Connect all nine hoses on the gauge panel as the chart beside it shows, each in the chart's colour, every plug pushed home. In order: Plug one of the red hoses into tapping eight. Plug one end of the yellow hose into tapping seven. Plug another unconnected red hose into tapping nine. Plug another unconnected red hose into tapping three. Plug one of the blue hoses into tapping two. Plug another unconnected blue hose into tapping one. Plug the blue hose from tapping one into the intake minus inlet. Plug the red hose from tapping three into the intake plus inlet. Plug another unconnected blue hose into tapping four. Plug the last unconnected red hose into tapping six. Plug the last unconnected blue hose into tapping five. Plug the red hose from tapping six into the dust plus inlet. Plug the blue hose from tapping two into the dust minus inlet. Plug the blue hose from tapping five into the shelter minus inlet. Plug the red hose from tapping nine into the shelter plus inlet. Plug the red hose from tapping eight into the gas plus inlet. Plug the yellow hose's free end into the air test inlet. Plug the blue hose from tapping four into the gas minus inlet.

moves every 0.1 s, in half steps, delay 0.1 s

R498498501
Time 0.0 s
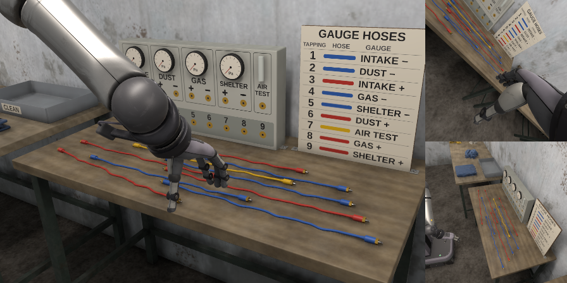C523 R489583400500600500563500578080t513490603i518589604m503590605r489590602e422500410

B503501503
B510503509
B521506518
B532510528
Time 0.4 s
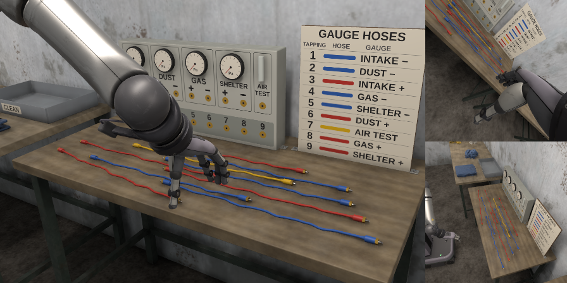C523 R490583404500600500562500579080t513490603i518589604m503590605r489590602e422500413

B542513537
B550516545
B556518551
B561521556
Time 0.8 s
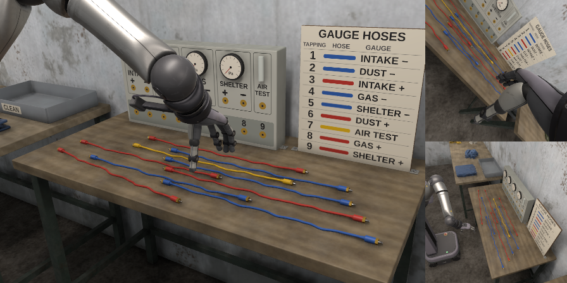C523 R495583439500600500553500585080t513490603i518589604m503590605r489590602e427500437

B565522559
B567523561
B567523561
B565523560
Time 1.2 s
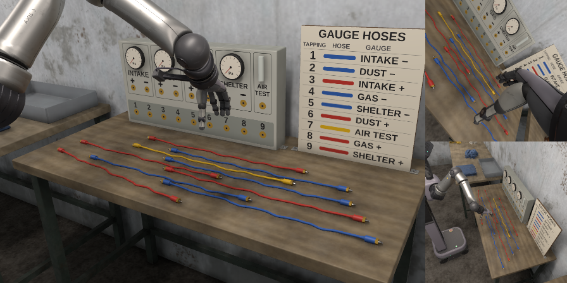C523 R496583493500600500538500593080t513490603i518589604m503590605r489590602e428500477

B562521557
B556519552
B550516545
B542513538
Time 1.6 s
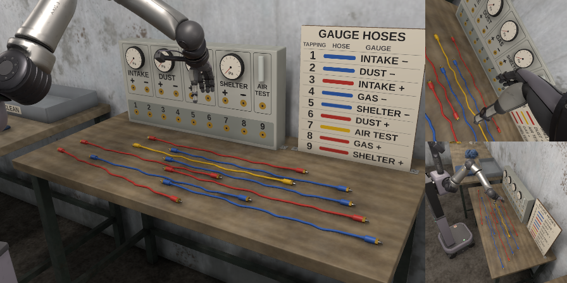C523 R487583542500600500522501597080t513490603i518589604m503590605r489590602e423500517

B533510530
B522507521
B511504511
hold
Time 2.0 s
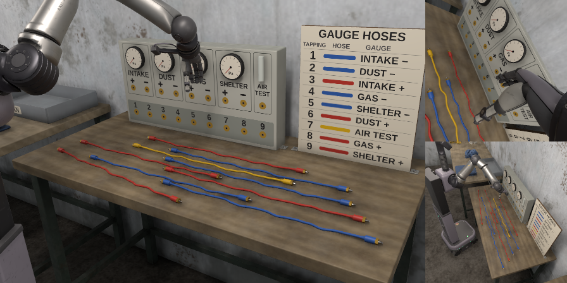C523 R480583566500600499515501599080t513490603i518589604m503590605r489590602e418500538

hold
hold
hold
hold
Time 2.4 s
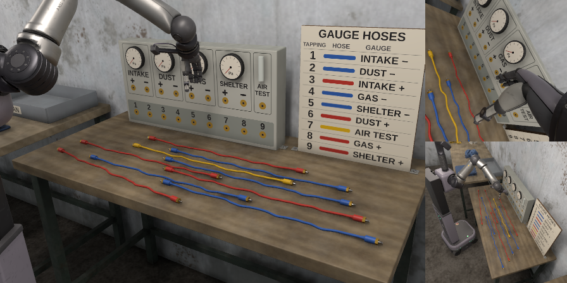C523 R480583565500600500515500599080t513490603i518589604m503590605r489590602e417500539

hold
hold
hold
Rm500499500
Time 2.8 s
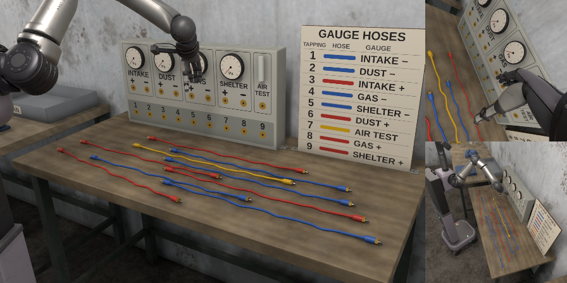C523 R480583565500600500514500599080t513490603i518589604m503590605r489590602e417500540

Ri498500500m500484499r500491501
Ri496500500m500463488r500464495
Ri496500500m501452468r502446473
Ri497500500m502463463r502455456
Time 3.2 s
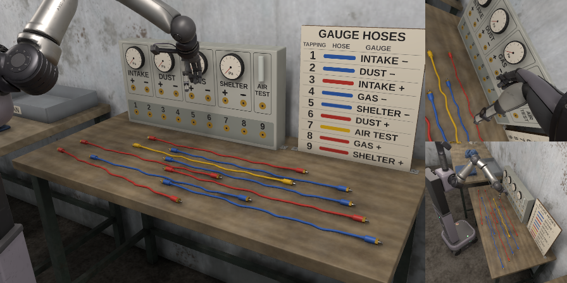C523 R480583565500600500514500599074t513490603i515589604m503564600r489568602e417500540

Rm502482471r502478462
Rm501495487r501495479
Rm500498494
Rt500501500m500500496r500500495
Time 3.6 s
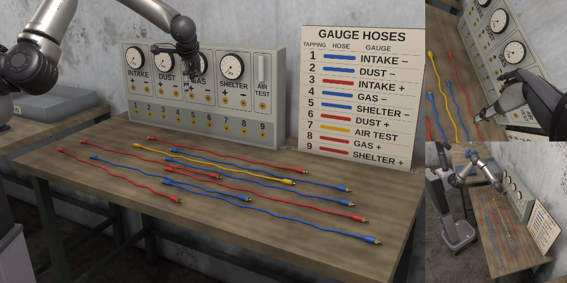C523 R480583565500600500514500599060t513490603i513589604m505537566r491533560e417500540

R492506507t500508501i499492501
R483520517t500511498i499489497
R470540533t500514492i500487493
R458560551501502502500t500513487i500488487
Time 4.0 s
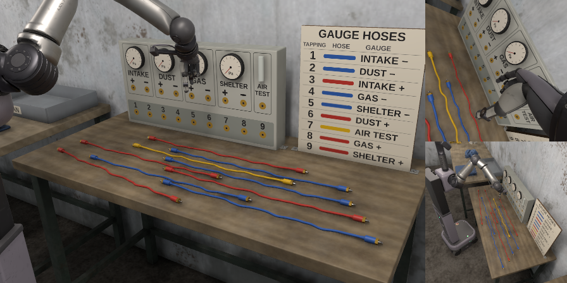C523 R479585567500600500514500599047t513498603i512579604m505537563r491534556e417500540

R448578564502508510500t500511488i501490489
R441590573505516519500t501511493i501490494
R439598575508522525500t500510497i501490498
R439600575509524529500t501512499i501488500
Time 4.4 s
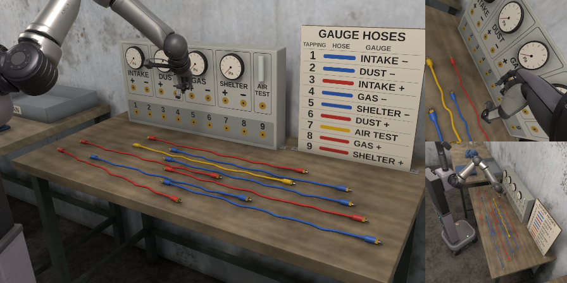C523 R471598577493600502520500598026t513513591i513566592m505537563r491534556e416505545

R439600574511524528500t501510500i501489500
R438602572511524528500t501507500i501495500
R438602572514526529500i501496500
R439606569514528531500t500499500i500498499
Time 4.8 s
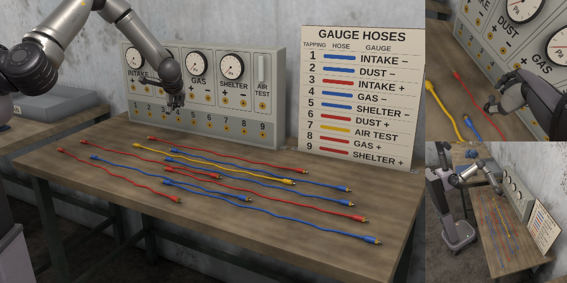C523 R460615590478597509533499594009t514524591i515555592m505537563r491534556e420513551

R447600562516528530500t500498498i501493497m500500499r500500499
R453594551517528528500t500499500i500499500m500500499r501500500
R465574535516524524500t500503499i500496499r500500499
R474552521514520518500t501511497i501493497m500500498r500500498
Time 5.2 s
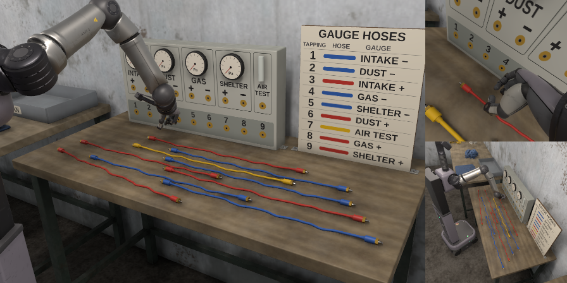C523 R451631601464591522548498588008t514523590i515551591m505537562r492534555e425526555

R485530510511512513500t500502500i500499500m500500501r499500500
R493514503507506506500i499504502r500500501
hold
R497500499i499504501
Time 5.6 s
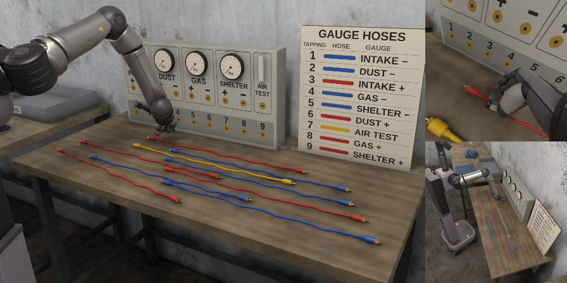C523 R449637603460587530554496584004t515527590i515550591m505537562r491534555e428534556

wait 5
R497496497
hold
hold
hold
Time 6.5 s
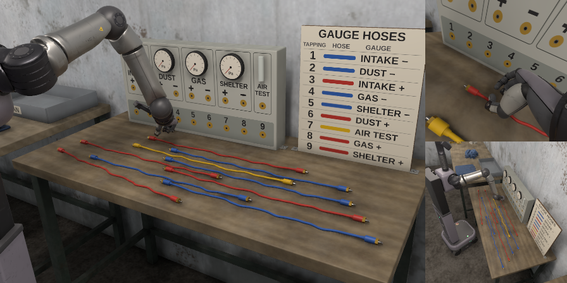C523 R449637603460587530554496584006t514526590i515553592m505537563r492534555e428534556

R496500501
R487510510500502500500
R476522516500504500500
R469530521500506500500
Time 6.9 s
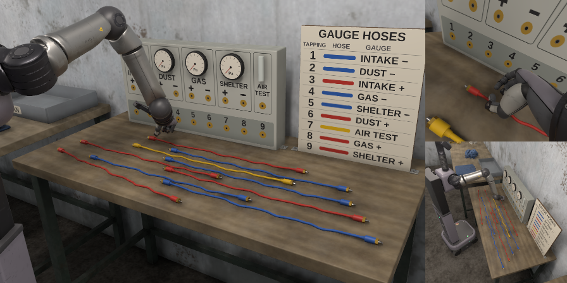C523 R448638604460587530555496584006t514526590i515553592m505537563r492534555e428534557

R470534522500506500500
R478534515
R487530510
R493526503
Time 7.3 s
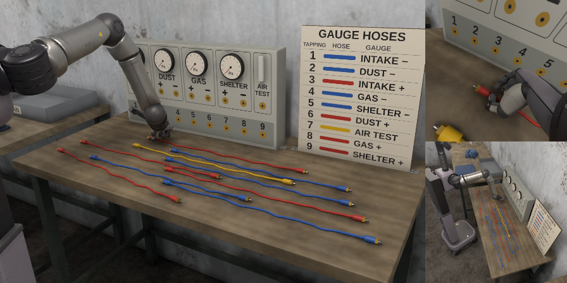C523 R444643607461587531557497582006t514526590i515553592m505537563r492534555e425539559

R496524501
R497518499
hold
Rt499499502
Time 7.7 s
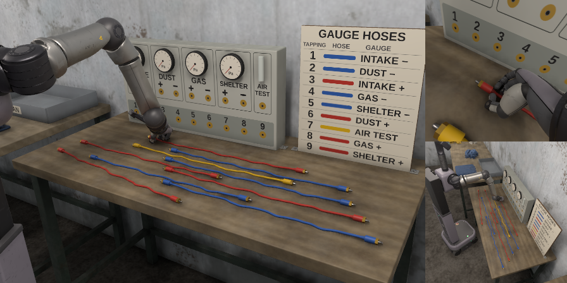C523 R443646607461586532557496582006t515526589i515553591m505537563r492534555e425542560

hold
hold
R498506501t498499503i500501501
R498500501
R498498501t498498504
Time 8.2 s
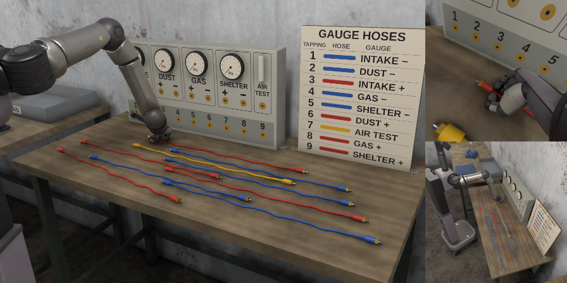C523 R443646607461586531557496582005t516527589i515553591m505537563r492534555e425542560

R498498501t498502502i500497501
Rt499504500i500495500
hold
Rt500504499i501494499
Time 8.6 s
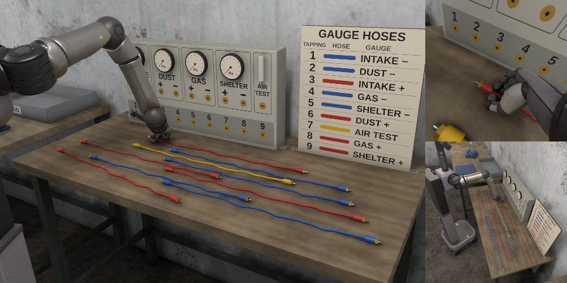C523 R443645607461587531557497582004t515527591i515551592m505537563r492534555e425541560

Ri501495500
Rt500497500i501495500
Rt500501499i501496498
Rt501510495i502490493m500500498r500500498
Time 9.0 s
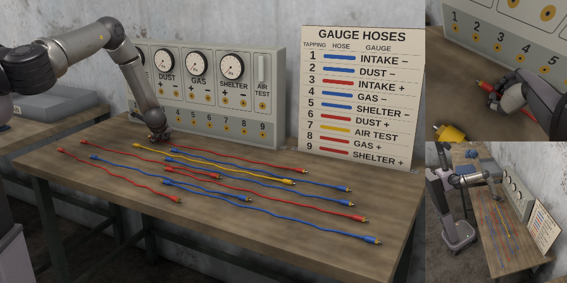C523 R443645607461587531557496582000t515529591i516547593m505537563r492534556e425541560

Rt502517491i503485489m500500497
Ri503486490r500500497
Rt501510495i502490494m500500497
Rt500507497i501493496m500500497r500500498
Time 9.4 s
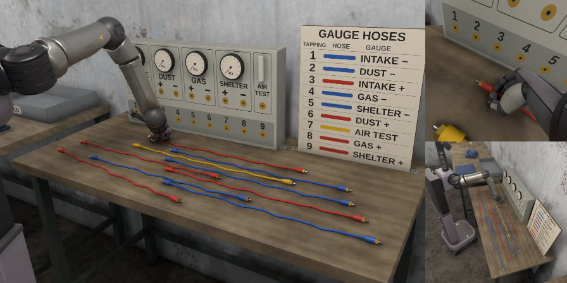C523 R443646607461587531557497582000t515530589i516545591m505537560r492534554e425541560

Rr500500498
Rm500500497r500500498
Rr500500498
hold
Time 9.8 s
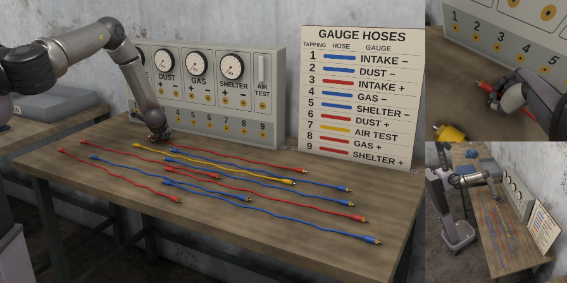C523 R443645607461587531557497582000t515530590i516545592m505537556r492534551e425541560

Rm500500498r500500498
R499494498500504500500
R500488496502510499500
R504476494503520497500m500501498r500501499
R506466489504530494500
R515458483506538493500
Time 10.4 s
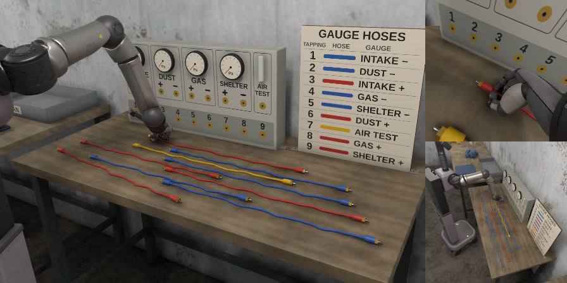C523 R444644607462587533561496579000t515530590i516545592m506537554r492534549e425540560

R525456475505544491500
R538460466505546491500r500501499
R549464459505548491500e474474504
R557468454505548491500
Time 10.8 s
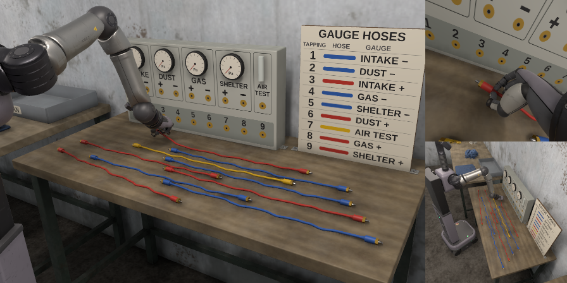C523 R448638604475587543577491563000t515530590i516545592m506538553r492535548e420533560

R565472451503548490500
R572476448503548490500
R578482446502548488500
R581486444502548488500
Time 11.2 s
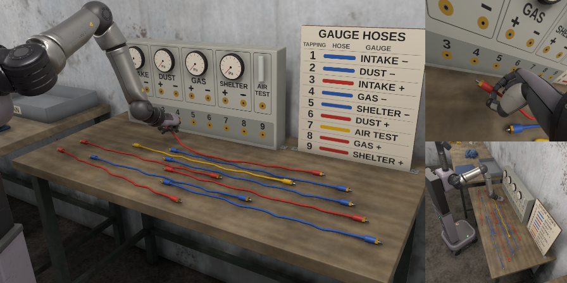C523 R459633596492587549591486540000t515530590i516545592m506538553r492536547e418530560

R585490443500548489500
R588492444500548489500
R591496447500548489500
R592498449498550490500e503528507
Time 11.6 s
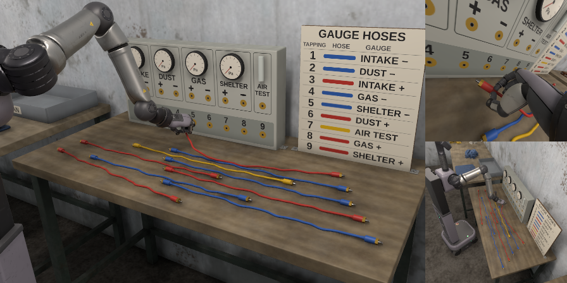C523 R474631587511586550597480514000t515530590i516545592m506538553r492536547e419531560

R591500453498550490500e496536512
R590502456498550490500e491542514
R588504461496548491500t501509495i502490494e489558517
R584506467496548489500t501509496i502491495e478566520
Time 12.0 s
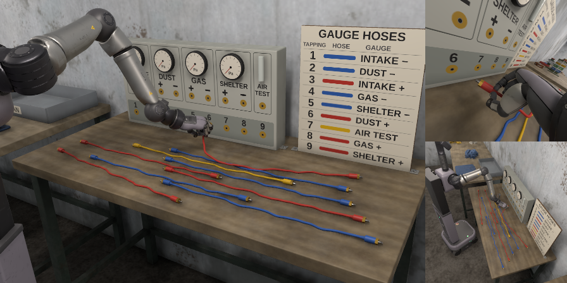C523 R490631579529585543596475486000t515530590i516545592m506538553r492536547e419536562

R580506475496548489500e469578521
R572506487496546491500t501510495i502490494e484576513
R566508500497542493500t501512494i503488493e516558498
R559512507498536494500t501515492i503486490
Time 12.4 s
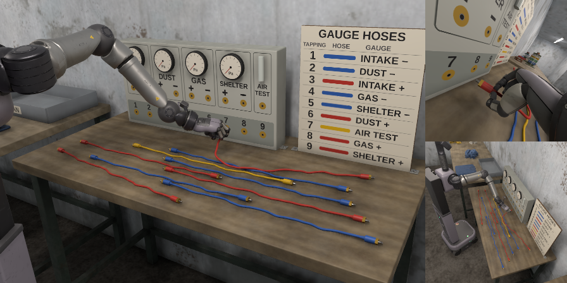C523 R504633574544584531587468462000t515530590i516545592m506538553r492536547e416548565

R550514513497526497500t501511494i502489493r500501499
R537510511497516499500t501508497i502492496e543522479
R523504508
Ri500492495
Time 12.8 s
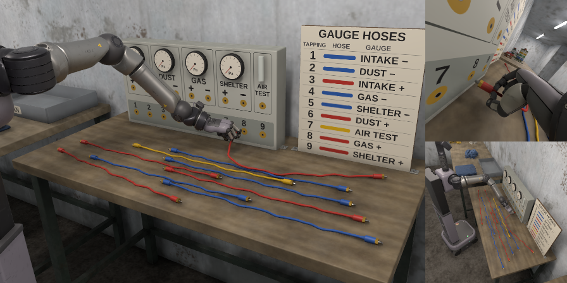C523 R514635576550584522579466449000t515530590i517545592m506538553r492537547e424553561

hold
hold
hold
hold
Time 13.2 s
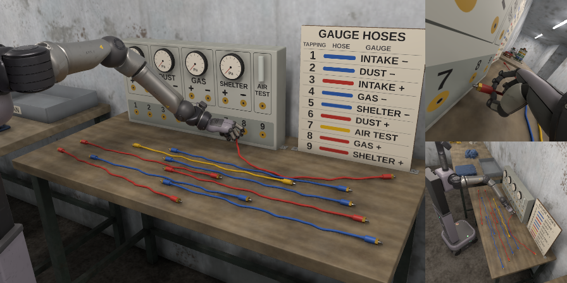C523 R515635576551584521578466448000t515531590i521545592m506538553r492537546e425555561

R505496496
R512498491
R519498488
R521500487
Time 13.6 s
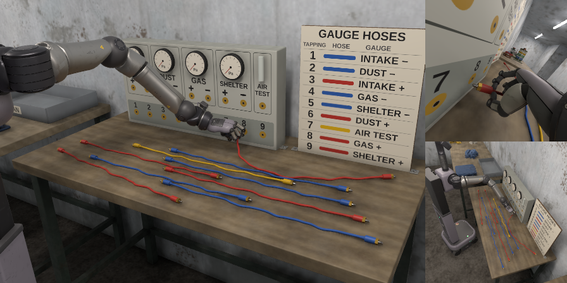C523 R516635576551584521578466448000t515531590i520545592m506538553r492537546e425555560

R521498487
R519498488
R513498490
hold
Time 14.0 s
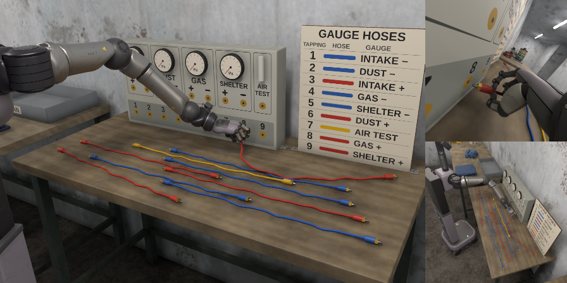C523 R520636574551584521578466448000t515531590i520545592m506538553r492537546e428556559

hold
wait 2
R498494501
R500494504
R502494510
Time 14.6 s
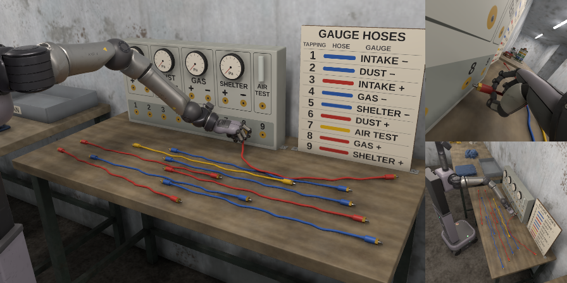C523 R521636573551584521578466448000t515531590i520545592m506538553r492537546e429556558

R504496511
R504496511
R502498510
R495496509
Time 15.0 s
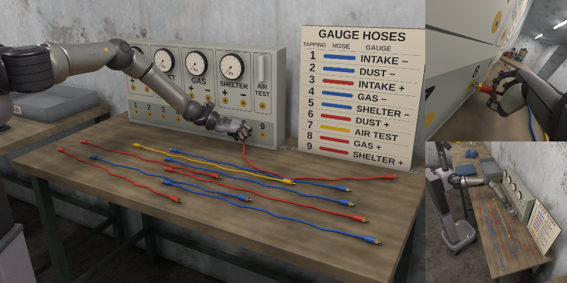C523 R522635575551584521578466448000t515531590i520545592m506538553r492537546e430556558

R487496510
R483496511
R481496512t502510495i497491494
R480496514t502512494i498489493
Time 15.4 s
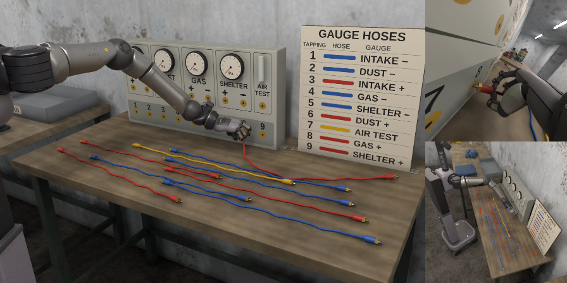C523 R521635576551584521578466448000t514531590i520545592m506538553r492537546e429556558

R481494516t502513493i498488492
Rt503515492i501485490
R491496510t504516490i503484488
Rt504517490i503483488
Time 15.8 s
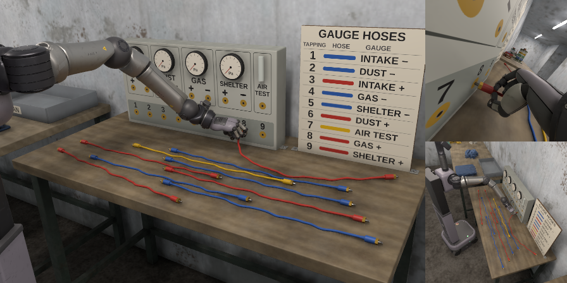C523 R518635577551584521578466448000t513531590i516545592m506538553r492537546e428555559

hold
hold
R494500517
R490500523
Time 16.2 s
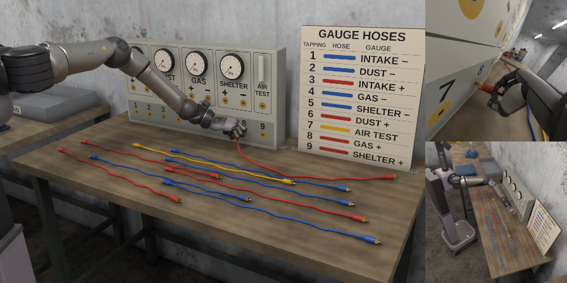C523 R518635578551584521578466448000t513532590i516545592m506538553r492537546e428555559

R492500529
R496498534
R499498537
R501498540
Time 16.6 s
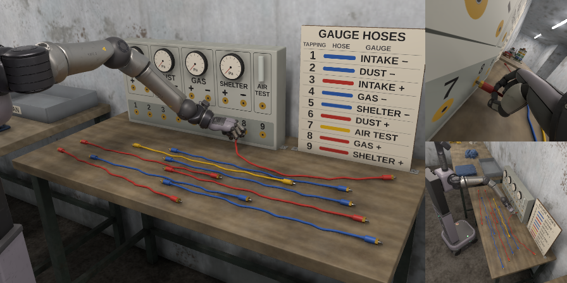C523 R517635578551584520578465447000t513532590i516546592m506538553r492537546e428555559

R499498541
hold
R499496541
hold
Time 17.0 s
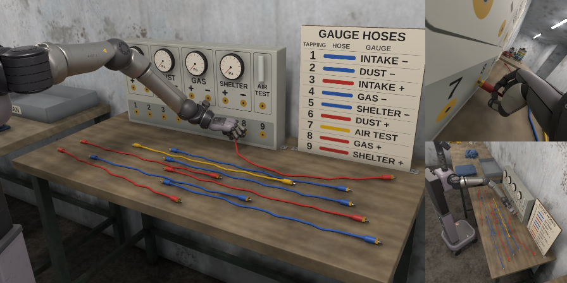C523 R517635580551584520578466447000t513532590i515546592m506538553r492537546e429556558

hold
hold
R498498527
R498496527
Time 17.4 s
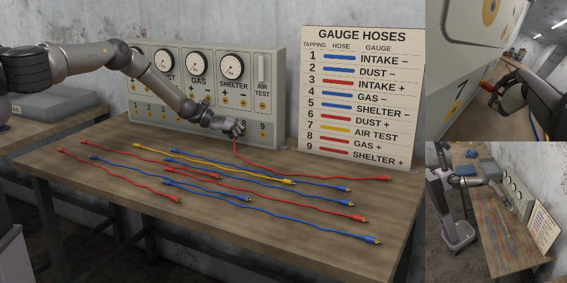C523 R517635580551584520577465447000t513533590i515547592m506538553r492537546e429556558

R496496529
R499496535
hold
hold
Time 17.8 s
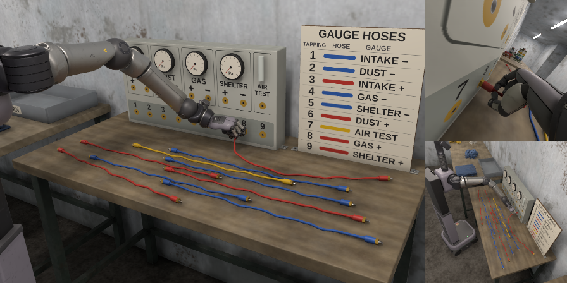C523 R517635580551584520577465447000t513533590i515547592m506538553r492537546e429556558

hold
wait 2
R498496529
R497496520
R496496512
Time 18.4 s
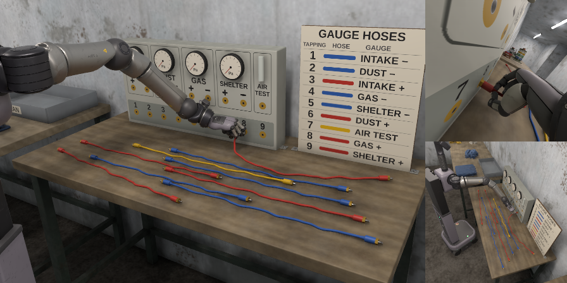C523 R517635580551584520577466447000t513533590i515547592m506538553r492537546e429556558

R496496506
R494496502
R494496502
hold
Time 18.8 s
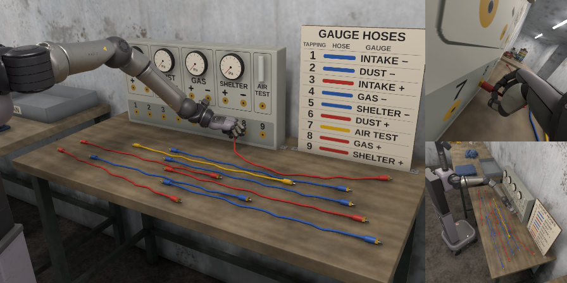C523 R517635580551584521578466448000t513533590i516547592m506538553r492537546e428555559

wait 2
Rt504514491i504484489m500500501r500499501
Rt502505496i501493494m500499504r500499504
Rt502495500i500505499m500500506r500498507
Rt502491501i499509499m500499508r500499506
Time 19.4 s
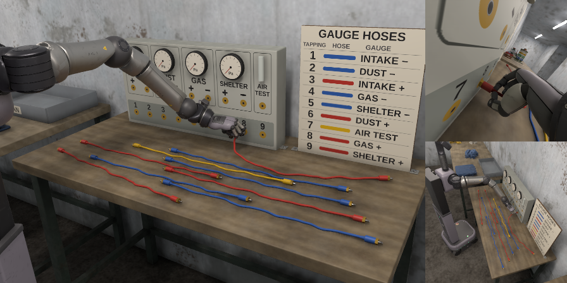C523 R517634580551584521578466448000t513532590i515547592m506537555r492536548e428554559

Rt501490502i499510500r500499505
Rt500493501m500499503r500499503
Rt500497500i500502500m500500502
hold
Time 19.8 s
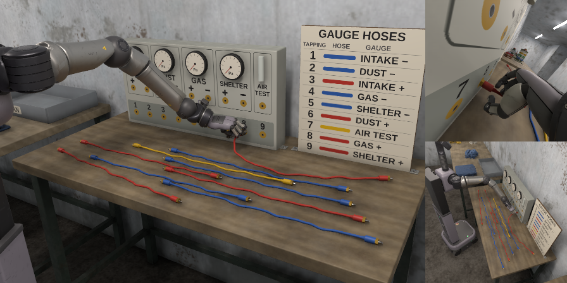C523 R517634581551584521578466448011t514523591i514557592m506536561r492534555e428554559

R496490495t500501500i500499500e491496506
R491474488
R485456482500496500500
R479442474503490501500
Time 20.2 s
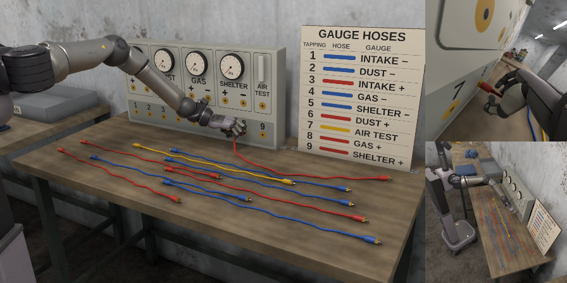C523 R516633580550584521578466448011t514523591i514556591m506537562r492534555e427554560

R475444473503482501500
R473456474503478503500e447474523
R472472477502476506500e477464507
R469484480503472507500e521436483
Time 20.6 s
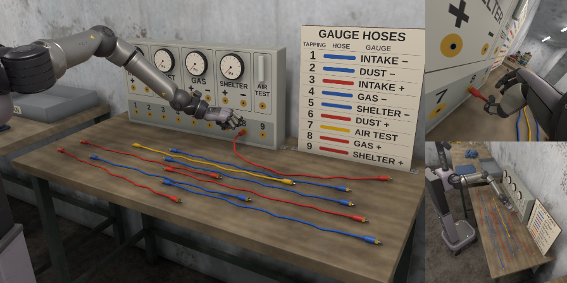C523 R512625576547584527584467456010t515523591i514556592m506537562r492534555e418547564

R456488485503464507500
R437490493506454509500i500499500
R416490501506450510500t500505498i501494498m500500499r500500499
R403492506506448510500t500501500i500499500m499500500r500500501
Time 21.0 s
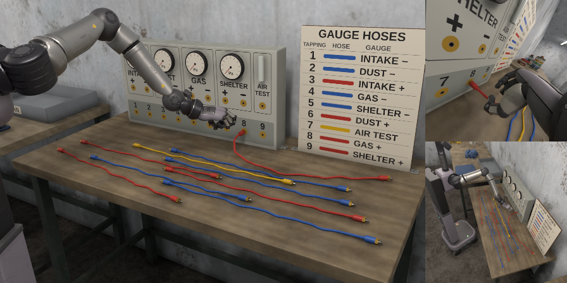C523 R505623574538585537592471473010t515524591i514556592m506537562r492534555e422535560

R394496509504448511500t500507497i501493497m500500498r500500499
R391500513503448512500t500499500i500500501m500500501r500500501
R387502514503450512500t501505498i501494498m500500499r500500499
R386506515501450513500t500498501i500501501m500500501r500500501
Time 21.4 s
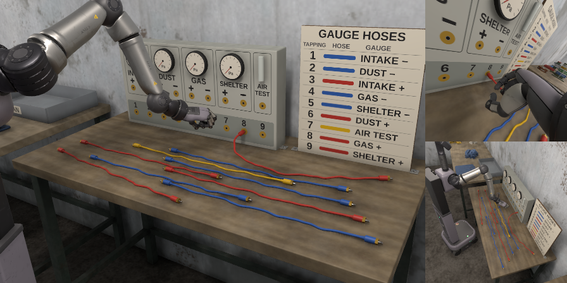C523 R488622576520586547597477500004t515528589i515551590m505536562r492534555e428524553

R384508517500450511500t500498501i500502501
R383510520500450511500i499504502
R386514521498450512500e494496502
R390518522498450512500
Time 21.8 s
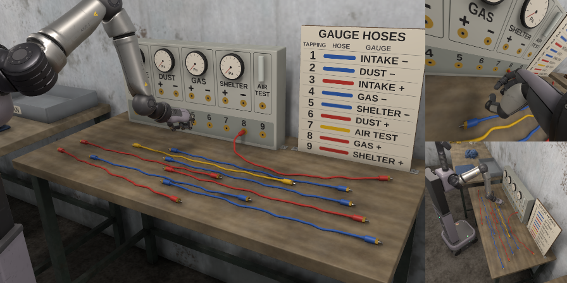C523 R468624579501587550595483527006t515526590i515553592m505536562r492534556e428520550

R395522522497450510500
R401524522497450510500
R410526522495452510500
R422528520495452510500
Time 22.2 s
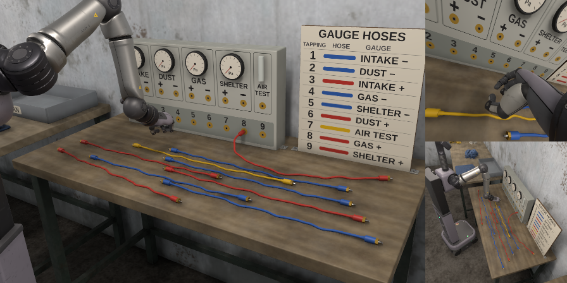C523 R450628583482587546584489553007t515526590i515553592m505537562r492534556e427521551

R435530519495454509500
R448532516494458507500
R460532514496468506500
R473528508497478503500
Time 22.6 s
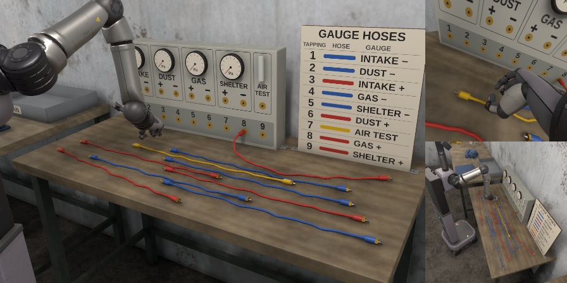C523 R439633586467587537568495573007t515526590i515553592m505537562r492534556e428524553

R485518506
R493510503
hold
R497500499
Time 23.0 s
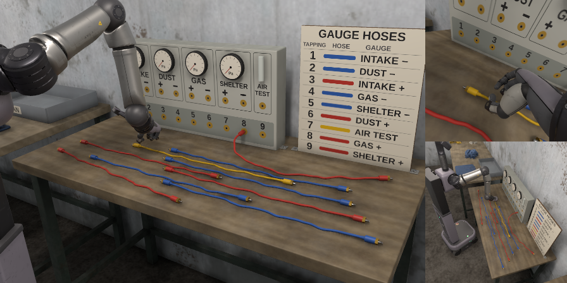C523 R437636587463587534563496578007t515526590i515553592m505537562r492534556e429528554

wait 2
R488510507500498500500
R478522515500496500500
R469534521
R470538522500496500500
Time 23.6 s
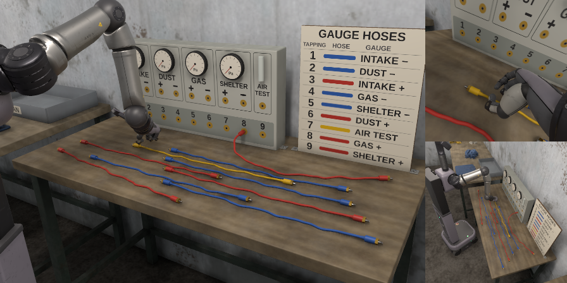C523 R436638587463587533562496578007t515526590i515553592m505537562r492534556e428529555

R476536516
R487532510
R493522503
hold
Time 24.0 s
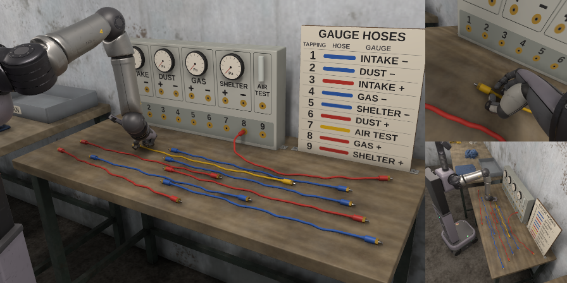C523 R432644591462587533561497579007t515526590i515553592m505537562r492534556e427535557

hold
Rt500500501
Rt500504501i501495500
hold
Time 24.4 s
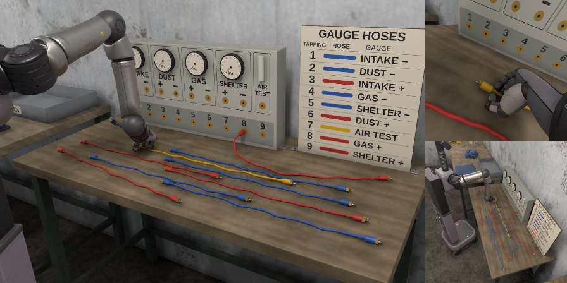C523 R431645591462587533561496579006t515526590i515553592m505537562r492534556e427537558

Ri501495500
Rt499503500i500495500
Ri500495500
Rt499501499i500497498
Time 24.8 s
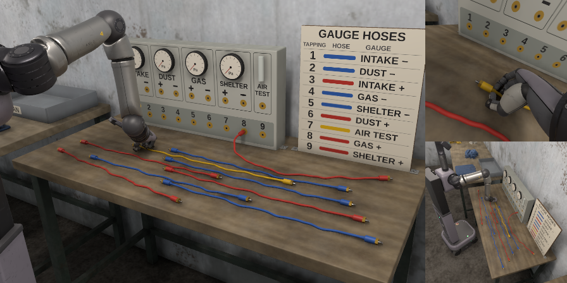C523 R431645591462587533561496579001t515529591i516548592m505536562r492534556e427537558

Rt500509495i502490494m500500498r500500498
Rt502515491i504485489m500500497
Rt502517490i504483488r500500497
Rt501512494i503488493m500500497
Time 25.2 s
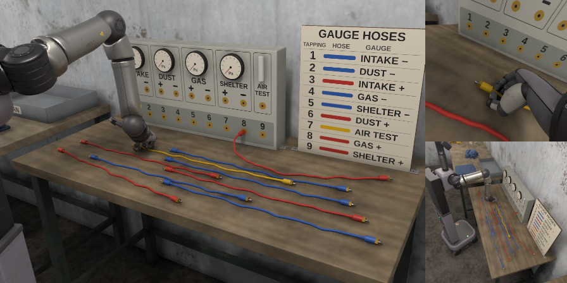C523 R431646591462587533561497579000t515531590i516545591m505536561r492534554e427537558

Rt500507497i501492496m500500497r500500498
Rr500500498
Rm500500497r500500498
Rr500500498
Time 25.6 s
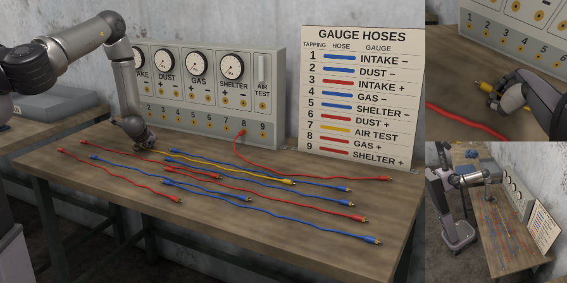C523 R432645591462587533561496579000t515530590i516545592m506537557r492534552e427537558

hold
R499494498500506500500m500500498r500500498
R499486498500514500500
R503476497500526500500
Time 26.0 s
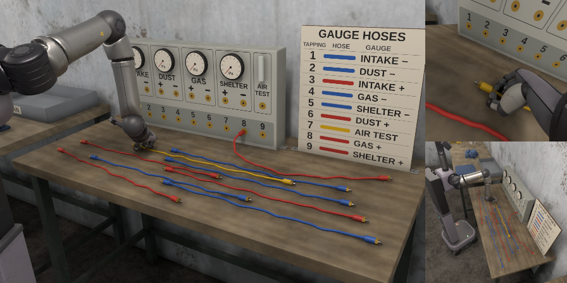C523 R432645591463587533562497578000t515530590i516545592m506537554r492534549e427537558

R505470496500534500500m500501499r500501498e476470505
R510466494497542499500e474466504
R516464492497546499500e473464502
R523466489497548499500
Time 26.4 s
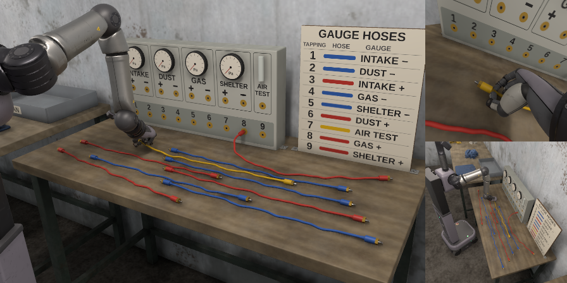C523 R433641590470587539576497565000t515530590i516545592m506537553r492535547e424532558

R529470486498550501500r500501500
R535472486498550501500
R539474485498550501500
R544478485497550499500
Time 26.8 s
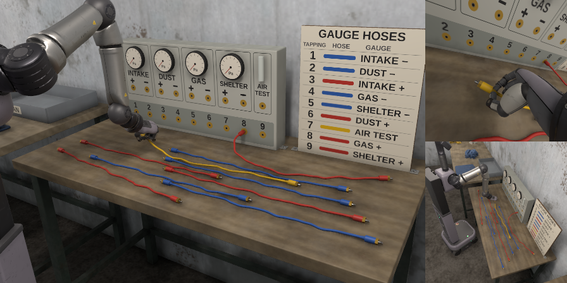C523 R439636588481587545591498541000t515530590i516545592m506538553r492536547e421527558

R547480484497550499500
R552484484497550499500
R555486483498550501500
R558488484500550500500
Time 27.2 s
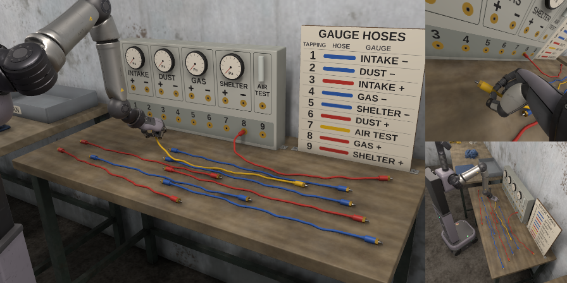C523 R447633586495588547599498514000t515530590i516545592m506538553r492536547e419523557

R560490483498550501500
R562492484498550501500
R565492485498548501500
R566496487498548501500
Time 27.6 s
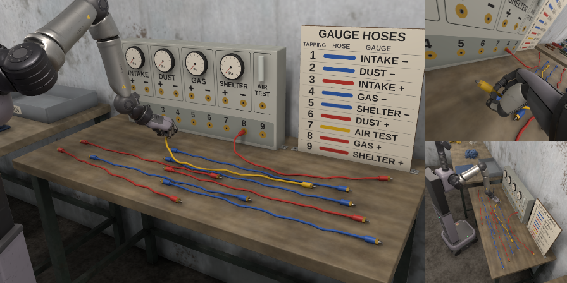C523 R458632583508588546599499485000t515530590i516545592m506538553r492536547e417522558

R568496486498550501500e468522521
R570500487498550501500
R577500489500548500500
R595504495500538500500
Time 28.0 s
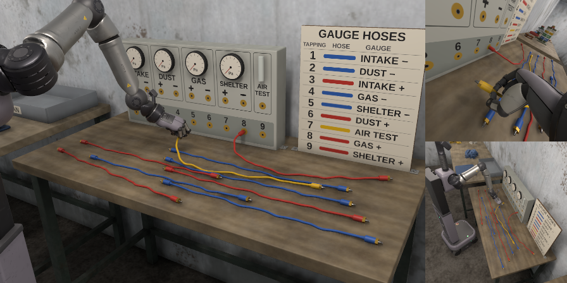C523 R470632581519589541591500458000t515530590i516545592m506538553r492536547e413525561

R613508498500526500500
R621512508500514500500
R616514517t501509496i502491495
R589514523t501510495i502489494
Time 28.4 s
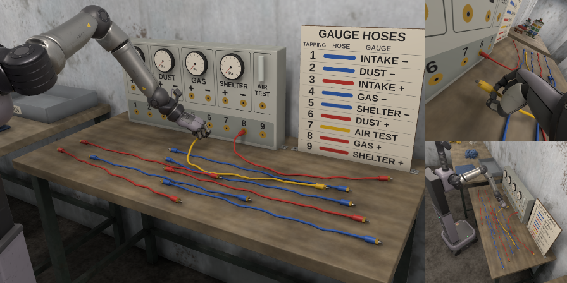C523 R489633581525589538584500446000t515530590i516545592m506538553r492536547e416533562

R561510523t501512493i503488492
R531504518t501514492i503486491
R513500512t501510495i502490494m500500499r500501499
Rt501508496i502492495
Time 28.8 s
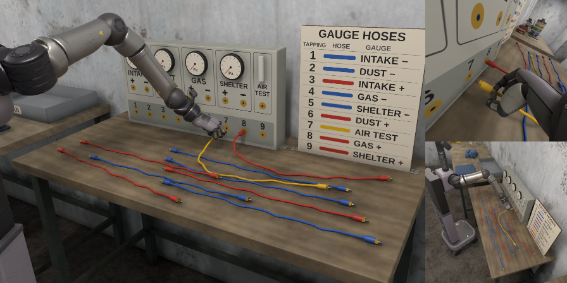C523 R499636585525589538584500445000t515530590i516545592m506538553r492536547e427538558

R500498500
hold
hold
R503498501
R509498505
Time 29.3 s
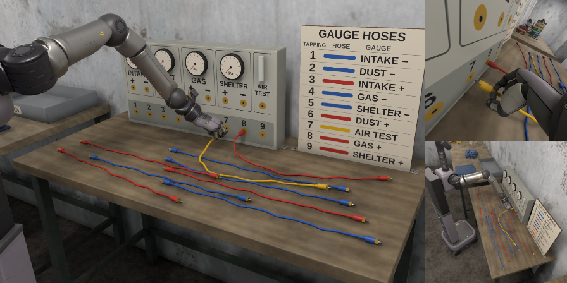C523 R500636585525589538584500445000t515530590i516545592m506538552r492537546e428539558

R509498507
R507498508
R506496509
R506496510
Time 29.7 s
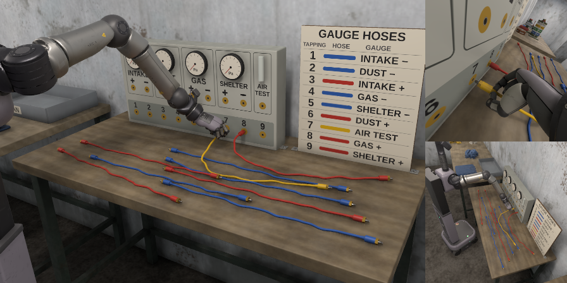C523 R501636587525589538584500445000t515530590i516545592m506538552r492537546e430540557

R505496513
R504498516
R501496514t501509496i502491495
Rt501511495i502489494
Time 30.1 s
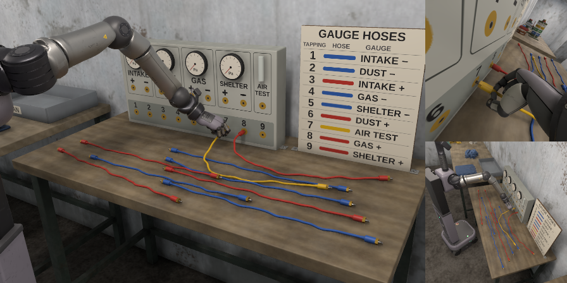C523 R502636588525589538584499445000t514530590i516545592m506538552r492537546e431541556

Rt502512494i503488492
Rt502514493i503486491
Rt503515491i504485489
Rt503517490i504483488
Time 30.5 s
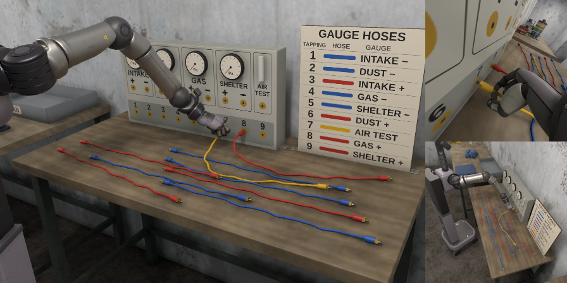C523 R502636588525589538583500445000t514531590i516545592m506538552r492537546e431541556

hold
hold
R500496515
R500496522
R499496526
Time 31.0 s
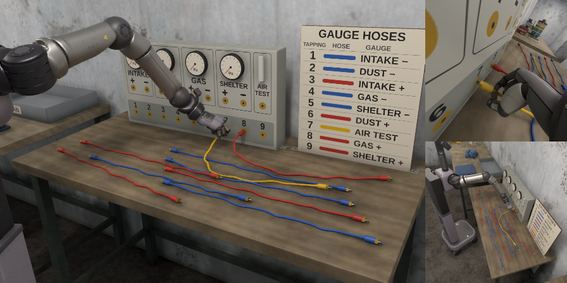C523 R502636588525589538583499445000t514531590i516545592m506538552r492537546e432541556

R501496530
R502496533
R504496537
R503496542
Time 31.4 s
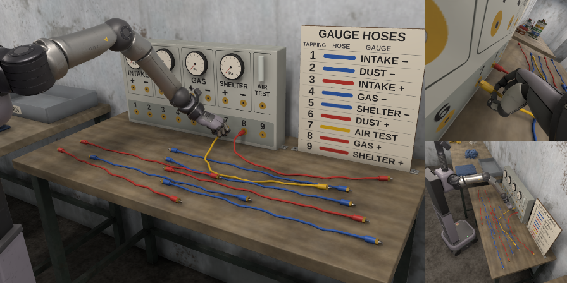C523 R502636589526589537583499444000t514531590i516546592m506538552r492537546e432542555

R505494545
R505494545
R505494545
hold
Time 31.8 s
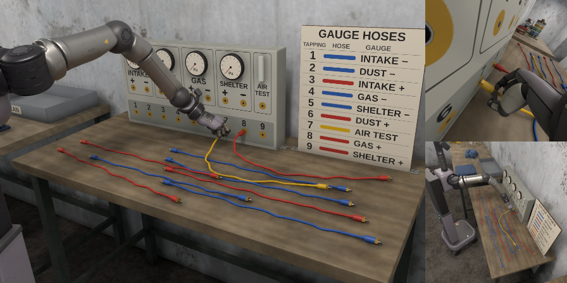C523 R502636590526589537583499444000t514532590i516546591m506538552r492537546e433544555

R503494542
R502492533
R501492523
R500492515
R498490507
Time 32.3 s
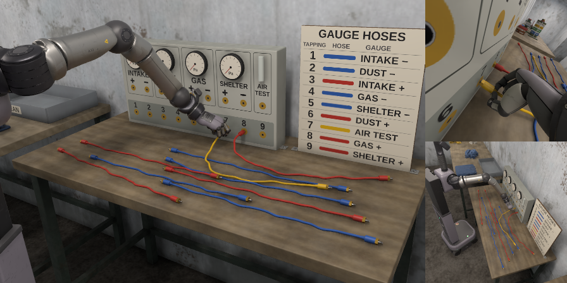C523 R502636590526589537583499444000t514532589i516546591m506538552r492537546e433543555

R498492505
R497492503
hold
hold
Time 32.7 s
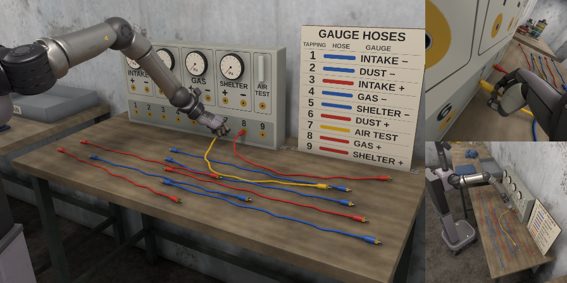C523 R502636590525589538583500445000t514532590i516546592m506538552r492537546e432541556

hold
R498496512500500500500
R500496515
R500496522
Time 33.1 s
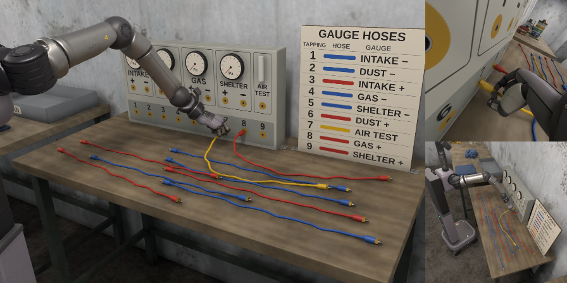C523 R502635590525589538583500445000t514532590i516546592m506538552r492537546e432541555

R502496527
R502498532
R503498535
R503498542
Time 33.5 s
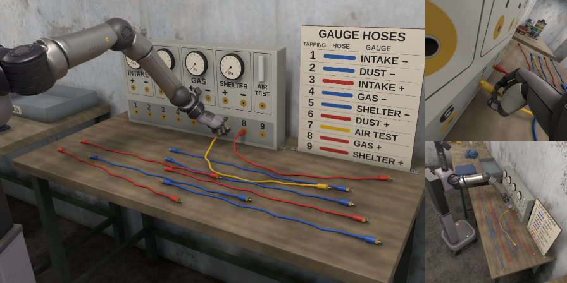C523 R502635590526589537583499444000t514532590i516546592m506538552r492537546e433542555

R505500545
R506500547
hold
hold
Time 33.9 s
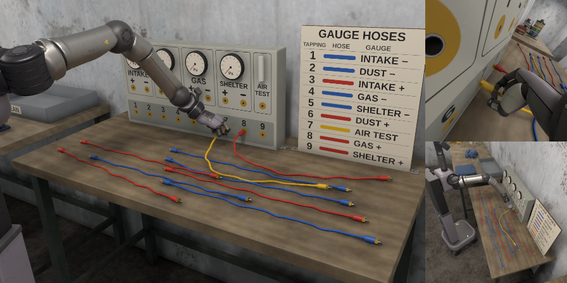C523 R502636590526589536582499443000t514532589i516546591m506538552r492537546e434544554

hold
hold
R503498535
R501496523
R501496513e489482504
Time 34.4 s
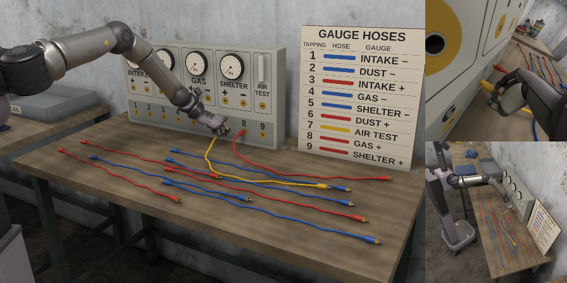C523 R502636590526589536582499443000t514532589i516547591m506538552r492537546e434544554

R497494503e488482507
R496494501e489484504
R496494500e495492504
hold
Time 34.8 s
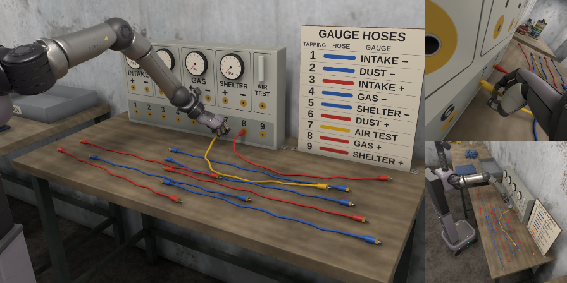C523 R502635590526589538583500444000t514532589i516546591m506538552r492537546e432541556

R496496501
hold
hold
Rt503514492i504485490m500500501r500499501
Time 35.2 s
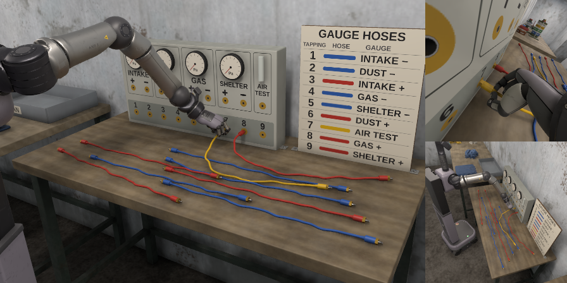C523 R502635590525589538583500445000t514532590i516546592m506538552r492537546e431541556

Rt501505496i501494495m500499505r500499504
Rt501495501i500506499m500498507r500498505
Rt500491502i499510500m500498507r500497506
Rt500490502i499510500m500500506r500498506
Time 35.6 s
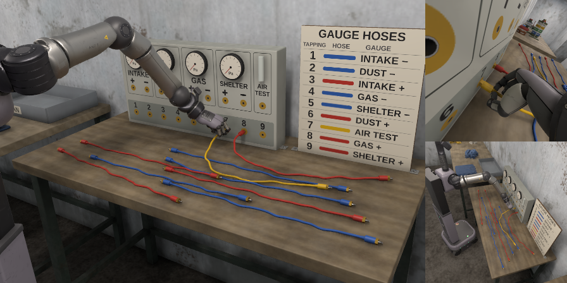C523 R502635590525589538583500445000t514531589i515547591m506536556r492535549e431541556

Rt500493500
Rt500498499i499502500
hold
R496490495t500501500i500499500
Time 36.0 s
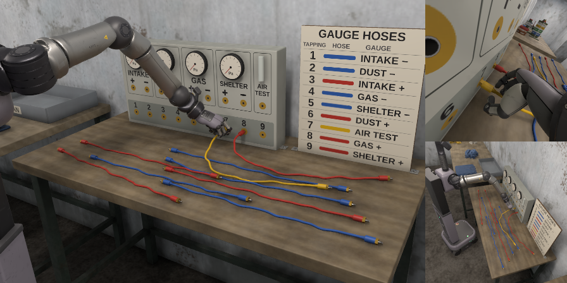C523 R502635590525589538583500445012t514522590i514557591m506536562r492533555e431541556

R491474488
R486458480
R481446467
R470452452500498500500
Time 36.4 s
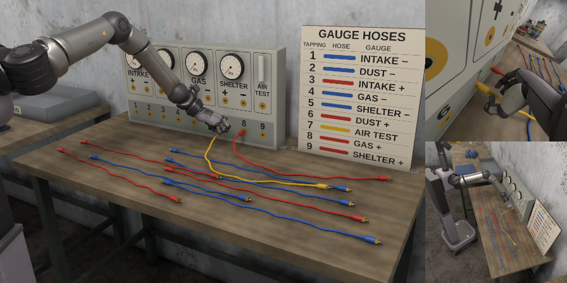C523 R501631588525589538583500445010t514523590i514556591m506536562r492533555e430537556

R462468436500496500500
R458486420500494500500e457462511
R461496418499484498500e506456478
R464500426500472500500t500501500i500499500
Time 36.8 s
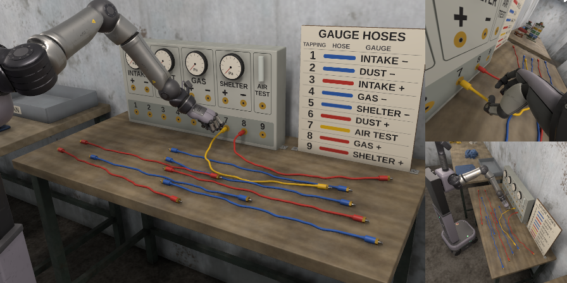C523 R495626578525589538585499447010t514523590i514556591m506536562r492533555e423529558

R470502439502460499500t500502499i500498499
R469502448503454501500t501500500i500499500
R466502451502450499500t500503499i500497499
R465502449502450499500t500500501i500500501
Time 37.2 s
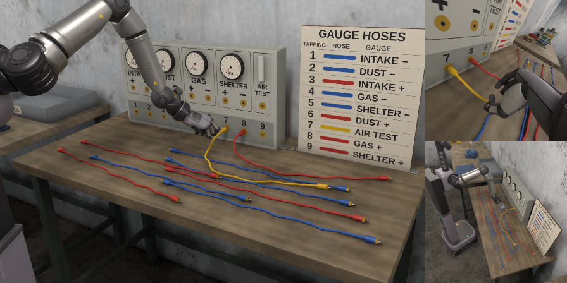C523 R490627567517589543594499466009t515524590i515555591m506536562r492533555e434521546

R466504447502450499500t500503499i501497499
R468506446502450499500t500499501i500500501
R468506446502450499500t500504499i500496499
R467506449502450499500t500499501i500500501
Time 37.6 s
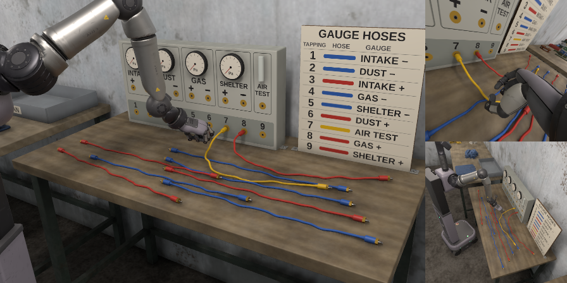C523 R485627558504589546600498493006t515525590i515553591m506536562r492533555e445518530

R467508449502452499500t500501500
R468508450502452499500t500499500
R470510452502452499500
R471510453503452501500
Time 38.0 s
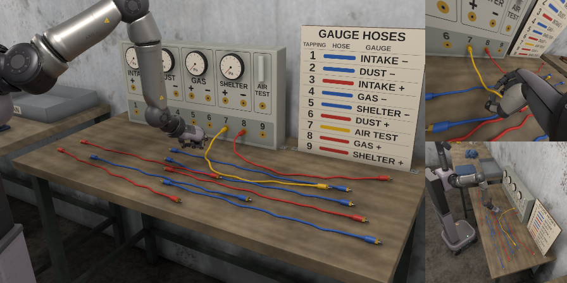C523 R479629550492588547598498521006t515526590i515553592m506536562r492533555e451519518

R472512457503450501500
R472512462503452501500
R474514467502452499500
R478514470502452499500
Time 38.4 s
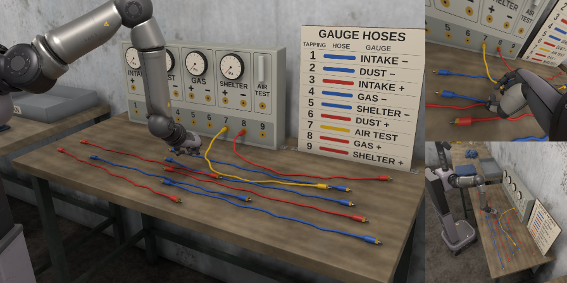C523 R475631543479587544588497547006t515526590i515553592m506536562r492533555e454521511

R480516476502450499500
R481516479500452500500
R483518485501454502500
R487518490501456502500
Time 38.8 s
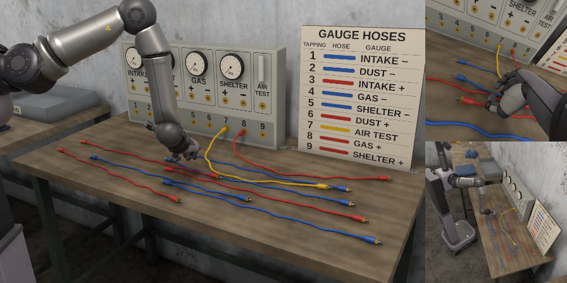C523 R471634539468587538572497569006t515526590i515553592m506536562r492533555e456525509

R490514495503464501500
R493510498500472500500
R494506500500482500500
hold
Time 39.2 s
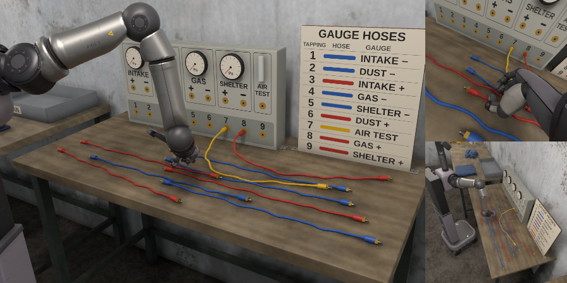C523 R470636537461587531557497582006t515526590i515553592m506536562r492533555e457529509

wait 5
R499500503
hold
hold
hold
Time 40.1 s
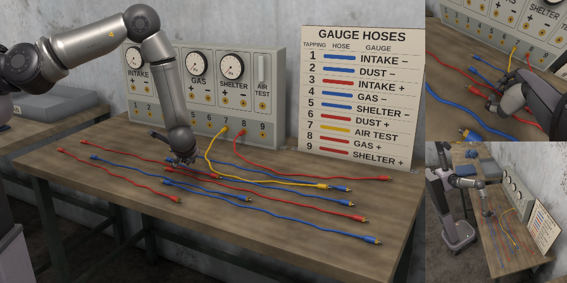C523 R470637538460587530555497583006t515526590i515553592m506536562r492533555e457530509

R488510509500502500500
R478520515500504500500
R471532520500506500500
R472536517500506500500
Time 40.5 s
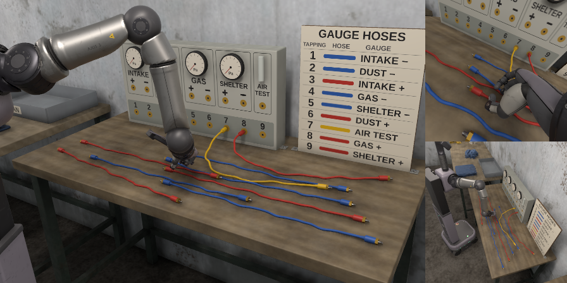C523 R468639539460587530556497583006t515526590i515553592m506536562r492533555e458531509

R479534513
R486530508
R494520502
R496512501
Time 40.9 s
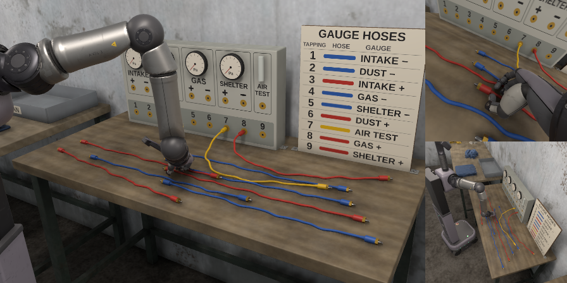C523 R465644541461586531558497582006t515526590i515553592m506536562r492533555e459535506

hold
hold
R498500501i499500500
Rt500505501i500495500
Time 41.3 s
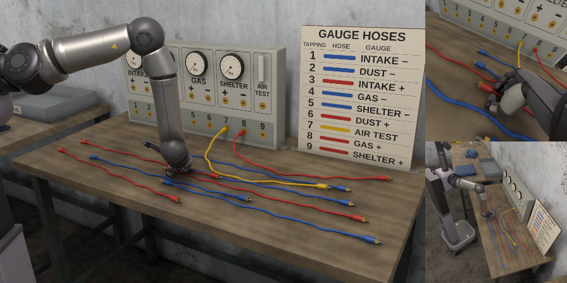C523 R465645541461586532558497582006t515526590i515553592m506536562r492533555e460537505

hold
Ri501495500
Ri501494500
Rt500497500i501495500
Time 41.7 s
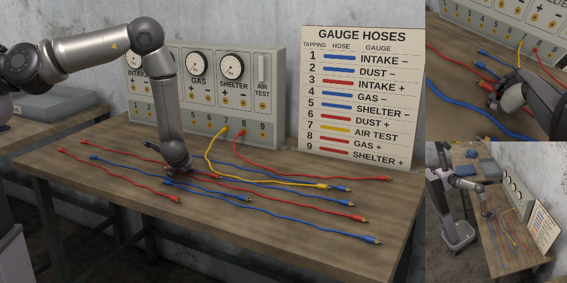C523 R465645541461586531558497582000t515530591i515549592m506536562r492533555e460537505

Rt500504497i501493496m500500499r500501499
Rt501512493i502487491m500500498r500500498
Rt502519489i504484487m500500497r500500497
Rt501513493i502488492
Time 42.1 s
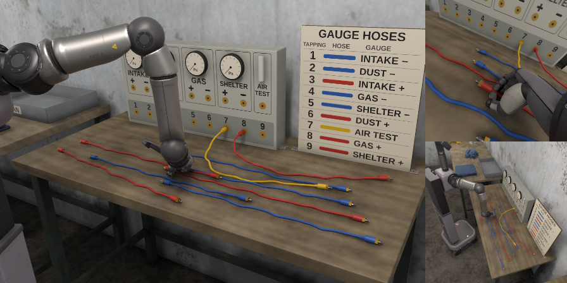C523 R465645541461586531558497582000t516530590i516545591m506536561r492534554e460537505

Rt500508497i501492496m500500497r500500498
Rt500507497i501493496r500500498
Rm500500497r500500498
Rt500508496i501492495r500500498
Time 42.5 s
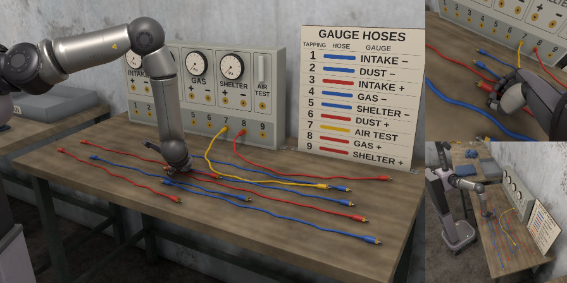C523 R465645541461586531558497582000t515530590i516545592m506536558r492534551e460537505

hold
R498498501500502500500m500500497r500500498
R500494500499508498500
R500486500499514498500e497488497
R502478499499526498500m500501499r500501499
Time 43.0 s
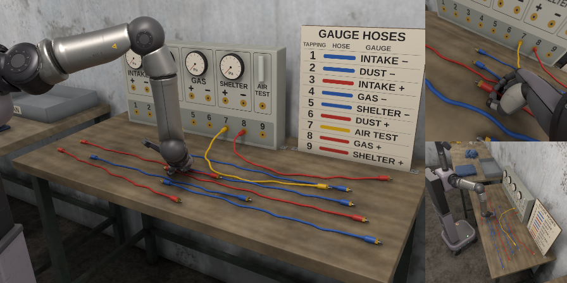C523 R465645541462587532560497580000t515530590i516546592m506536554r492534549e460537505

R501470497500534500500
R507466495498544501500
R511464496498546501500
R516466496497550499500r500501499
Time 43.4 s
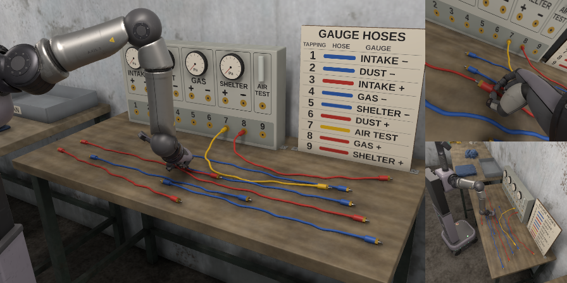C523 R466641541469587538574497567000t515530590i516546592m506537553r492535548e458532506

R520468496497550499500
R525472497497550499500e486472529
R529474497498550501500
R532478498498550501500
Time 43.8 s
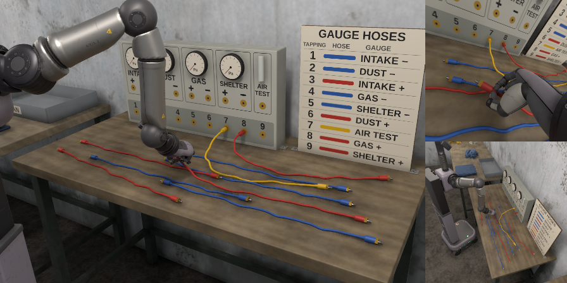C523 R470635540481587545590498543000t515530590i516546592m506537553r492536547e456526508

R536480499498550501500
R538482498498550501500
R541484501497550499500
R544488502498550501500
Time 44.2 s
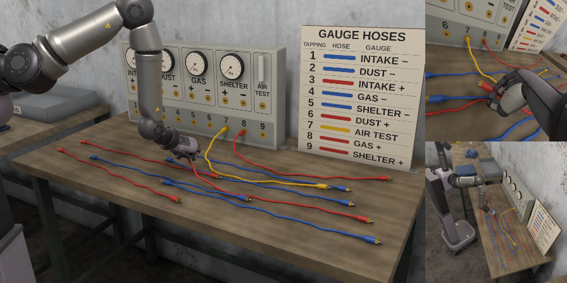C523 R477632540493588547599499516000t515530590i516546592m506537553r492536547e454522512

R547490505498550501500
R550492506498550501500
R552492507498550501500
R553494509498550501500
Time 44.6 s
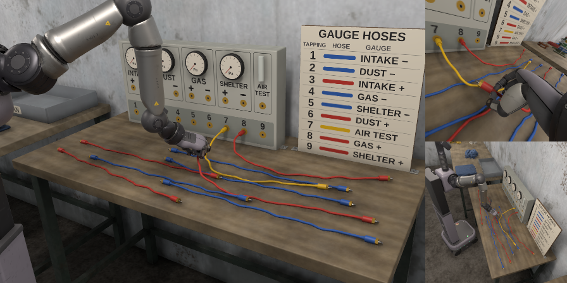C523 R485631541506588546599499488000t515530590i516546592m506537553r492536547e452521516

R556496510498550501500
R560498515498550501500
R564500520498550501500
R582504534498542501500
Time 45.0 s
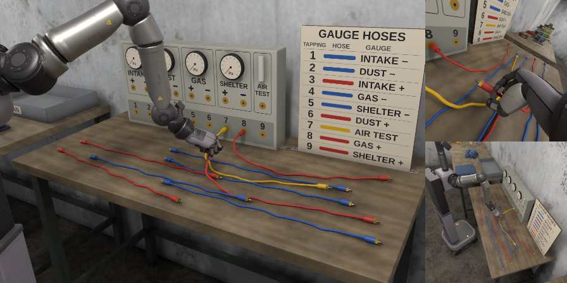C523 R495631543518589542592500460000t515530590i516546592m506537553r492536547e450521522

R600508547500530500500
R613510563500518500500
R612512572t501510495i502490494r500501500
R593510573t501511494i502489493
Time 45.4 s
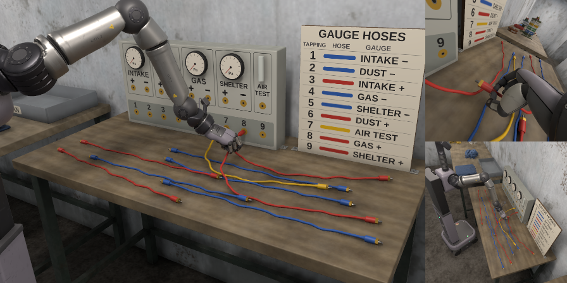C523 R512633550525589537584500445000t515530590i516546592m506537553r492536547e447527534

R573508566t501513493i503487492
R558504561t502515492i503486491e420636602
R542504559t502516490i503485489e417644584
R529506557502498499500t502517490i504484489e436630551
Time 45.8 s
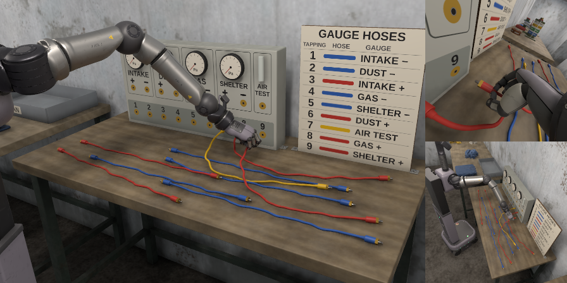C523 R526634560525589537583499444000t515531590i516545592m506537553r492536547e440543549

R514508540e468584517
hold
R501500504
Rt501513493i503487492m500501499r500500499
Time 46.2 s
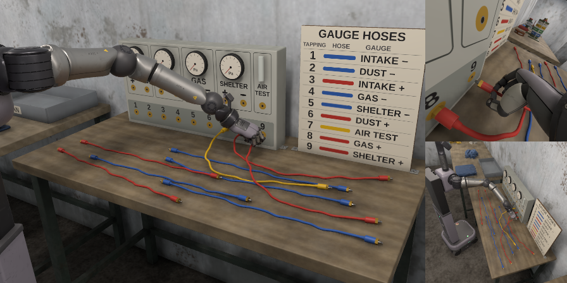C523 R529635566525589538584500445000t515531590i516545591m506537553r492536547e432561555

Rt501508496i502492495
hold
hold
Ri502492495
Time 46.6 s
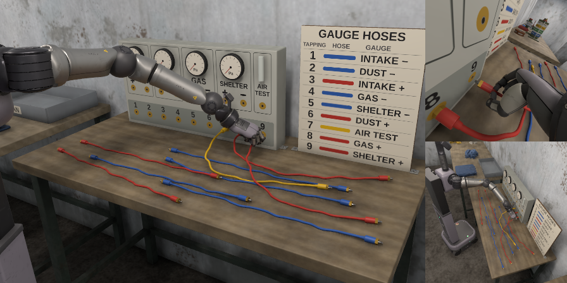C523 R529635567525589538584500445000t515530590i516545592m506538552r492536546e432561555

hold
R499496496
R498496494
hold
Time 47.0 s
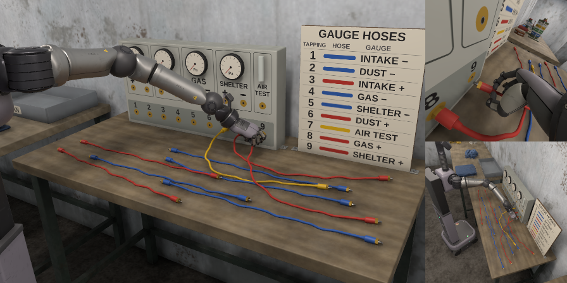C523 R529635566525589538584500445000t516530590i519545592m506538552r492536546e432561555

hold
hold
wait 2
R493498498 B501498500
R488498496 B501496500
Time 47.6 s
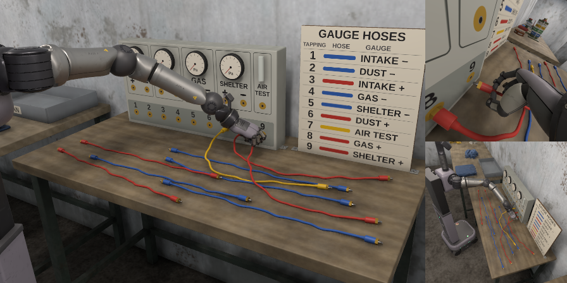C523 R529635566525589538584500445000t516530590i519545592m506538552r492536546e432560555

R481498497 B502493500
R479498495 B503491500
R474498493 B504489500
R469498493 B505488500
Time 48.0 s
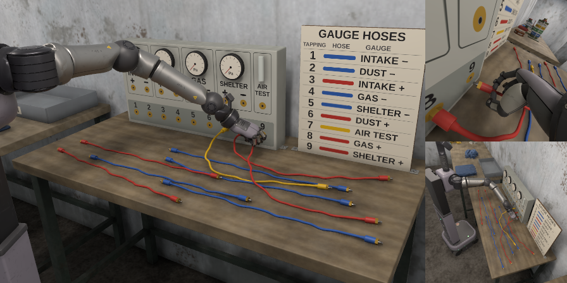C523 R529635566525589538584500445000t516530590i519545592m506538552r492536546e434557557

R466498490 B505486500
R461498489 B505485500
R460498490 B505485500
R458498491 B506485500
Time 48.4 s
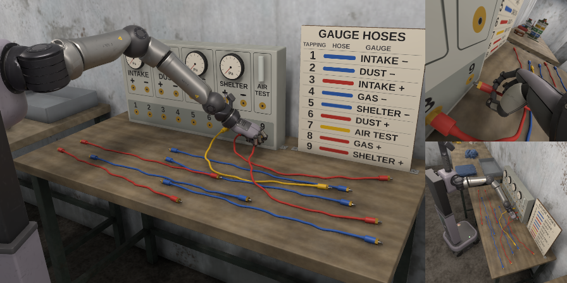C523 R530635566525589538583500445000t516530590i519545592m506538552r492536546e443547556

R457496493 B506485500
R457498493 B505485500
R460498492 B505486500
R464498490 B505487500
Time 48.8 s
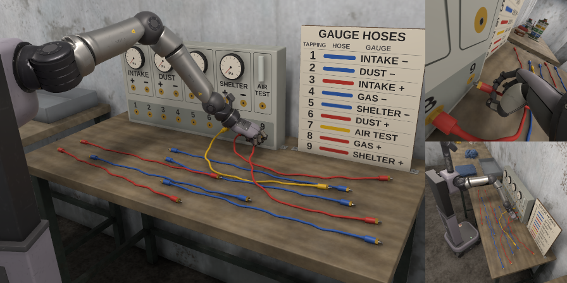C523 R530635566525589538584500445000t515530590i519545592m506538552r492536546e454538552

R469498493 B504489500
R473498496 B503491500
R478498494 B502493500
R483496496 B502495500
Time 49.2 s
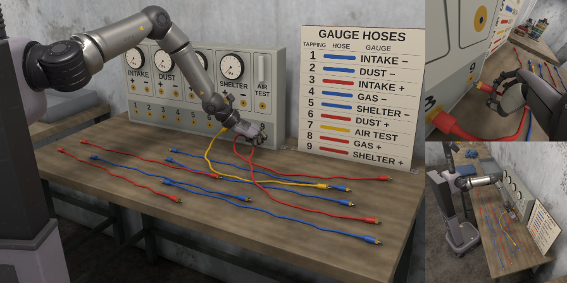C523 R529635566525589538584500445000t515530590i519545592m506538552r492536546e459535551

hold
hold
R496498500
hold
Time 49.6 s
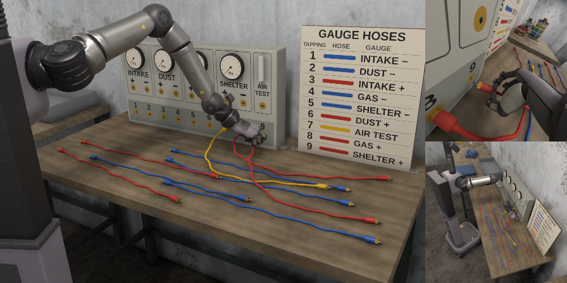C523 R529635566525589538584500445000t515530590i519545592m506538552r492536546e460534551

hold
R499498498
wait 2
R502500499500504500500
R506502498500508500500
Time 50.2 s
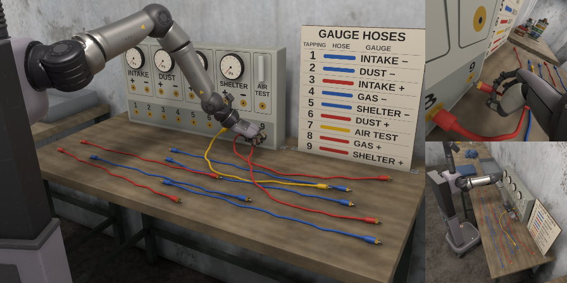C523 R529635566525589538584500445000t515530590i519545592m506538552r492536546e460534551

R510504498500512500500
R510504498500512500500
R509502501
R507500506
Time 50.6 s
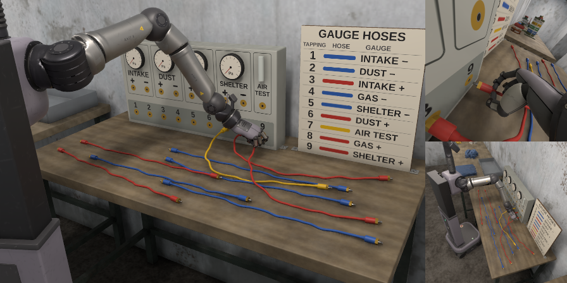C523 R531636566527589536580500440000t515530590i519545592m506538552r492536546e458536554

R506500509
R505498513
R501494514
R497492514
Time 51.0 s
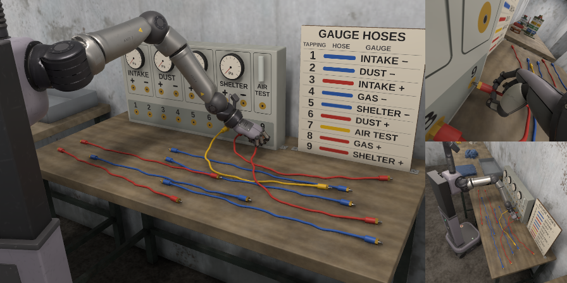C523 R532637567527589536580500439000t515530590i519545592m506538552r492536546e457539556

R493488516
R491488514t501510495i499491494
R492490514t501512494i499489493
Rt502513493i501487492
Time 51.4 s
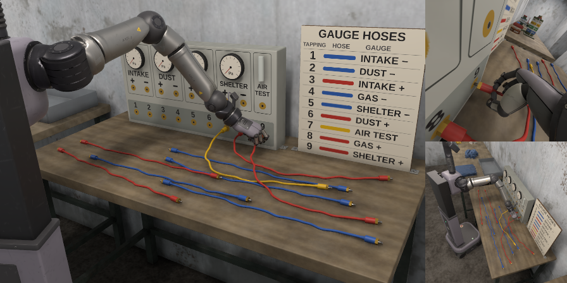C523 R531635569527589536579500439000t514531590i516545592m506538552r492536546e455539558

Rt503514492i503486490
Rt503516491i503484489
Ri504484488
Rt503516490
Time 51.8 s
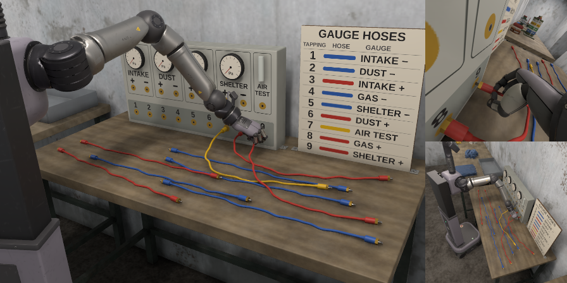C523 R531635569528589536579500439000t514531590i516546592m506538552r492536546e455538558

hold
R498498507
R498498512
R498498518
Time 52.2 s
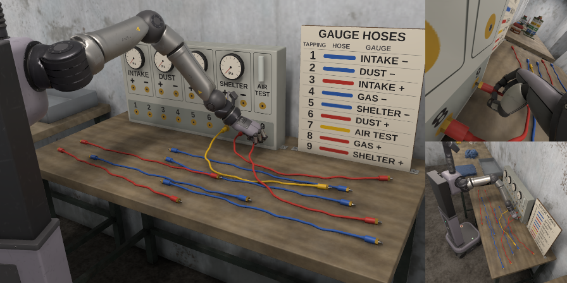C523 R531635569528589536579500439000t514532589i516546591m506538552r492536546e455538558

R499498524
R500498528
R502498532
R504500533
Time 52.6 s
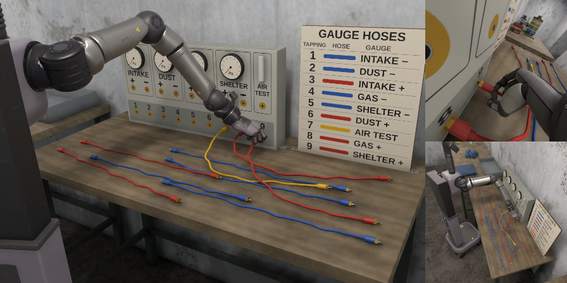C523 R531635570528589536579500439000t514532589i516546591m506538552r492536546e454539558

R506498536
R506498543
R506496543
R504498537
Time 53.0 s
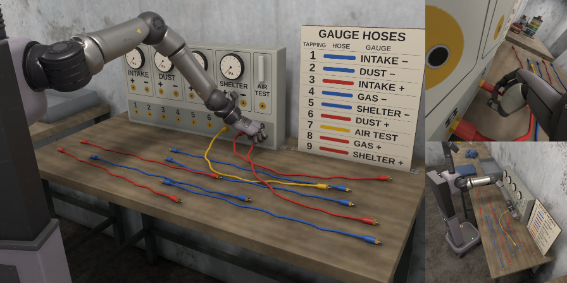C523 R531635571528589535579500438000t514532589i516546591m506538552r492536546e456539557

R504498537
hold
R502498533
R501498523e488500509
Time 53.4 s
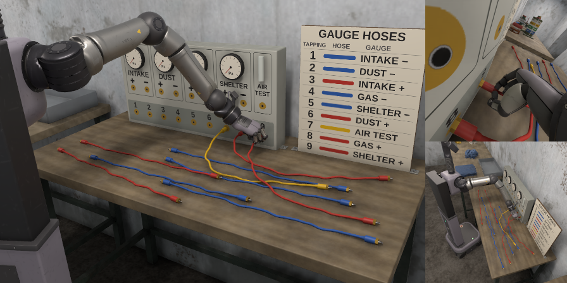C523 R531635571528589535578500438000t514533588i516547590m506538552r492536546e456540557

R498496516
R496496506
R494496502
R494496500
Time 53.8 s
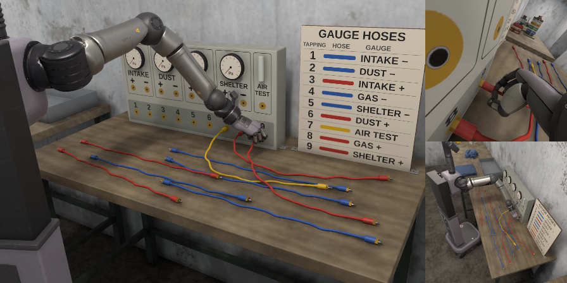C523 R531635571528589536579500439000t514533589i516547591m506538552r492536546e454540559

R494496500
hold
hold
hold
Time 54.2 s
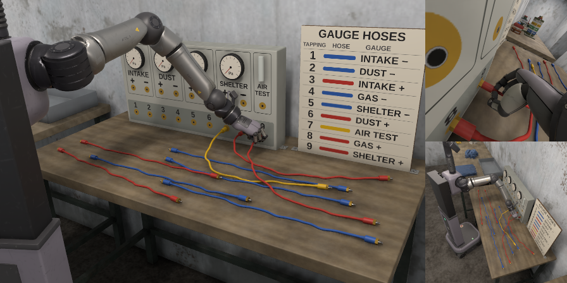C523 R531635571528589536579500439000t514533589i516547591m506538552r492536546e453539560

hold
Rt503513493i503485491m500499501r500500501
Rt501504497i501494496m500499504r500499504
Rt501494502i500505500m500498507r500498506
R496498500t501491501i499509500m500500506r500499506
Rt501490501i499510500m499500505r500499505
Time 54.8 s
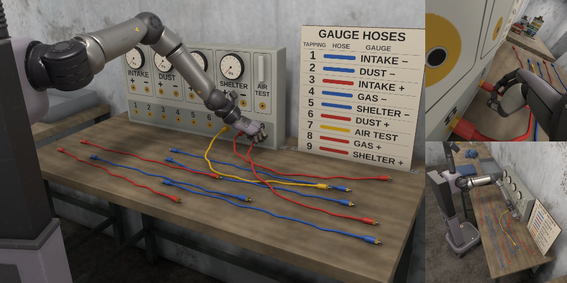C523 R531635571527589536579500439000t514530590i515549591m506537557r492535551e452539560

Rt500494501m499500504r500499504
Ri500502500
Rm500500502
R496488495
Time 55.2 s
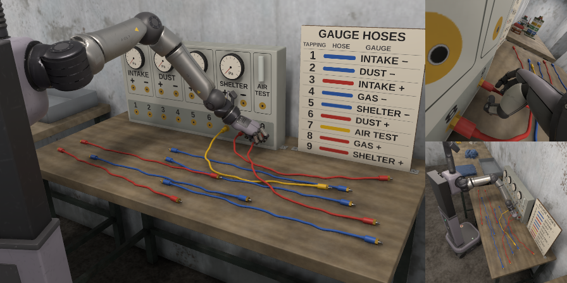C523 R531635571527589536580500439011t515523591i515557591m505536562r492534555e452539560

R491472488
R486456482499496498500
R480448478499488498500
R475456480500478500500
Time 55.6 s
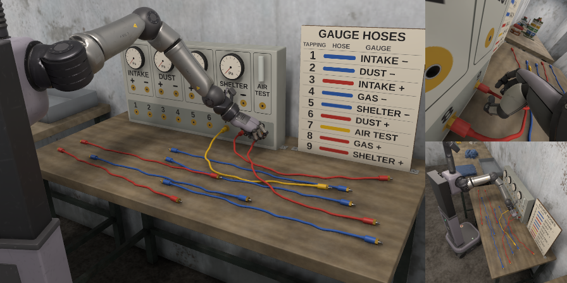C523 R530631569527589536580500440011t514523591i515556591m505537562r492534555e452536560

R472472489502466499500
R462488502502456499500
R451496511502450499500
R436498517502448499500t500502499i500499500
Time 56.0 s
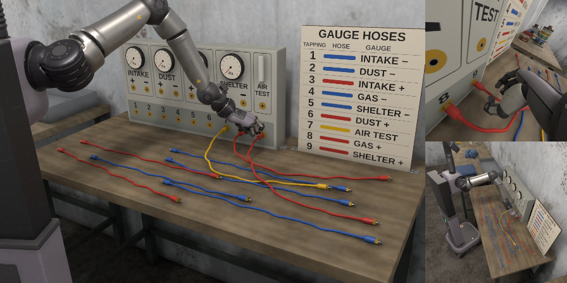C523 R525626568521589541590499456011t514523591i515556591m505537562r492534555e459524548

R420498521502448499500t501508497i501494498m500500499r500500499
R408498523504448499500t500502499i500499500m500499500r499500500
R396498526504448499500t501507497i501493497m500500498r500500498
R386498528504448499500t499499501i499500501m500500501r500500501
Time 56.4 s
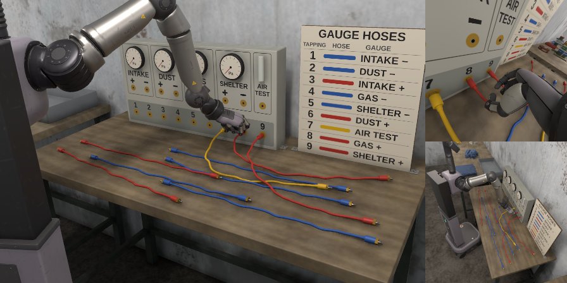C523 R512626571508588546599499484005t515527589i515553590m505536562r491534555e465520537

R375500527502448499500t500502499i500496499m500501500r500500499
R370500530502448499500t499497502i499502502m500500501r500500501
R364500532502450499500
R362500533502452499500
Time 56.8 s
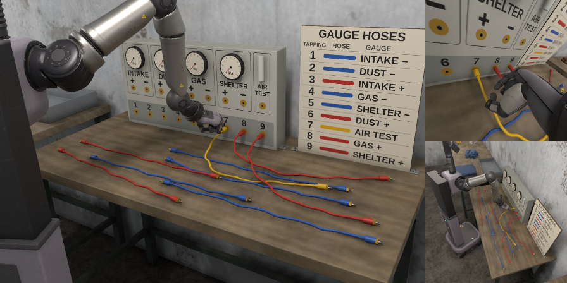C523 R491626576495588548599498514004t515528589i515551591m505537562r492534555e466518534

R362502533502454499500
R362502533502454499500
R362502533503454501500
R361502533501454502500
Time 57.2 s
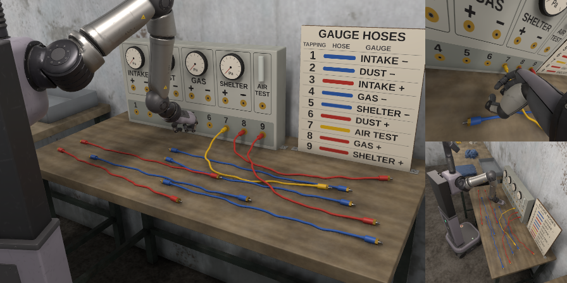C523 R468627582483587546592497539006t514526590i515553591m505536562r492534555e464518538

R361504533501454502500
R361506533500454500500
R361506533502454499500
R361506533503454501500
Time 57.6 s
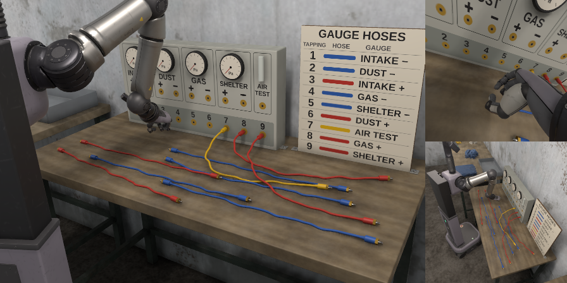C523 R445628587472587540579497562006t514526590i515553591m505536562r492534555e459520545

R361506533503454501500
R361508533503460501500
R361510533501468502500
R361512533501478502500
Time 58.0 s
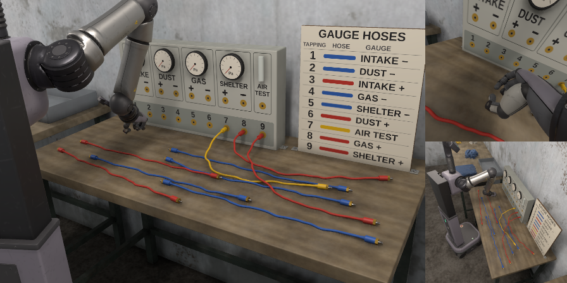C523 R422629593463587533561496579006t514526590i515553591m505536562r492534555e451523555

R361514533
R364518532
R371522532
R390524526
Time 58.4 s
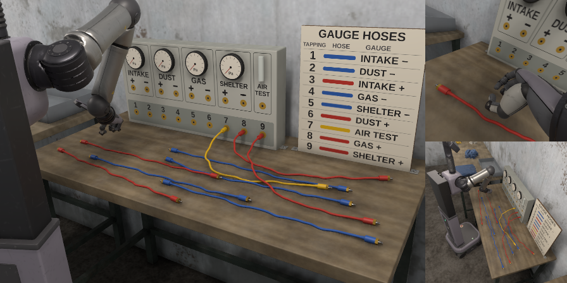C523 R400632599460586530555497583006t514526590i515553591m505536562r492534555e437528565

R417526520
R447522512
R472514507
hold
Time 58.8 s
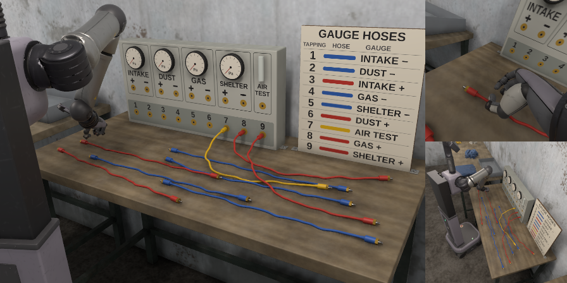C523 R387636602460586530555497583006t514526590i515553591m505536562r492534555e426534570

hold
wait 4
R499500503
hold
hold
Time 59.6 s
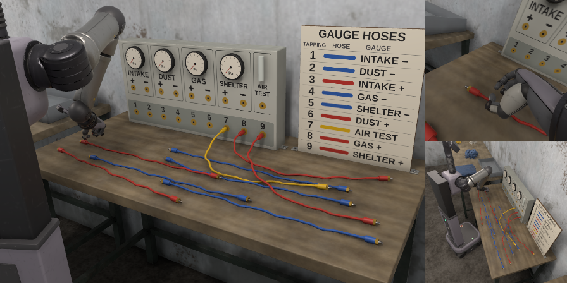C523 R386636602460586530555497583006t514526590i515553591m505536562r492534555e425535571

hold
hold
R489510504500502500500
R478522511500504500500
R471534514500506500500
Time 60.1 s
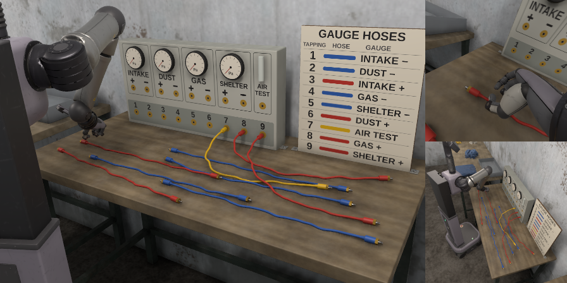C523 R386637603460586530556497583006t514526590i515553591m505536562r492534555e424535571

R471538514
R480536508500504500500
R489532504
R496520501
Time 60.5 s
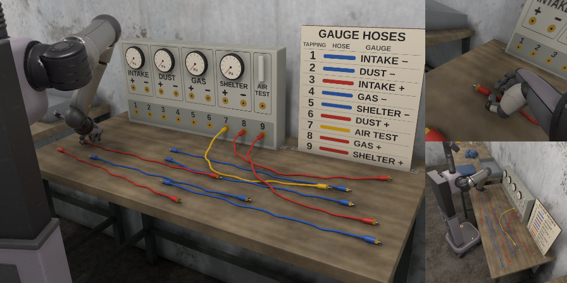C523 R381643605461586531558497582006t514526590i515553591m505536562r492534555e420542573

R498512501
hold
hold
hold
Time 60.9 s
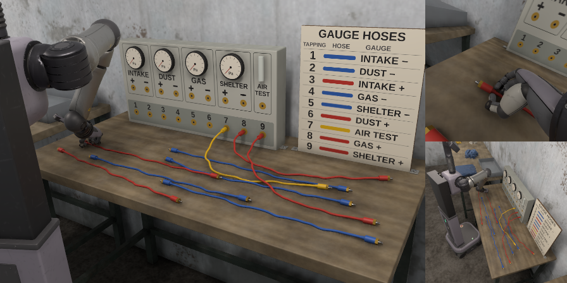C523 R381645606461586532558497581006t515526590i515553591m505536562r492534555e419544573

Rt500505500i501495500
hold
hold
Ri500495500
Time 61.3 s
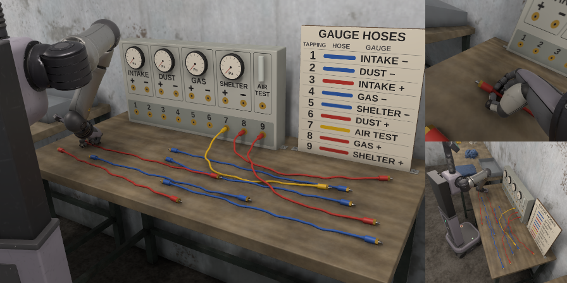C523 R381645606461586532558497581001t515529590i515550592m505536562r492534555e419544573

Rt500497501i500499500
Rt500504498i501494497m500500499r500500499
Rt501512494i503488492m500500497r500500497
Rt502517491i504484489
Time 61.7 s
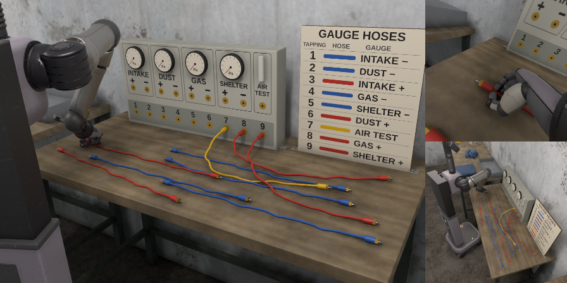C523 R381645606461586532558497581000t515530590i516547592m505536562r492534555e419544573

Rt501514492i503486491m500500497
Rt501509496i502491495m500500497r500500498
Rt500506498i501493497r500500498
Rt500507497i501492496m500500497r500500498
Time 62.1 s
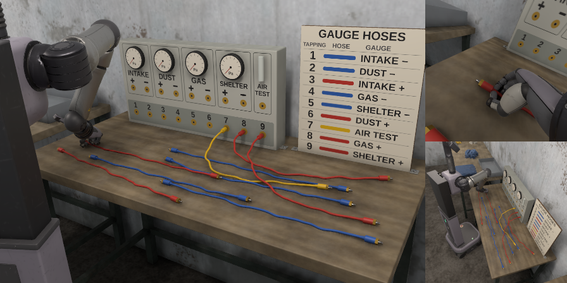C523 R381646606461586532558497581000t515531589i516546591m505536558r492534552e419544573

Rt501509496i502490495r500500498
Rt501511494i503488493m500500498r500500498
R499498498499502498500t501514492i503486491m500500498r500501498
R499492498499506498500t502515491i504485489r500501498
R502484499500514500500t502516491i504484489m500501498
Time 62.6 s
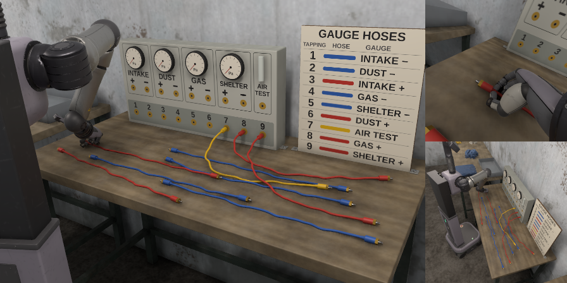C523 R381646606461586532558497581000t515531589i516546591m505537555r492534549e419544573

R504472500500524500500t501512494i503488493r500501498
R510464498500532500500t500508497i501492496
R517458500499540498500t500507497m500501499r500501499
R525458499499544498500
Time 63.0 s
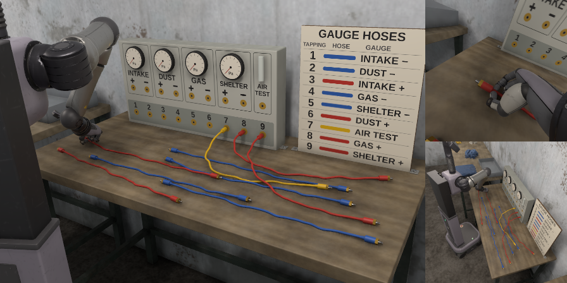C523 R382642606465587535567497574000t515531590i516546592m505537553r492535547e419542573

R535462501497548499500t501508496
R544466502498548501500
R551472504498548501500
R558474505498548501500
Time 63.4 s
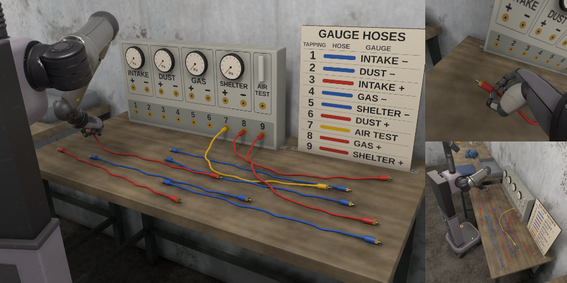C523 R387636606475587542584497554000t515531590i515546592m505538552r492536547e420538572

R563480507498548501500
R568484510498548501500
R571488511497548499500
R574492514497548499500
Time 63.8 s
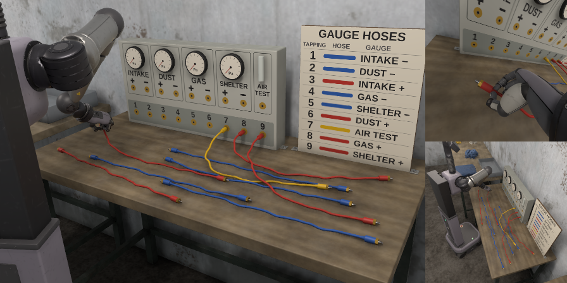C523 R398632608487588547596499529000t515531590i516546592m505538552r492536547e424536571

R575494516498548501500
R578498517500548500500
R578500517500548500500
R576502519498548501500
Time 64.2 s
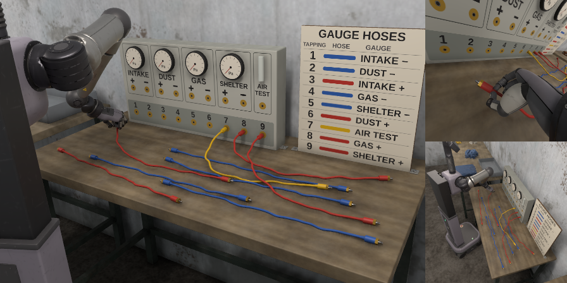C523 R411631610500588547600499502000t515531590i516546592m505538552r492536547e429537570

R573504523498548501500
R572506525498548501500
R569508527498548501500
R565508528498548501500
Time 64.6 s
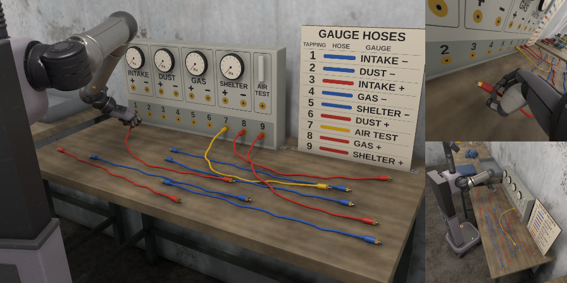C523 R424632614512589545597499475000t515531590i516546592m505538552r492536547e434539569

R561510534501544502500
R558510537501538502500
R550510539500526500500
R539508534500516500500
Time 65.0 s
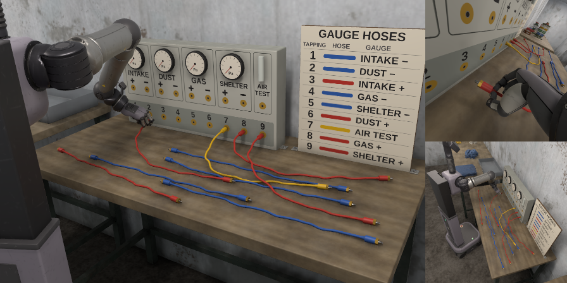C523 R435634619522589540587500451000t515531590i516546592m505538552r492536547e435545569

R524506523
hold
hold
hold
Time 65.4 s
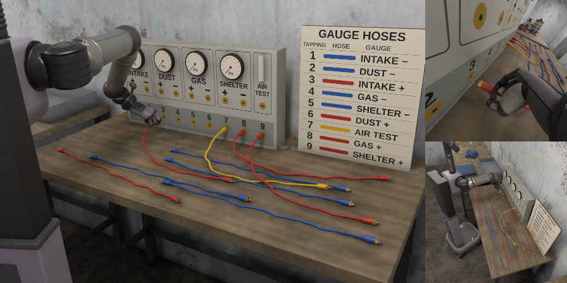C523 R441636624525589538583500445000t515531590i516546592m505538552r492536547e435549570

hold
hold
hold
R497496499
hold
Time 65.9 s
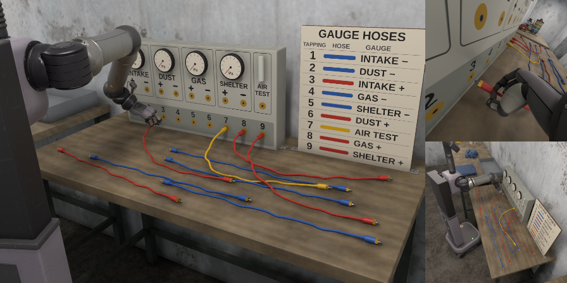C523 R441636624525589538584500445000t515531590i516546592m505538552r492536547e435549570

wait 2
R503496503
R509496507
R513496510
R511498513
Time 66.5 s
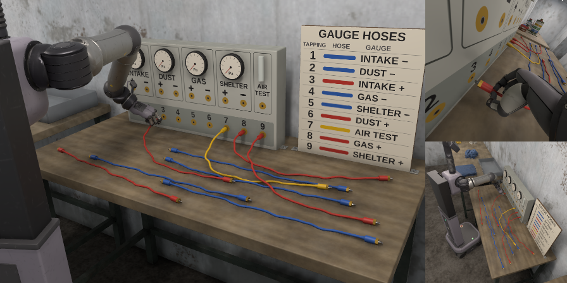C523 R442635624525589538584500445000t515531590i516546592m505538552r492536547e435549570

R508496514
R503494514
R501494513
R500494511t501510495i502490494
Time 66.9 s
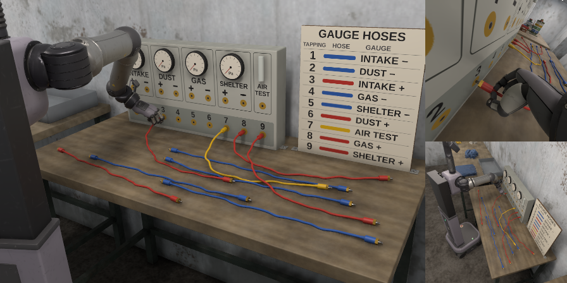C523 R443635626525589538584500445000t515531590i516546592m505538552r492536547e434550570

Rt502511494i503488492
Rt502513493i503487491
Rt502514492i503485490
Rt503516491i504484489
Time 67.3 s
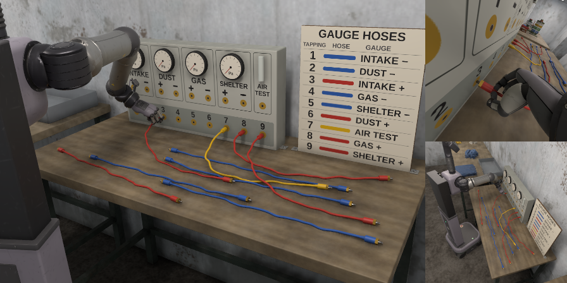C523 R443635627525589538584500445000t514531590i516546592m505538552r492536547e434550570

Rt503516490
hold
R504498509
R506498515
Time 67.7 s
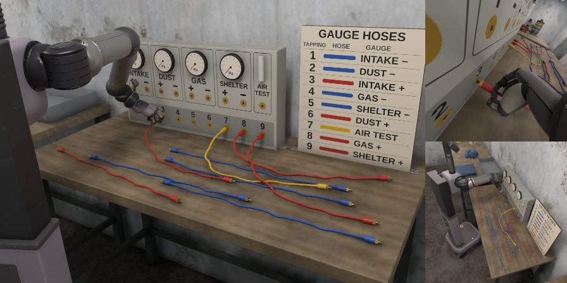C523 R443635627525589538584500445000t514532590i516546592m505538552r492536547e434550570

R509498518
R511498523
R514498525
R515498528
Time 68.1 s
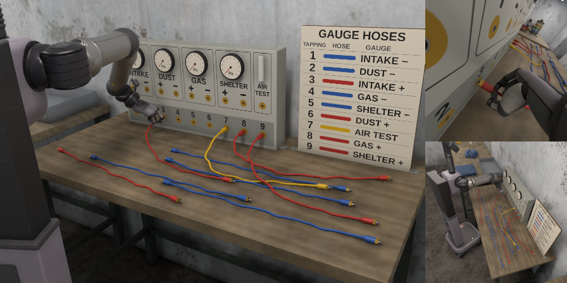C523 R443635627525589537583500445000t515532589i516546591m505538552r492536547e434551570

R519498531
R516502530
R519500531502500499500
hold
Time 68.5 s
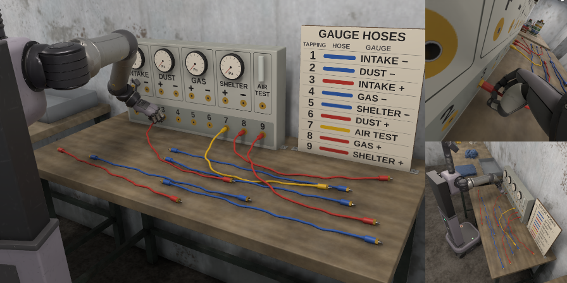C523 R444635629525589537583500445000t514532589i516546591m505538552r492536547e433552570

hold
hold
R517498526
R512498519
R506496510
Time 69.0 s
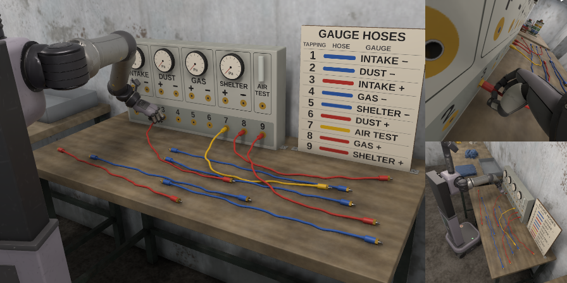C523 R444635629525589537583500444000t514532589i516547591m505538552r492536547e432553571

R501496504
R499496498
R497496497
hold
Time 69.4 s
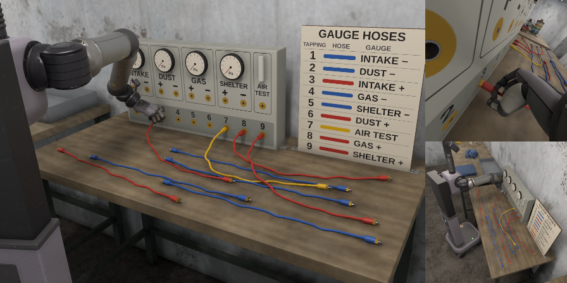C523 R444635629525589538583500445000t515532589i516546591m505538552r492536547e433551571

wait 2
R497496499t502514492i503485490
Rt502515491i503484489
Rt502514492i503485490
Rt502512494i503487492
Rt502513493i503485491
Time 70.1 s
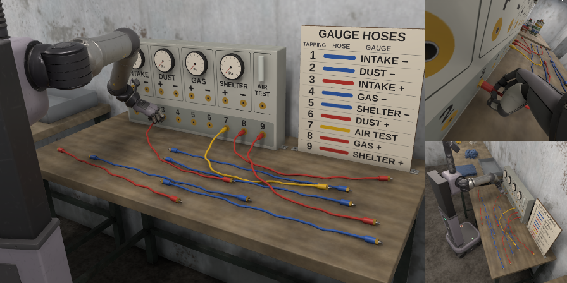C523 R444635628525589538583500445000t515532590i516546592m505538552r492536547e434551570

Rt502514492i503485490
Rt501509495i502490494m500499503r500500502
Rt500499499i500501498m500499505r500498505
Rt500492501i499509500m500499508r500499506
Rt500491501i499510499m500500506r500500505
Rt500491501i499509500m500500505r500499505
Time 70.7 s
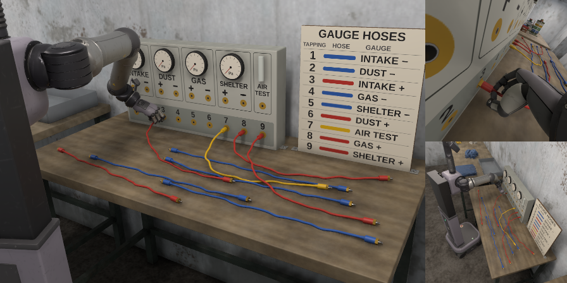C523 R443635628525589538583500445000t515530590i516549591m505537557r492534551e434551570

Rt500496500i499504500m500500503
Rt500499500i499500500r500499502
R499496496
R494482491
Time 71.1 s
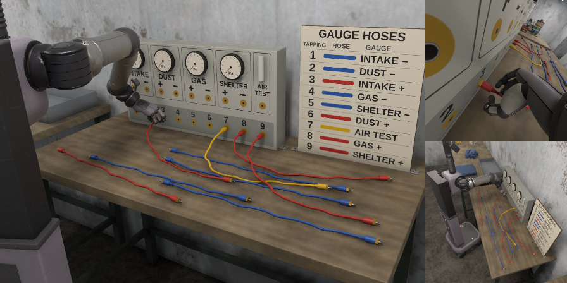C523 R443635628525589538583500445011t515523590i514557591m505537562r492534555e434550570

R490464485
R482442475
R474428467500498500500
R455428451500484500500
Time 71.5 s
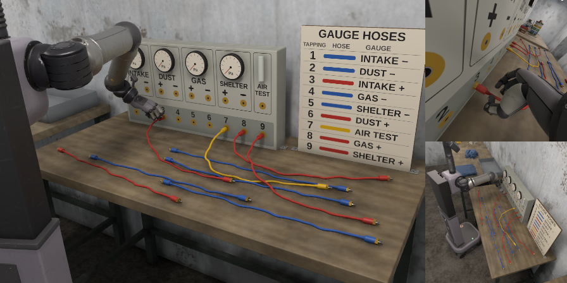C523 R442629626525589538583500445011t515523591i514556591m505537562r492534555e435546570

R438436436500470500500
R427452423499460498500
R426466422501458497500t500503500i500497500
R438480436501466497500t500505499i500496499r500500499
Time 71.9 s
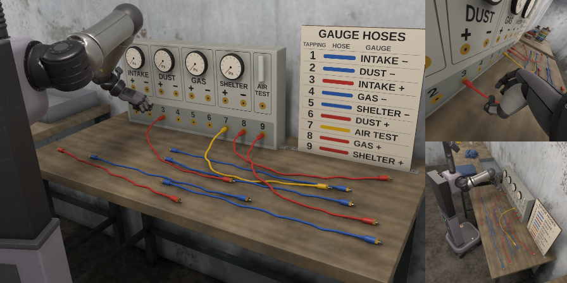C523 R432619616519589542591500459011t515523591i514556591m505537562r492534555e438534566

R455490456500474500500t500503500i500498500r500501500
R473496476t501505498i501495498m500500499r500500499
R487498488498492501500t500499501i500500501m500500501r500500501
Rt500503498i501495498m500500499r500500499
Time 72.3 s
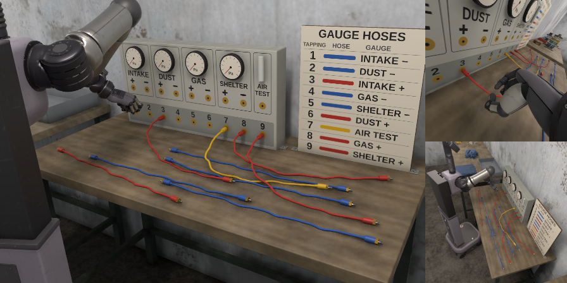C523 R425617609513589545596500472004t515528590i515552590m505537562r492534555e438528564

Rt500498501i500502501m500500501r500500501
hold
hold
B500504500
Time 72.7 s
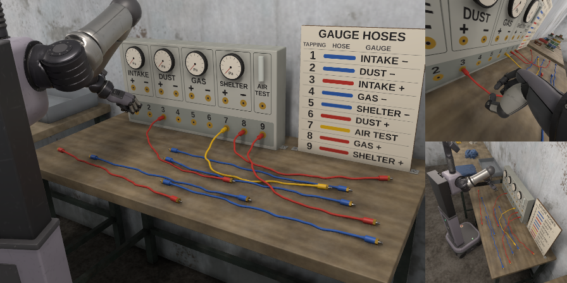C523 R424617609513589544596500473005t515527590i515552591m505537562r492534556e438528564

B501515500
B502530500
B503545500
R490498502 B503555500
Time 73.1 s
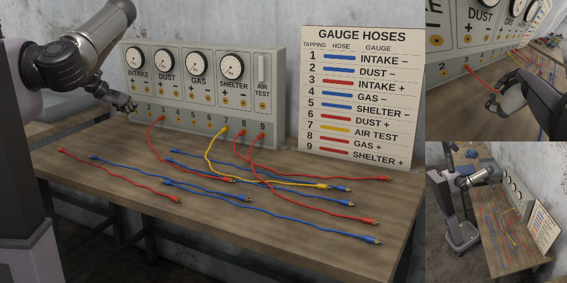C523 R418617610512589544596500473006t515526590i515553591m505537563r492534556e433528566

B503560500
B503559500
B503552500
B502540500
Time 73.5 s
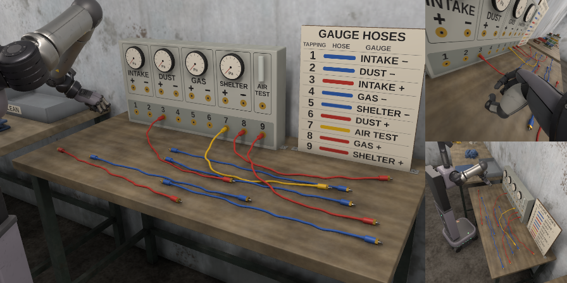C523 R393617615513589544596499473006t515526590i515553591m505537563r492534556e410528570

B501525501
hold
hold
hold
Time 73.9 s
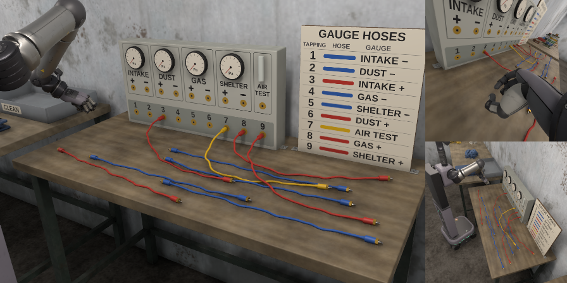C523 R383617617513589544596499473006t515526590i515553591m505537563r492534556e398528573

hold
hold
hold
hold
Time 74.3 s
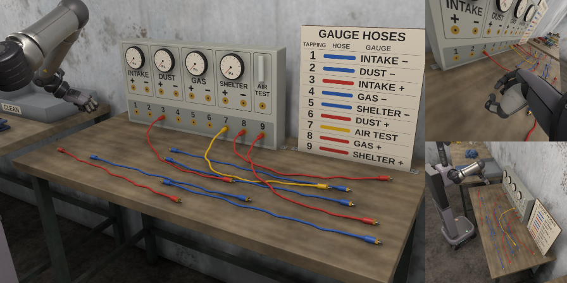C523 R384617617513589544596500473006t515526590i515553591m505537563r492534556e398528572

hold
R498494494500494500500
R498486490500486500500
R502478482502476499500
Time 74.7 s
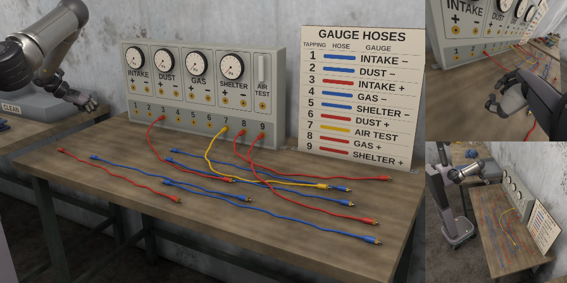C523 R384617617512589544597500475006t515526590i515553591m505537563r492534556e398528572

R507474474502466499500
R519476467501460497500
R528480461501454497500
R541488456501454497500
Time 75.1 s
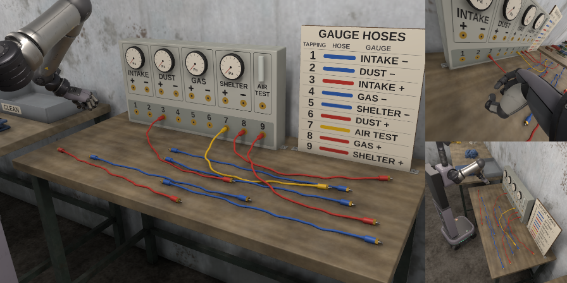C523 R386613613504588547600499494006t515526590i515553591m505537563r492534556e403523568

R547496451502452499500
R554506446502452499500
R557514443502452499500
R560522440502452499500
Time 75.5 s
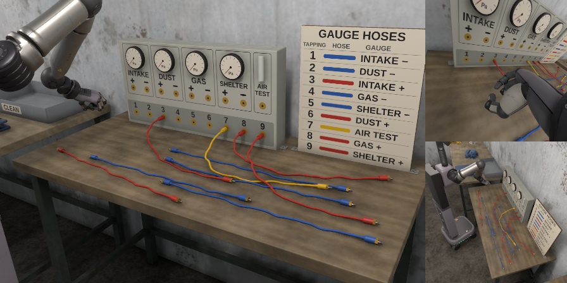C523 R394613605491588547598498521006t515526590i515553591m505537563r492534556e413518558

R559528438502452499500
R556534435502452499500
R551540433502452499500
R543544429502452499500
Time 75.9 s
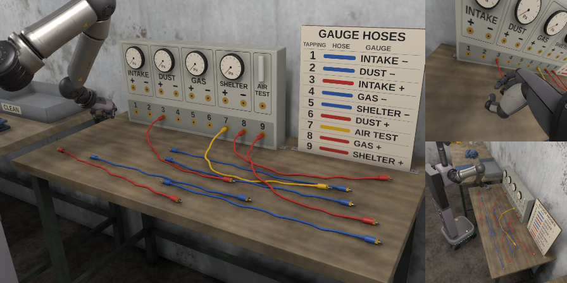C523 R404617595479587544588498547006t515526590i515553591m505537563r492534556e425519544

R533550427502452499500
R521554423502452499500e542538427
R507558420502452499500e539540435
R492558419500456500500
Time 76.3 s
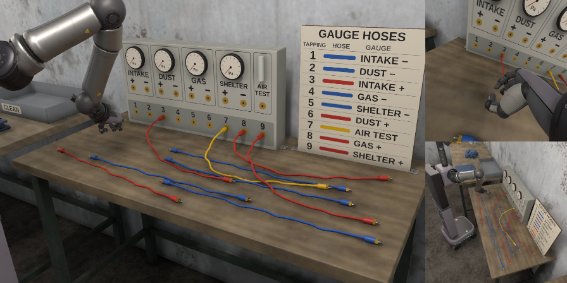C523 R409626582468587538572497569006t515526590i515553591m505537563r492534556e434523531

R478554423500462500500
R473544436500472500500
R473534453
R481520473500492500500
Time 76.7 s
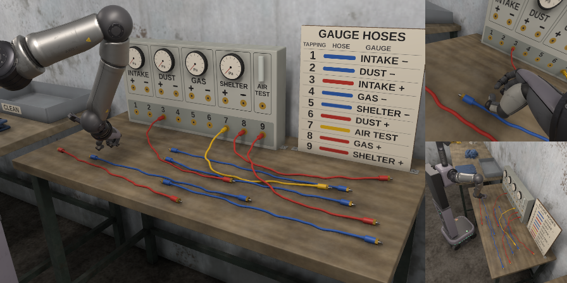C523 R406635570461587531557496582006t515526590i515553591m505537563r492534556e438531524

R488510485
hold
hold
hold
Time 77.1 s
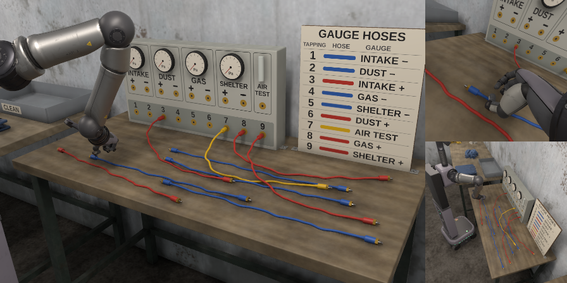C523 R404637567460587530555496583006t515526590i515553591m505537563r492534556e440534522

hold
hold
hold
R499500503
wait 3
R488510509
R478522515500502500500
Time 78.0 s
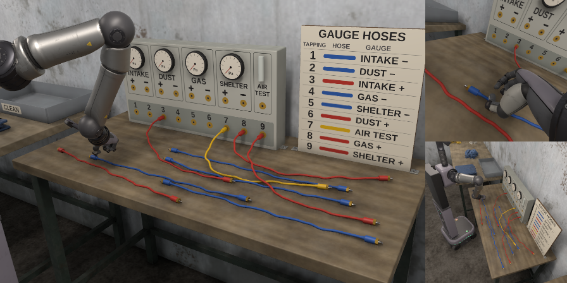C523 R404637567460587530555497583006t515526590i515553591m505537563r492534556e440534522

R469534521
R469538521
R478536515500502500500
R488530509
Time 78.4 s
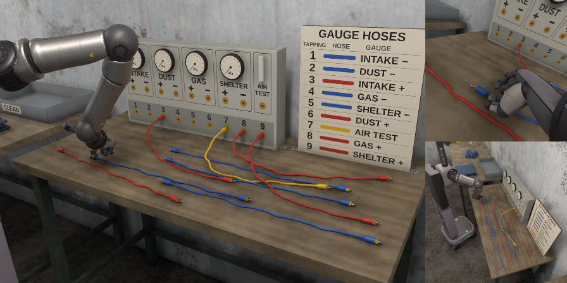C523 R400641570460587530556497583006t515526590i515553591m505537563r492534556e442544518

R495520504
R498512501
R498504501
Rt499500500
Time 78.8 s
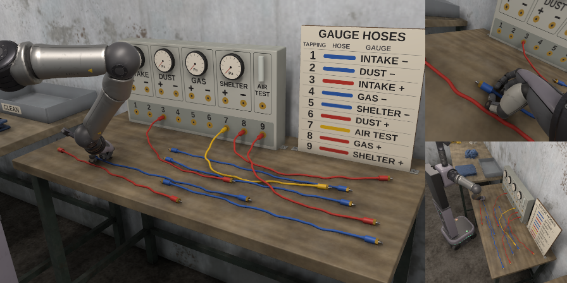C523 R399645571460587531556497583006t515526590i515553591m505537563r492534556e442552512

hold
Rt499505500i500496500
hold
Rt499504500i500495500
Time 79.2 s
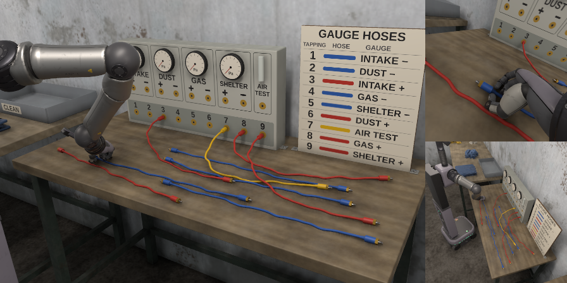C523 R399645571460587530556497583006t515526590i515553591m505537563r492534556e442551512

Rt499503500i500495500
Ri500495500
Rt499497501i500499500
Rt500505498i501494497m500500499r500500499
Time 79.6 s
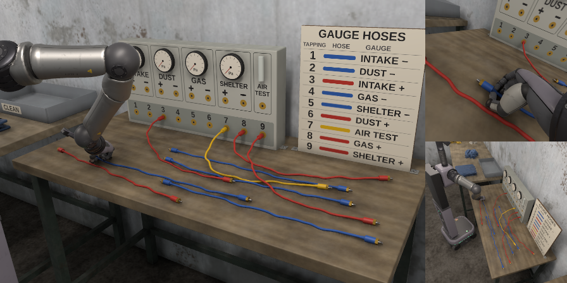C523 R399645571460587530556497583000t515530590i515548592m505537563r492534556e442552512

Rt501512494i503488492m500500497r500500497
Rt502517491i504484489
Rm500500497
Rm500500497r500500498
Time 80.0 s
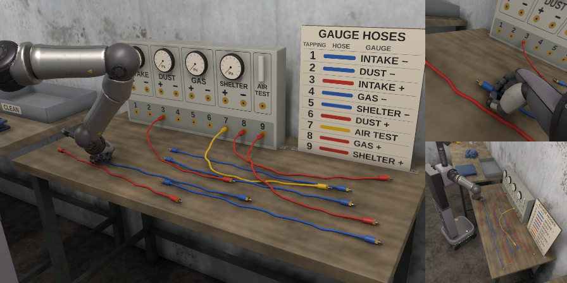C523 R399646571460587531556497583000t516531589i516546591m506537560r492534554e442552512

Rr500500498
Rm500500497r500500498
Ri503485490r500500498
hold
Rm500500498r500500498
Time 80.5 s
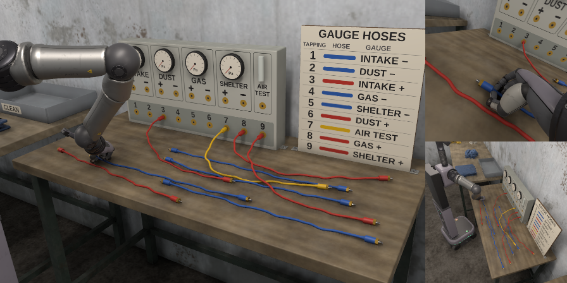C523 R399646571460587531556497583000t516531589i516546591m506537556r492534551e442552512

R498498501
R498482505
R499464513t501514493i503486491m500501498r500501498
R502442533t500509495i502490494
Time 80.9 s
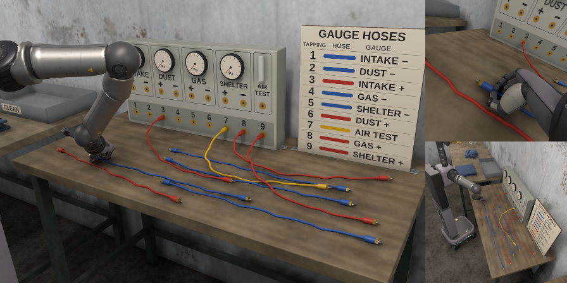C523 R399644571460587530556497583000t516531589i516546591m506537554r492534549e442551513

R507430555500504500500t500507497i501492496
R511432573500514500500r500501499
R511442582499526498500
R510460575499536498500r500501499e489488539
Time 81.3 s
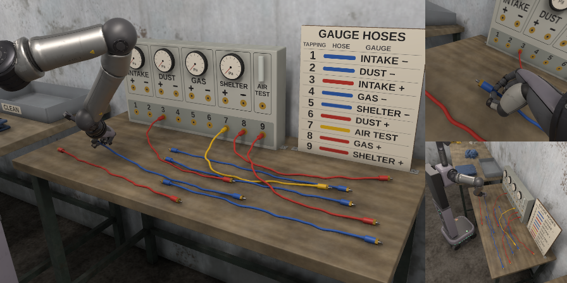C523 R400634580461586532559497580000t515531590i516546592m506538553r492535547e440538523

R507472566499544498500e491506542
R506482558500546500500e490512547
R507486555498548501500e484508558
R507488557497548499500
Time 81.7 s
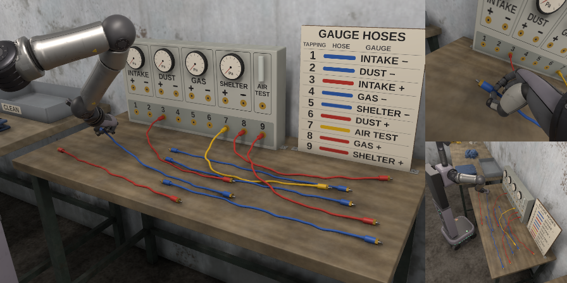C523 R402629592470587540577497564000t515531590i516546592m506538553r492536546e439537530

R506488560497548499500
R506490560497548499500
R506492560498548501500
R506492560498548501500
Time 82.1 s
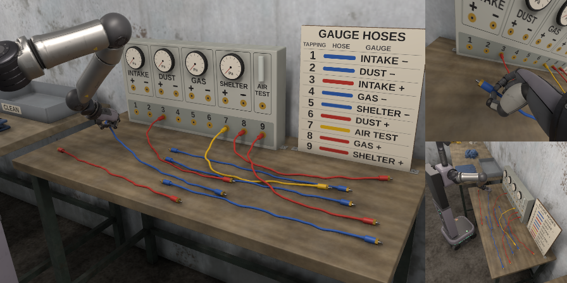C523 R404628602482588545591498541000t515531590i516546592m506538553r492536546e434537542

R507494562500548500500
R509494561500548500500
R509496561498550501500
R511496560498550501500
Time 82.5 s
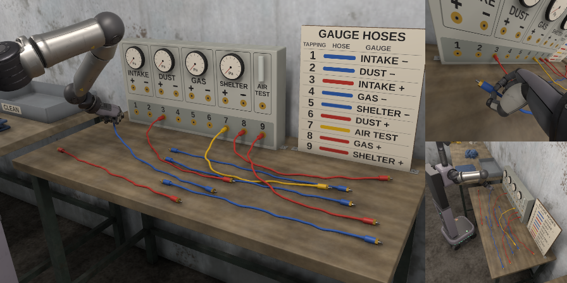C523 R407627612495588548599498514000t515531590i516546592m506538553r492536546e427537553

R510498558498548501500
R511500556498548501500
R511500556498548501500
R512500553500548500500
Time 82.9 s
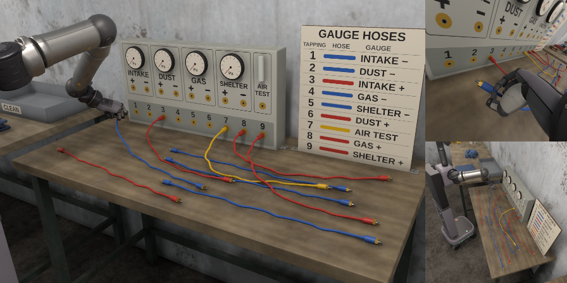C523 R409627622508588546599499486000t515531590i516546592m506538553r492536546e419539562

R512502551501548502500
R513502549501548502500
R514504546499546503500
R524510540500538500500
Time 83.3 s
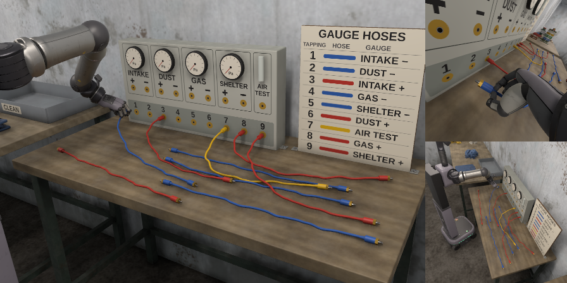C523 R412628631519589542591500459000t515531590i516546592m506538553r492536546e412544569

R535516534500528500500
R550526517t501508496i502491495
R557530503
R555530491500502500500
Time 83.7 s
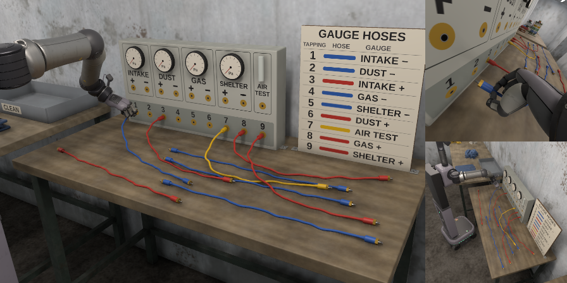C523 R419631636525589538584500446000t515531590i516546592m506538553r492536546e406551573

R546524486
R530516488
R515508494
hold
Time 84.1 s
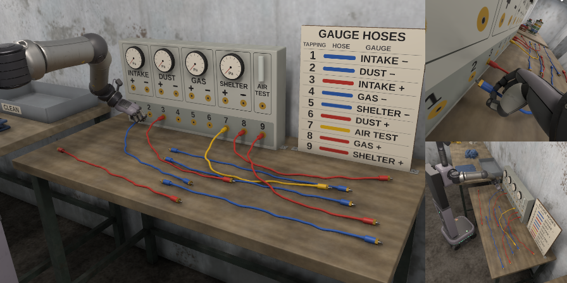C523 R426635634525589538584500445000t515531590i516546592m506538553r492536546e409553572

R499498498
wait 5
R497496497
hold
hold
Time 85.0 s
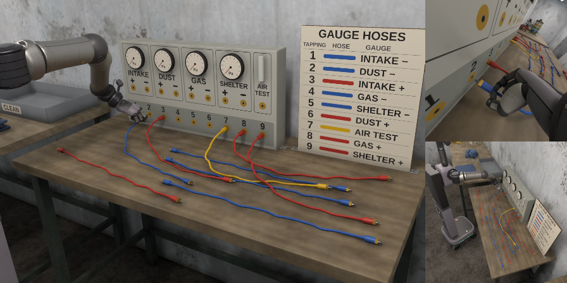C523 R426636634525589538584500445000t515531590i516546592m506538553r492536546e409554571

hold
R504498500
R508500503
R512500508
R509500512
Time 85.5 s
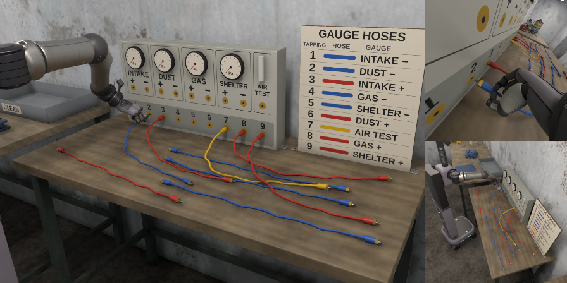C523 R427636634525589538584500445000t515531590i516546592m506538553r492536546e409554571

R506496515
R503492514
R500490511
R501490508
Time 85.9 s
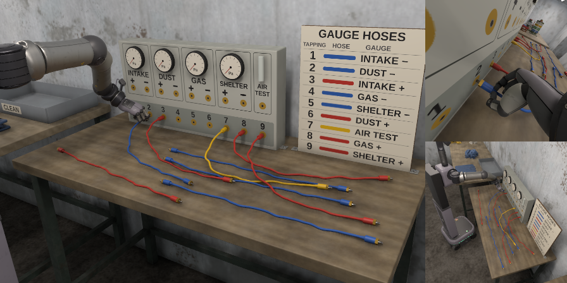C523 R429636636525589538584500445000t515531590i516546592m506538553r492536546e408555572

Rt501510495i502489494
Rt502512494i503488492
Rt502513493i503486491
Rt502515491i503485489
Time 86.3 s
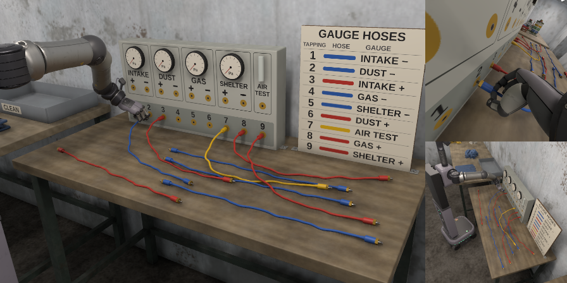C523 R429635636525589538584500445000t515531590i516546592m506538553r492536546e408555572

Rt503516490i504483488
hold
hold
R503496507
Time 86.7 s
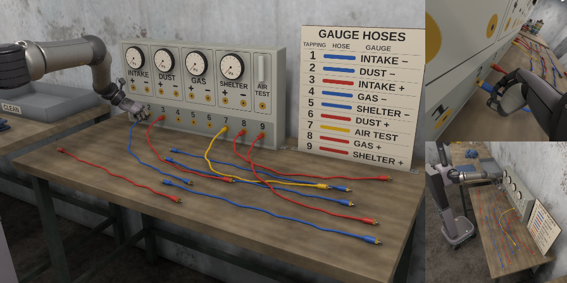C523 R428635636525589538584500445000t515531590i516546592m506538553r492536546e408555572

R505496513
R507496517
R510498520
R511498523
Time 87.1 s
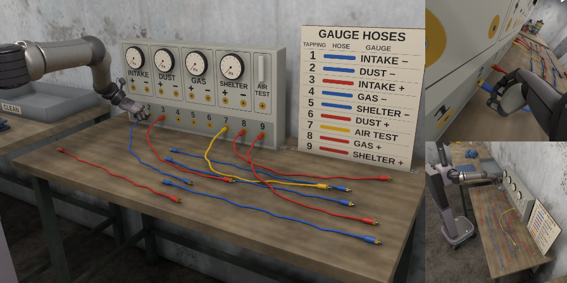C523 R429635637525589538584500445000t515532589i516546591m506538553r492536546e407555572

R515498526
R515498528
R517498528
R518498529
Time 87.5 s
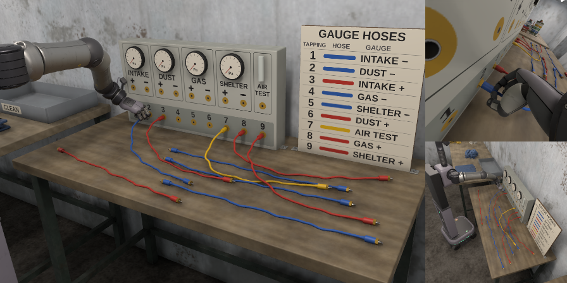C523 R429635638525589537583500445000t515532589i516546591m506538553r492536546e405557573

hold
hold
hold
R513498523
R510498515
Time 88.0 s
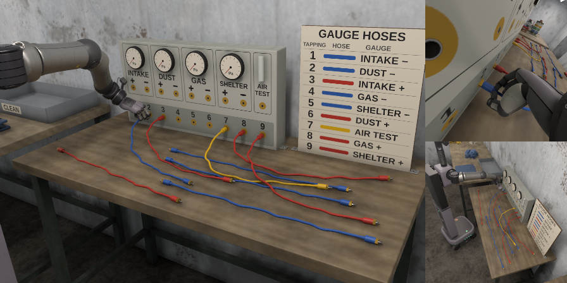C523 R429635638525589537583500445000t515532589i516546591m506538553r492536546e404558573

R505496507
R500496500
R497496497
R497496497
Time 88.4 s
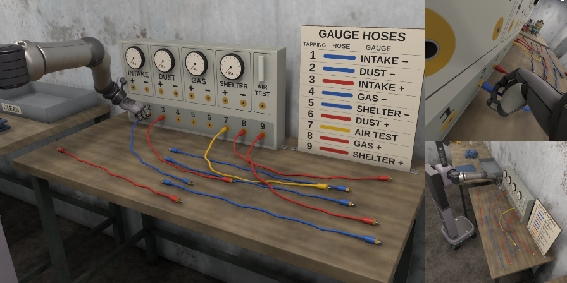C523 R429635638525589538584500445000t515532589i516546591m506538553r492536546e406556573

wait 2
Rt502515492i504484490
Rt501511495i502488493m500500499
Rt501507497i502492496
Ri502491495
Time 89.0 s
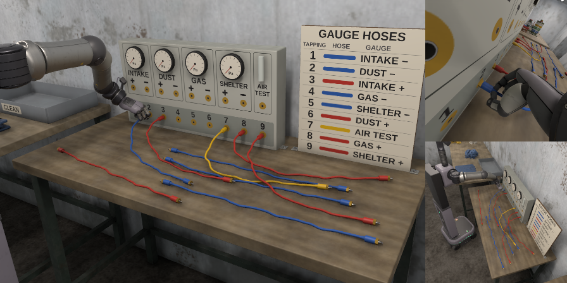C523 R429635638525589538584500445000t515531590i516546592m506538552r492536546e407555572

Rt501508496
R498496501t500510495i500489493m500500501
Rt500512493i500487491
hold
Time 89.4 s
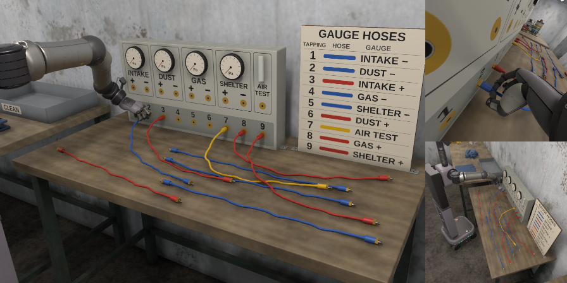C523 R429635638525589538584500445000t516531590i516546592m506538552r492536546e407555572

Rt501510494i502489493r500500501
Rt500504497i501496496m500499503r500499503
Rt499496500i499505499m500498506r500498506
Rt499492501i498510500m500499506r500500506
Rt499492501i498510500m500500505r500499505
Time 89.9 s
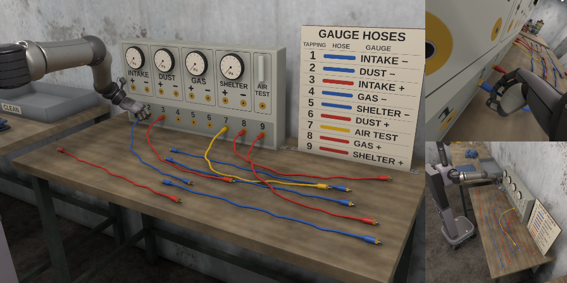C523 R429635638525589538584500445000t515530590i516547592m506537555r492535549e407555572

Rm500501505r500499504
Rt500498500i500502500
hold
R497492497
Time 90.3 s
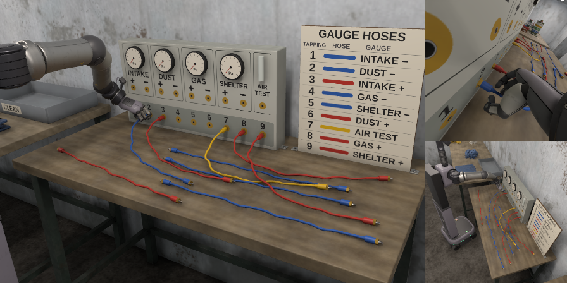C523 R429635638525589538584500445011t514523591i514557592m506537562r492534555e407555572

R493480492
R490462485
R485446478
R484438464500498500500
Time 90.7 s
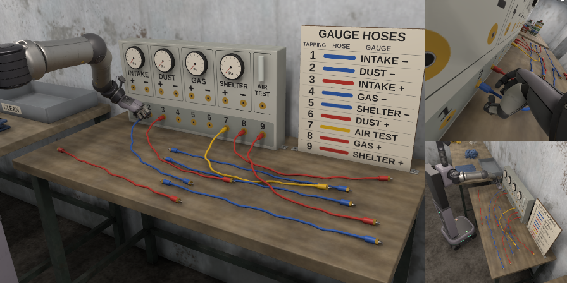C523 R428632637525589538584500445011t515523591i515556592m506537563r492534555e408553572

R482438438500492500500e556440457
R483446412500486500500e569440441
R483458391500480500500e578446424
R481468381500476500500t500501500i500499500
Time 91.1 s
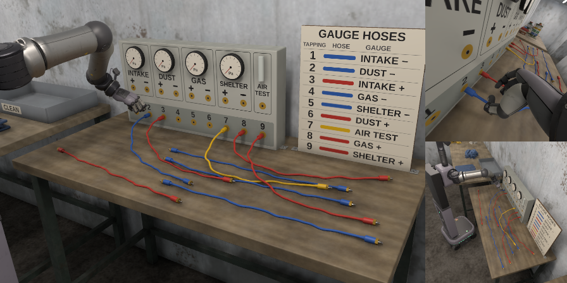C523 R426623629524589539586500448011t515523591i515556592m506537563r492534555e416543566

R481476374500474500500t501506498i501494498m500500498r500500499
R480482377499474498500t500501500i500499500m500499500r500501500
R482486383499476498500t500507497i501493497m500499498r500500499
R481492398500478500500t500498500i500500501m500500501r500500501
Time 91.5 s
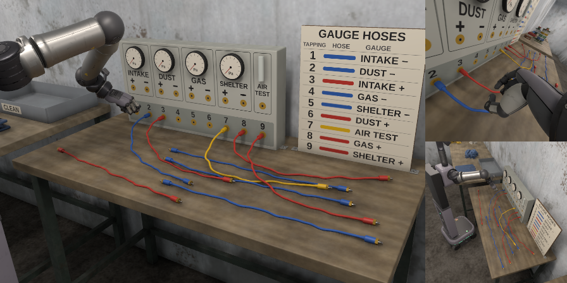C523 R423618609518589542592500461006t515526590i515553591m506537562r492534555e428536551

R484494420500482500500t500505498i501494498m500500499r500500499
R487498445500486500500t500498502i500503502m500500501r500500501
R493498471
Ri499504502
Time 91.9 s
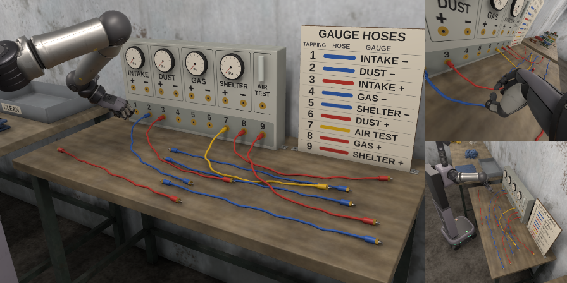C523 R421617594514588545596500471002t515529589i516549590m506536561r492534555e434536540

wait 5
R500500500
hold
hold
hold
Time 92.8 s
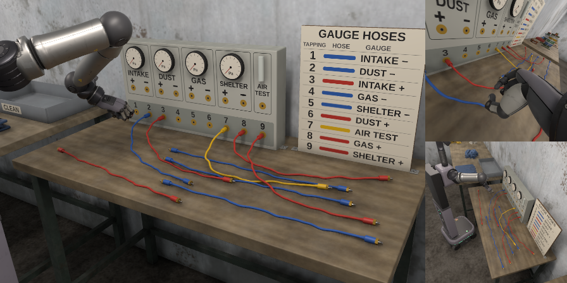C523 R421617593513589545596499473006t515526591i515553592m506536562r492534556e435536539

R498498501
B497494507
B492483521
B486468539
B482456554
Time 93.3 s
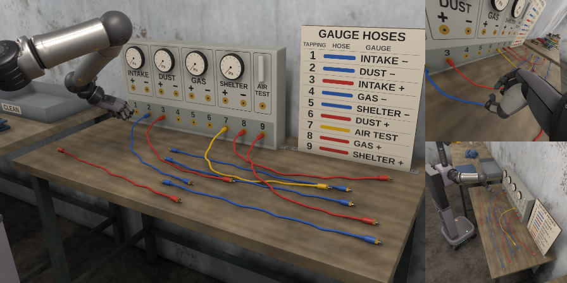C523 R420617594513589545597499475006t515526591i515553592m506536562r492534556e437536540

B479447565
B478444569
B478445568
B480451560
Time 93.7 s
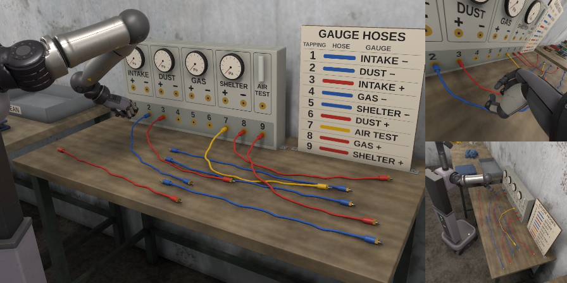C523 R423617597504588546600499492006t515526591i515553592m506536562r492534556e447536547

B484461548
B490474532
B496489515
hold
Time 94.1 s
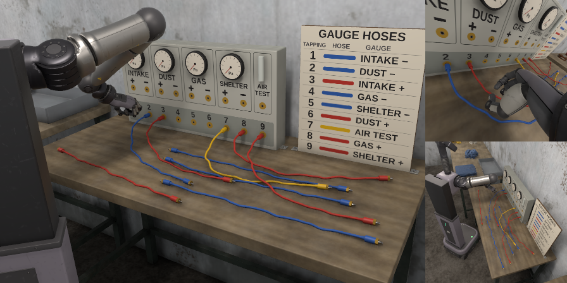C523 R424617600497588547600500507006t515526591i515553592m506536562r492534556e455536555

hold
hold
hold
hold
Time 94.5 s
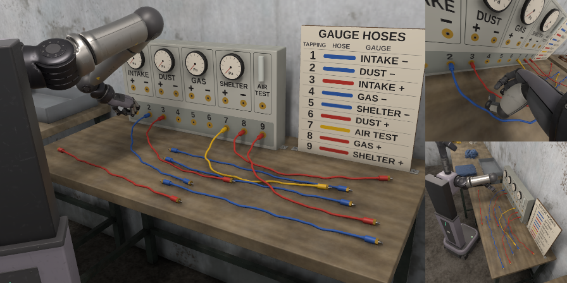C523 R422617601498589546600499507006t515526591i515553592m506536562r492534556e455536555

hold
hold
R482492503500496500500
R464486508500488500500
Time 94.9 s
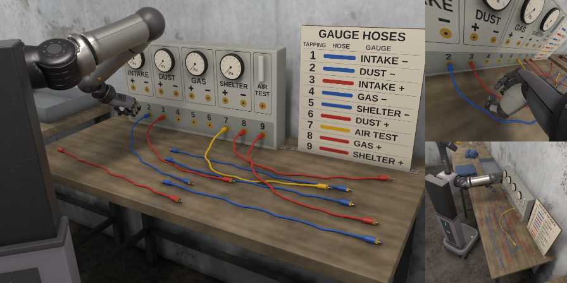C523 R423617601497589546600499507006t515526591i515553592m506536562r492534556e455536555

R442476512502478499500
R434472513502468499500
R452476510502460499500
R488486503502456499500
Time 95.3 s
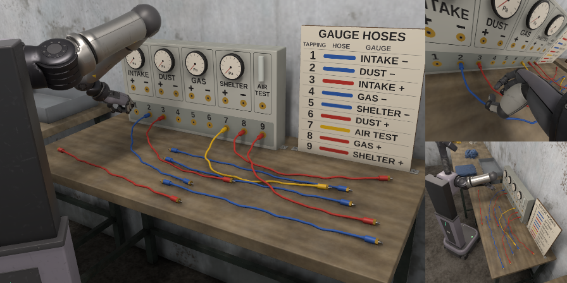C523 R416614603493588546599499517006t515526591i515553592m506536562r492534556e452533558

R537500490502454499500
R573512478502454499500
R577518472502462499500e611580351
R554520474503470501500e571556386
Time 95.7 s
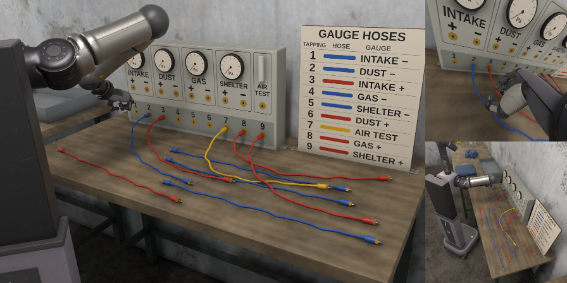C523 R419613603482588544591498541006t515526591i515553592m506536562r492534556e462535547

R537520479503478501500e527498438
R535518484502484499500e499442477
R543516483500488500500e483418494
R560518478500486500500e472404500
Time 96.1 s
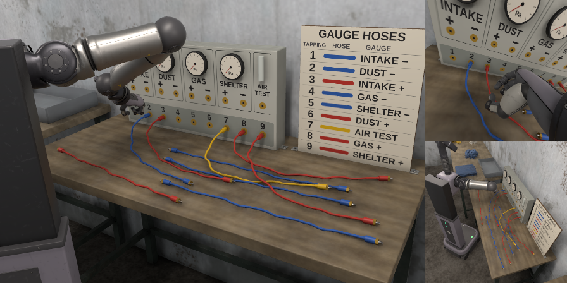C523 R427616599475587542584498555006t515526591i515553592m506536562r492534556e470539532

R584526467502480499500e466402501
R605536456502474499500e468418500
R616544446502470499500e476446499
R616548439499468498500e490476495
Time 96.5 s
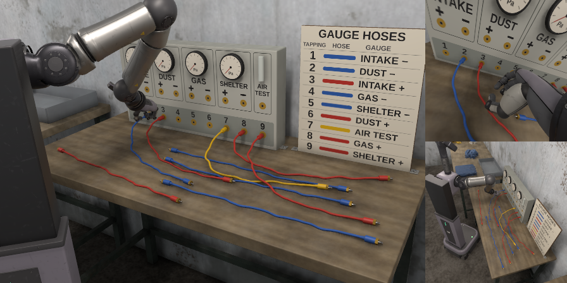C523 R439621594470586541577497563006t515526591i515553592m506536562r492534556e465524532

R613552432499468498500e500500500
R606552430499470498500e506518509
R594552429500474500500e506532521
R578546435498480501500e502534532
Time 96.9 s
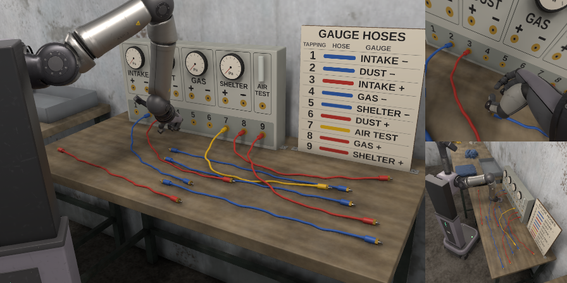C523 R458629584465587535565496576006t515526591i515553592m506536562r492534556e464522532

R555534448499486503500e498530533
R535522463e499526524
R516512481
R507506491
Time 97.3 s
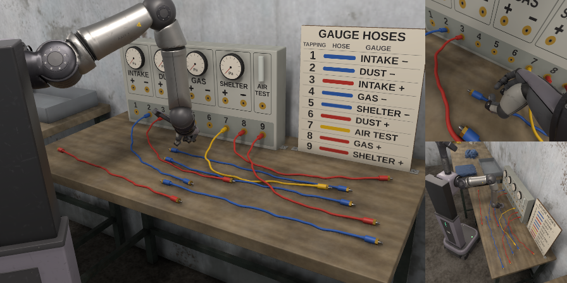C523 R469636574461586531558497582006t515526591i515553592m506536562r492534556e465527537

hold
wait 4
R496498501
hold
hold
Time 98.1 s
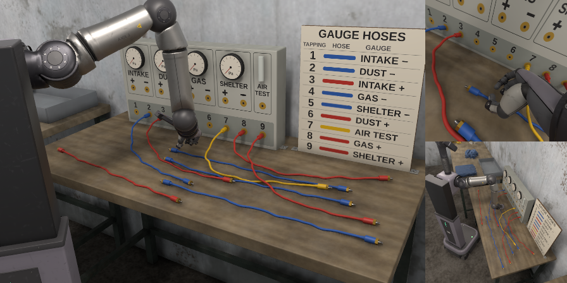C523 R470637573460586531558497582006t515526591i515553592m506536562r492534556e465528537

hold
R488510507499498498500
R478522515
R471534520500496500500
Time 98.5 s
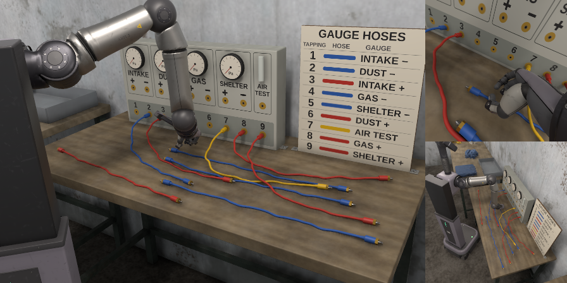C523 R469637574461587531557497582006t515526591i515553592m506536562r492534556e465528537

R471536520500496500500
R480536514
R488532507
R494522502
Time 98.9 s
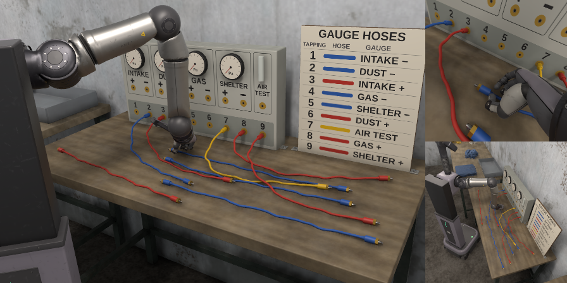C523 R465643577460587530555497583006t515526591i515553592m506536562r492534556e467534536

hold
hold
hold
Rt499505500i500495500
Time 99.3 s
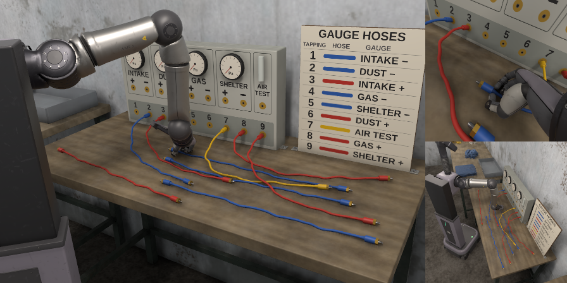C523 R465645577460587530555497583006t515526590i515553592m506536562r492534556e468536535

Rt500506500
Ri501494500
Ri501494499
Rt500501499i501496498r500500499
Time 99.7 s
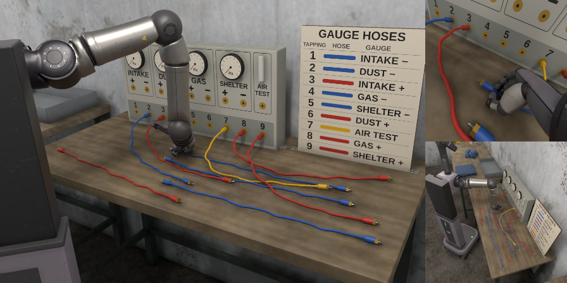C523 R465645577460587530555497583000t515530591i515549593m506536562r492534556e468536535

Rt500509495i502490494m500500498r500500498
Rt501515490i503484489m500500497
Rt502517490i504484489r500500497
Rt501512493i502488493m500500497
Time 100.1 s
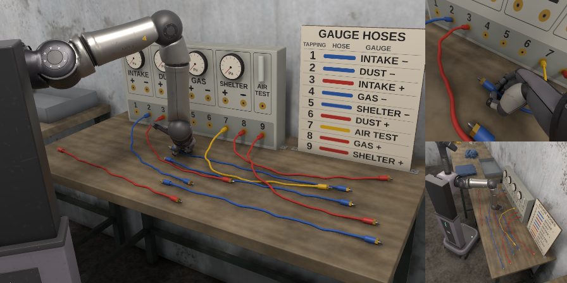C523 R465646577460587530555497583000t516531589i516546591m506536560r492534554e468536535

Rt500507497i501493497m500500497r500500498
Rr500500498
Rm500500497r500500498
Rr500500498
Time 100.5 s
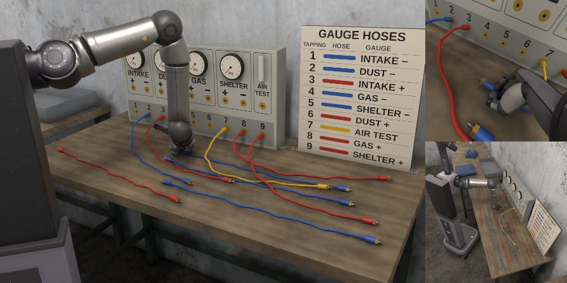C523 R465645577460587530555497583000t515531590i516546591m506536557r492534551e468536535

hold
Rm500500498r500500498
R496496501500502500500
R494488502500508500500
R490478506498518501500m500501499r500501499
R484466508496528501500
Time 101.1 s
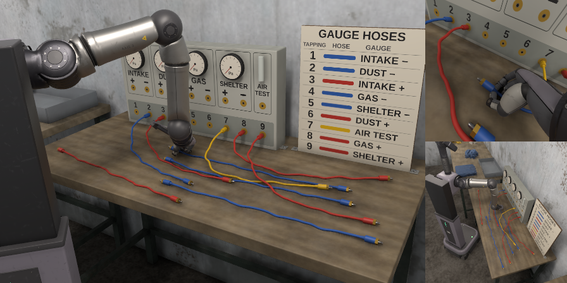C523 R465645577460587530557497582000t515531590i516546591m506536554r492534549e468536536

R474458517493538505500
R463454525493544505500
R449456535493546505500r500501499
R438458544493546505500
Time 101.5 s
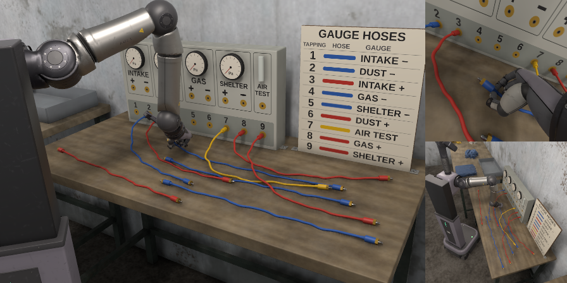C523 R462639580465587535571500570000t515531590i516546591m506537553r492535548e465529538

R428462552494548507500
R419466557492548507500t501509495i502491495
R412472565493548509500t501511494i502489494
R405474570495548509500t501513493i503488492
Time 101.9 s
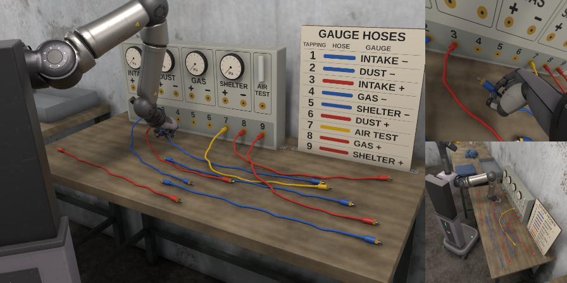C523 R451633588472587541587505549000t515531590i516546591m506537553r492536547e459524545

R401478576495548509500t501514492i502486491
R398480579495548509500t502516491i503485490
R396484584495548510500t502517490i504484489
R394486585497548510500
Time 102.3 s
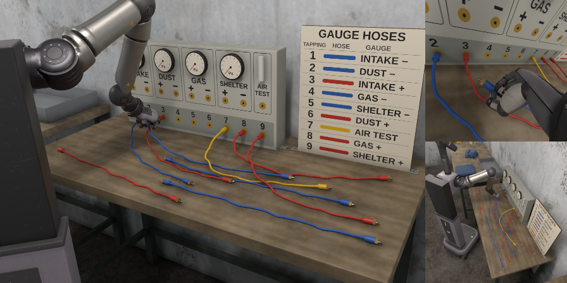C523 R437629601480587545597510523000t516531590i516546591m506537553r492536547e448523556

R394488587497548510500
R398492585499548509500
R403494586500548511500
R409496585500548511500
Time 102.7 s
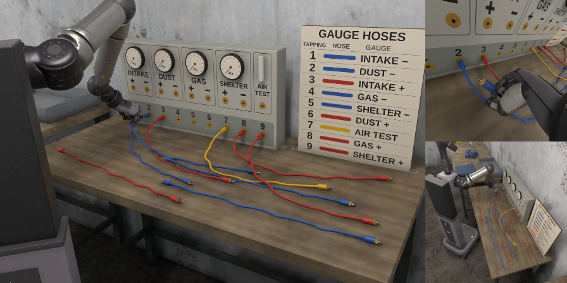C523 R420627616489587548599515496000t516532590i516546591m506537553r492536547e432525567

R417498584500548511500t501515492i503486491m500501499
R426500581500548511500t501515491i503485490
R436502577502546510500i503486491
R446502577504546509500i503485490
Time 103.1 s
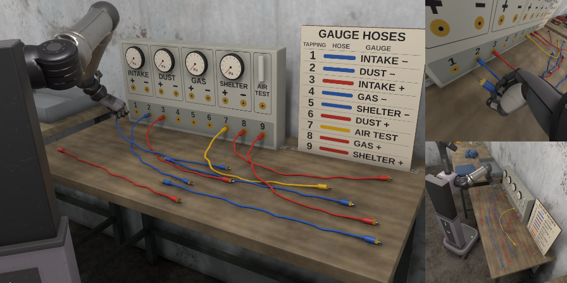C523 R407627630497587549593520470000t515532590i516546591m506538552r492536547e419533574

R466508571503538507500t502516490i503484489
R491514564502528506500t501512493i502488493
R520522546503516503500t501513493i502487492
R545528521t500509495i501491495r500501499
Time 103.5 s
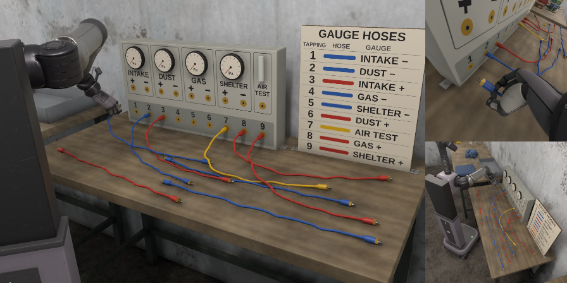C523 R400629642505587550583525449000t516532590i516546591m506538552r492536547e408545578

R554530500503502501500t500507496i501492496
R553528488
R541520488i497493496
R522512491
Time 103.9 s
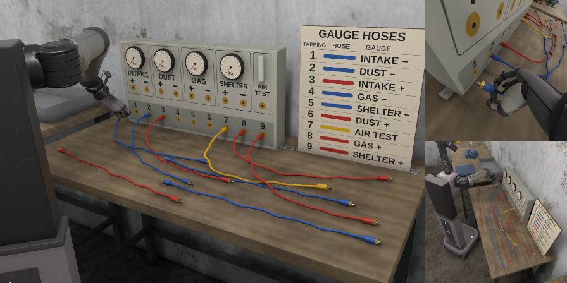C523 R408634645505586550581526447000t514531590i518546591m506538552r492537546e410550578

R509504494
hold
hold
hold
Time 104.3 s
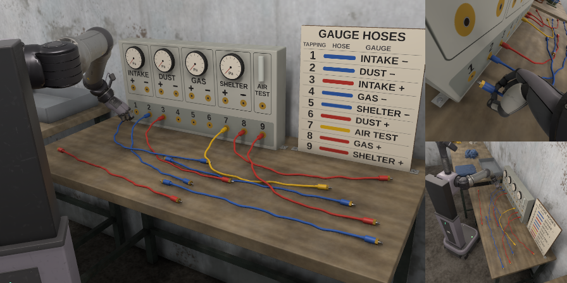C523 R411636644505586550581526447000t514531590i516546591m506538552r492537546e412550578

hold
hold
R499496496
R500496496
hold
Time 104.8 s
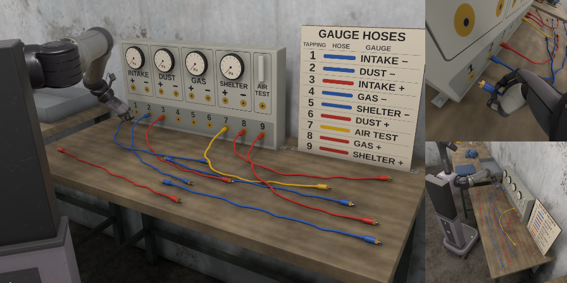C523 R411636644505586551581526447000t514531590i516546591m506538552r492537546e412550578

hold
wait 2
R502502499500502500500
R504508500500504500500
R508512503500506500500
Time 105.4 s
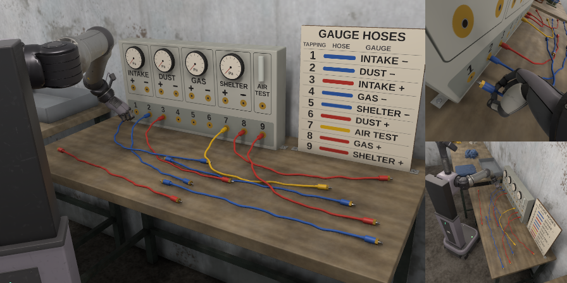C523 R411635644505586551581526447000t514531590i516546591m506538552r492537546e413550578

R508512503500506500500
R509508505
R507502506
R507500506
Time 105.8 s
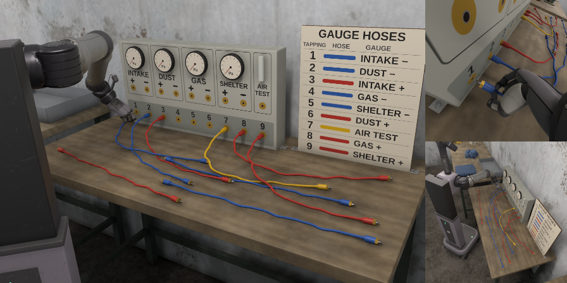C523 R413638645507586550579526444000t514531590i516546591m506538552r492537546e412553578

R506496509502502499500
R504492511
R502486510
R499482509
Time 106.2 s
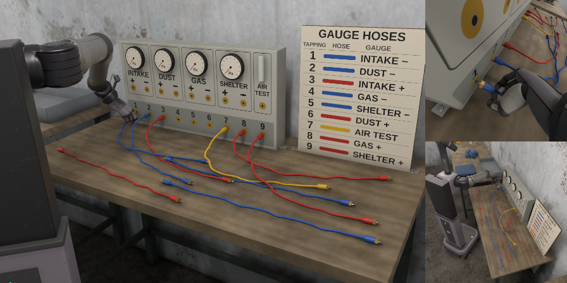C523 R414638646507586550578526444000t513531590i516546591m506538552r492537546e411554578

R499482509t502509496i502491495r500499501
Rt503511495i502489494
R503490507t504513493i503488492
R503492507t504514493i503486491
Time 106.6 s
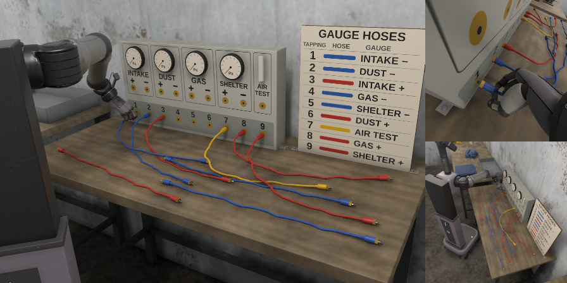C523 R414636647508586550578526444000t513532589i516546591m506538552r492536547e411554578

Rt504515491i503485489
Rt504516491i503484489
hold
hold
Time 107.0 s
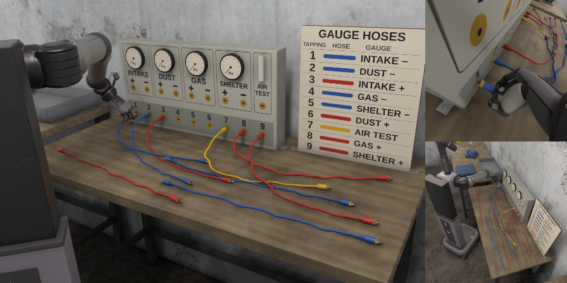C523 R413636647508586550578526444000t513533589i516546591m506538552r492536547e410554578

R506494510
R508494516
R511494522
R514494525
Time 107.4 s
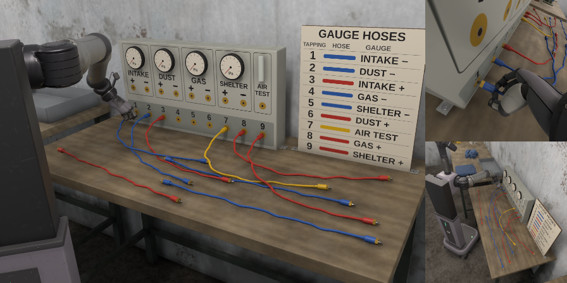C523 R413636647508586550578526443000t513533589i516546591m506538552r492536547e410555578

R515494526
R517494528
R518494529
R520494529
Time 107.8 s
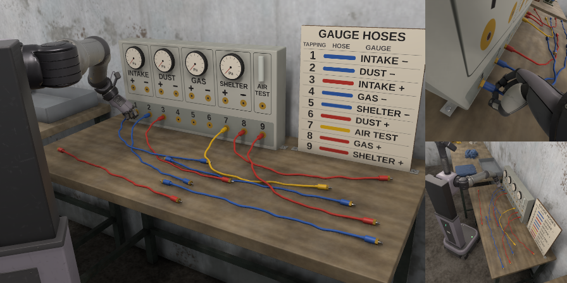C523 R414636649507586550578526443000t512534588i516546591m506538552r492536547e409557578

R520494529502498499500
hold
R522496528
R521496526
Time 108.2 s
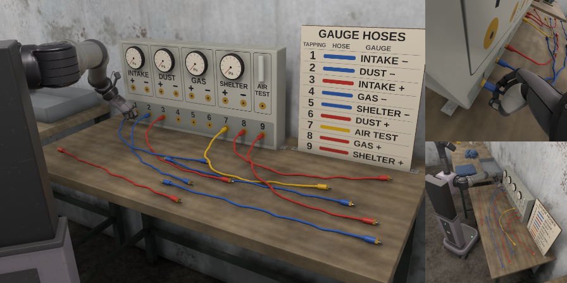C523 R414636649508586550578526443000t512534588i516547591m506538552r492536547e408559578

R516494519
R511494511
R506492504
R501492497
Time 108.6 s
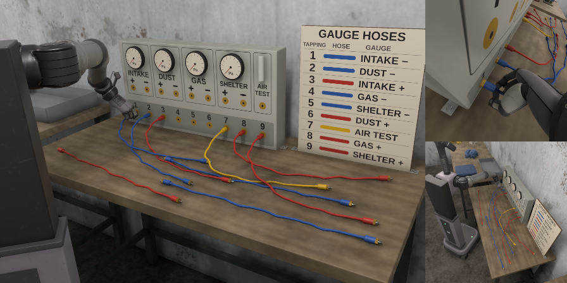C523 R414636649508586550578526443000t512534588i516547591m506538552r492536547e408558578

R500492496
R500494496
hold
hold
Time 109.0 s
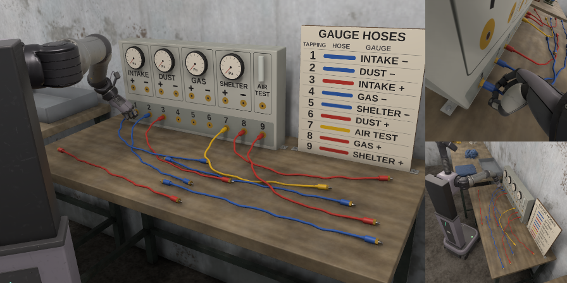C523 R414635648508586550578526444000t513534589i516546591m506538552r492536547e410555578

R499494498
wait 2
Rt504512493i503486490m500499501
Rt502503498i501495496m500499504r500499503
Rt501493502i499505499m500499506r500500506
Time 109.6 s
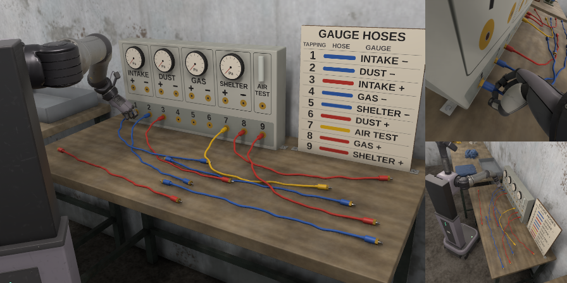C523 R414635648507586550578526444000t513534589i516546592m506538552r492536547e410555578

Rt502489503i499509500m500498507r500498508
Rt501488503i498509500m499499506r500498507
Rt501493500i499507500m499500505r500499506
Rt500498499i500503500
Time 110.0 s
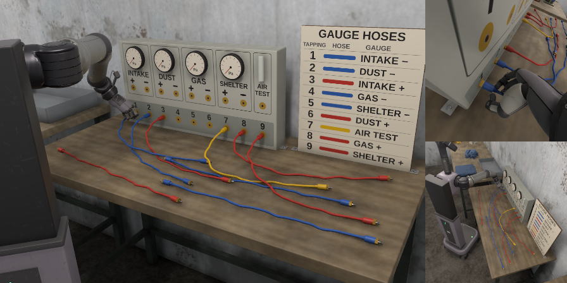C523 R414635648507586551579526444007t515525591i515554591m506536560r492534554e410554578

Ri500499500
R497490493i500499500
R493474488
R487456477500502500500
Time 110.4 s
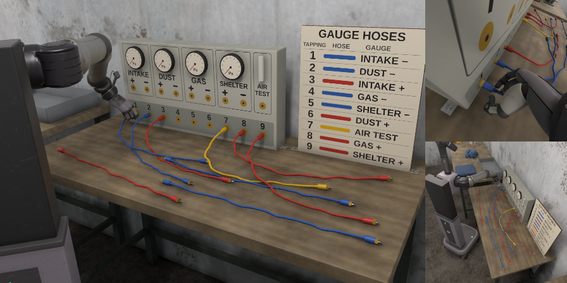C523 R414635648507586550579526444011t514523590i514556592m505536562r492534558e410554578

R480442465499506498500r500500498
R472438444499514496500
R466440419498526494500
R471448398495536493500
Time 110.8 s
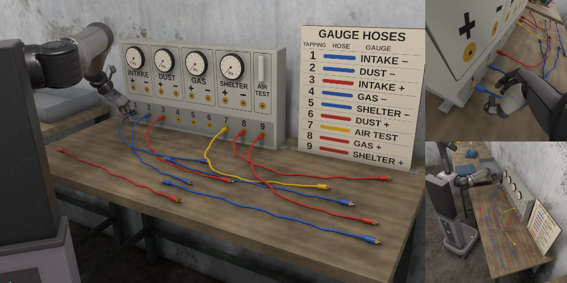C523 R411627644509586550577526442011t514523590i514556592m505537562r492534556e413545577

R484456382494544491500
R503464376493546492500t500501500i500498500
R526472374493548492500t500507498i501493497m500500498r500500498
R544480377493548492500t500502499i500497499m501500500r500500499
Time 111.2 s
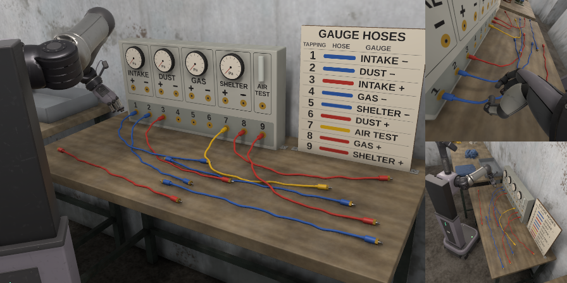C523 R408620626523587544564521426011t514523590i514556592m505537562r492534556e417535575

R561488382493548494500t501509497i502492497m500500498r500500498
R574494387491546495500t500499501i500499501m500500501r500500501
R582500392491546495500t501505498i501494498m500500499r500500499
R591506398491544495500t500496502i499504502m500500501r500500501
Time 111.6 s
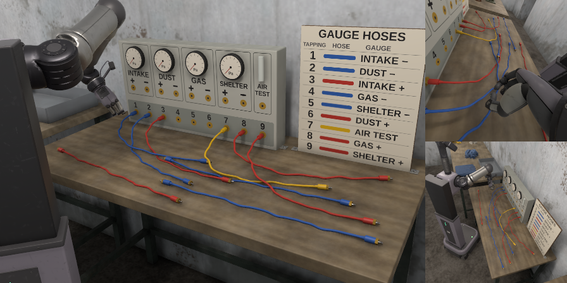C523 R417617606536587533542516411001t515529588i516549590m505536561r492534554e427529571

R595510403491542495500
R599514407490542497500
R601518413490540497500
R604522416490542497500
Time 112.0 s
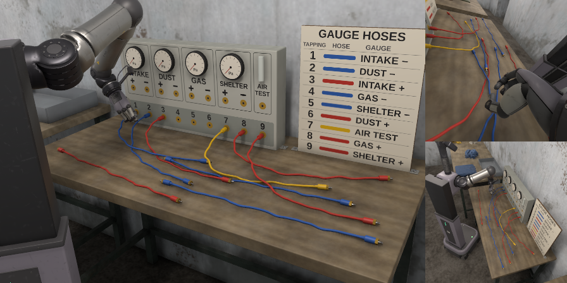C523 R433619589545587519520511403006t515526590i515553591m505536562r492534555e441528564

R606524420490542497500
R607528423490542497500
R607532428490544497500
R605536433491546499500
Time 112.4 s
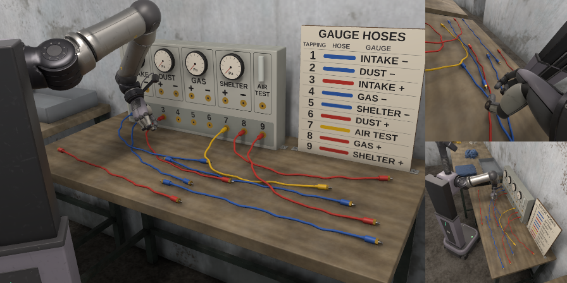C523 R451623575548587503496506400006t515526590i515553591m505536562r492534555e454531554

R601538439491546499500
R589540448491546499500
R576540457491544499500
R559538468492538501500
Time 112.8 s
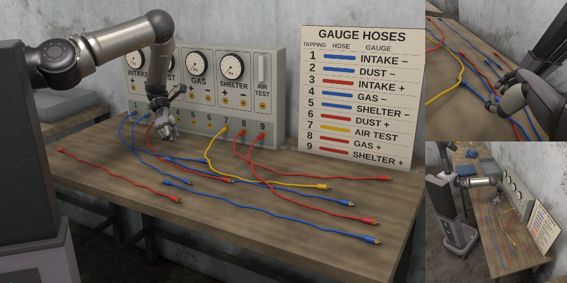C523 R468629565547587486470501405006t515526590i515553591m505536562r492534555e463538546

R542534477494528500500
R526528485496516501500
hold
R505508496500502500500
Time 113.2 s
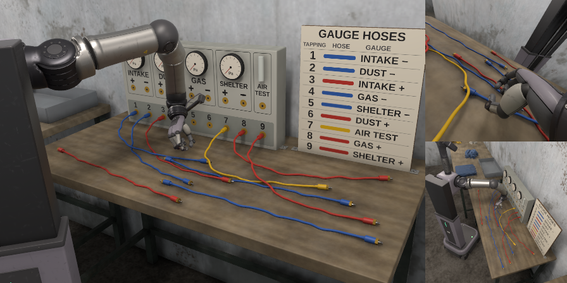C523 R477635560543587474453496412007t515526590i515553591m505536562r492534555e464544545

hold
hold
hold
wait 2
R498498501
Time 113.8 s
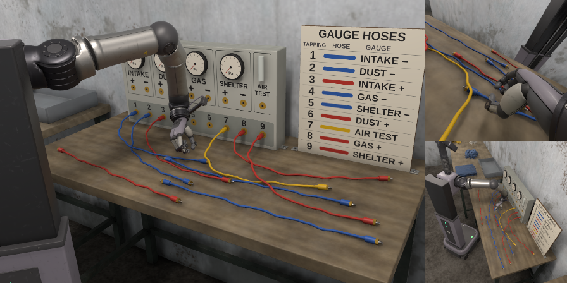C523 R477636559542587473452496412007t515526590i515553591m505536562r492534555e464545546

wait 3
R510510494500496500500
R521522487500492500500
R529532482500490500500
R531536481500490500500
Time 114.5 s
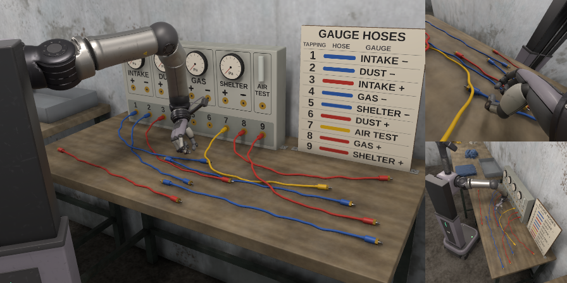C523 R479638559543587474454496411007t515526590i515553591m505536562r492534555e464545546

R523534487
R512532491
R503522497502498499500
hold
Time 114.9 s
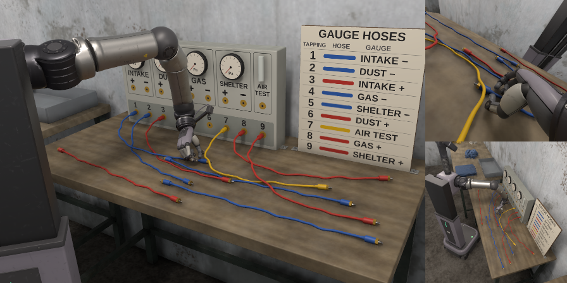C523 R483644556544587476457496410007t515526590i515553591m505536562r492534555e463549548

hold
hold
Rt499500500
Rt499505500i500495500
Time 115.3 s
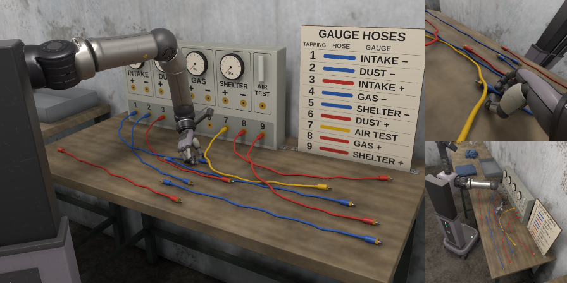C523 R483645556544587477458497409006t515526590i515553591m505536562r492534555e463549548

hold
hold
Ri501495500
Ri501495500
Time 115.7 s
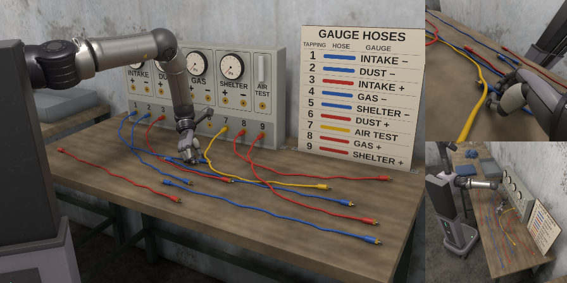C523 R483645556544587477458497409000t515530590i515549592m505536562r492534555e463549548

Rt499497500i500497500
R499500498t500505497i501494496m500500499r500500499
Rt501512494i502488492m500500497r500500497
Rt502515492i503486490
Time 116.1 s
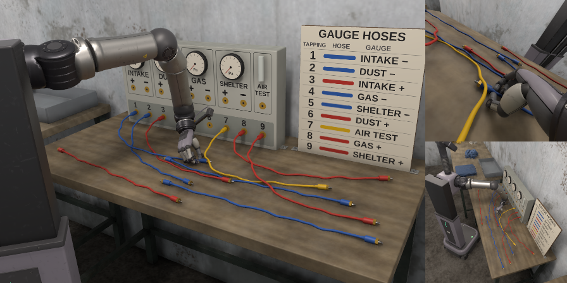C523 R483645556544587477458497409000t515529590i515546592m505536562r492534555e463549548

Rt501510496i502490495m500500497
Rt500507497i501493496m500500497r500500498
Rr500500498
Rm500500497r500500498
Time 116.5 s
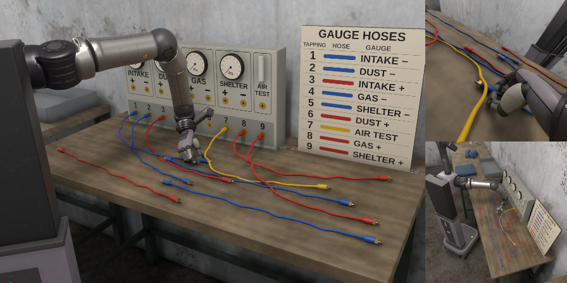C523 R483646556544587477458497409000t515531590i516546591m505536558r492534552e463549548

Ri501492496r500500498
hold
Rm500500498r500500498
hold
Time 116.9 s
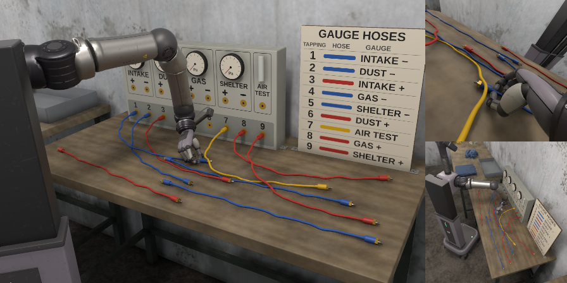C523 R483646556544587477458497409000t515531590i516546592m505536555r492534550e463549548

Rt500505498i501496497m500500501r500500501
Rt500499500i500502499m500500505r500500504
Rt500495501i499507500r500500506
Ri499507500m500500505
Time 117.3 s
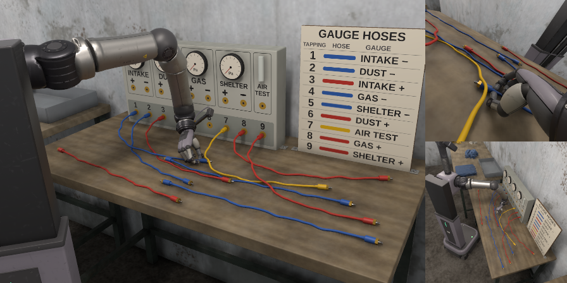C523 R483645556544587477458497409000t515530590i516548592m505536557r492534551e463549548

Rt500494501i499506500m500500504r500500504
Rt499495501i499502500
Rr500500502
R497498499
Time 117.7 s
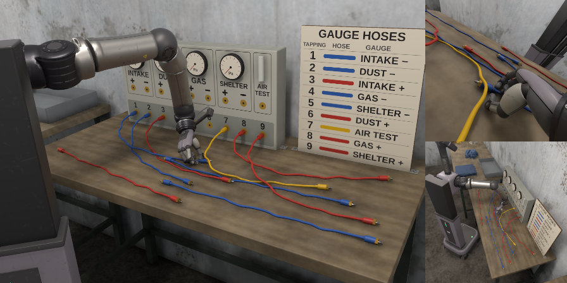C523 R483645556544587477458497409007t515526590i515554592m505536562r492534555e463549548

R496486500
R494476500t499498501
R487468505t499500500
R481472507t500502500
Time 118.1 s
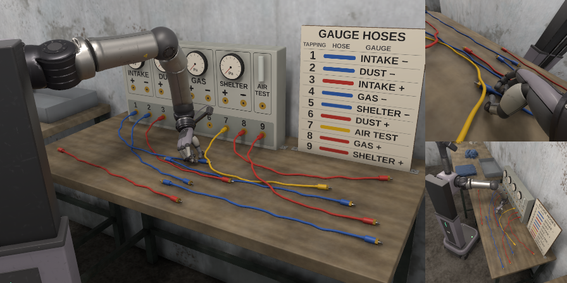C523 R483643557544587477458497409009t514524591i515553592m505536562r492534556e464548547

R481480507r500500499
R487488505
hold
hold
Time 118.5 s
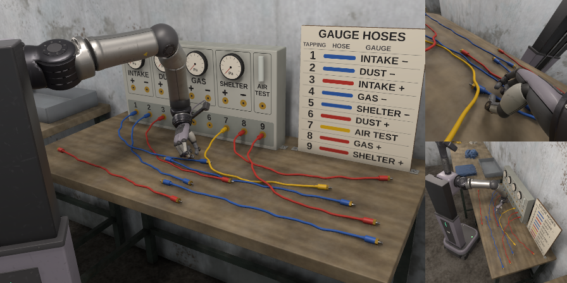C523 R480640558544587477458497409007t514526591i515553592m505536562r492534555e464546546

hold
R503504492499498498500
R510510487499496498500
R513518484
R512520487500496500500
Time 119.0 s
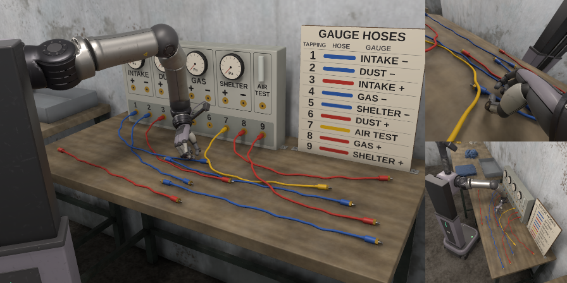C523 R481641557545586477459497409006t514526591i515553592m505536562r492534555e464546546

R506522493
R501518497
R497514499
hold
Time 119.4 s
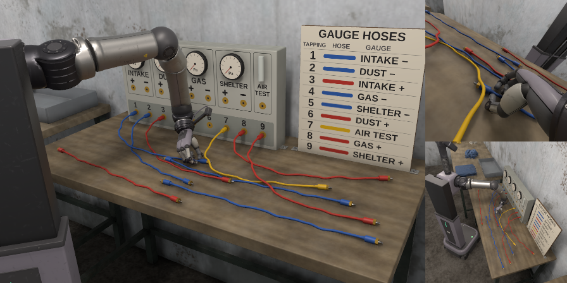C523 R483645555545586477461497408006t514526591i515553592m505536562r492534555e464548547

R500502500
hold
hold
R499500498t500502500i501496500
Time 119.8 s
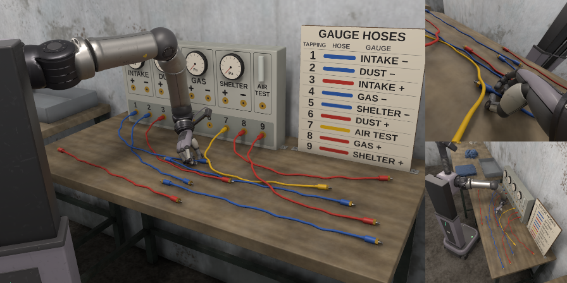C523 R483645556545586478461497408006t515526590i515553592m505536562r492534555e463549548

Rt500503500i501495500
hold
Ri500495500
Rt499502501i500495500
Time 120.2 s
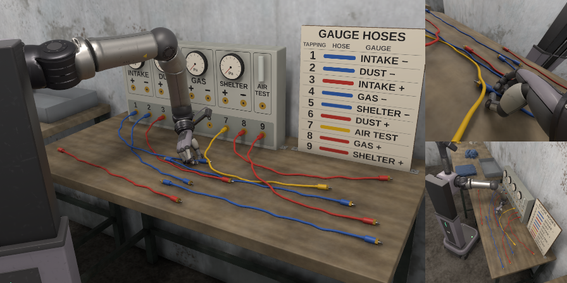C523 R483645556545587478461497408002t515528590i516549592m505536562r492534555e463549548

Rt499502501i500495500
Rt499498500i501495499
Rt500505497i501493496r500500499
Rt501513493i503488491m500500498r500500498
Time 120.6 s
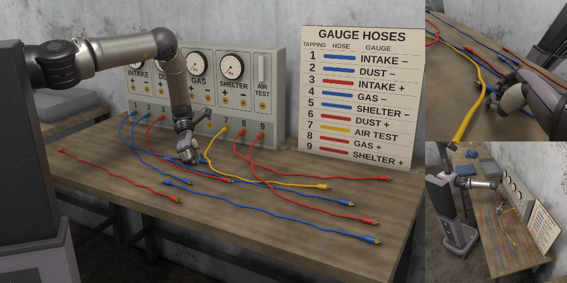C523 R483645555545586478461497408000t515528590i516545592m505536562r492534555e463549548

Rt502518490i504484488m500500497r500500497
Rt501513494i503488492
Rt500508497i502492496m500500497r500500498
Rm500500497r500500498
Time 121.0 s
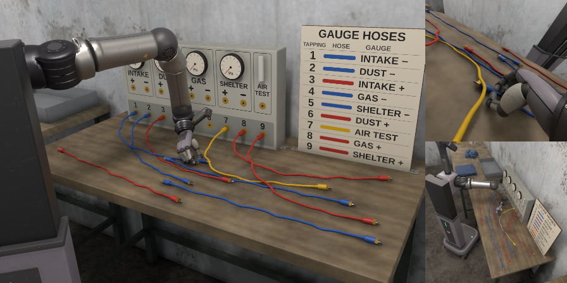C523 R483646555545586478461497408000t516530590i516544591m505536559r492534552e463549548

Rr500500498
Rm500500497r500500498
hold
Rm500500498r500500498
R491498504
R479494513m500501498r500501498
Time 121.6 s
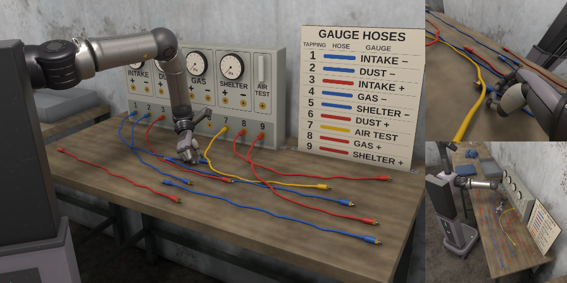C523 R483645555545586478461497408000t515530590i516545592m506536555r492534550e463549548

R464488523
R452480530
R448468531500492500500m500501499r500501499
R453456529500480500500
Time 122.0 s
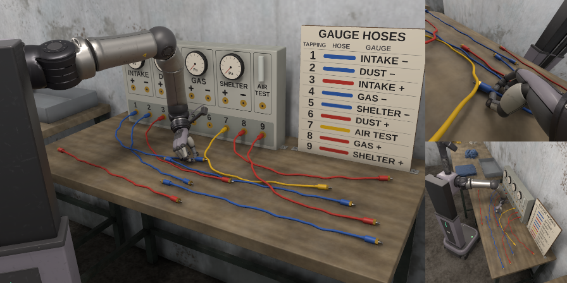C523 R478644558545586478461497408000t515530590i516545592m506537553r492535548e462548550

R459448527500468500500
R462444528499458498500
R454444537501454497500
R447444546501450497500
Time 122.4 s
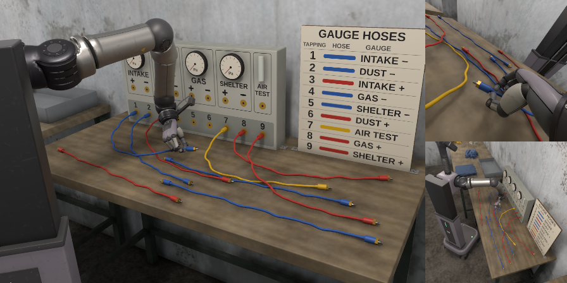C523 R471637564548587485475497403000t515530590i516545592m506538552r492536547e460542551

R437444559502450499500
R429446566502450499500
R421448578502450499500
R417450584501450497500
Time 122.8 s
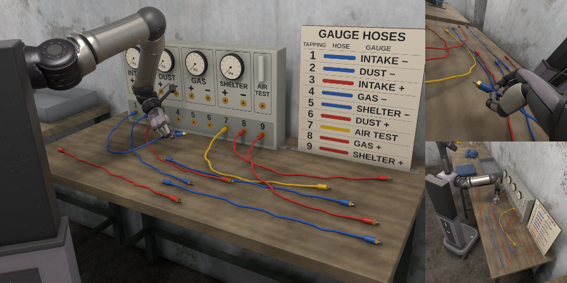C523 R462628573551586500503498400000t515530590i516545592m506538552r492536547e455535555

R413454590500450500500
R413456595500452500500
R412458599502452499500
R413462601502450499500
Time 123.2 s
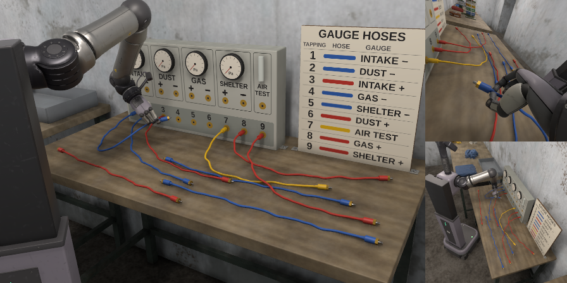C523 R449620588549586514531498405000t515530590i516545592m506538552r492536547e444530563

R417466601502450499500
R423470599502450499500
R431474598503450501500
R440476594503450501500
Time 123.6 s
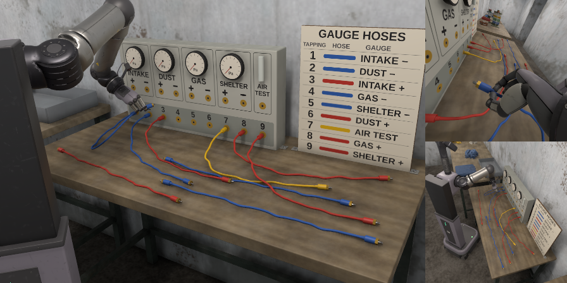C523 R435614606544585528556498417000t515530590i516545592m506538552r492536547e431528569

R453482589503452501500
R465486587502454499500
R479492579502462499500
R492498568502476499500
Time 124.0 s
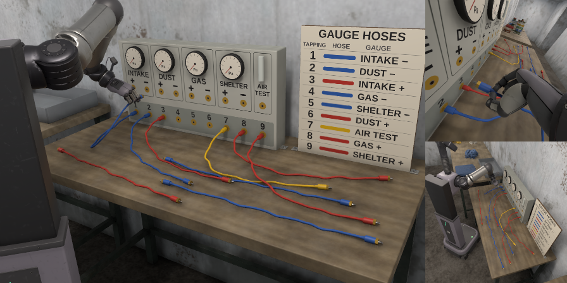C523 R426611622534585540577499436000t515530590i516545592m506538552r492536547e423528572

R499500548503488501500t500509496i502491495
R502500527
hold
hold
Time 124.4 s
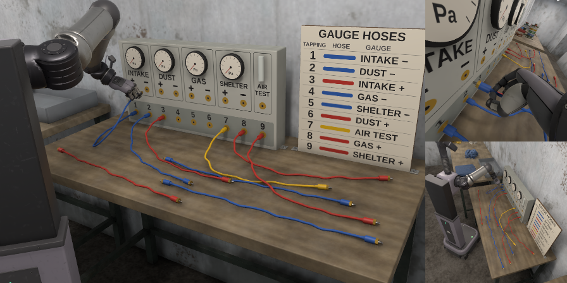C523 R425612631529585544583500445000t515530590i516545592m506538552r492536547e421531573

hold
R499498498
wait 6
R499498496
hold
hold
hold
R504494500500502500500
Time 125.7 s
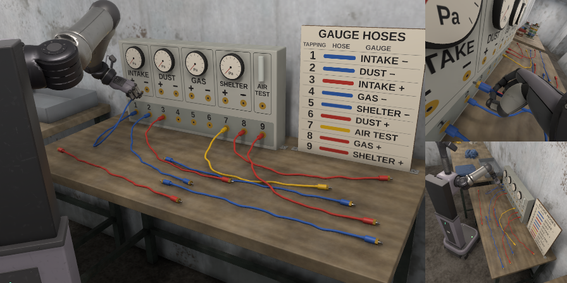C523 R426612632529585544583500445000t515530590i516545592m506538552r492536547e421531573

R510494503500506500500
R510494505
hold
hold
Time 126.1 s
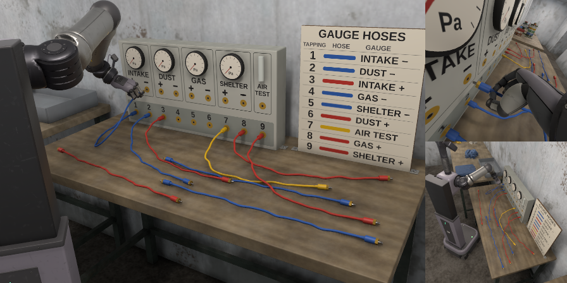C523 R427611632530585543582500443000t515530590i516545592m506538552r492536547e421531573

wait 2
R503496503
R508496510500502500500
R510496513
R508496514
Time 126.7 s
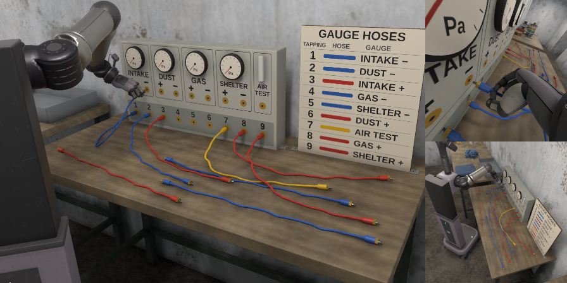C523 R428611633530585543582500442000t515530590i516545592m506538552r492536547e421532573

R506494515
R504492516
R503492514t501510495i502490493
R503492512t502512494i503488492
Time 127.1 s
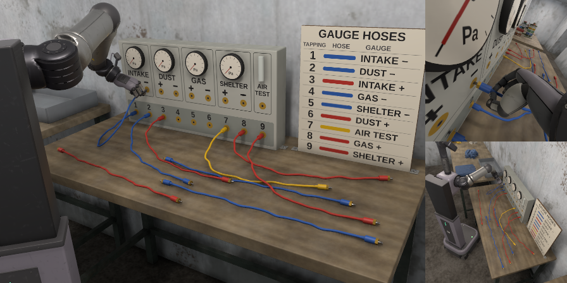C523 R429610635530585543581500442000t514530590i516545592m506538552r492536547e421533574

Rt502513493i503487491
Rt503515492i503485490
Rt503516491i504484489
Rt503517491i504483488
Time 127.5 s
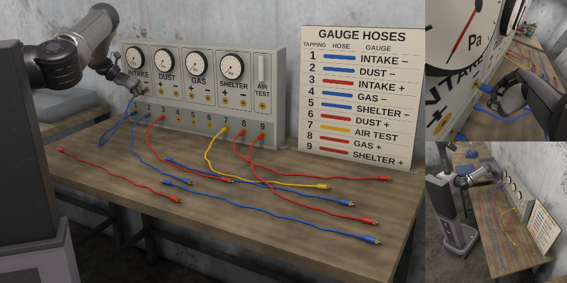C523 R429609636530585543581500442000t514530590i516545592m506538552r492536547e420533574

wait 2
R504500511
R507502517
R510502520
R511502523
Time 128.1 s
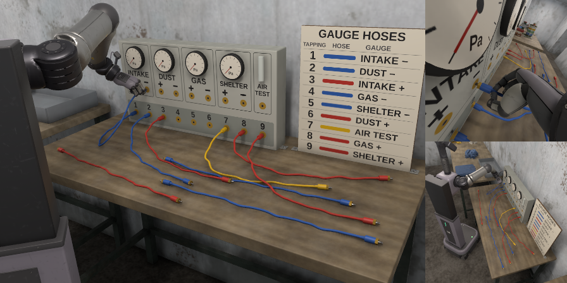C523 R429609636530585543581500442000t514531590i516545592m506538552r492536547e420533574

R515502526
R518502529502500499500
R519502533
R519506531
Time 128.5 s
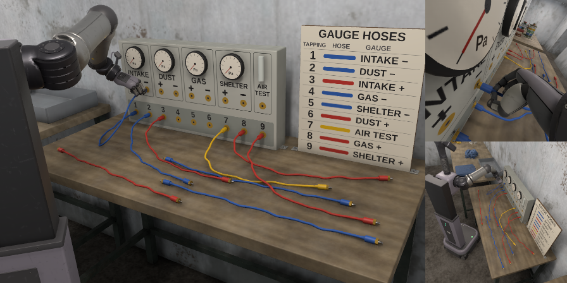C523 R429609638531585543581500442000t514531590i516545592m506538552r492536547e419535575

hold
hold
hold
hold
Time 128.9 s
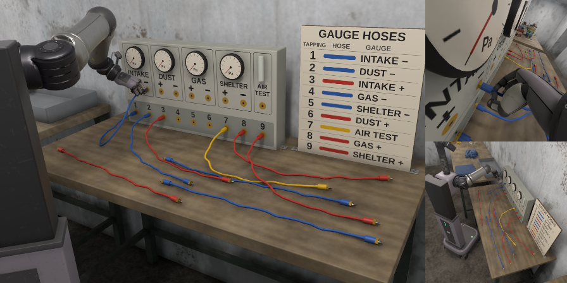C523 R429610638531585543581500442000t513531589i516545591m506538552r492536547e419536575

R515502522
R510500513
R504500505
R501498497
R498498494
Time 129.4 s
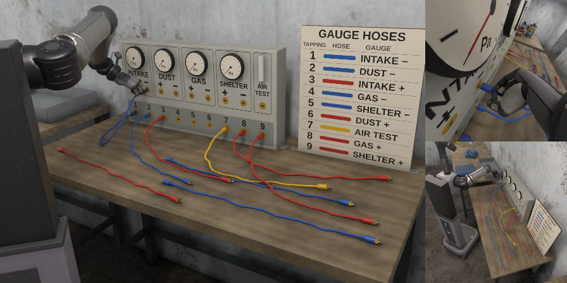C523 R429610638531585543581500442000t514531589i516545592m506538552r492536547e419535575

R498498494
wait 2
Rt503515491i504485489r500501500
Rt502510495i502489493
Rt502508497i502491495
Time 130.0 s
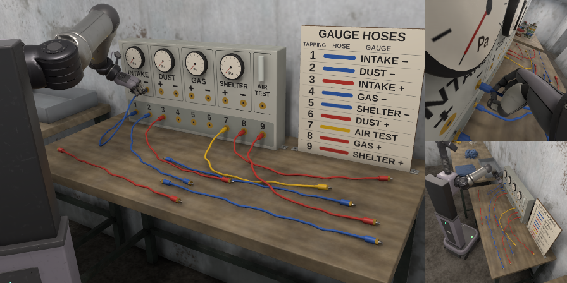C523 R429610637531585543581500442000t514531590i516545592m506538552r492536547e420533574

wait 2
Rt502508496
Ri502492495
Rt502503498i501497497m500500502r500499502
Rt501497500i500506499m500499505r500497505
Rt500493501i498511499m500499509r500499506
Rt500492502i498511500m500498507r500498506
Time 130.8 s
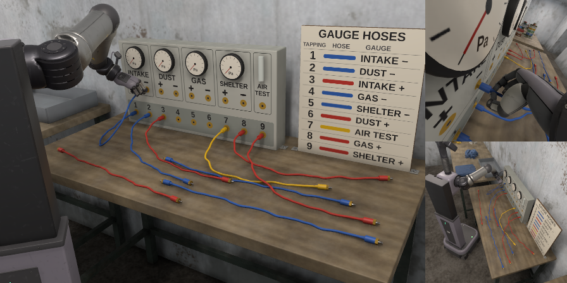C523 R429610637531585543581500442000t514529590i516546592m506538554r492535549e420533574

Rt500494500i499507500m500500505r500500505
Rt500498500r500499503
hold
R497492497
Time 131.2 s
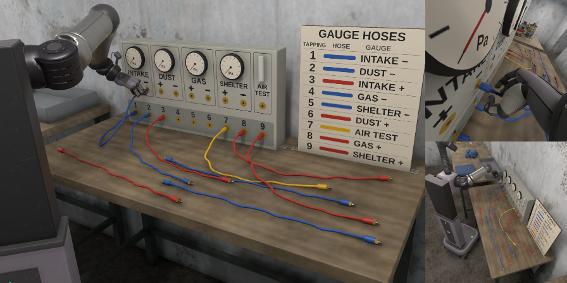C523 R429610637531585543581500442011t514522591i514556591m506537562r492534555e420533574

R494478490
R489462483500502500500
R488450475500508500500
R491452467500518500500
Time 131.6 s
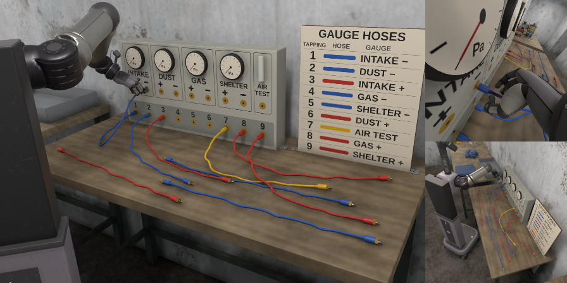C523 R428607636531585543581500442011t514523591i515556591m506537562r492534556e420531574

R504470460500530500500
R518492452497540499500
R535508435497548499500
R548518419497550499500t500502499i500498500
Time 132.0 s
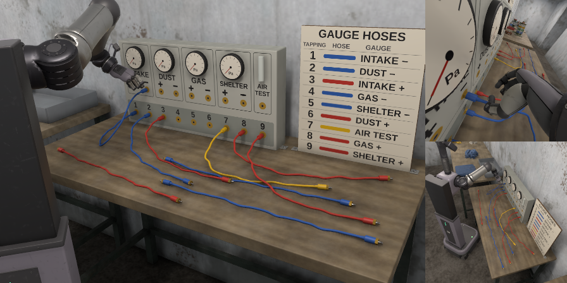C523 R429602630536585538573500431011t514523591i515556591m506537562r492534556e422528572

R560522401498550501500t501506498i501495498r500500499
R566524390498546501500t500503500i500497500r499500500
R571526384498544501500t501506498i501495498m500500499r500500499
R572528382498542501500t500497501i500501501m500499500
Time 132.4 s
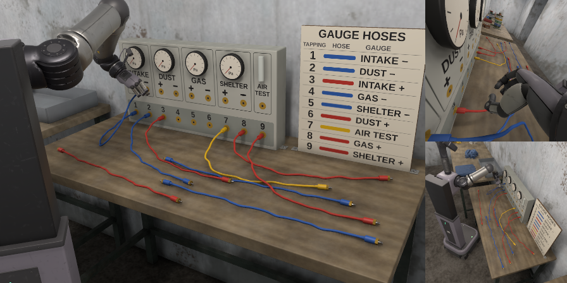C523 R438605616545585526551499414006t515527590i515553590m506537562r492534555e430528569

R572528382498540501500t500500499i500498499
R572530382498538501500t499496501i499502501m500500501r500500501
R572530383497536499500t500502500i500498500r500501500
R572530383497534499500t500500501i500501501r500500501
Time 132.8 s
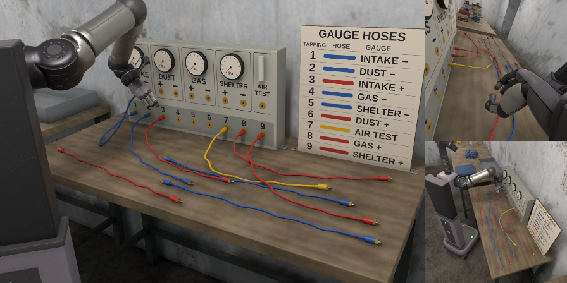C523 R450610596549586514529499404005t515526590i515552590m506536562r492534555e444527561

R572530383500534500500
R571532384500536500500
R571532384500536500500t500499500
R571534384498536501500e558516423
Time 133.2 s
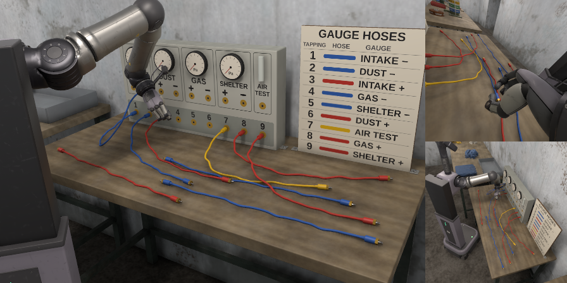C523 R463616577551586504510499401006t515526590i515553591m506537562r492534556e457529550

R569536385498536501500e539498435
R569538385498536501500e512478465
R571538386498538501500e491466493
R574536387498540501500e485470506
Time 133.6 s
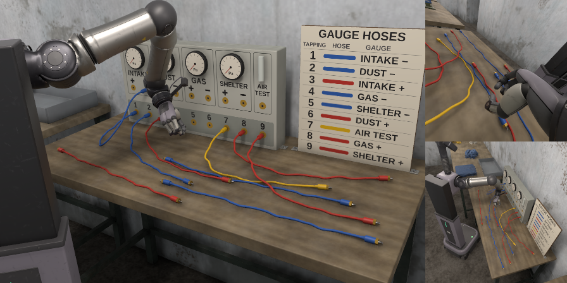C523 R475622557550586493489498401006t515526590i515553591m506537562r492534556e465530539

R575538391498544501500e489488511
R571540397498546501500e503512503
R564540411500546500500
R551538428500542500500
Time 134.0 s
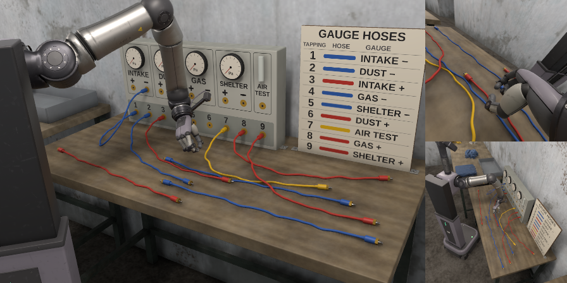C523 R487629539546587480466497406006t515526590i515553591m506537562r492534556e463527540

R537534447500532500500
R527528464498522501500
R513518480
R505510491500506500500
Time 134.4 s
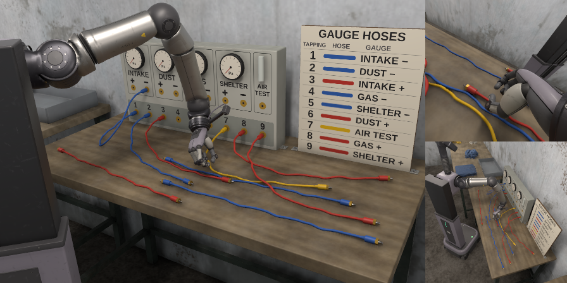C523 R494635528541587471447497415006t515526590i515553591m506537562r492534556e467533537

hold
hold
hold
hold
hold
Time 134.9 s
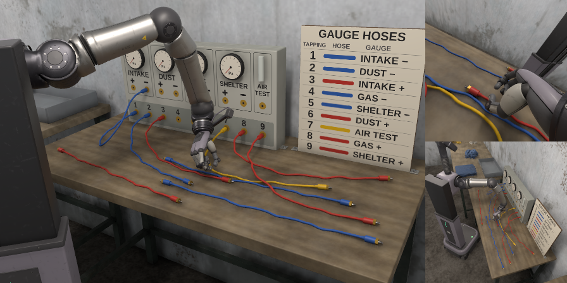C523 R495636527540587470445497417006t515526590i515553591m506537562r492534556e468535536

R498498501
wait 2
R507510495499498498500
R513522489
R519532482500496500500
R519532482
R517528483
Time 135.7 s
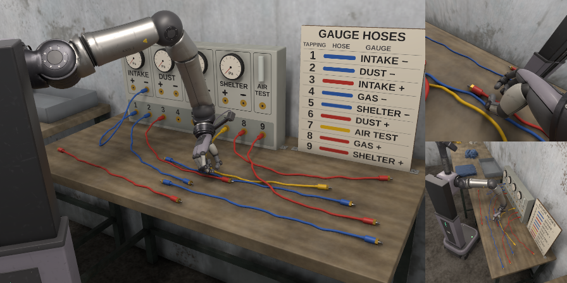C523 R497639526541586470446497416006t515526590i515553591m506537562r492534556e469538535

R509524484
R503520486
R498516490
R498512494
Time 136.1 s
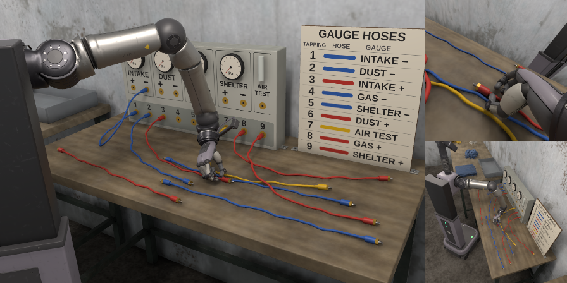C523 R499644523540587471447497416006t515526590i515553591m506537562r492534556e470542533

hold
hold
hold
Rt499504501i500496501
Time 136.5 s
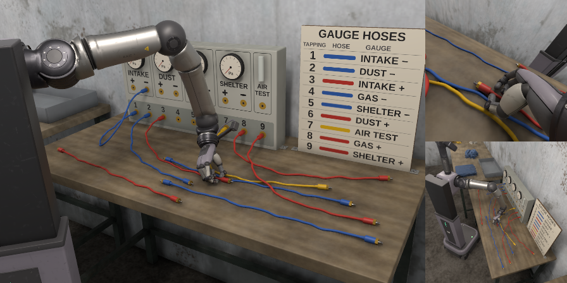C523 R499645523541587471447497415007t515525590i515553591m506537562r492534556e470543533

Rt499505501
Rt499502501i500495500
Rt499499500i501494500
Ri501494500
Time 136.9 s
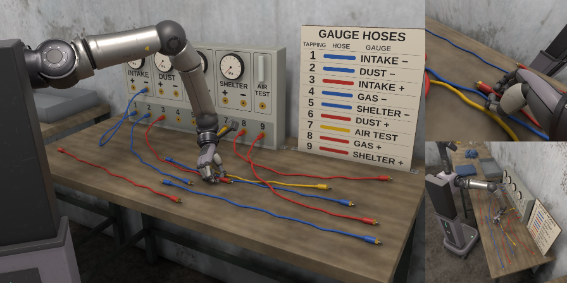C523 R499645523541587472447497415003t516527591i515548592m506537562r492534556e470543533

Ri501495500
Ri501495499
Ri500495498
Rt499504499i500496497r500500499
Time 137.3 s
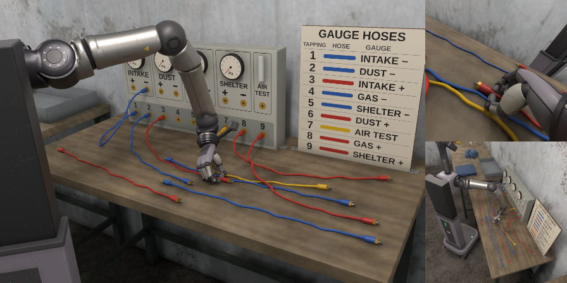C523 R499645523541587471447497415002t515525590i516543592m506537562r492534556e470543533

Rt500511496i502491493m500500498r500500498
Rt501517492i503486488m500500497r500500497
Rt501518491i504484487
Rm500500497r500500498
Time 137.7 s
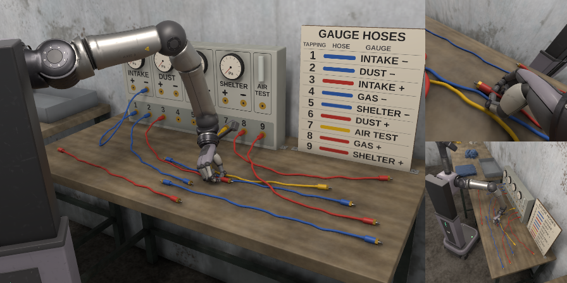C523 R499645523541587471447497415000t516527589i516542591m506537560r492534554e470543533

Rm500500497r500500498
Rt501518491r500500498
Rm500500497r500500498
Rr500500498
hold
Rm500500498r500500498
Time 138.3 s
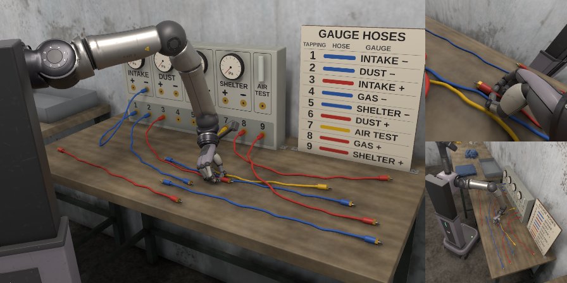C523 R499645523541587471447497415000t515528589i516542592m506537556r492534550e470543533

R495492498498498501500
R493474498498494501500
R491446504500486500500i504483486m500501498r500501499
R487414510499478498500t502516492i504484488
R477388518499472498500t501512495i503488491r500501499
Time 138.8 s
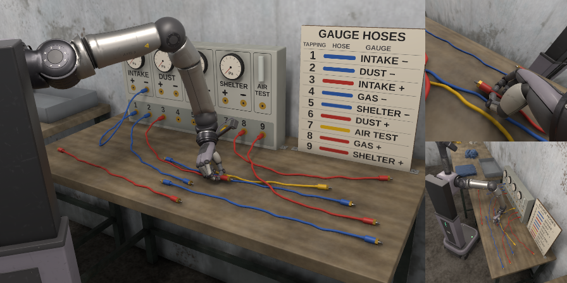C523 R499642523541587472449497414000t515528590i516542592m506537554r492534548e469539535

R467376526499468498500t500509497i502491494r500501499e427376539
R455376539500464500500e414378534
R444382550500462500500t500510496i502490493r500501499e402388534
R434394562499462498500t501511495i503489492e396400530
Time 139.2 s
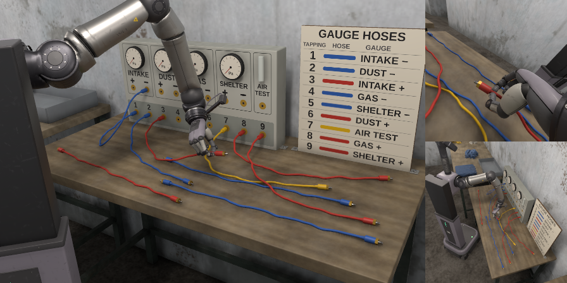C523 R494623527546586480466497406000t515528590i516543593m506538553r492535547e458519541

R427404572499462498500t501513494i503487490e400414520
R420418581499464498500t501514493i503486489e411430509
R416430587500464500500t502516491i504484487e423442500
R413440590500466500500t502517490i504483486
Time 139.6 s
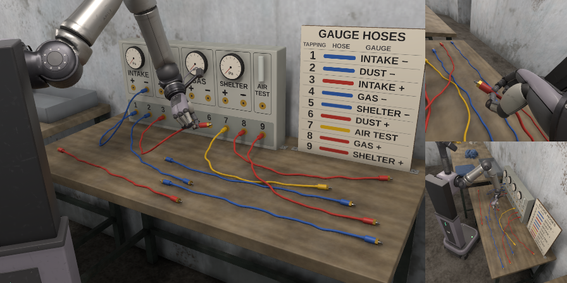C523 R483607539550586491487498401000t515528590i516543593m506538552r492536547e442504545

R410448593502466499500t502518490i504483485
R409458596502466499500
R408466599502466499500
R408472600500466500500
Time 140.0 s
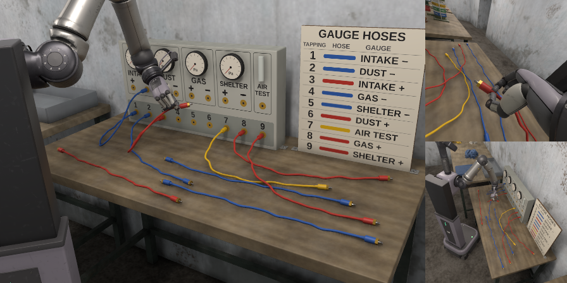C523 R469598555552586502507498400000t515528590i516543592m506538552r492536547e431497545

R407478603500468500500
R407484603500468500500
R407490603502468499500
R408494605503468501500
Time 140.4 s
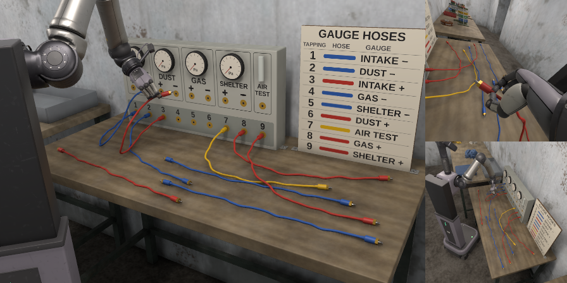C523 R454594572551585511525498403000t515528590i516543592m506538552r492536547e423497549

R409498607503468501500
R411502606503468501500
R411508608502466499500
R413512607502466499500
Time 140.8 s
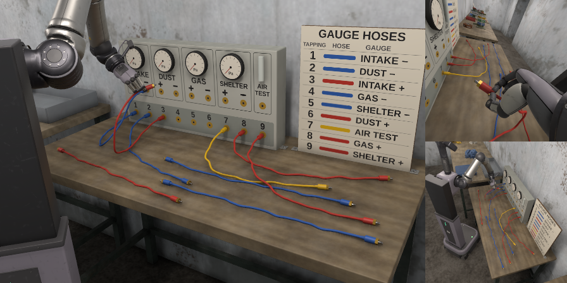C523 R439593590548585521543499410000t515528590i516543592m506538552r492536547e414501556

R416516608502464499500
R418522609503462501500
R421526611503462501500
R425532611503460501500
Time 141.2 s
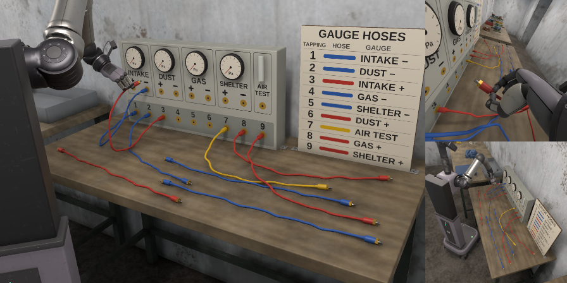C523 R426596609543585531560499420000t515528590i516543592m506538552r492536547e406508564

R432538611502456499500
R444546608502458499500
R457552605502464499500
R475552589503476501500
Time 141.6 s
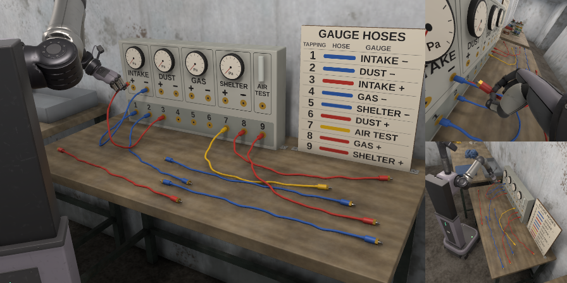C523 R414602628534585540577499436000t515528590i516543592m506538552r492536547e399520570

R488544569503486501500
R498530544
R502516521
R501506508
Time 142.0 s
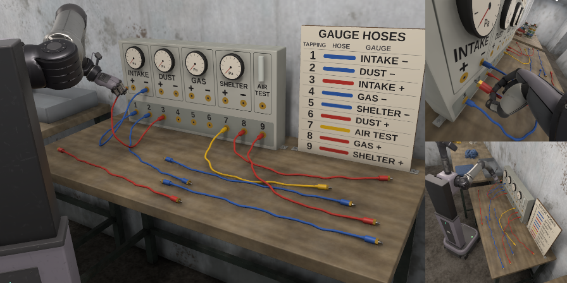C523 R411610641530585544583500444000t515528590i516543592m506538552r492536547e396533575

R500500500500498500500
hold
hold
Rt501514493i503486489
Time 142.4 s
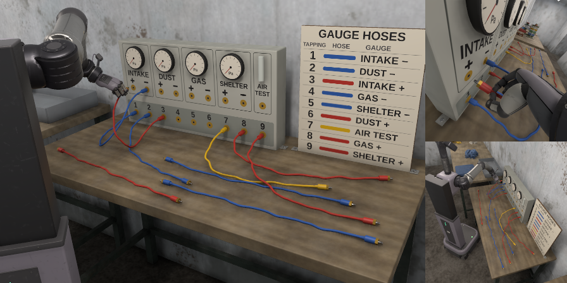C523 R411611642529585544584500445000t515528590i516543592m506538552r492536547e396535576

Rt500509496i502490493r499501500
hold
R499498498
Rt501509496
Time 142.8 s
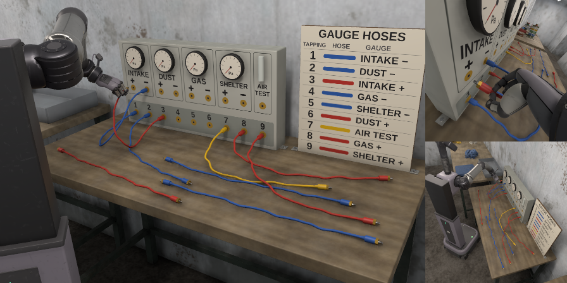C523 R411611642529585544584500445000t514528590i516542592m506538552r491536547e396535576

R504502500500502500500
R509506501
R513508501500504500500
R513508501502504499500
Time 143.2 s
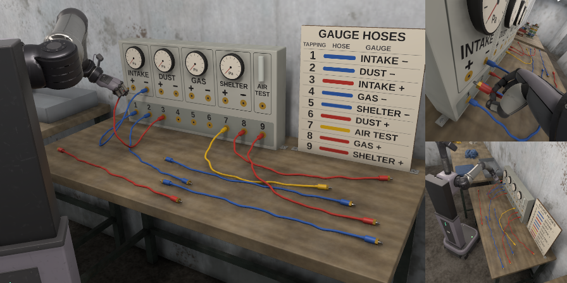C523 R412612642529585544583500445000t514528591i516542592m506538552r491537547e396536576

R509506501
hold
hold
hold
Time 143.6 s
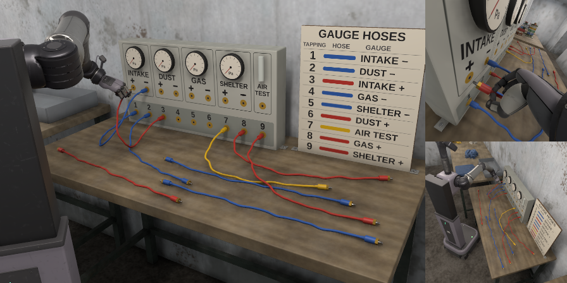C523 R414613643530585544582500443000t514528591i516542592m506538552r491537547e397537576

hold
hold
hold
R500496494
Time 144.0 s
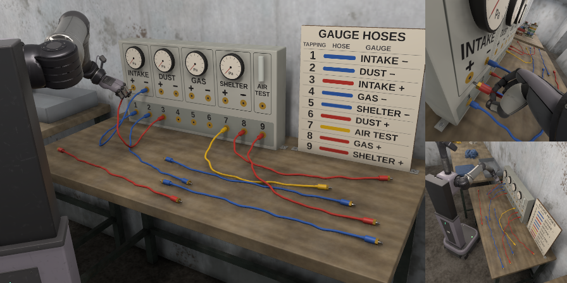C523 R414613643530585544582500443000t514528591i516542592m506538552r491537547e397537576

hold
hold
hold
hold
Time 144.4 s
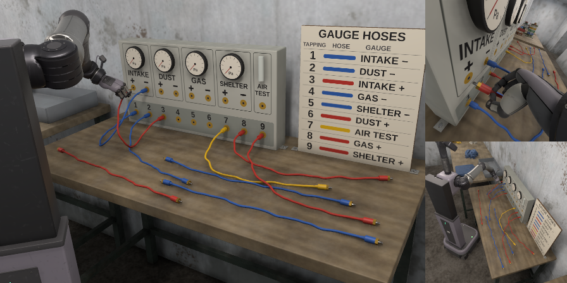C523 R414613642530585544582500443000t514528591i516542592m506538552r491537547e397537576

R497496499500508500500
R497494499500514500500
hold
hold
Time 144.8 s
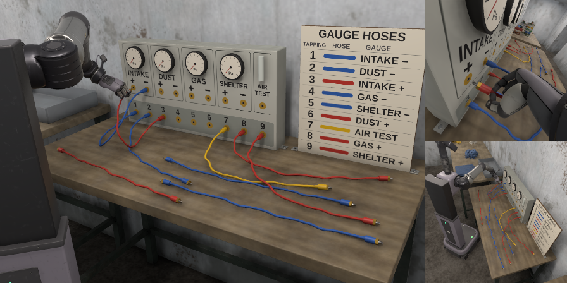C523 R414613642532585542580500440000t514528591i516542592m506538552r491537547e397538576

R499496496
hold
hold
hold
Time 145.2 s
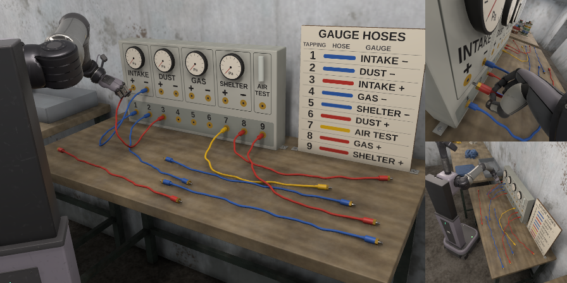C523 R414613642533585542579500438000t514528591i516542592m506538552r491537547e397539576

hold
R500500500500506500500
R500500500500510500500
R501500504
R502500506
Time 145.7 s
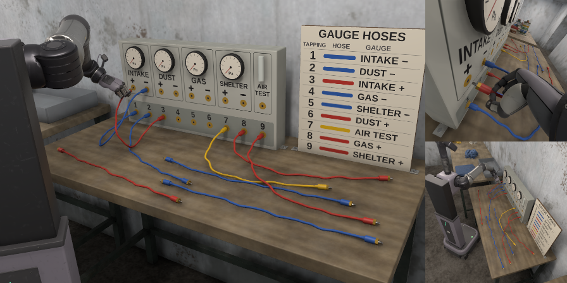C523 R414613643534585541577500436000t514528591i516542592m506538552r491537547e396540577

R506498509
R506498509
R506496509
R505496507
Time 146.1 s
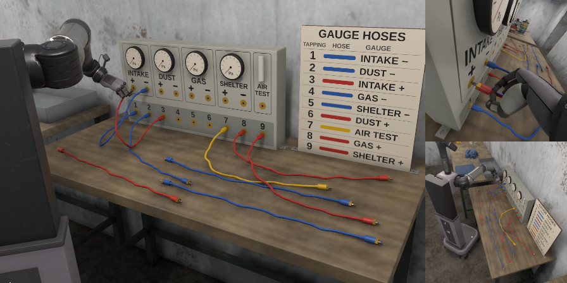C523 R415613644535585540576500435000t514528591i516542592m506538552r491537547e396543577

R502488506
R500484506t502511495i502489492
R498480507t503513494i503487491
R499480509t503514492i503486489
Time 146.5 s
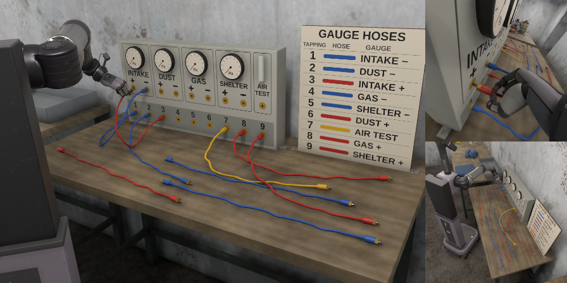C523 R415612645535585540576500435000t513528591i516542592m506538552r491537547e396544577

R501484508t503516491i503485488
Rt504517490i504483486
Rt504518490
R505496507
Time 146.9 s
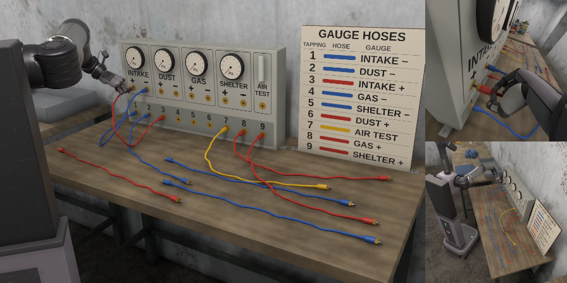C523 R414610645535585540576500435000t513528590i516543592m506538552r491537547e396543577

hold
hold
hold
R503498501
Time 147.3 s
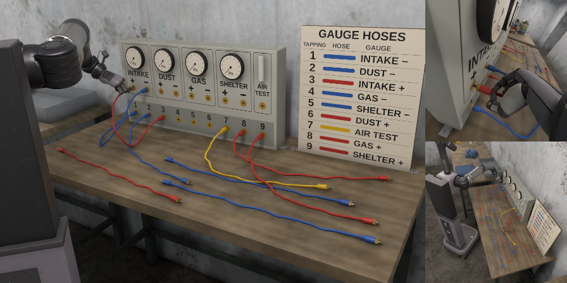C523 R414609645535585540576500435000t513528590i516543592m506538552r491537547e396543577

R497498493
R492496486
R488496481
R487496479t503514492i503486489
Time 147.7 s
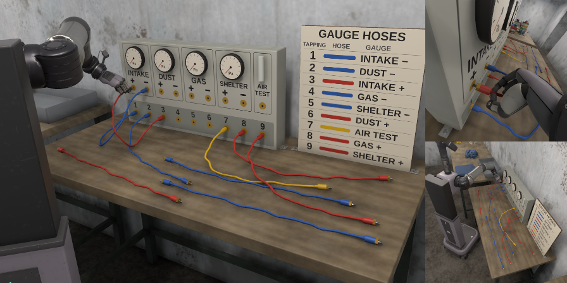C523 R414610644535585540576500435000t513528590i516542592m506538552r491537547e396542577

R489496483t502511495i502489493
R493498488i502489492
hold
hold
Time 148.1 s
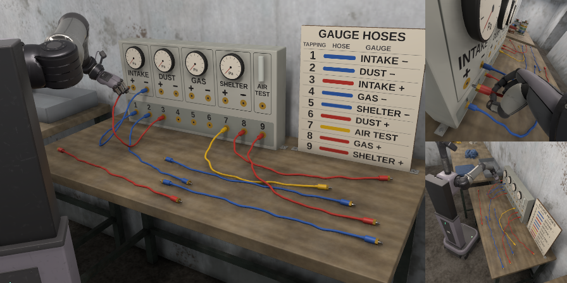C523 R413609642535585540576500435000t513528591i516542592m506538552r491537547e396539576

hold
R501502497
R505506496
R507510497t503512494i503488491
R507510497
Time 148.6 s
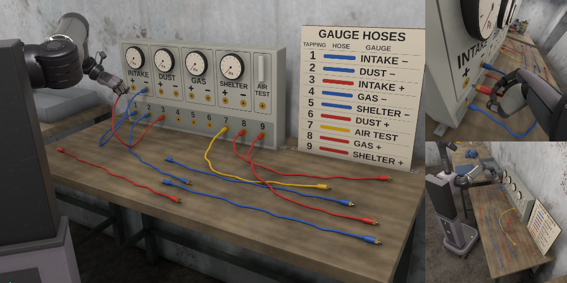C523 R413610642535585540576500435000t513528591i516542592m506538552r491537547e396539576

R506506498t503513494i503487491
R503502497t503513493e496500500
Ri503487490
Rt503514493
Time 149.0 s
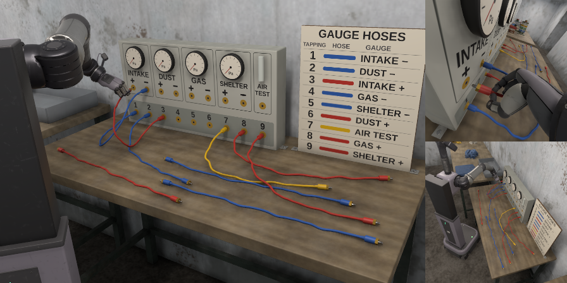C523 R414612642535585540576500435000t513528591i516542592m506538552r491537547e397539577

Ri503486490
Rt503515492i503486489
hold
hold
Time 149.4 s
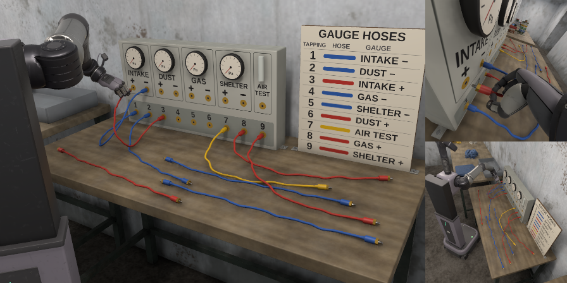C523 R414612642535585540576500435000t513528591i516542592m506538552r491537547e396539576

R498496501500502500500t503516491i503485488
R500496504500504500500
R500496506
R503498507500504500500t503517491
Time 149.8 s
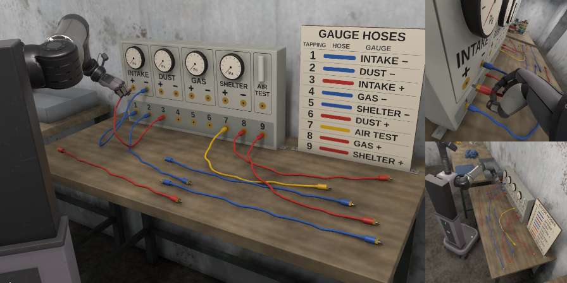C523 R414611642535585540575500434000t513528591i516542592m506538552r491537547e396540577

R506498509
R508498510t504517490i504484487
R506494510
R502490510t504518490
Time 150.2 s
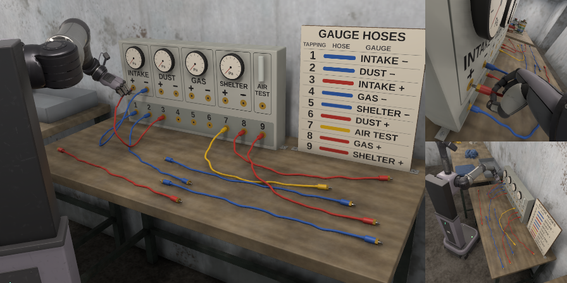C523 R415611644536585539574500433000t513528591i516542592m506538552r491537547e396543577

R497486510
R497486510
hold
hold
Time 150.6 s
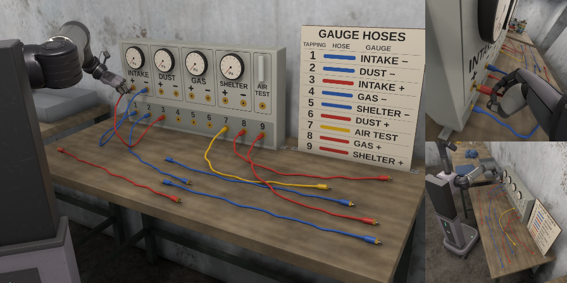C523 R415610645536585539574499433000t513528590i516542592m506538552r491537547e396545577

Rt504518489i504483486
R504496505
hold
hold
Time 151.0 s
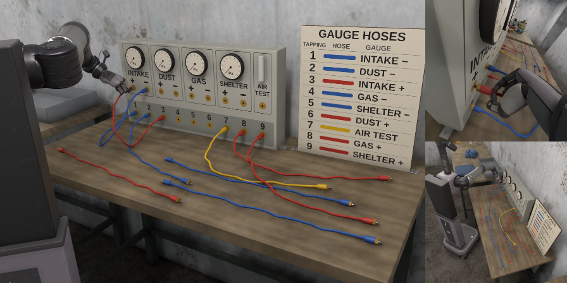C523 R415610645536585539574500433000t513528590i516542592m506538552r491537547e395545577

hold
hold
R506498509
R507498512
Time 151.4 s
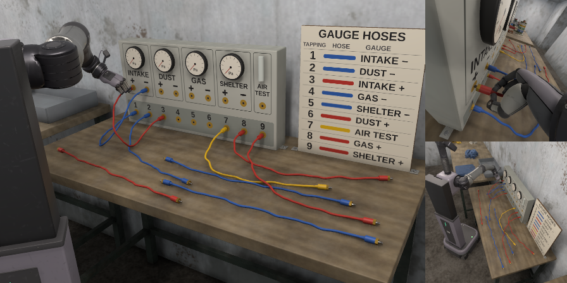C523 R415610646536585539574500433000t513529590i516542592m506538552r491537547e395545577

R511498517
R514498520
R518498523
R519498527
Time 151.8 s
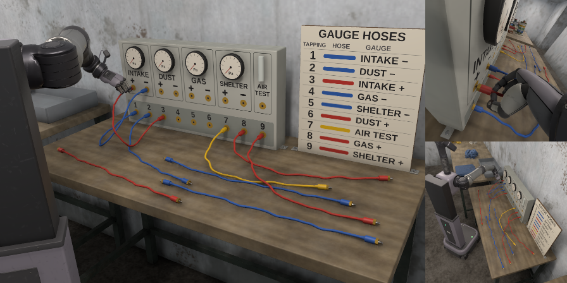C523 R415610647536585539574499433000t513529590i516543592m506538552r491537547e395548577

R518502525
R521500526
R522500528
Re502530495
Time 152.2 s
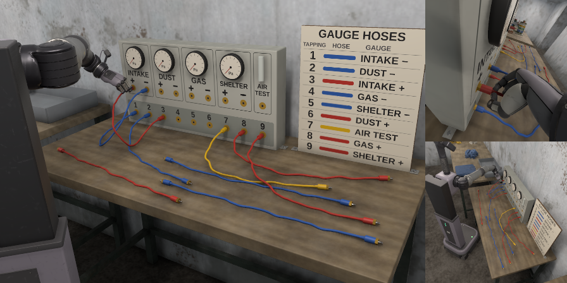C523 R415610647536585538574499433000t513530590i516544591m506538552r491537547e394555577

R523500525e506510498
Re506494500
R518498519
R513498510
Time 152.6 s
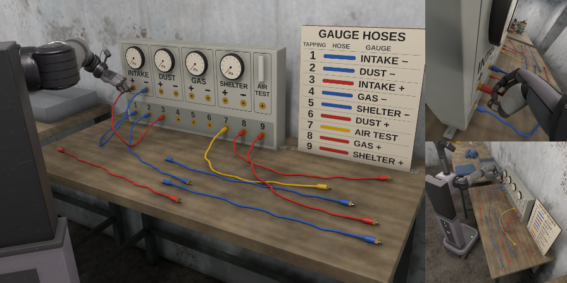C523 R415610648536585538574499433000t513531589i516545591m506538552r491537547e394559577

R508498503e510432505
R503496497e513440499
R502496493
R500496494
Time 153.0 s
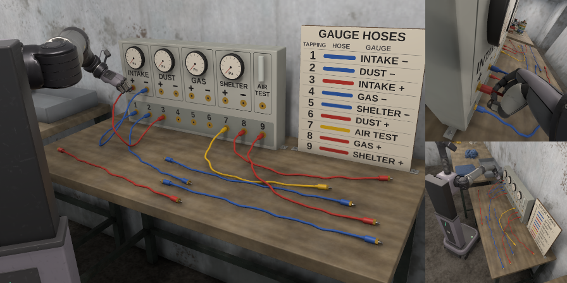C523 R415610647536585539574499433000t513530590i516544591m506538552r491537547e395549577

hold
hold
Rt504516491i504484488
Rt503511495i503488492
Rt502508496i502490494
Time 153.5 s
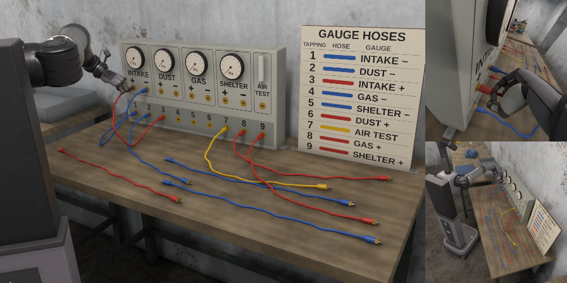C523 R415610647536585539574500433000t513529590i516543591m506538552r491537547e395546577

hold
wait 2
R501498502
R502500506
R506500510
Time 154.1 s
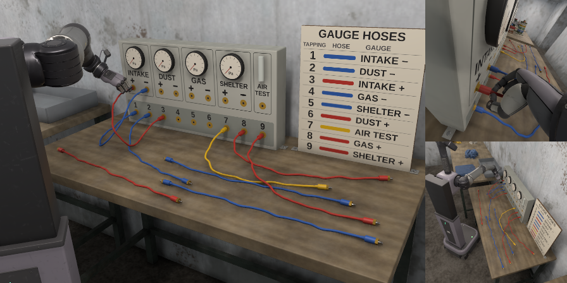C523 R415609647536585539574500433000t513528590i516542592m506538552r491537547e395546577

R510500515t503511495i503489492
R512500519t503513494i503487491
R516502524t503514493i503486490
R519502527t504516492i504484489
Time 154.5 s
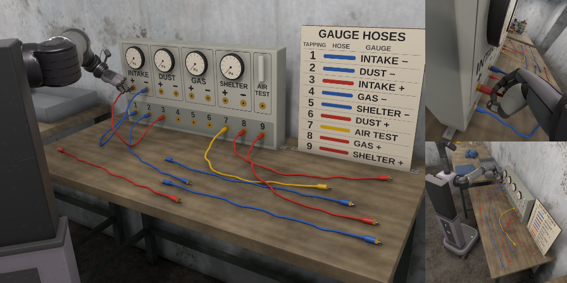C523 R415610647536585538574499433000t513528590i516543591m506538552r491537547e395551577

R522502528t504517491i504482488
R524502527i504481487e499556492
Re503548492
R525502525e502536493
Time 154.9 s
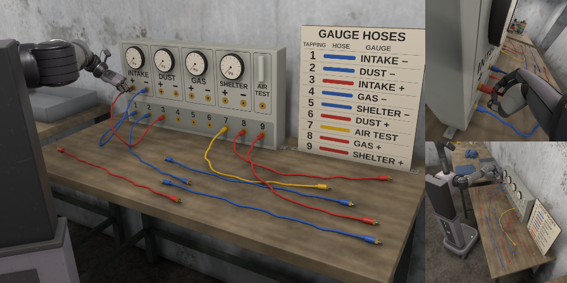C523 R415610648536585538574499433000t513530590i516545591m506538552r491537547e393561576

R525502525503498501500e505522496
hold
hold
hold
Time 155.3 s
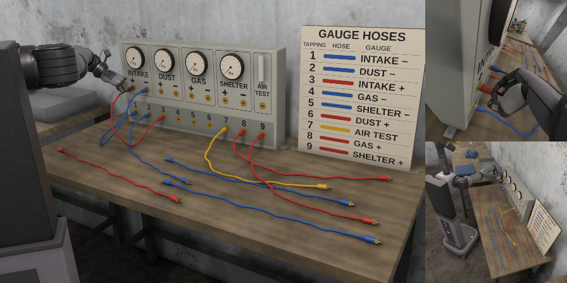C523 R415610648535585538574500433000t512531590i516545591m506538552r491537547e393567575

hold
R522502524502498499500
R519500521
R517500521
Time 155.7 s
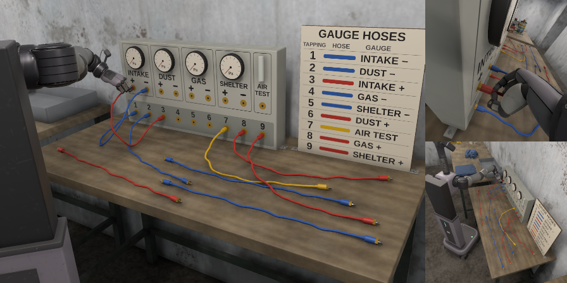C523 R415610648535585539574500433000t513531590i516545591m506538552r491537547e393568575

hold
hold
hold
hold
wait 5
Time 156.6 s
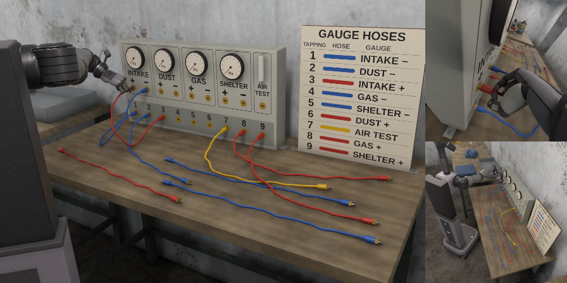C523 R415610648536585538574499433000t513531589i516545591m506538552r491537547e392570574

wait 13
Rt503512493i503485491m500499502r501499501
Rt503503498i501498498m500499506r501499504
Rt502494501i499509500r501498507
Rt502492502i499511501m499499506r500499506
R520498518502500499500t502490503i498511502m499500505r500499506
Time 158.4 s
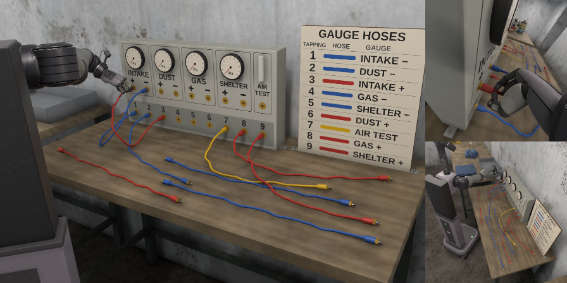C523 R415610648535585539574499433000t513531588i516547589m506537557r492535550e392570574

R518498512t503491502i499508502r500499506
Rt501497501i500502501
Rt500501500i500499500m500500502
R496496501m500500502r499500502
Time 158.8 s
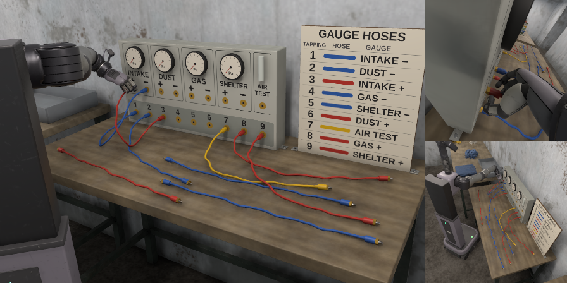C523 R418610651536585539574500433014t515521591i514558592m505537561r492534556e393567575

R494490502i500498500m500500501e506438510
R492476497
R490462485
R489450472500492500500r500500498
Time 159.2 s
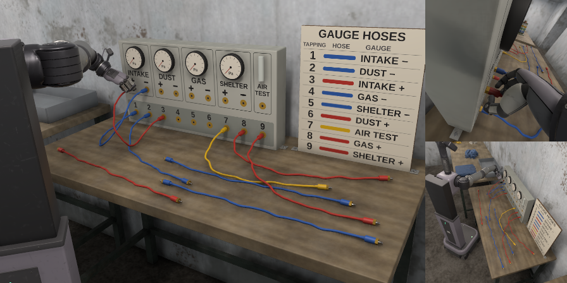C523 R417609651536585539574499433011t515523591i514556592m505536563r491534558e394559577

R490444459500484500500
R502448450500472500500
R515460445497462499500r501500499
R533476437497454499500
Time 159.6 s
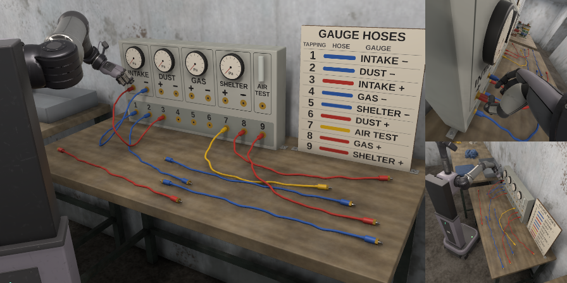C523 R415600646533584542579500439010t515523591i515556592m505536563r491534556e397534576

R548490432497450499500t500502500i500497500
R564502421497450499500t500503499i501496499m500500499r500500499
R575510412497450499500t500501500i500498500
R587520405497450499500t500504498i501496498
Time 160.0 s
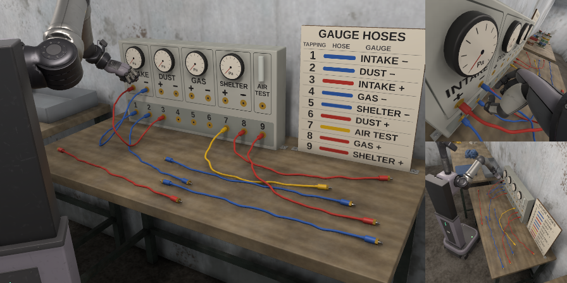C523 R422597637521584549593499462008t515524591i515554592m505536563r492534556e404514568

R594526401497450499500t500499500i499500500
R597534397496452500500t500503498i501496498
R596538395496454500500t500499501i500501501m500500501e572476465
R596542395496456500500i500501501e609492466
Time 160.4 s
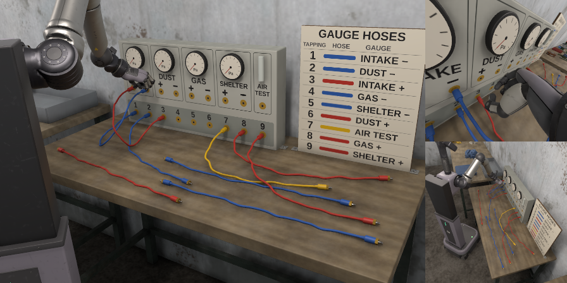C523 R437601622507584553599497490005t515526590i515552591m505536562r492534555e411504559

R593546397497456499500
R589548398497456499500
R585552400499454498500
R578554398499454498500
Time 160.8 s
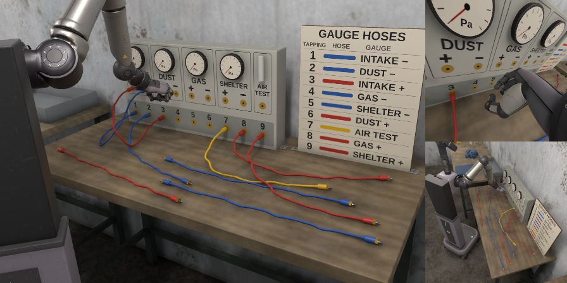C523 R453608605495586552599497515006t515526591i515553592m505536563r492534555e431503553

R574558398501452497500e607546445
R566562395499452498500e576550470
R561564392499450498500e556556489
R547566391497450499500e558564488
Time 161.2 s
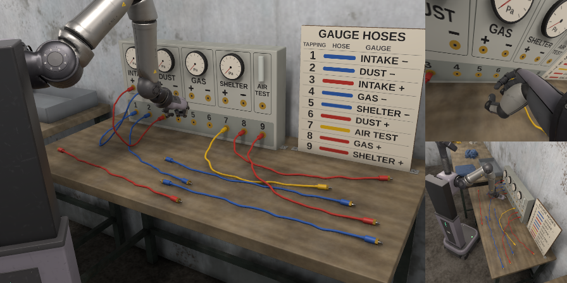C523 R466618588483586549592496540006t515526591i515553592m505536563r492534555e450510543

R535568392497448499500e560572483
R515566395499452498500
R495564401500456500500
R481552419500468500500
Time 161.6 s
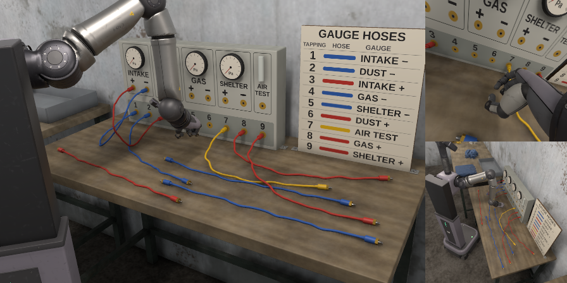C523 R473629570470586541577496564006t515526591i515553592m505536563r492534555e460521541

R477540440500480500500
R482524464
hold
R495504493
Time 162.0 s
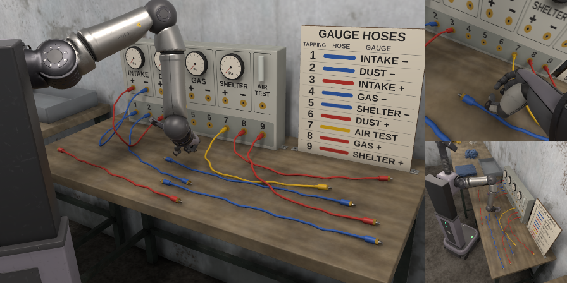C523 R470637558465586537567496574006t515526591i515553592m505536563r492534555e465530538

hold
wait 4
R499500503
hold
hold
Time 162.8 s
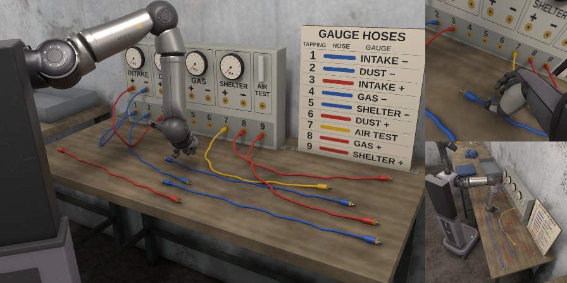C523 R469638557465586537567496574006t515526591i515553592m505536563r492534555e466531538

hold
R484508502
R469516504497502499500
R459526505
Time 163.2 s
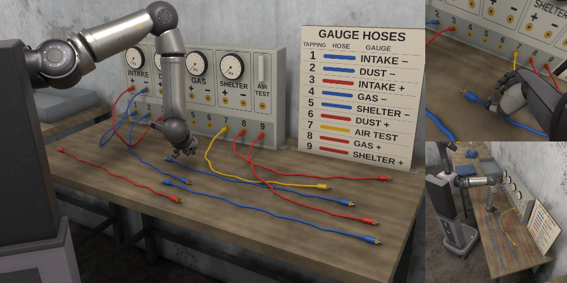C523 R468638558465586537567496574006t515526591i515553592m505536563r492534555e466531538

R459530505497502499500
R469532504
R481530501
R492520501
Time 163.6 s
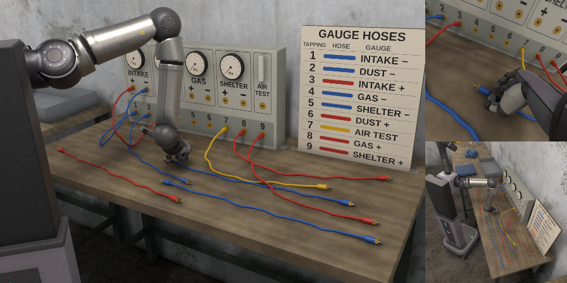C523 R463643558465587536568496574006t515526591i515553592m505536563r492534555e468535536

hold
R498502501
hold
Rt499505500i500495500
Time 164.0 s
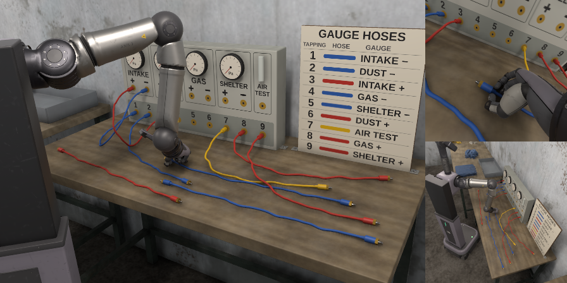C523 R462645558466587536568496574006t515526590i515553592m505536563r492534555e469537535

hold
Ri500495500
Rt500503500i501495500
Rt500497500i501495499
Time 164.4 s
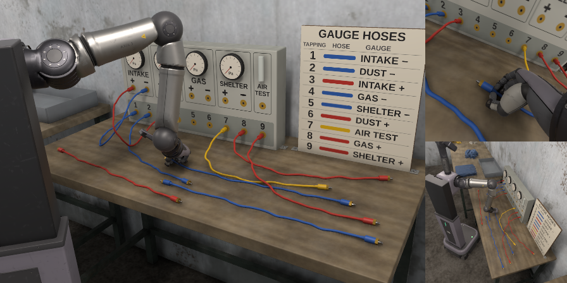C523 R462645558465587536568496574000t515530590i515549592m505536563r492534555e469537535

Rt500501499i501496498
Rt501509496i502490494m500500498r500500498
Rt502515492i503486490m500500497
Rr500500497
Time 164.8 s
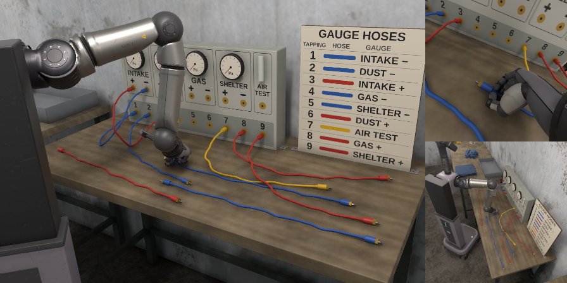C523 R462645558465587536568497574000t515530590i517546592m505536562r492534554e469537535

R498500501t500509496i501490494m500500497
Rt500507497i501492496m500500497r500500498
Rr500500498
Rt501508496i502491495m500500497r500500498
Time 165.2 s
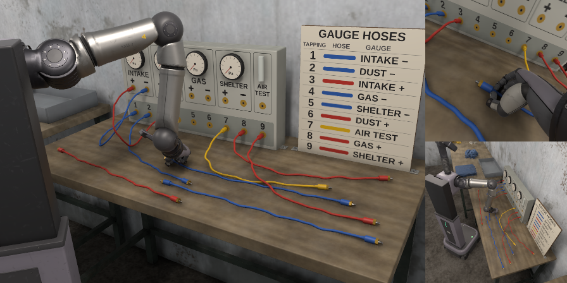C523 R462645559465587536568496574000t515531590i516546592m505536558r492534552e469537535

Rt501510495i502489494r500500498
R498496501t501513494i503487492m500500497r500500498
R495482504t501514492i503486490r500501498
R491464510t501513493i502486491m500500498
R481442529t501509496i502490495m500501498r500501498
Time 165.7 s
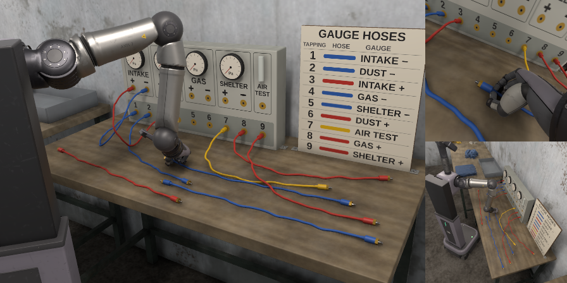C523 R462645559465587536568497574000t515531590i516545592m505536554r492534549e468537535

R470428548500502500500t500508496i501492495
R461432565500512500500r500501499e462428519
R456442573500524500500i502491495
R459460570500536500500
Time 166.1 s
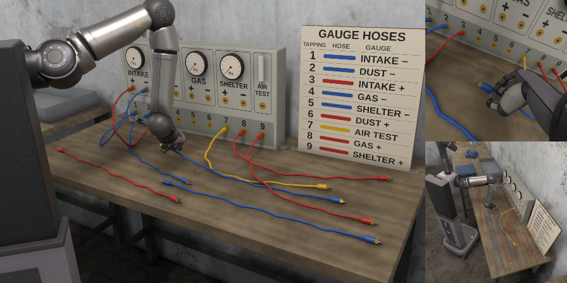C523 R459635565466587536569496572000t515531590i516546592m505537553r492535547e463526540

R464472561497544499500r500501500
R466480556497546499500
R467484554497548499500
R468486556498548501500
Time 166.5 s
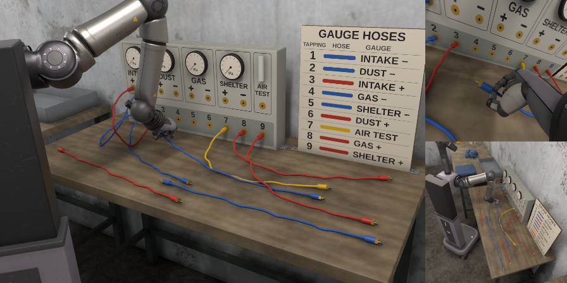C523 R453629576475587542583497555000t515531590i516545592m505537553r492536547e459521542

R471490557498548501500
R471492557498548501500
R471494559498550501500
R471494559498550501500
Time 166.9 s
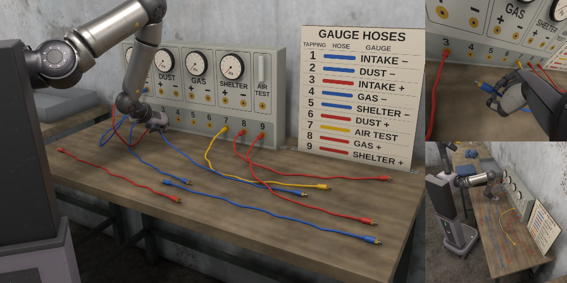C523 R448628586487587547595497531000t515531590i516545592m505537553r492536547e458524545

R474494560498548501500
R476496559498548501500i502490494e480534542
R478496558498548501500i502491495
R480498557499548503500
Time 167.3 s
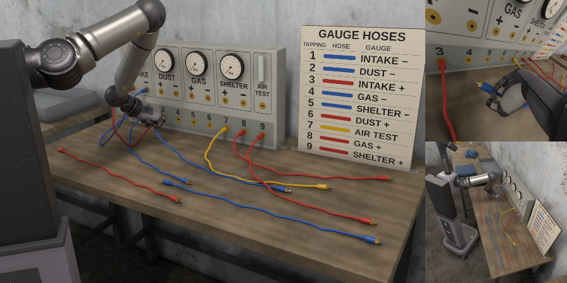C523 R445627596500588548600498504000t515531590i516545592m505537553r492536547e456529551

R481500557499548503500
R485502555499548503500t501508496
R489502554499548503500
R492504550499548503500
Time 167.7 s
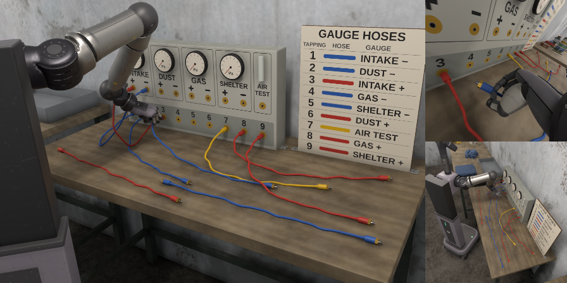C523 R443627606513588545597498476000t515531590i516545592m505537553r492536547e449533560

R499504548499546503500
R512510542501538502500
R527518535501528502500
R543526517500516500500
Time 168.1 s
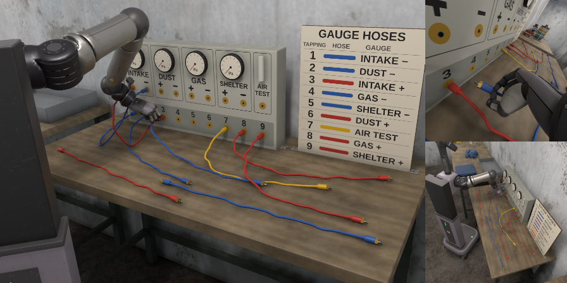C523 R443628614523589540587499451000t515531590i516545592m505537553r492536547e442537566

R555532502
R555530491
R547524488
R530516488
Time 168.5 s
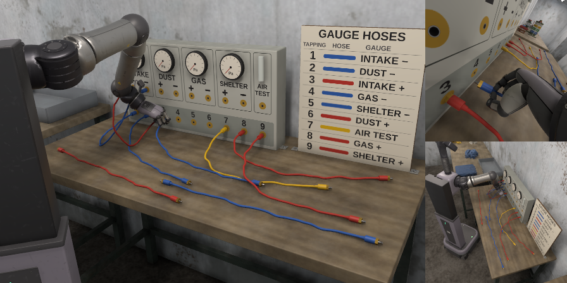C523 R451633616525589538584500445000t515531590i516545592m505537553r492536547e442541567

R514508492
R505502496
hold
hold
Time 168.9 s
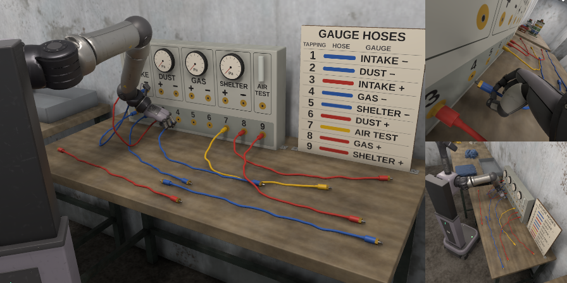C523 R455636615525589538584500445000t515531590i516545592m505537553r492536547e444542566

hold
hold
hold
R499496496
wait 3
R504498499500506500500
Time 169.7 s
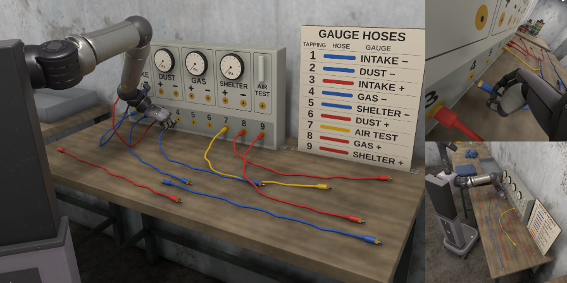C523 R455635614525589538584500445000t515531590i516545592m505537553r492536547e444542566

R508498499500510500500
R511498500
R508498503
R507498508
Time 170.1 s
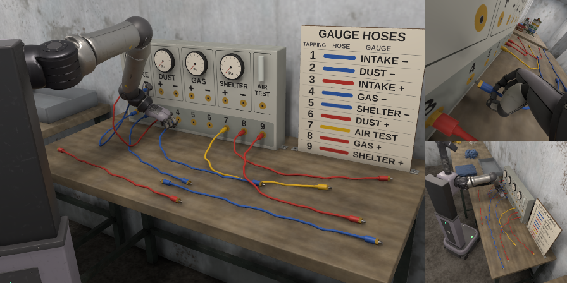C523 R457636614527589537581499442000t515531590i516545592m505537553r492536547e444543566

R506498510
R503496514
R502494516
R499492513
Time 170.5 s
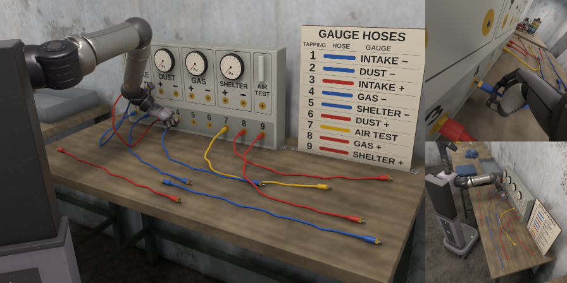C523 R458635616527589536581499442000t515531590i516545592m505537553r492536547e444543566

Rt501509496i502490494
R498494507t502511495i503489493
Rt502512494i503487492
Rt502514492i503486490
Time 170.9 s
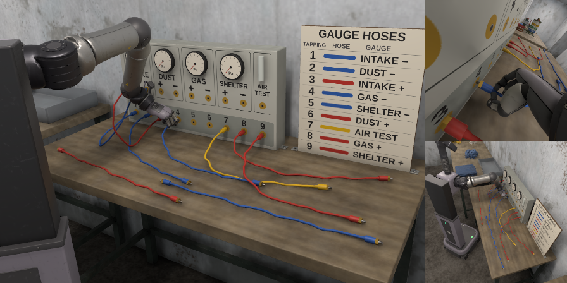C523 R458635617527589536581499442000t514531590i515546592m505537553r492536547e443543566

Rt503515491i504484489
Rt503517490i504483488
hold
R501498508
R501496513
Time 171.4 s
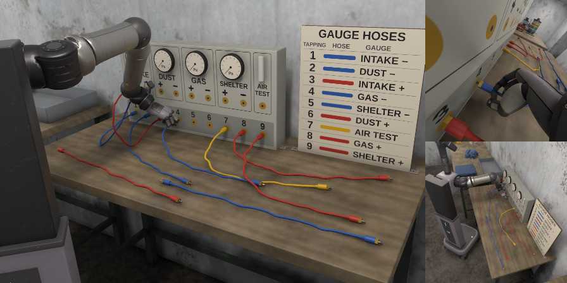C523 R458635617527589536581500442000t514531590i516546592m505537553r492536547e443543567

R503496518
R504498522
R508498525
R509498529
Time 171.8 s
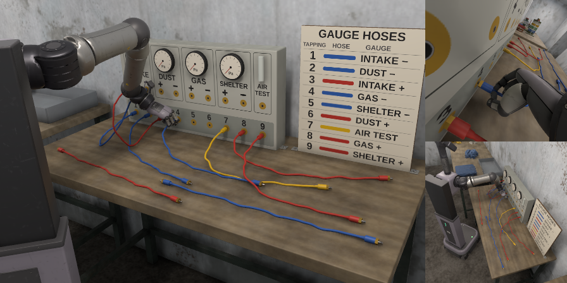C523 R458635618527589536581499441000t514532590i516546592m505537553r492536547e443544567

R512500530
R510498531
R511500534
hold
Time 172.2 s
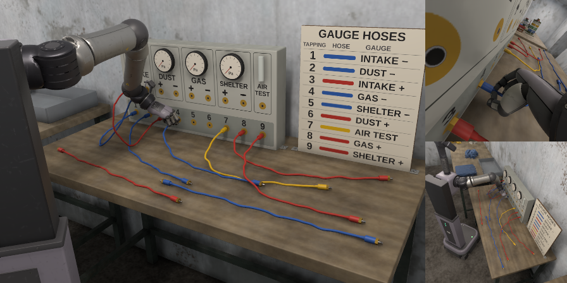C523 R458635619527589536581499441000t514532590i516546592m505537553r492536547e442545568

hold
hold
R511498528
R508498520
R503498512
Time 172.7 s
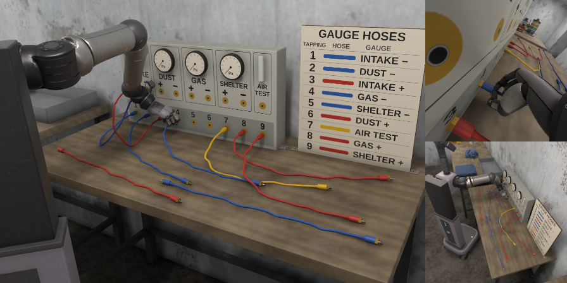C523 R458635619527589536581499441000t514533589i515547592m505537553r492536547e441545568

R500496504
R497496499
R497496497
hold
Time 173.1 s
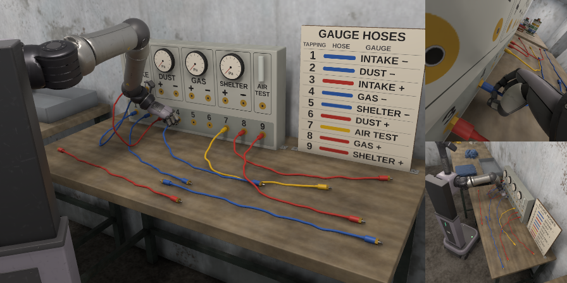C523 R458635619527589537581500442000t514532590i515546592m505537553r492536547e442544567

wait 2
Rt502514491i503484489
Rt502512493i503486491
Rt502513492i503484490
Rt502515490i503483488
Rt503516490
Ri504483488
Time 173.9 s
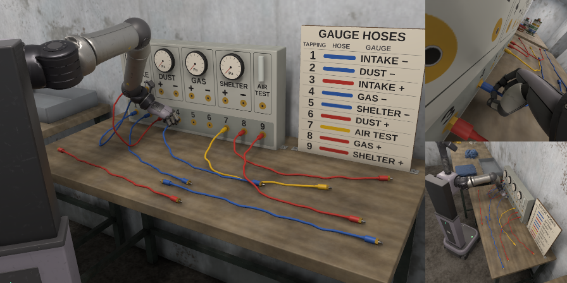C523 R458635619527589537581500442000t514532590i516546592m505537553r492536547e443543567

Rt501510494i502488492m500500502r500499502
Rt500500499i500500497m500499506r500499504
Rt500492501i499509499m500499506r500497506
Rt500490502i499510499m500500505r500498506
Rt500491501i499509500m500500503r500499505
Rt500496500i499504501m500500504
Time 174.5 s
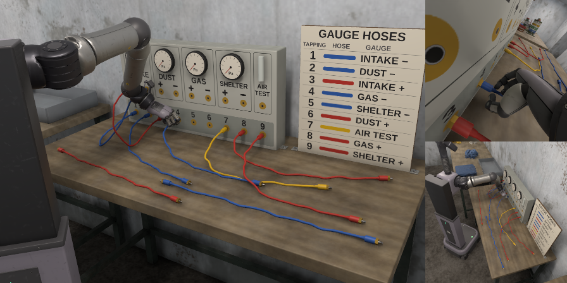C523 R458634619527589537581500442008t514525591i515554591m505537559r492533553e443543567

Ri500501500
R499496496i500499500
R494482491
R489464483500502500500
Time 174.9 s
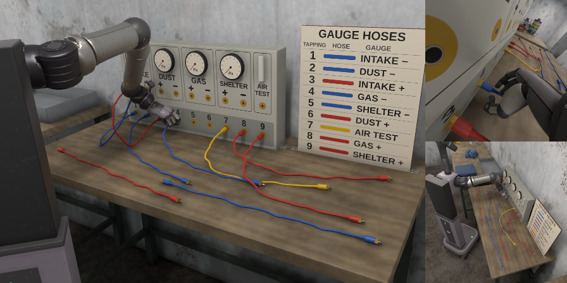C523 R458634619527589537581500442011t514523591i514557591m505536562r492534555e443543567

R479446469500506500500
R471438453500510500500
R461440429501522497500
R454446404501534497500
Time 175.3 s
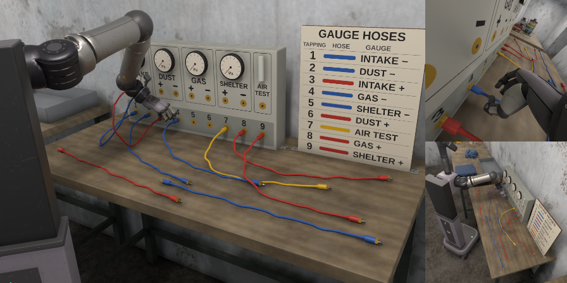C523 R455626614528589536579500439011t514523591i514556591m505536562r492534555e445538564

R453456385501544497500
R457462373499548498500t500503500i500497500
R466470365499550498500t500504499i500496499m500500499e542494460
R476476361499552498500t500503500i500497500m500501500
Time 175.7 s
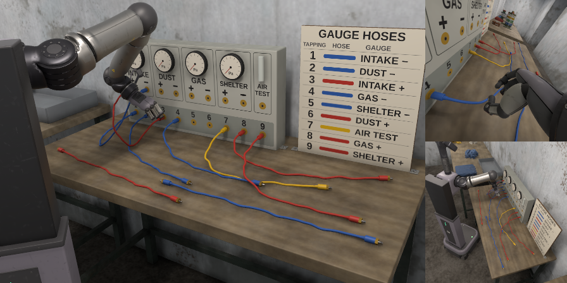C523 R448619595536589529563500422009t514524591i514555592m505536562r492534555e450533559

R485486358499552498500t501505498i501495498m500500499r500500499
R493492357499552498500t500500501i500500501m500500501r499500500
R500498358499550496500t501503498i501495498m500500499r500500499e553514438
R506502358499550496500t500498501i500502501m500500501r500500501e549506433
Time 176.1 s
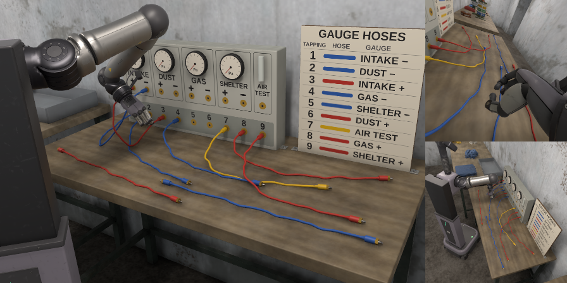C523 R446617572544588517538499408004t515527590i515552591m505536562r491534555e458534551

R512508360499550496500e539492435
R514514361497552499500i499503501e522468446
R518520364497552499500e496438469
R523522368497552499500e473418491
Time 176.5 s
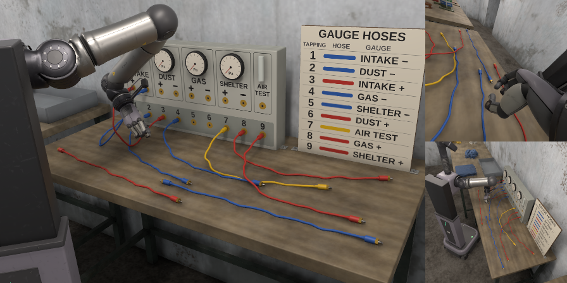C523 R448618548548588504511498401006t515526591i515553591m505536562r492534556e465533540

R528526375499552498500e459420510
R531528382499552498500e454436520
R532530391499552498500e463460525
R533532399497552499500e481486516
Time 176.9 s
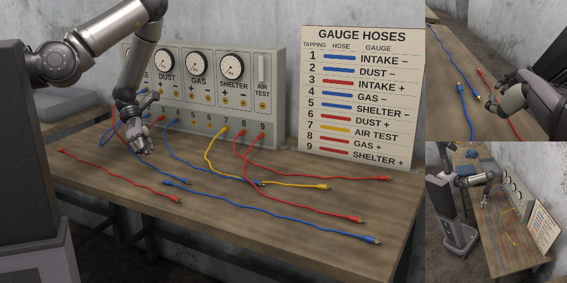C523 R452623527548587489481498402006t515526591i515553591m505536562r492534556e460521540

R534534411497552499500
R531538421497550499500
R526538436499548498500e523530489
R522538446499544498500e521532494
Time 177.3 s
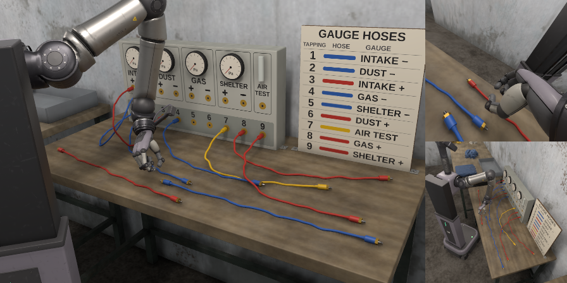C523 R458629512543587474454497411006t515526591i515553591m505536562r492534556e459520541

R517536461499534498500e519532495
R515532473499526498500e519532493
R509524484
hold
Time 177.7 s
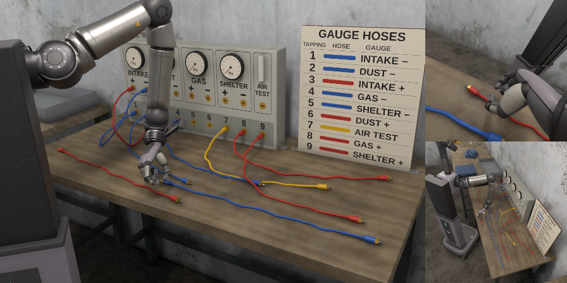C523 R461635505538586466437497422006t515526591i515553591m505536562r492534556e462526540

hold
R498500501500500500500
hold
hold
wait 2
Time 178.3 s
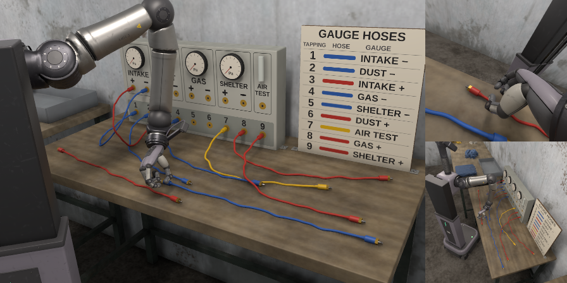C523 R461636505537586466436497423006t515526591i515553591m505536562r492534556e463527540

hold
hold
R498500501
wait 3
R508510493500502500500
R516522485
R522534479500504500500
R522538480500504500500
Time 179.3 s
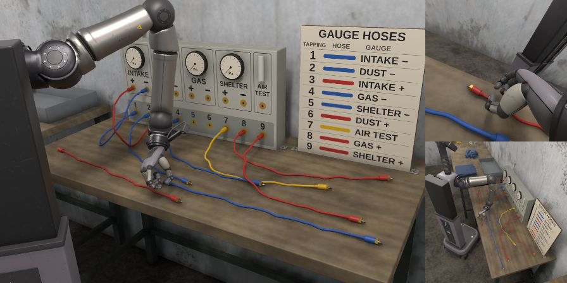C523 R462638504537586465435497424006t515526591i515553591m505536562r492534556e464529539

R516536485
R508530493
R501520497
hold
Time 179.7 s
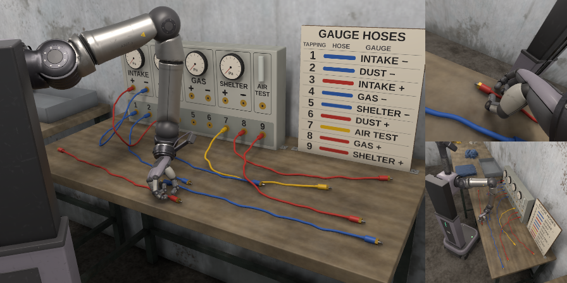C523 R465644501536586464434497425006t515526591i515553591m505536562r492534556e467535537

R497504499
hold
hold
Rt499505500i500496500
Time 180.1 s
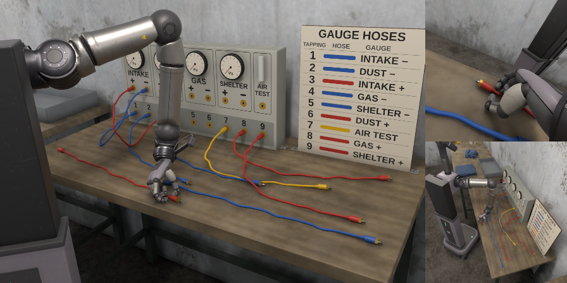C523 R465645501536586465434497425006t515526590i515553591m505536562r492534556e468536537

Rt499506500
Ri500495500
Ri500495500
Ri501495500
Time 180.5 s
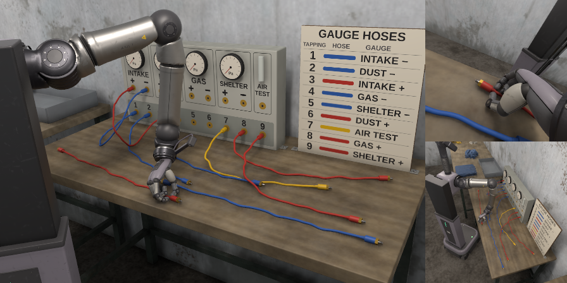C523 R465645501536586465434497425000t515530590i515550592m505536562r492534556e468536537

Rt500500499i501497499
Rt501508496i502491495m500500498r500500498
Rt501515491i503485490m500500497
Rr500500497
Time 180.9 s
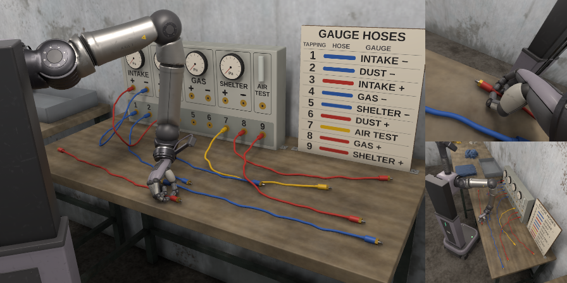C523 R465645501536586465434497425000t515531590i516547592m505536562r492534555e468536537

Rt500510495i501490494m500500497
Rt500507497i501493496m500500497r500500498
Rr500500498
Rm500500497r500500498
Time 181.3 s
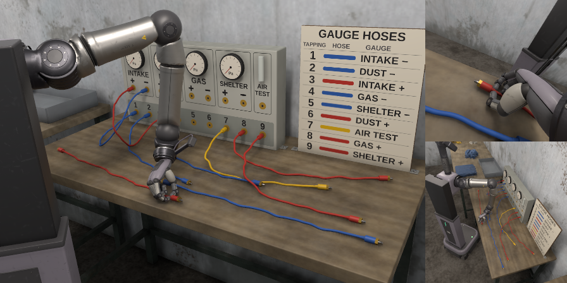C523 R465646501536586465434497425000t516531590i518546591m505537558r492534553e468536537

Rt500508496i501492495r500500498
Rt501507497i502492496m500500497r500500498
R499496503500496500500r500500498
R499490503500490500500m500500498r500501498
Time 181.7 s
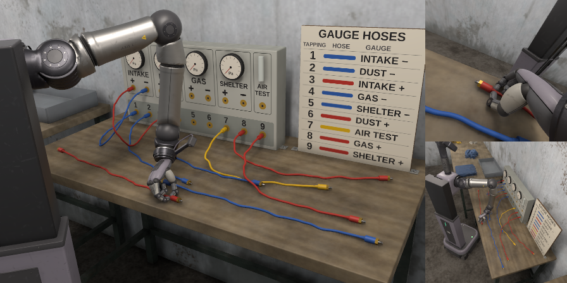C523 R465645501536586465434497425000t515531590i516546592m505537555r492534550e468536537

R498478507500480500500m500501498r500501498
R498468512500470500500t500508496
R500462522502462499500r500501499
R502460532501456502500
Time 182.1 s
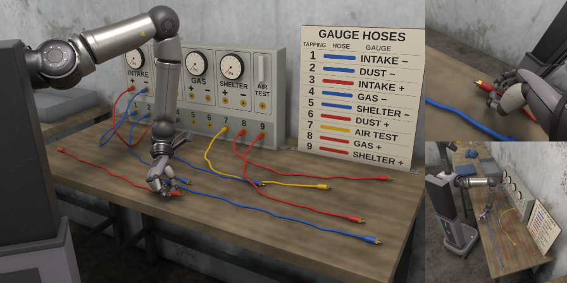C523 R466642502540587469443497418000t516531590i518546592m505538553r492535548e466534539

R502462544501452502500
R502464555501452502500
R505468567502452499500
R508472576502452499500e475474518
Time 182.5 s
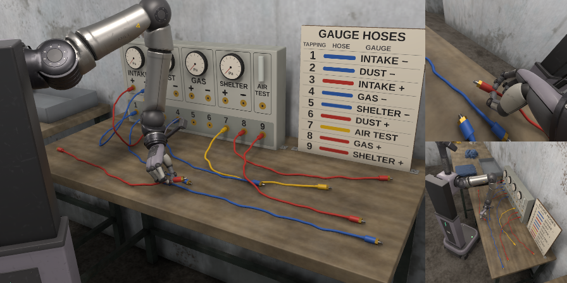C523 R466636510545587481467497406000t515531590i518546592m505538552r492536547e461528544

R510478584500450500500
R511482593501450502500
R513486598501450502500
R515488604501450502500
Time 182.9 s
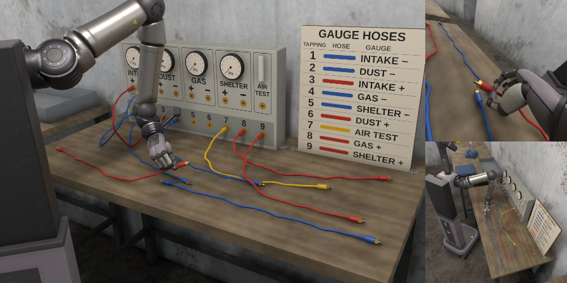C523 R469633524548587495495497400000t515531590i518546592m505538552r492536547e457524547

R516490607501450502500
R516492612501452502500
R517496614501452502500
R517498614501452502500
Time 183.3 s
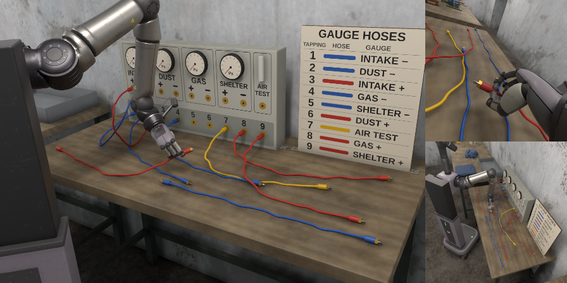C523 R472631543546588509523498403000t515531590i518546592m505538552r492536547e453522551

R519502613501450502500
R520502612501450502500
R523504609501450502500
R523504607501450502500r500501499
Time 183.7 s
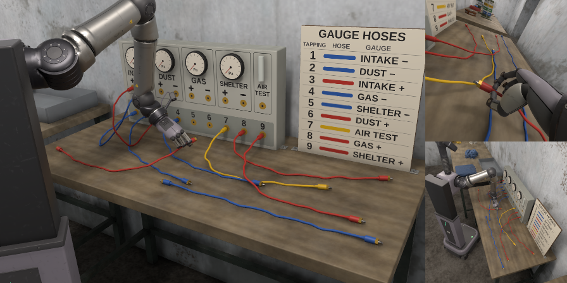C523 R475632562541589521549498413000t515531590i518546592m505538552r492536547e450523555

R523506603501450502500
R524506598501450502500t501510495i499491494
R526508593501452502500t501511494i499489493
R530510592500456500500t501513493i500487492
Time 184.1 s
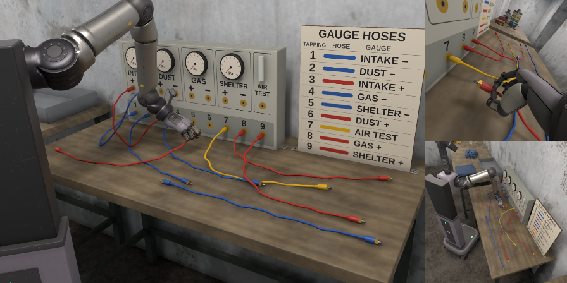C523 R479633580532589532572499430000t515531590i518546592m505538552r492537547e448525558

R530510581500466500500t502514491i501486490
R526508567502478499500t502516490i502484489
R518506545t503517489i503484488
R510502526t502513493i502487492
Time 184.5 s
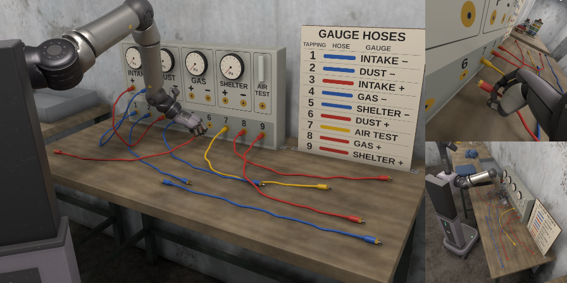C523 R484635593526589537583499445000t514532590i516546592m505538552r492537547e447529560

Rt501508496i501491495
Ri501492495
hold
Ri497493496
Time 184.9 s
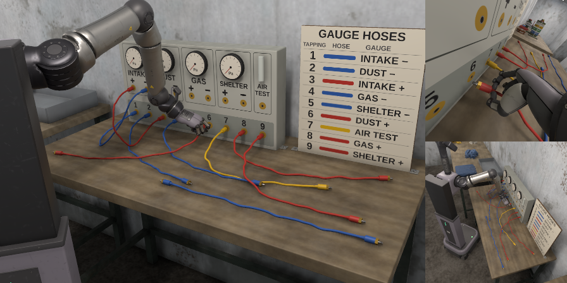C523 R485635595526589538584499445000t514531590i518546592m505538552r492537547e447530560

hold
hold
hold
hold
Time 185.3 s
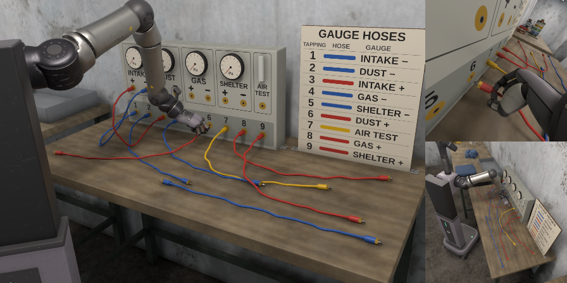C523 R485635595526589538584499445000t514531590i516546592m505538552r492537547e447530560

R499498498
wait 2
R503500497500508500500
R508500499500516500500
R509500501500516500500
R507500506
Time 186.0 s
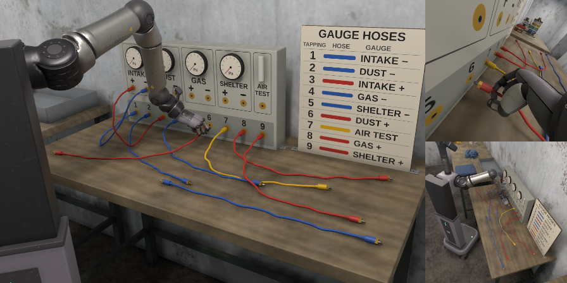C523 R486636595527589537581499441000t514531590i516546592m505538552r492537547e447531560

R506498509
R506498510
R503492514
R500488517
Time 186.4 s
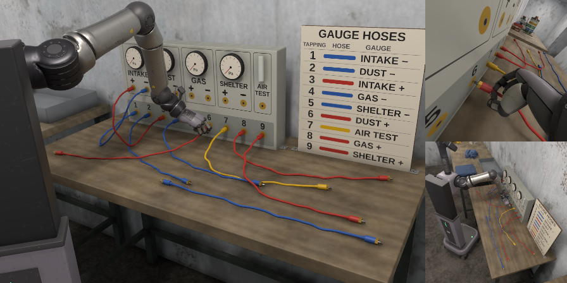C523 R487636596528589536579499439000t514531590i516546592m505538552r492537547e448532561

R497488514
Ri501491495
R499496509t503511494i502489493
Rt503512493i502488492
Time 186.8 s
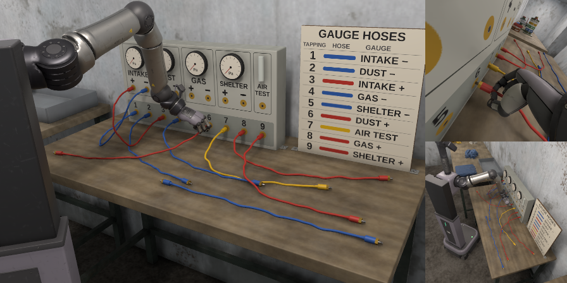C523 R487634598528589536579499439000t513531590i516546592m505538552r492537547e447532561

Rt503514492i503486491
Rt503516491i503485490
Rt504517490i504484489
hold
R501498508
R501498514
R504498520
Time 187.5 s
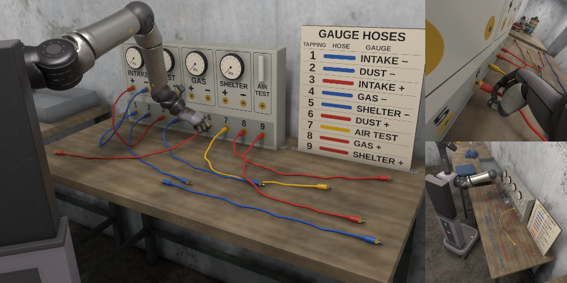C523 R487634598528589536579499439000t513532590i516546592m505538552r492537547e447532561

R505498524
R506498526
R507498529
R509500535
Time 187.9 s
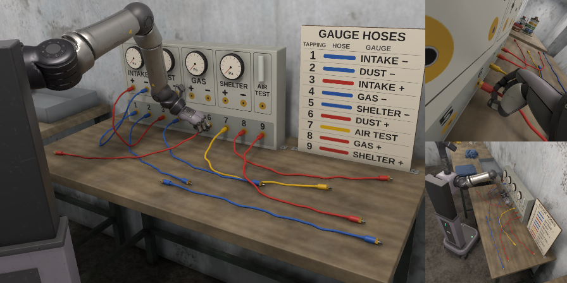C523 R487634599528589535579499438000t513532590i516546592m505538552r492537547e447533561

R511500539
R509500535
Ri504483489
hold
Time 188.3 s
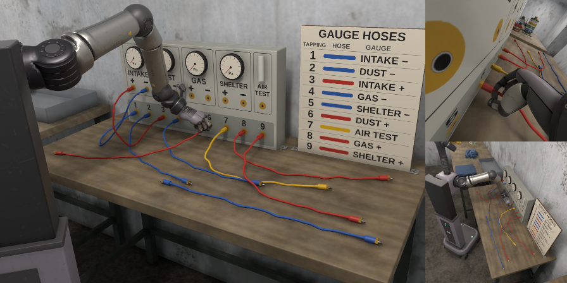C523 R487635600529589535578499438000t513533589i515547591m505538552r492537547e447534562

hold
R507500529
R504498520
R502498510
R498496501
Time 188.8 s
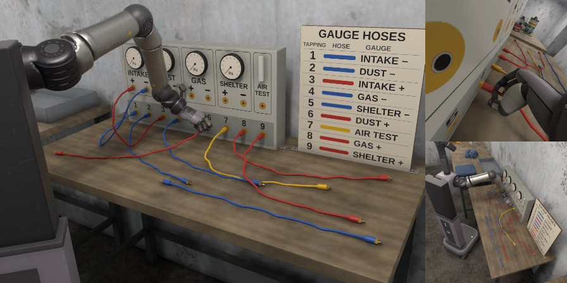C523 R487635600529589535578499438000t513533589i515547591m505538552r492537547e447535562

R497496497
R496496495
hold
hold
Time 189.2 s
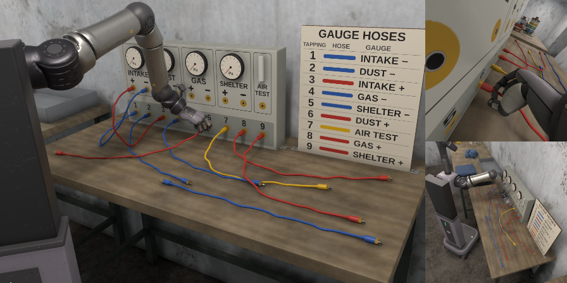C523 R487634600528589536579500439000t513533590i515547592m505538552r492537547e447533561

Rt503514491i503484490
Rt503510495i503488494
Rt503507496i502491495
Rt502507496
Rt502509495i502489494
Rt502508495i500490494
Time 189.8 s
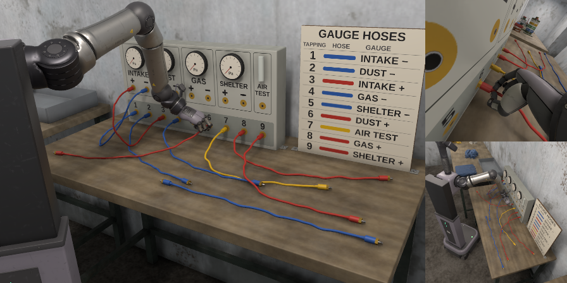C523 R487634599528589536579500439000t514532590i518547592m505538552r492537547e447532561

Rt502510494i500488493
Ri501489493m500500501r500500501
Rt501503497i500497496m500499504r500498503
Rt501495500i499506499m500501506r500497507
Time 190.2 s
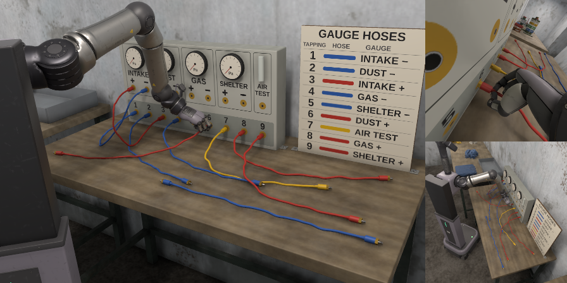C523 R487634599528589536579500439000t513532590i515546592m505538552r492537547e447532561

Rt501491501i499509500m500499508r500499506
Rt501491501i499509500r500499505
Rr500500503
Rt500498500i500502500m500500502
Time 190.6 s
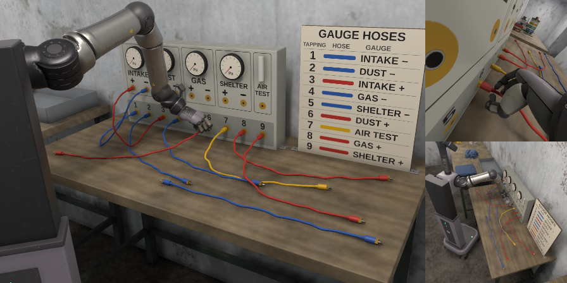C523 R487634599528589536579500439008t514525591i515554591m505537560r492534553e447532561

hold
R496492495r500500501
R491476488
R488458481500496500500
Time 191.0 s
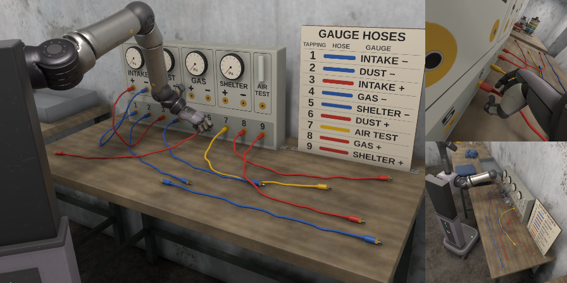C523 R487634599528589536579500439011t514523591i515556591m505536562r492534555e447532561

R486448475500490500500
R486452471499480498500
R489468468499468498500
R494486462499458498500
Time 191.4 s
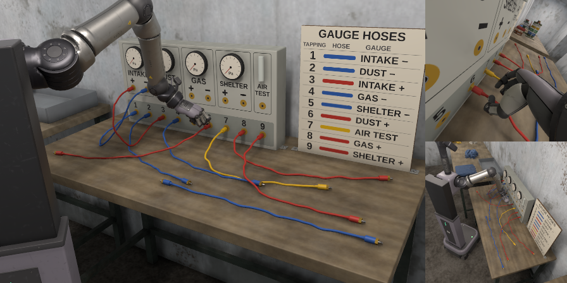C523 R485626596526589538583499445011t514523591i515556591m505537562r492534556e447524557

R494496451499454498500
R493500438502452499500t500501500i500499500
R490500425502452499500t501507498i501494498m500500499r500500498
R488500415502450499500t500502499i500498499m499500500r500500499
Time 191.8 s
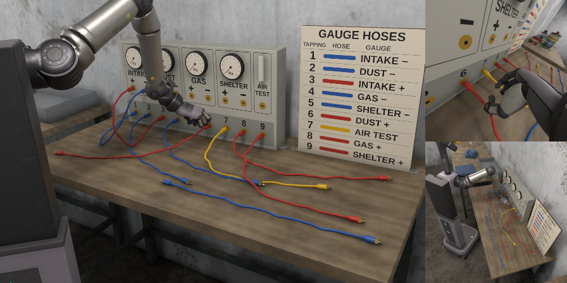C523 R484626588516589543595498468010t514523591i515556591m505537562r492534556e449519553

R487500406502450499500t501508497i501493497m500500498r500500498
R484502399502448499500t500498500i500500501m500500501r500500501e531492453
R482504393502448499500t500505498i501494498m500500499r500500499e518498476
R480504390500448500500t500498501i500500501m500500501r500500501e516506485
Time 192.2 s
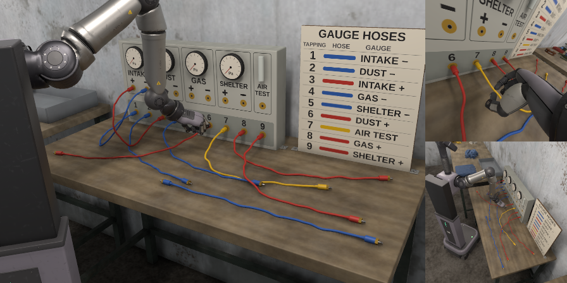C523 R482626572504588547600498496003t515528589i515551590m505536561r492534554e455516544

R480504388500450500500t499498502i499502502r500500501e522516485
R479506386500450500500i499504502m500500501
R480508383503450501500
R479510386503450501500t500499500
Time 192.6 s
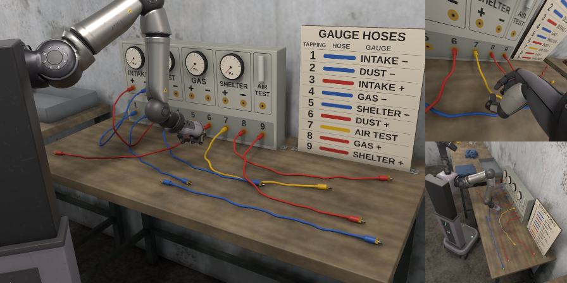C523 R479627553491588547597497524005t514526590i515552592m505536562r492534555e458518541

R478510390503448501500
R479512397500448500500
R480514400500448500500
R481516409501450502500
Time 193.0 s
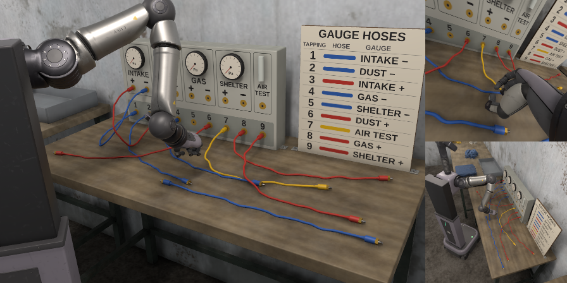C523 R475629535478588543586497551006t514526590i515553591m505536562r492534555e464527538

R480518417503450501500
R482520432503452501500
R485520446502454499500
R486522460500460500500
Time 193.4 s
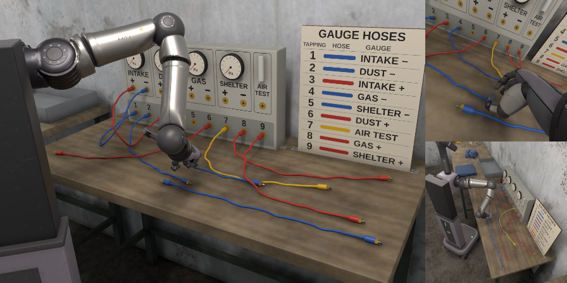C523 R472632521466587536568496573006t514526590i515553591m505536562r492534555e470538533

R488522475500468500500
R490520485500478500500
R493514492
hold
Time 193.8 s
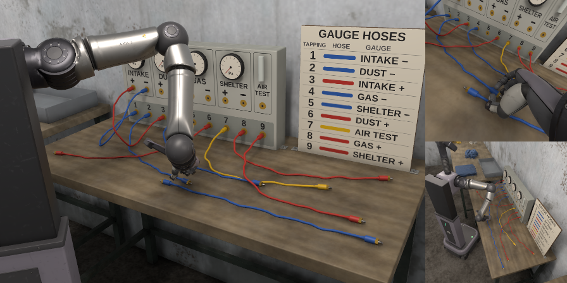C523 R470636517460587530554496584006t514526590i515553591m505536562r492534555e472543529

hold
hold
R498500501
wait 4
R497500503
hold
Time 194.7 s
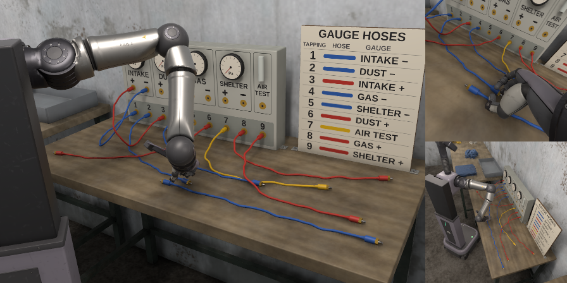C523 R470636516460587529554496584006t514526590i515553591m505536562r492534555e472544528

hold
hold
R487510510500502500500
R476522516500504500500
R467532519500506500500
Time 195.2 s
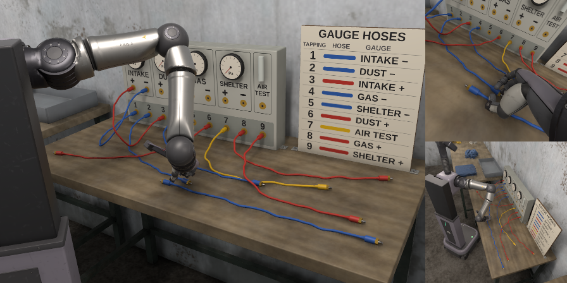C523 R470637517460587529554496584006t514526590i515553591m505536562r492534555e472544528

R469536519500506500500
R477534513
R487532510
R493522505
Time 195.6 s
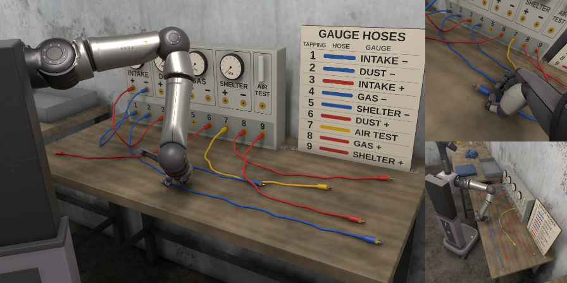C523 R465643520461587531556496583006t514526590i515553591m505536562r492534555e473546527

hold
hold
hold
Rt500504501i501495500
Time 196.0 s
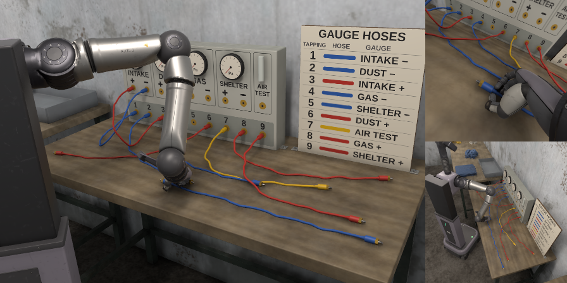C523 R464645520461587531556496582006t515526590i515553591m505536562r492534555e473548526

hold
Rt500504501
Rt499503500i500495500
Rt499500499i500497499
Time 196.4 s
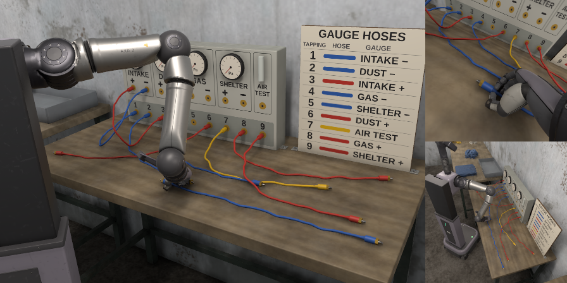C523 R464645520461587531556496582001t515529590i516549592m505536562r492534555e473548526

Rt500508496i501491495m500500498r500500498
Rt501515491i503485490m500500497
Rt502517490i504484489r500500497
Rt501512494i502489493m500500497
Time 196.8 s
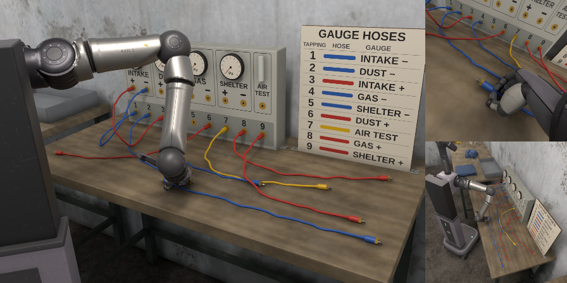C523 R464646520461587531556496582000t515531589i516546591m505536560r492534554e473548526

Rt500507497i501493497m500500497r500500498
Rt500506497r500500498
Rm500500497r500500498
Rt500507497r500500498
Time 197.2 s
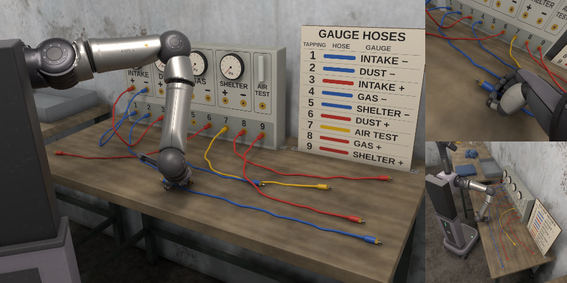C523 R464646520461587531556496582000t515531590i516546591m505536557r492534552e473548526

hold
R499498503m500500498r500500498
R504488511
R510474526
R515454550m500501499r500501499
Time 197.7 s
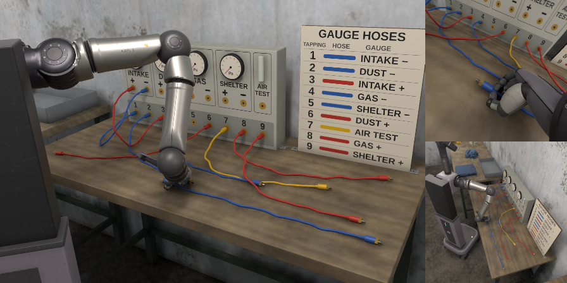C523 R465645521461587531556496582000t515530590i516546591m505536554r492534549e473548526

R518440573e474426544
R512432596
R505434610500504500500
R496442615500512500500r500501499
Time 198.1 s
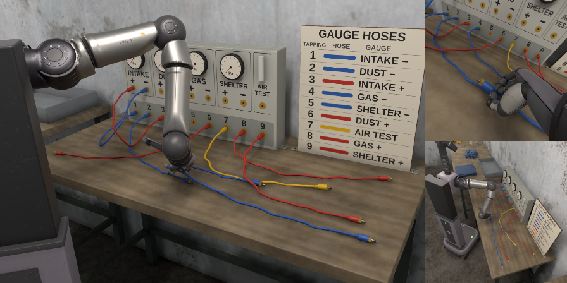C523 R468637531461587531556496582000t515530590i516546591m505537553r492535548e470537533

R488454612500524500500
R484466601500534500500
R481474587500542500500
R479480577500546500500
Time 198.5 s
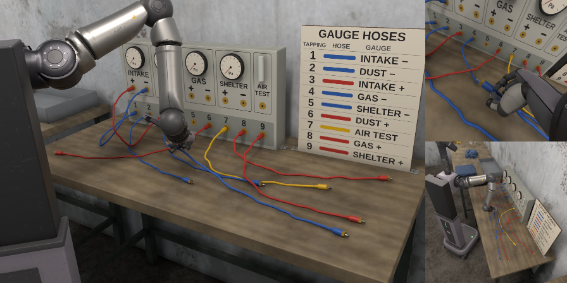C523 R467629549464587534565497576000t515530590i516546591m505537553r492536547e462524539

R478484571497548499500e470466516
R478488571497548499500t501509496i502492495e467474526
R478490571497548499500t501508497i502492496e468480528
R477494572498548501500i501492496e472486526
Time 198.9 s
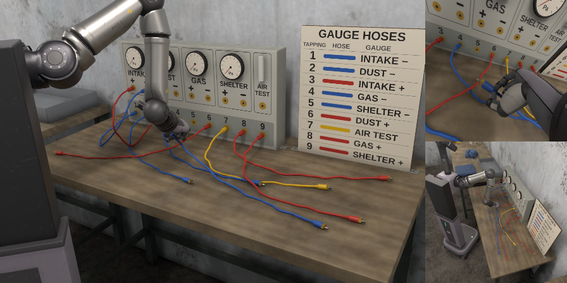C523 R464626562475587542583497556000t515530590i516546591m505537553r492536547e457518542

R478494571498550501500t500508496
R478496569498550501500t501511495i499490494
R478496569498550501500t502512493i502488492
R479498566498548501500t502514492i503486491
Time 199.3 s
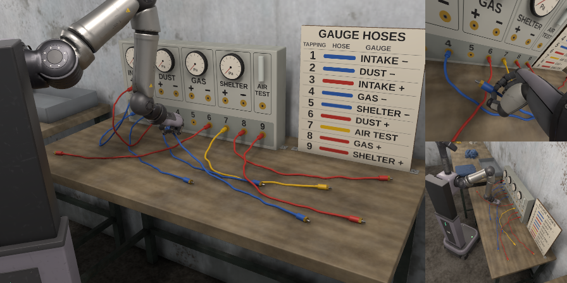C523 R461625575487588546595498531000t514531590i516546592m505537553r492536547e452516547

R479500566498548501500t502515491i503485490
R483502565498548501500t503517490i504484489
R483502565498550501500t502513493i503488492m500501499
R484502562498550501500t501510495i502490494
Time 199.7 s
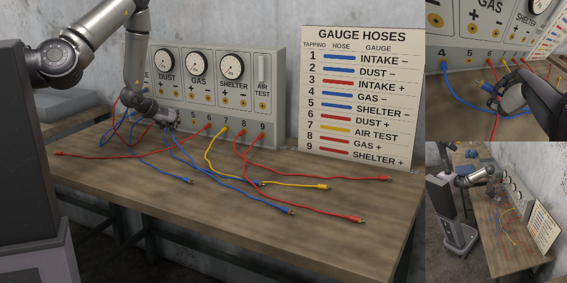C523 R459625586499588547600498505000t515531590i516545591m505537553r492536547e446516553

R485504560498550501500t501508497i502492496r500501499e468522538
R490506556498548501500t501509496i502491495
R493506552499548503500t501508496i500492495
R496508549501548502500
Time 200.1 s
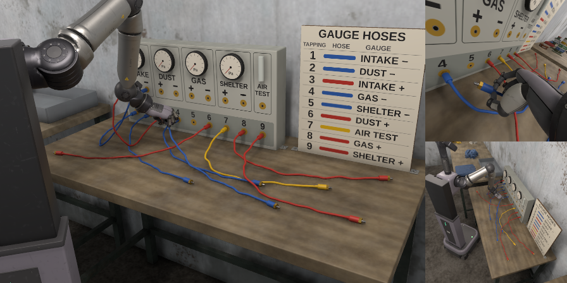C523 R457626596512589545597498477000t514531590i519545592m505538552r492537546e441519560

R499508546501546502500
R512514541501538502500
R528520534499530503500
R545528517
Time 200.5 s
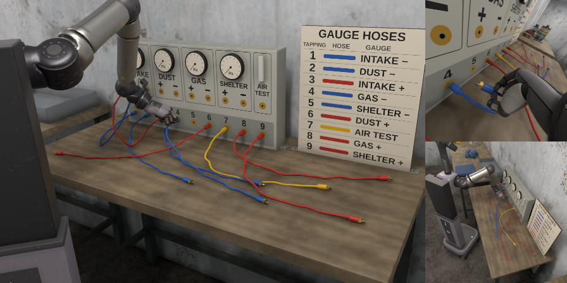C523 R458628604522589540588499452000t513531590i516545592m505538552r492537546e438525565

R556532501500510500500
R554532490
R546526486
R529516491
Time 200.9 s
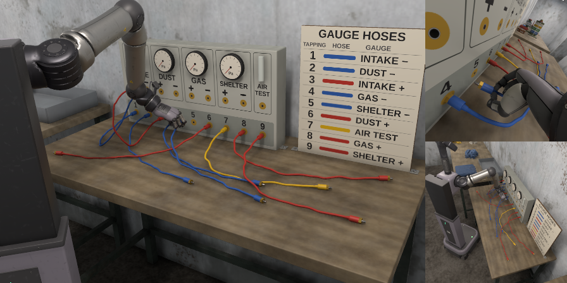C523 R466633606525589538584500445000t513531590i516545592m505538552r492537546e440531566

R515508494
hold
R501498497
hold
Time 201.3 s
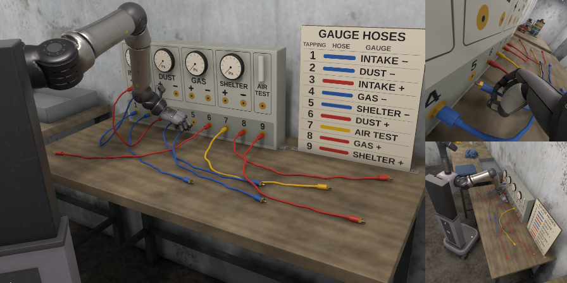C523 R470636605525589538584500445000t513531590i516545592m505538552r492537546e441533565

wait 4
R499498496
hold
hold
hold
R502498499500504500500
R506500500500508500500
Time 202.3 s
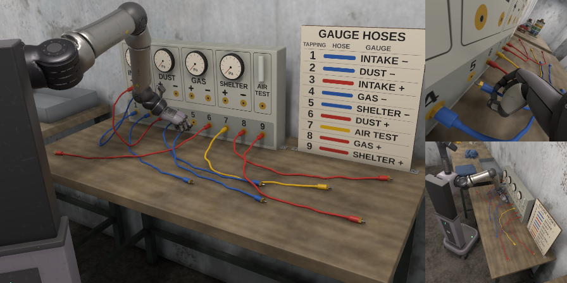C523 R470636605525589538584500445000t513531590i516545592m505538552r492537546e442533565

R508500499500510500500
R509500501500512500500
R507500502
R507498506
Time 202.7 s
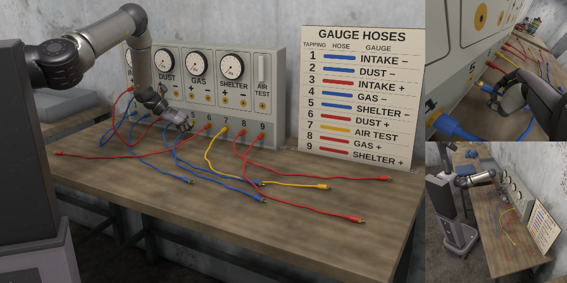C523 R471636605527589537581500441000t513531590i516545592m505538552r492537546e442534565

R505498507
R506496510
R503494514
R500490517
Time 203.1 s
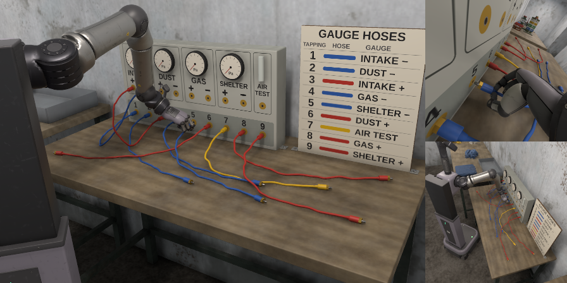C523 R473636606528589536580500439000t513531590i516545592m505538552r492537546e442535566

R497490514
Rt503509496i502491495m500500501r500499501
Rt503511495i502489494
Rt503512493i503487492
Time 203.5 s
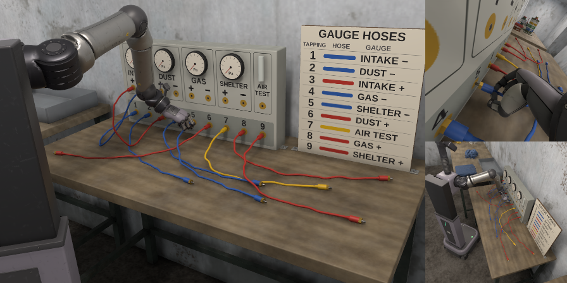C523 R473635607528589536579500439000t513531590i516546592m505538552r492537546e442535566

Rt503514492i503486491
Rt504515491i504484489
R499498509t504516490i504483488
hold
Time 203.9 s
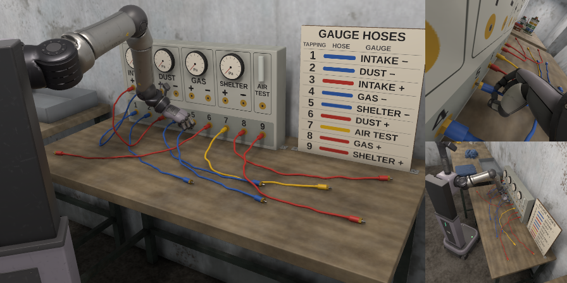C523 R473635607528589536579500439000t513532590i516546592m505538553r492536547e442535566

R499498513
R498498518
R499498524
R501498530
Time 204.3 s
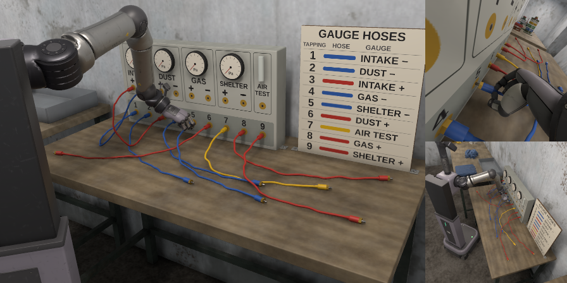C523 R473635607528589535579500439000t513532589i516546592m505538553r492536547e442535566

R505498535
R506498536
R506498538
R507500534
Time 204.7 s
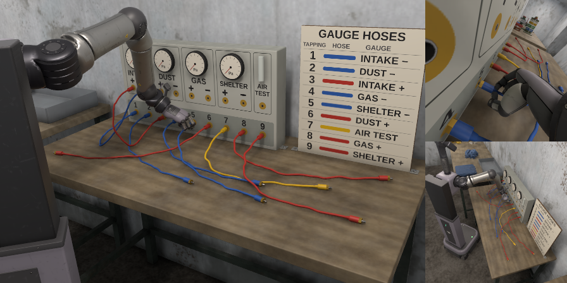C523 R473635609528589535579500439000t513532589i516546592m505538553r492536547e441537567

R507498534
hold
hold
hold
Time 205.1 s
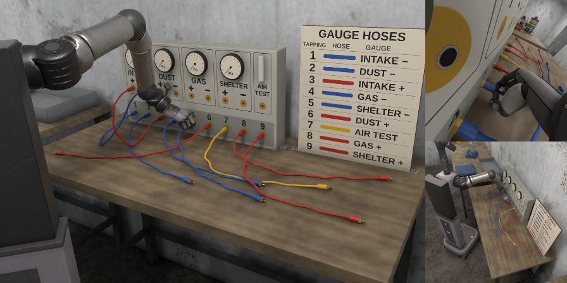C523 R473636610528589535579499438000t512534588i515547592m505538553r492536547e441538567

R507496528
R503496518
R500496511
R496494501
R495494498
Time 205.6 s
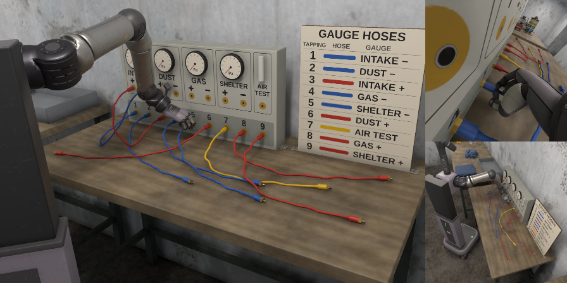C523 R473636610528589536579500438000t512534588i515547592m505538553r492536547e441537567

R494494496
hold
R495494498
Rt505514493
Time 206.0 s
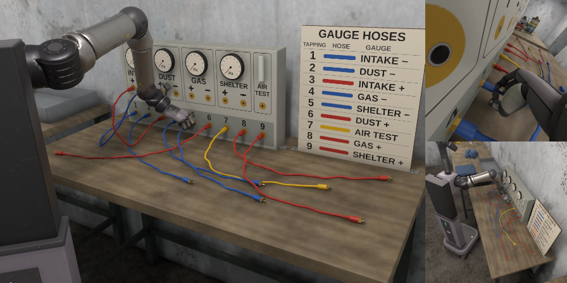C523 R473635610528589536579500439000t512534588i515546592m505538553r492536547e441536566

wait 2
Rt504512493i503485489
Rt503504498i501494495m500498503r500499503
Rt502493502i499505499m500498508r500499504
Rt502489503i499509499m500499506r500497506
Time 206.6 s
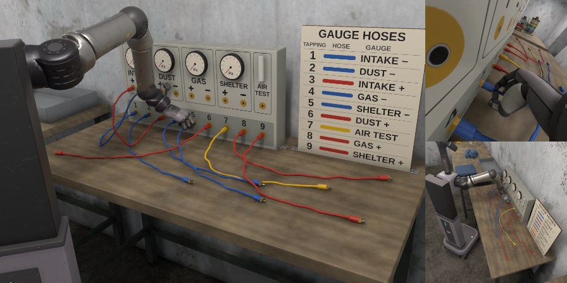C523 R473635610528589536579500439000t513533588i515547592m505537554r492535548e441536566

Rt501488503i499509499m500500504r500498507
Rt500493501i499507500m500500502r500499507
Rt500498500i499503500m500500503r500501503
Ri500500501
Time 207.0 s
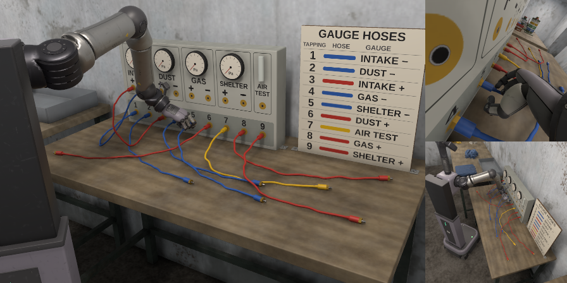C523 R472635610528589536580500439012t514522591i514557591m505536560r492533556e441535566

R498490494i500499500
R493474488
R483454483500498500500
R469436482500494500500
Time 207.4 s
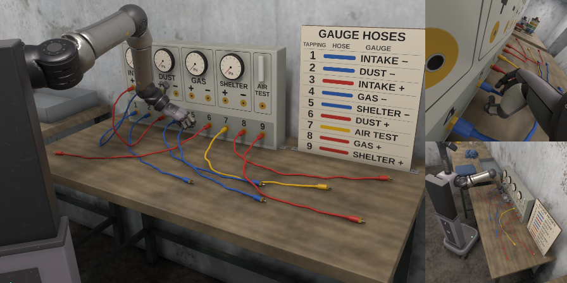C523 R472633609528589536580500439011t514523591i514556592m505536562r492534556e441534566

R447426486499484498500
R422422498501470497500
R400424507501460497500
R384428511501454497500
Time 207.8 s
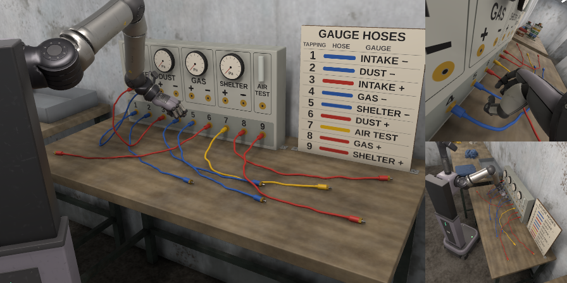C523 R463621607524589539586499448011t514523591i514556592m505536562r492534556e441524562

R375434510500452500500t500501499i500498499r500500499
R372440507500452500500t501507497i501493497m500500499r500500498
R369448506500450500500t500502499i500498499m499500500r500500499
R366456503501450497500t501507498i501493498m500500498r500500499
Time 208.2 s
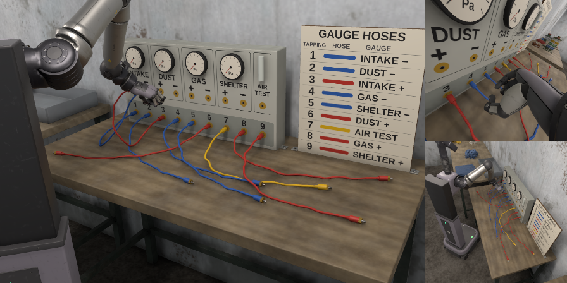C523 R442611610513589544596499473006t515526589i515553590m505536562r492534555e435513559

R363464500501450497500t500499502i500501502m500500501r500500501
R362470498502450499500t500503499i500496499m501500500r500499500
R364478493502450499500t500498502i500503502m500500501r500500501
R367484490500450500500t500498501i500502501
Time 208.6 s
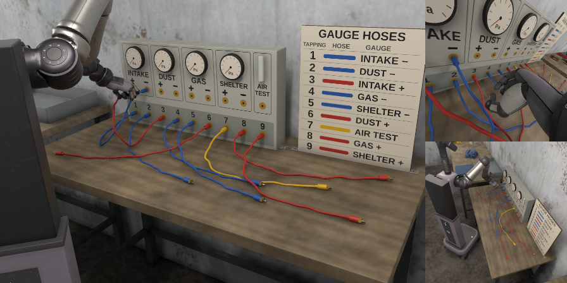C523 R420605610501588547600498502003t515528589i515550590m506536562r492534555e426507559

R370494487500450500500
R374500485501448502500
R381508480503448501500
R387514476503448501500
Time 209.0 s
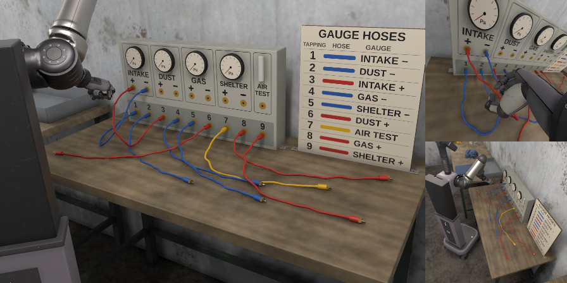C523 R398604608488588546595498530006t515526591i515553592m505536562r492534556e417505560

R395522473502450499500
R402528470500450500500
R413538465500450500500
R423544462501448502500
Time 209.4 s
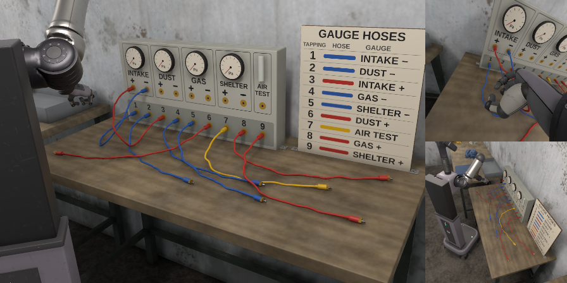C523 R380608604475588541583497556006t515526591i515553592m505536562r492534556e408507562

R436550458503448501500
R449556453501448502500
R465564449501450502500
R479570446501450502500
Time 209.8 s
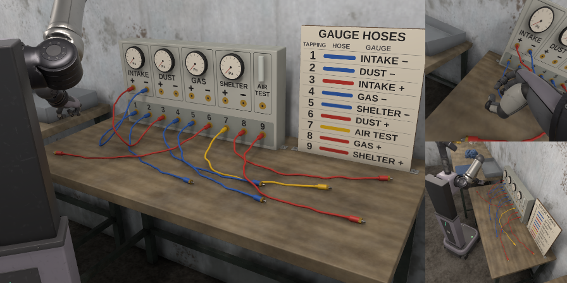C523 R370616597464587533563497578006t515526591i515553592m505536562r492534556e402512566

R494578442503454501500
R510582438503458501500
R519578439501468502500
R521562449500480500500
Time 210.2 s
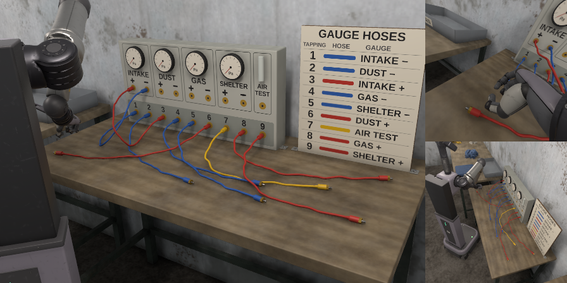C523 R369629587456587523541496591006t515526591i515553592m505536562r492534556e401524572

R517542466500490500500
R510522481500496500500
hold
hold
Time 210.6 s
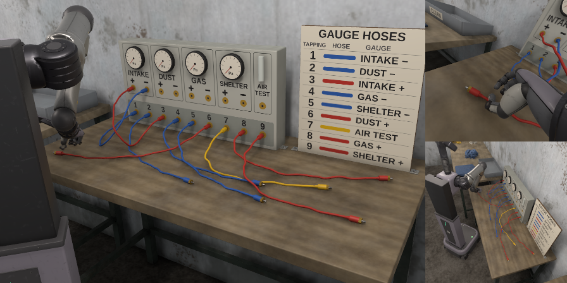C523 R372636582454587520535496594006t515526591i515553592m505536562r492534556e400534576

R499500498
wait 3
R488510503
R477522507
R469534508500502500500
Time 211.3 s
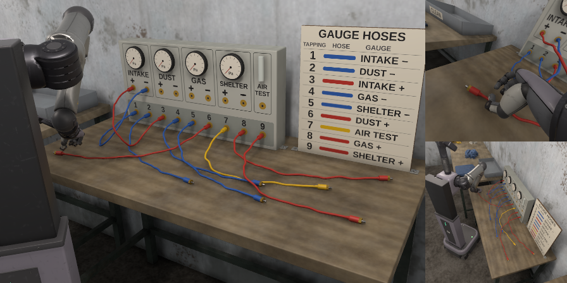C523 R372637582454587520535496594006t515526591i515553592m505536562r492534556e400534576

R469538508
R477536507
R486530503
R496520500
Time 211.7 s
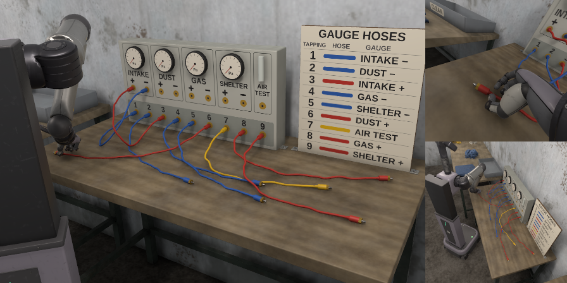C523 R367643583455587520535497593006t515526591i515553592m505536562r492534556e397540577

R499510498
hold
hold
Rt499505500i500496500
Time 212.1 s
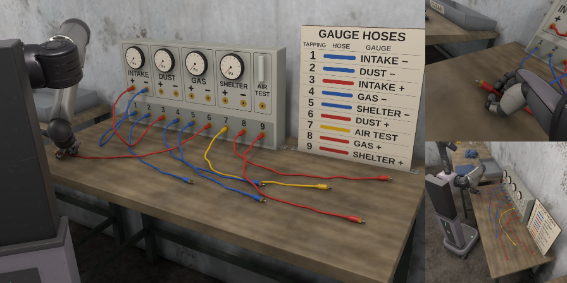C523 R366645583454587521536497593006t515526590i515553592m505536562r492534556e396543577

Ri500495500
Rt499505500i500495500
Ri500495500
Rt499497500i500495500
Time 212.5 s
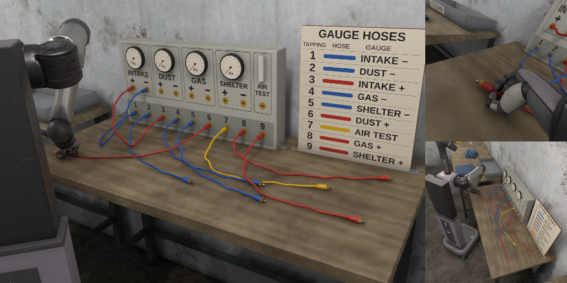C523 R366645583454587520536497593000t515530590i515549592m505536562r492534556e396543577

Rt500504498i501494497r500500499
Rt501511494i503488492m500500498r500500497
Rt502518490i504484488m500500497
Rt501515492i503486491
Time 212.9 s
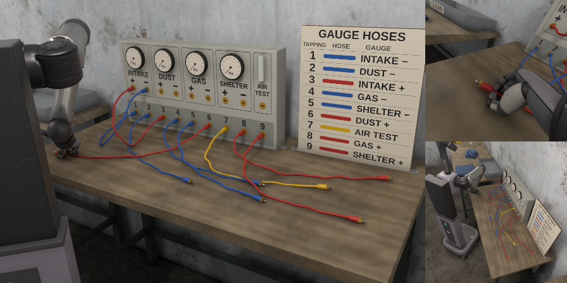C523 R366646583455587520536497593000t516530590i516546591m505536561r492534555e396543577

Rt500510495i502490494m500500497r500500498
Rt500507497i501493496m500500497r500500498
Rr500500498
Rm500500497r500500498
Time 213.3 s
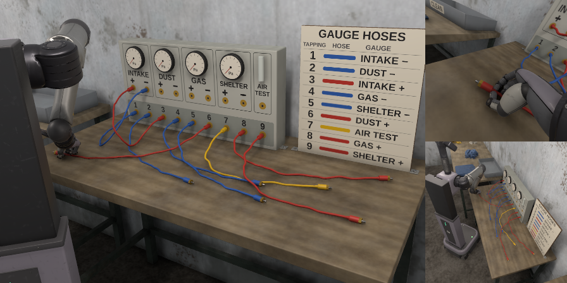C523 R366646583455587520536497593000t516531589i516546591m505536558r492534552e396543577

Rr500500498
hold
Rm500501498r500501498
hold
R500502500
hold
Rm500501499r500501499
Rt500509496i502491495
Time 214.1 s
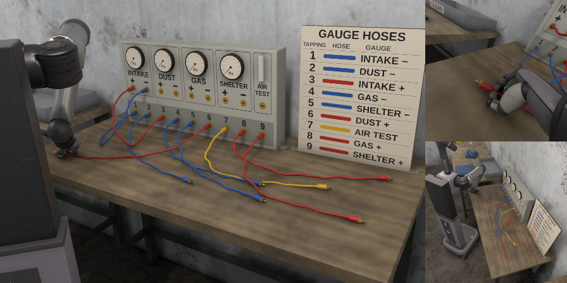C523 R366646583455587521536497593000t516531590i516546591m505538553r492535548e396543577

Rt500511495i502489494
Rt501512494i503488493
Rt501514492i503486491
R498496501500504500500t501516491i503484489
R500484500500510500500
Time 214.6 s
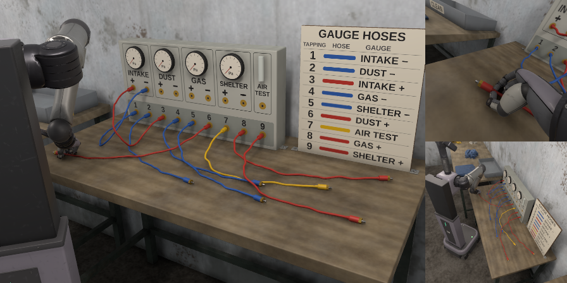C523 R366646583455587521536497593000t516531590i516546591m505538552r492536547e396543577

R502466499500520500500
R504444499500530500500t501512493i503487492r500500499
R506430498500538500500t500508496i501492495
R509422501501542502500t500507497
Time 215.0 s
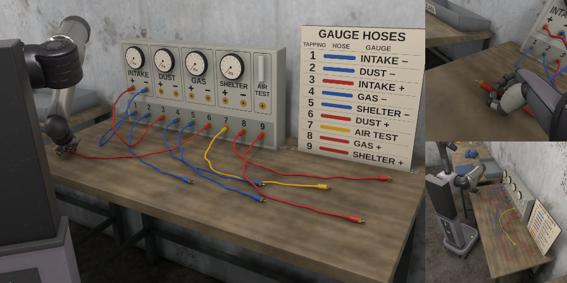C523 R367641584457587524544497590000t515531590i516546592m505538552r492536547e397540577

R514422503501546502500i502492496
R519426505501548502500
R524430506500548500500
R526434507500548500500
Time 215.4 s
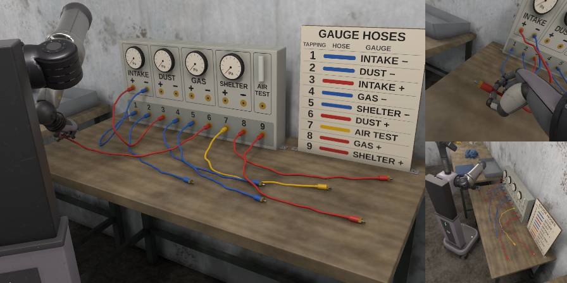C523 R369629584463586535565497576000t515531590i518546592m505538552r492536546e400531575

R530440510500548500500
R535444512501550502500
R537450513501550502500
R540454514501550502500
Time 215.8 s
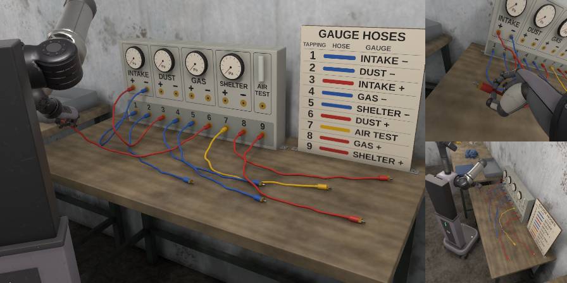C523 R375619586474586543583498555000t515531590i519546592m505538552r492536546e405524573

R543458515501548502500
R545462517502548499500
R550466519502548499500
R551470521502548499500
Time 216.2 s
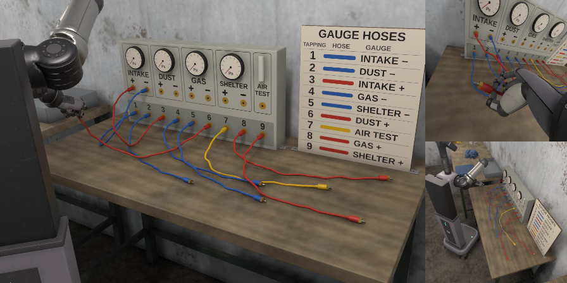C523 R382611589486586549595498530000t515531590i519546592m505538552r492536546e412519570

R552472523501548502500
R554476522501548502500
R554480524501548502500
R557484525502548499500
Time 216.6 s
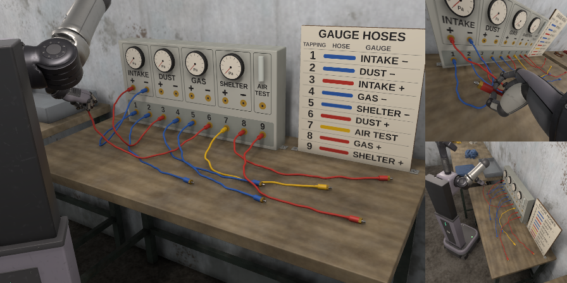C523 R392607593500586552600499502000t515531590i519546592m505538552r492536546e418518568

R558486527502550499500
R558490527502550499500e533512498
R559492530502550499500
R562494532502548499500
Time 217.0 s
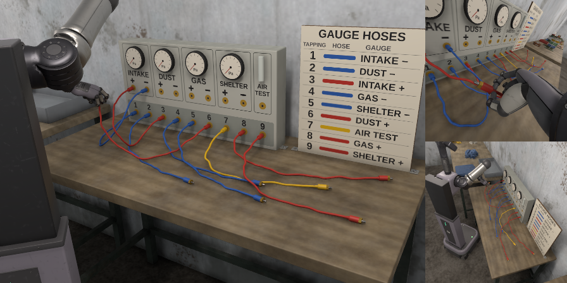C523 R402604597514585551597499475000t515531590i519546592m505538552r492536546e423518567

R571498539502544499500
R587502547502536499500
R603510559502526499500
R610516566
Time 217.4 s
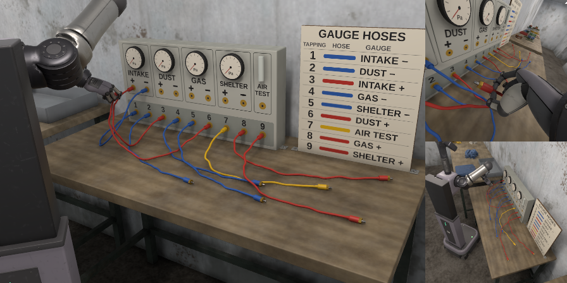C523 R414604604527585546587499451000t515531590i519546592m505538552r492536546e429521567

R607522570500506500500t500509495i498491494
R597526572t501511494i499489493
R577528564t501512493i499488492
R555524553t501514492i498487491
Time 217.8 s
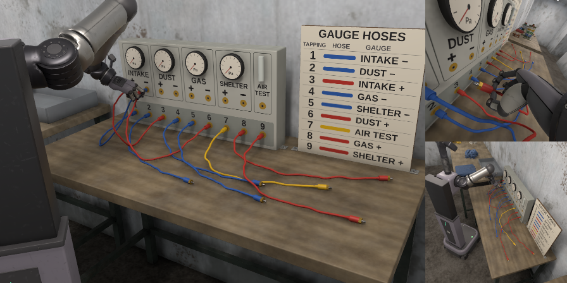C523 R432608615529585544583500445000t515531590i520545592m505538552r492536546e436525566

R533516534t502515491i502485489
R516508519t503514492i503486490
Rt502510495i502490494
Rt501508497i501492496
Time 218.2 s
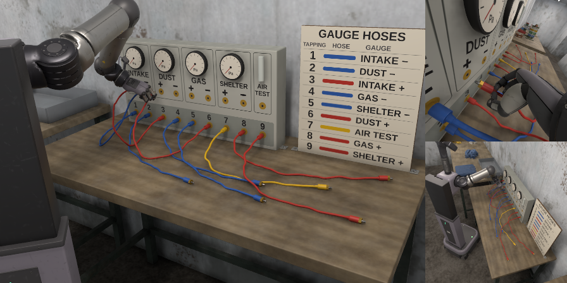C523 R440611622529585544584500445000t514531590i516545592m505538552r492536546e436529567

hold
Ri502492495
Ri502491495
hold
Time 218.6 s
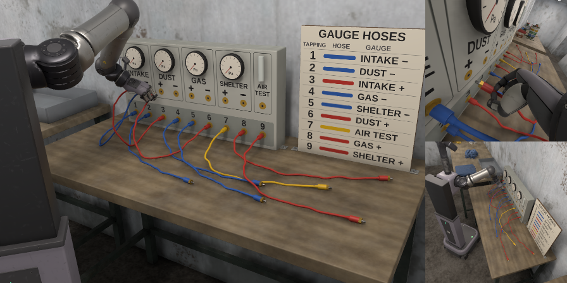C523 R440612623529585544584500445000t514531590i516546592m505538552r492536546e436529567

hold
hold
hold
R499496498
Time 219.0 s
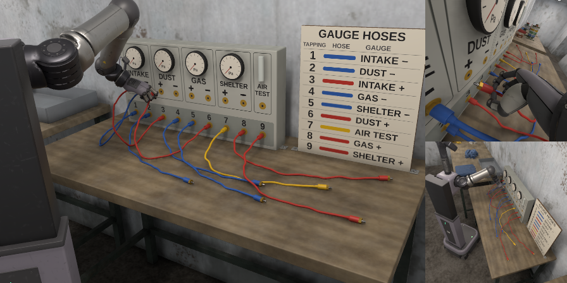C523 R440612623529585544584500445000t514531591i520545593m505538552r492536546e436529567

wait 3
R504500499500502500500
R510504498500504500500
R515506500500506500500
R518508502500506500500
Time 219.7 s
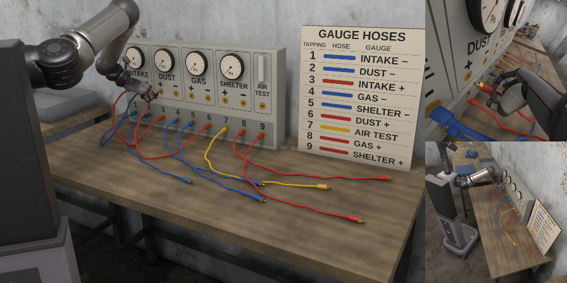C523 R441612623530585544583500444000t514531591i520545593m505538552r492536546e436529567

R518508502500506500500
R517506500500506500500
R511504500
R506500500
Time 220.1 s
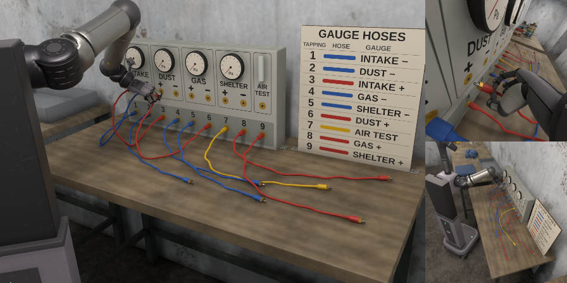C523 R444613623531585543581500442000t514531591i520545593m505538552r492536546e437531567

hold
hold
hold
R503500503
R509500505
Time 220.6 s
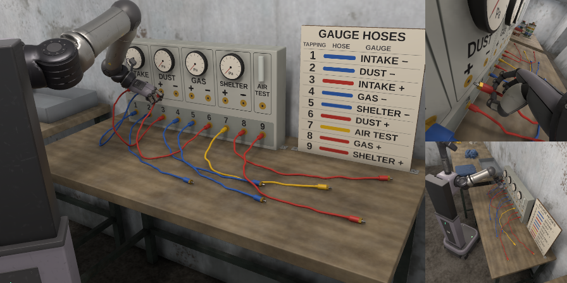C523 R445614623531585542581500441000t514531591i520545593m505538552r492536546e437531567

R511500511
R509500512
R506498510
R501496508
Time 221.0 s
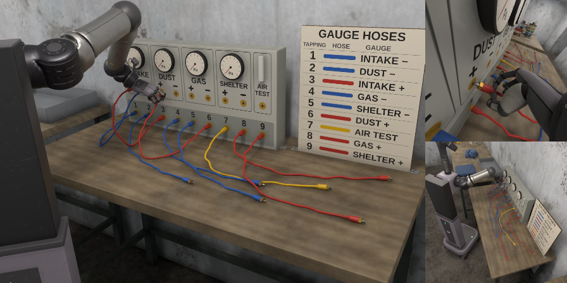C523 R447614625531585542580500441000t514531591i520545592m505538552r492536546e437532568

R496490506
R491486506
R487482505t502511494i498490493
R486480508t502512493i498489492
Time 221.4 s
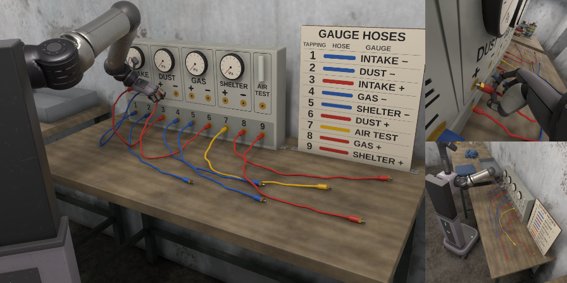C523 R446613626531585542580500441000t514531591i520545593m505538552r492536546e437532568

R485480510t503514492i500487491
R487482511t504515491i502485489
R492486512t504517490i503483488
Ri504483487
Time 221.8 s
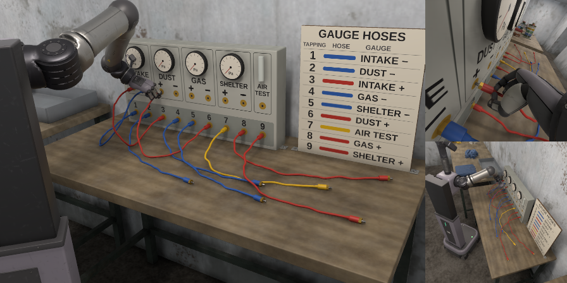C523 R444611626531585542580500441000t513532590i515546592m505538552r492536546e436531568

hold
hold
hold
R500494515
R500492522
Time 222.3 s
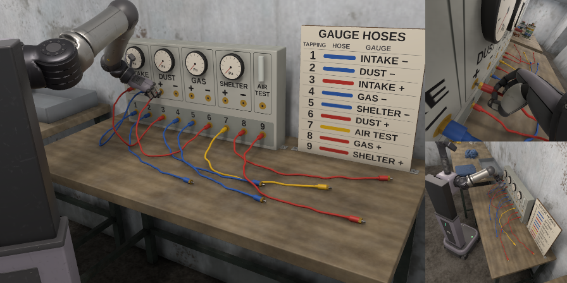C523 R444610626531585542580500440000t513532590i515546592m505538552r492536546e435531568

R502492527
R506492532
R508494538
R512496541
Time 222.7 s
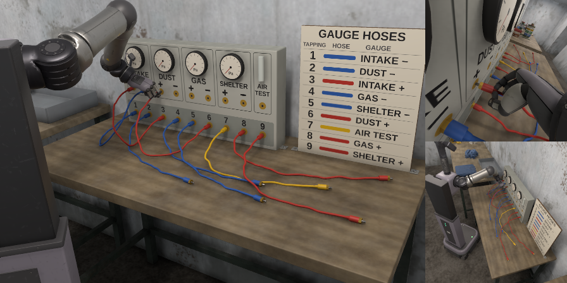C523 R444610627532585541580499440000t513534590i515548592m505538552r492536546e435531569

R513498544
R512500542
R511500532
hold
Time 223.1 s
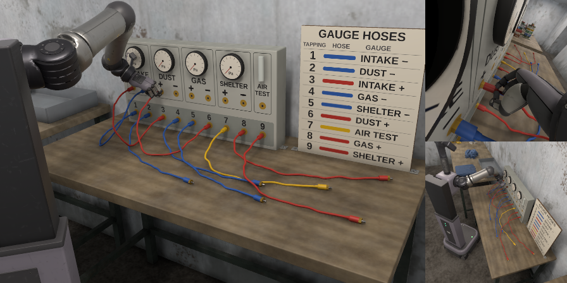C523 R444610629532585541580499440000t511535588i515549593m505538552r492536546e433532569

R514498529502498499500
hold
R509498522
R505496513
R500496504
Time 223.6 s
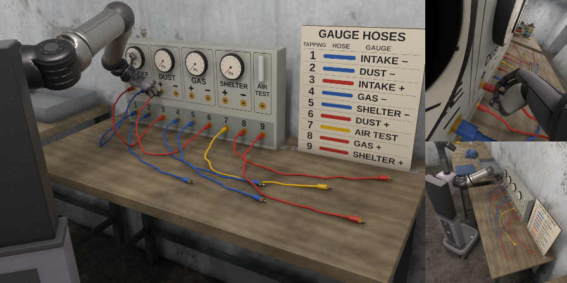C523 R444610629532585541580499439000t511535588i515549593m505538552r492536546e433533570

R497494499
R496494495
hold
R495494498
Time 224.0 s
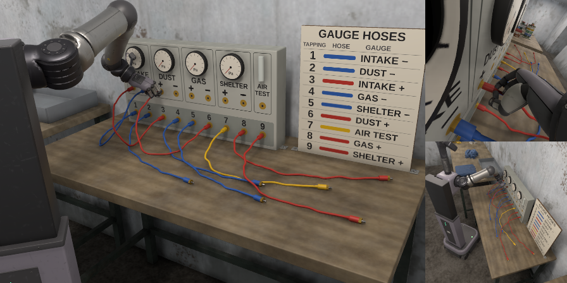C523 R444610629532585542580500440000t513535588i515548593m505538552r492536546e434531569

hold
hold
R497494497t504512493i504483488m500499501r500500501
Rt503503498i502492494m500499504r500499504
Rt502492502i500504498m500499506r500497506
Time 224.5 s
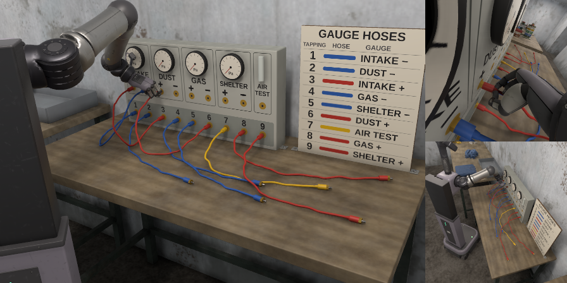C523 R444610629532585542580500440000t513535589i515548593m505538553r492536546e434531569

Rt501488503i499508498m500498507r500498507
Rt501488503i499508498m500499506r500499507
Rt501491501m500500504
Rt500497499r500500502
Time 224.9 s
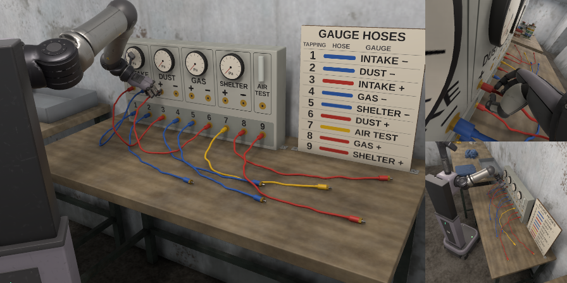C523 R443609629532585542580500440007t514525591i515554591m505536560r492533554e434531569

Rt500500499i500500501
R496490495m500500501
R491474488t500501500i500499500
R485456478500502500500
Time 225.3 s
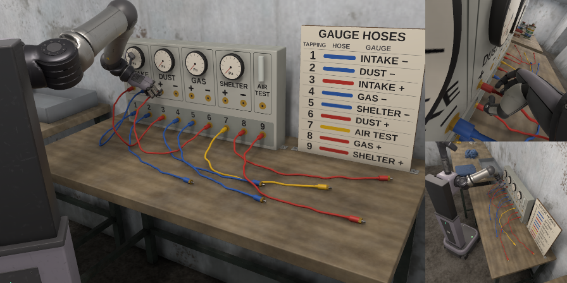C523 R443609629532585542580500441011t515522590i514556592m505536562r492533556e434530569

R481440467500506500500
R474430450500514500500
R467424431500526500500
R464426413499538498500
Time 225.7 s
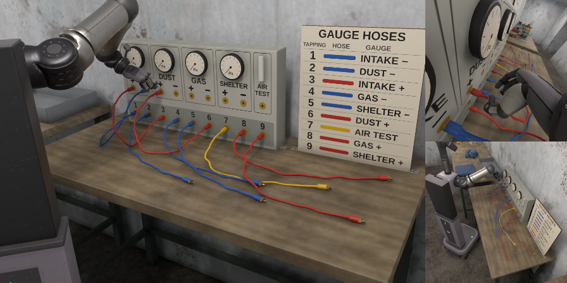C523 R440599623533585541578500437011t514523590i514556591m505536563r492533556e436525565

R468432401499546498500
R477444393497548499500t500501500i500499500e500448468
R488456389498550501500t500507498i501493498m500500498r500501498e498442462
R500468384498550501500t500501500i500498500m500501500r500501500e494438457
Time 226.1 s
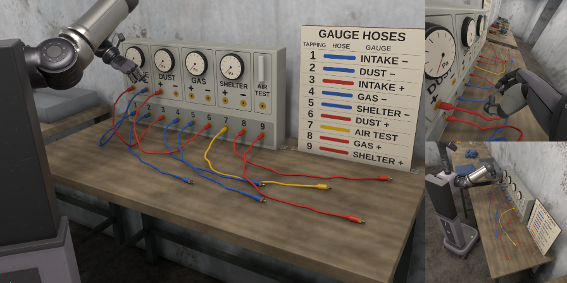C523 R436589607542585531560499420010t514523590i514555591m505536562r492533556e438518560

R510480382498552501500t500508497i501493497m500500498r500500498e510454455
R520492381497552499500t500499501i500501501m500500501r500500501
R529504381497552499500t501502499i501496499m499500500r500499500
R536516383498552501500t500497502i499503502m500500501r500500501
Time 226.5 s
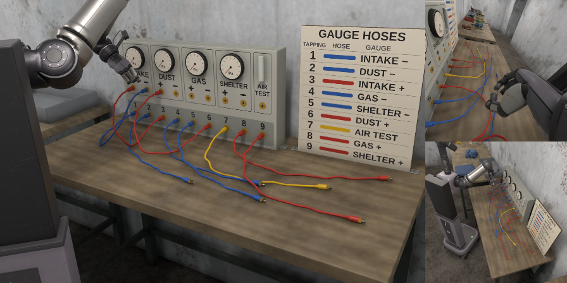C523 R438586587549585518535499406003t515528589i515551590m505536561r492534555e439509553

R541526385498552501500
R544534388498550501500i499503501
R547544391498550501500e552510447
R549552395498550501500e524492458
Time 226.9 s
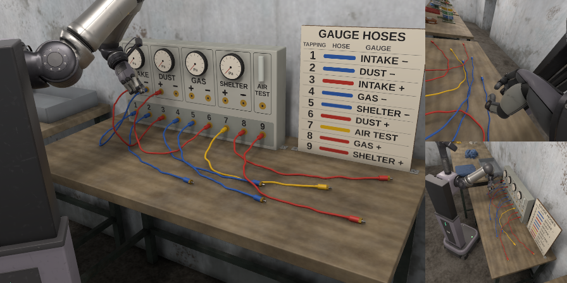C523 R445590568552585503507499400006t515526591i515553592m505536562r492534555e449510544

R552560398498550501500e496476474
R554566403498550501500e476472494
R555572410498550501500e472482515
R553578417498550501500e486504525
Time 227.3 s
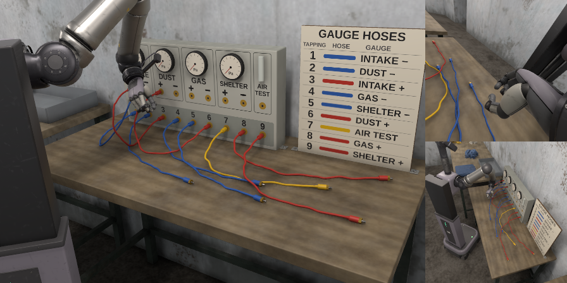C523 R453601551550586487479498402006t515526591i515553592m505536562r492534555e451508539

R552582426500550500500e514530520
R549588433501548502500
R546594441501548502500
R540598448501546502500
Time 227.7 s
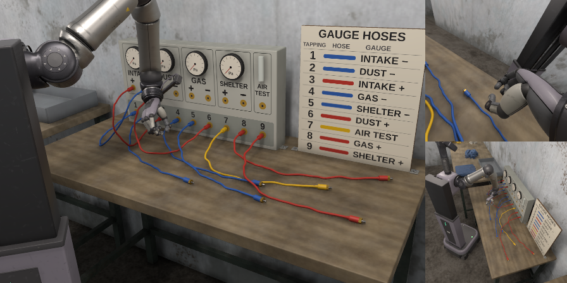C523 R462615538543586473452497412006t515526591i515553592m505536562r492534555e452511542

R533600459500542500500
R524592469500532500500
R515574479500520500500
R506550489502510499500
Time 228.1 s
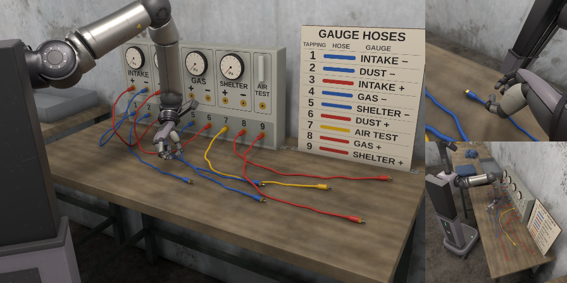C523 R467631531535586464433496426006t515526591i515553592m505536562r492534555e461525541

R502528495
hold
hold
hold
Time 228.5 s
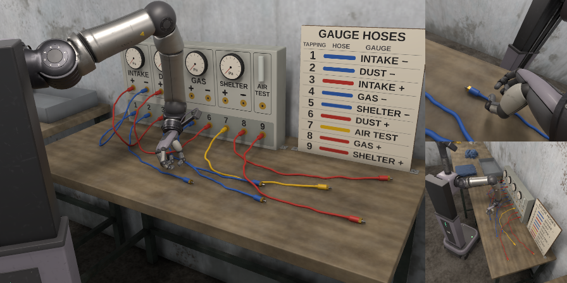C523 R468636530535586464431497427006t515526591i515553592m505536562r492534555e464531541

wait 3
R498498501
hold
hold
R506512493
R515524483500498500500
R521536477
R521538477500496500500
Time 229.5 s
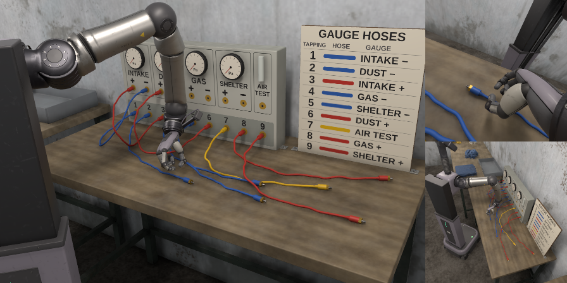C523 R469638530535586464431497427006t515526591i515553592m505536562r492534555e465533541

R515536483
R507530491
R503520497
R500512500
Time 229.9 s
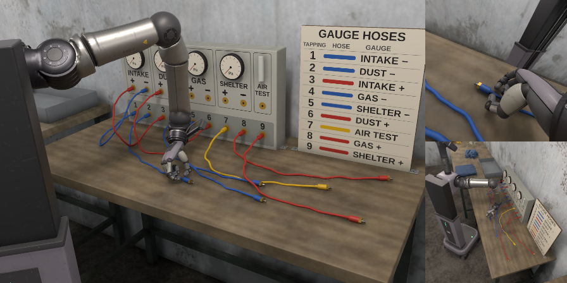C523 R472644527535586464433497426006t515526591i515553592m505536562r492534555e467538539

R498504501
hold
hold
Rt499505500i500496500
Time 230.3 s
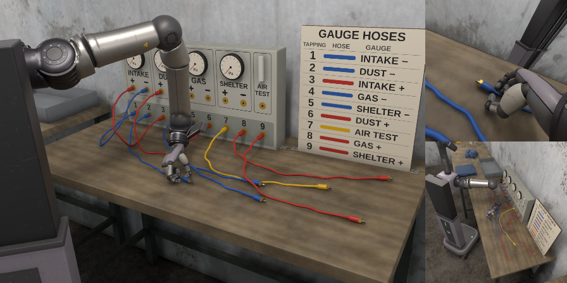C523 R472645526535586464433497426006t515526590i515553592m505536562r492534555e468540539

Rt499506500i500495500
hold
Ri501495500
Rt500497500i501495500
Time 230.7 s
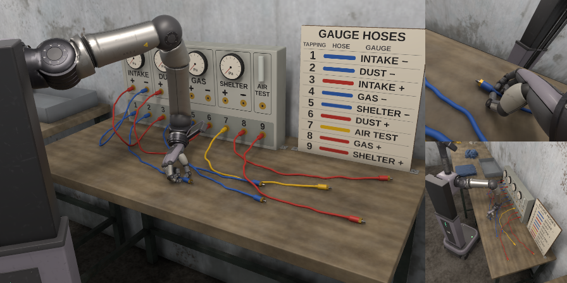C523 R472645527535586464433497426000t515530590i515549592m505536562r492534555e468540539

Rt500500499i501497498
Rt501509495i502490494m500500498r500500498
Rt501516491i503486490m500500497
Rt500511495i501490494r500500498
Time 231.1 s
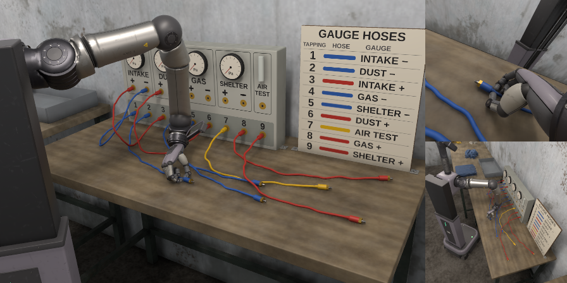C523 R472646526535586464433497426000t515530590i516546591m505537562r492534555e468540538

Rt500507497i500493496m500500497r500500498
Rm500500497r500500498
Rr500500498
Rm500500497r500500498
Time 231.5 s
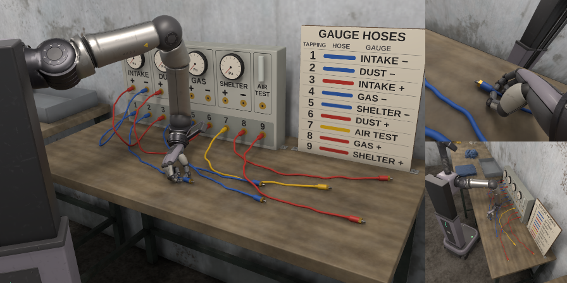C523 R472646526535586464433497426000t515531590i516546591m506537558r492534552e468540538

hold
Rm500500498r500500498
R498490501500496500500m500500498r500500498
R496472501500490500500
R496446506499480498500m500501498r500501498
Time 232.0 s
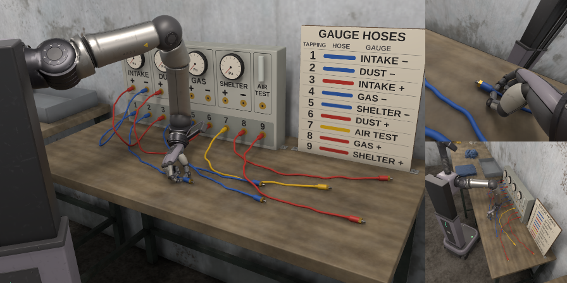C523 R472645527535587464433497426000t515531590i516546591m506537555r492534550e468540539

R491420510499470498500
R488402518499462498500
R482394526499456498500
R480398536499452498500r500501499
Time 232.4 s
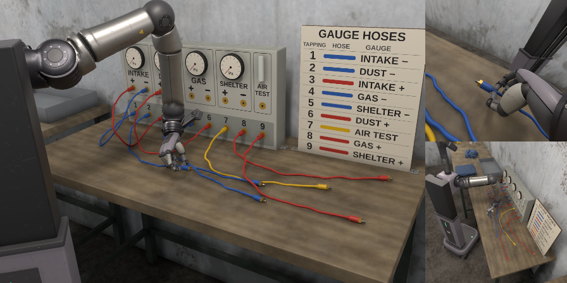C523 R472635528541586470445497417000t515531590i516546591m506538553r492535548e462528543

R475406546499450498500t501508496i502492495
R473416556499450498500t501510495i502490494
R470426566499450498500t501512494i502489493
R467436573500450500500t501514493i501487492
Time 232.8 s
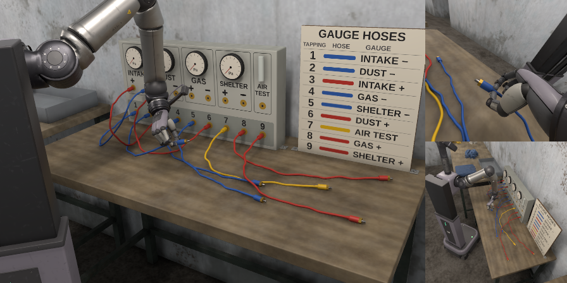C523 R468619536548586483470498405000t516531590i518546591m506538553r492536547e451513545

R465444580500450500500t501515492i502486491
R465452585500450500500t502514492i503487491
R465460591501450497500t501510495i502490494
R464470594501450497500t500507497i501492496
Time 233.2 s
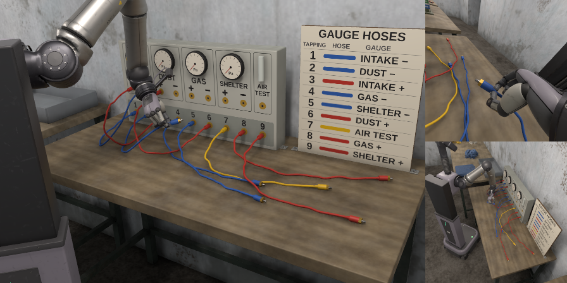C523 R463609549551586497498498400000t515531590i516546591m506538553r492536547e443506546

R465476597501450497500
R466484599500450500500
R469488602500450500500t501508496
R471494602503450501500
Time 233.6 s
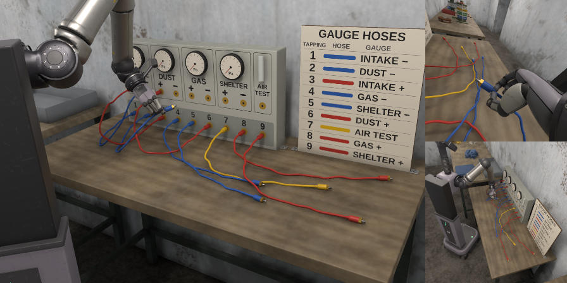C523 R458605566551585512527498404000t515531590i515546592m506538553r492536547e437504550

R473498601503450501500
R477504599503450501500
R480508598502450499500
R486512596502450499500t501509496i502491495
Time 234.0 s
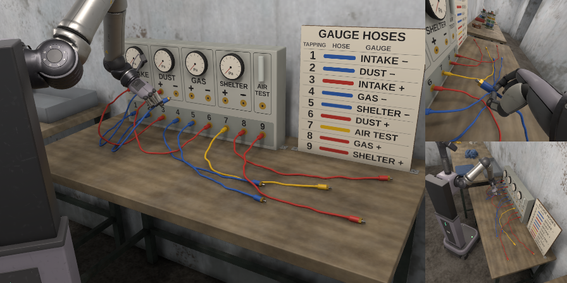C523 R454604583545585526553499415000t515531590i515546592m506538553r492536547e432506555

R491514592502450499500
R498518589503452501500t501508496i502492495
R505524590503456501500t501510495i502490494
R511524584502466499500t501512494i501488493
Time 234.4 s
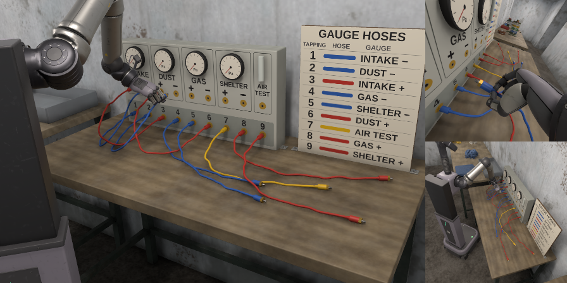C523 R452607599536585538574499433000t515531590i517546592m506538553r492536547e428509559

R514524570t501513492i501487491
R514516546t502515491i503486490
R510510524t501514492i502486491
R504502509t500509496i501491495
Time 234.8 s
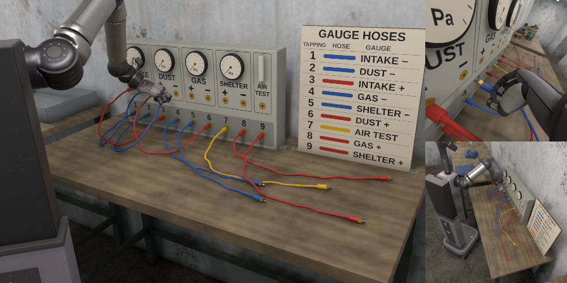C523 R454611612530585544583499445000t515531590i516546592m506538553r492536547e428515563

Rt500508496
Ri501492495
hold
hold
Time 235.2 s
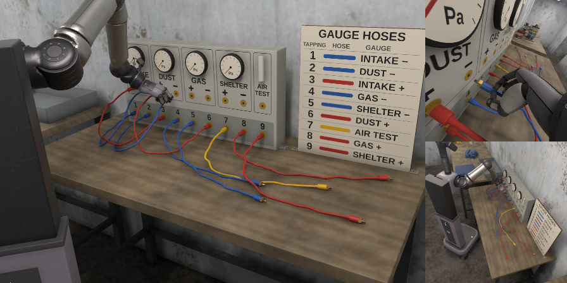C523 R455612613530585544583499445000t515531590i516546592m506538553r492536547e428516564

hold
R502502499500502500500
R505504502500506500500
R510506505500508500500
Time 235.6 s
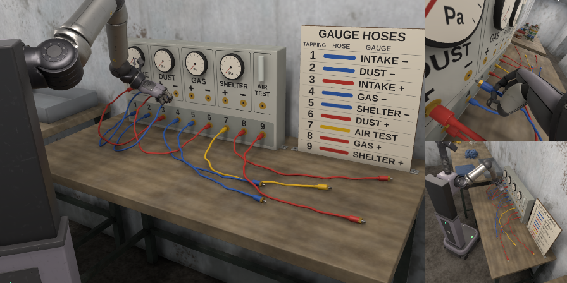C523 R455612613530585544583499444000t515531590i516546592m506538553r492536547e428516564

R510506505500510500500
R508504503
hold
hold
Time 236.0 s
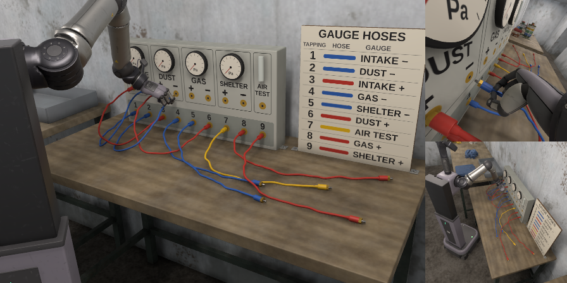C523 R457613614532585542580499440000t515531590i516546592m506538553r492536547e429518565

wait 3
R500496504
R502496510
R505496513
R505496513
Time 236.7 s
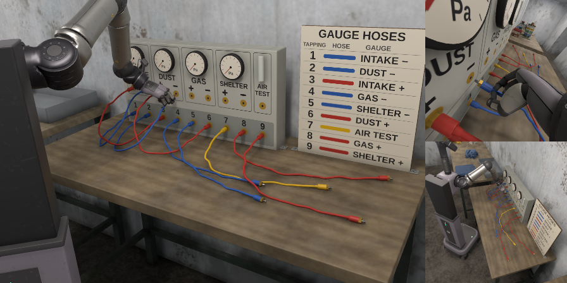C523 R457613615532585542580499440000t515531590i516546592m506538553r492536547e429518565

R504492511
R502486510
R501482508i502491495
R501482508t501511494i502489493
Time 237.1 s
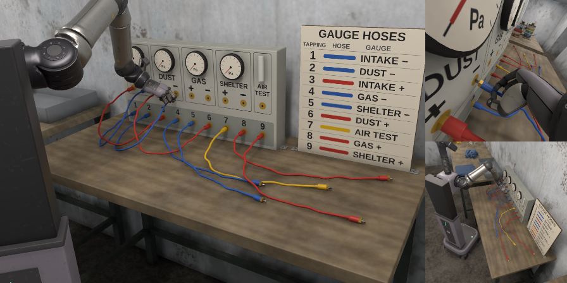C523 R458612617532585542580499440000t515531590i516546592m506538553r492536547e429519566

Rt502512493i502487492
R501492508t502514492i501486491
Rt503515492i502485490
Rt503516490i503483488
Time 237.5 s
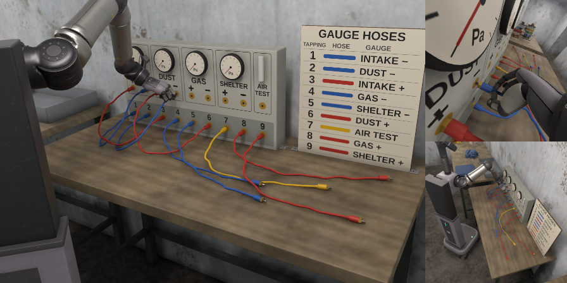C523 R458610617532585542580499440000t514532590i516546592m506538553r492536547e429518565

hold
hold
R500498511
R500498517
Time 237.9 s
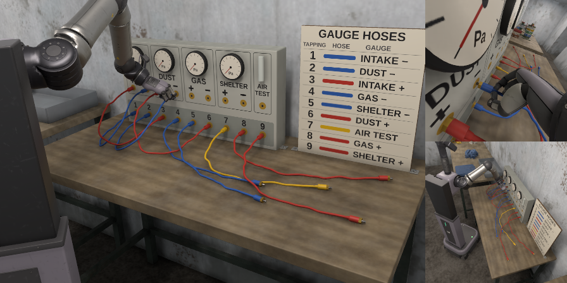C523 R458610617532585542580499440000t514532590i516546591m506538553r492536547e429518565

R502498521
R505498524
R509498529
R511498532
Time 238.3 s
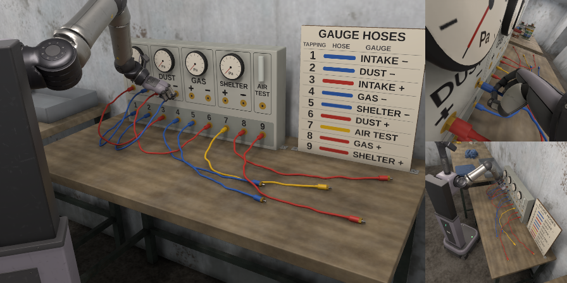C523 R458610618532585542580499440000t514532589i516546591m506538553r492536547e429519566

R510502531
R511500534
R511502534
R511502534
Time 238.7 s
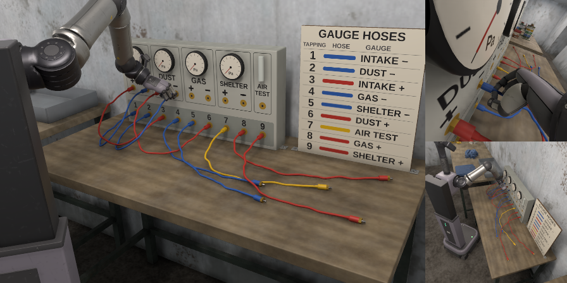C523 R458610619533585541580499439000t514533589i516547591m506538553r492536547e429520566

R511502534
hold
R508500527
R505500517
R501498508
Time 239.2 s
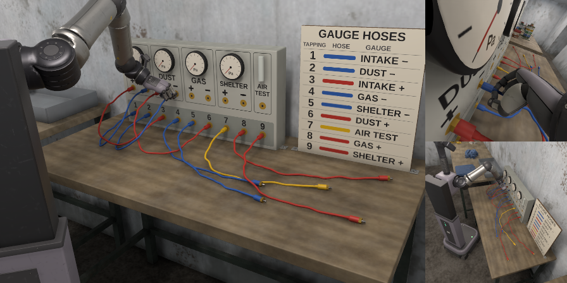C523 R458610619533585542580499439000t514533589i516547591m506538553r492536547e429521567

R498498501
R497498499
R497498499
hold
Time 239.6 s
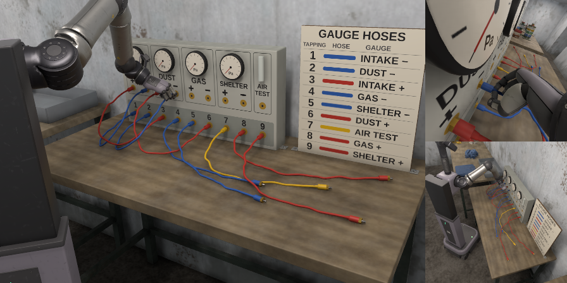C523 R458610619532585542580499440000t514533589i516547591m506538553r492536547e429519566

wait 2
Rt503513492i503485491m500500501r500500501
Rt501505497i501494496m500499504r500499504
Rt501494501i500505500m500498507r500500506
Rt501491501i499509500m500500505r500498507
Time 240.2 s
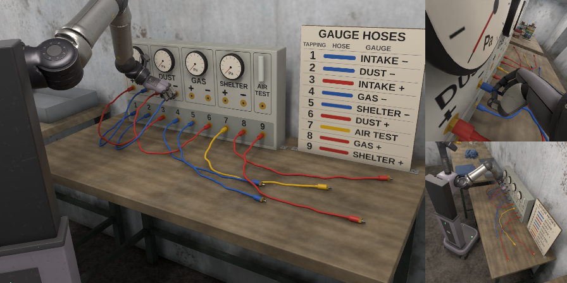C523 R458610619532585542580499440000t514532589i516547591m506537555r492535549e429518565

Rt501490501i499510500m500500503
Rt500493501m500501504
Rt500498500i500502500r500500502
hold
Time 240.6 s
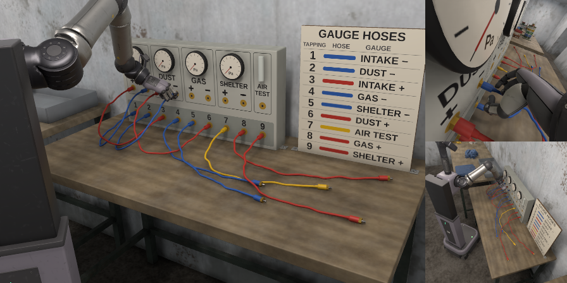C523 R458610619532585542580499440012t515522590i515557591m506537560r492534555e429519565

R496492495t500501500i500499500
R494478490m499500502
R489462483
R486446475
R486440460500506500500m500500499
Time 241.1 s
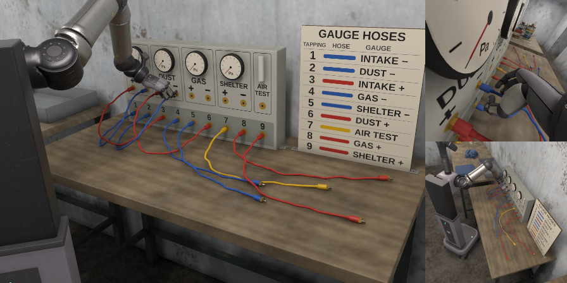C523 R457607618532585542580499440010t515523590i515556591m505537563r492534556e429516564

R492446436500516500500m500500499
R500458412500526500500
R503470393500534500500
R506480388497536499500t500501500i500499500r500500499
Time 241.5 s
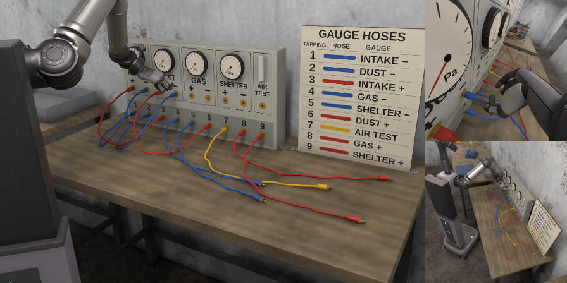C523 R456599609535585540576500435010t515523590i515556591m505537562r492534556e431508557

R505486393497536499500t501507498i501493498m500500498r500500498
R504490412498532501500t500502499i500498499m501500500r500500499
R503494437498526501500t500508497i501492497m500500499r500500498
R500496461500518500500t500499500i500499500m500500501r500500501
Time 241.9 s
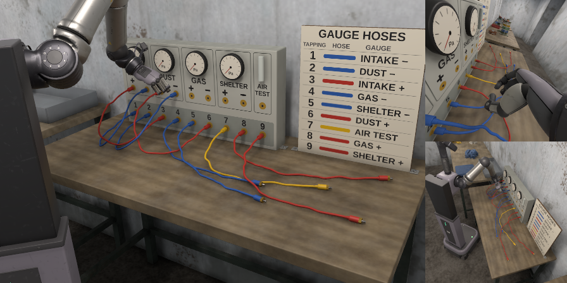C523 R457596592542585532562499421004t515527589i515552590m505537561r492534555e434503551

Rt500505498i501494498m500500499r500500499
Rt500496502i499503502m500500501r500500501
hold
hold
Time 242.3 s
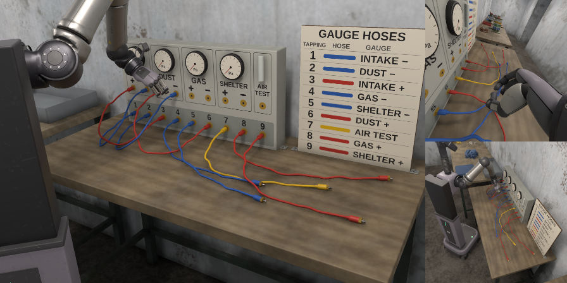C523 R458596587544585529556499417000t515530588i516549589m505536561r492534554e434502549

hold
B498494496
B495484488
R503500497 B491472479
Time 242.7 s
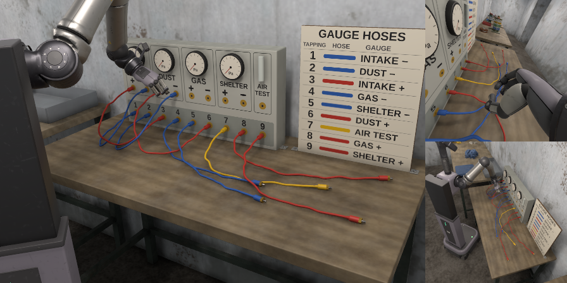C523 R458596587545585528555499417006t515526590i515553591m505536562r492534555e435502549

B487461471
B483451465
B480443460
B478438456
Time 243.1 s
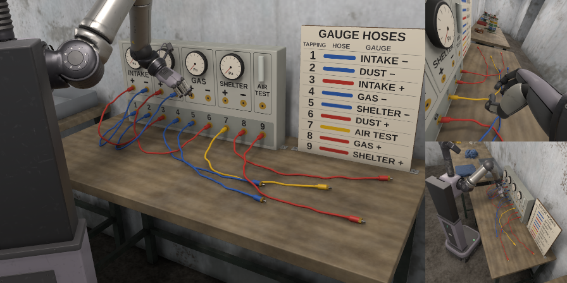C523 R481596578547585525549499413006t515526590i515553591m505536562r492534555e455502542

B477436453
B477436453
B477438454
B479441457
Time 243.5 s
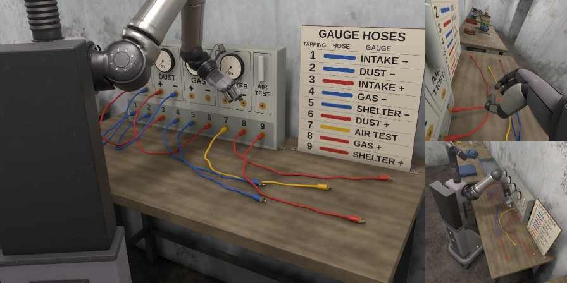C523 R521596558549585519537499407006t515526590i515553591m505536562r492534555e490502526

B482448462
B485456468
B488466475
B492477483
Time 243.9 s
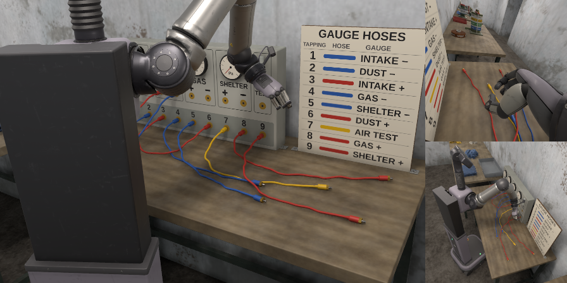C523 R552596536551585513526499404006t515526590i515553591m505536562r492534555e517502508

B497489492
hold
hold
hold
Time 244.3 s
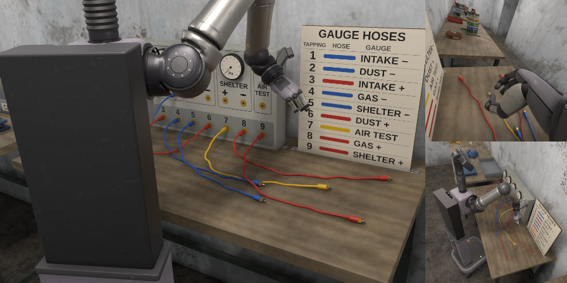C523 R559596530551585512523499403006t515526590i515553591m505536562r492534555e524502503

hold
hold
hold
R496498501
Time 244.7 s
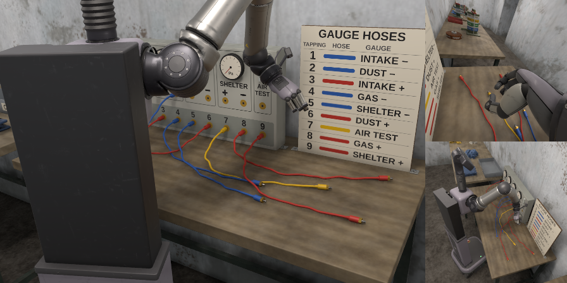C523 R559596530551585512523499403006t515526590i515553591m505536562r492534555e524502503

hold
hold
hold
R493496494500506500500
R487494488500514500500
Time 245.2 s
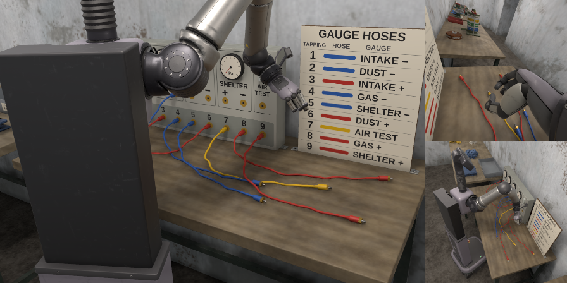C523 R559596530551585512523499403006t515526590i515553591m505536562r492534555e524502503

R472494479500524500500
R460498469498534501500
R443510458498540501500
R430526452498546501500
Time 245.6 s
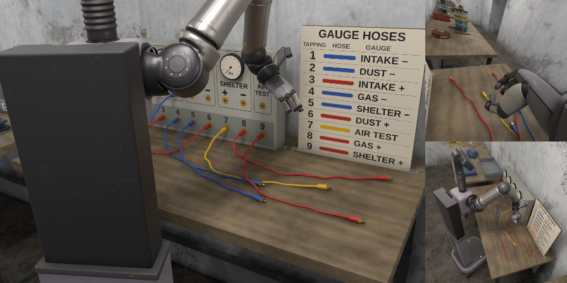C523 R555595527552585504509499400006t515526590i515553591m505536562r492534555e524502503

R417542449498548501500
R410556447499548503500
R407568444499548503500
R405576445499548503500
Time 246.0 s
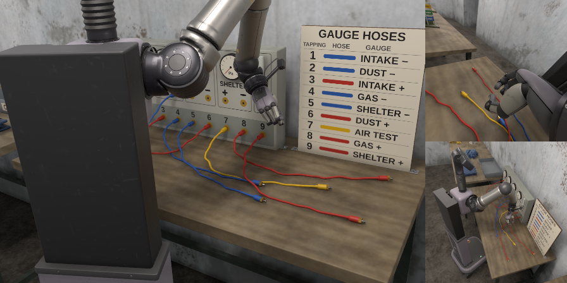C523 R541603518551585489483498402006t515526590i515553591m505536562r492534555e524504507

R408584446499548503500
R412588451501548502500
R421592452501548502500
R429592457501548502500
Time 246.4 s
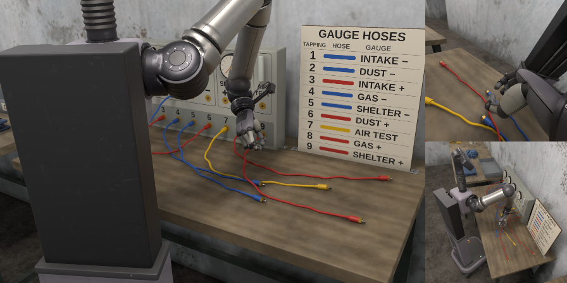C523 R526617509546586476457497410006t515526590i515553591m505536562r492534555e527513514

R444586462501546504500
R460576469501542504500
R476564477501532502500
R487550484501522502500
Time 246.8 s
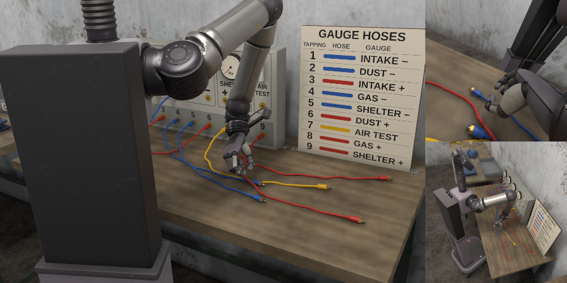C523 R517631502537586465435497424006t515526590i515553591m505536562r492534555e531525518

R494532490
R496516495
R497506499
hold
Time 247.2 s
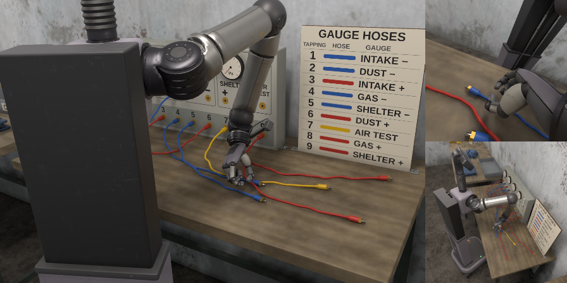C523 R516636501534586463430496429006t515526590i515553591m505536562r492534555e533531519

R498500501500500500500
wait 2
R507510491
R516522481500498500500
R523532476
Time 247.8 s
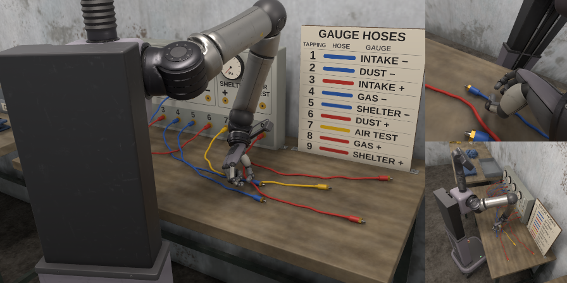C523 R516637501534587463430496429006t515526590i515553591m505536562r492534555e533532519

R523536476
R516534485
R507530491
R500520496
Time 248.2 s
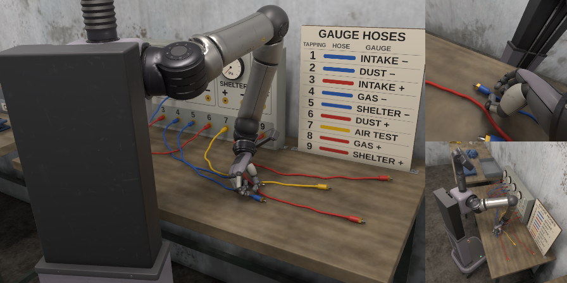C523 R520643497534587463430496428006t515526590i515553591m505536562r492534555e535536519

R499512498
hold
R499502498500498500500
Rt499501500
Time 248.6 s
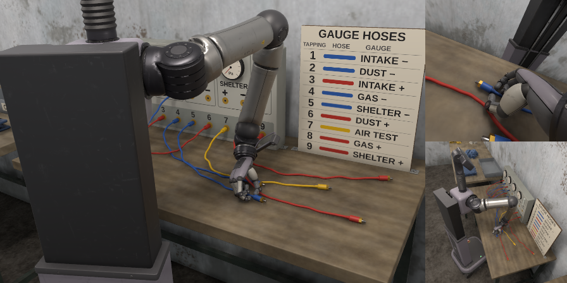C523 R520645497534587463431497428006t515525590i515553591m505536562r492534555e535538520

Rt499505500i500496500
hold
Ri500496500
Rt499500499i501495500
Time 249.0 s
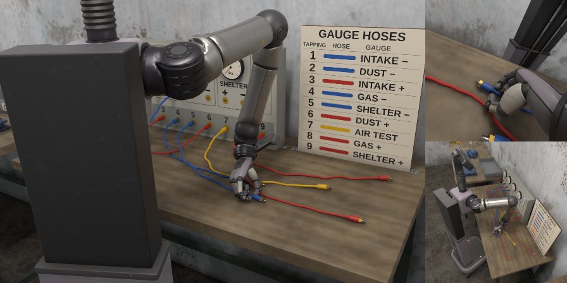C523 R520645497534587464431497427005t516526591i515550591m505536562r492534555e534538520

hold
Ri501495500
Rt499500500i500495500
hold
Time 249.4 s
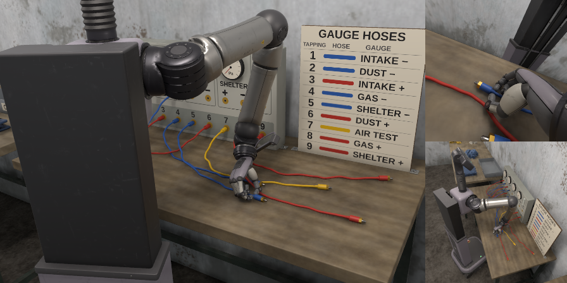C523 R520645497534587464431497427003t515525590i516546592m505536562r492534555e534538520

hold
Rt499508497i501494496m500500499
Rt501515493i503489491m500500497r500500498
Rt502520490i504485488
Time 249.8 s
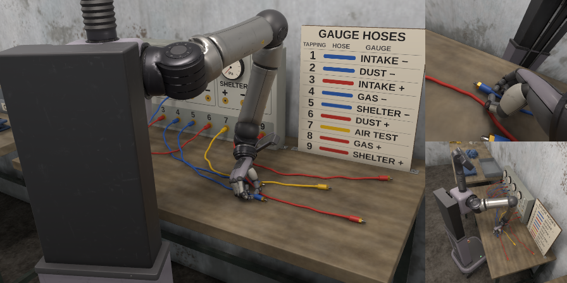C523 R520645497534587464431497427001t516526590i516543592m505536562r492534555e534538520

Rm500500497r500500498
Rt501518491m500500497r500500498
Rr500500498
Rm500500497r500500498
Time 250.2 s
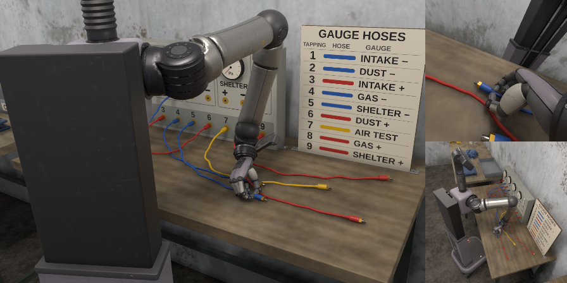C523 R521645497534587464431497427000t516528590i516542591m505537558r492534552e534538520

Rt501518490i503485488r500500498
Rm500500497r500500498
hold
R497494499500494500500i503484488r500500498
R496486500500486500500
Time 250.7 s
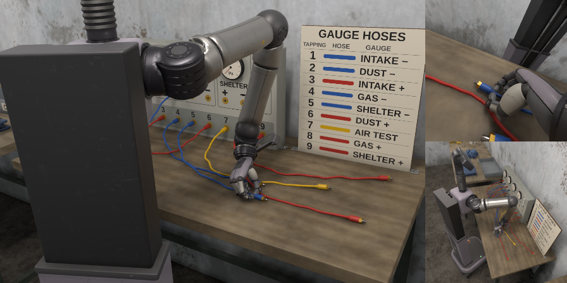C523 R521645497534587464431497428000t516528590i516542591m505537554r492534550e534538520

R495472504499474498500t501519490m500501499r500501498
R494460511499464498500
R491450521499458498500
R488448529499454498500
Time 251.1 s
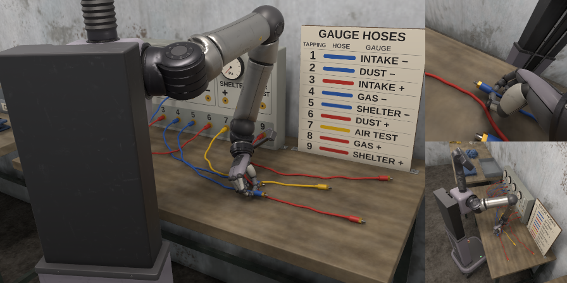C523 R520642498539586468440497420000t515528590i516543592m505537553r492535548e531535522

R485448538499452498500i504483487r499501499
R484448547499450498500e438454529
R481450557500450500500
R482450563499450498500
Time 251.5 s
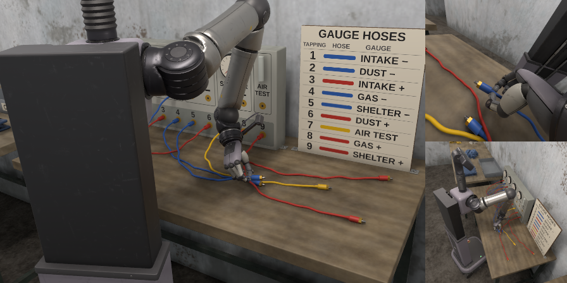C523 R519633504547586480464498407000t515528591i516543592m505538553r491536547e523527527

R480454568499450498500
R481456572501450497500
R479458579502450499500
R481458583502450499500
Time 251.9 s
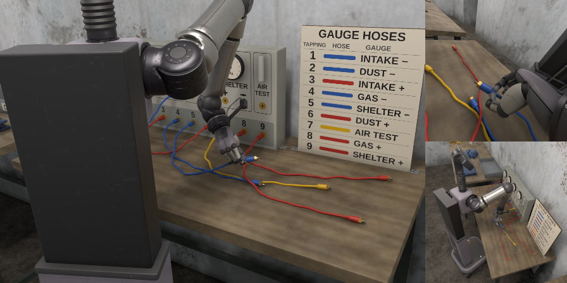C523 R516626515551586494492498400000t515528591i516543592m505538553r491536547e513521530

R481460587502450499500
R483462588502450499500
R482466591502450499500
R484468590500450500500
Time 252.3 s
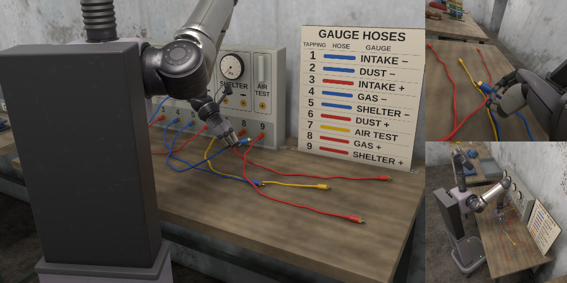C523 R513619530551586509520499402000t515528591i516543592m505538553r491536547e506516531

R486472589501450497500
R488474589501450497500
R491478587502450499500
R493480586502450499500
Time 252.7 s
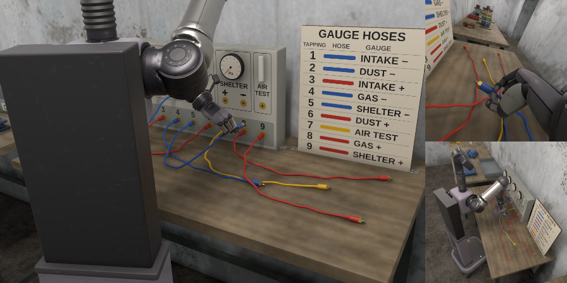C523 R511615545546585524547499412000t515528591i516543592m505538553r491536547e500513531

R498482582502450499500
R501484579502450499500
R505488578502452499500
R508492576503458501500
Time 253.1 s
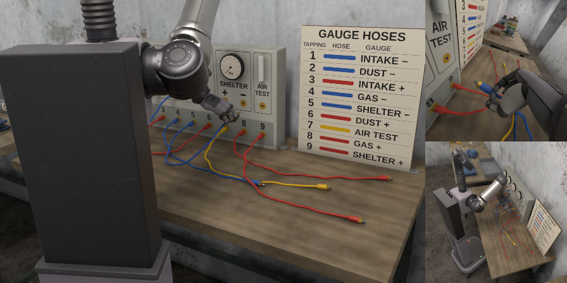C523 R511612560538585536570499429000t515528591i516543592m505538553r491536547e497512531

R514498568502470499500
R515500554500482500500
R511502534
R505500519
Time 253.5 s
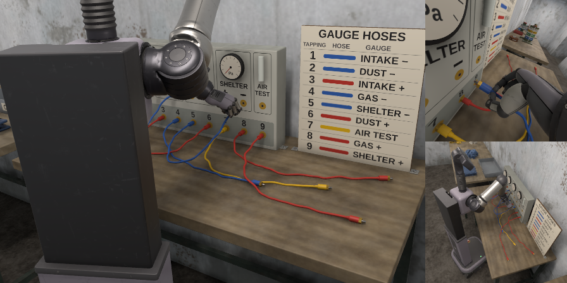C523 R512611572530585544583499444000t515528591i516543592m505538553r491536547e498513531

hold
hold
hold
hold
hold
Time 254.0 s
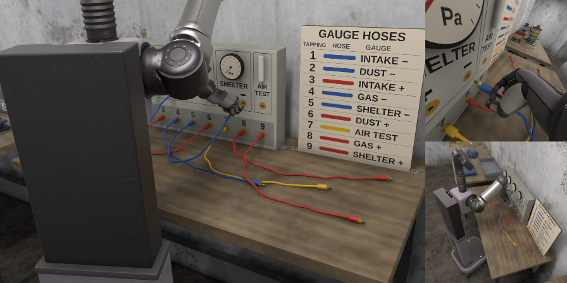C523 R513611574529585544584499445000t515528591i516543592m505538553r491536547e498514532

R499498496
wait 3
R505500502
R512502508
R512502508
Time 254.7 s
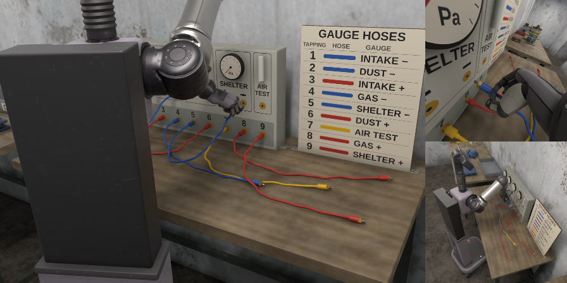C523 R514611574529585544584499445000t515528591i516543592m505538553r491536547e498514532

hold
hold
hold
hold
R501498504
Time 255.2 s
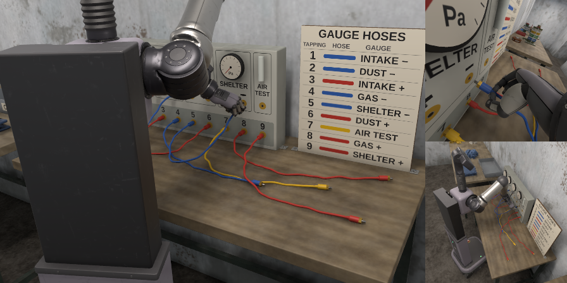C523 R515612575529585544584499445000t515528591i516543592m505538553r491536547e499514532

R505498507
R506498509
R506498509
R506498509
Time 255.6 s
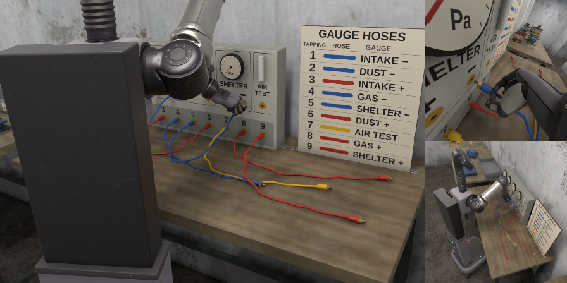C523 R516612576529585544584499445000t515528591i516543592m505538553r491536547e499515532

R506498510
R504494511
R503490512
R501486513
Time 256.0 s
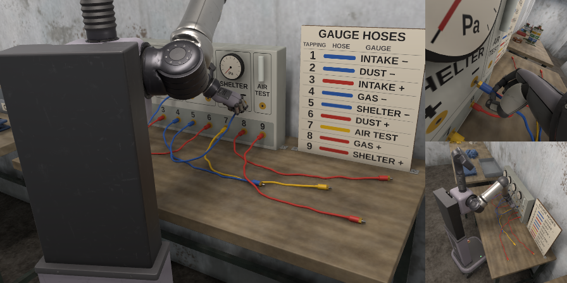C523 R517612578529585544583499445000t515529591i516543592m505538553r491536547e500515532

R501486513
hold
hold
R504496509
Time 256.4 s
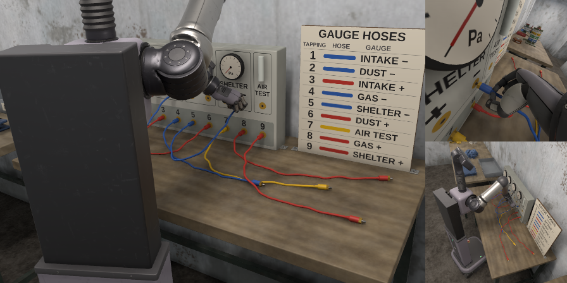C523 R517610578529585544583499445000t515529590i516543592m505538553r491536547e500515532

hold
hold
R503496514
R505496519
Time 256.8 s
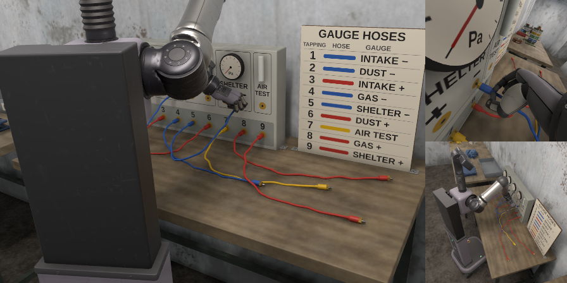C523 R517610579529585544584499445000t515529590i516543592m505538553r491536547e500515532

R508496525
R511498528
R512500532
R512502532
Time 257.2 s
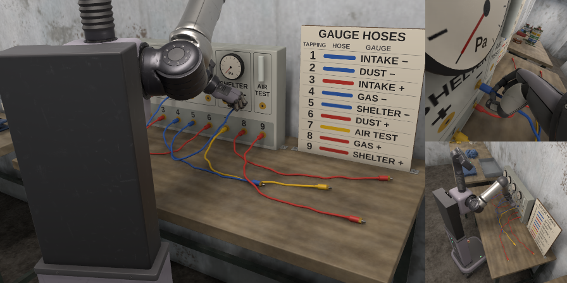C523 R517609580530585544583499445000t515529590i516543592m505538553r491536547e500515532

R511500534
R513500538
R515500539
hold
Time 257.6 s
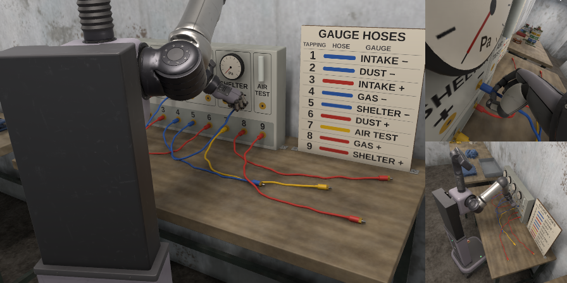C523 R517610580530585543583499445000t515529590i516544592m505538553r491536547e500516533

hold
R515500537
R511500528
R507498519
R503498507
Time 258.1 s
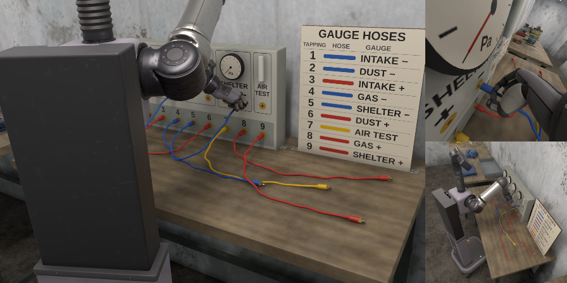C523 R517610580530585543583499444000t515530590i516544592m505538553r491536547e500517533

R500496500
R499496496
R497496497
hold
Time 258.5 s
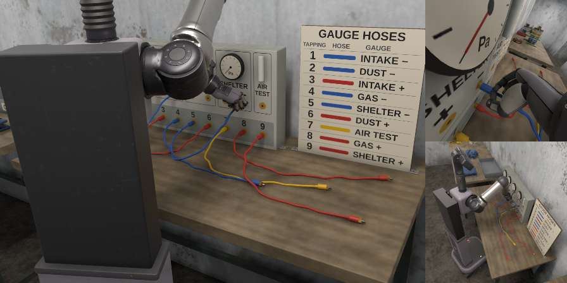C523 R517610580530585544583499445000t515530590i516544592m505538553r491536547e500515532

hold
hold
hold
hold
R497496497
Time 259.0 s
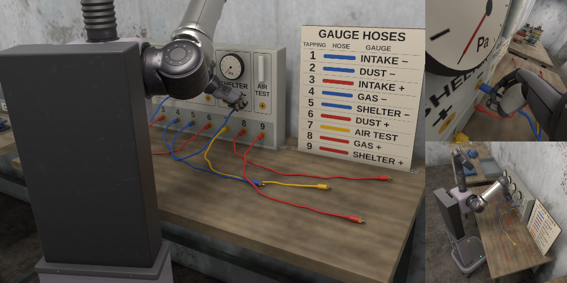C523 R517609580529585544583499445000t515529591i516544592m505537553r491536547e500514532

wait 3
Rt502516490i504485488r500500501
Rt501508495i502495494m500500502r501499504
Rt500497500i499507499m500499506
Rt499493501i498512499r501498506
Rt499492501i496512499m500500505r500498506
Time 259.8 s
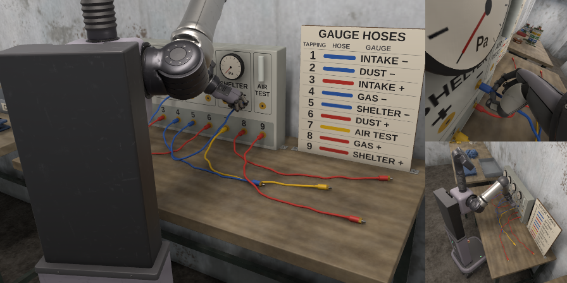C523 R517609580529585544583500445000t516529590i518546592m505537555r492535549e500514532

Rt499495500i498508500m500500505r500499504
Ri500502500r500500503
Ri500500501
R496490495t500501500e491492495
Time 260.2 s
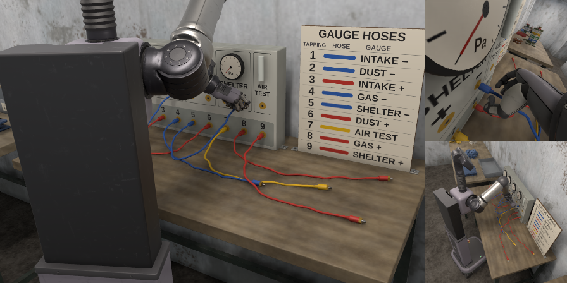C523 R517609580529585544583499445011t514522591i514557591m505536562r492534555e500514532

R491474488
R488460481500504500500
R485450474500510500500
R490458469500520500500
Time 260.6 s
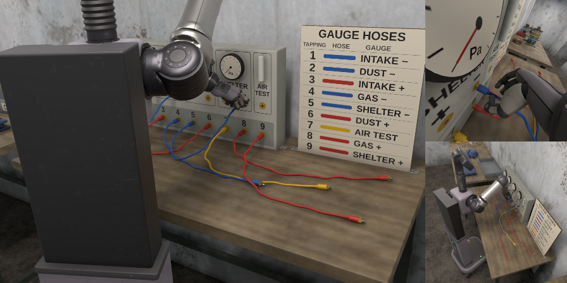C523 R516606578530585544583499445011t514523591i514556592m505536562r492534556e499511530

R501476463500532500500
R514496454498542501500
R527510438498546501500
R539518418497548499500t500501499i500498499
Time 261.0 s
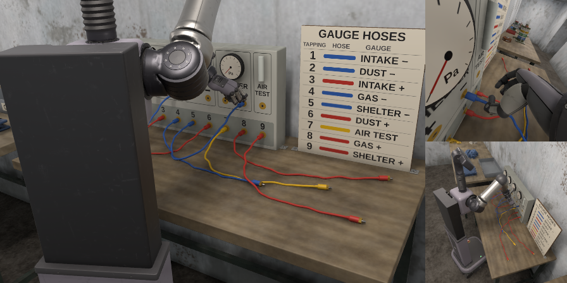C523 R516601573536585539574500433010t514523591i514556592m505536562r492534556e500509527

R547524400497548499500t501507497i501492497m500500498r500500498
R553526389497546499500t500502499i500497499m499500500r500500499
R555528384498544501500t501508497i502492497m500500498r500500498
R556530381500542500500t500499501i500500501m500500501r500500501
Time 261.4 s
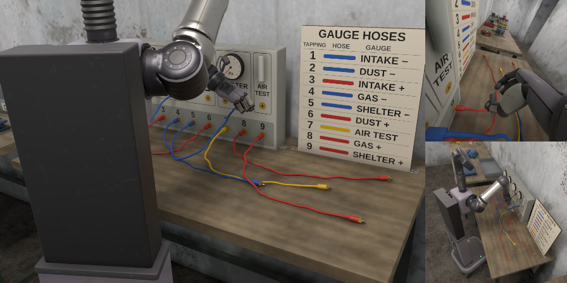C523 R524605557545585527553499415004t515527589i515551590m505536561r492534555e505509526

R556530381500540500500t501505499i501494498m500500499r500500499
R556530381498538501500t500496502i499504502m500500501r500500501
R556530381498538501500
R556532381498536501500
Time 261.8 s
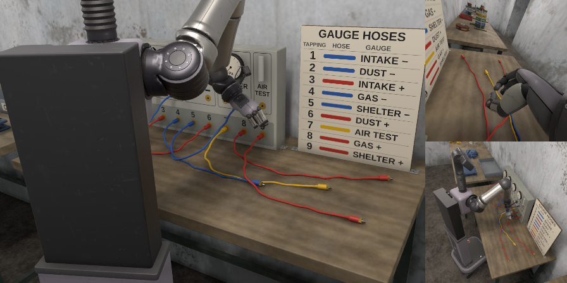C523 R534610538549586516532499405000t515530589i516548590m505536561r492534554e514509521

R556532381498536501500
R556532381498536501500e547512471
R556534381498536501500
R559534382499536498500
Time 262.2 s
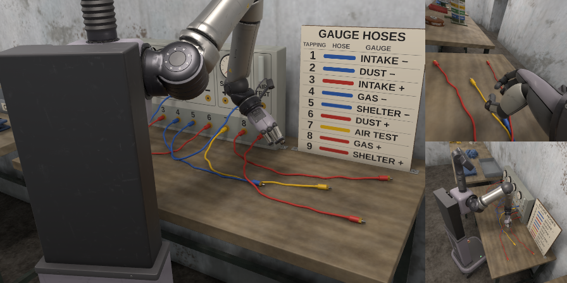C523 R543616518551586505512498401006t515526590i515553591m505536562r492534555e522511516

R559536382498538501500
R559536382498538501500
R558538385498540501500
R557540387500542500500
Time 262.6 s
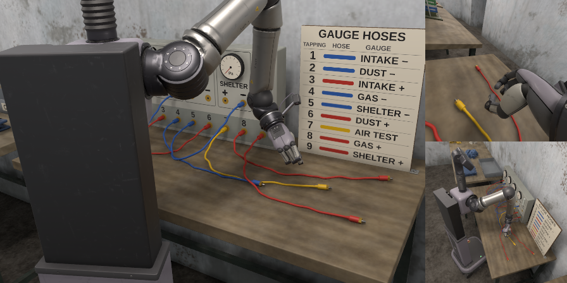C523 R553622498550586493491497400006t515526590i515553591m505536562r492534555e531514510

R556542392500546500500
R552542402500546500500
R545540418498544501500
R535536437498538501500
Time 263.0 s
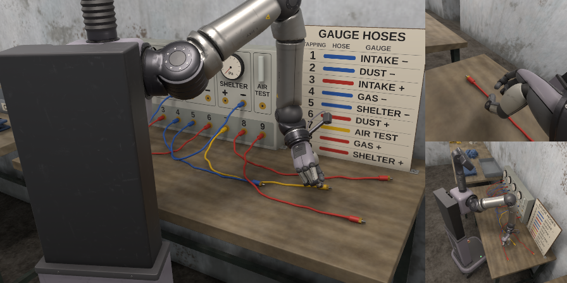C523 R563629479546587481466497406006t515526590i515553591m505536562r492534555e540521502

R527532455498528501500
R519526471500518500500
hold
R502506495
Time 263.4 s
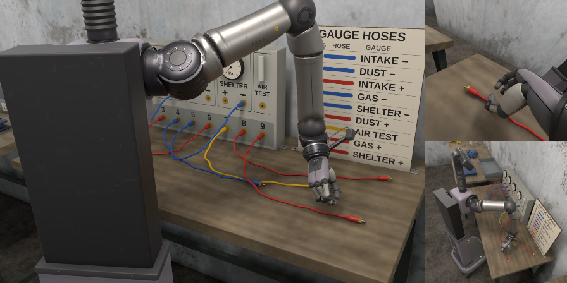C523 R568635470541587472449496414006t515526590i515553591m505536562r492534555e545528496

hold
hold
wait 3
R501500502
hold
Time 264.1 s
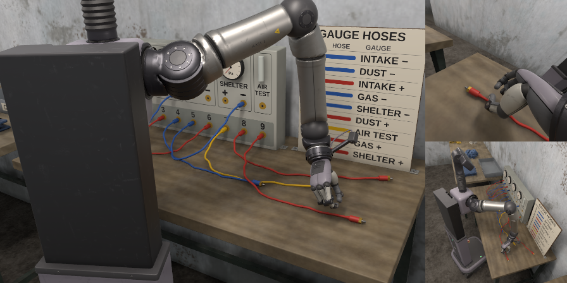C523 R569636469541587472448497414006t515526590i515553591m505536562r492534555e546529495

hold
hold
R509510494500502500500
R518524491
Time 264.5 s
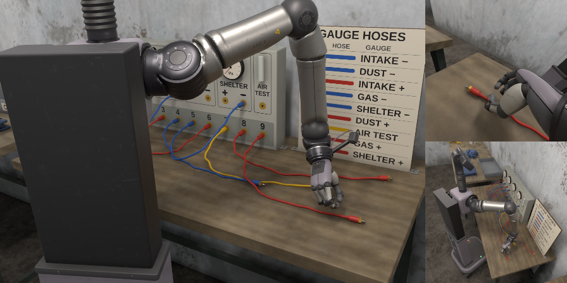C523 R569636470541587472448497414006t515526590i515553591m505536562r492534555e546529495

R525534488500504500500
R525538488
R518536491
R509532494
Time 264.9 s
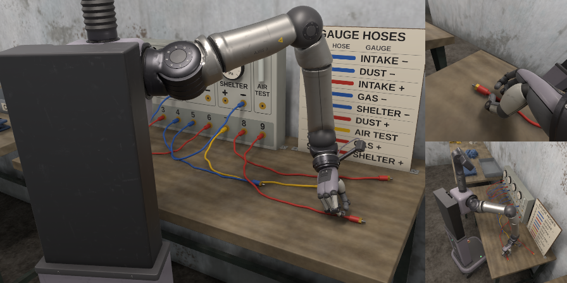C523 R573642468540587471447496415006t515526590i515553591m505536562r492534555e548534493

R502520499
R500510500
hold
hold
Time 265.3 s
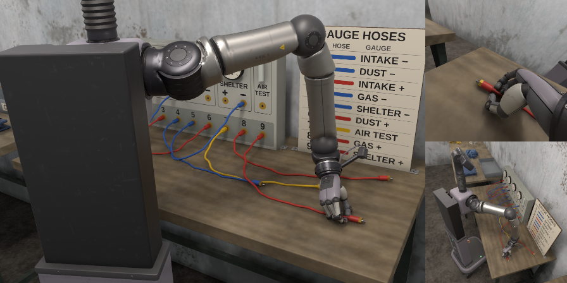C523 R574645467540587471447496416006t515526590i515553591m505536562r492534555e550539491

hold
Rt499505500i500495500
hold
hold
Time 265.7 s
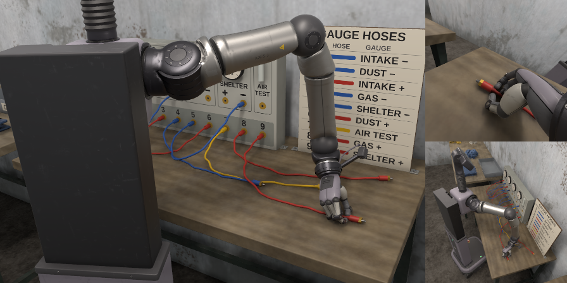C523 R574645467541587471447497415003t515528590i515551592m505536562r492534555e550539491

Ri501495500
Ri501495500
Rt500497501i500499500
Rt500505497i501493496m500500499r500500499
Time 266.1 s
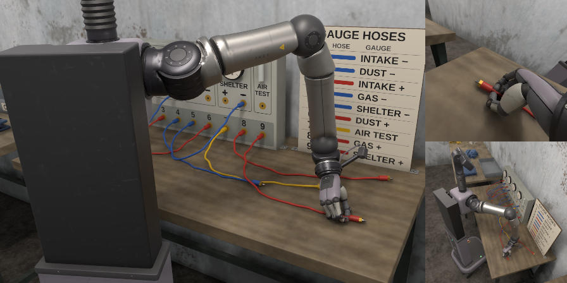C523 R574645467541587471447497415000t515530590i516547592m505536562r492534555e550539491

Rt501513493i502487491m500500497r500500497
Rt502515492i503486490
Rt501510495i502490494m500500497
Rt500507497i501493496m500500497r500500498
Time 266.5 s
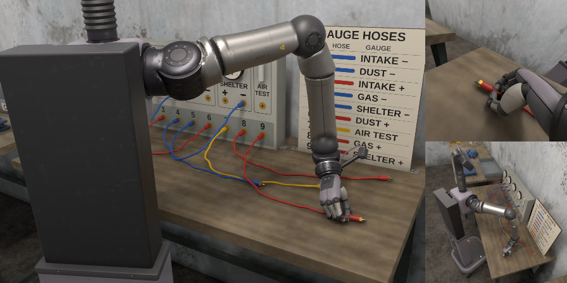C523 R574646467540587471447497415000t515531589i516546591m505536559r492534553e550539491

Rr500500498
Rm500500497r500500498
Ri501492496r500500498
hold
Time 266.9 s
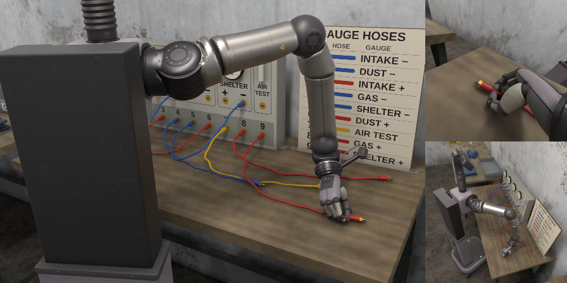C523 R574646467540587471447497415000t515531590i517546592m505536556r492534551e550539491

Rm500500498r500500498
R498496501
R496482501
R493460505m500501499r500501499
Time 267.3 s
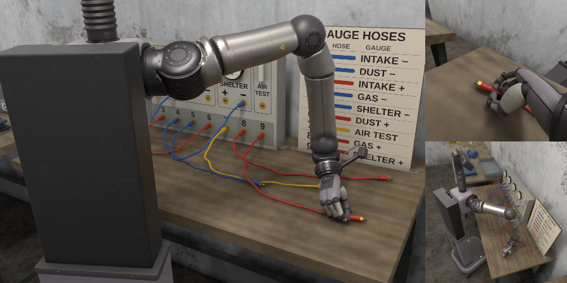C523 R574645467540587471447497415000t515531590i518546592m505536554r492534549e550539491

R485430510
R473408519
R459394531
R444392543t501509496i499491495r499501499
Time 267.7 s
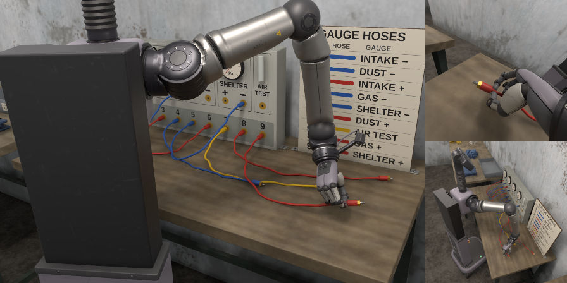C523 R572634469541587471447497415000t515531590i518546592m505537553r492535548e547530493

R431398555t501510495i500490493
R420408566t502512494i500488492
R413422575497496499500t502514493i500487491
R409434579498488501500t503515492i503485490
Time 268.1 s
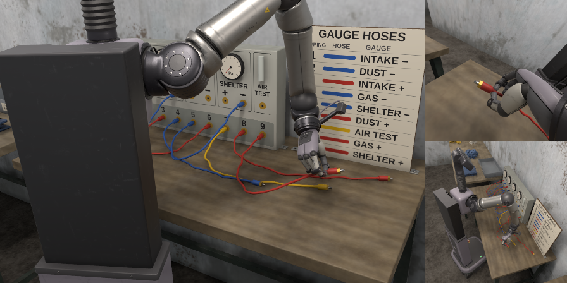C523 R561618479541587471447497415000t514531590i516545592m505537553r491536547e538514496

R406446582500476500500t503517490i504484488
R404454583500466500500
R403460587501458497500
R403466587499454498500
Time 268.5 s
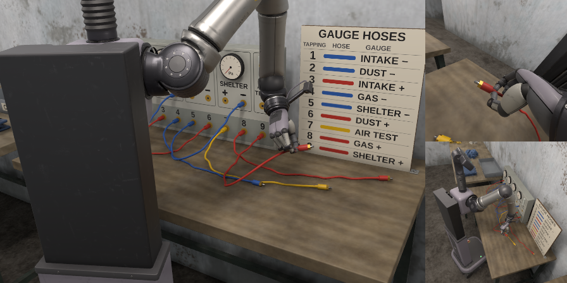C523 R546609493545586477459497409000t514532590i516546592m505537553r491536547e529505501

R403472592500452500500
R404478594500452500500
R404482596502452499500
R406486599502452499500
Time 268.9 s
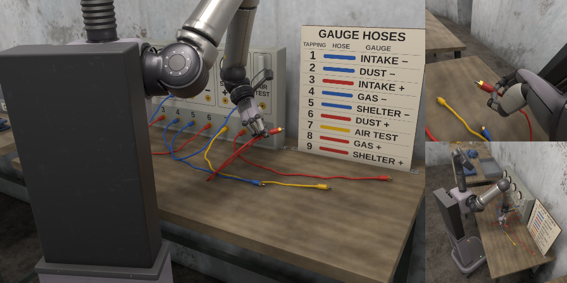C523 R530604508550586490486497401000t514532590i516546592m505537553r491536547e518501509

R408490600502452499500
R412494603503452501500
R414498605503452501500
R419500605502452499500
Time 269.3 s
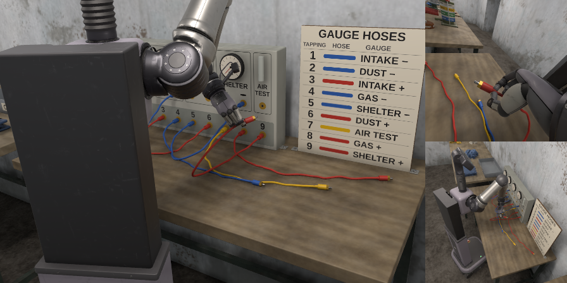C523 R516603526552586505513498401000t514532590i516546592m505537553r491536547e507502518

R423504605502450499500
R430506605502450499500
R438508604503450501500t503512494i503487492m500501499
R448510602503452501500t502508496i502491495r500501499
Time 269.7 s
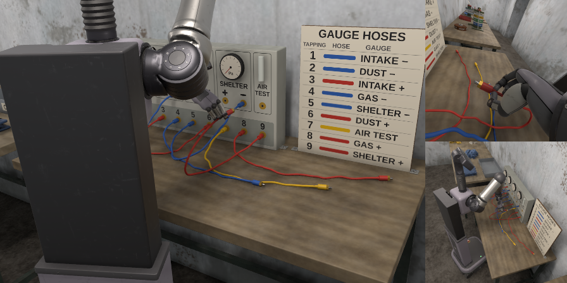C523 R503604544548585520540498408000t514532590i516546592m505537553r491536547e496505526

R456514601502452499500t502507497i502492496e451526528
R467516601502452499500i502492495e456526526
R477518599502450499500
R487520598503450501500t501509496i499491495r500499501
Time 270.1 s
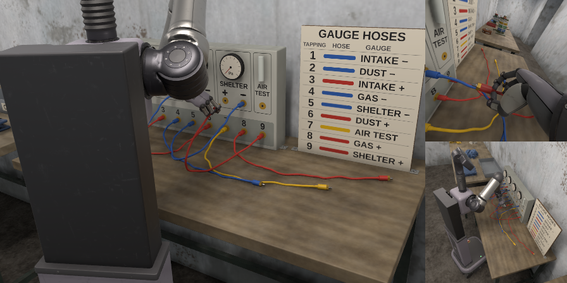C523 R496606561541585533564499423000t514531590i520545592m505538552r491537546e488510531

R501522596503456501500t502511495i498490494
R513522594503462501500t502512493i498489492
R520520578502474499500t503514492i501486491
R519514559500484500500t504516490i503485489
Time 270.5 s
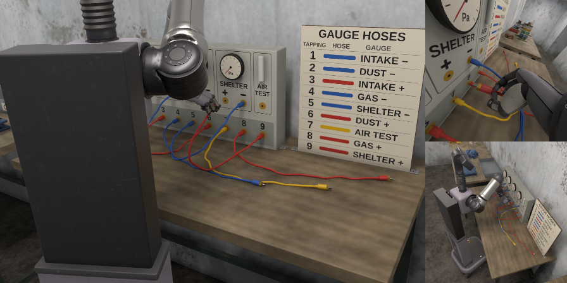C523 R496610578531585542580500441000t513531590i516545592m505538552r491536547e486515535

R513508534500492500500t504517490i503483488
R507504517t504513493i503487492
Rt503509496i502491495r500501499
Rt503508496
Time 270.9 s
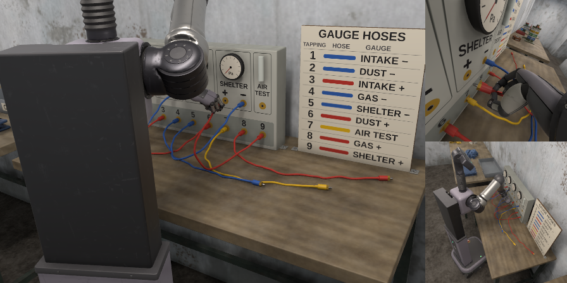C523 R499612584529585544583500445000t513531590i516545592m505538552r491536547e487518536

Ri502492495
hold
hold
hold
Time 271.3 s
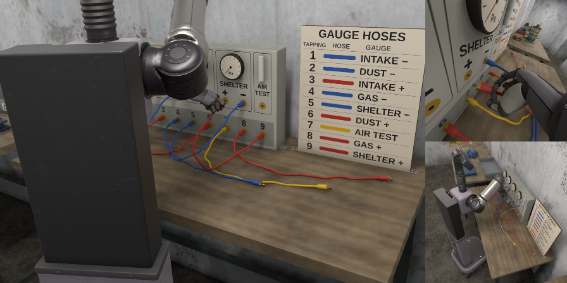C523 R499612584529585544583500445000t514531590i518545592m505538552r491537546e487518537

hold
R499498496
hold
hold
hold
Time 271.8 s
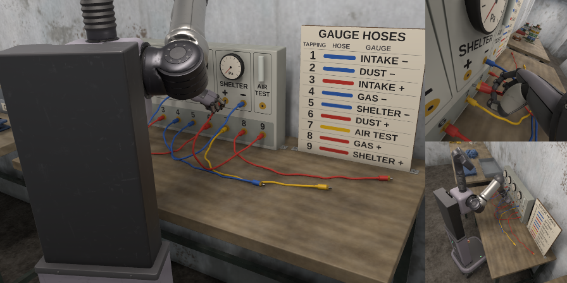C523 R499612584529585544583500445000t514531590i519545592m505538552r491537546e487518536

R504496500502504499500
R511496500500508500500
R515494500500512500500
R515496500500514500500
R511496500
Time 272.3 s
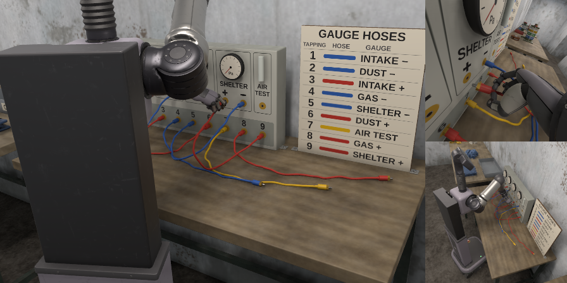C523 R500611584531585543582500442000t514531590i519545592m505538552r491537546e488518537

hold
R502498499
hold
hold
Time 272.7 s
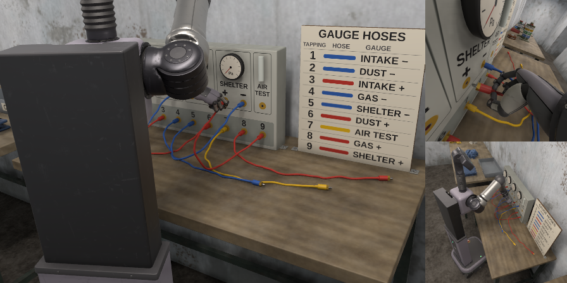C523 R502611584533585542579500439000t514531590i519545592m505538552r491537546e488519537

R503498503
R507500508
R511500513
R510498513
R503494514
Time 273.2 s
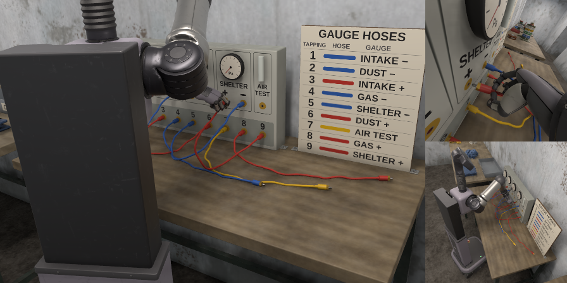C523 R503611585533585542579500439000t514531590i519545592m505538552r491537546e489520537

R497490514
R491488516t502510496i499491495r500499501
R489490517t502511494i499490493
Rt503513493i500488492
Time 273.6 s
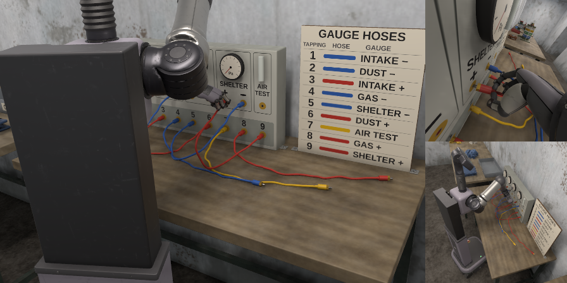C523 R503610587533585541579500438000t513531590i518545592m505538552r491537546e489520537

Rt504514492i503486491
Rt504516491i503485490
Rt504517490i503483488
hold
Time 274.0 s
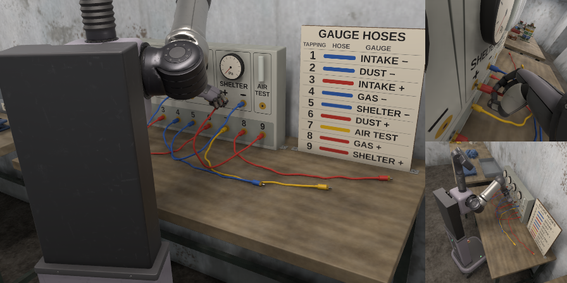C523 R502610588533585542579500438000t513531590i516546592m505538552r491536547e488521537

hold
R501498513
R503498518
R505498524
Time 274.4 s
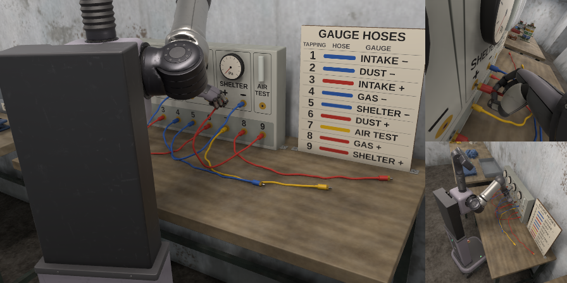C523 R502610588533585541579500438000t513531590i516546592m505538552r491536547e488521537

R508500525
R511500528
R514500531
R514502531
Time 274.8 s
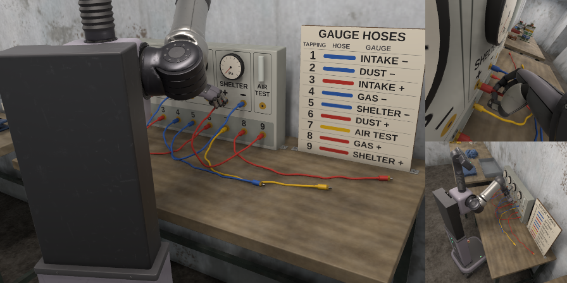C523 R502609590533585541579500438000t513531590i516546592m505538552r491536547e488522538

R515500533
hold
R515500533
hold
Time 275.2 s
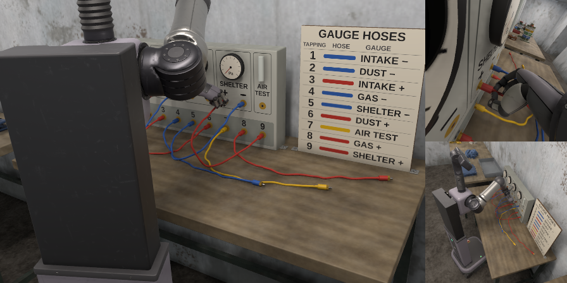C523 R502610590533585541579499438000t513532589i516546591m505538552r491536547e489523539

hold
R511500523
R508498516
R503498507
R500496500
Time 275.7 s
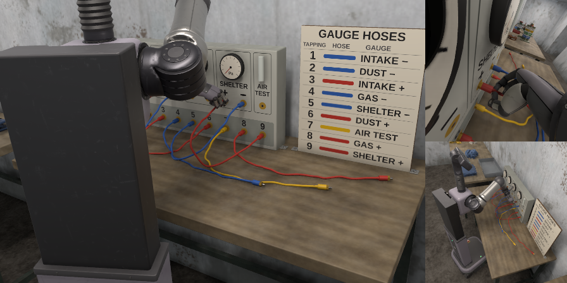C523 R502610590533585541579499438000t513532589i516547591m505538552r491536547e488523539

R497496499
R497496497
hold
hold
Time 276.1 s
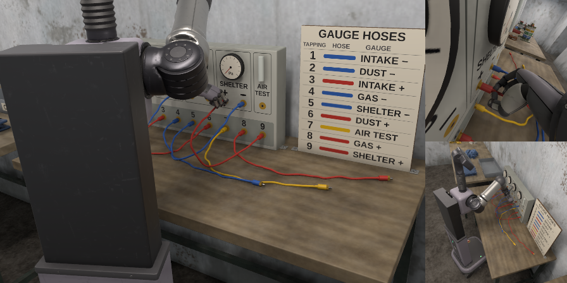C523 R502610590533585542579500438000t513532590i516546592m505538552r491536547e488521538

hold
Ri503483488
Rt503511493i502489492m500499503r500500502
R497498499t502500498i500500497m500498506r501498505
Rt502492501i499509500m500498509r501499505
Rt502491501i499510500r500499505
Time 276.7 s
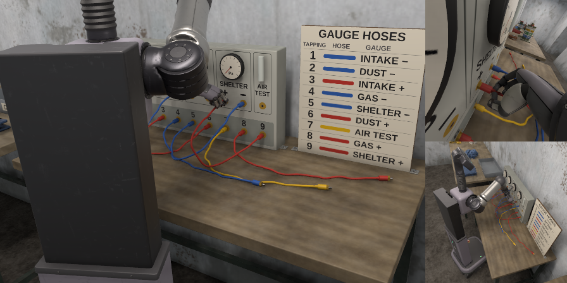C523 R502609590533585542579500438000t513532590i516546592m505537555r491535549e489521538

Rt501490501i498510500m500499503r500499506
Rt500496500i499504500m500501502r500499506
Rr500500505
R499496496t500501500i500499500
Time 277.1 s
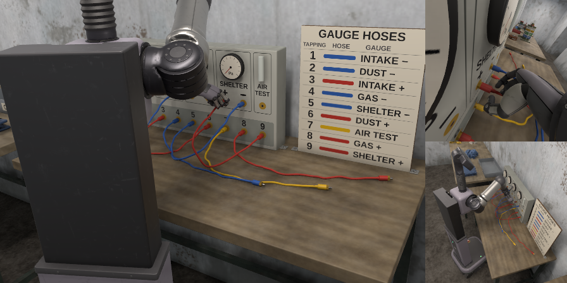C523 R502609590533585542579500439012t515522591i514557591m505536561r492533556e488521538

R494484491
R492466484
R489450472
R494442457r500500498e503442464
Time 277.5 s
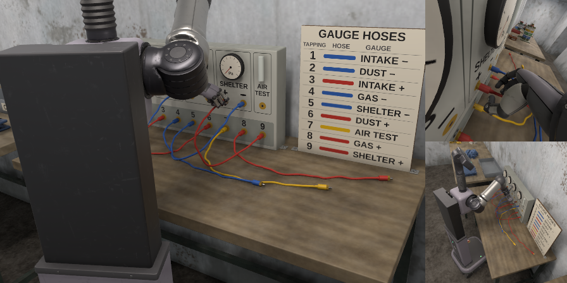C523 R501608589533585542579500439011t514523591i514556591m505537562r492534558e489519537

R522456436
R555476420r500500498
R585498411
R600510411t500503500i500497500r500500499
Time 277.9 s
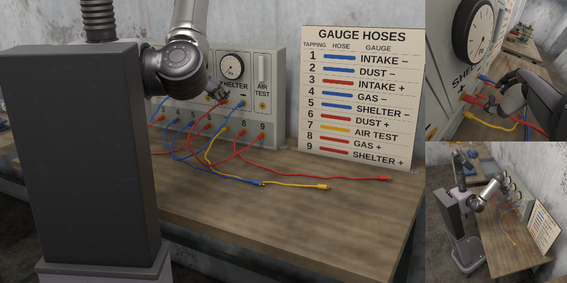C523 R504600580533585542579500439011t514523591i514556591m505537562r492534556e491510531

R608516414498498501500t500504499i500496499r500500499
R610520418498496501500t500502500i500497500
R610522420500492500500t501505498i501495498m500500499r500500499
R610524420500490500500t500500501i500500501m500499500r500499500
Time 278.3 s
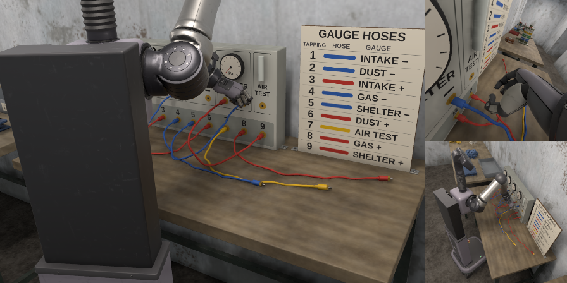C523 R521602566532585542580500440006t515526590i515553591m505537562r492534555e501505524

R611526422500488500500t500503498i501495498m500500499r500500499
R612526424498488501500t500498501i500502501m500500501r500500501
R612528424497488499500
R612530424497488499500r500500501
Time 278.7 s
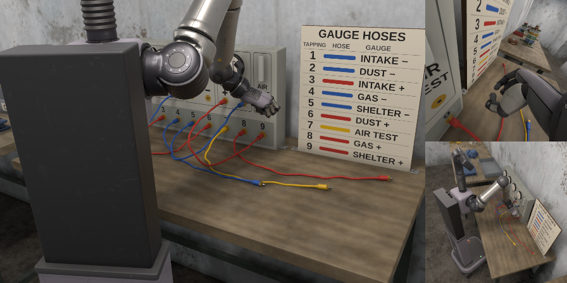C523 R540607553529585544583500445003t515528589i515550590m505537562r492534555e511503517

R613530426497486499500
R613532428500486500500
R614532429500486500500
R614534429500488500500
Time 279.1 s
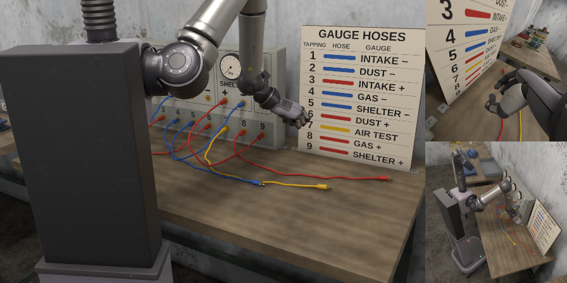C523 R559612541525586545587500451006t515526591i515553591m505537563r492534556e522505511

R612534430497488499500
R612536430497486499500
R613538432499486498500
R613542432500484500500
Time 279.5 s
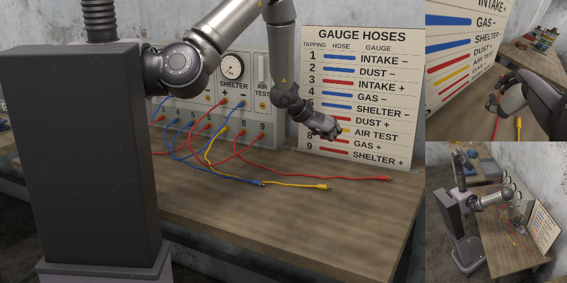C523 R578618530522586547591500458006t515526591i515553591m505537563r492534556e533511502

R612544435500484500500
R611548437498482501500
R604552442497480499500
R592554451497480499500
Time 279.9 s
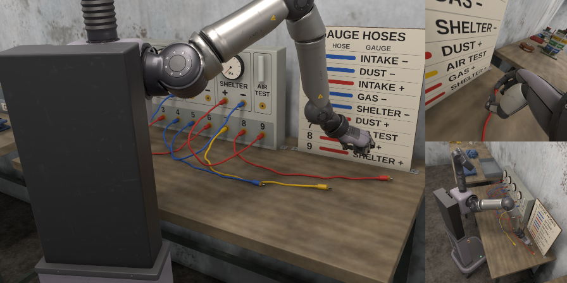C523 R597626519517586548594500467006t515526591i515553591m505537563r492534556e544520490

R570550466497480499500
R546542480497482499500
R524526490
R509512496500494500500e507522495
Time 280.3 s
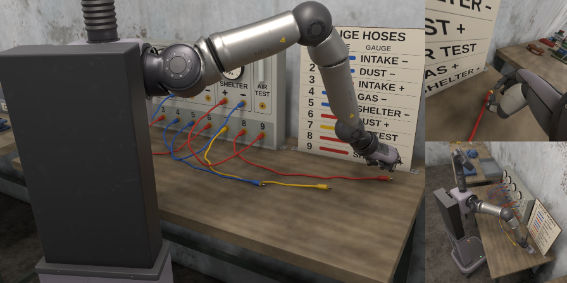C523 R610634512511587549597500478006t515526591i515553591m505537563r492534556e550532479

hold
hold
R499498503
hold
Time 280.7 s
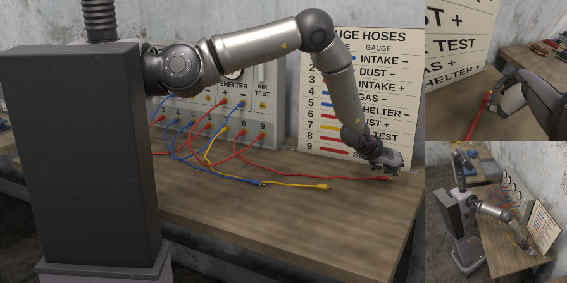C523 R611636512510587549598500480006t515526591i515553591m505537563r492534556e551534479

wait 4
R496498501
hold
R497498503
hold
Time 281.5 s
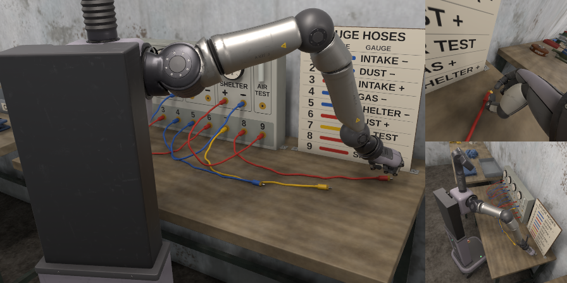C523 R611636512510587549598500480006t515526591i515553591m505537563r492534556e551534479

hold
hold
R503508514
R505520528
R507530534
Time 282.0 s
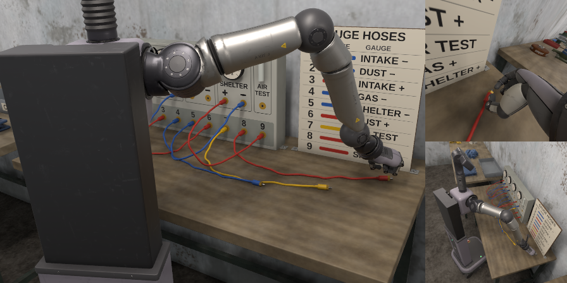C523 R611636513510587549598500480006t515526591i515553591m505537563r492534556e551535479

R505534530
R502538516
R497536503
R485526478
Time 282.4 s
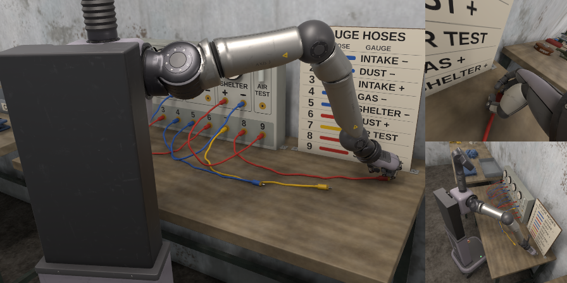C523 R613642518510587549598500480006t515526591i515553591m505537563r492534556e552541480

R471512458
R458510441
R452508433
R450508427t499500500
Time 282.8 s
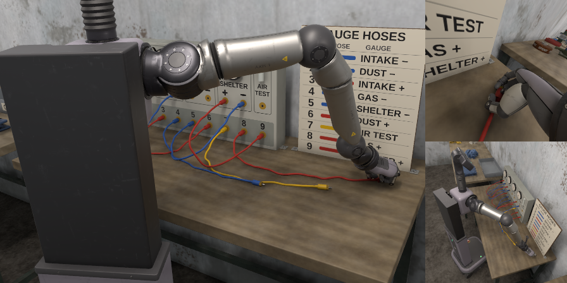C523 R610644513511586549598499480006t515526591i516554591m505537562r492534556e552542478

R449506425i499499501
R455494434m499500502
R462482446
R477466468i499499500
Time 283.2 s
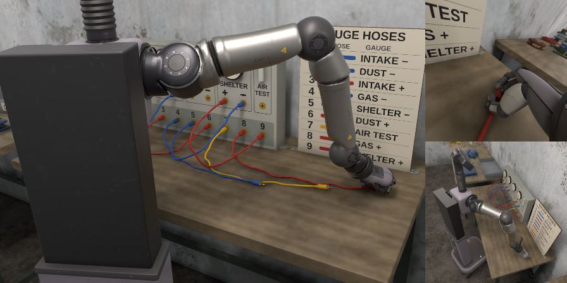C523 R602644502510587549598499480006t515526591i515553592m505536562r492534556e551538477

R489456487m500500501
R497462499m501500500
Ri500500499
Rm500500499
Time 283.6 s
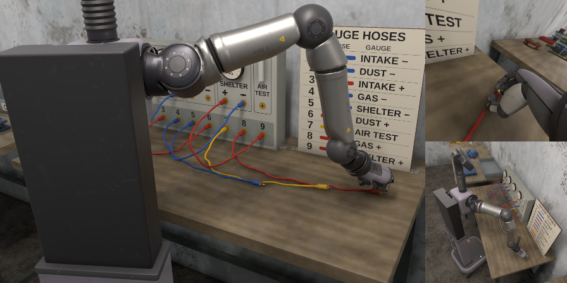C523 R600639498510587549598500480006t514526591i515553592m505536563r492534556e550532479

hold
R498498501
hold
R496496501500504500500
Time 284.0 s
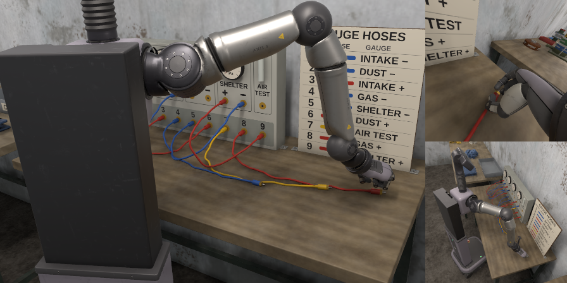C523 R600638498510587549598500480006t514526591i515553591m505536562r492534556e550531479

R496496500499510498500
R493494498499520498500
R492492497499530498500
R488490496500540500500
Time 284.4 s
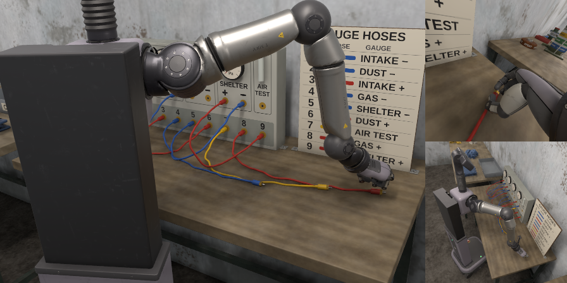C523 R599638498514587548596500473006t514526591i515553591m505536562r492534556e549530481

R485488495500546500500
R483490494500550500500
R481490497499550498500
R481490497499552498500
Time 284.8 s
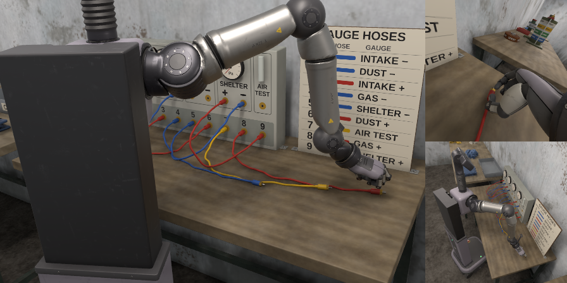C523 R598636497526586543586500450006t514526591i515553591m505536562r492534556e548528486

R480492497497552499500
R481494497497552499500e488496539
R480494497499550498500e487496537
R480496497500550500500e489500532
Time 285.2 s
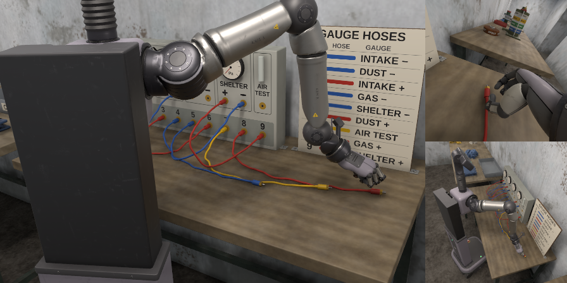C523 R595635496538587533568498427006t514526591i515553591m505536562r492534556e545527494

R480496499500550500500e489502532
R481498501498552501500
R483498500497552499500
R483500500498552501500
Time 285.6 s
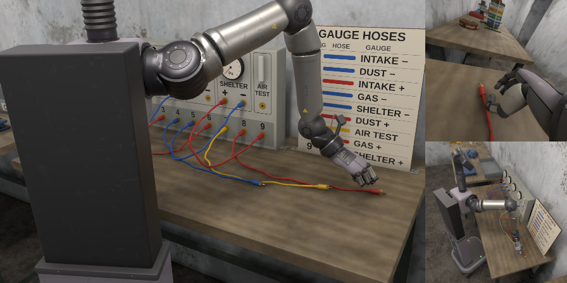C523 R593634495546587521545498411006t514526591i515553591m505536562r492534556e544527499

R483500500500552500500
R485502500500552500500
R487502501500552500500
R490504502498550501500
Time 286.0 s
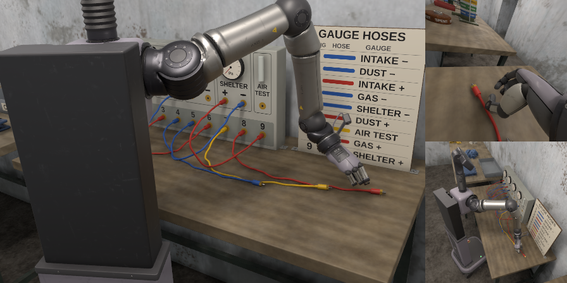C523 R591635495550586506517497401006t514526591i515553591m505536562r492534556e544529501

R490504502498546501500
R492504501498540501500
R494504500500532500500
R497504499500522500500
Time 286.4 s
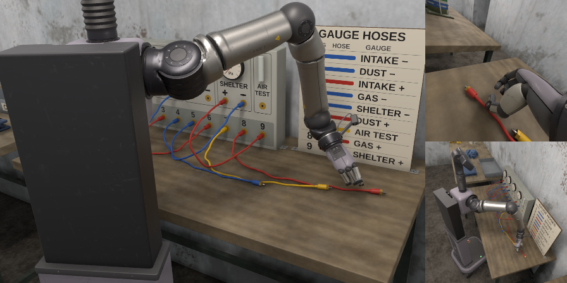C523 R590636495549587492491496400006t514526591i515553591m505536562r492534556e546533499

hold
R500502500
R498500501
hold
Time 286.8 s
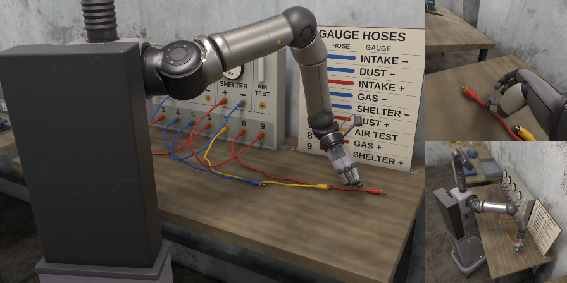C523 R589636495548587489484496401006t514526591i515553591m505536562r492534556e546535499

hold
R506504504499504498500
R516512507499510498500
R525522509500518500500
R532528511500522500500
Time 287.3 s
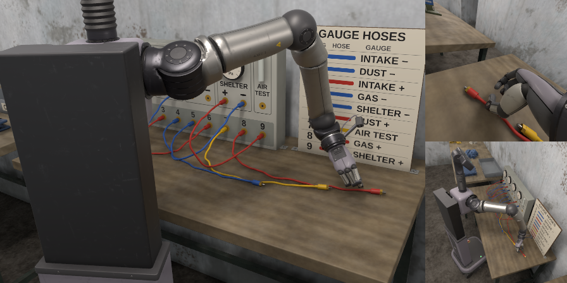C523 R591638495549586487481496402006t514526591i515553591m505536562r492534556e547537499

R530528510500520500500
R524528508500516500500
R512526504
R505524502502504499500
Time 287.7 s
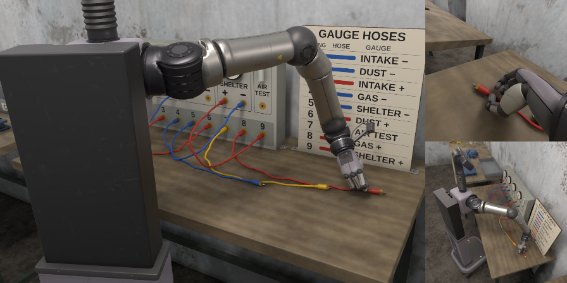C523 R596643497547587481470496405006t514526591i515553591m505536562r492534556e548546500

R500516500
hold
hold
hold
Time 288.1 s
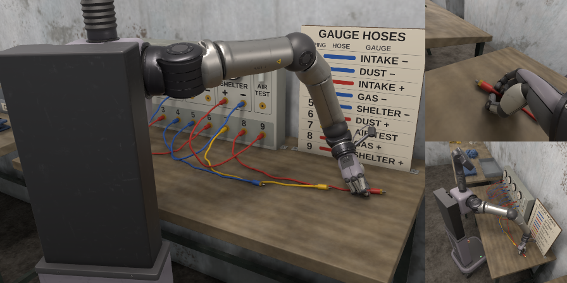C523 R596645497547587482469497405006t515526590i515553591m505536562r492534556e547550502

Rt500503500i501496500
Rt500504500
Ri501495500
Ri500495500
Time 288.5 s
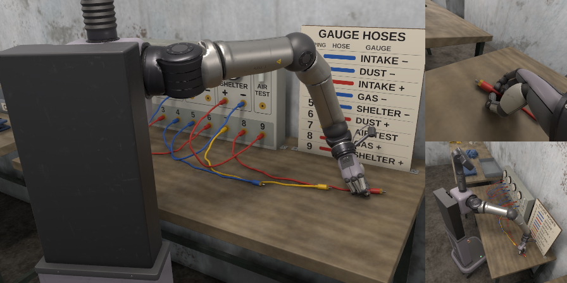C523 R596645497547587482469497405002t515528590i516550591m505536562r492534556e547550501

Rt499502500i500495500
Rt499502500i500495500
Rt500502499i501496498r500500499
Rt501510495i502490494m500500498r500500498
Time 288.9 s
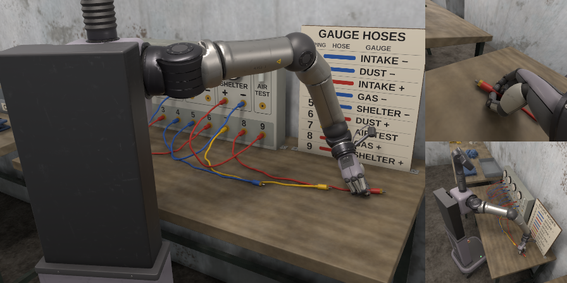C523 R596645497547587482469497405000t515530591i515546592m505536562r492534556e547550501

Rt502516490i504485489m500500497r500500497
Rt501513493i502487492
Rt500508497i501492496m500500497r500500498
Rt500507497m500500497r500500498
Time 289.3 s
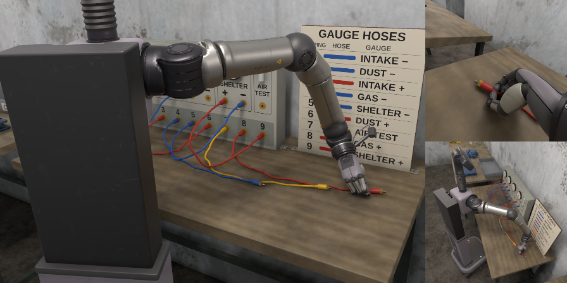C523 R596646497547587482469497405000t515531590i516545591m505536559r492534553e547550501

Rr500500498
Rt500508496m500500497r500500498
hold
Rm500500497r500500498
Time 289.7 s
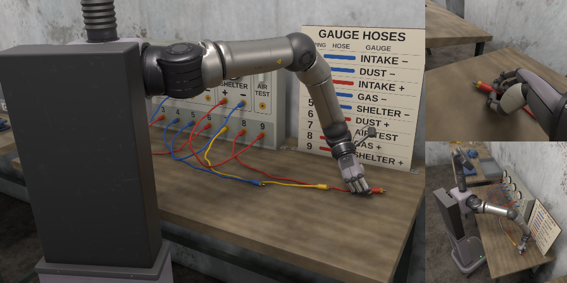C523 R596645497547587482469497405000t516530590i519545592m505536556r492534551e547550501

hold
R496488501500498500500
R493472503502492499500m500501499r500501498
R483444507502484499500
R471416509506476498500
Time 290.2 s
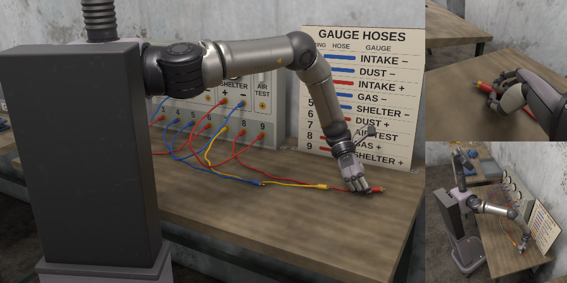C523 R596644497547587482470497405000t516530590i519545592m505536553r492534549e547548501

R451400517506470498500
R431394527507466497500t501509496i499491495m500501500r500501499
R413400536507466497500t501511494i499490493
R401410543507468497500t501512493i500488492
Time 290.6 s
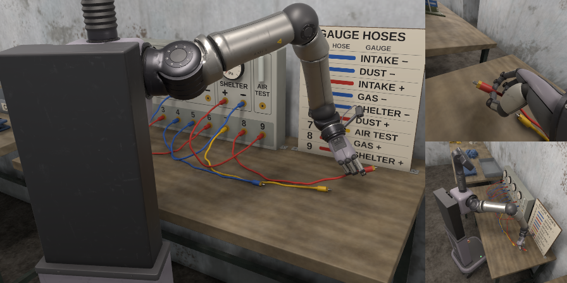C523 R590630500550587493485500401000t515531590i518545592m505537553r492535547e546530496

R392424547506470500500t502514492i503486491
R385436552506470500500t502516491i503485490
R382444555506472500500t502517490i503484488
R379452558506472500500t503517490
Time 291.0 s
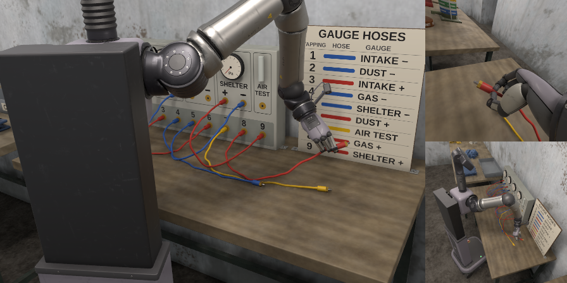C523 R573616508551586506504505400000t514531590i516545592m505538553r492536547e538514497

R380458560504474500500
R379464563504474500500
R377468564505476502500
R377474565505476502500
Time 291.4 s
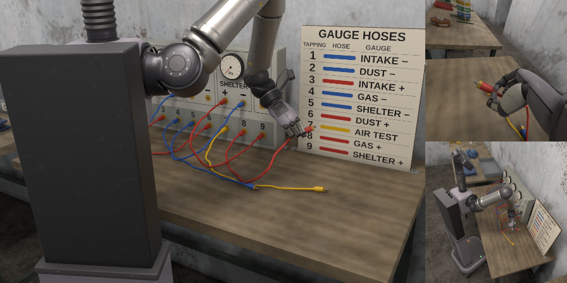C523 R553609519549585517520508402000t514531590i516545592m505538553r492536547e530506501

R378478567505476502500
R379480569505476502500
R377484570505476502500
R378486572505476502500
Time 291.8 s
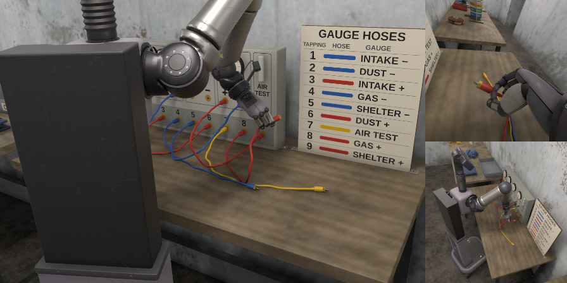C523 R533605530546585526533511406000t514531590i516545592m505538553r492536547e522504508

R378490574505476502500
R379492575505476502500
R382494577506476504500
R383496578506476504500
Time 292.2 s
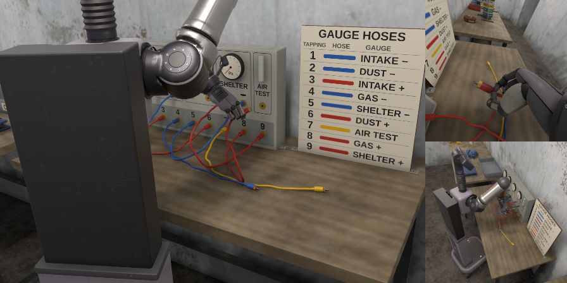C523 R514603543541585534545514412000t514531590i516545592m505538553r492536547e512504518

R386498581506474504500
R387500585506474504500
R391504588506472504500t502515491i503485490
R392506592506472504500t502513493i503487492
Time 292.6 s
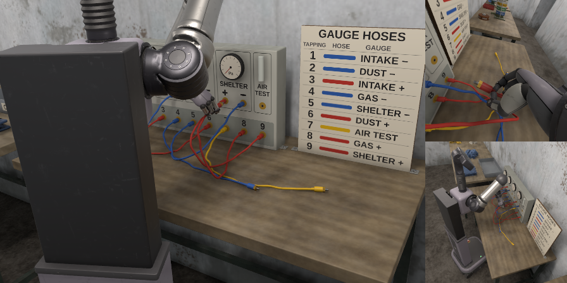C523 R495603557534584542557517420000t514531590i516545592m505538553r492536547e500507526

R398510596506470504500t502515492i503486491
R404512600507468506500t503516490i504484489
R415516606507468506500t503517489i504484488
R427520615507466506500
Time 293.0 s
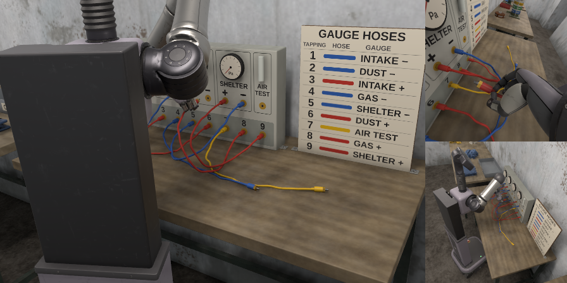C523 R477604573525583549569521430000t514531590i516545592m505538553r492536547e489513533

R448524619506470504500
R473528618506476504500
R494526605
R509520583503492501500
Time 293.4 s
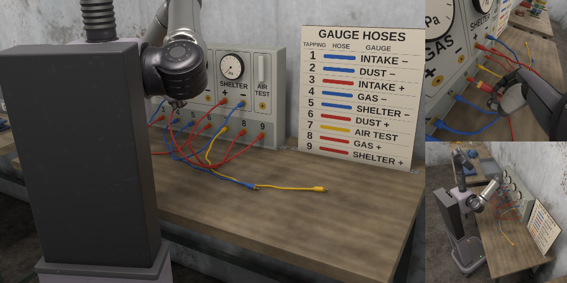C523 R467608592514583555579524444000t514531590i516545592m505538553r492536547e482523539

R512512553
R511506528
Rt502513493i503487492m500500499
Rt502509496i502491495r500501500
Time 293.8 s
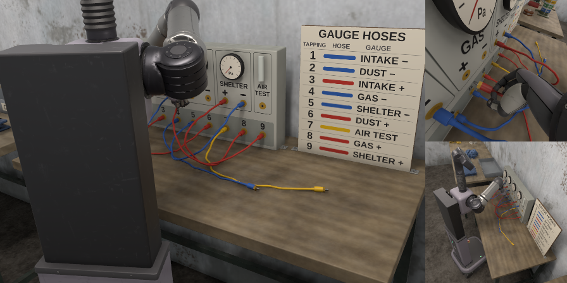C523 R468611604511582556581525446000t514531590i516545592m505538553r492536547e480530542

Rt502508496
Ri502492495
hold
hold
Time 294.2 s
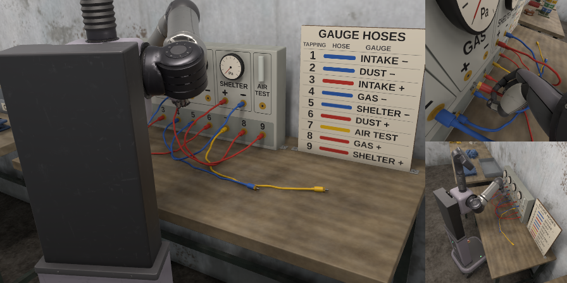C523 R469611604511582556581525447000t514530590i516545592m505538552r492537547e480531542

hold
hold
R499498496
hold
hold
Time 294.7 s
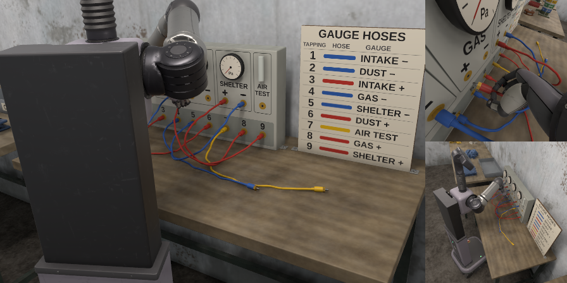C523 R469611604511582556581525447000t514530590i516545592m505538552r492537547e480531542

hold
R504500500500504500500
R509502501500508500500
R512504504500512500500
R512504504500512500500
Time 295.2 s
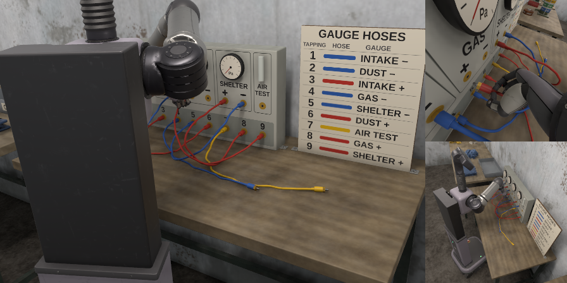C523 R469612604512582556580525445000t514530590i516545592m505538552r492537547e480531542

R508502503500510500500
hold
hold
hold
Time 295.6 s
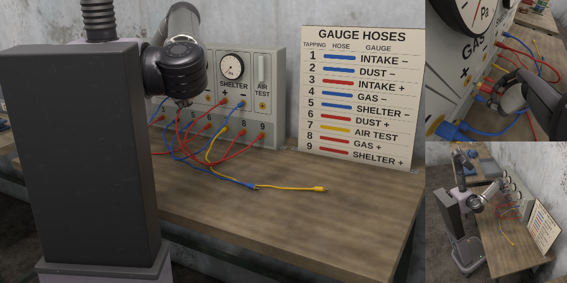C523 R471612605515582555576525441000t514530590i516545592m505538552r492537547e480533542

hold
R500498500502504499500
R501500504500506500500
R502500506500506500500
R503498507
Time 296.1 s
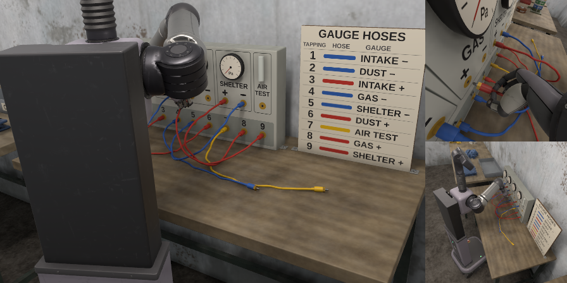C523 R471612605517582554575525439000t514530590i516545592m505538552r492537547e480533542

R506498509
R506496510
R506494510
R503488512
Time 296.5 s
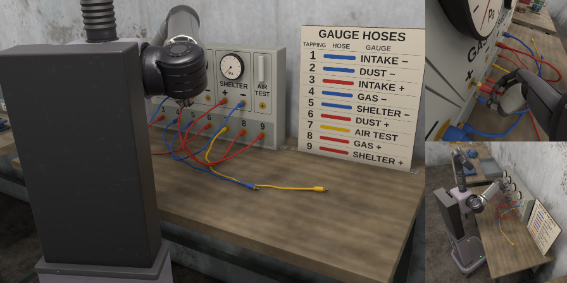C523 R472612607517582554574525438000t514530590i516545592m505538552r492537547e480535543

R500484511
R499482509t501511495i501490494m500500501
R501486508t502512494i502488493
Rt502514493i502487492
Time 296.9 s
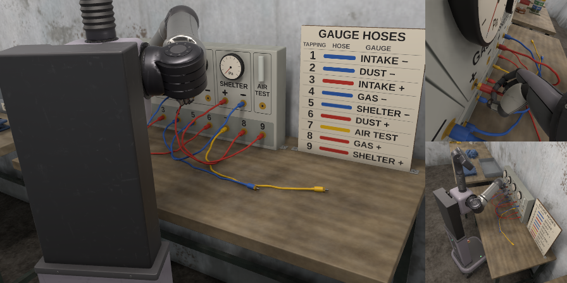C523 R472610608517582554575525438000t514531590i517545592m505538552r492537547e479535543

Rt503515491i502485490
Rt503517490i503484489
Ri504483488
hold
hold
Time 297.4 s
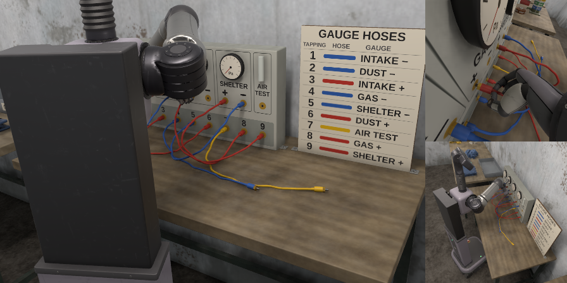C523 R472610608517582554575525438000t513531590i516545592m505538553r492537547e479535543

R504498509
R506498515
R507498519
R511498522
R516498524
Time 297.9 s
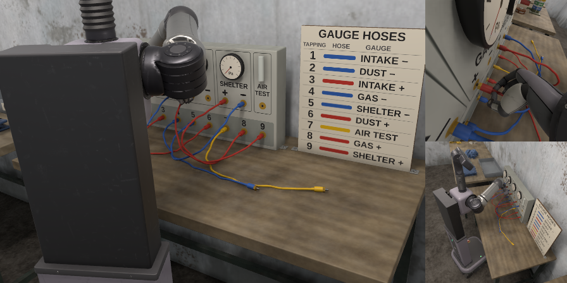C523 R472610609517583554574525438000t513531590i516545591m505538553r492537547e479536543

R519500527t504517490
R520500529
R518500529i504483489
hold
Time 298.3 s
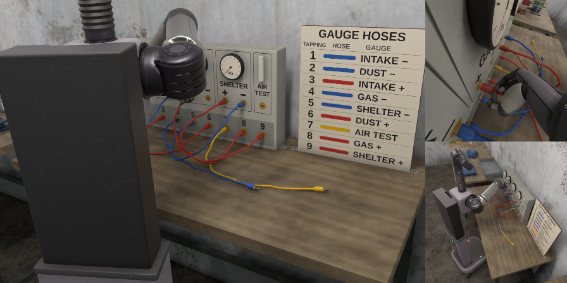C523 R473610610517583554574525438000t513531590i516546591m505538553r492537547e479537543

R520500529
hold
hold
R514500520
R511500513
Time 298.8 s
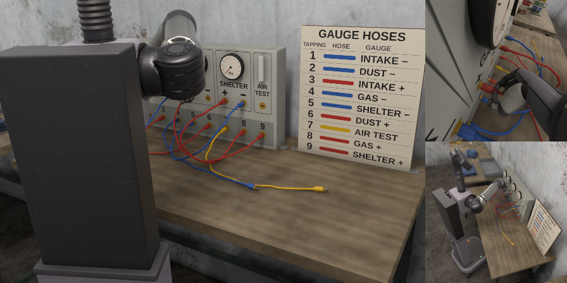C523 R473610610517583554575525438000t513532589i516546591m505538553r492537547e478538543

R506498504
R501498497
R499498496
R499498496
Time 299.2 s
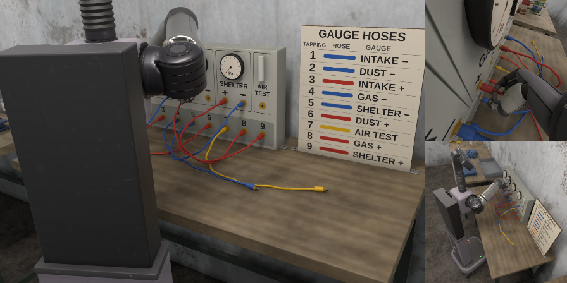C523 R473610610517582554574525438000t514532590i516546591m505538553r492537547e479536543

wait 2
R499498498t503513493i503486492m500500499
Rt502508496i502491495
hold
Rt502508496i502491495
hold
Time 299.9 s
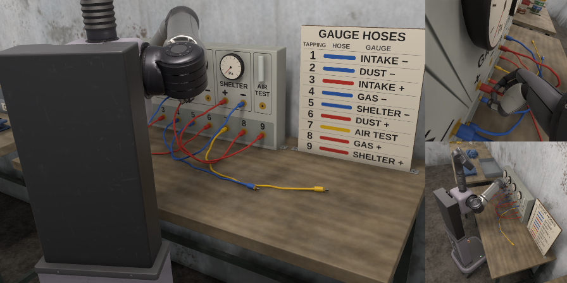C523 R473610609517582554574525438000t513531590i516546592m505538552r492537547e479535543

hold
Rt502507496i502493496m500500501r500499501
Rt501501498i500500498m500499504r500498503
Rt501495500i499507499m500500507r500498505
Rt500492501i498510500m500499509r500497506
Rt500492501i498510500r500498507
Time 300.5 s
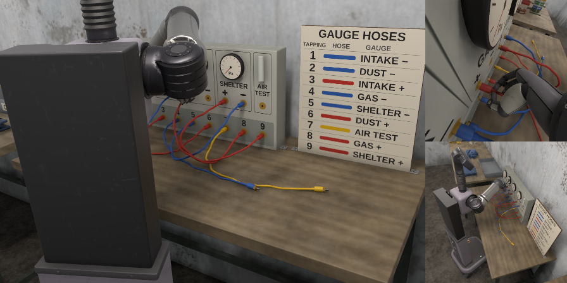C523 R473610609517582554574525438000t514529590i516547591m505537555r492535549e479535543

Rt500495500i499505500r500500507
Rt500499500
Rm500500501r500501504
R498490494r500501502
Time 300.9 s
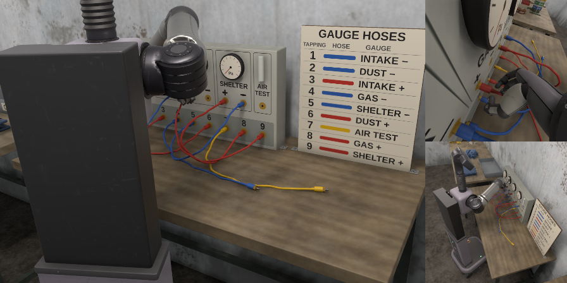C523 R472610609517582554574525438011t514522591i514556591m505537562r492534557e479535543

R493474488
R487456479r500501500
R483440468r500500498e503442481
R488430449r500499497
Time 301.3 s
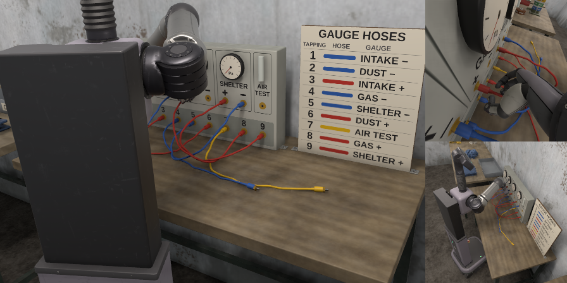C523 R472607608517582554575525438011t514523591i514556591m505536562r492534558e480533542

R500430423
R519440400
R541458385
R561478382500502500500t500501499i500499500
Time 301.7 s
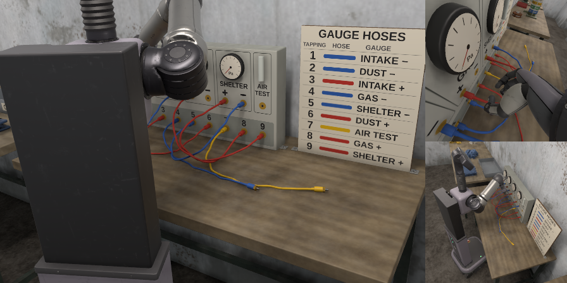C523 R471596597517582555575525439011t514523591i514556591m505536562r492533556e484519537

R574494381500506500500t501507497i501494498m500500498r500501498
R579506385497512499500t500502499i500499500m500500499r500501500
R581514389495520498500t501508497i501493497m500500498r500500499
R584520392491526495500t500499501i500500501m500500501r500500501
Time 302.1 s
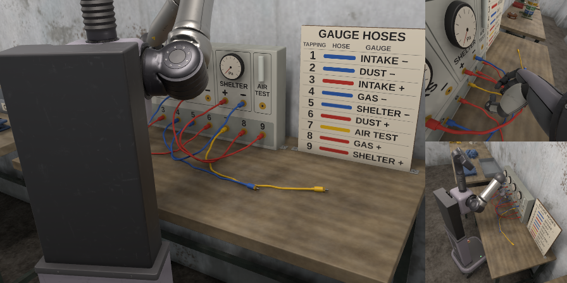C523 R482593578518582555573526437005t515527589i515553590m505536561r492534555e495507528

R586524395491530495500t501502499i501496499m500500501r500499500
R586528397491532495500t500497502i500502502r500500501
R587530399491532495500
R588532401491532495500i499502501e542498475
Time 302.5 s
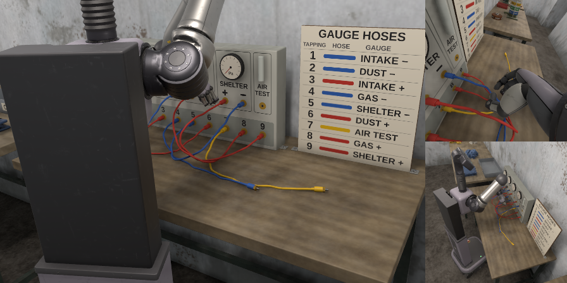C523 R496597560528583548563521426003t515528589i516551590m505536562r492534555e504504522

R589536403491532495500
R589538405491532495500t500499500
R588542407491532495500
R589544409492532497500
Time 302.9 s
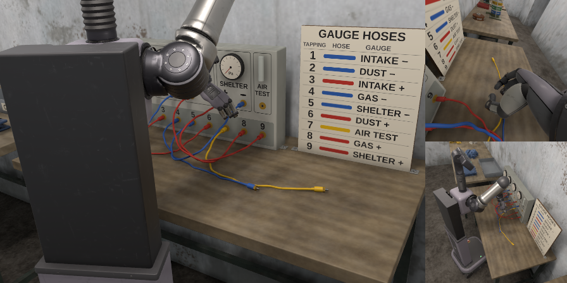C523 R512603544538584538549516414005t515526590i515553591m505536562r492534556e512504518

R589546409490532497500
R590548411490534497500
R588552412490534497500
R589556415490536497500
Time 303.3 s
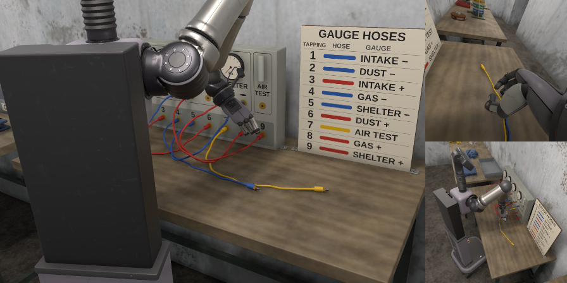C523 R527611529545585526533511406006t515526590i515553591m505536562r492534556e521507514

R588560418490536497500
R588564423488540498500
R583570427487542501500
R574570437487544501500
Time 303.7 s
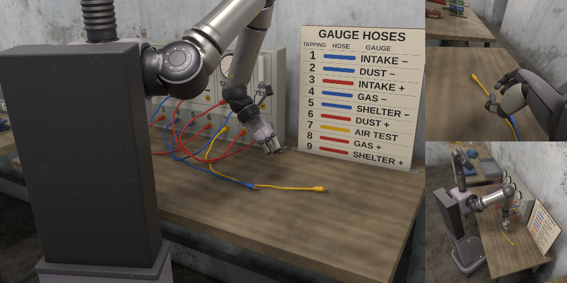C523 R542621515550586511512506401006t515526590i515553591m505536562r492534556e529515512

R560568451487542501500
R543556466489538500500
R525542482492528501500
R513526490496520501500
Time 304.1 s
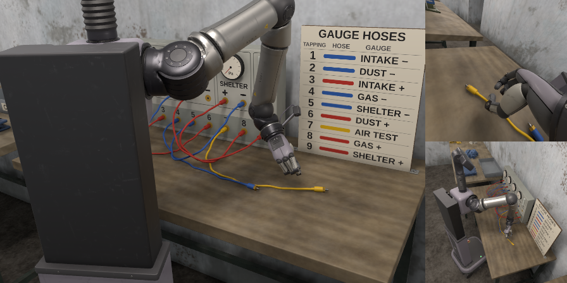C523 R553633505550586493488498401006t515526590i515553591m505536562r492534556e537526511

R505514496
R501506497500504500500
hold
hold
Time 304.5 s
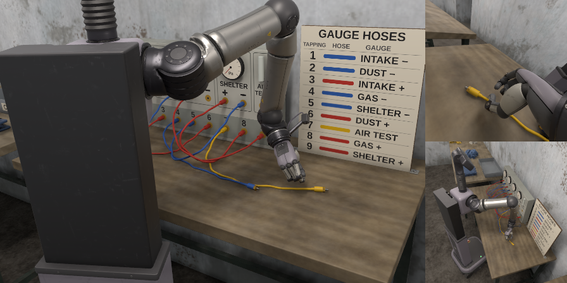C523 R555636503548587487479496402006t515526590i515553591m505536562r492534556e539530511

R498498501
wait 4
R498498501
hold
hold
R508510499
R520524496
R528536495500498500500
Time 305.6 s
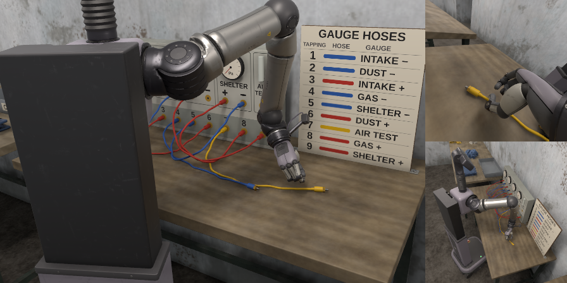C523 R555636504548587487480496402006t515526590i515553591m505536562r492534556e539531511

R530538495
R520536496
R510530498
R502520499
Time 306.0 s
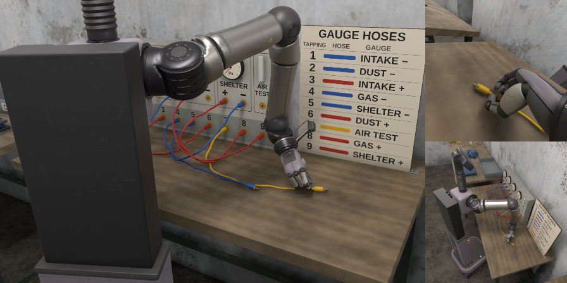C523 R560643503548587487480496402006t515526590i515553591m505536562r492534556e540536512

R500512500
hold
hold
hold
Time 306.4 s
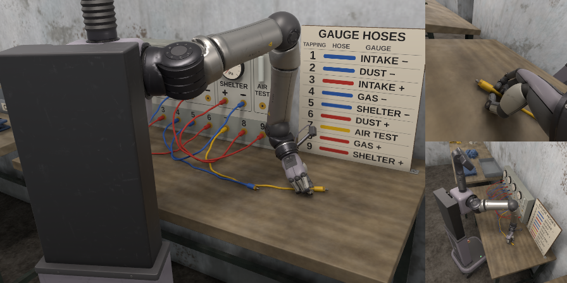C523 R561645503548587487480496402006t515526590i515553591m505536562r492534556e540539513

Rt499504501i500496501
hold
Ri500495500
Rt500503500i501494499
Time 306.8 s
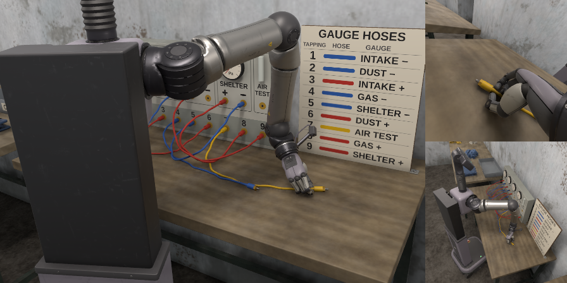C523 R561645503548587487481497402002t515528590i515550592m505536562r492534556e540539512

hold
Rt499498500i500499500
Rt500505497i501493496m500500499r500500499
Rt501512494i503488492m500500497r500500497
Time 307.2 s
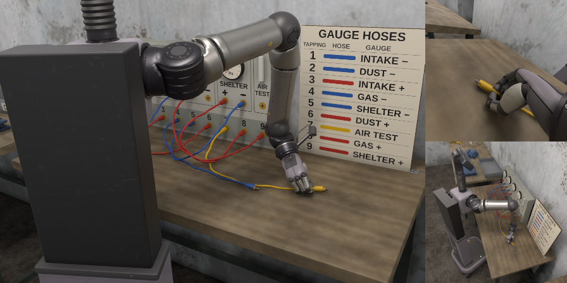C523 R561645503548587487481497402000t515530590i516547592m505536562r492534556e540539512

Rt502517491i504484489
R497498499t501512494i503488493m500500497
Rt500510495i502490494m500500497r500500498
Rt500506497i502493496r500500498
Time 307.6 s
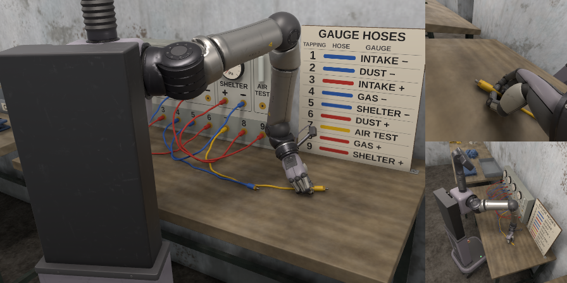C523 R561646503548587487480497402000t516531589i516545591m505536559r492534553e540539512

Rt500507497m500500497r500500498
Ri501492496r500500498
Rm500500498r500500498
hold
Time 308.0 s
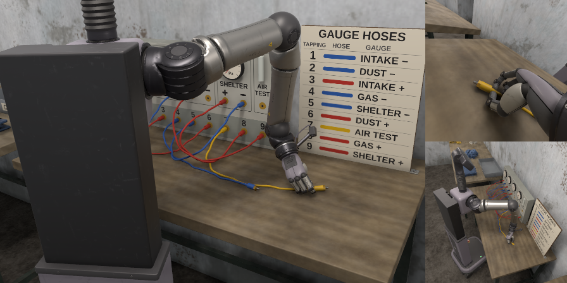C523 R561646503548587487480496402000t516530590i519545592m505536556r492534551e540539512

Rm500501498r500501498
R496488501500494500500
R494474502500486500500
R487456510501474497500m500501499r500501498
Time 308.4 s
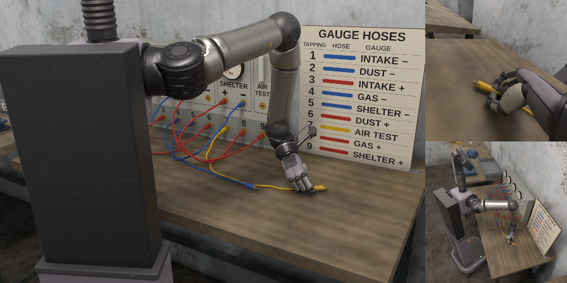C523 R561645503548587487481496402000t516530590i519545592m505537554r492535549e540539512

R479442519501464497500
R467430532501456497500
R456426545501452497500
R444426561501450497500
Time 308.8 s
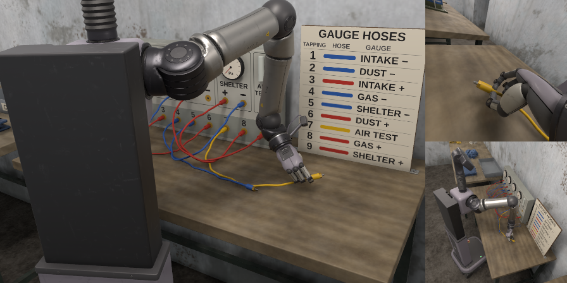C523 R558637506550586497499497400000t516530590i519545592m505538553r492536547e537530514

R436430572501450497500
R430434584502450499500
R427438593502450499500
R425442598502450499500
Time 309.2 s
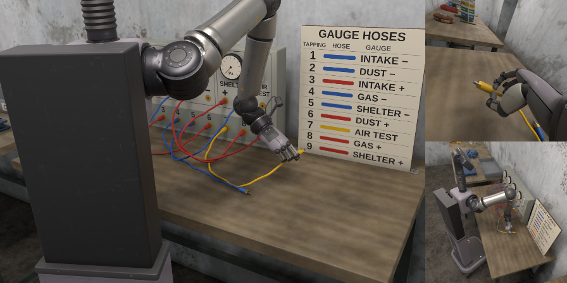C523 R549625517550586512527498404000t515530590i519545592m505538553r492536547e528519517

R427448604502450499500
R430454605500450500500
R435458607502450499500
R442466604502450499500
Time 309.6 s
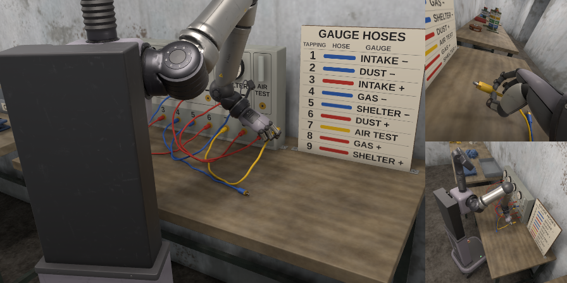C523 R537617535545585527553499415000t515531590i519545592m505538553r492536547e518513521

R450472603502450499500
R463480598503452501500
R476486593503458501500
R491494576503470501500
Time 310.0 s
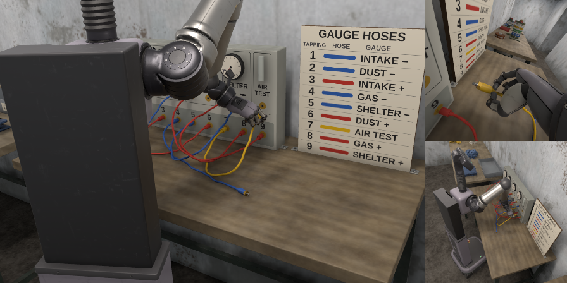C523 R528612553535585539575499434000t515531590i519545592m505538553r492536547e511510524

R502498559502482499500
R506500538
R504500520
hold
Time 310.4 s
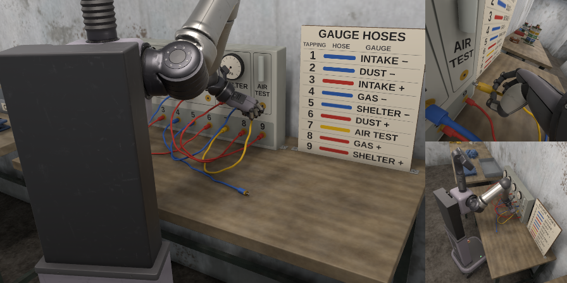C523 R528611564530585544583500445000t515531590i519545592m505538553r492536547e510511525

hold
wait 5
R503502497500502500500
R508504499500504500500
R513506499
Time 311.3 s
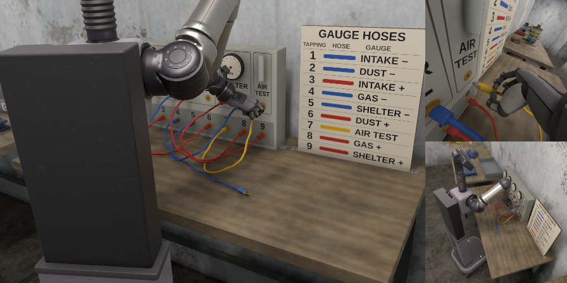C523 R528611565530585544583500445000t515531590i519545592m505538553r492536547e510512526

R515506500500506500500
R515504500500506500500
R513504501500506500500
R508502499
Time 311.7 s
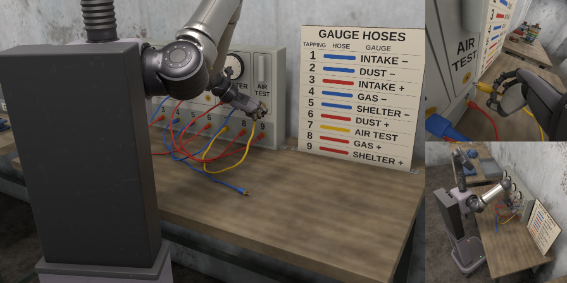C523 R531613565531585543582500442000t515531590i519545592m505538553r492536547e511513526

hold
hold
hold
hold
R502498506
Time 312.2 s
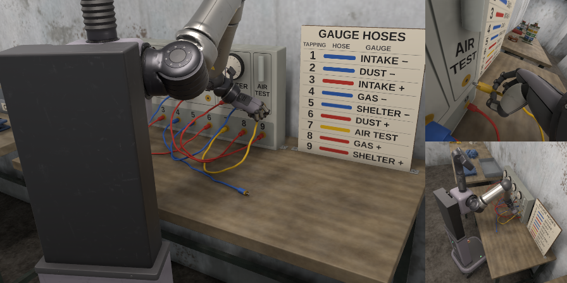C523 R532613565531585543581500441000t515531590i519545592m505538553r492536547e512513526

R506498510
R510498513
R509498512
R506498510
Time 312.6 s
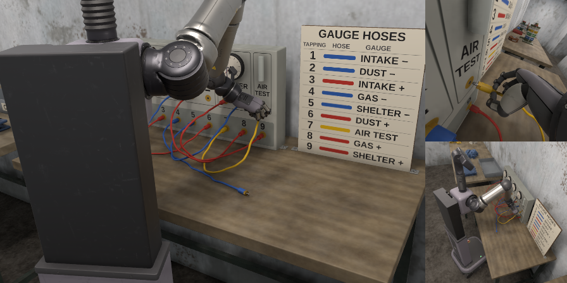C523 R533613567531585543581500441000t515531590i519545592m505538553r492536547e512514526

R501496508
R497492508
R490488508
R488486509t501509495i499490494
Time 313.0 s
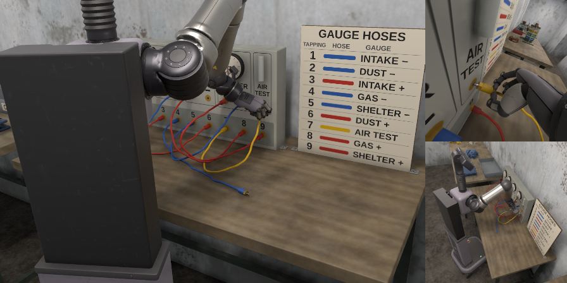C523 R534613568531585543581500441000t514531590i519545592m505538553r492536547e512514526

R487486510t502511494i499489493
R487486511t502513494i500487492
R488486513t503514492i502486490
Rt504516491i503484489
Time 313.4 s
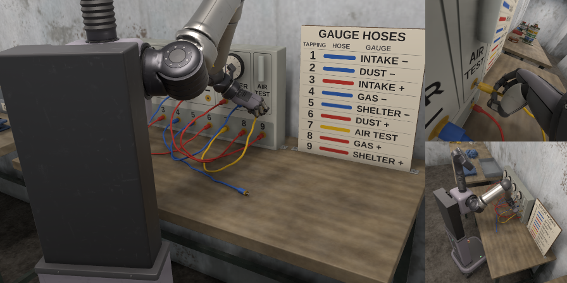C523 R532611568531585543581500441000t513531590i516545592m505538553r492536547e512513526

R495492510
hold
hold
hold
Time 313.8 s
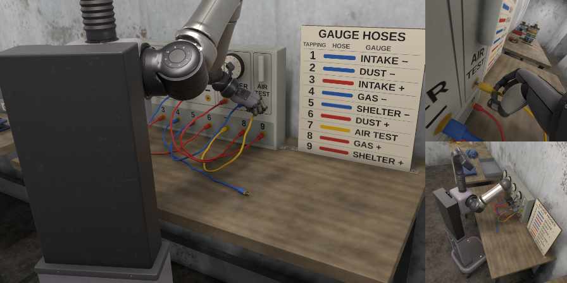C523 R531610569531585543581500441000t513532589i516545592m505538553r492536547e511513526

R497498503
R495498498
R490498491
R488498485
R487496484t503514492i503485490
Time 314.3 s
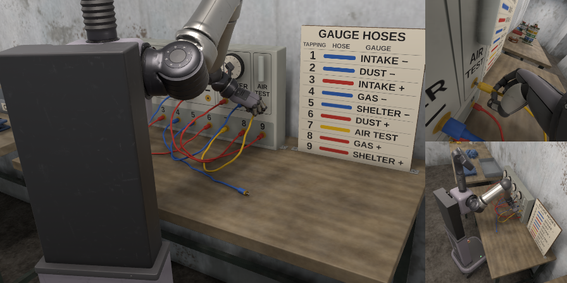C523 R531610568531585543581500441000t513531589i516545592m505538553r492536547e511512526

R487496484t502510495i502489493r500501500
R491498488t502507497i501492495
hold
hold
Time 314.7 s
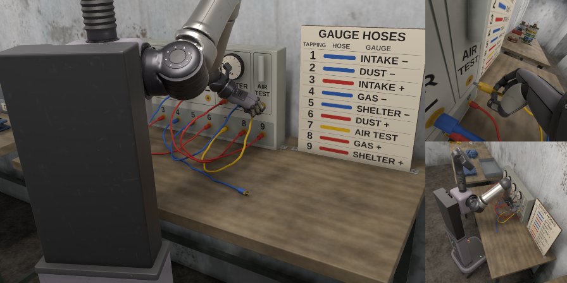C523 R529610566531585543581500441000t513531590i516545592m505538553r492537547e511511525

hold
hold
R501504497
R506508498
R509512496
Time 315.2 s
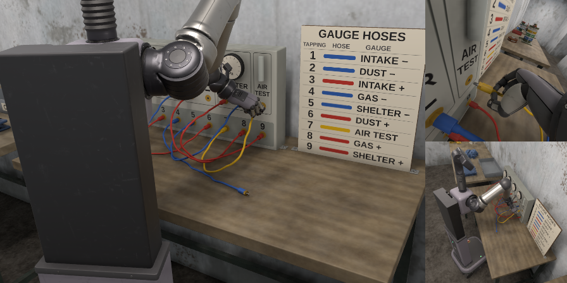C523 R529610566531585543581500441000t513531590i516545592m505538553r492537547e511511525

R509512496
R506510498
hold
hold
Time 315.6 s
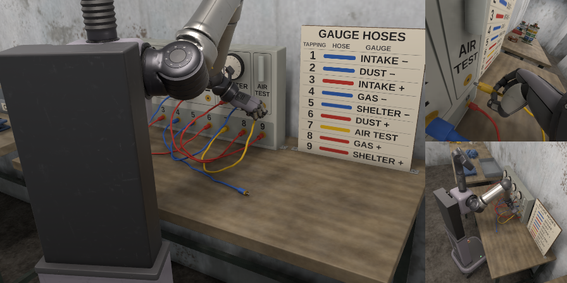C523 R531613566531585543581500441000t513531590i516545592m505538553r492537547e511513526

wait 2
R504498505
R508500510
R510500513
R507500512
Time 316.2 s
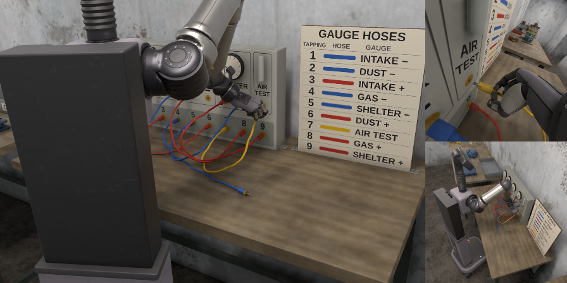C523 R532613566531585543581500441000t513531590i516545592m505538553r492537547e512513526

R504498511
R501496508
R497490510t503508496i502491494
R494486511t503510495i502489493
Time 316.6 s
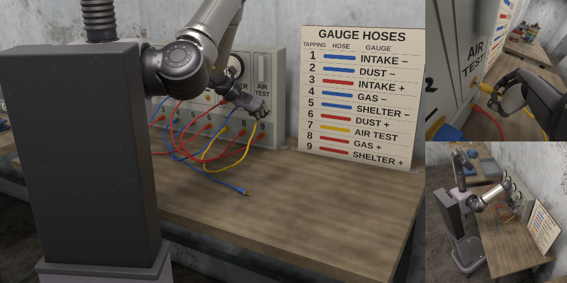C523 R533613568531585543581500441000t513531590i516546592m505538553r492537547e512514527

R491484514t503512494i503487492
R489484517t503513493i503486491
R492488518t504515492i503485490
Rt504516491i504483488
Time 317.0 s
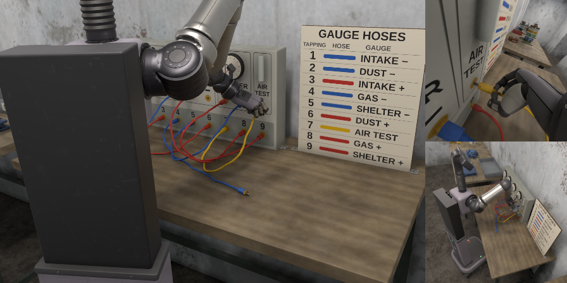C523 R532611568531585542581500441000t513531589i516546592m505538553r492537547e511513526

hold
R499496509
hold
hold
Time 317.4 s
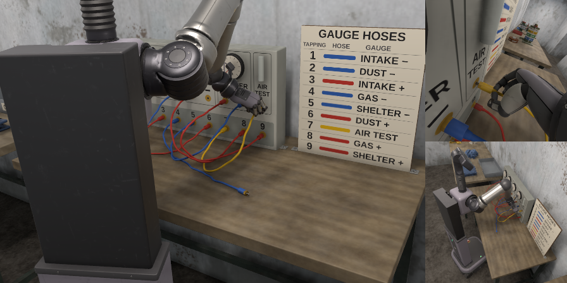C523 R531610569531585543581500441000t513532589i516546592m505538553r492537547e511513526

R500496515
R500494522
R502494527
R505496528
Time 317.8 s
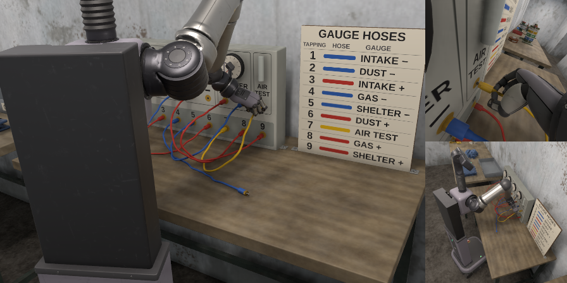C523 R531610570531585542580500441000t513532589i516546592m505538553r492537547e511513526

R509498533
R510500537
R512500541
R511500539i504483489
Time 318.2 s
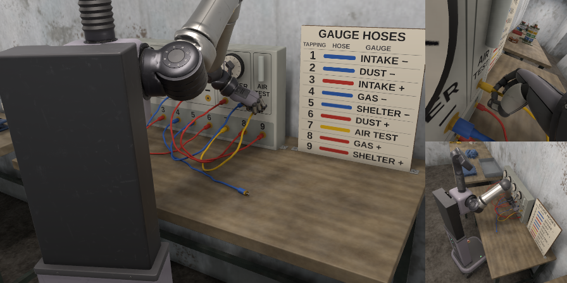C523 R531610571532585542580500440000t513532589i516546591m505538553r492537547e511514527

R511500539
R511500539
hold
R510500537
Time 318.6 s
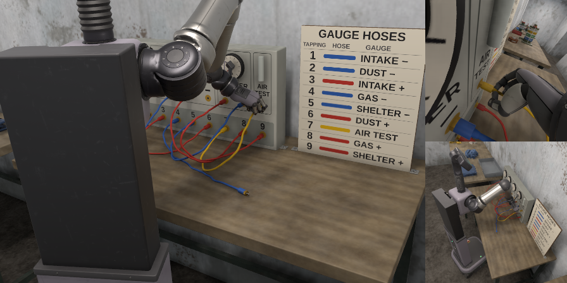C523 R531610571532585542580500440000t513533588i516547591m505538553r492537547e511515528

R507500529
R504498520
R502498510
R499496503
R498496501
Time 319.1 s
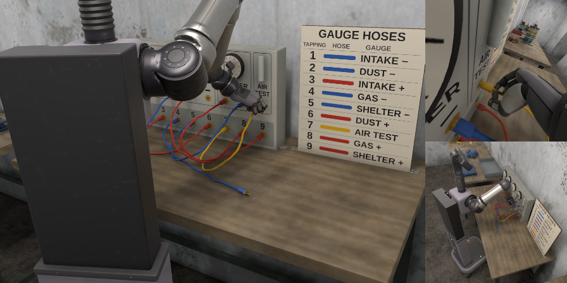C523 R531610571532585542580500440000t513533589i516547591m505538553r492537547e511514527

R496496500
hold
R496498501
hold
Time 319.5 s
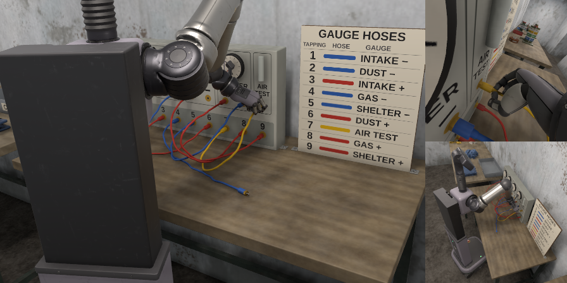C523 R531610571531585543581500441000t513533589i515546592m505538553r492537547e511513526

hold
Rt504513492i504485490m500499501r500499501
Rt502504497i501494495m500499504r500498504
Rt502494501i500505499m500498507r500499506
Rt501490502i499509500m500498506r500498508
Rt501490502i499510500m500500506
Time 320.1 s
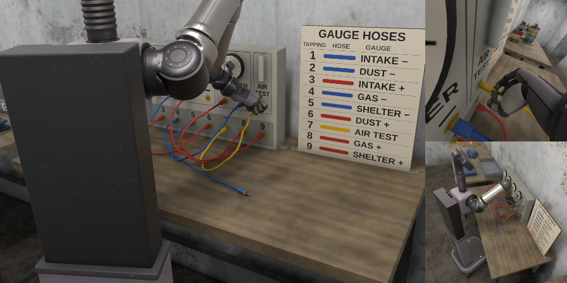C523 R531610571531585543581500441000t514530589i515549591m505536557r492535551e511513526

hold
Rt500498500i499502500
hold
R496490495i500499500
R491474488
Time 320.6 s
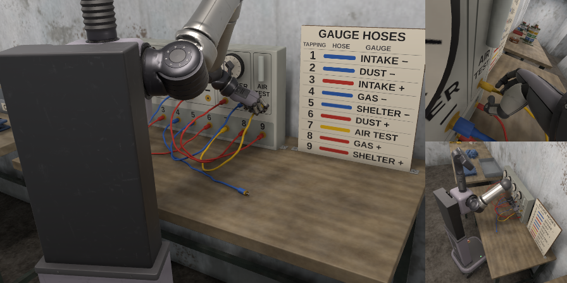C523 R531610571531585543581500441011t514522591i514557591m505537562r492534555e511513526

R483454479500504500500
R476438466500508500500
R466430453500518500500
R456430438499530498500
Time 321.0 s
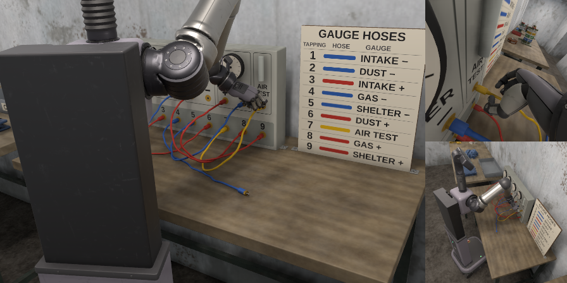C523 R529604568532585542580500440011t514523591i514556591m505537562r492534556e511509523

R449436425497542499500
R446446416497548499500
R445456414498550501500t500501499i500499499
R446468412498550501500t501507497i501493497m500500499r500500498
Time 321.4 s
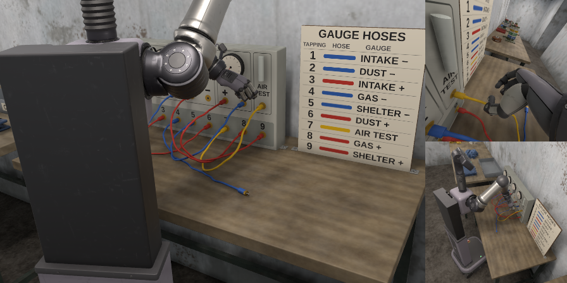C523 R522593557540585535566500425011t514523591i514556591m505537562r492534556e509501517

R449480413498552501500t500501499i500498499m500500501r500500499
R451490414497552499500t501507498i501493498m500500499r500500498
R454502415497552499500t500499501i500501502m500500501r500500501
R454510417498552501500t500503500i500497500m500500499r500500501
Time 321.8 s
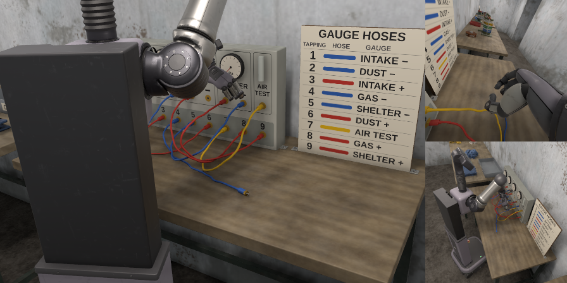C523 R514589542548585522542499409006t515526589i515552590m505537562r492534554e507498514

R458518420498552501500t499498502i499503502m500500501
R461528423498552501500t500498501
R467536427498552501500t500498501
R470544430498552501500
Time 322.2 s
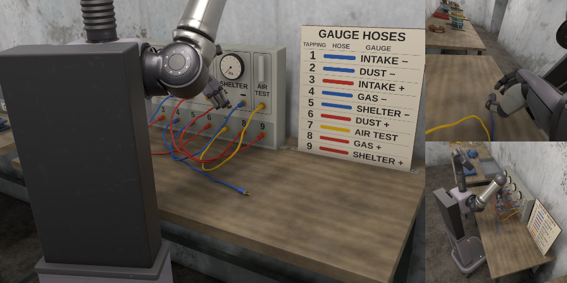C523 R507592529552585506514499401005t514527590i515552591m505537562r492534555e507499514

R475550437499552503500
R479556442499550503500
R484562448499550503500
R488568453499550503500
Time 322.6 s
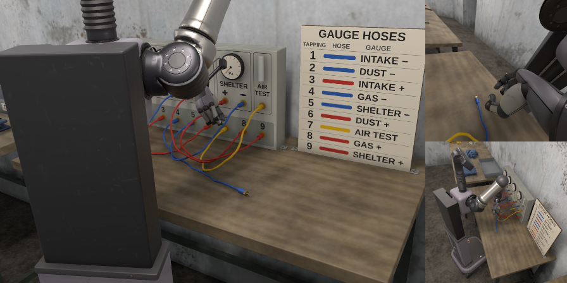C523 R503600517551586490485498401006t515526591i515553592m505537562r492534555e510503517

R492572462500552500500
R497576471500552500500
R503580480500552500500
R510584487501550502500
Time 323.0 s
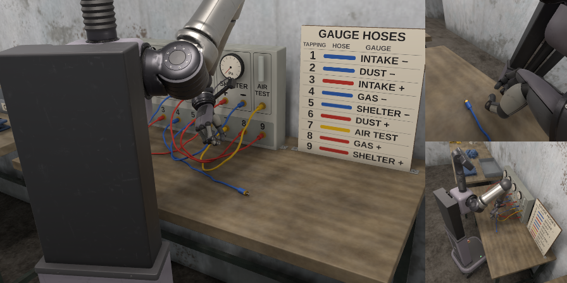C523 R501612510545586476457497410006t515526591i515553592m505537562r492534555e515511522

R516588498501548502500
R523590510501544502500e558586505
R526584516501536502500e554584500
R524570516500524500500e540570499
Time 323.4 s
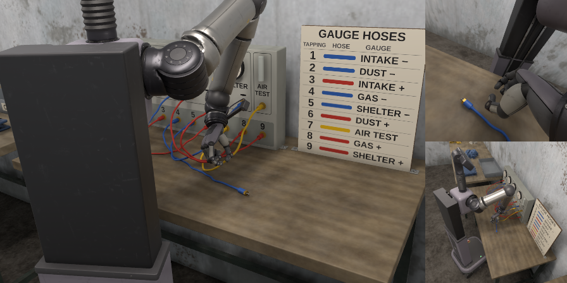C523 R504626509536586464434496425006t515526591i515553592m505537562r492534555e523523525

R516548513502512499500
R507526508502504499500
R501510504
hold
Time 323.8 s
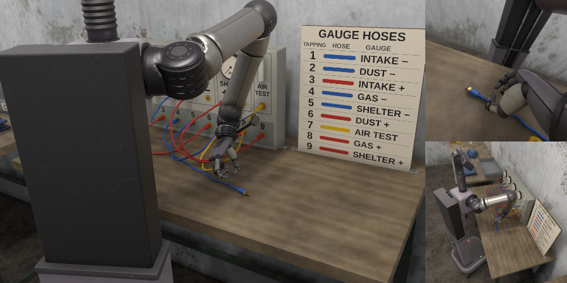C523 R507636511532586460426496433006t515526591i515553592m505537562r492534555e528533525

R498500501
hold
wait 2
R507510491500502500500
R514522482
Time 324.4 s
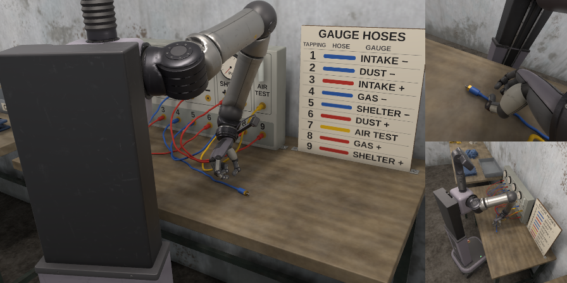C523 R507636511531586461426497433006t515526591i515553592m505537562r492534555e528533525

R520534475
R519538477500502500500
R513536484
R507532491
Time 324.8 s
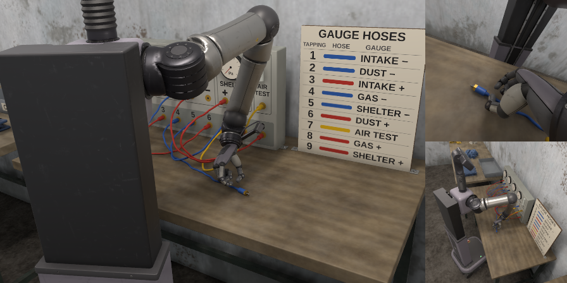C523 R510641508531586460425496434006t515526591i515553592m505537562r492534555e530537524

R502520495
R499510498
hold
hold
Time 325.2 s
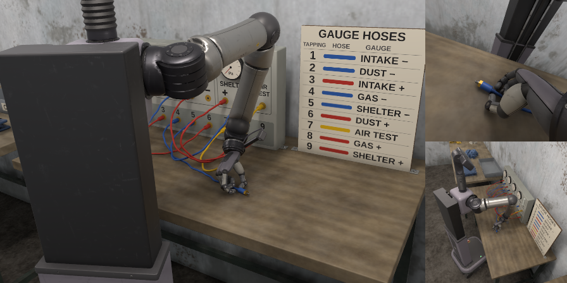C523 R511645507531586460425496434006t515526590i515553592m505537562r492534555e530540525

Rt500506500i501495500
hold
Ri501495500
Ri500495500
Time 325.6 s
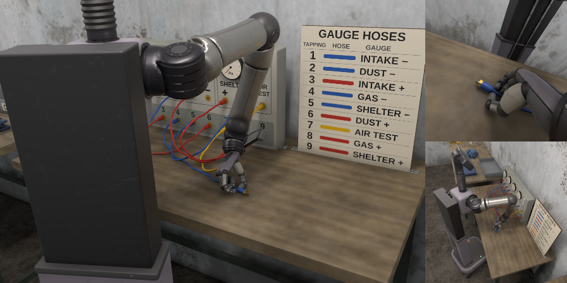C523 R511645507531586460425497434002t515529590i515550592m505537562r492534555e530540525

Rt499497500i500495500
Rt500503498i501494497m500500499r500500499
Rt501512493i503488492m500500497r500500498
Rt501516491i503486490
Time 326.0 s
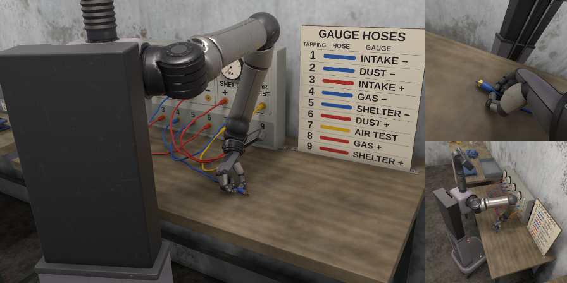C523 R511645507531586460425497434000t515529590i515546592m505537562r492534555e530540525

Rt501510495i502491494m500500497r500500498
Rt500507497i501493496m500500497r500500498
Rr500500498
Rm500500497r500500498
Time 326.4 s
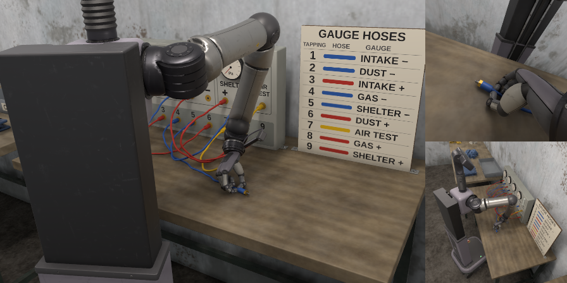C523 R511645507531586460425497434000t515531590i516546591m506537559r492534553e530540525

Rr500500498
hold
R496498500m500500498r500500498
R487486501
R473472502500496500500
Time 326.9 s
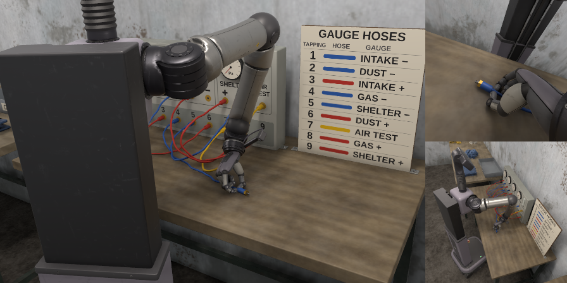C523 R511645507531586460425496434000t515531590i516546591m506537555r492534550e530540525

R447462508500486500500m500501498r500501498
R423458511500474500500
R401456517500462500500
R394454520500456500500
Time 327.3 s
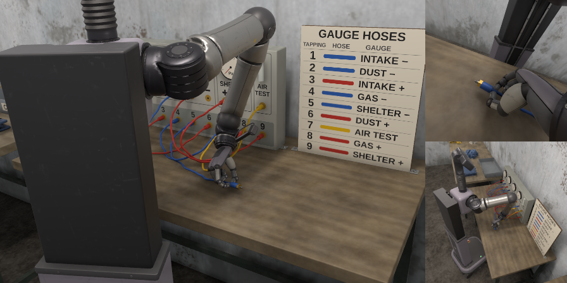C523 R504641508533587462429496430000t515531590i516546591m506538553r492535548e526536528

R398442521500454500500r500501499
R410428518500454500500t501508496i502492495
R438404516500454500500t501510495i502490494
R466384518499456498500t500507497i501493496
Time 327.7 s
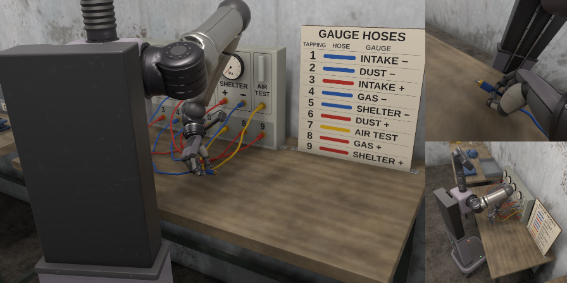C523 R488632512542587472449497414000t515531590i516546591m506538553r492536547e511531535

R484376526499454498500t500508496i500492495
R490378536499454498500t500510495i501490494
R489388549501452497500t501512494i502489493e469426465
R489400560501452497500t502514493i503487492e467440470
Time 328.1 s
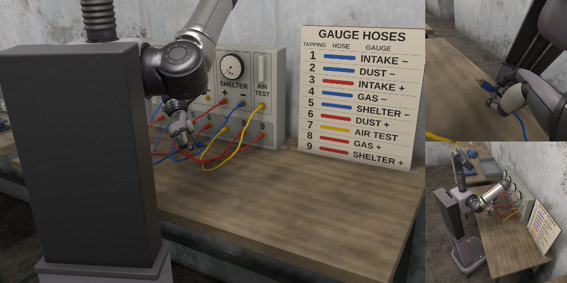C523 R484612517548586484474497404000t515531590i516546591m506538553r492536547e505517531

R487418570501452497500t502515491i503485490
R486432579499452498500t502517490i503484489
R487448587499452498500
R487460593501452497500
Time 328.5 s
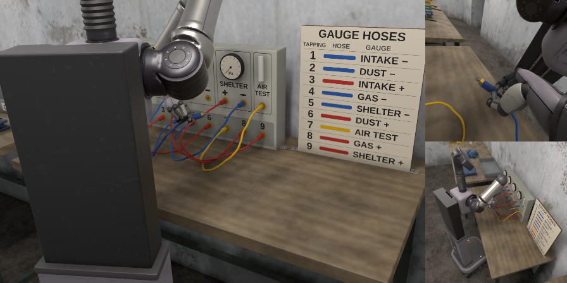C523 R482598528551586499501498400000t515532590i516546591m506538553r492536547e500508527

R487474598502452499500
R488484601502452499500
R490496605502452499500
R492504606502452499500
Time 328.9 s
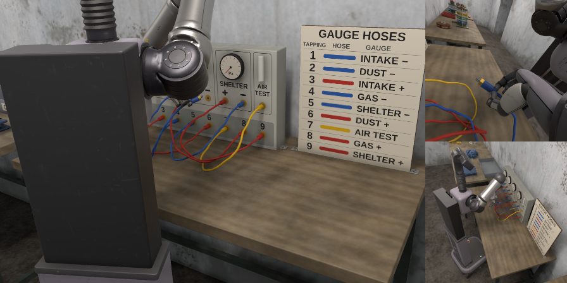C523 R480592544550586513528498404000t515532590i516546591m506538553r492536547e494508529

R494514605502452499500
R496522605502452499500
R500530603502450499500
R503536602504450499500
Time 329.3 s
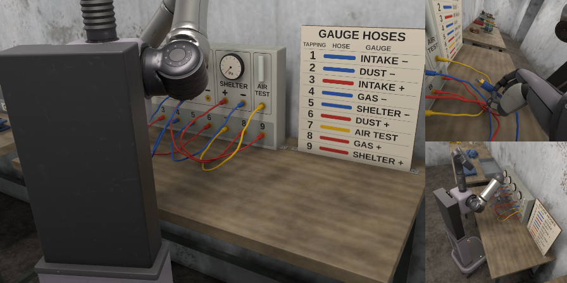C523 R479594562545586526553498415000t515532590i516546591m506538553r492536547e489513533

R506544598503450501500
R511548593503452501500
R515556588503458501500
R521560582503468501500
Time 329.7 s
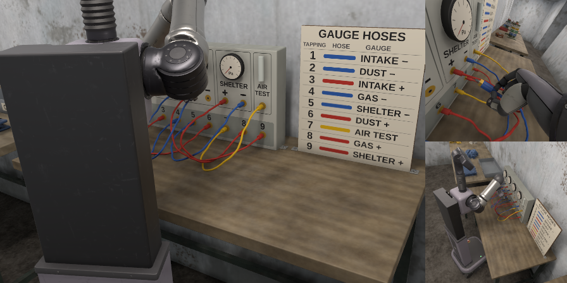C523 R480601580536585538574499433000t515532590i516546591m506538553r492536547e486519537

R520554567502480499500
R519542548
R511526528502496499500
Rt501512493i503487492
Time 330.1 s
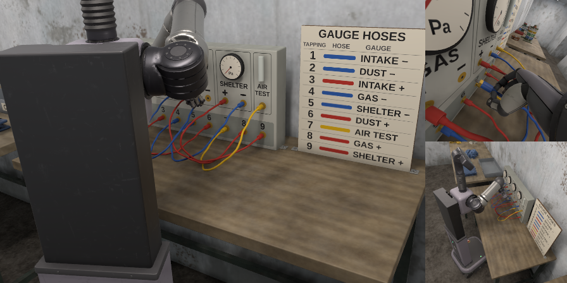C523 R483610592530585543583499444000t515532590i516546591m506538553r492536547e485527540

R501504502t501508496i502492496m500500499r500501500
Rt501507496
hold
Rt500508496
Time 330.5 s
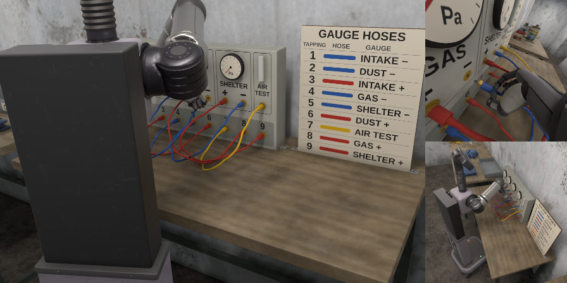C523 R484612594530585544583499445000t516531590i518546592m506538552r492537547e484529541

hold
hold
R503502501500504500500
R508504503500508500500
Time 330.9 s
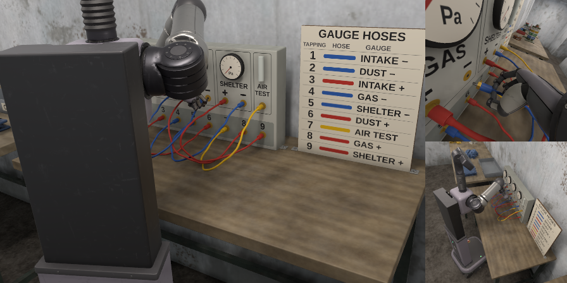C523 R484612594530585544583500445000t515531590i519546592m506538552r492537547e484529541

R511508506500512500500
R513506506500512500500
R508506503
R504502500
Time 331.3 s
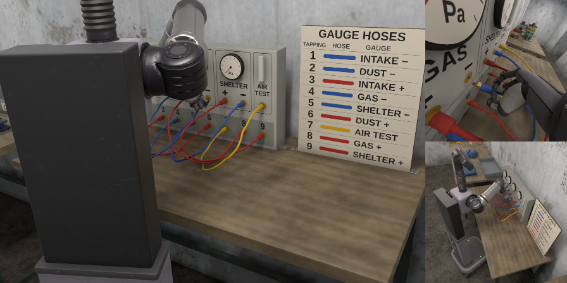C523 R486613595532585542580500440000t515531590i519546592m506538552r492537547e485531542

hold
hold
hold
R503496497
R509496494
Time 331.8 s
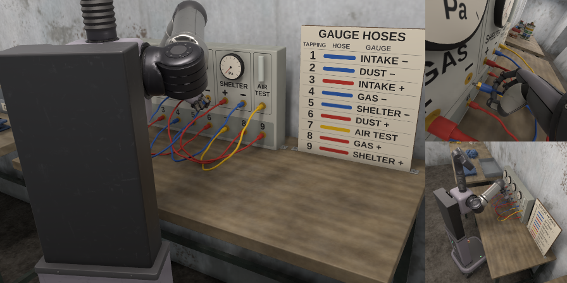C523 R487613595533585542579500439000t515531590i519546592m506538552r492537547e485532542

R509496494
hold
R501496497
hold
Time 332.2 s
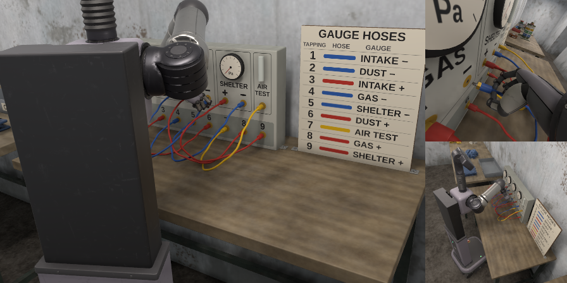C523 R488613594533585542579500439000t515531590i519546592m506538552r492537547e486531542

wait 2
R501498502
R502498506
R506498509
R506498510
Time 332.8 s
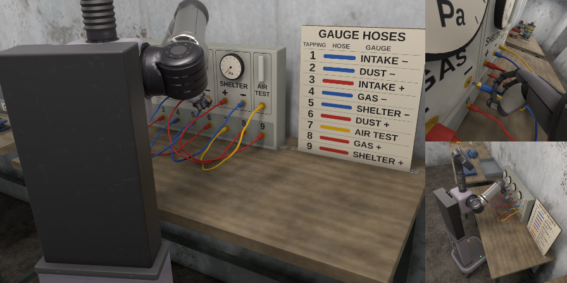C523 R488613595533585542579500439000t515531590i519546592m506538552r492537547e486531542

R506498510
R504496509
R497492508
R493488509t501509496i498492495m500500501
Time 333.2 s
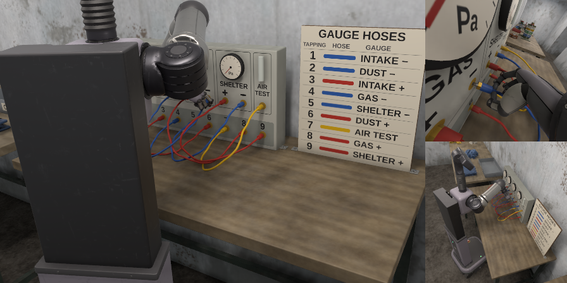C523 R489612596533585542579500439000t514531590i519546592m506538552r492537547e486532542

R489486511t502510495i499490494
R489486511t502512493i500488492
R493488509t503513492i503487491
Rt504515491i504485490
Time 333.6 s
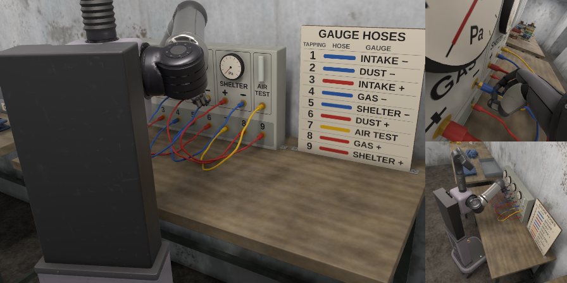C523 R488611598533585542579500439000t513532590i516546592m506538553r492537547e485532542

Rt504516490i504484489
hold
hold
R502496510
R504496516
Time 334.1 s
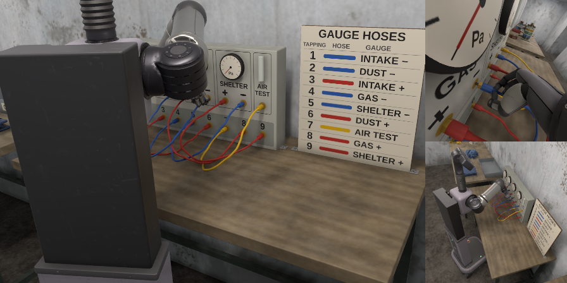C523 R487610598533585542579500439000t513532589i516546591m506538553r492537547e485532542

R505496519
R511498522
R513500523
R515500526
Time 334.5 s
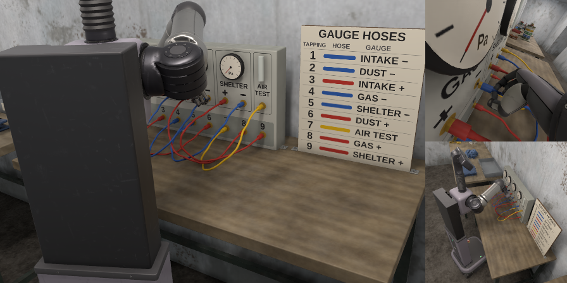C523 R487610599533585541579499439000t513532589i516546591m506538553r492537547e484533542

R518500529
R516502530
R517500528
hold
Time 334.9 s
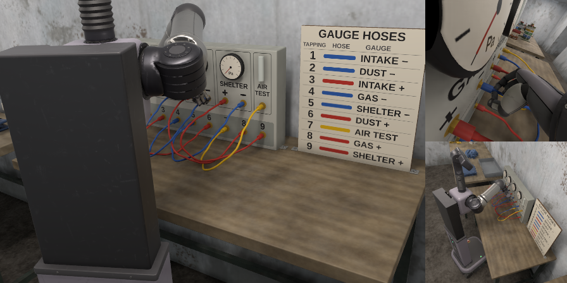C523 R488610600533585541579499439000t513532589i516546591m506538553r492537547e484534543

hold
hold
R514500520
R509498512
R504498505
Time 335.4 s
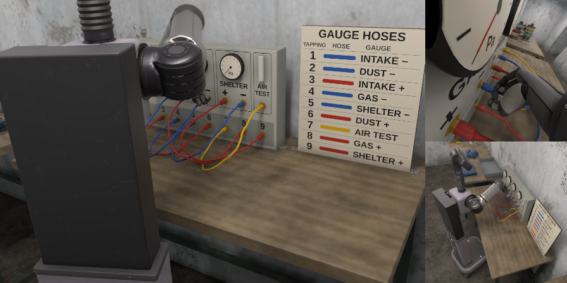C523 R488610600533585541579499439000t513533589i516547591m506538553r492537547e484535543

R499498498
R499496496
R499496496
hold
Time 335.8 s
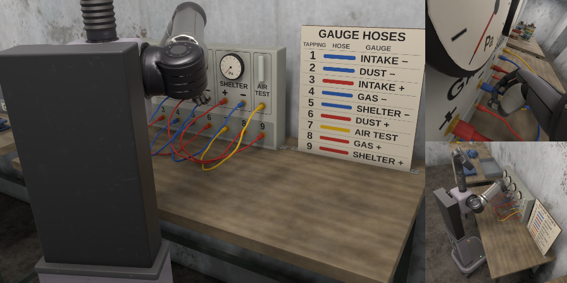C523 R488610600533585542579499439000t513532589i516546591m506538553r492537547e484533542

R499498496
hold
Rt503512493i503487492
Rt502507497i502491496m500500499
Ri502492496
hold
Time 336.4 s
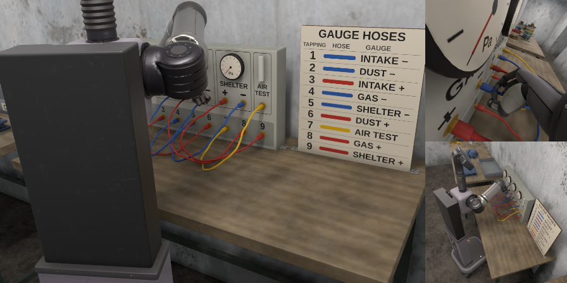C523 R488610599533585542579500439000t514532590i518546592m506538552r492537547e485533542

Rt501509495i499490494
Rt501508496i499491494m500500501r500499501
Rt500502499i498497497m500499505r500498503
Rt500494500i497507499m500497507r500499506
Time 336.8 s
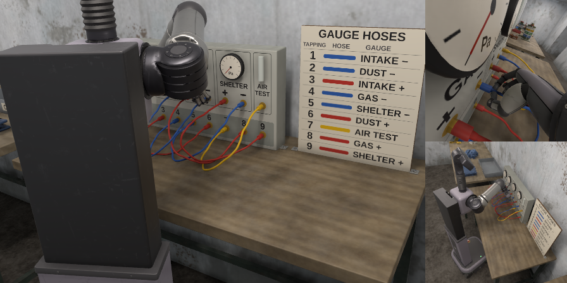C523 R488610599533585542579500439000t514531590i517546592m506538552r492536547e485533542

Rt500492501i498510500m500499508r500498508
Rt501491501i499510500m500500506
R497498499t500495501i499505501
Ri500501500
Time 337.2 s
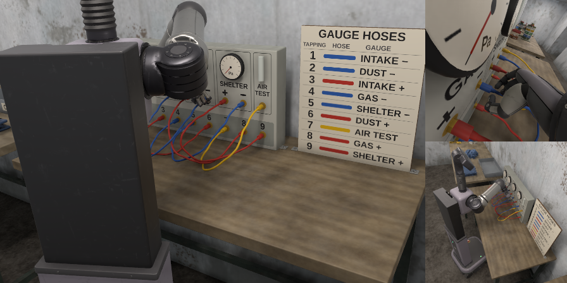C523 R488610599533585542579500439010t514523591i514556592m506536561r492534555e484533542

hold
R496490495
R494476490
R488456481
R483438474
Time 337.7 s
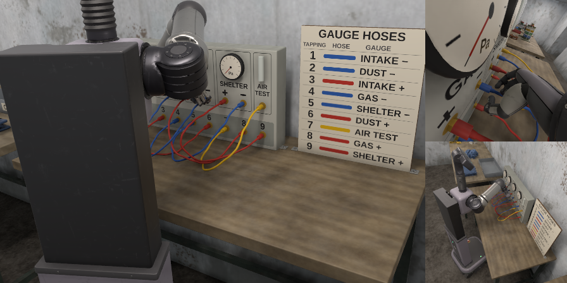C523 R487609599533585542579499439011t514522591i514556592m506536562r492534555e484532542

R477426464
R471418453
R463416444e497426465
R457420433
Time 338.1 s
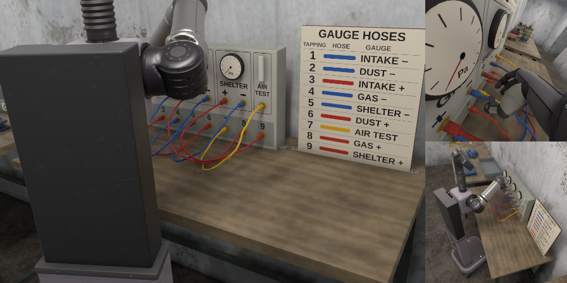C523 R484598594532585542579500439011t514522591i514556592m506536562r492534556e486523539

R452428427t499492500i499508500
R450434421t499486501i498515501
R446442418
R445448414t499492501
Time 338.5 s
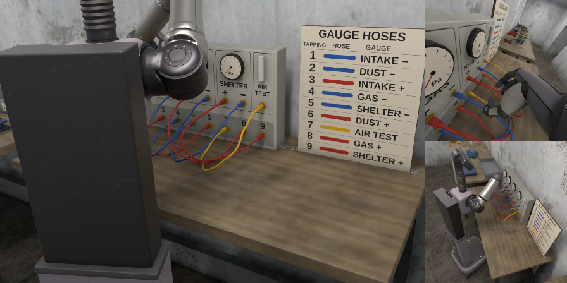C523 R476585583532585542579500439020t513516591i514562592m506536562r492534556e485511532

R442454413
R443460415
R448468424
R458478437
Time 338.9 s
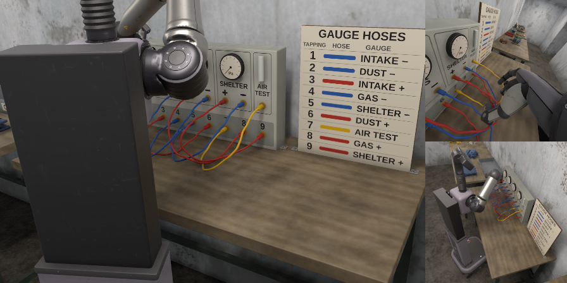C523 R467577569532585542579500439032t513509592i513571593m506536562r492534556e483503526

R472486455
hold
hold
hold
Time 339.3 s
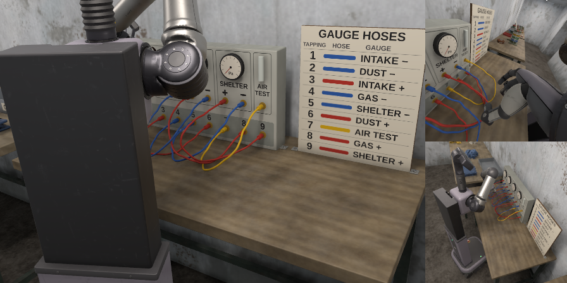C523 R462575560533585542579500439032t513509592i513571593m506536562r492534556e481500523

hold
hold
hold
hold
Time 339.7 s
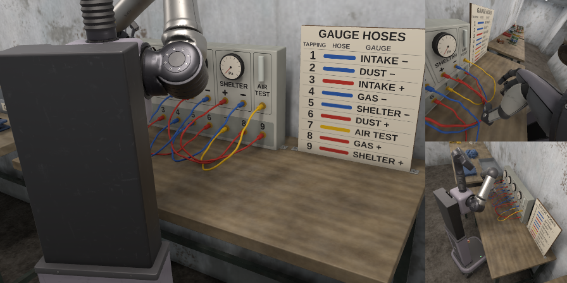C523 R462574560533585542579500439032t513509592i513571593m506536562r492534556e480500523

R500500500
hold
hold
hold
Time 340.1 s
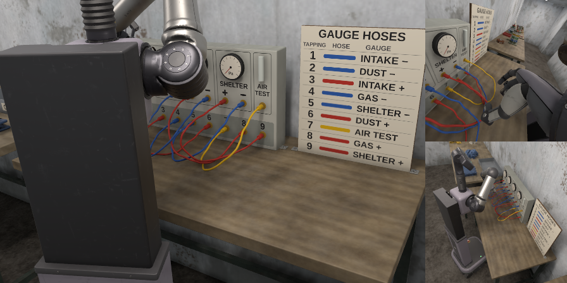C523 R462575560533585542579500439032t513509592i513571593m506536562r492534556e481500523

done
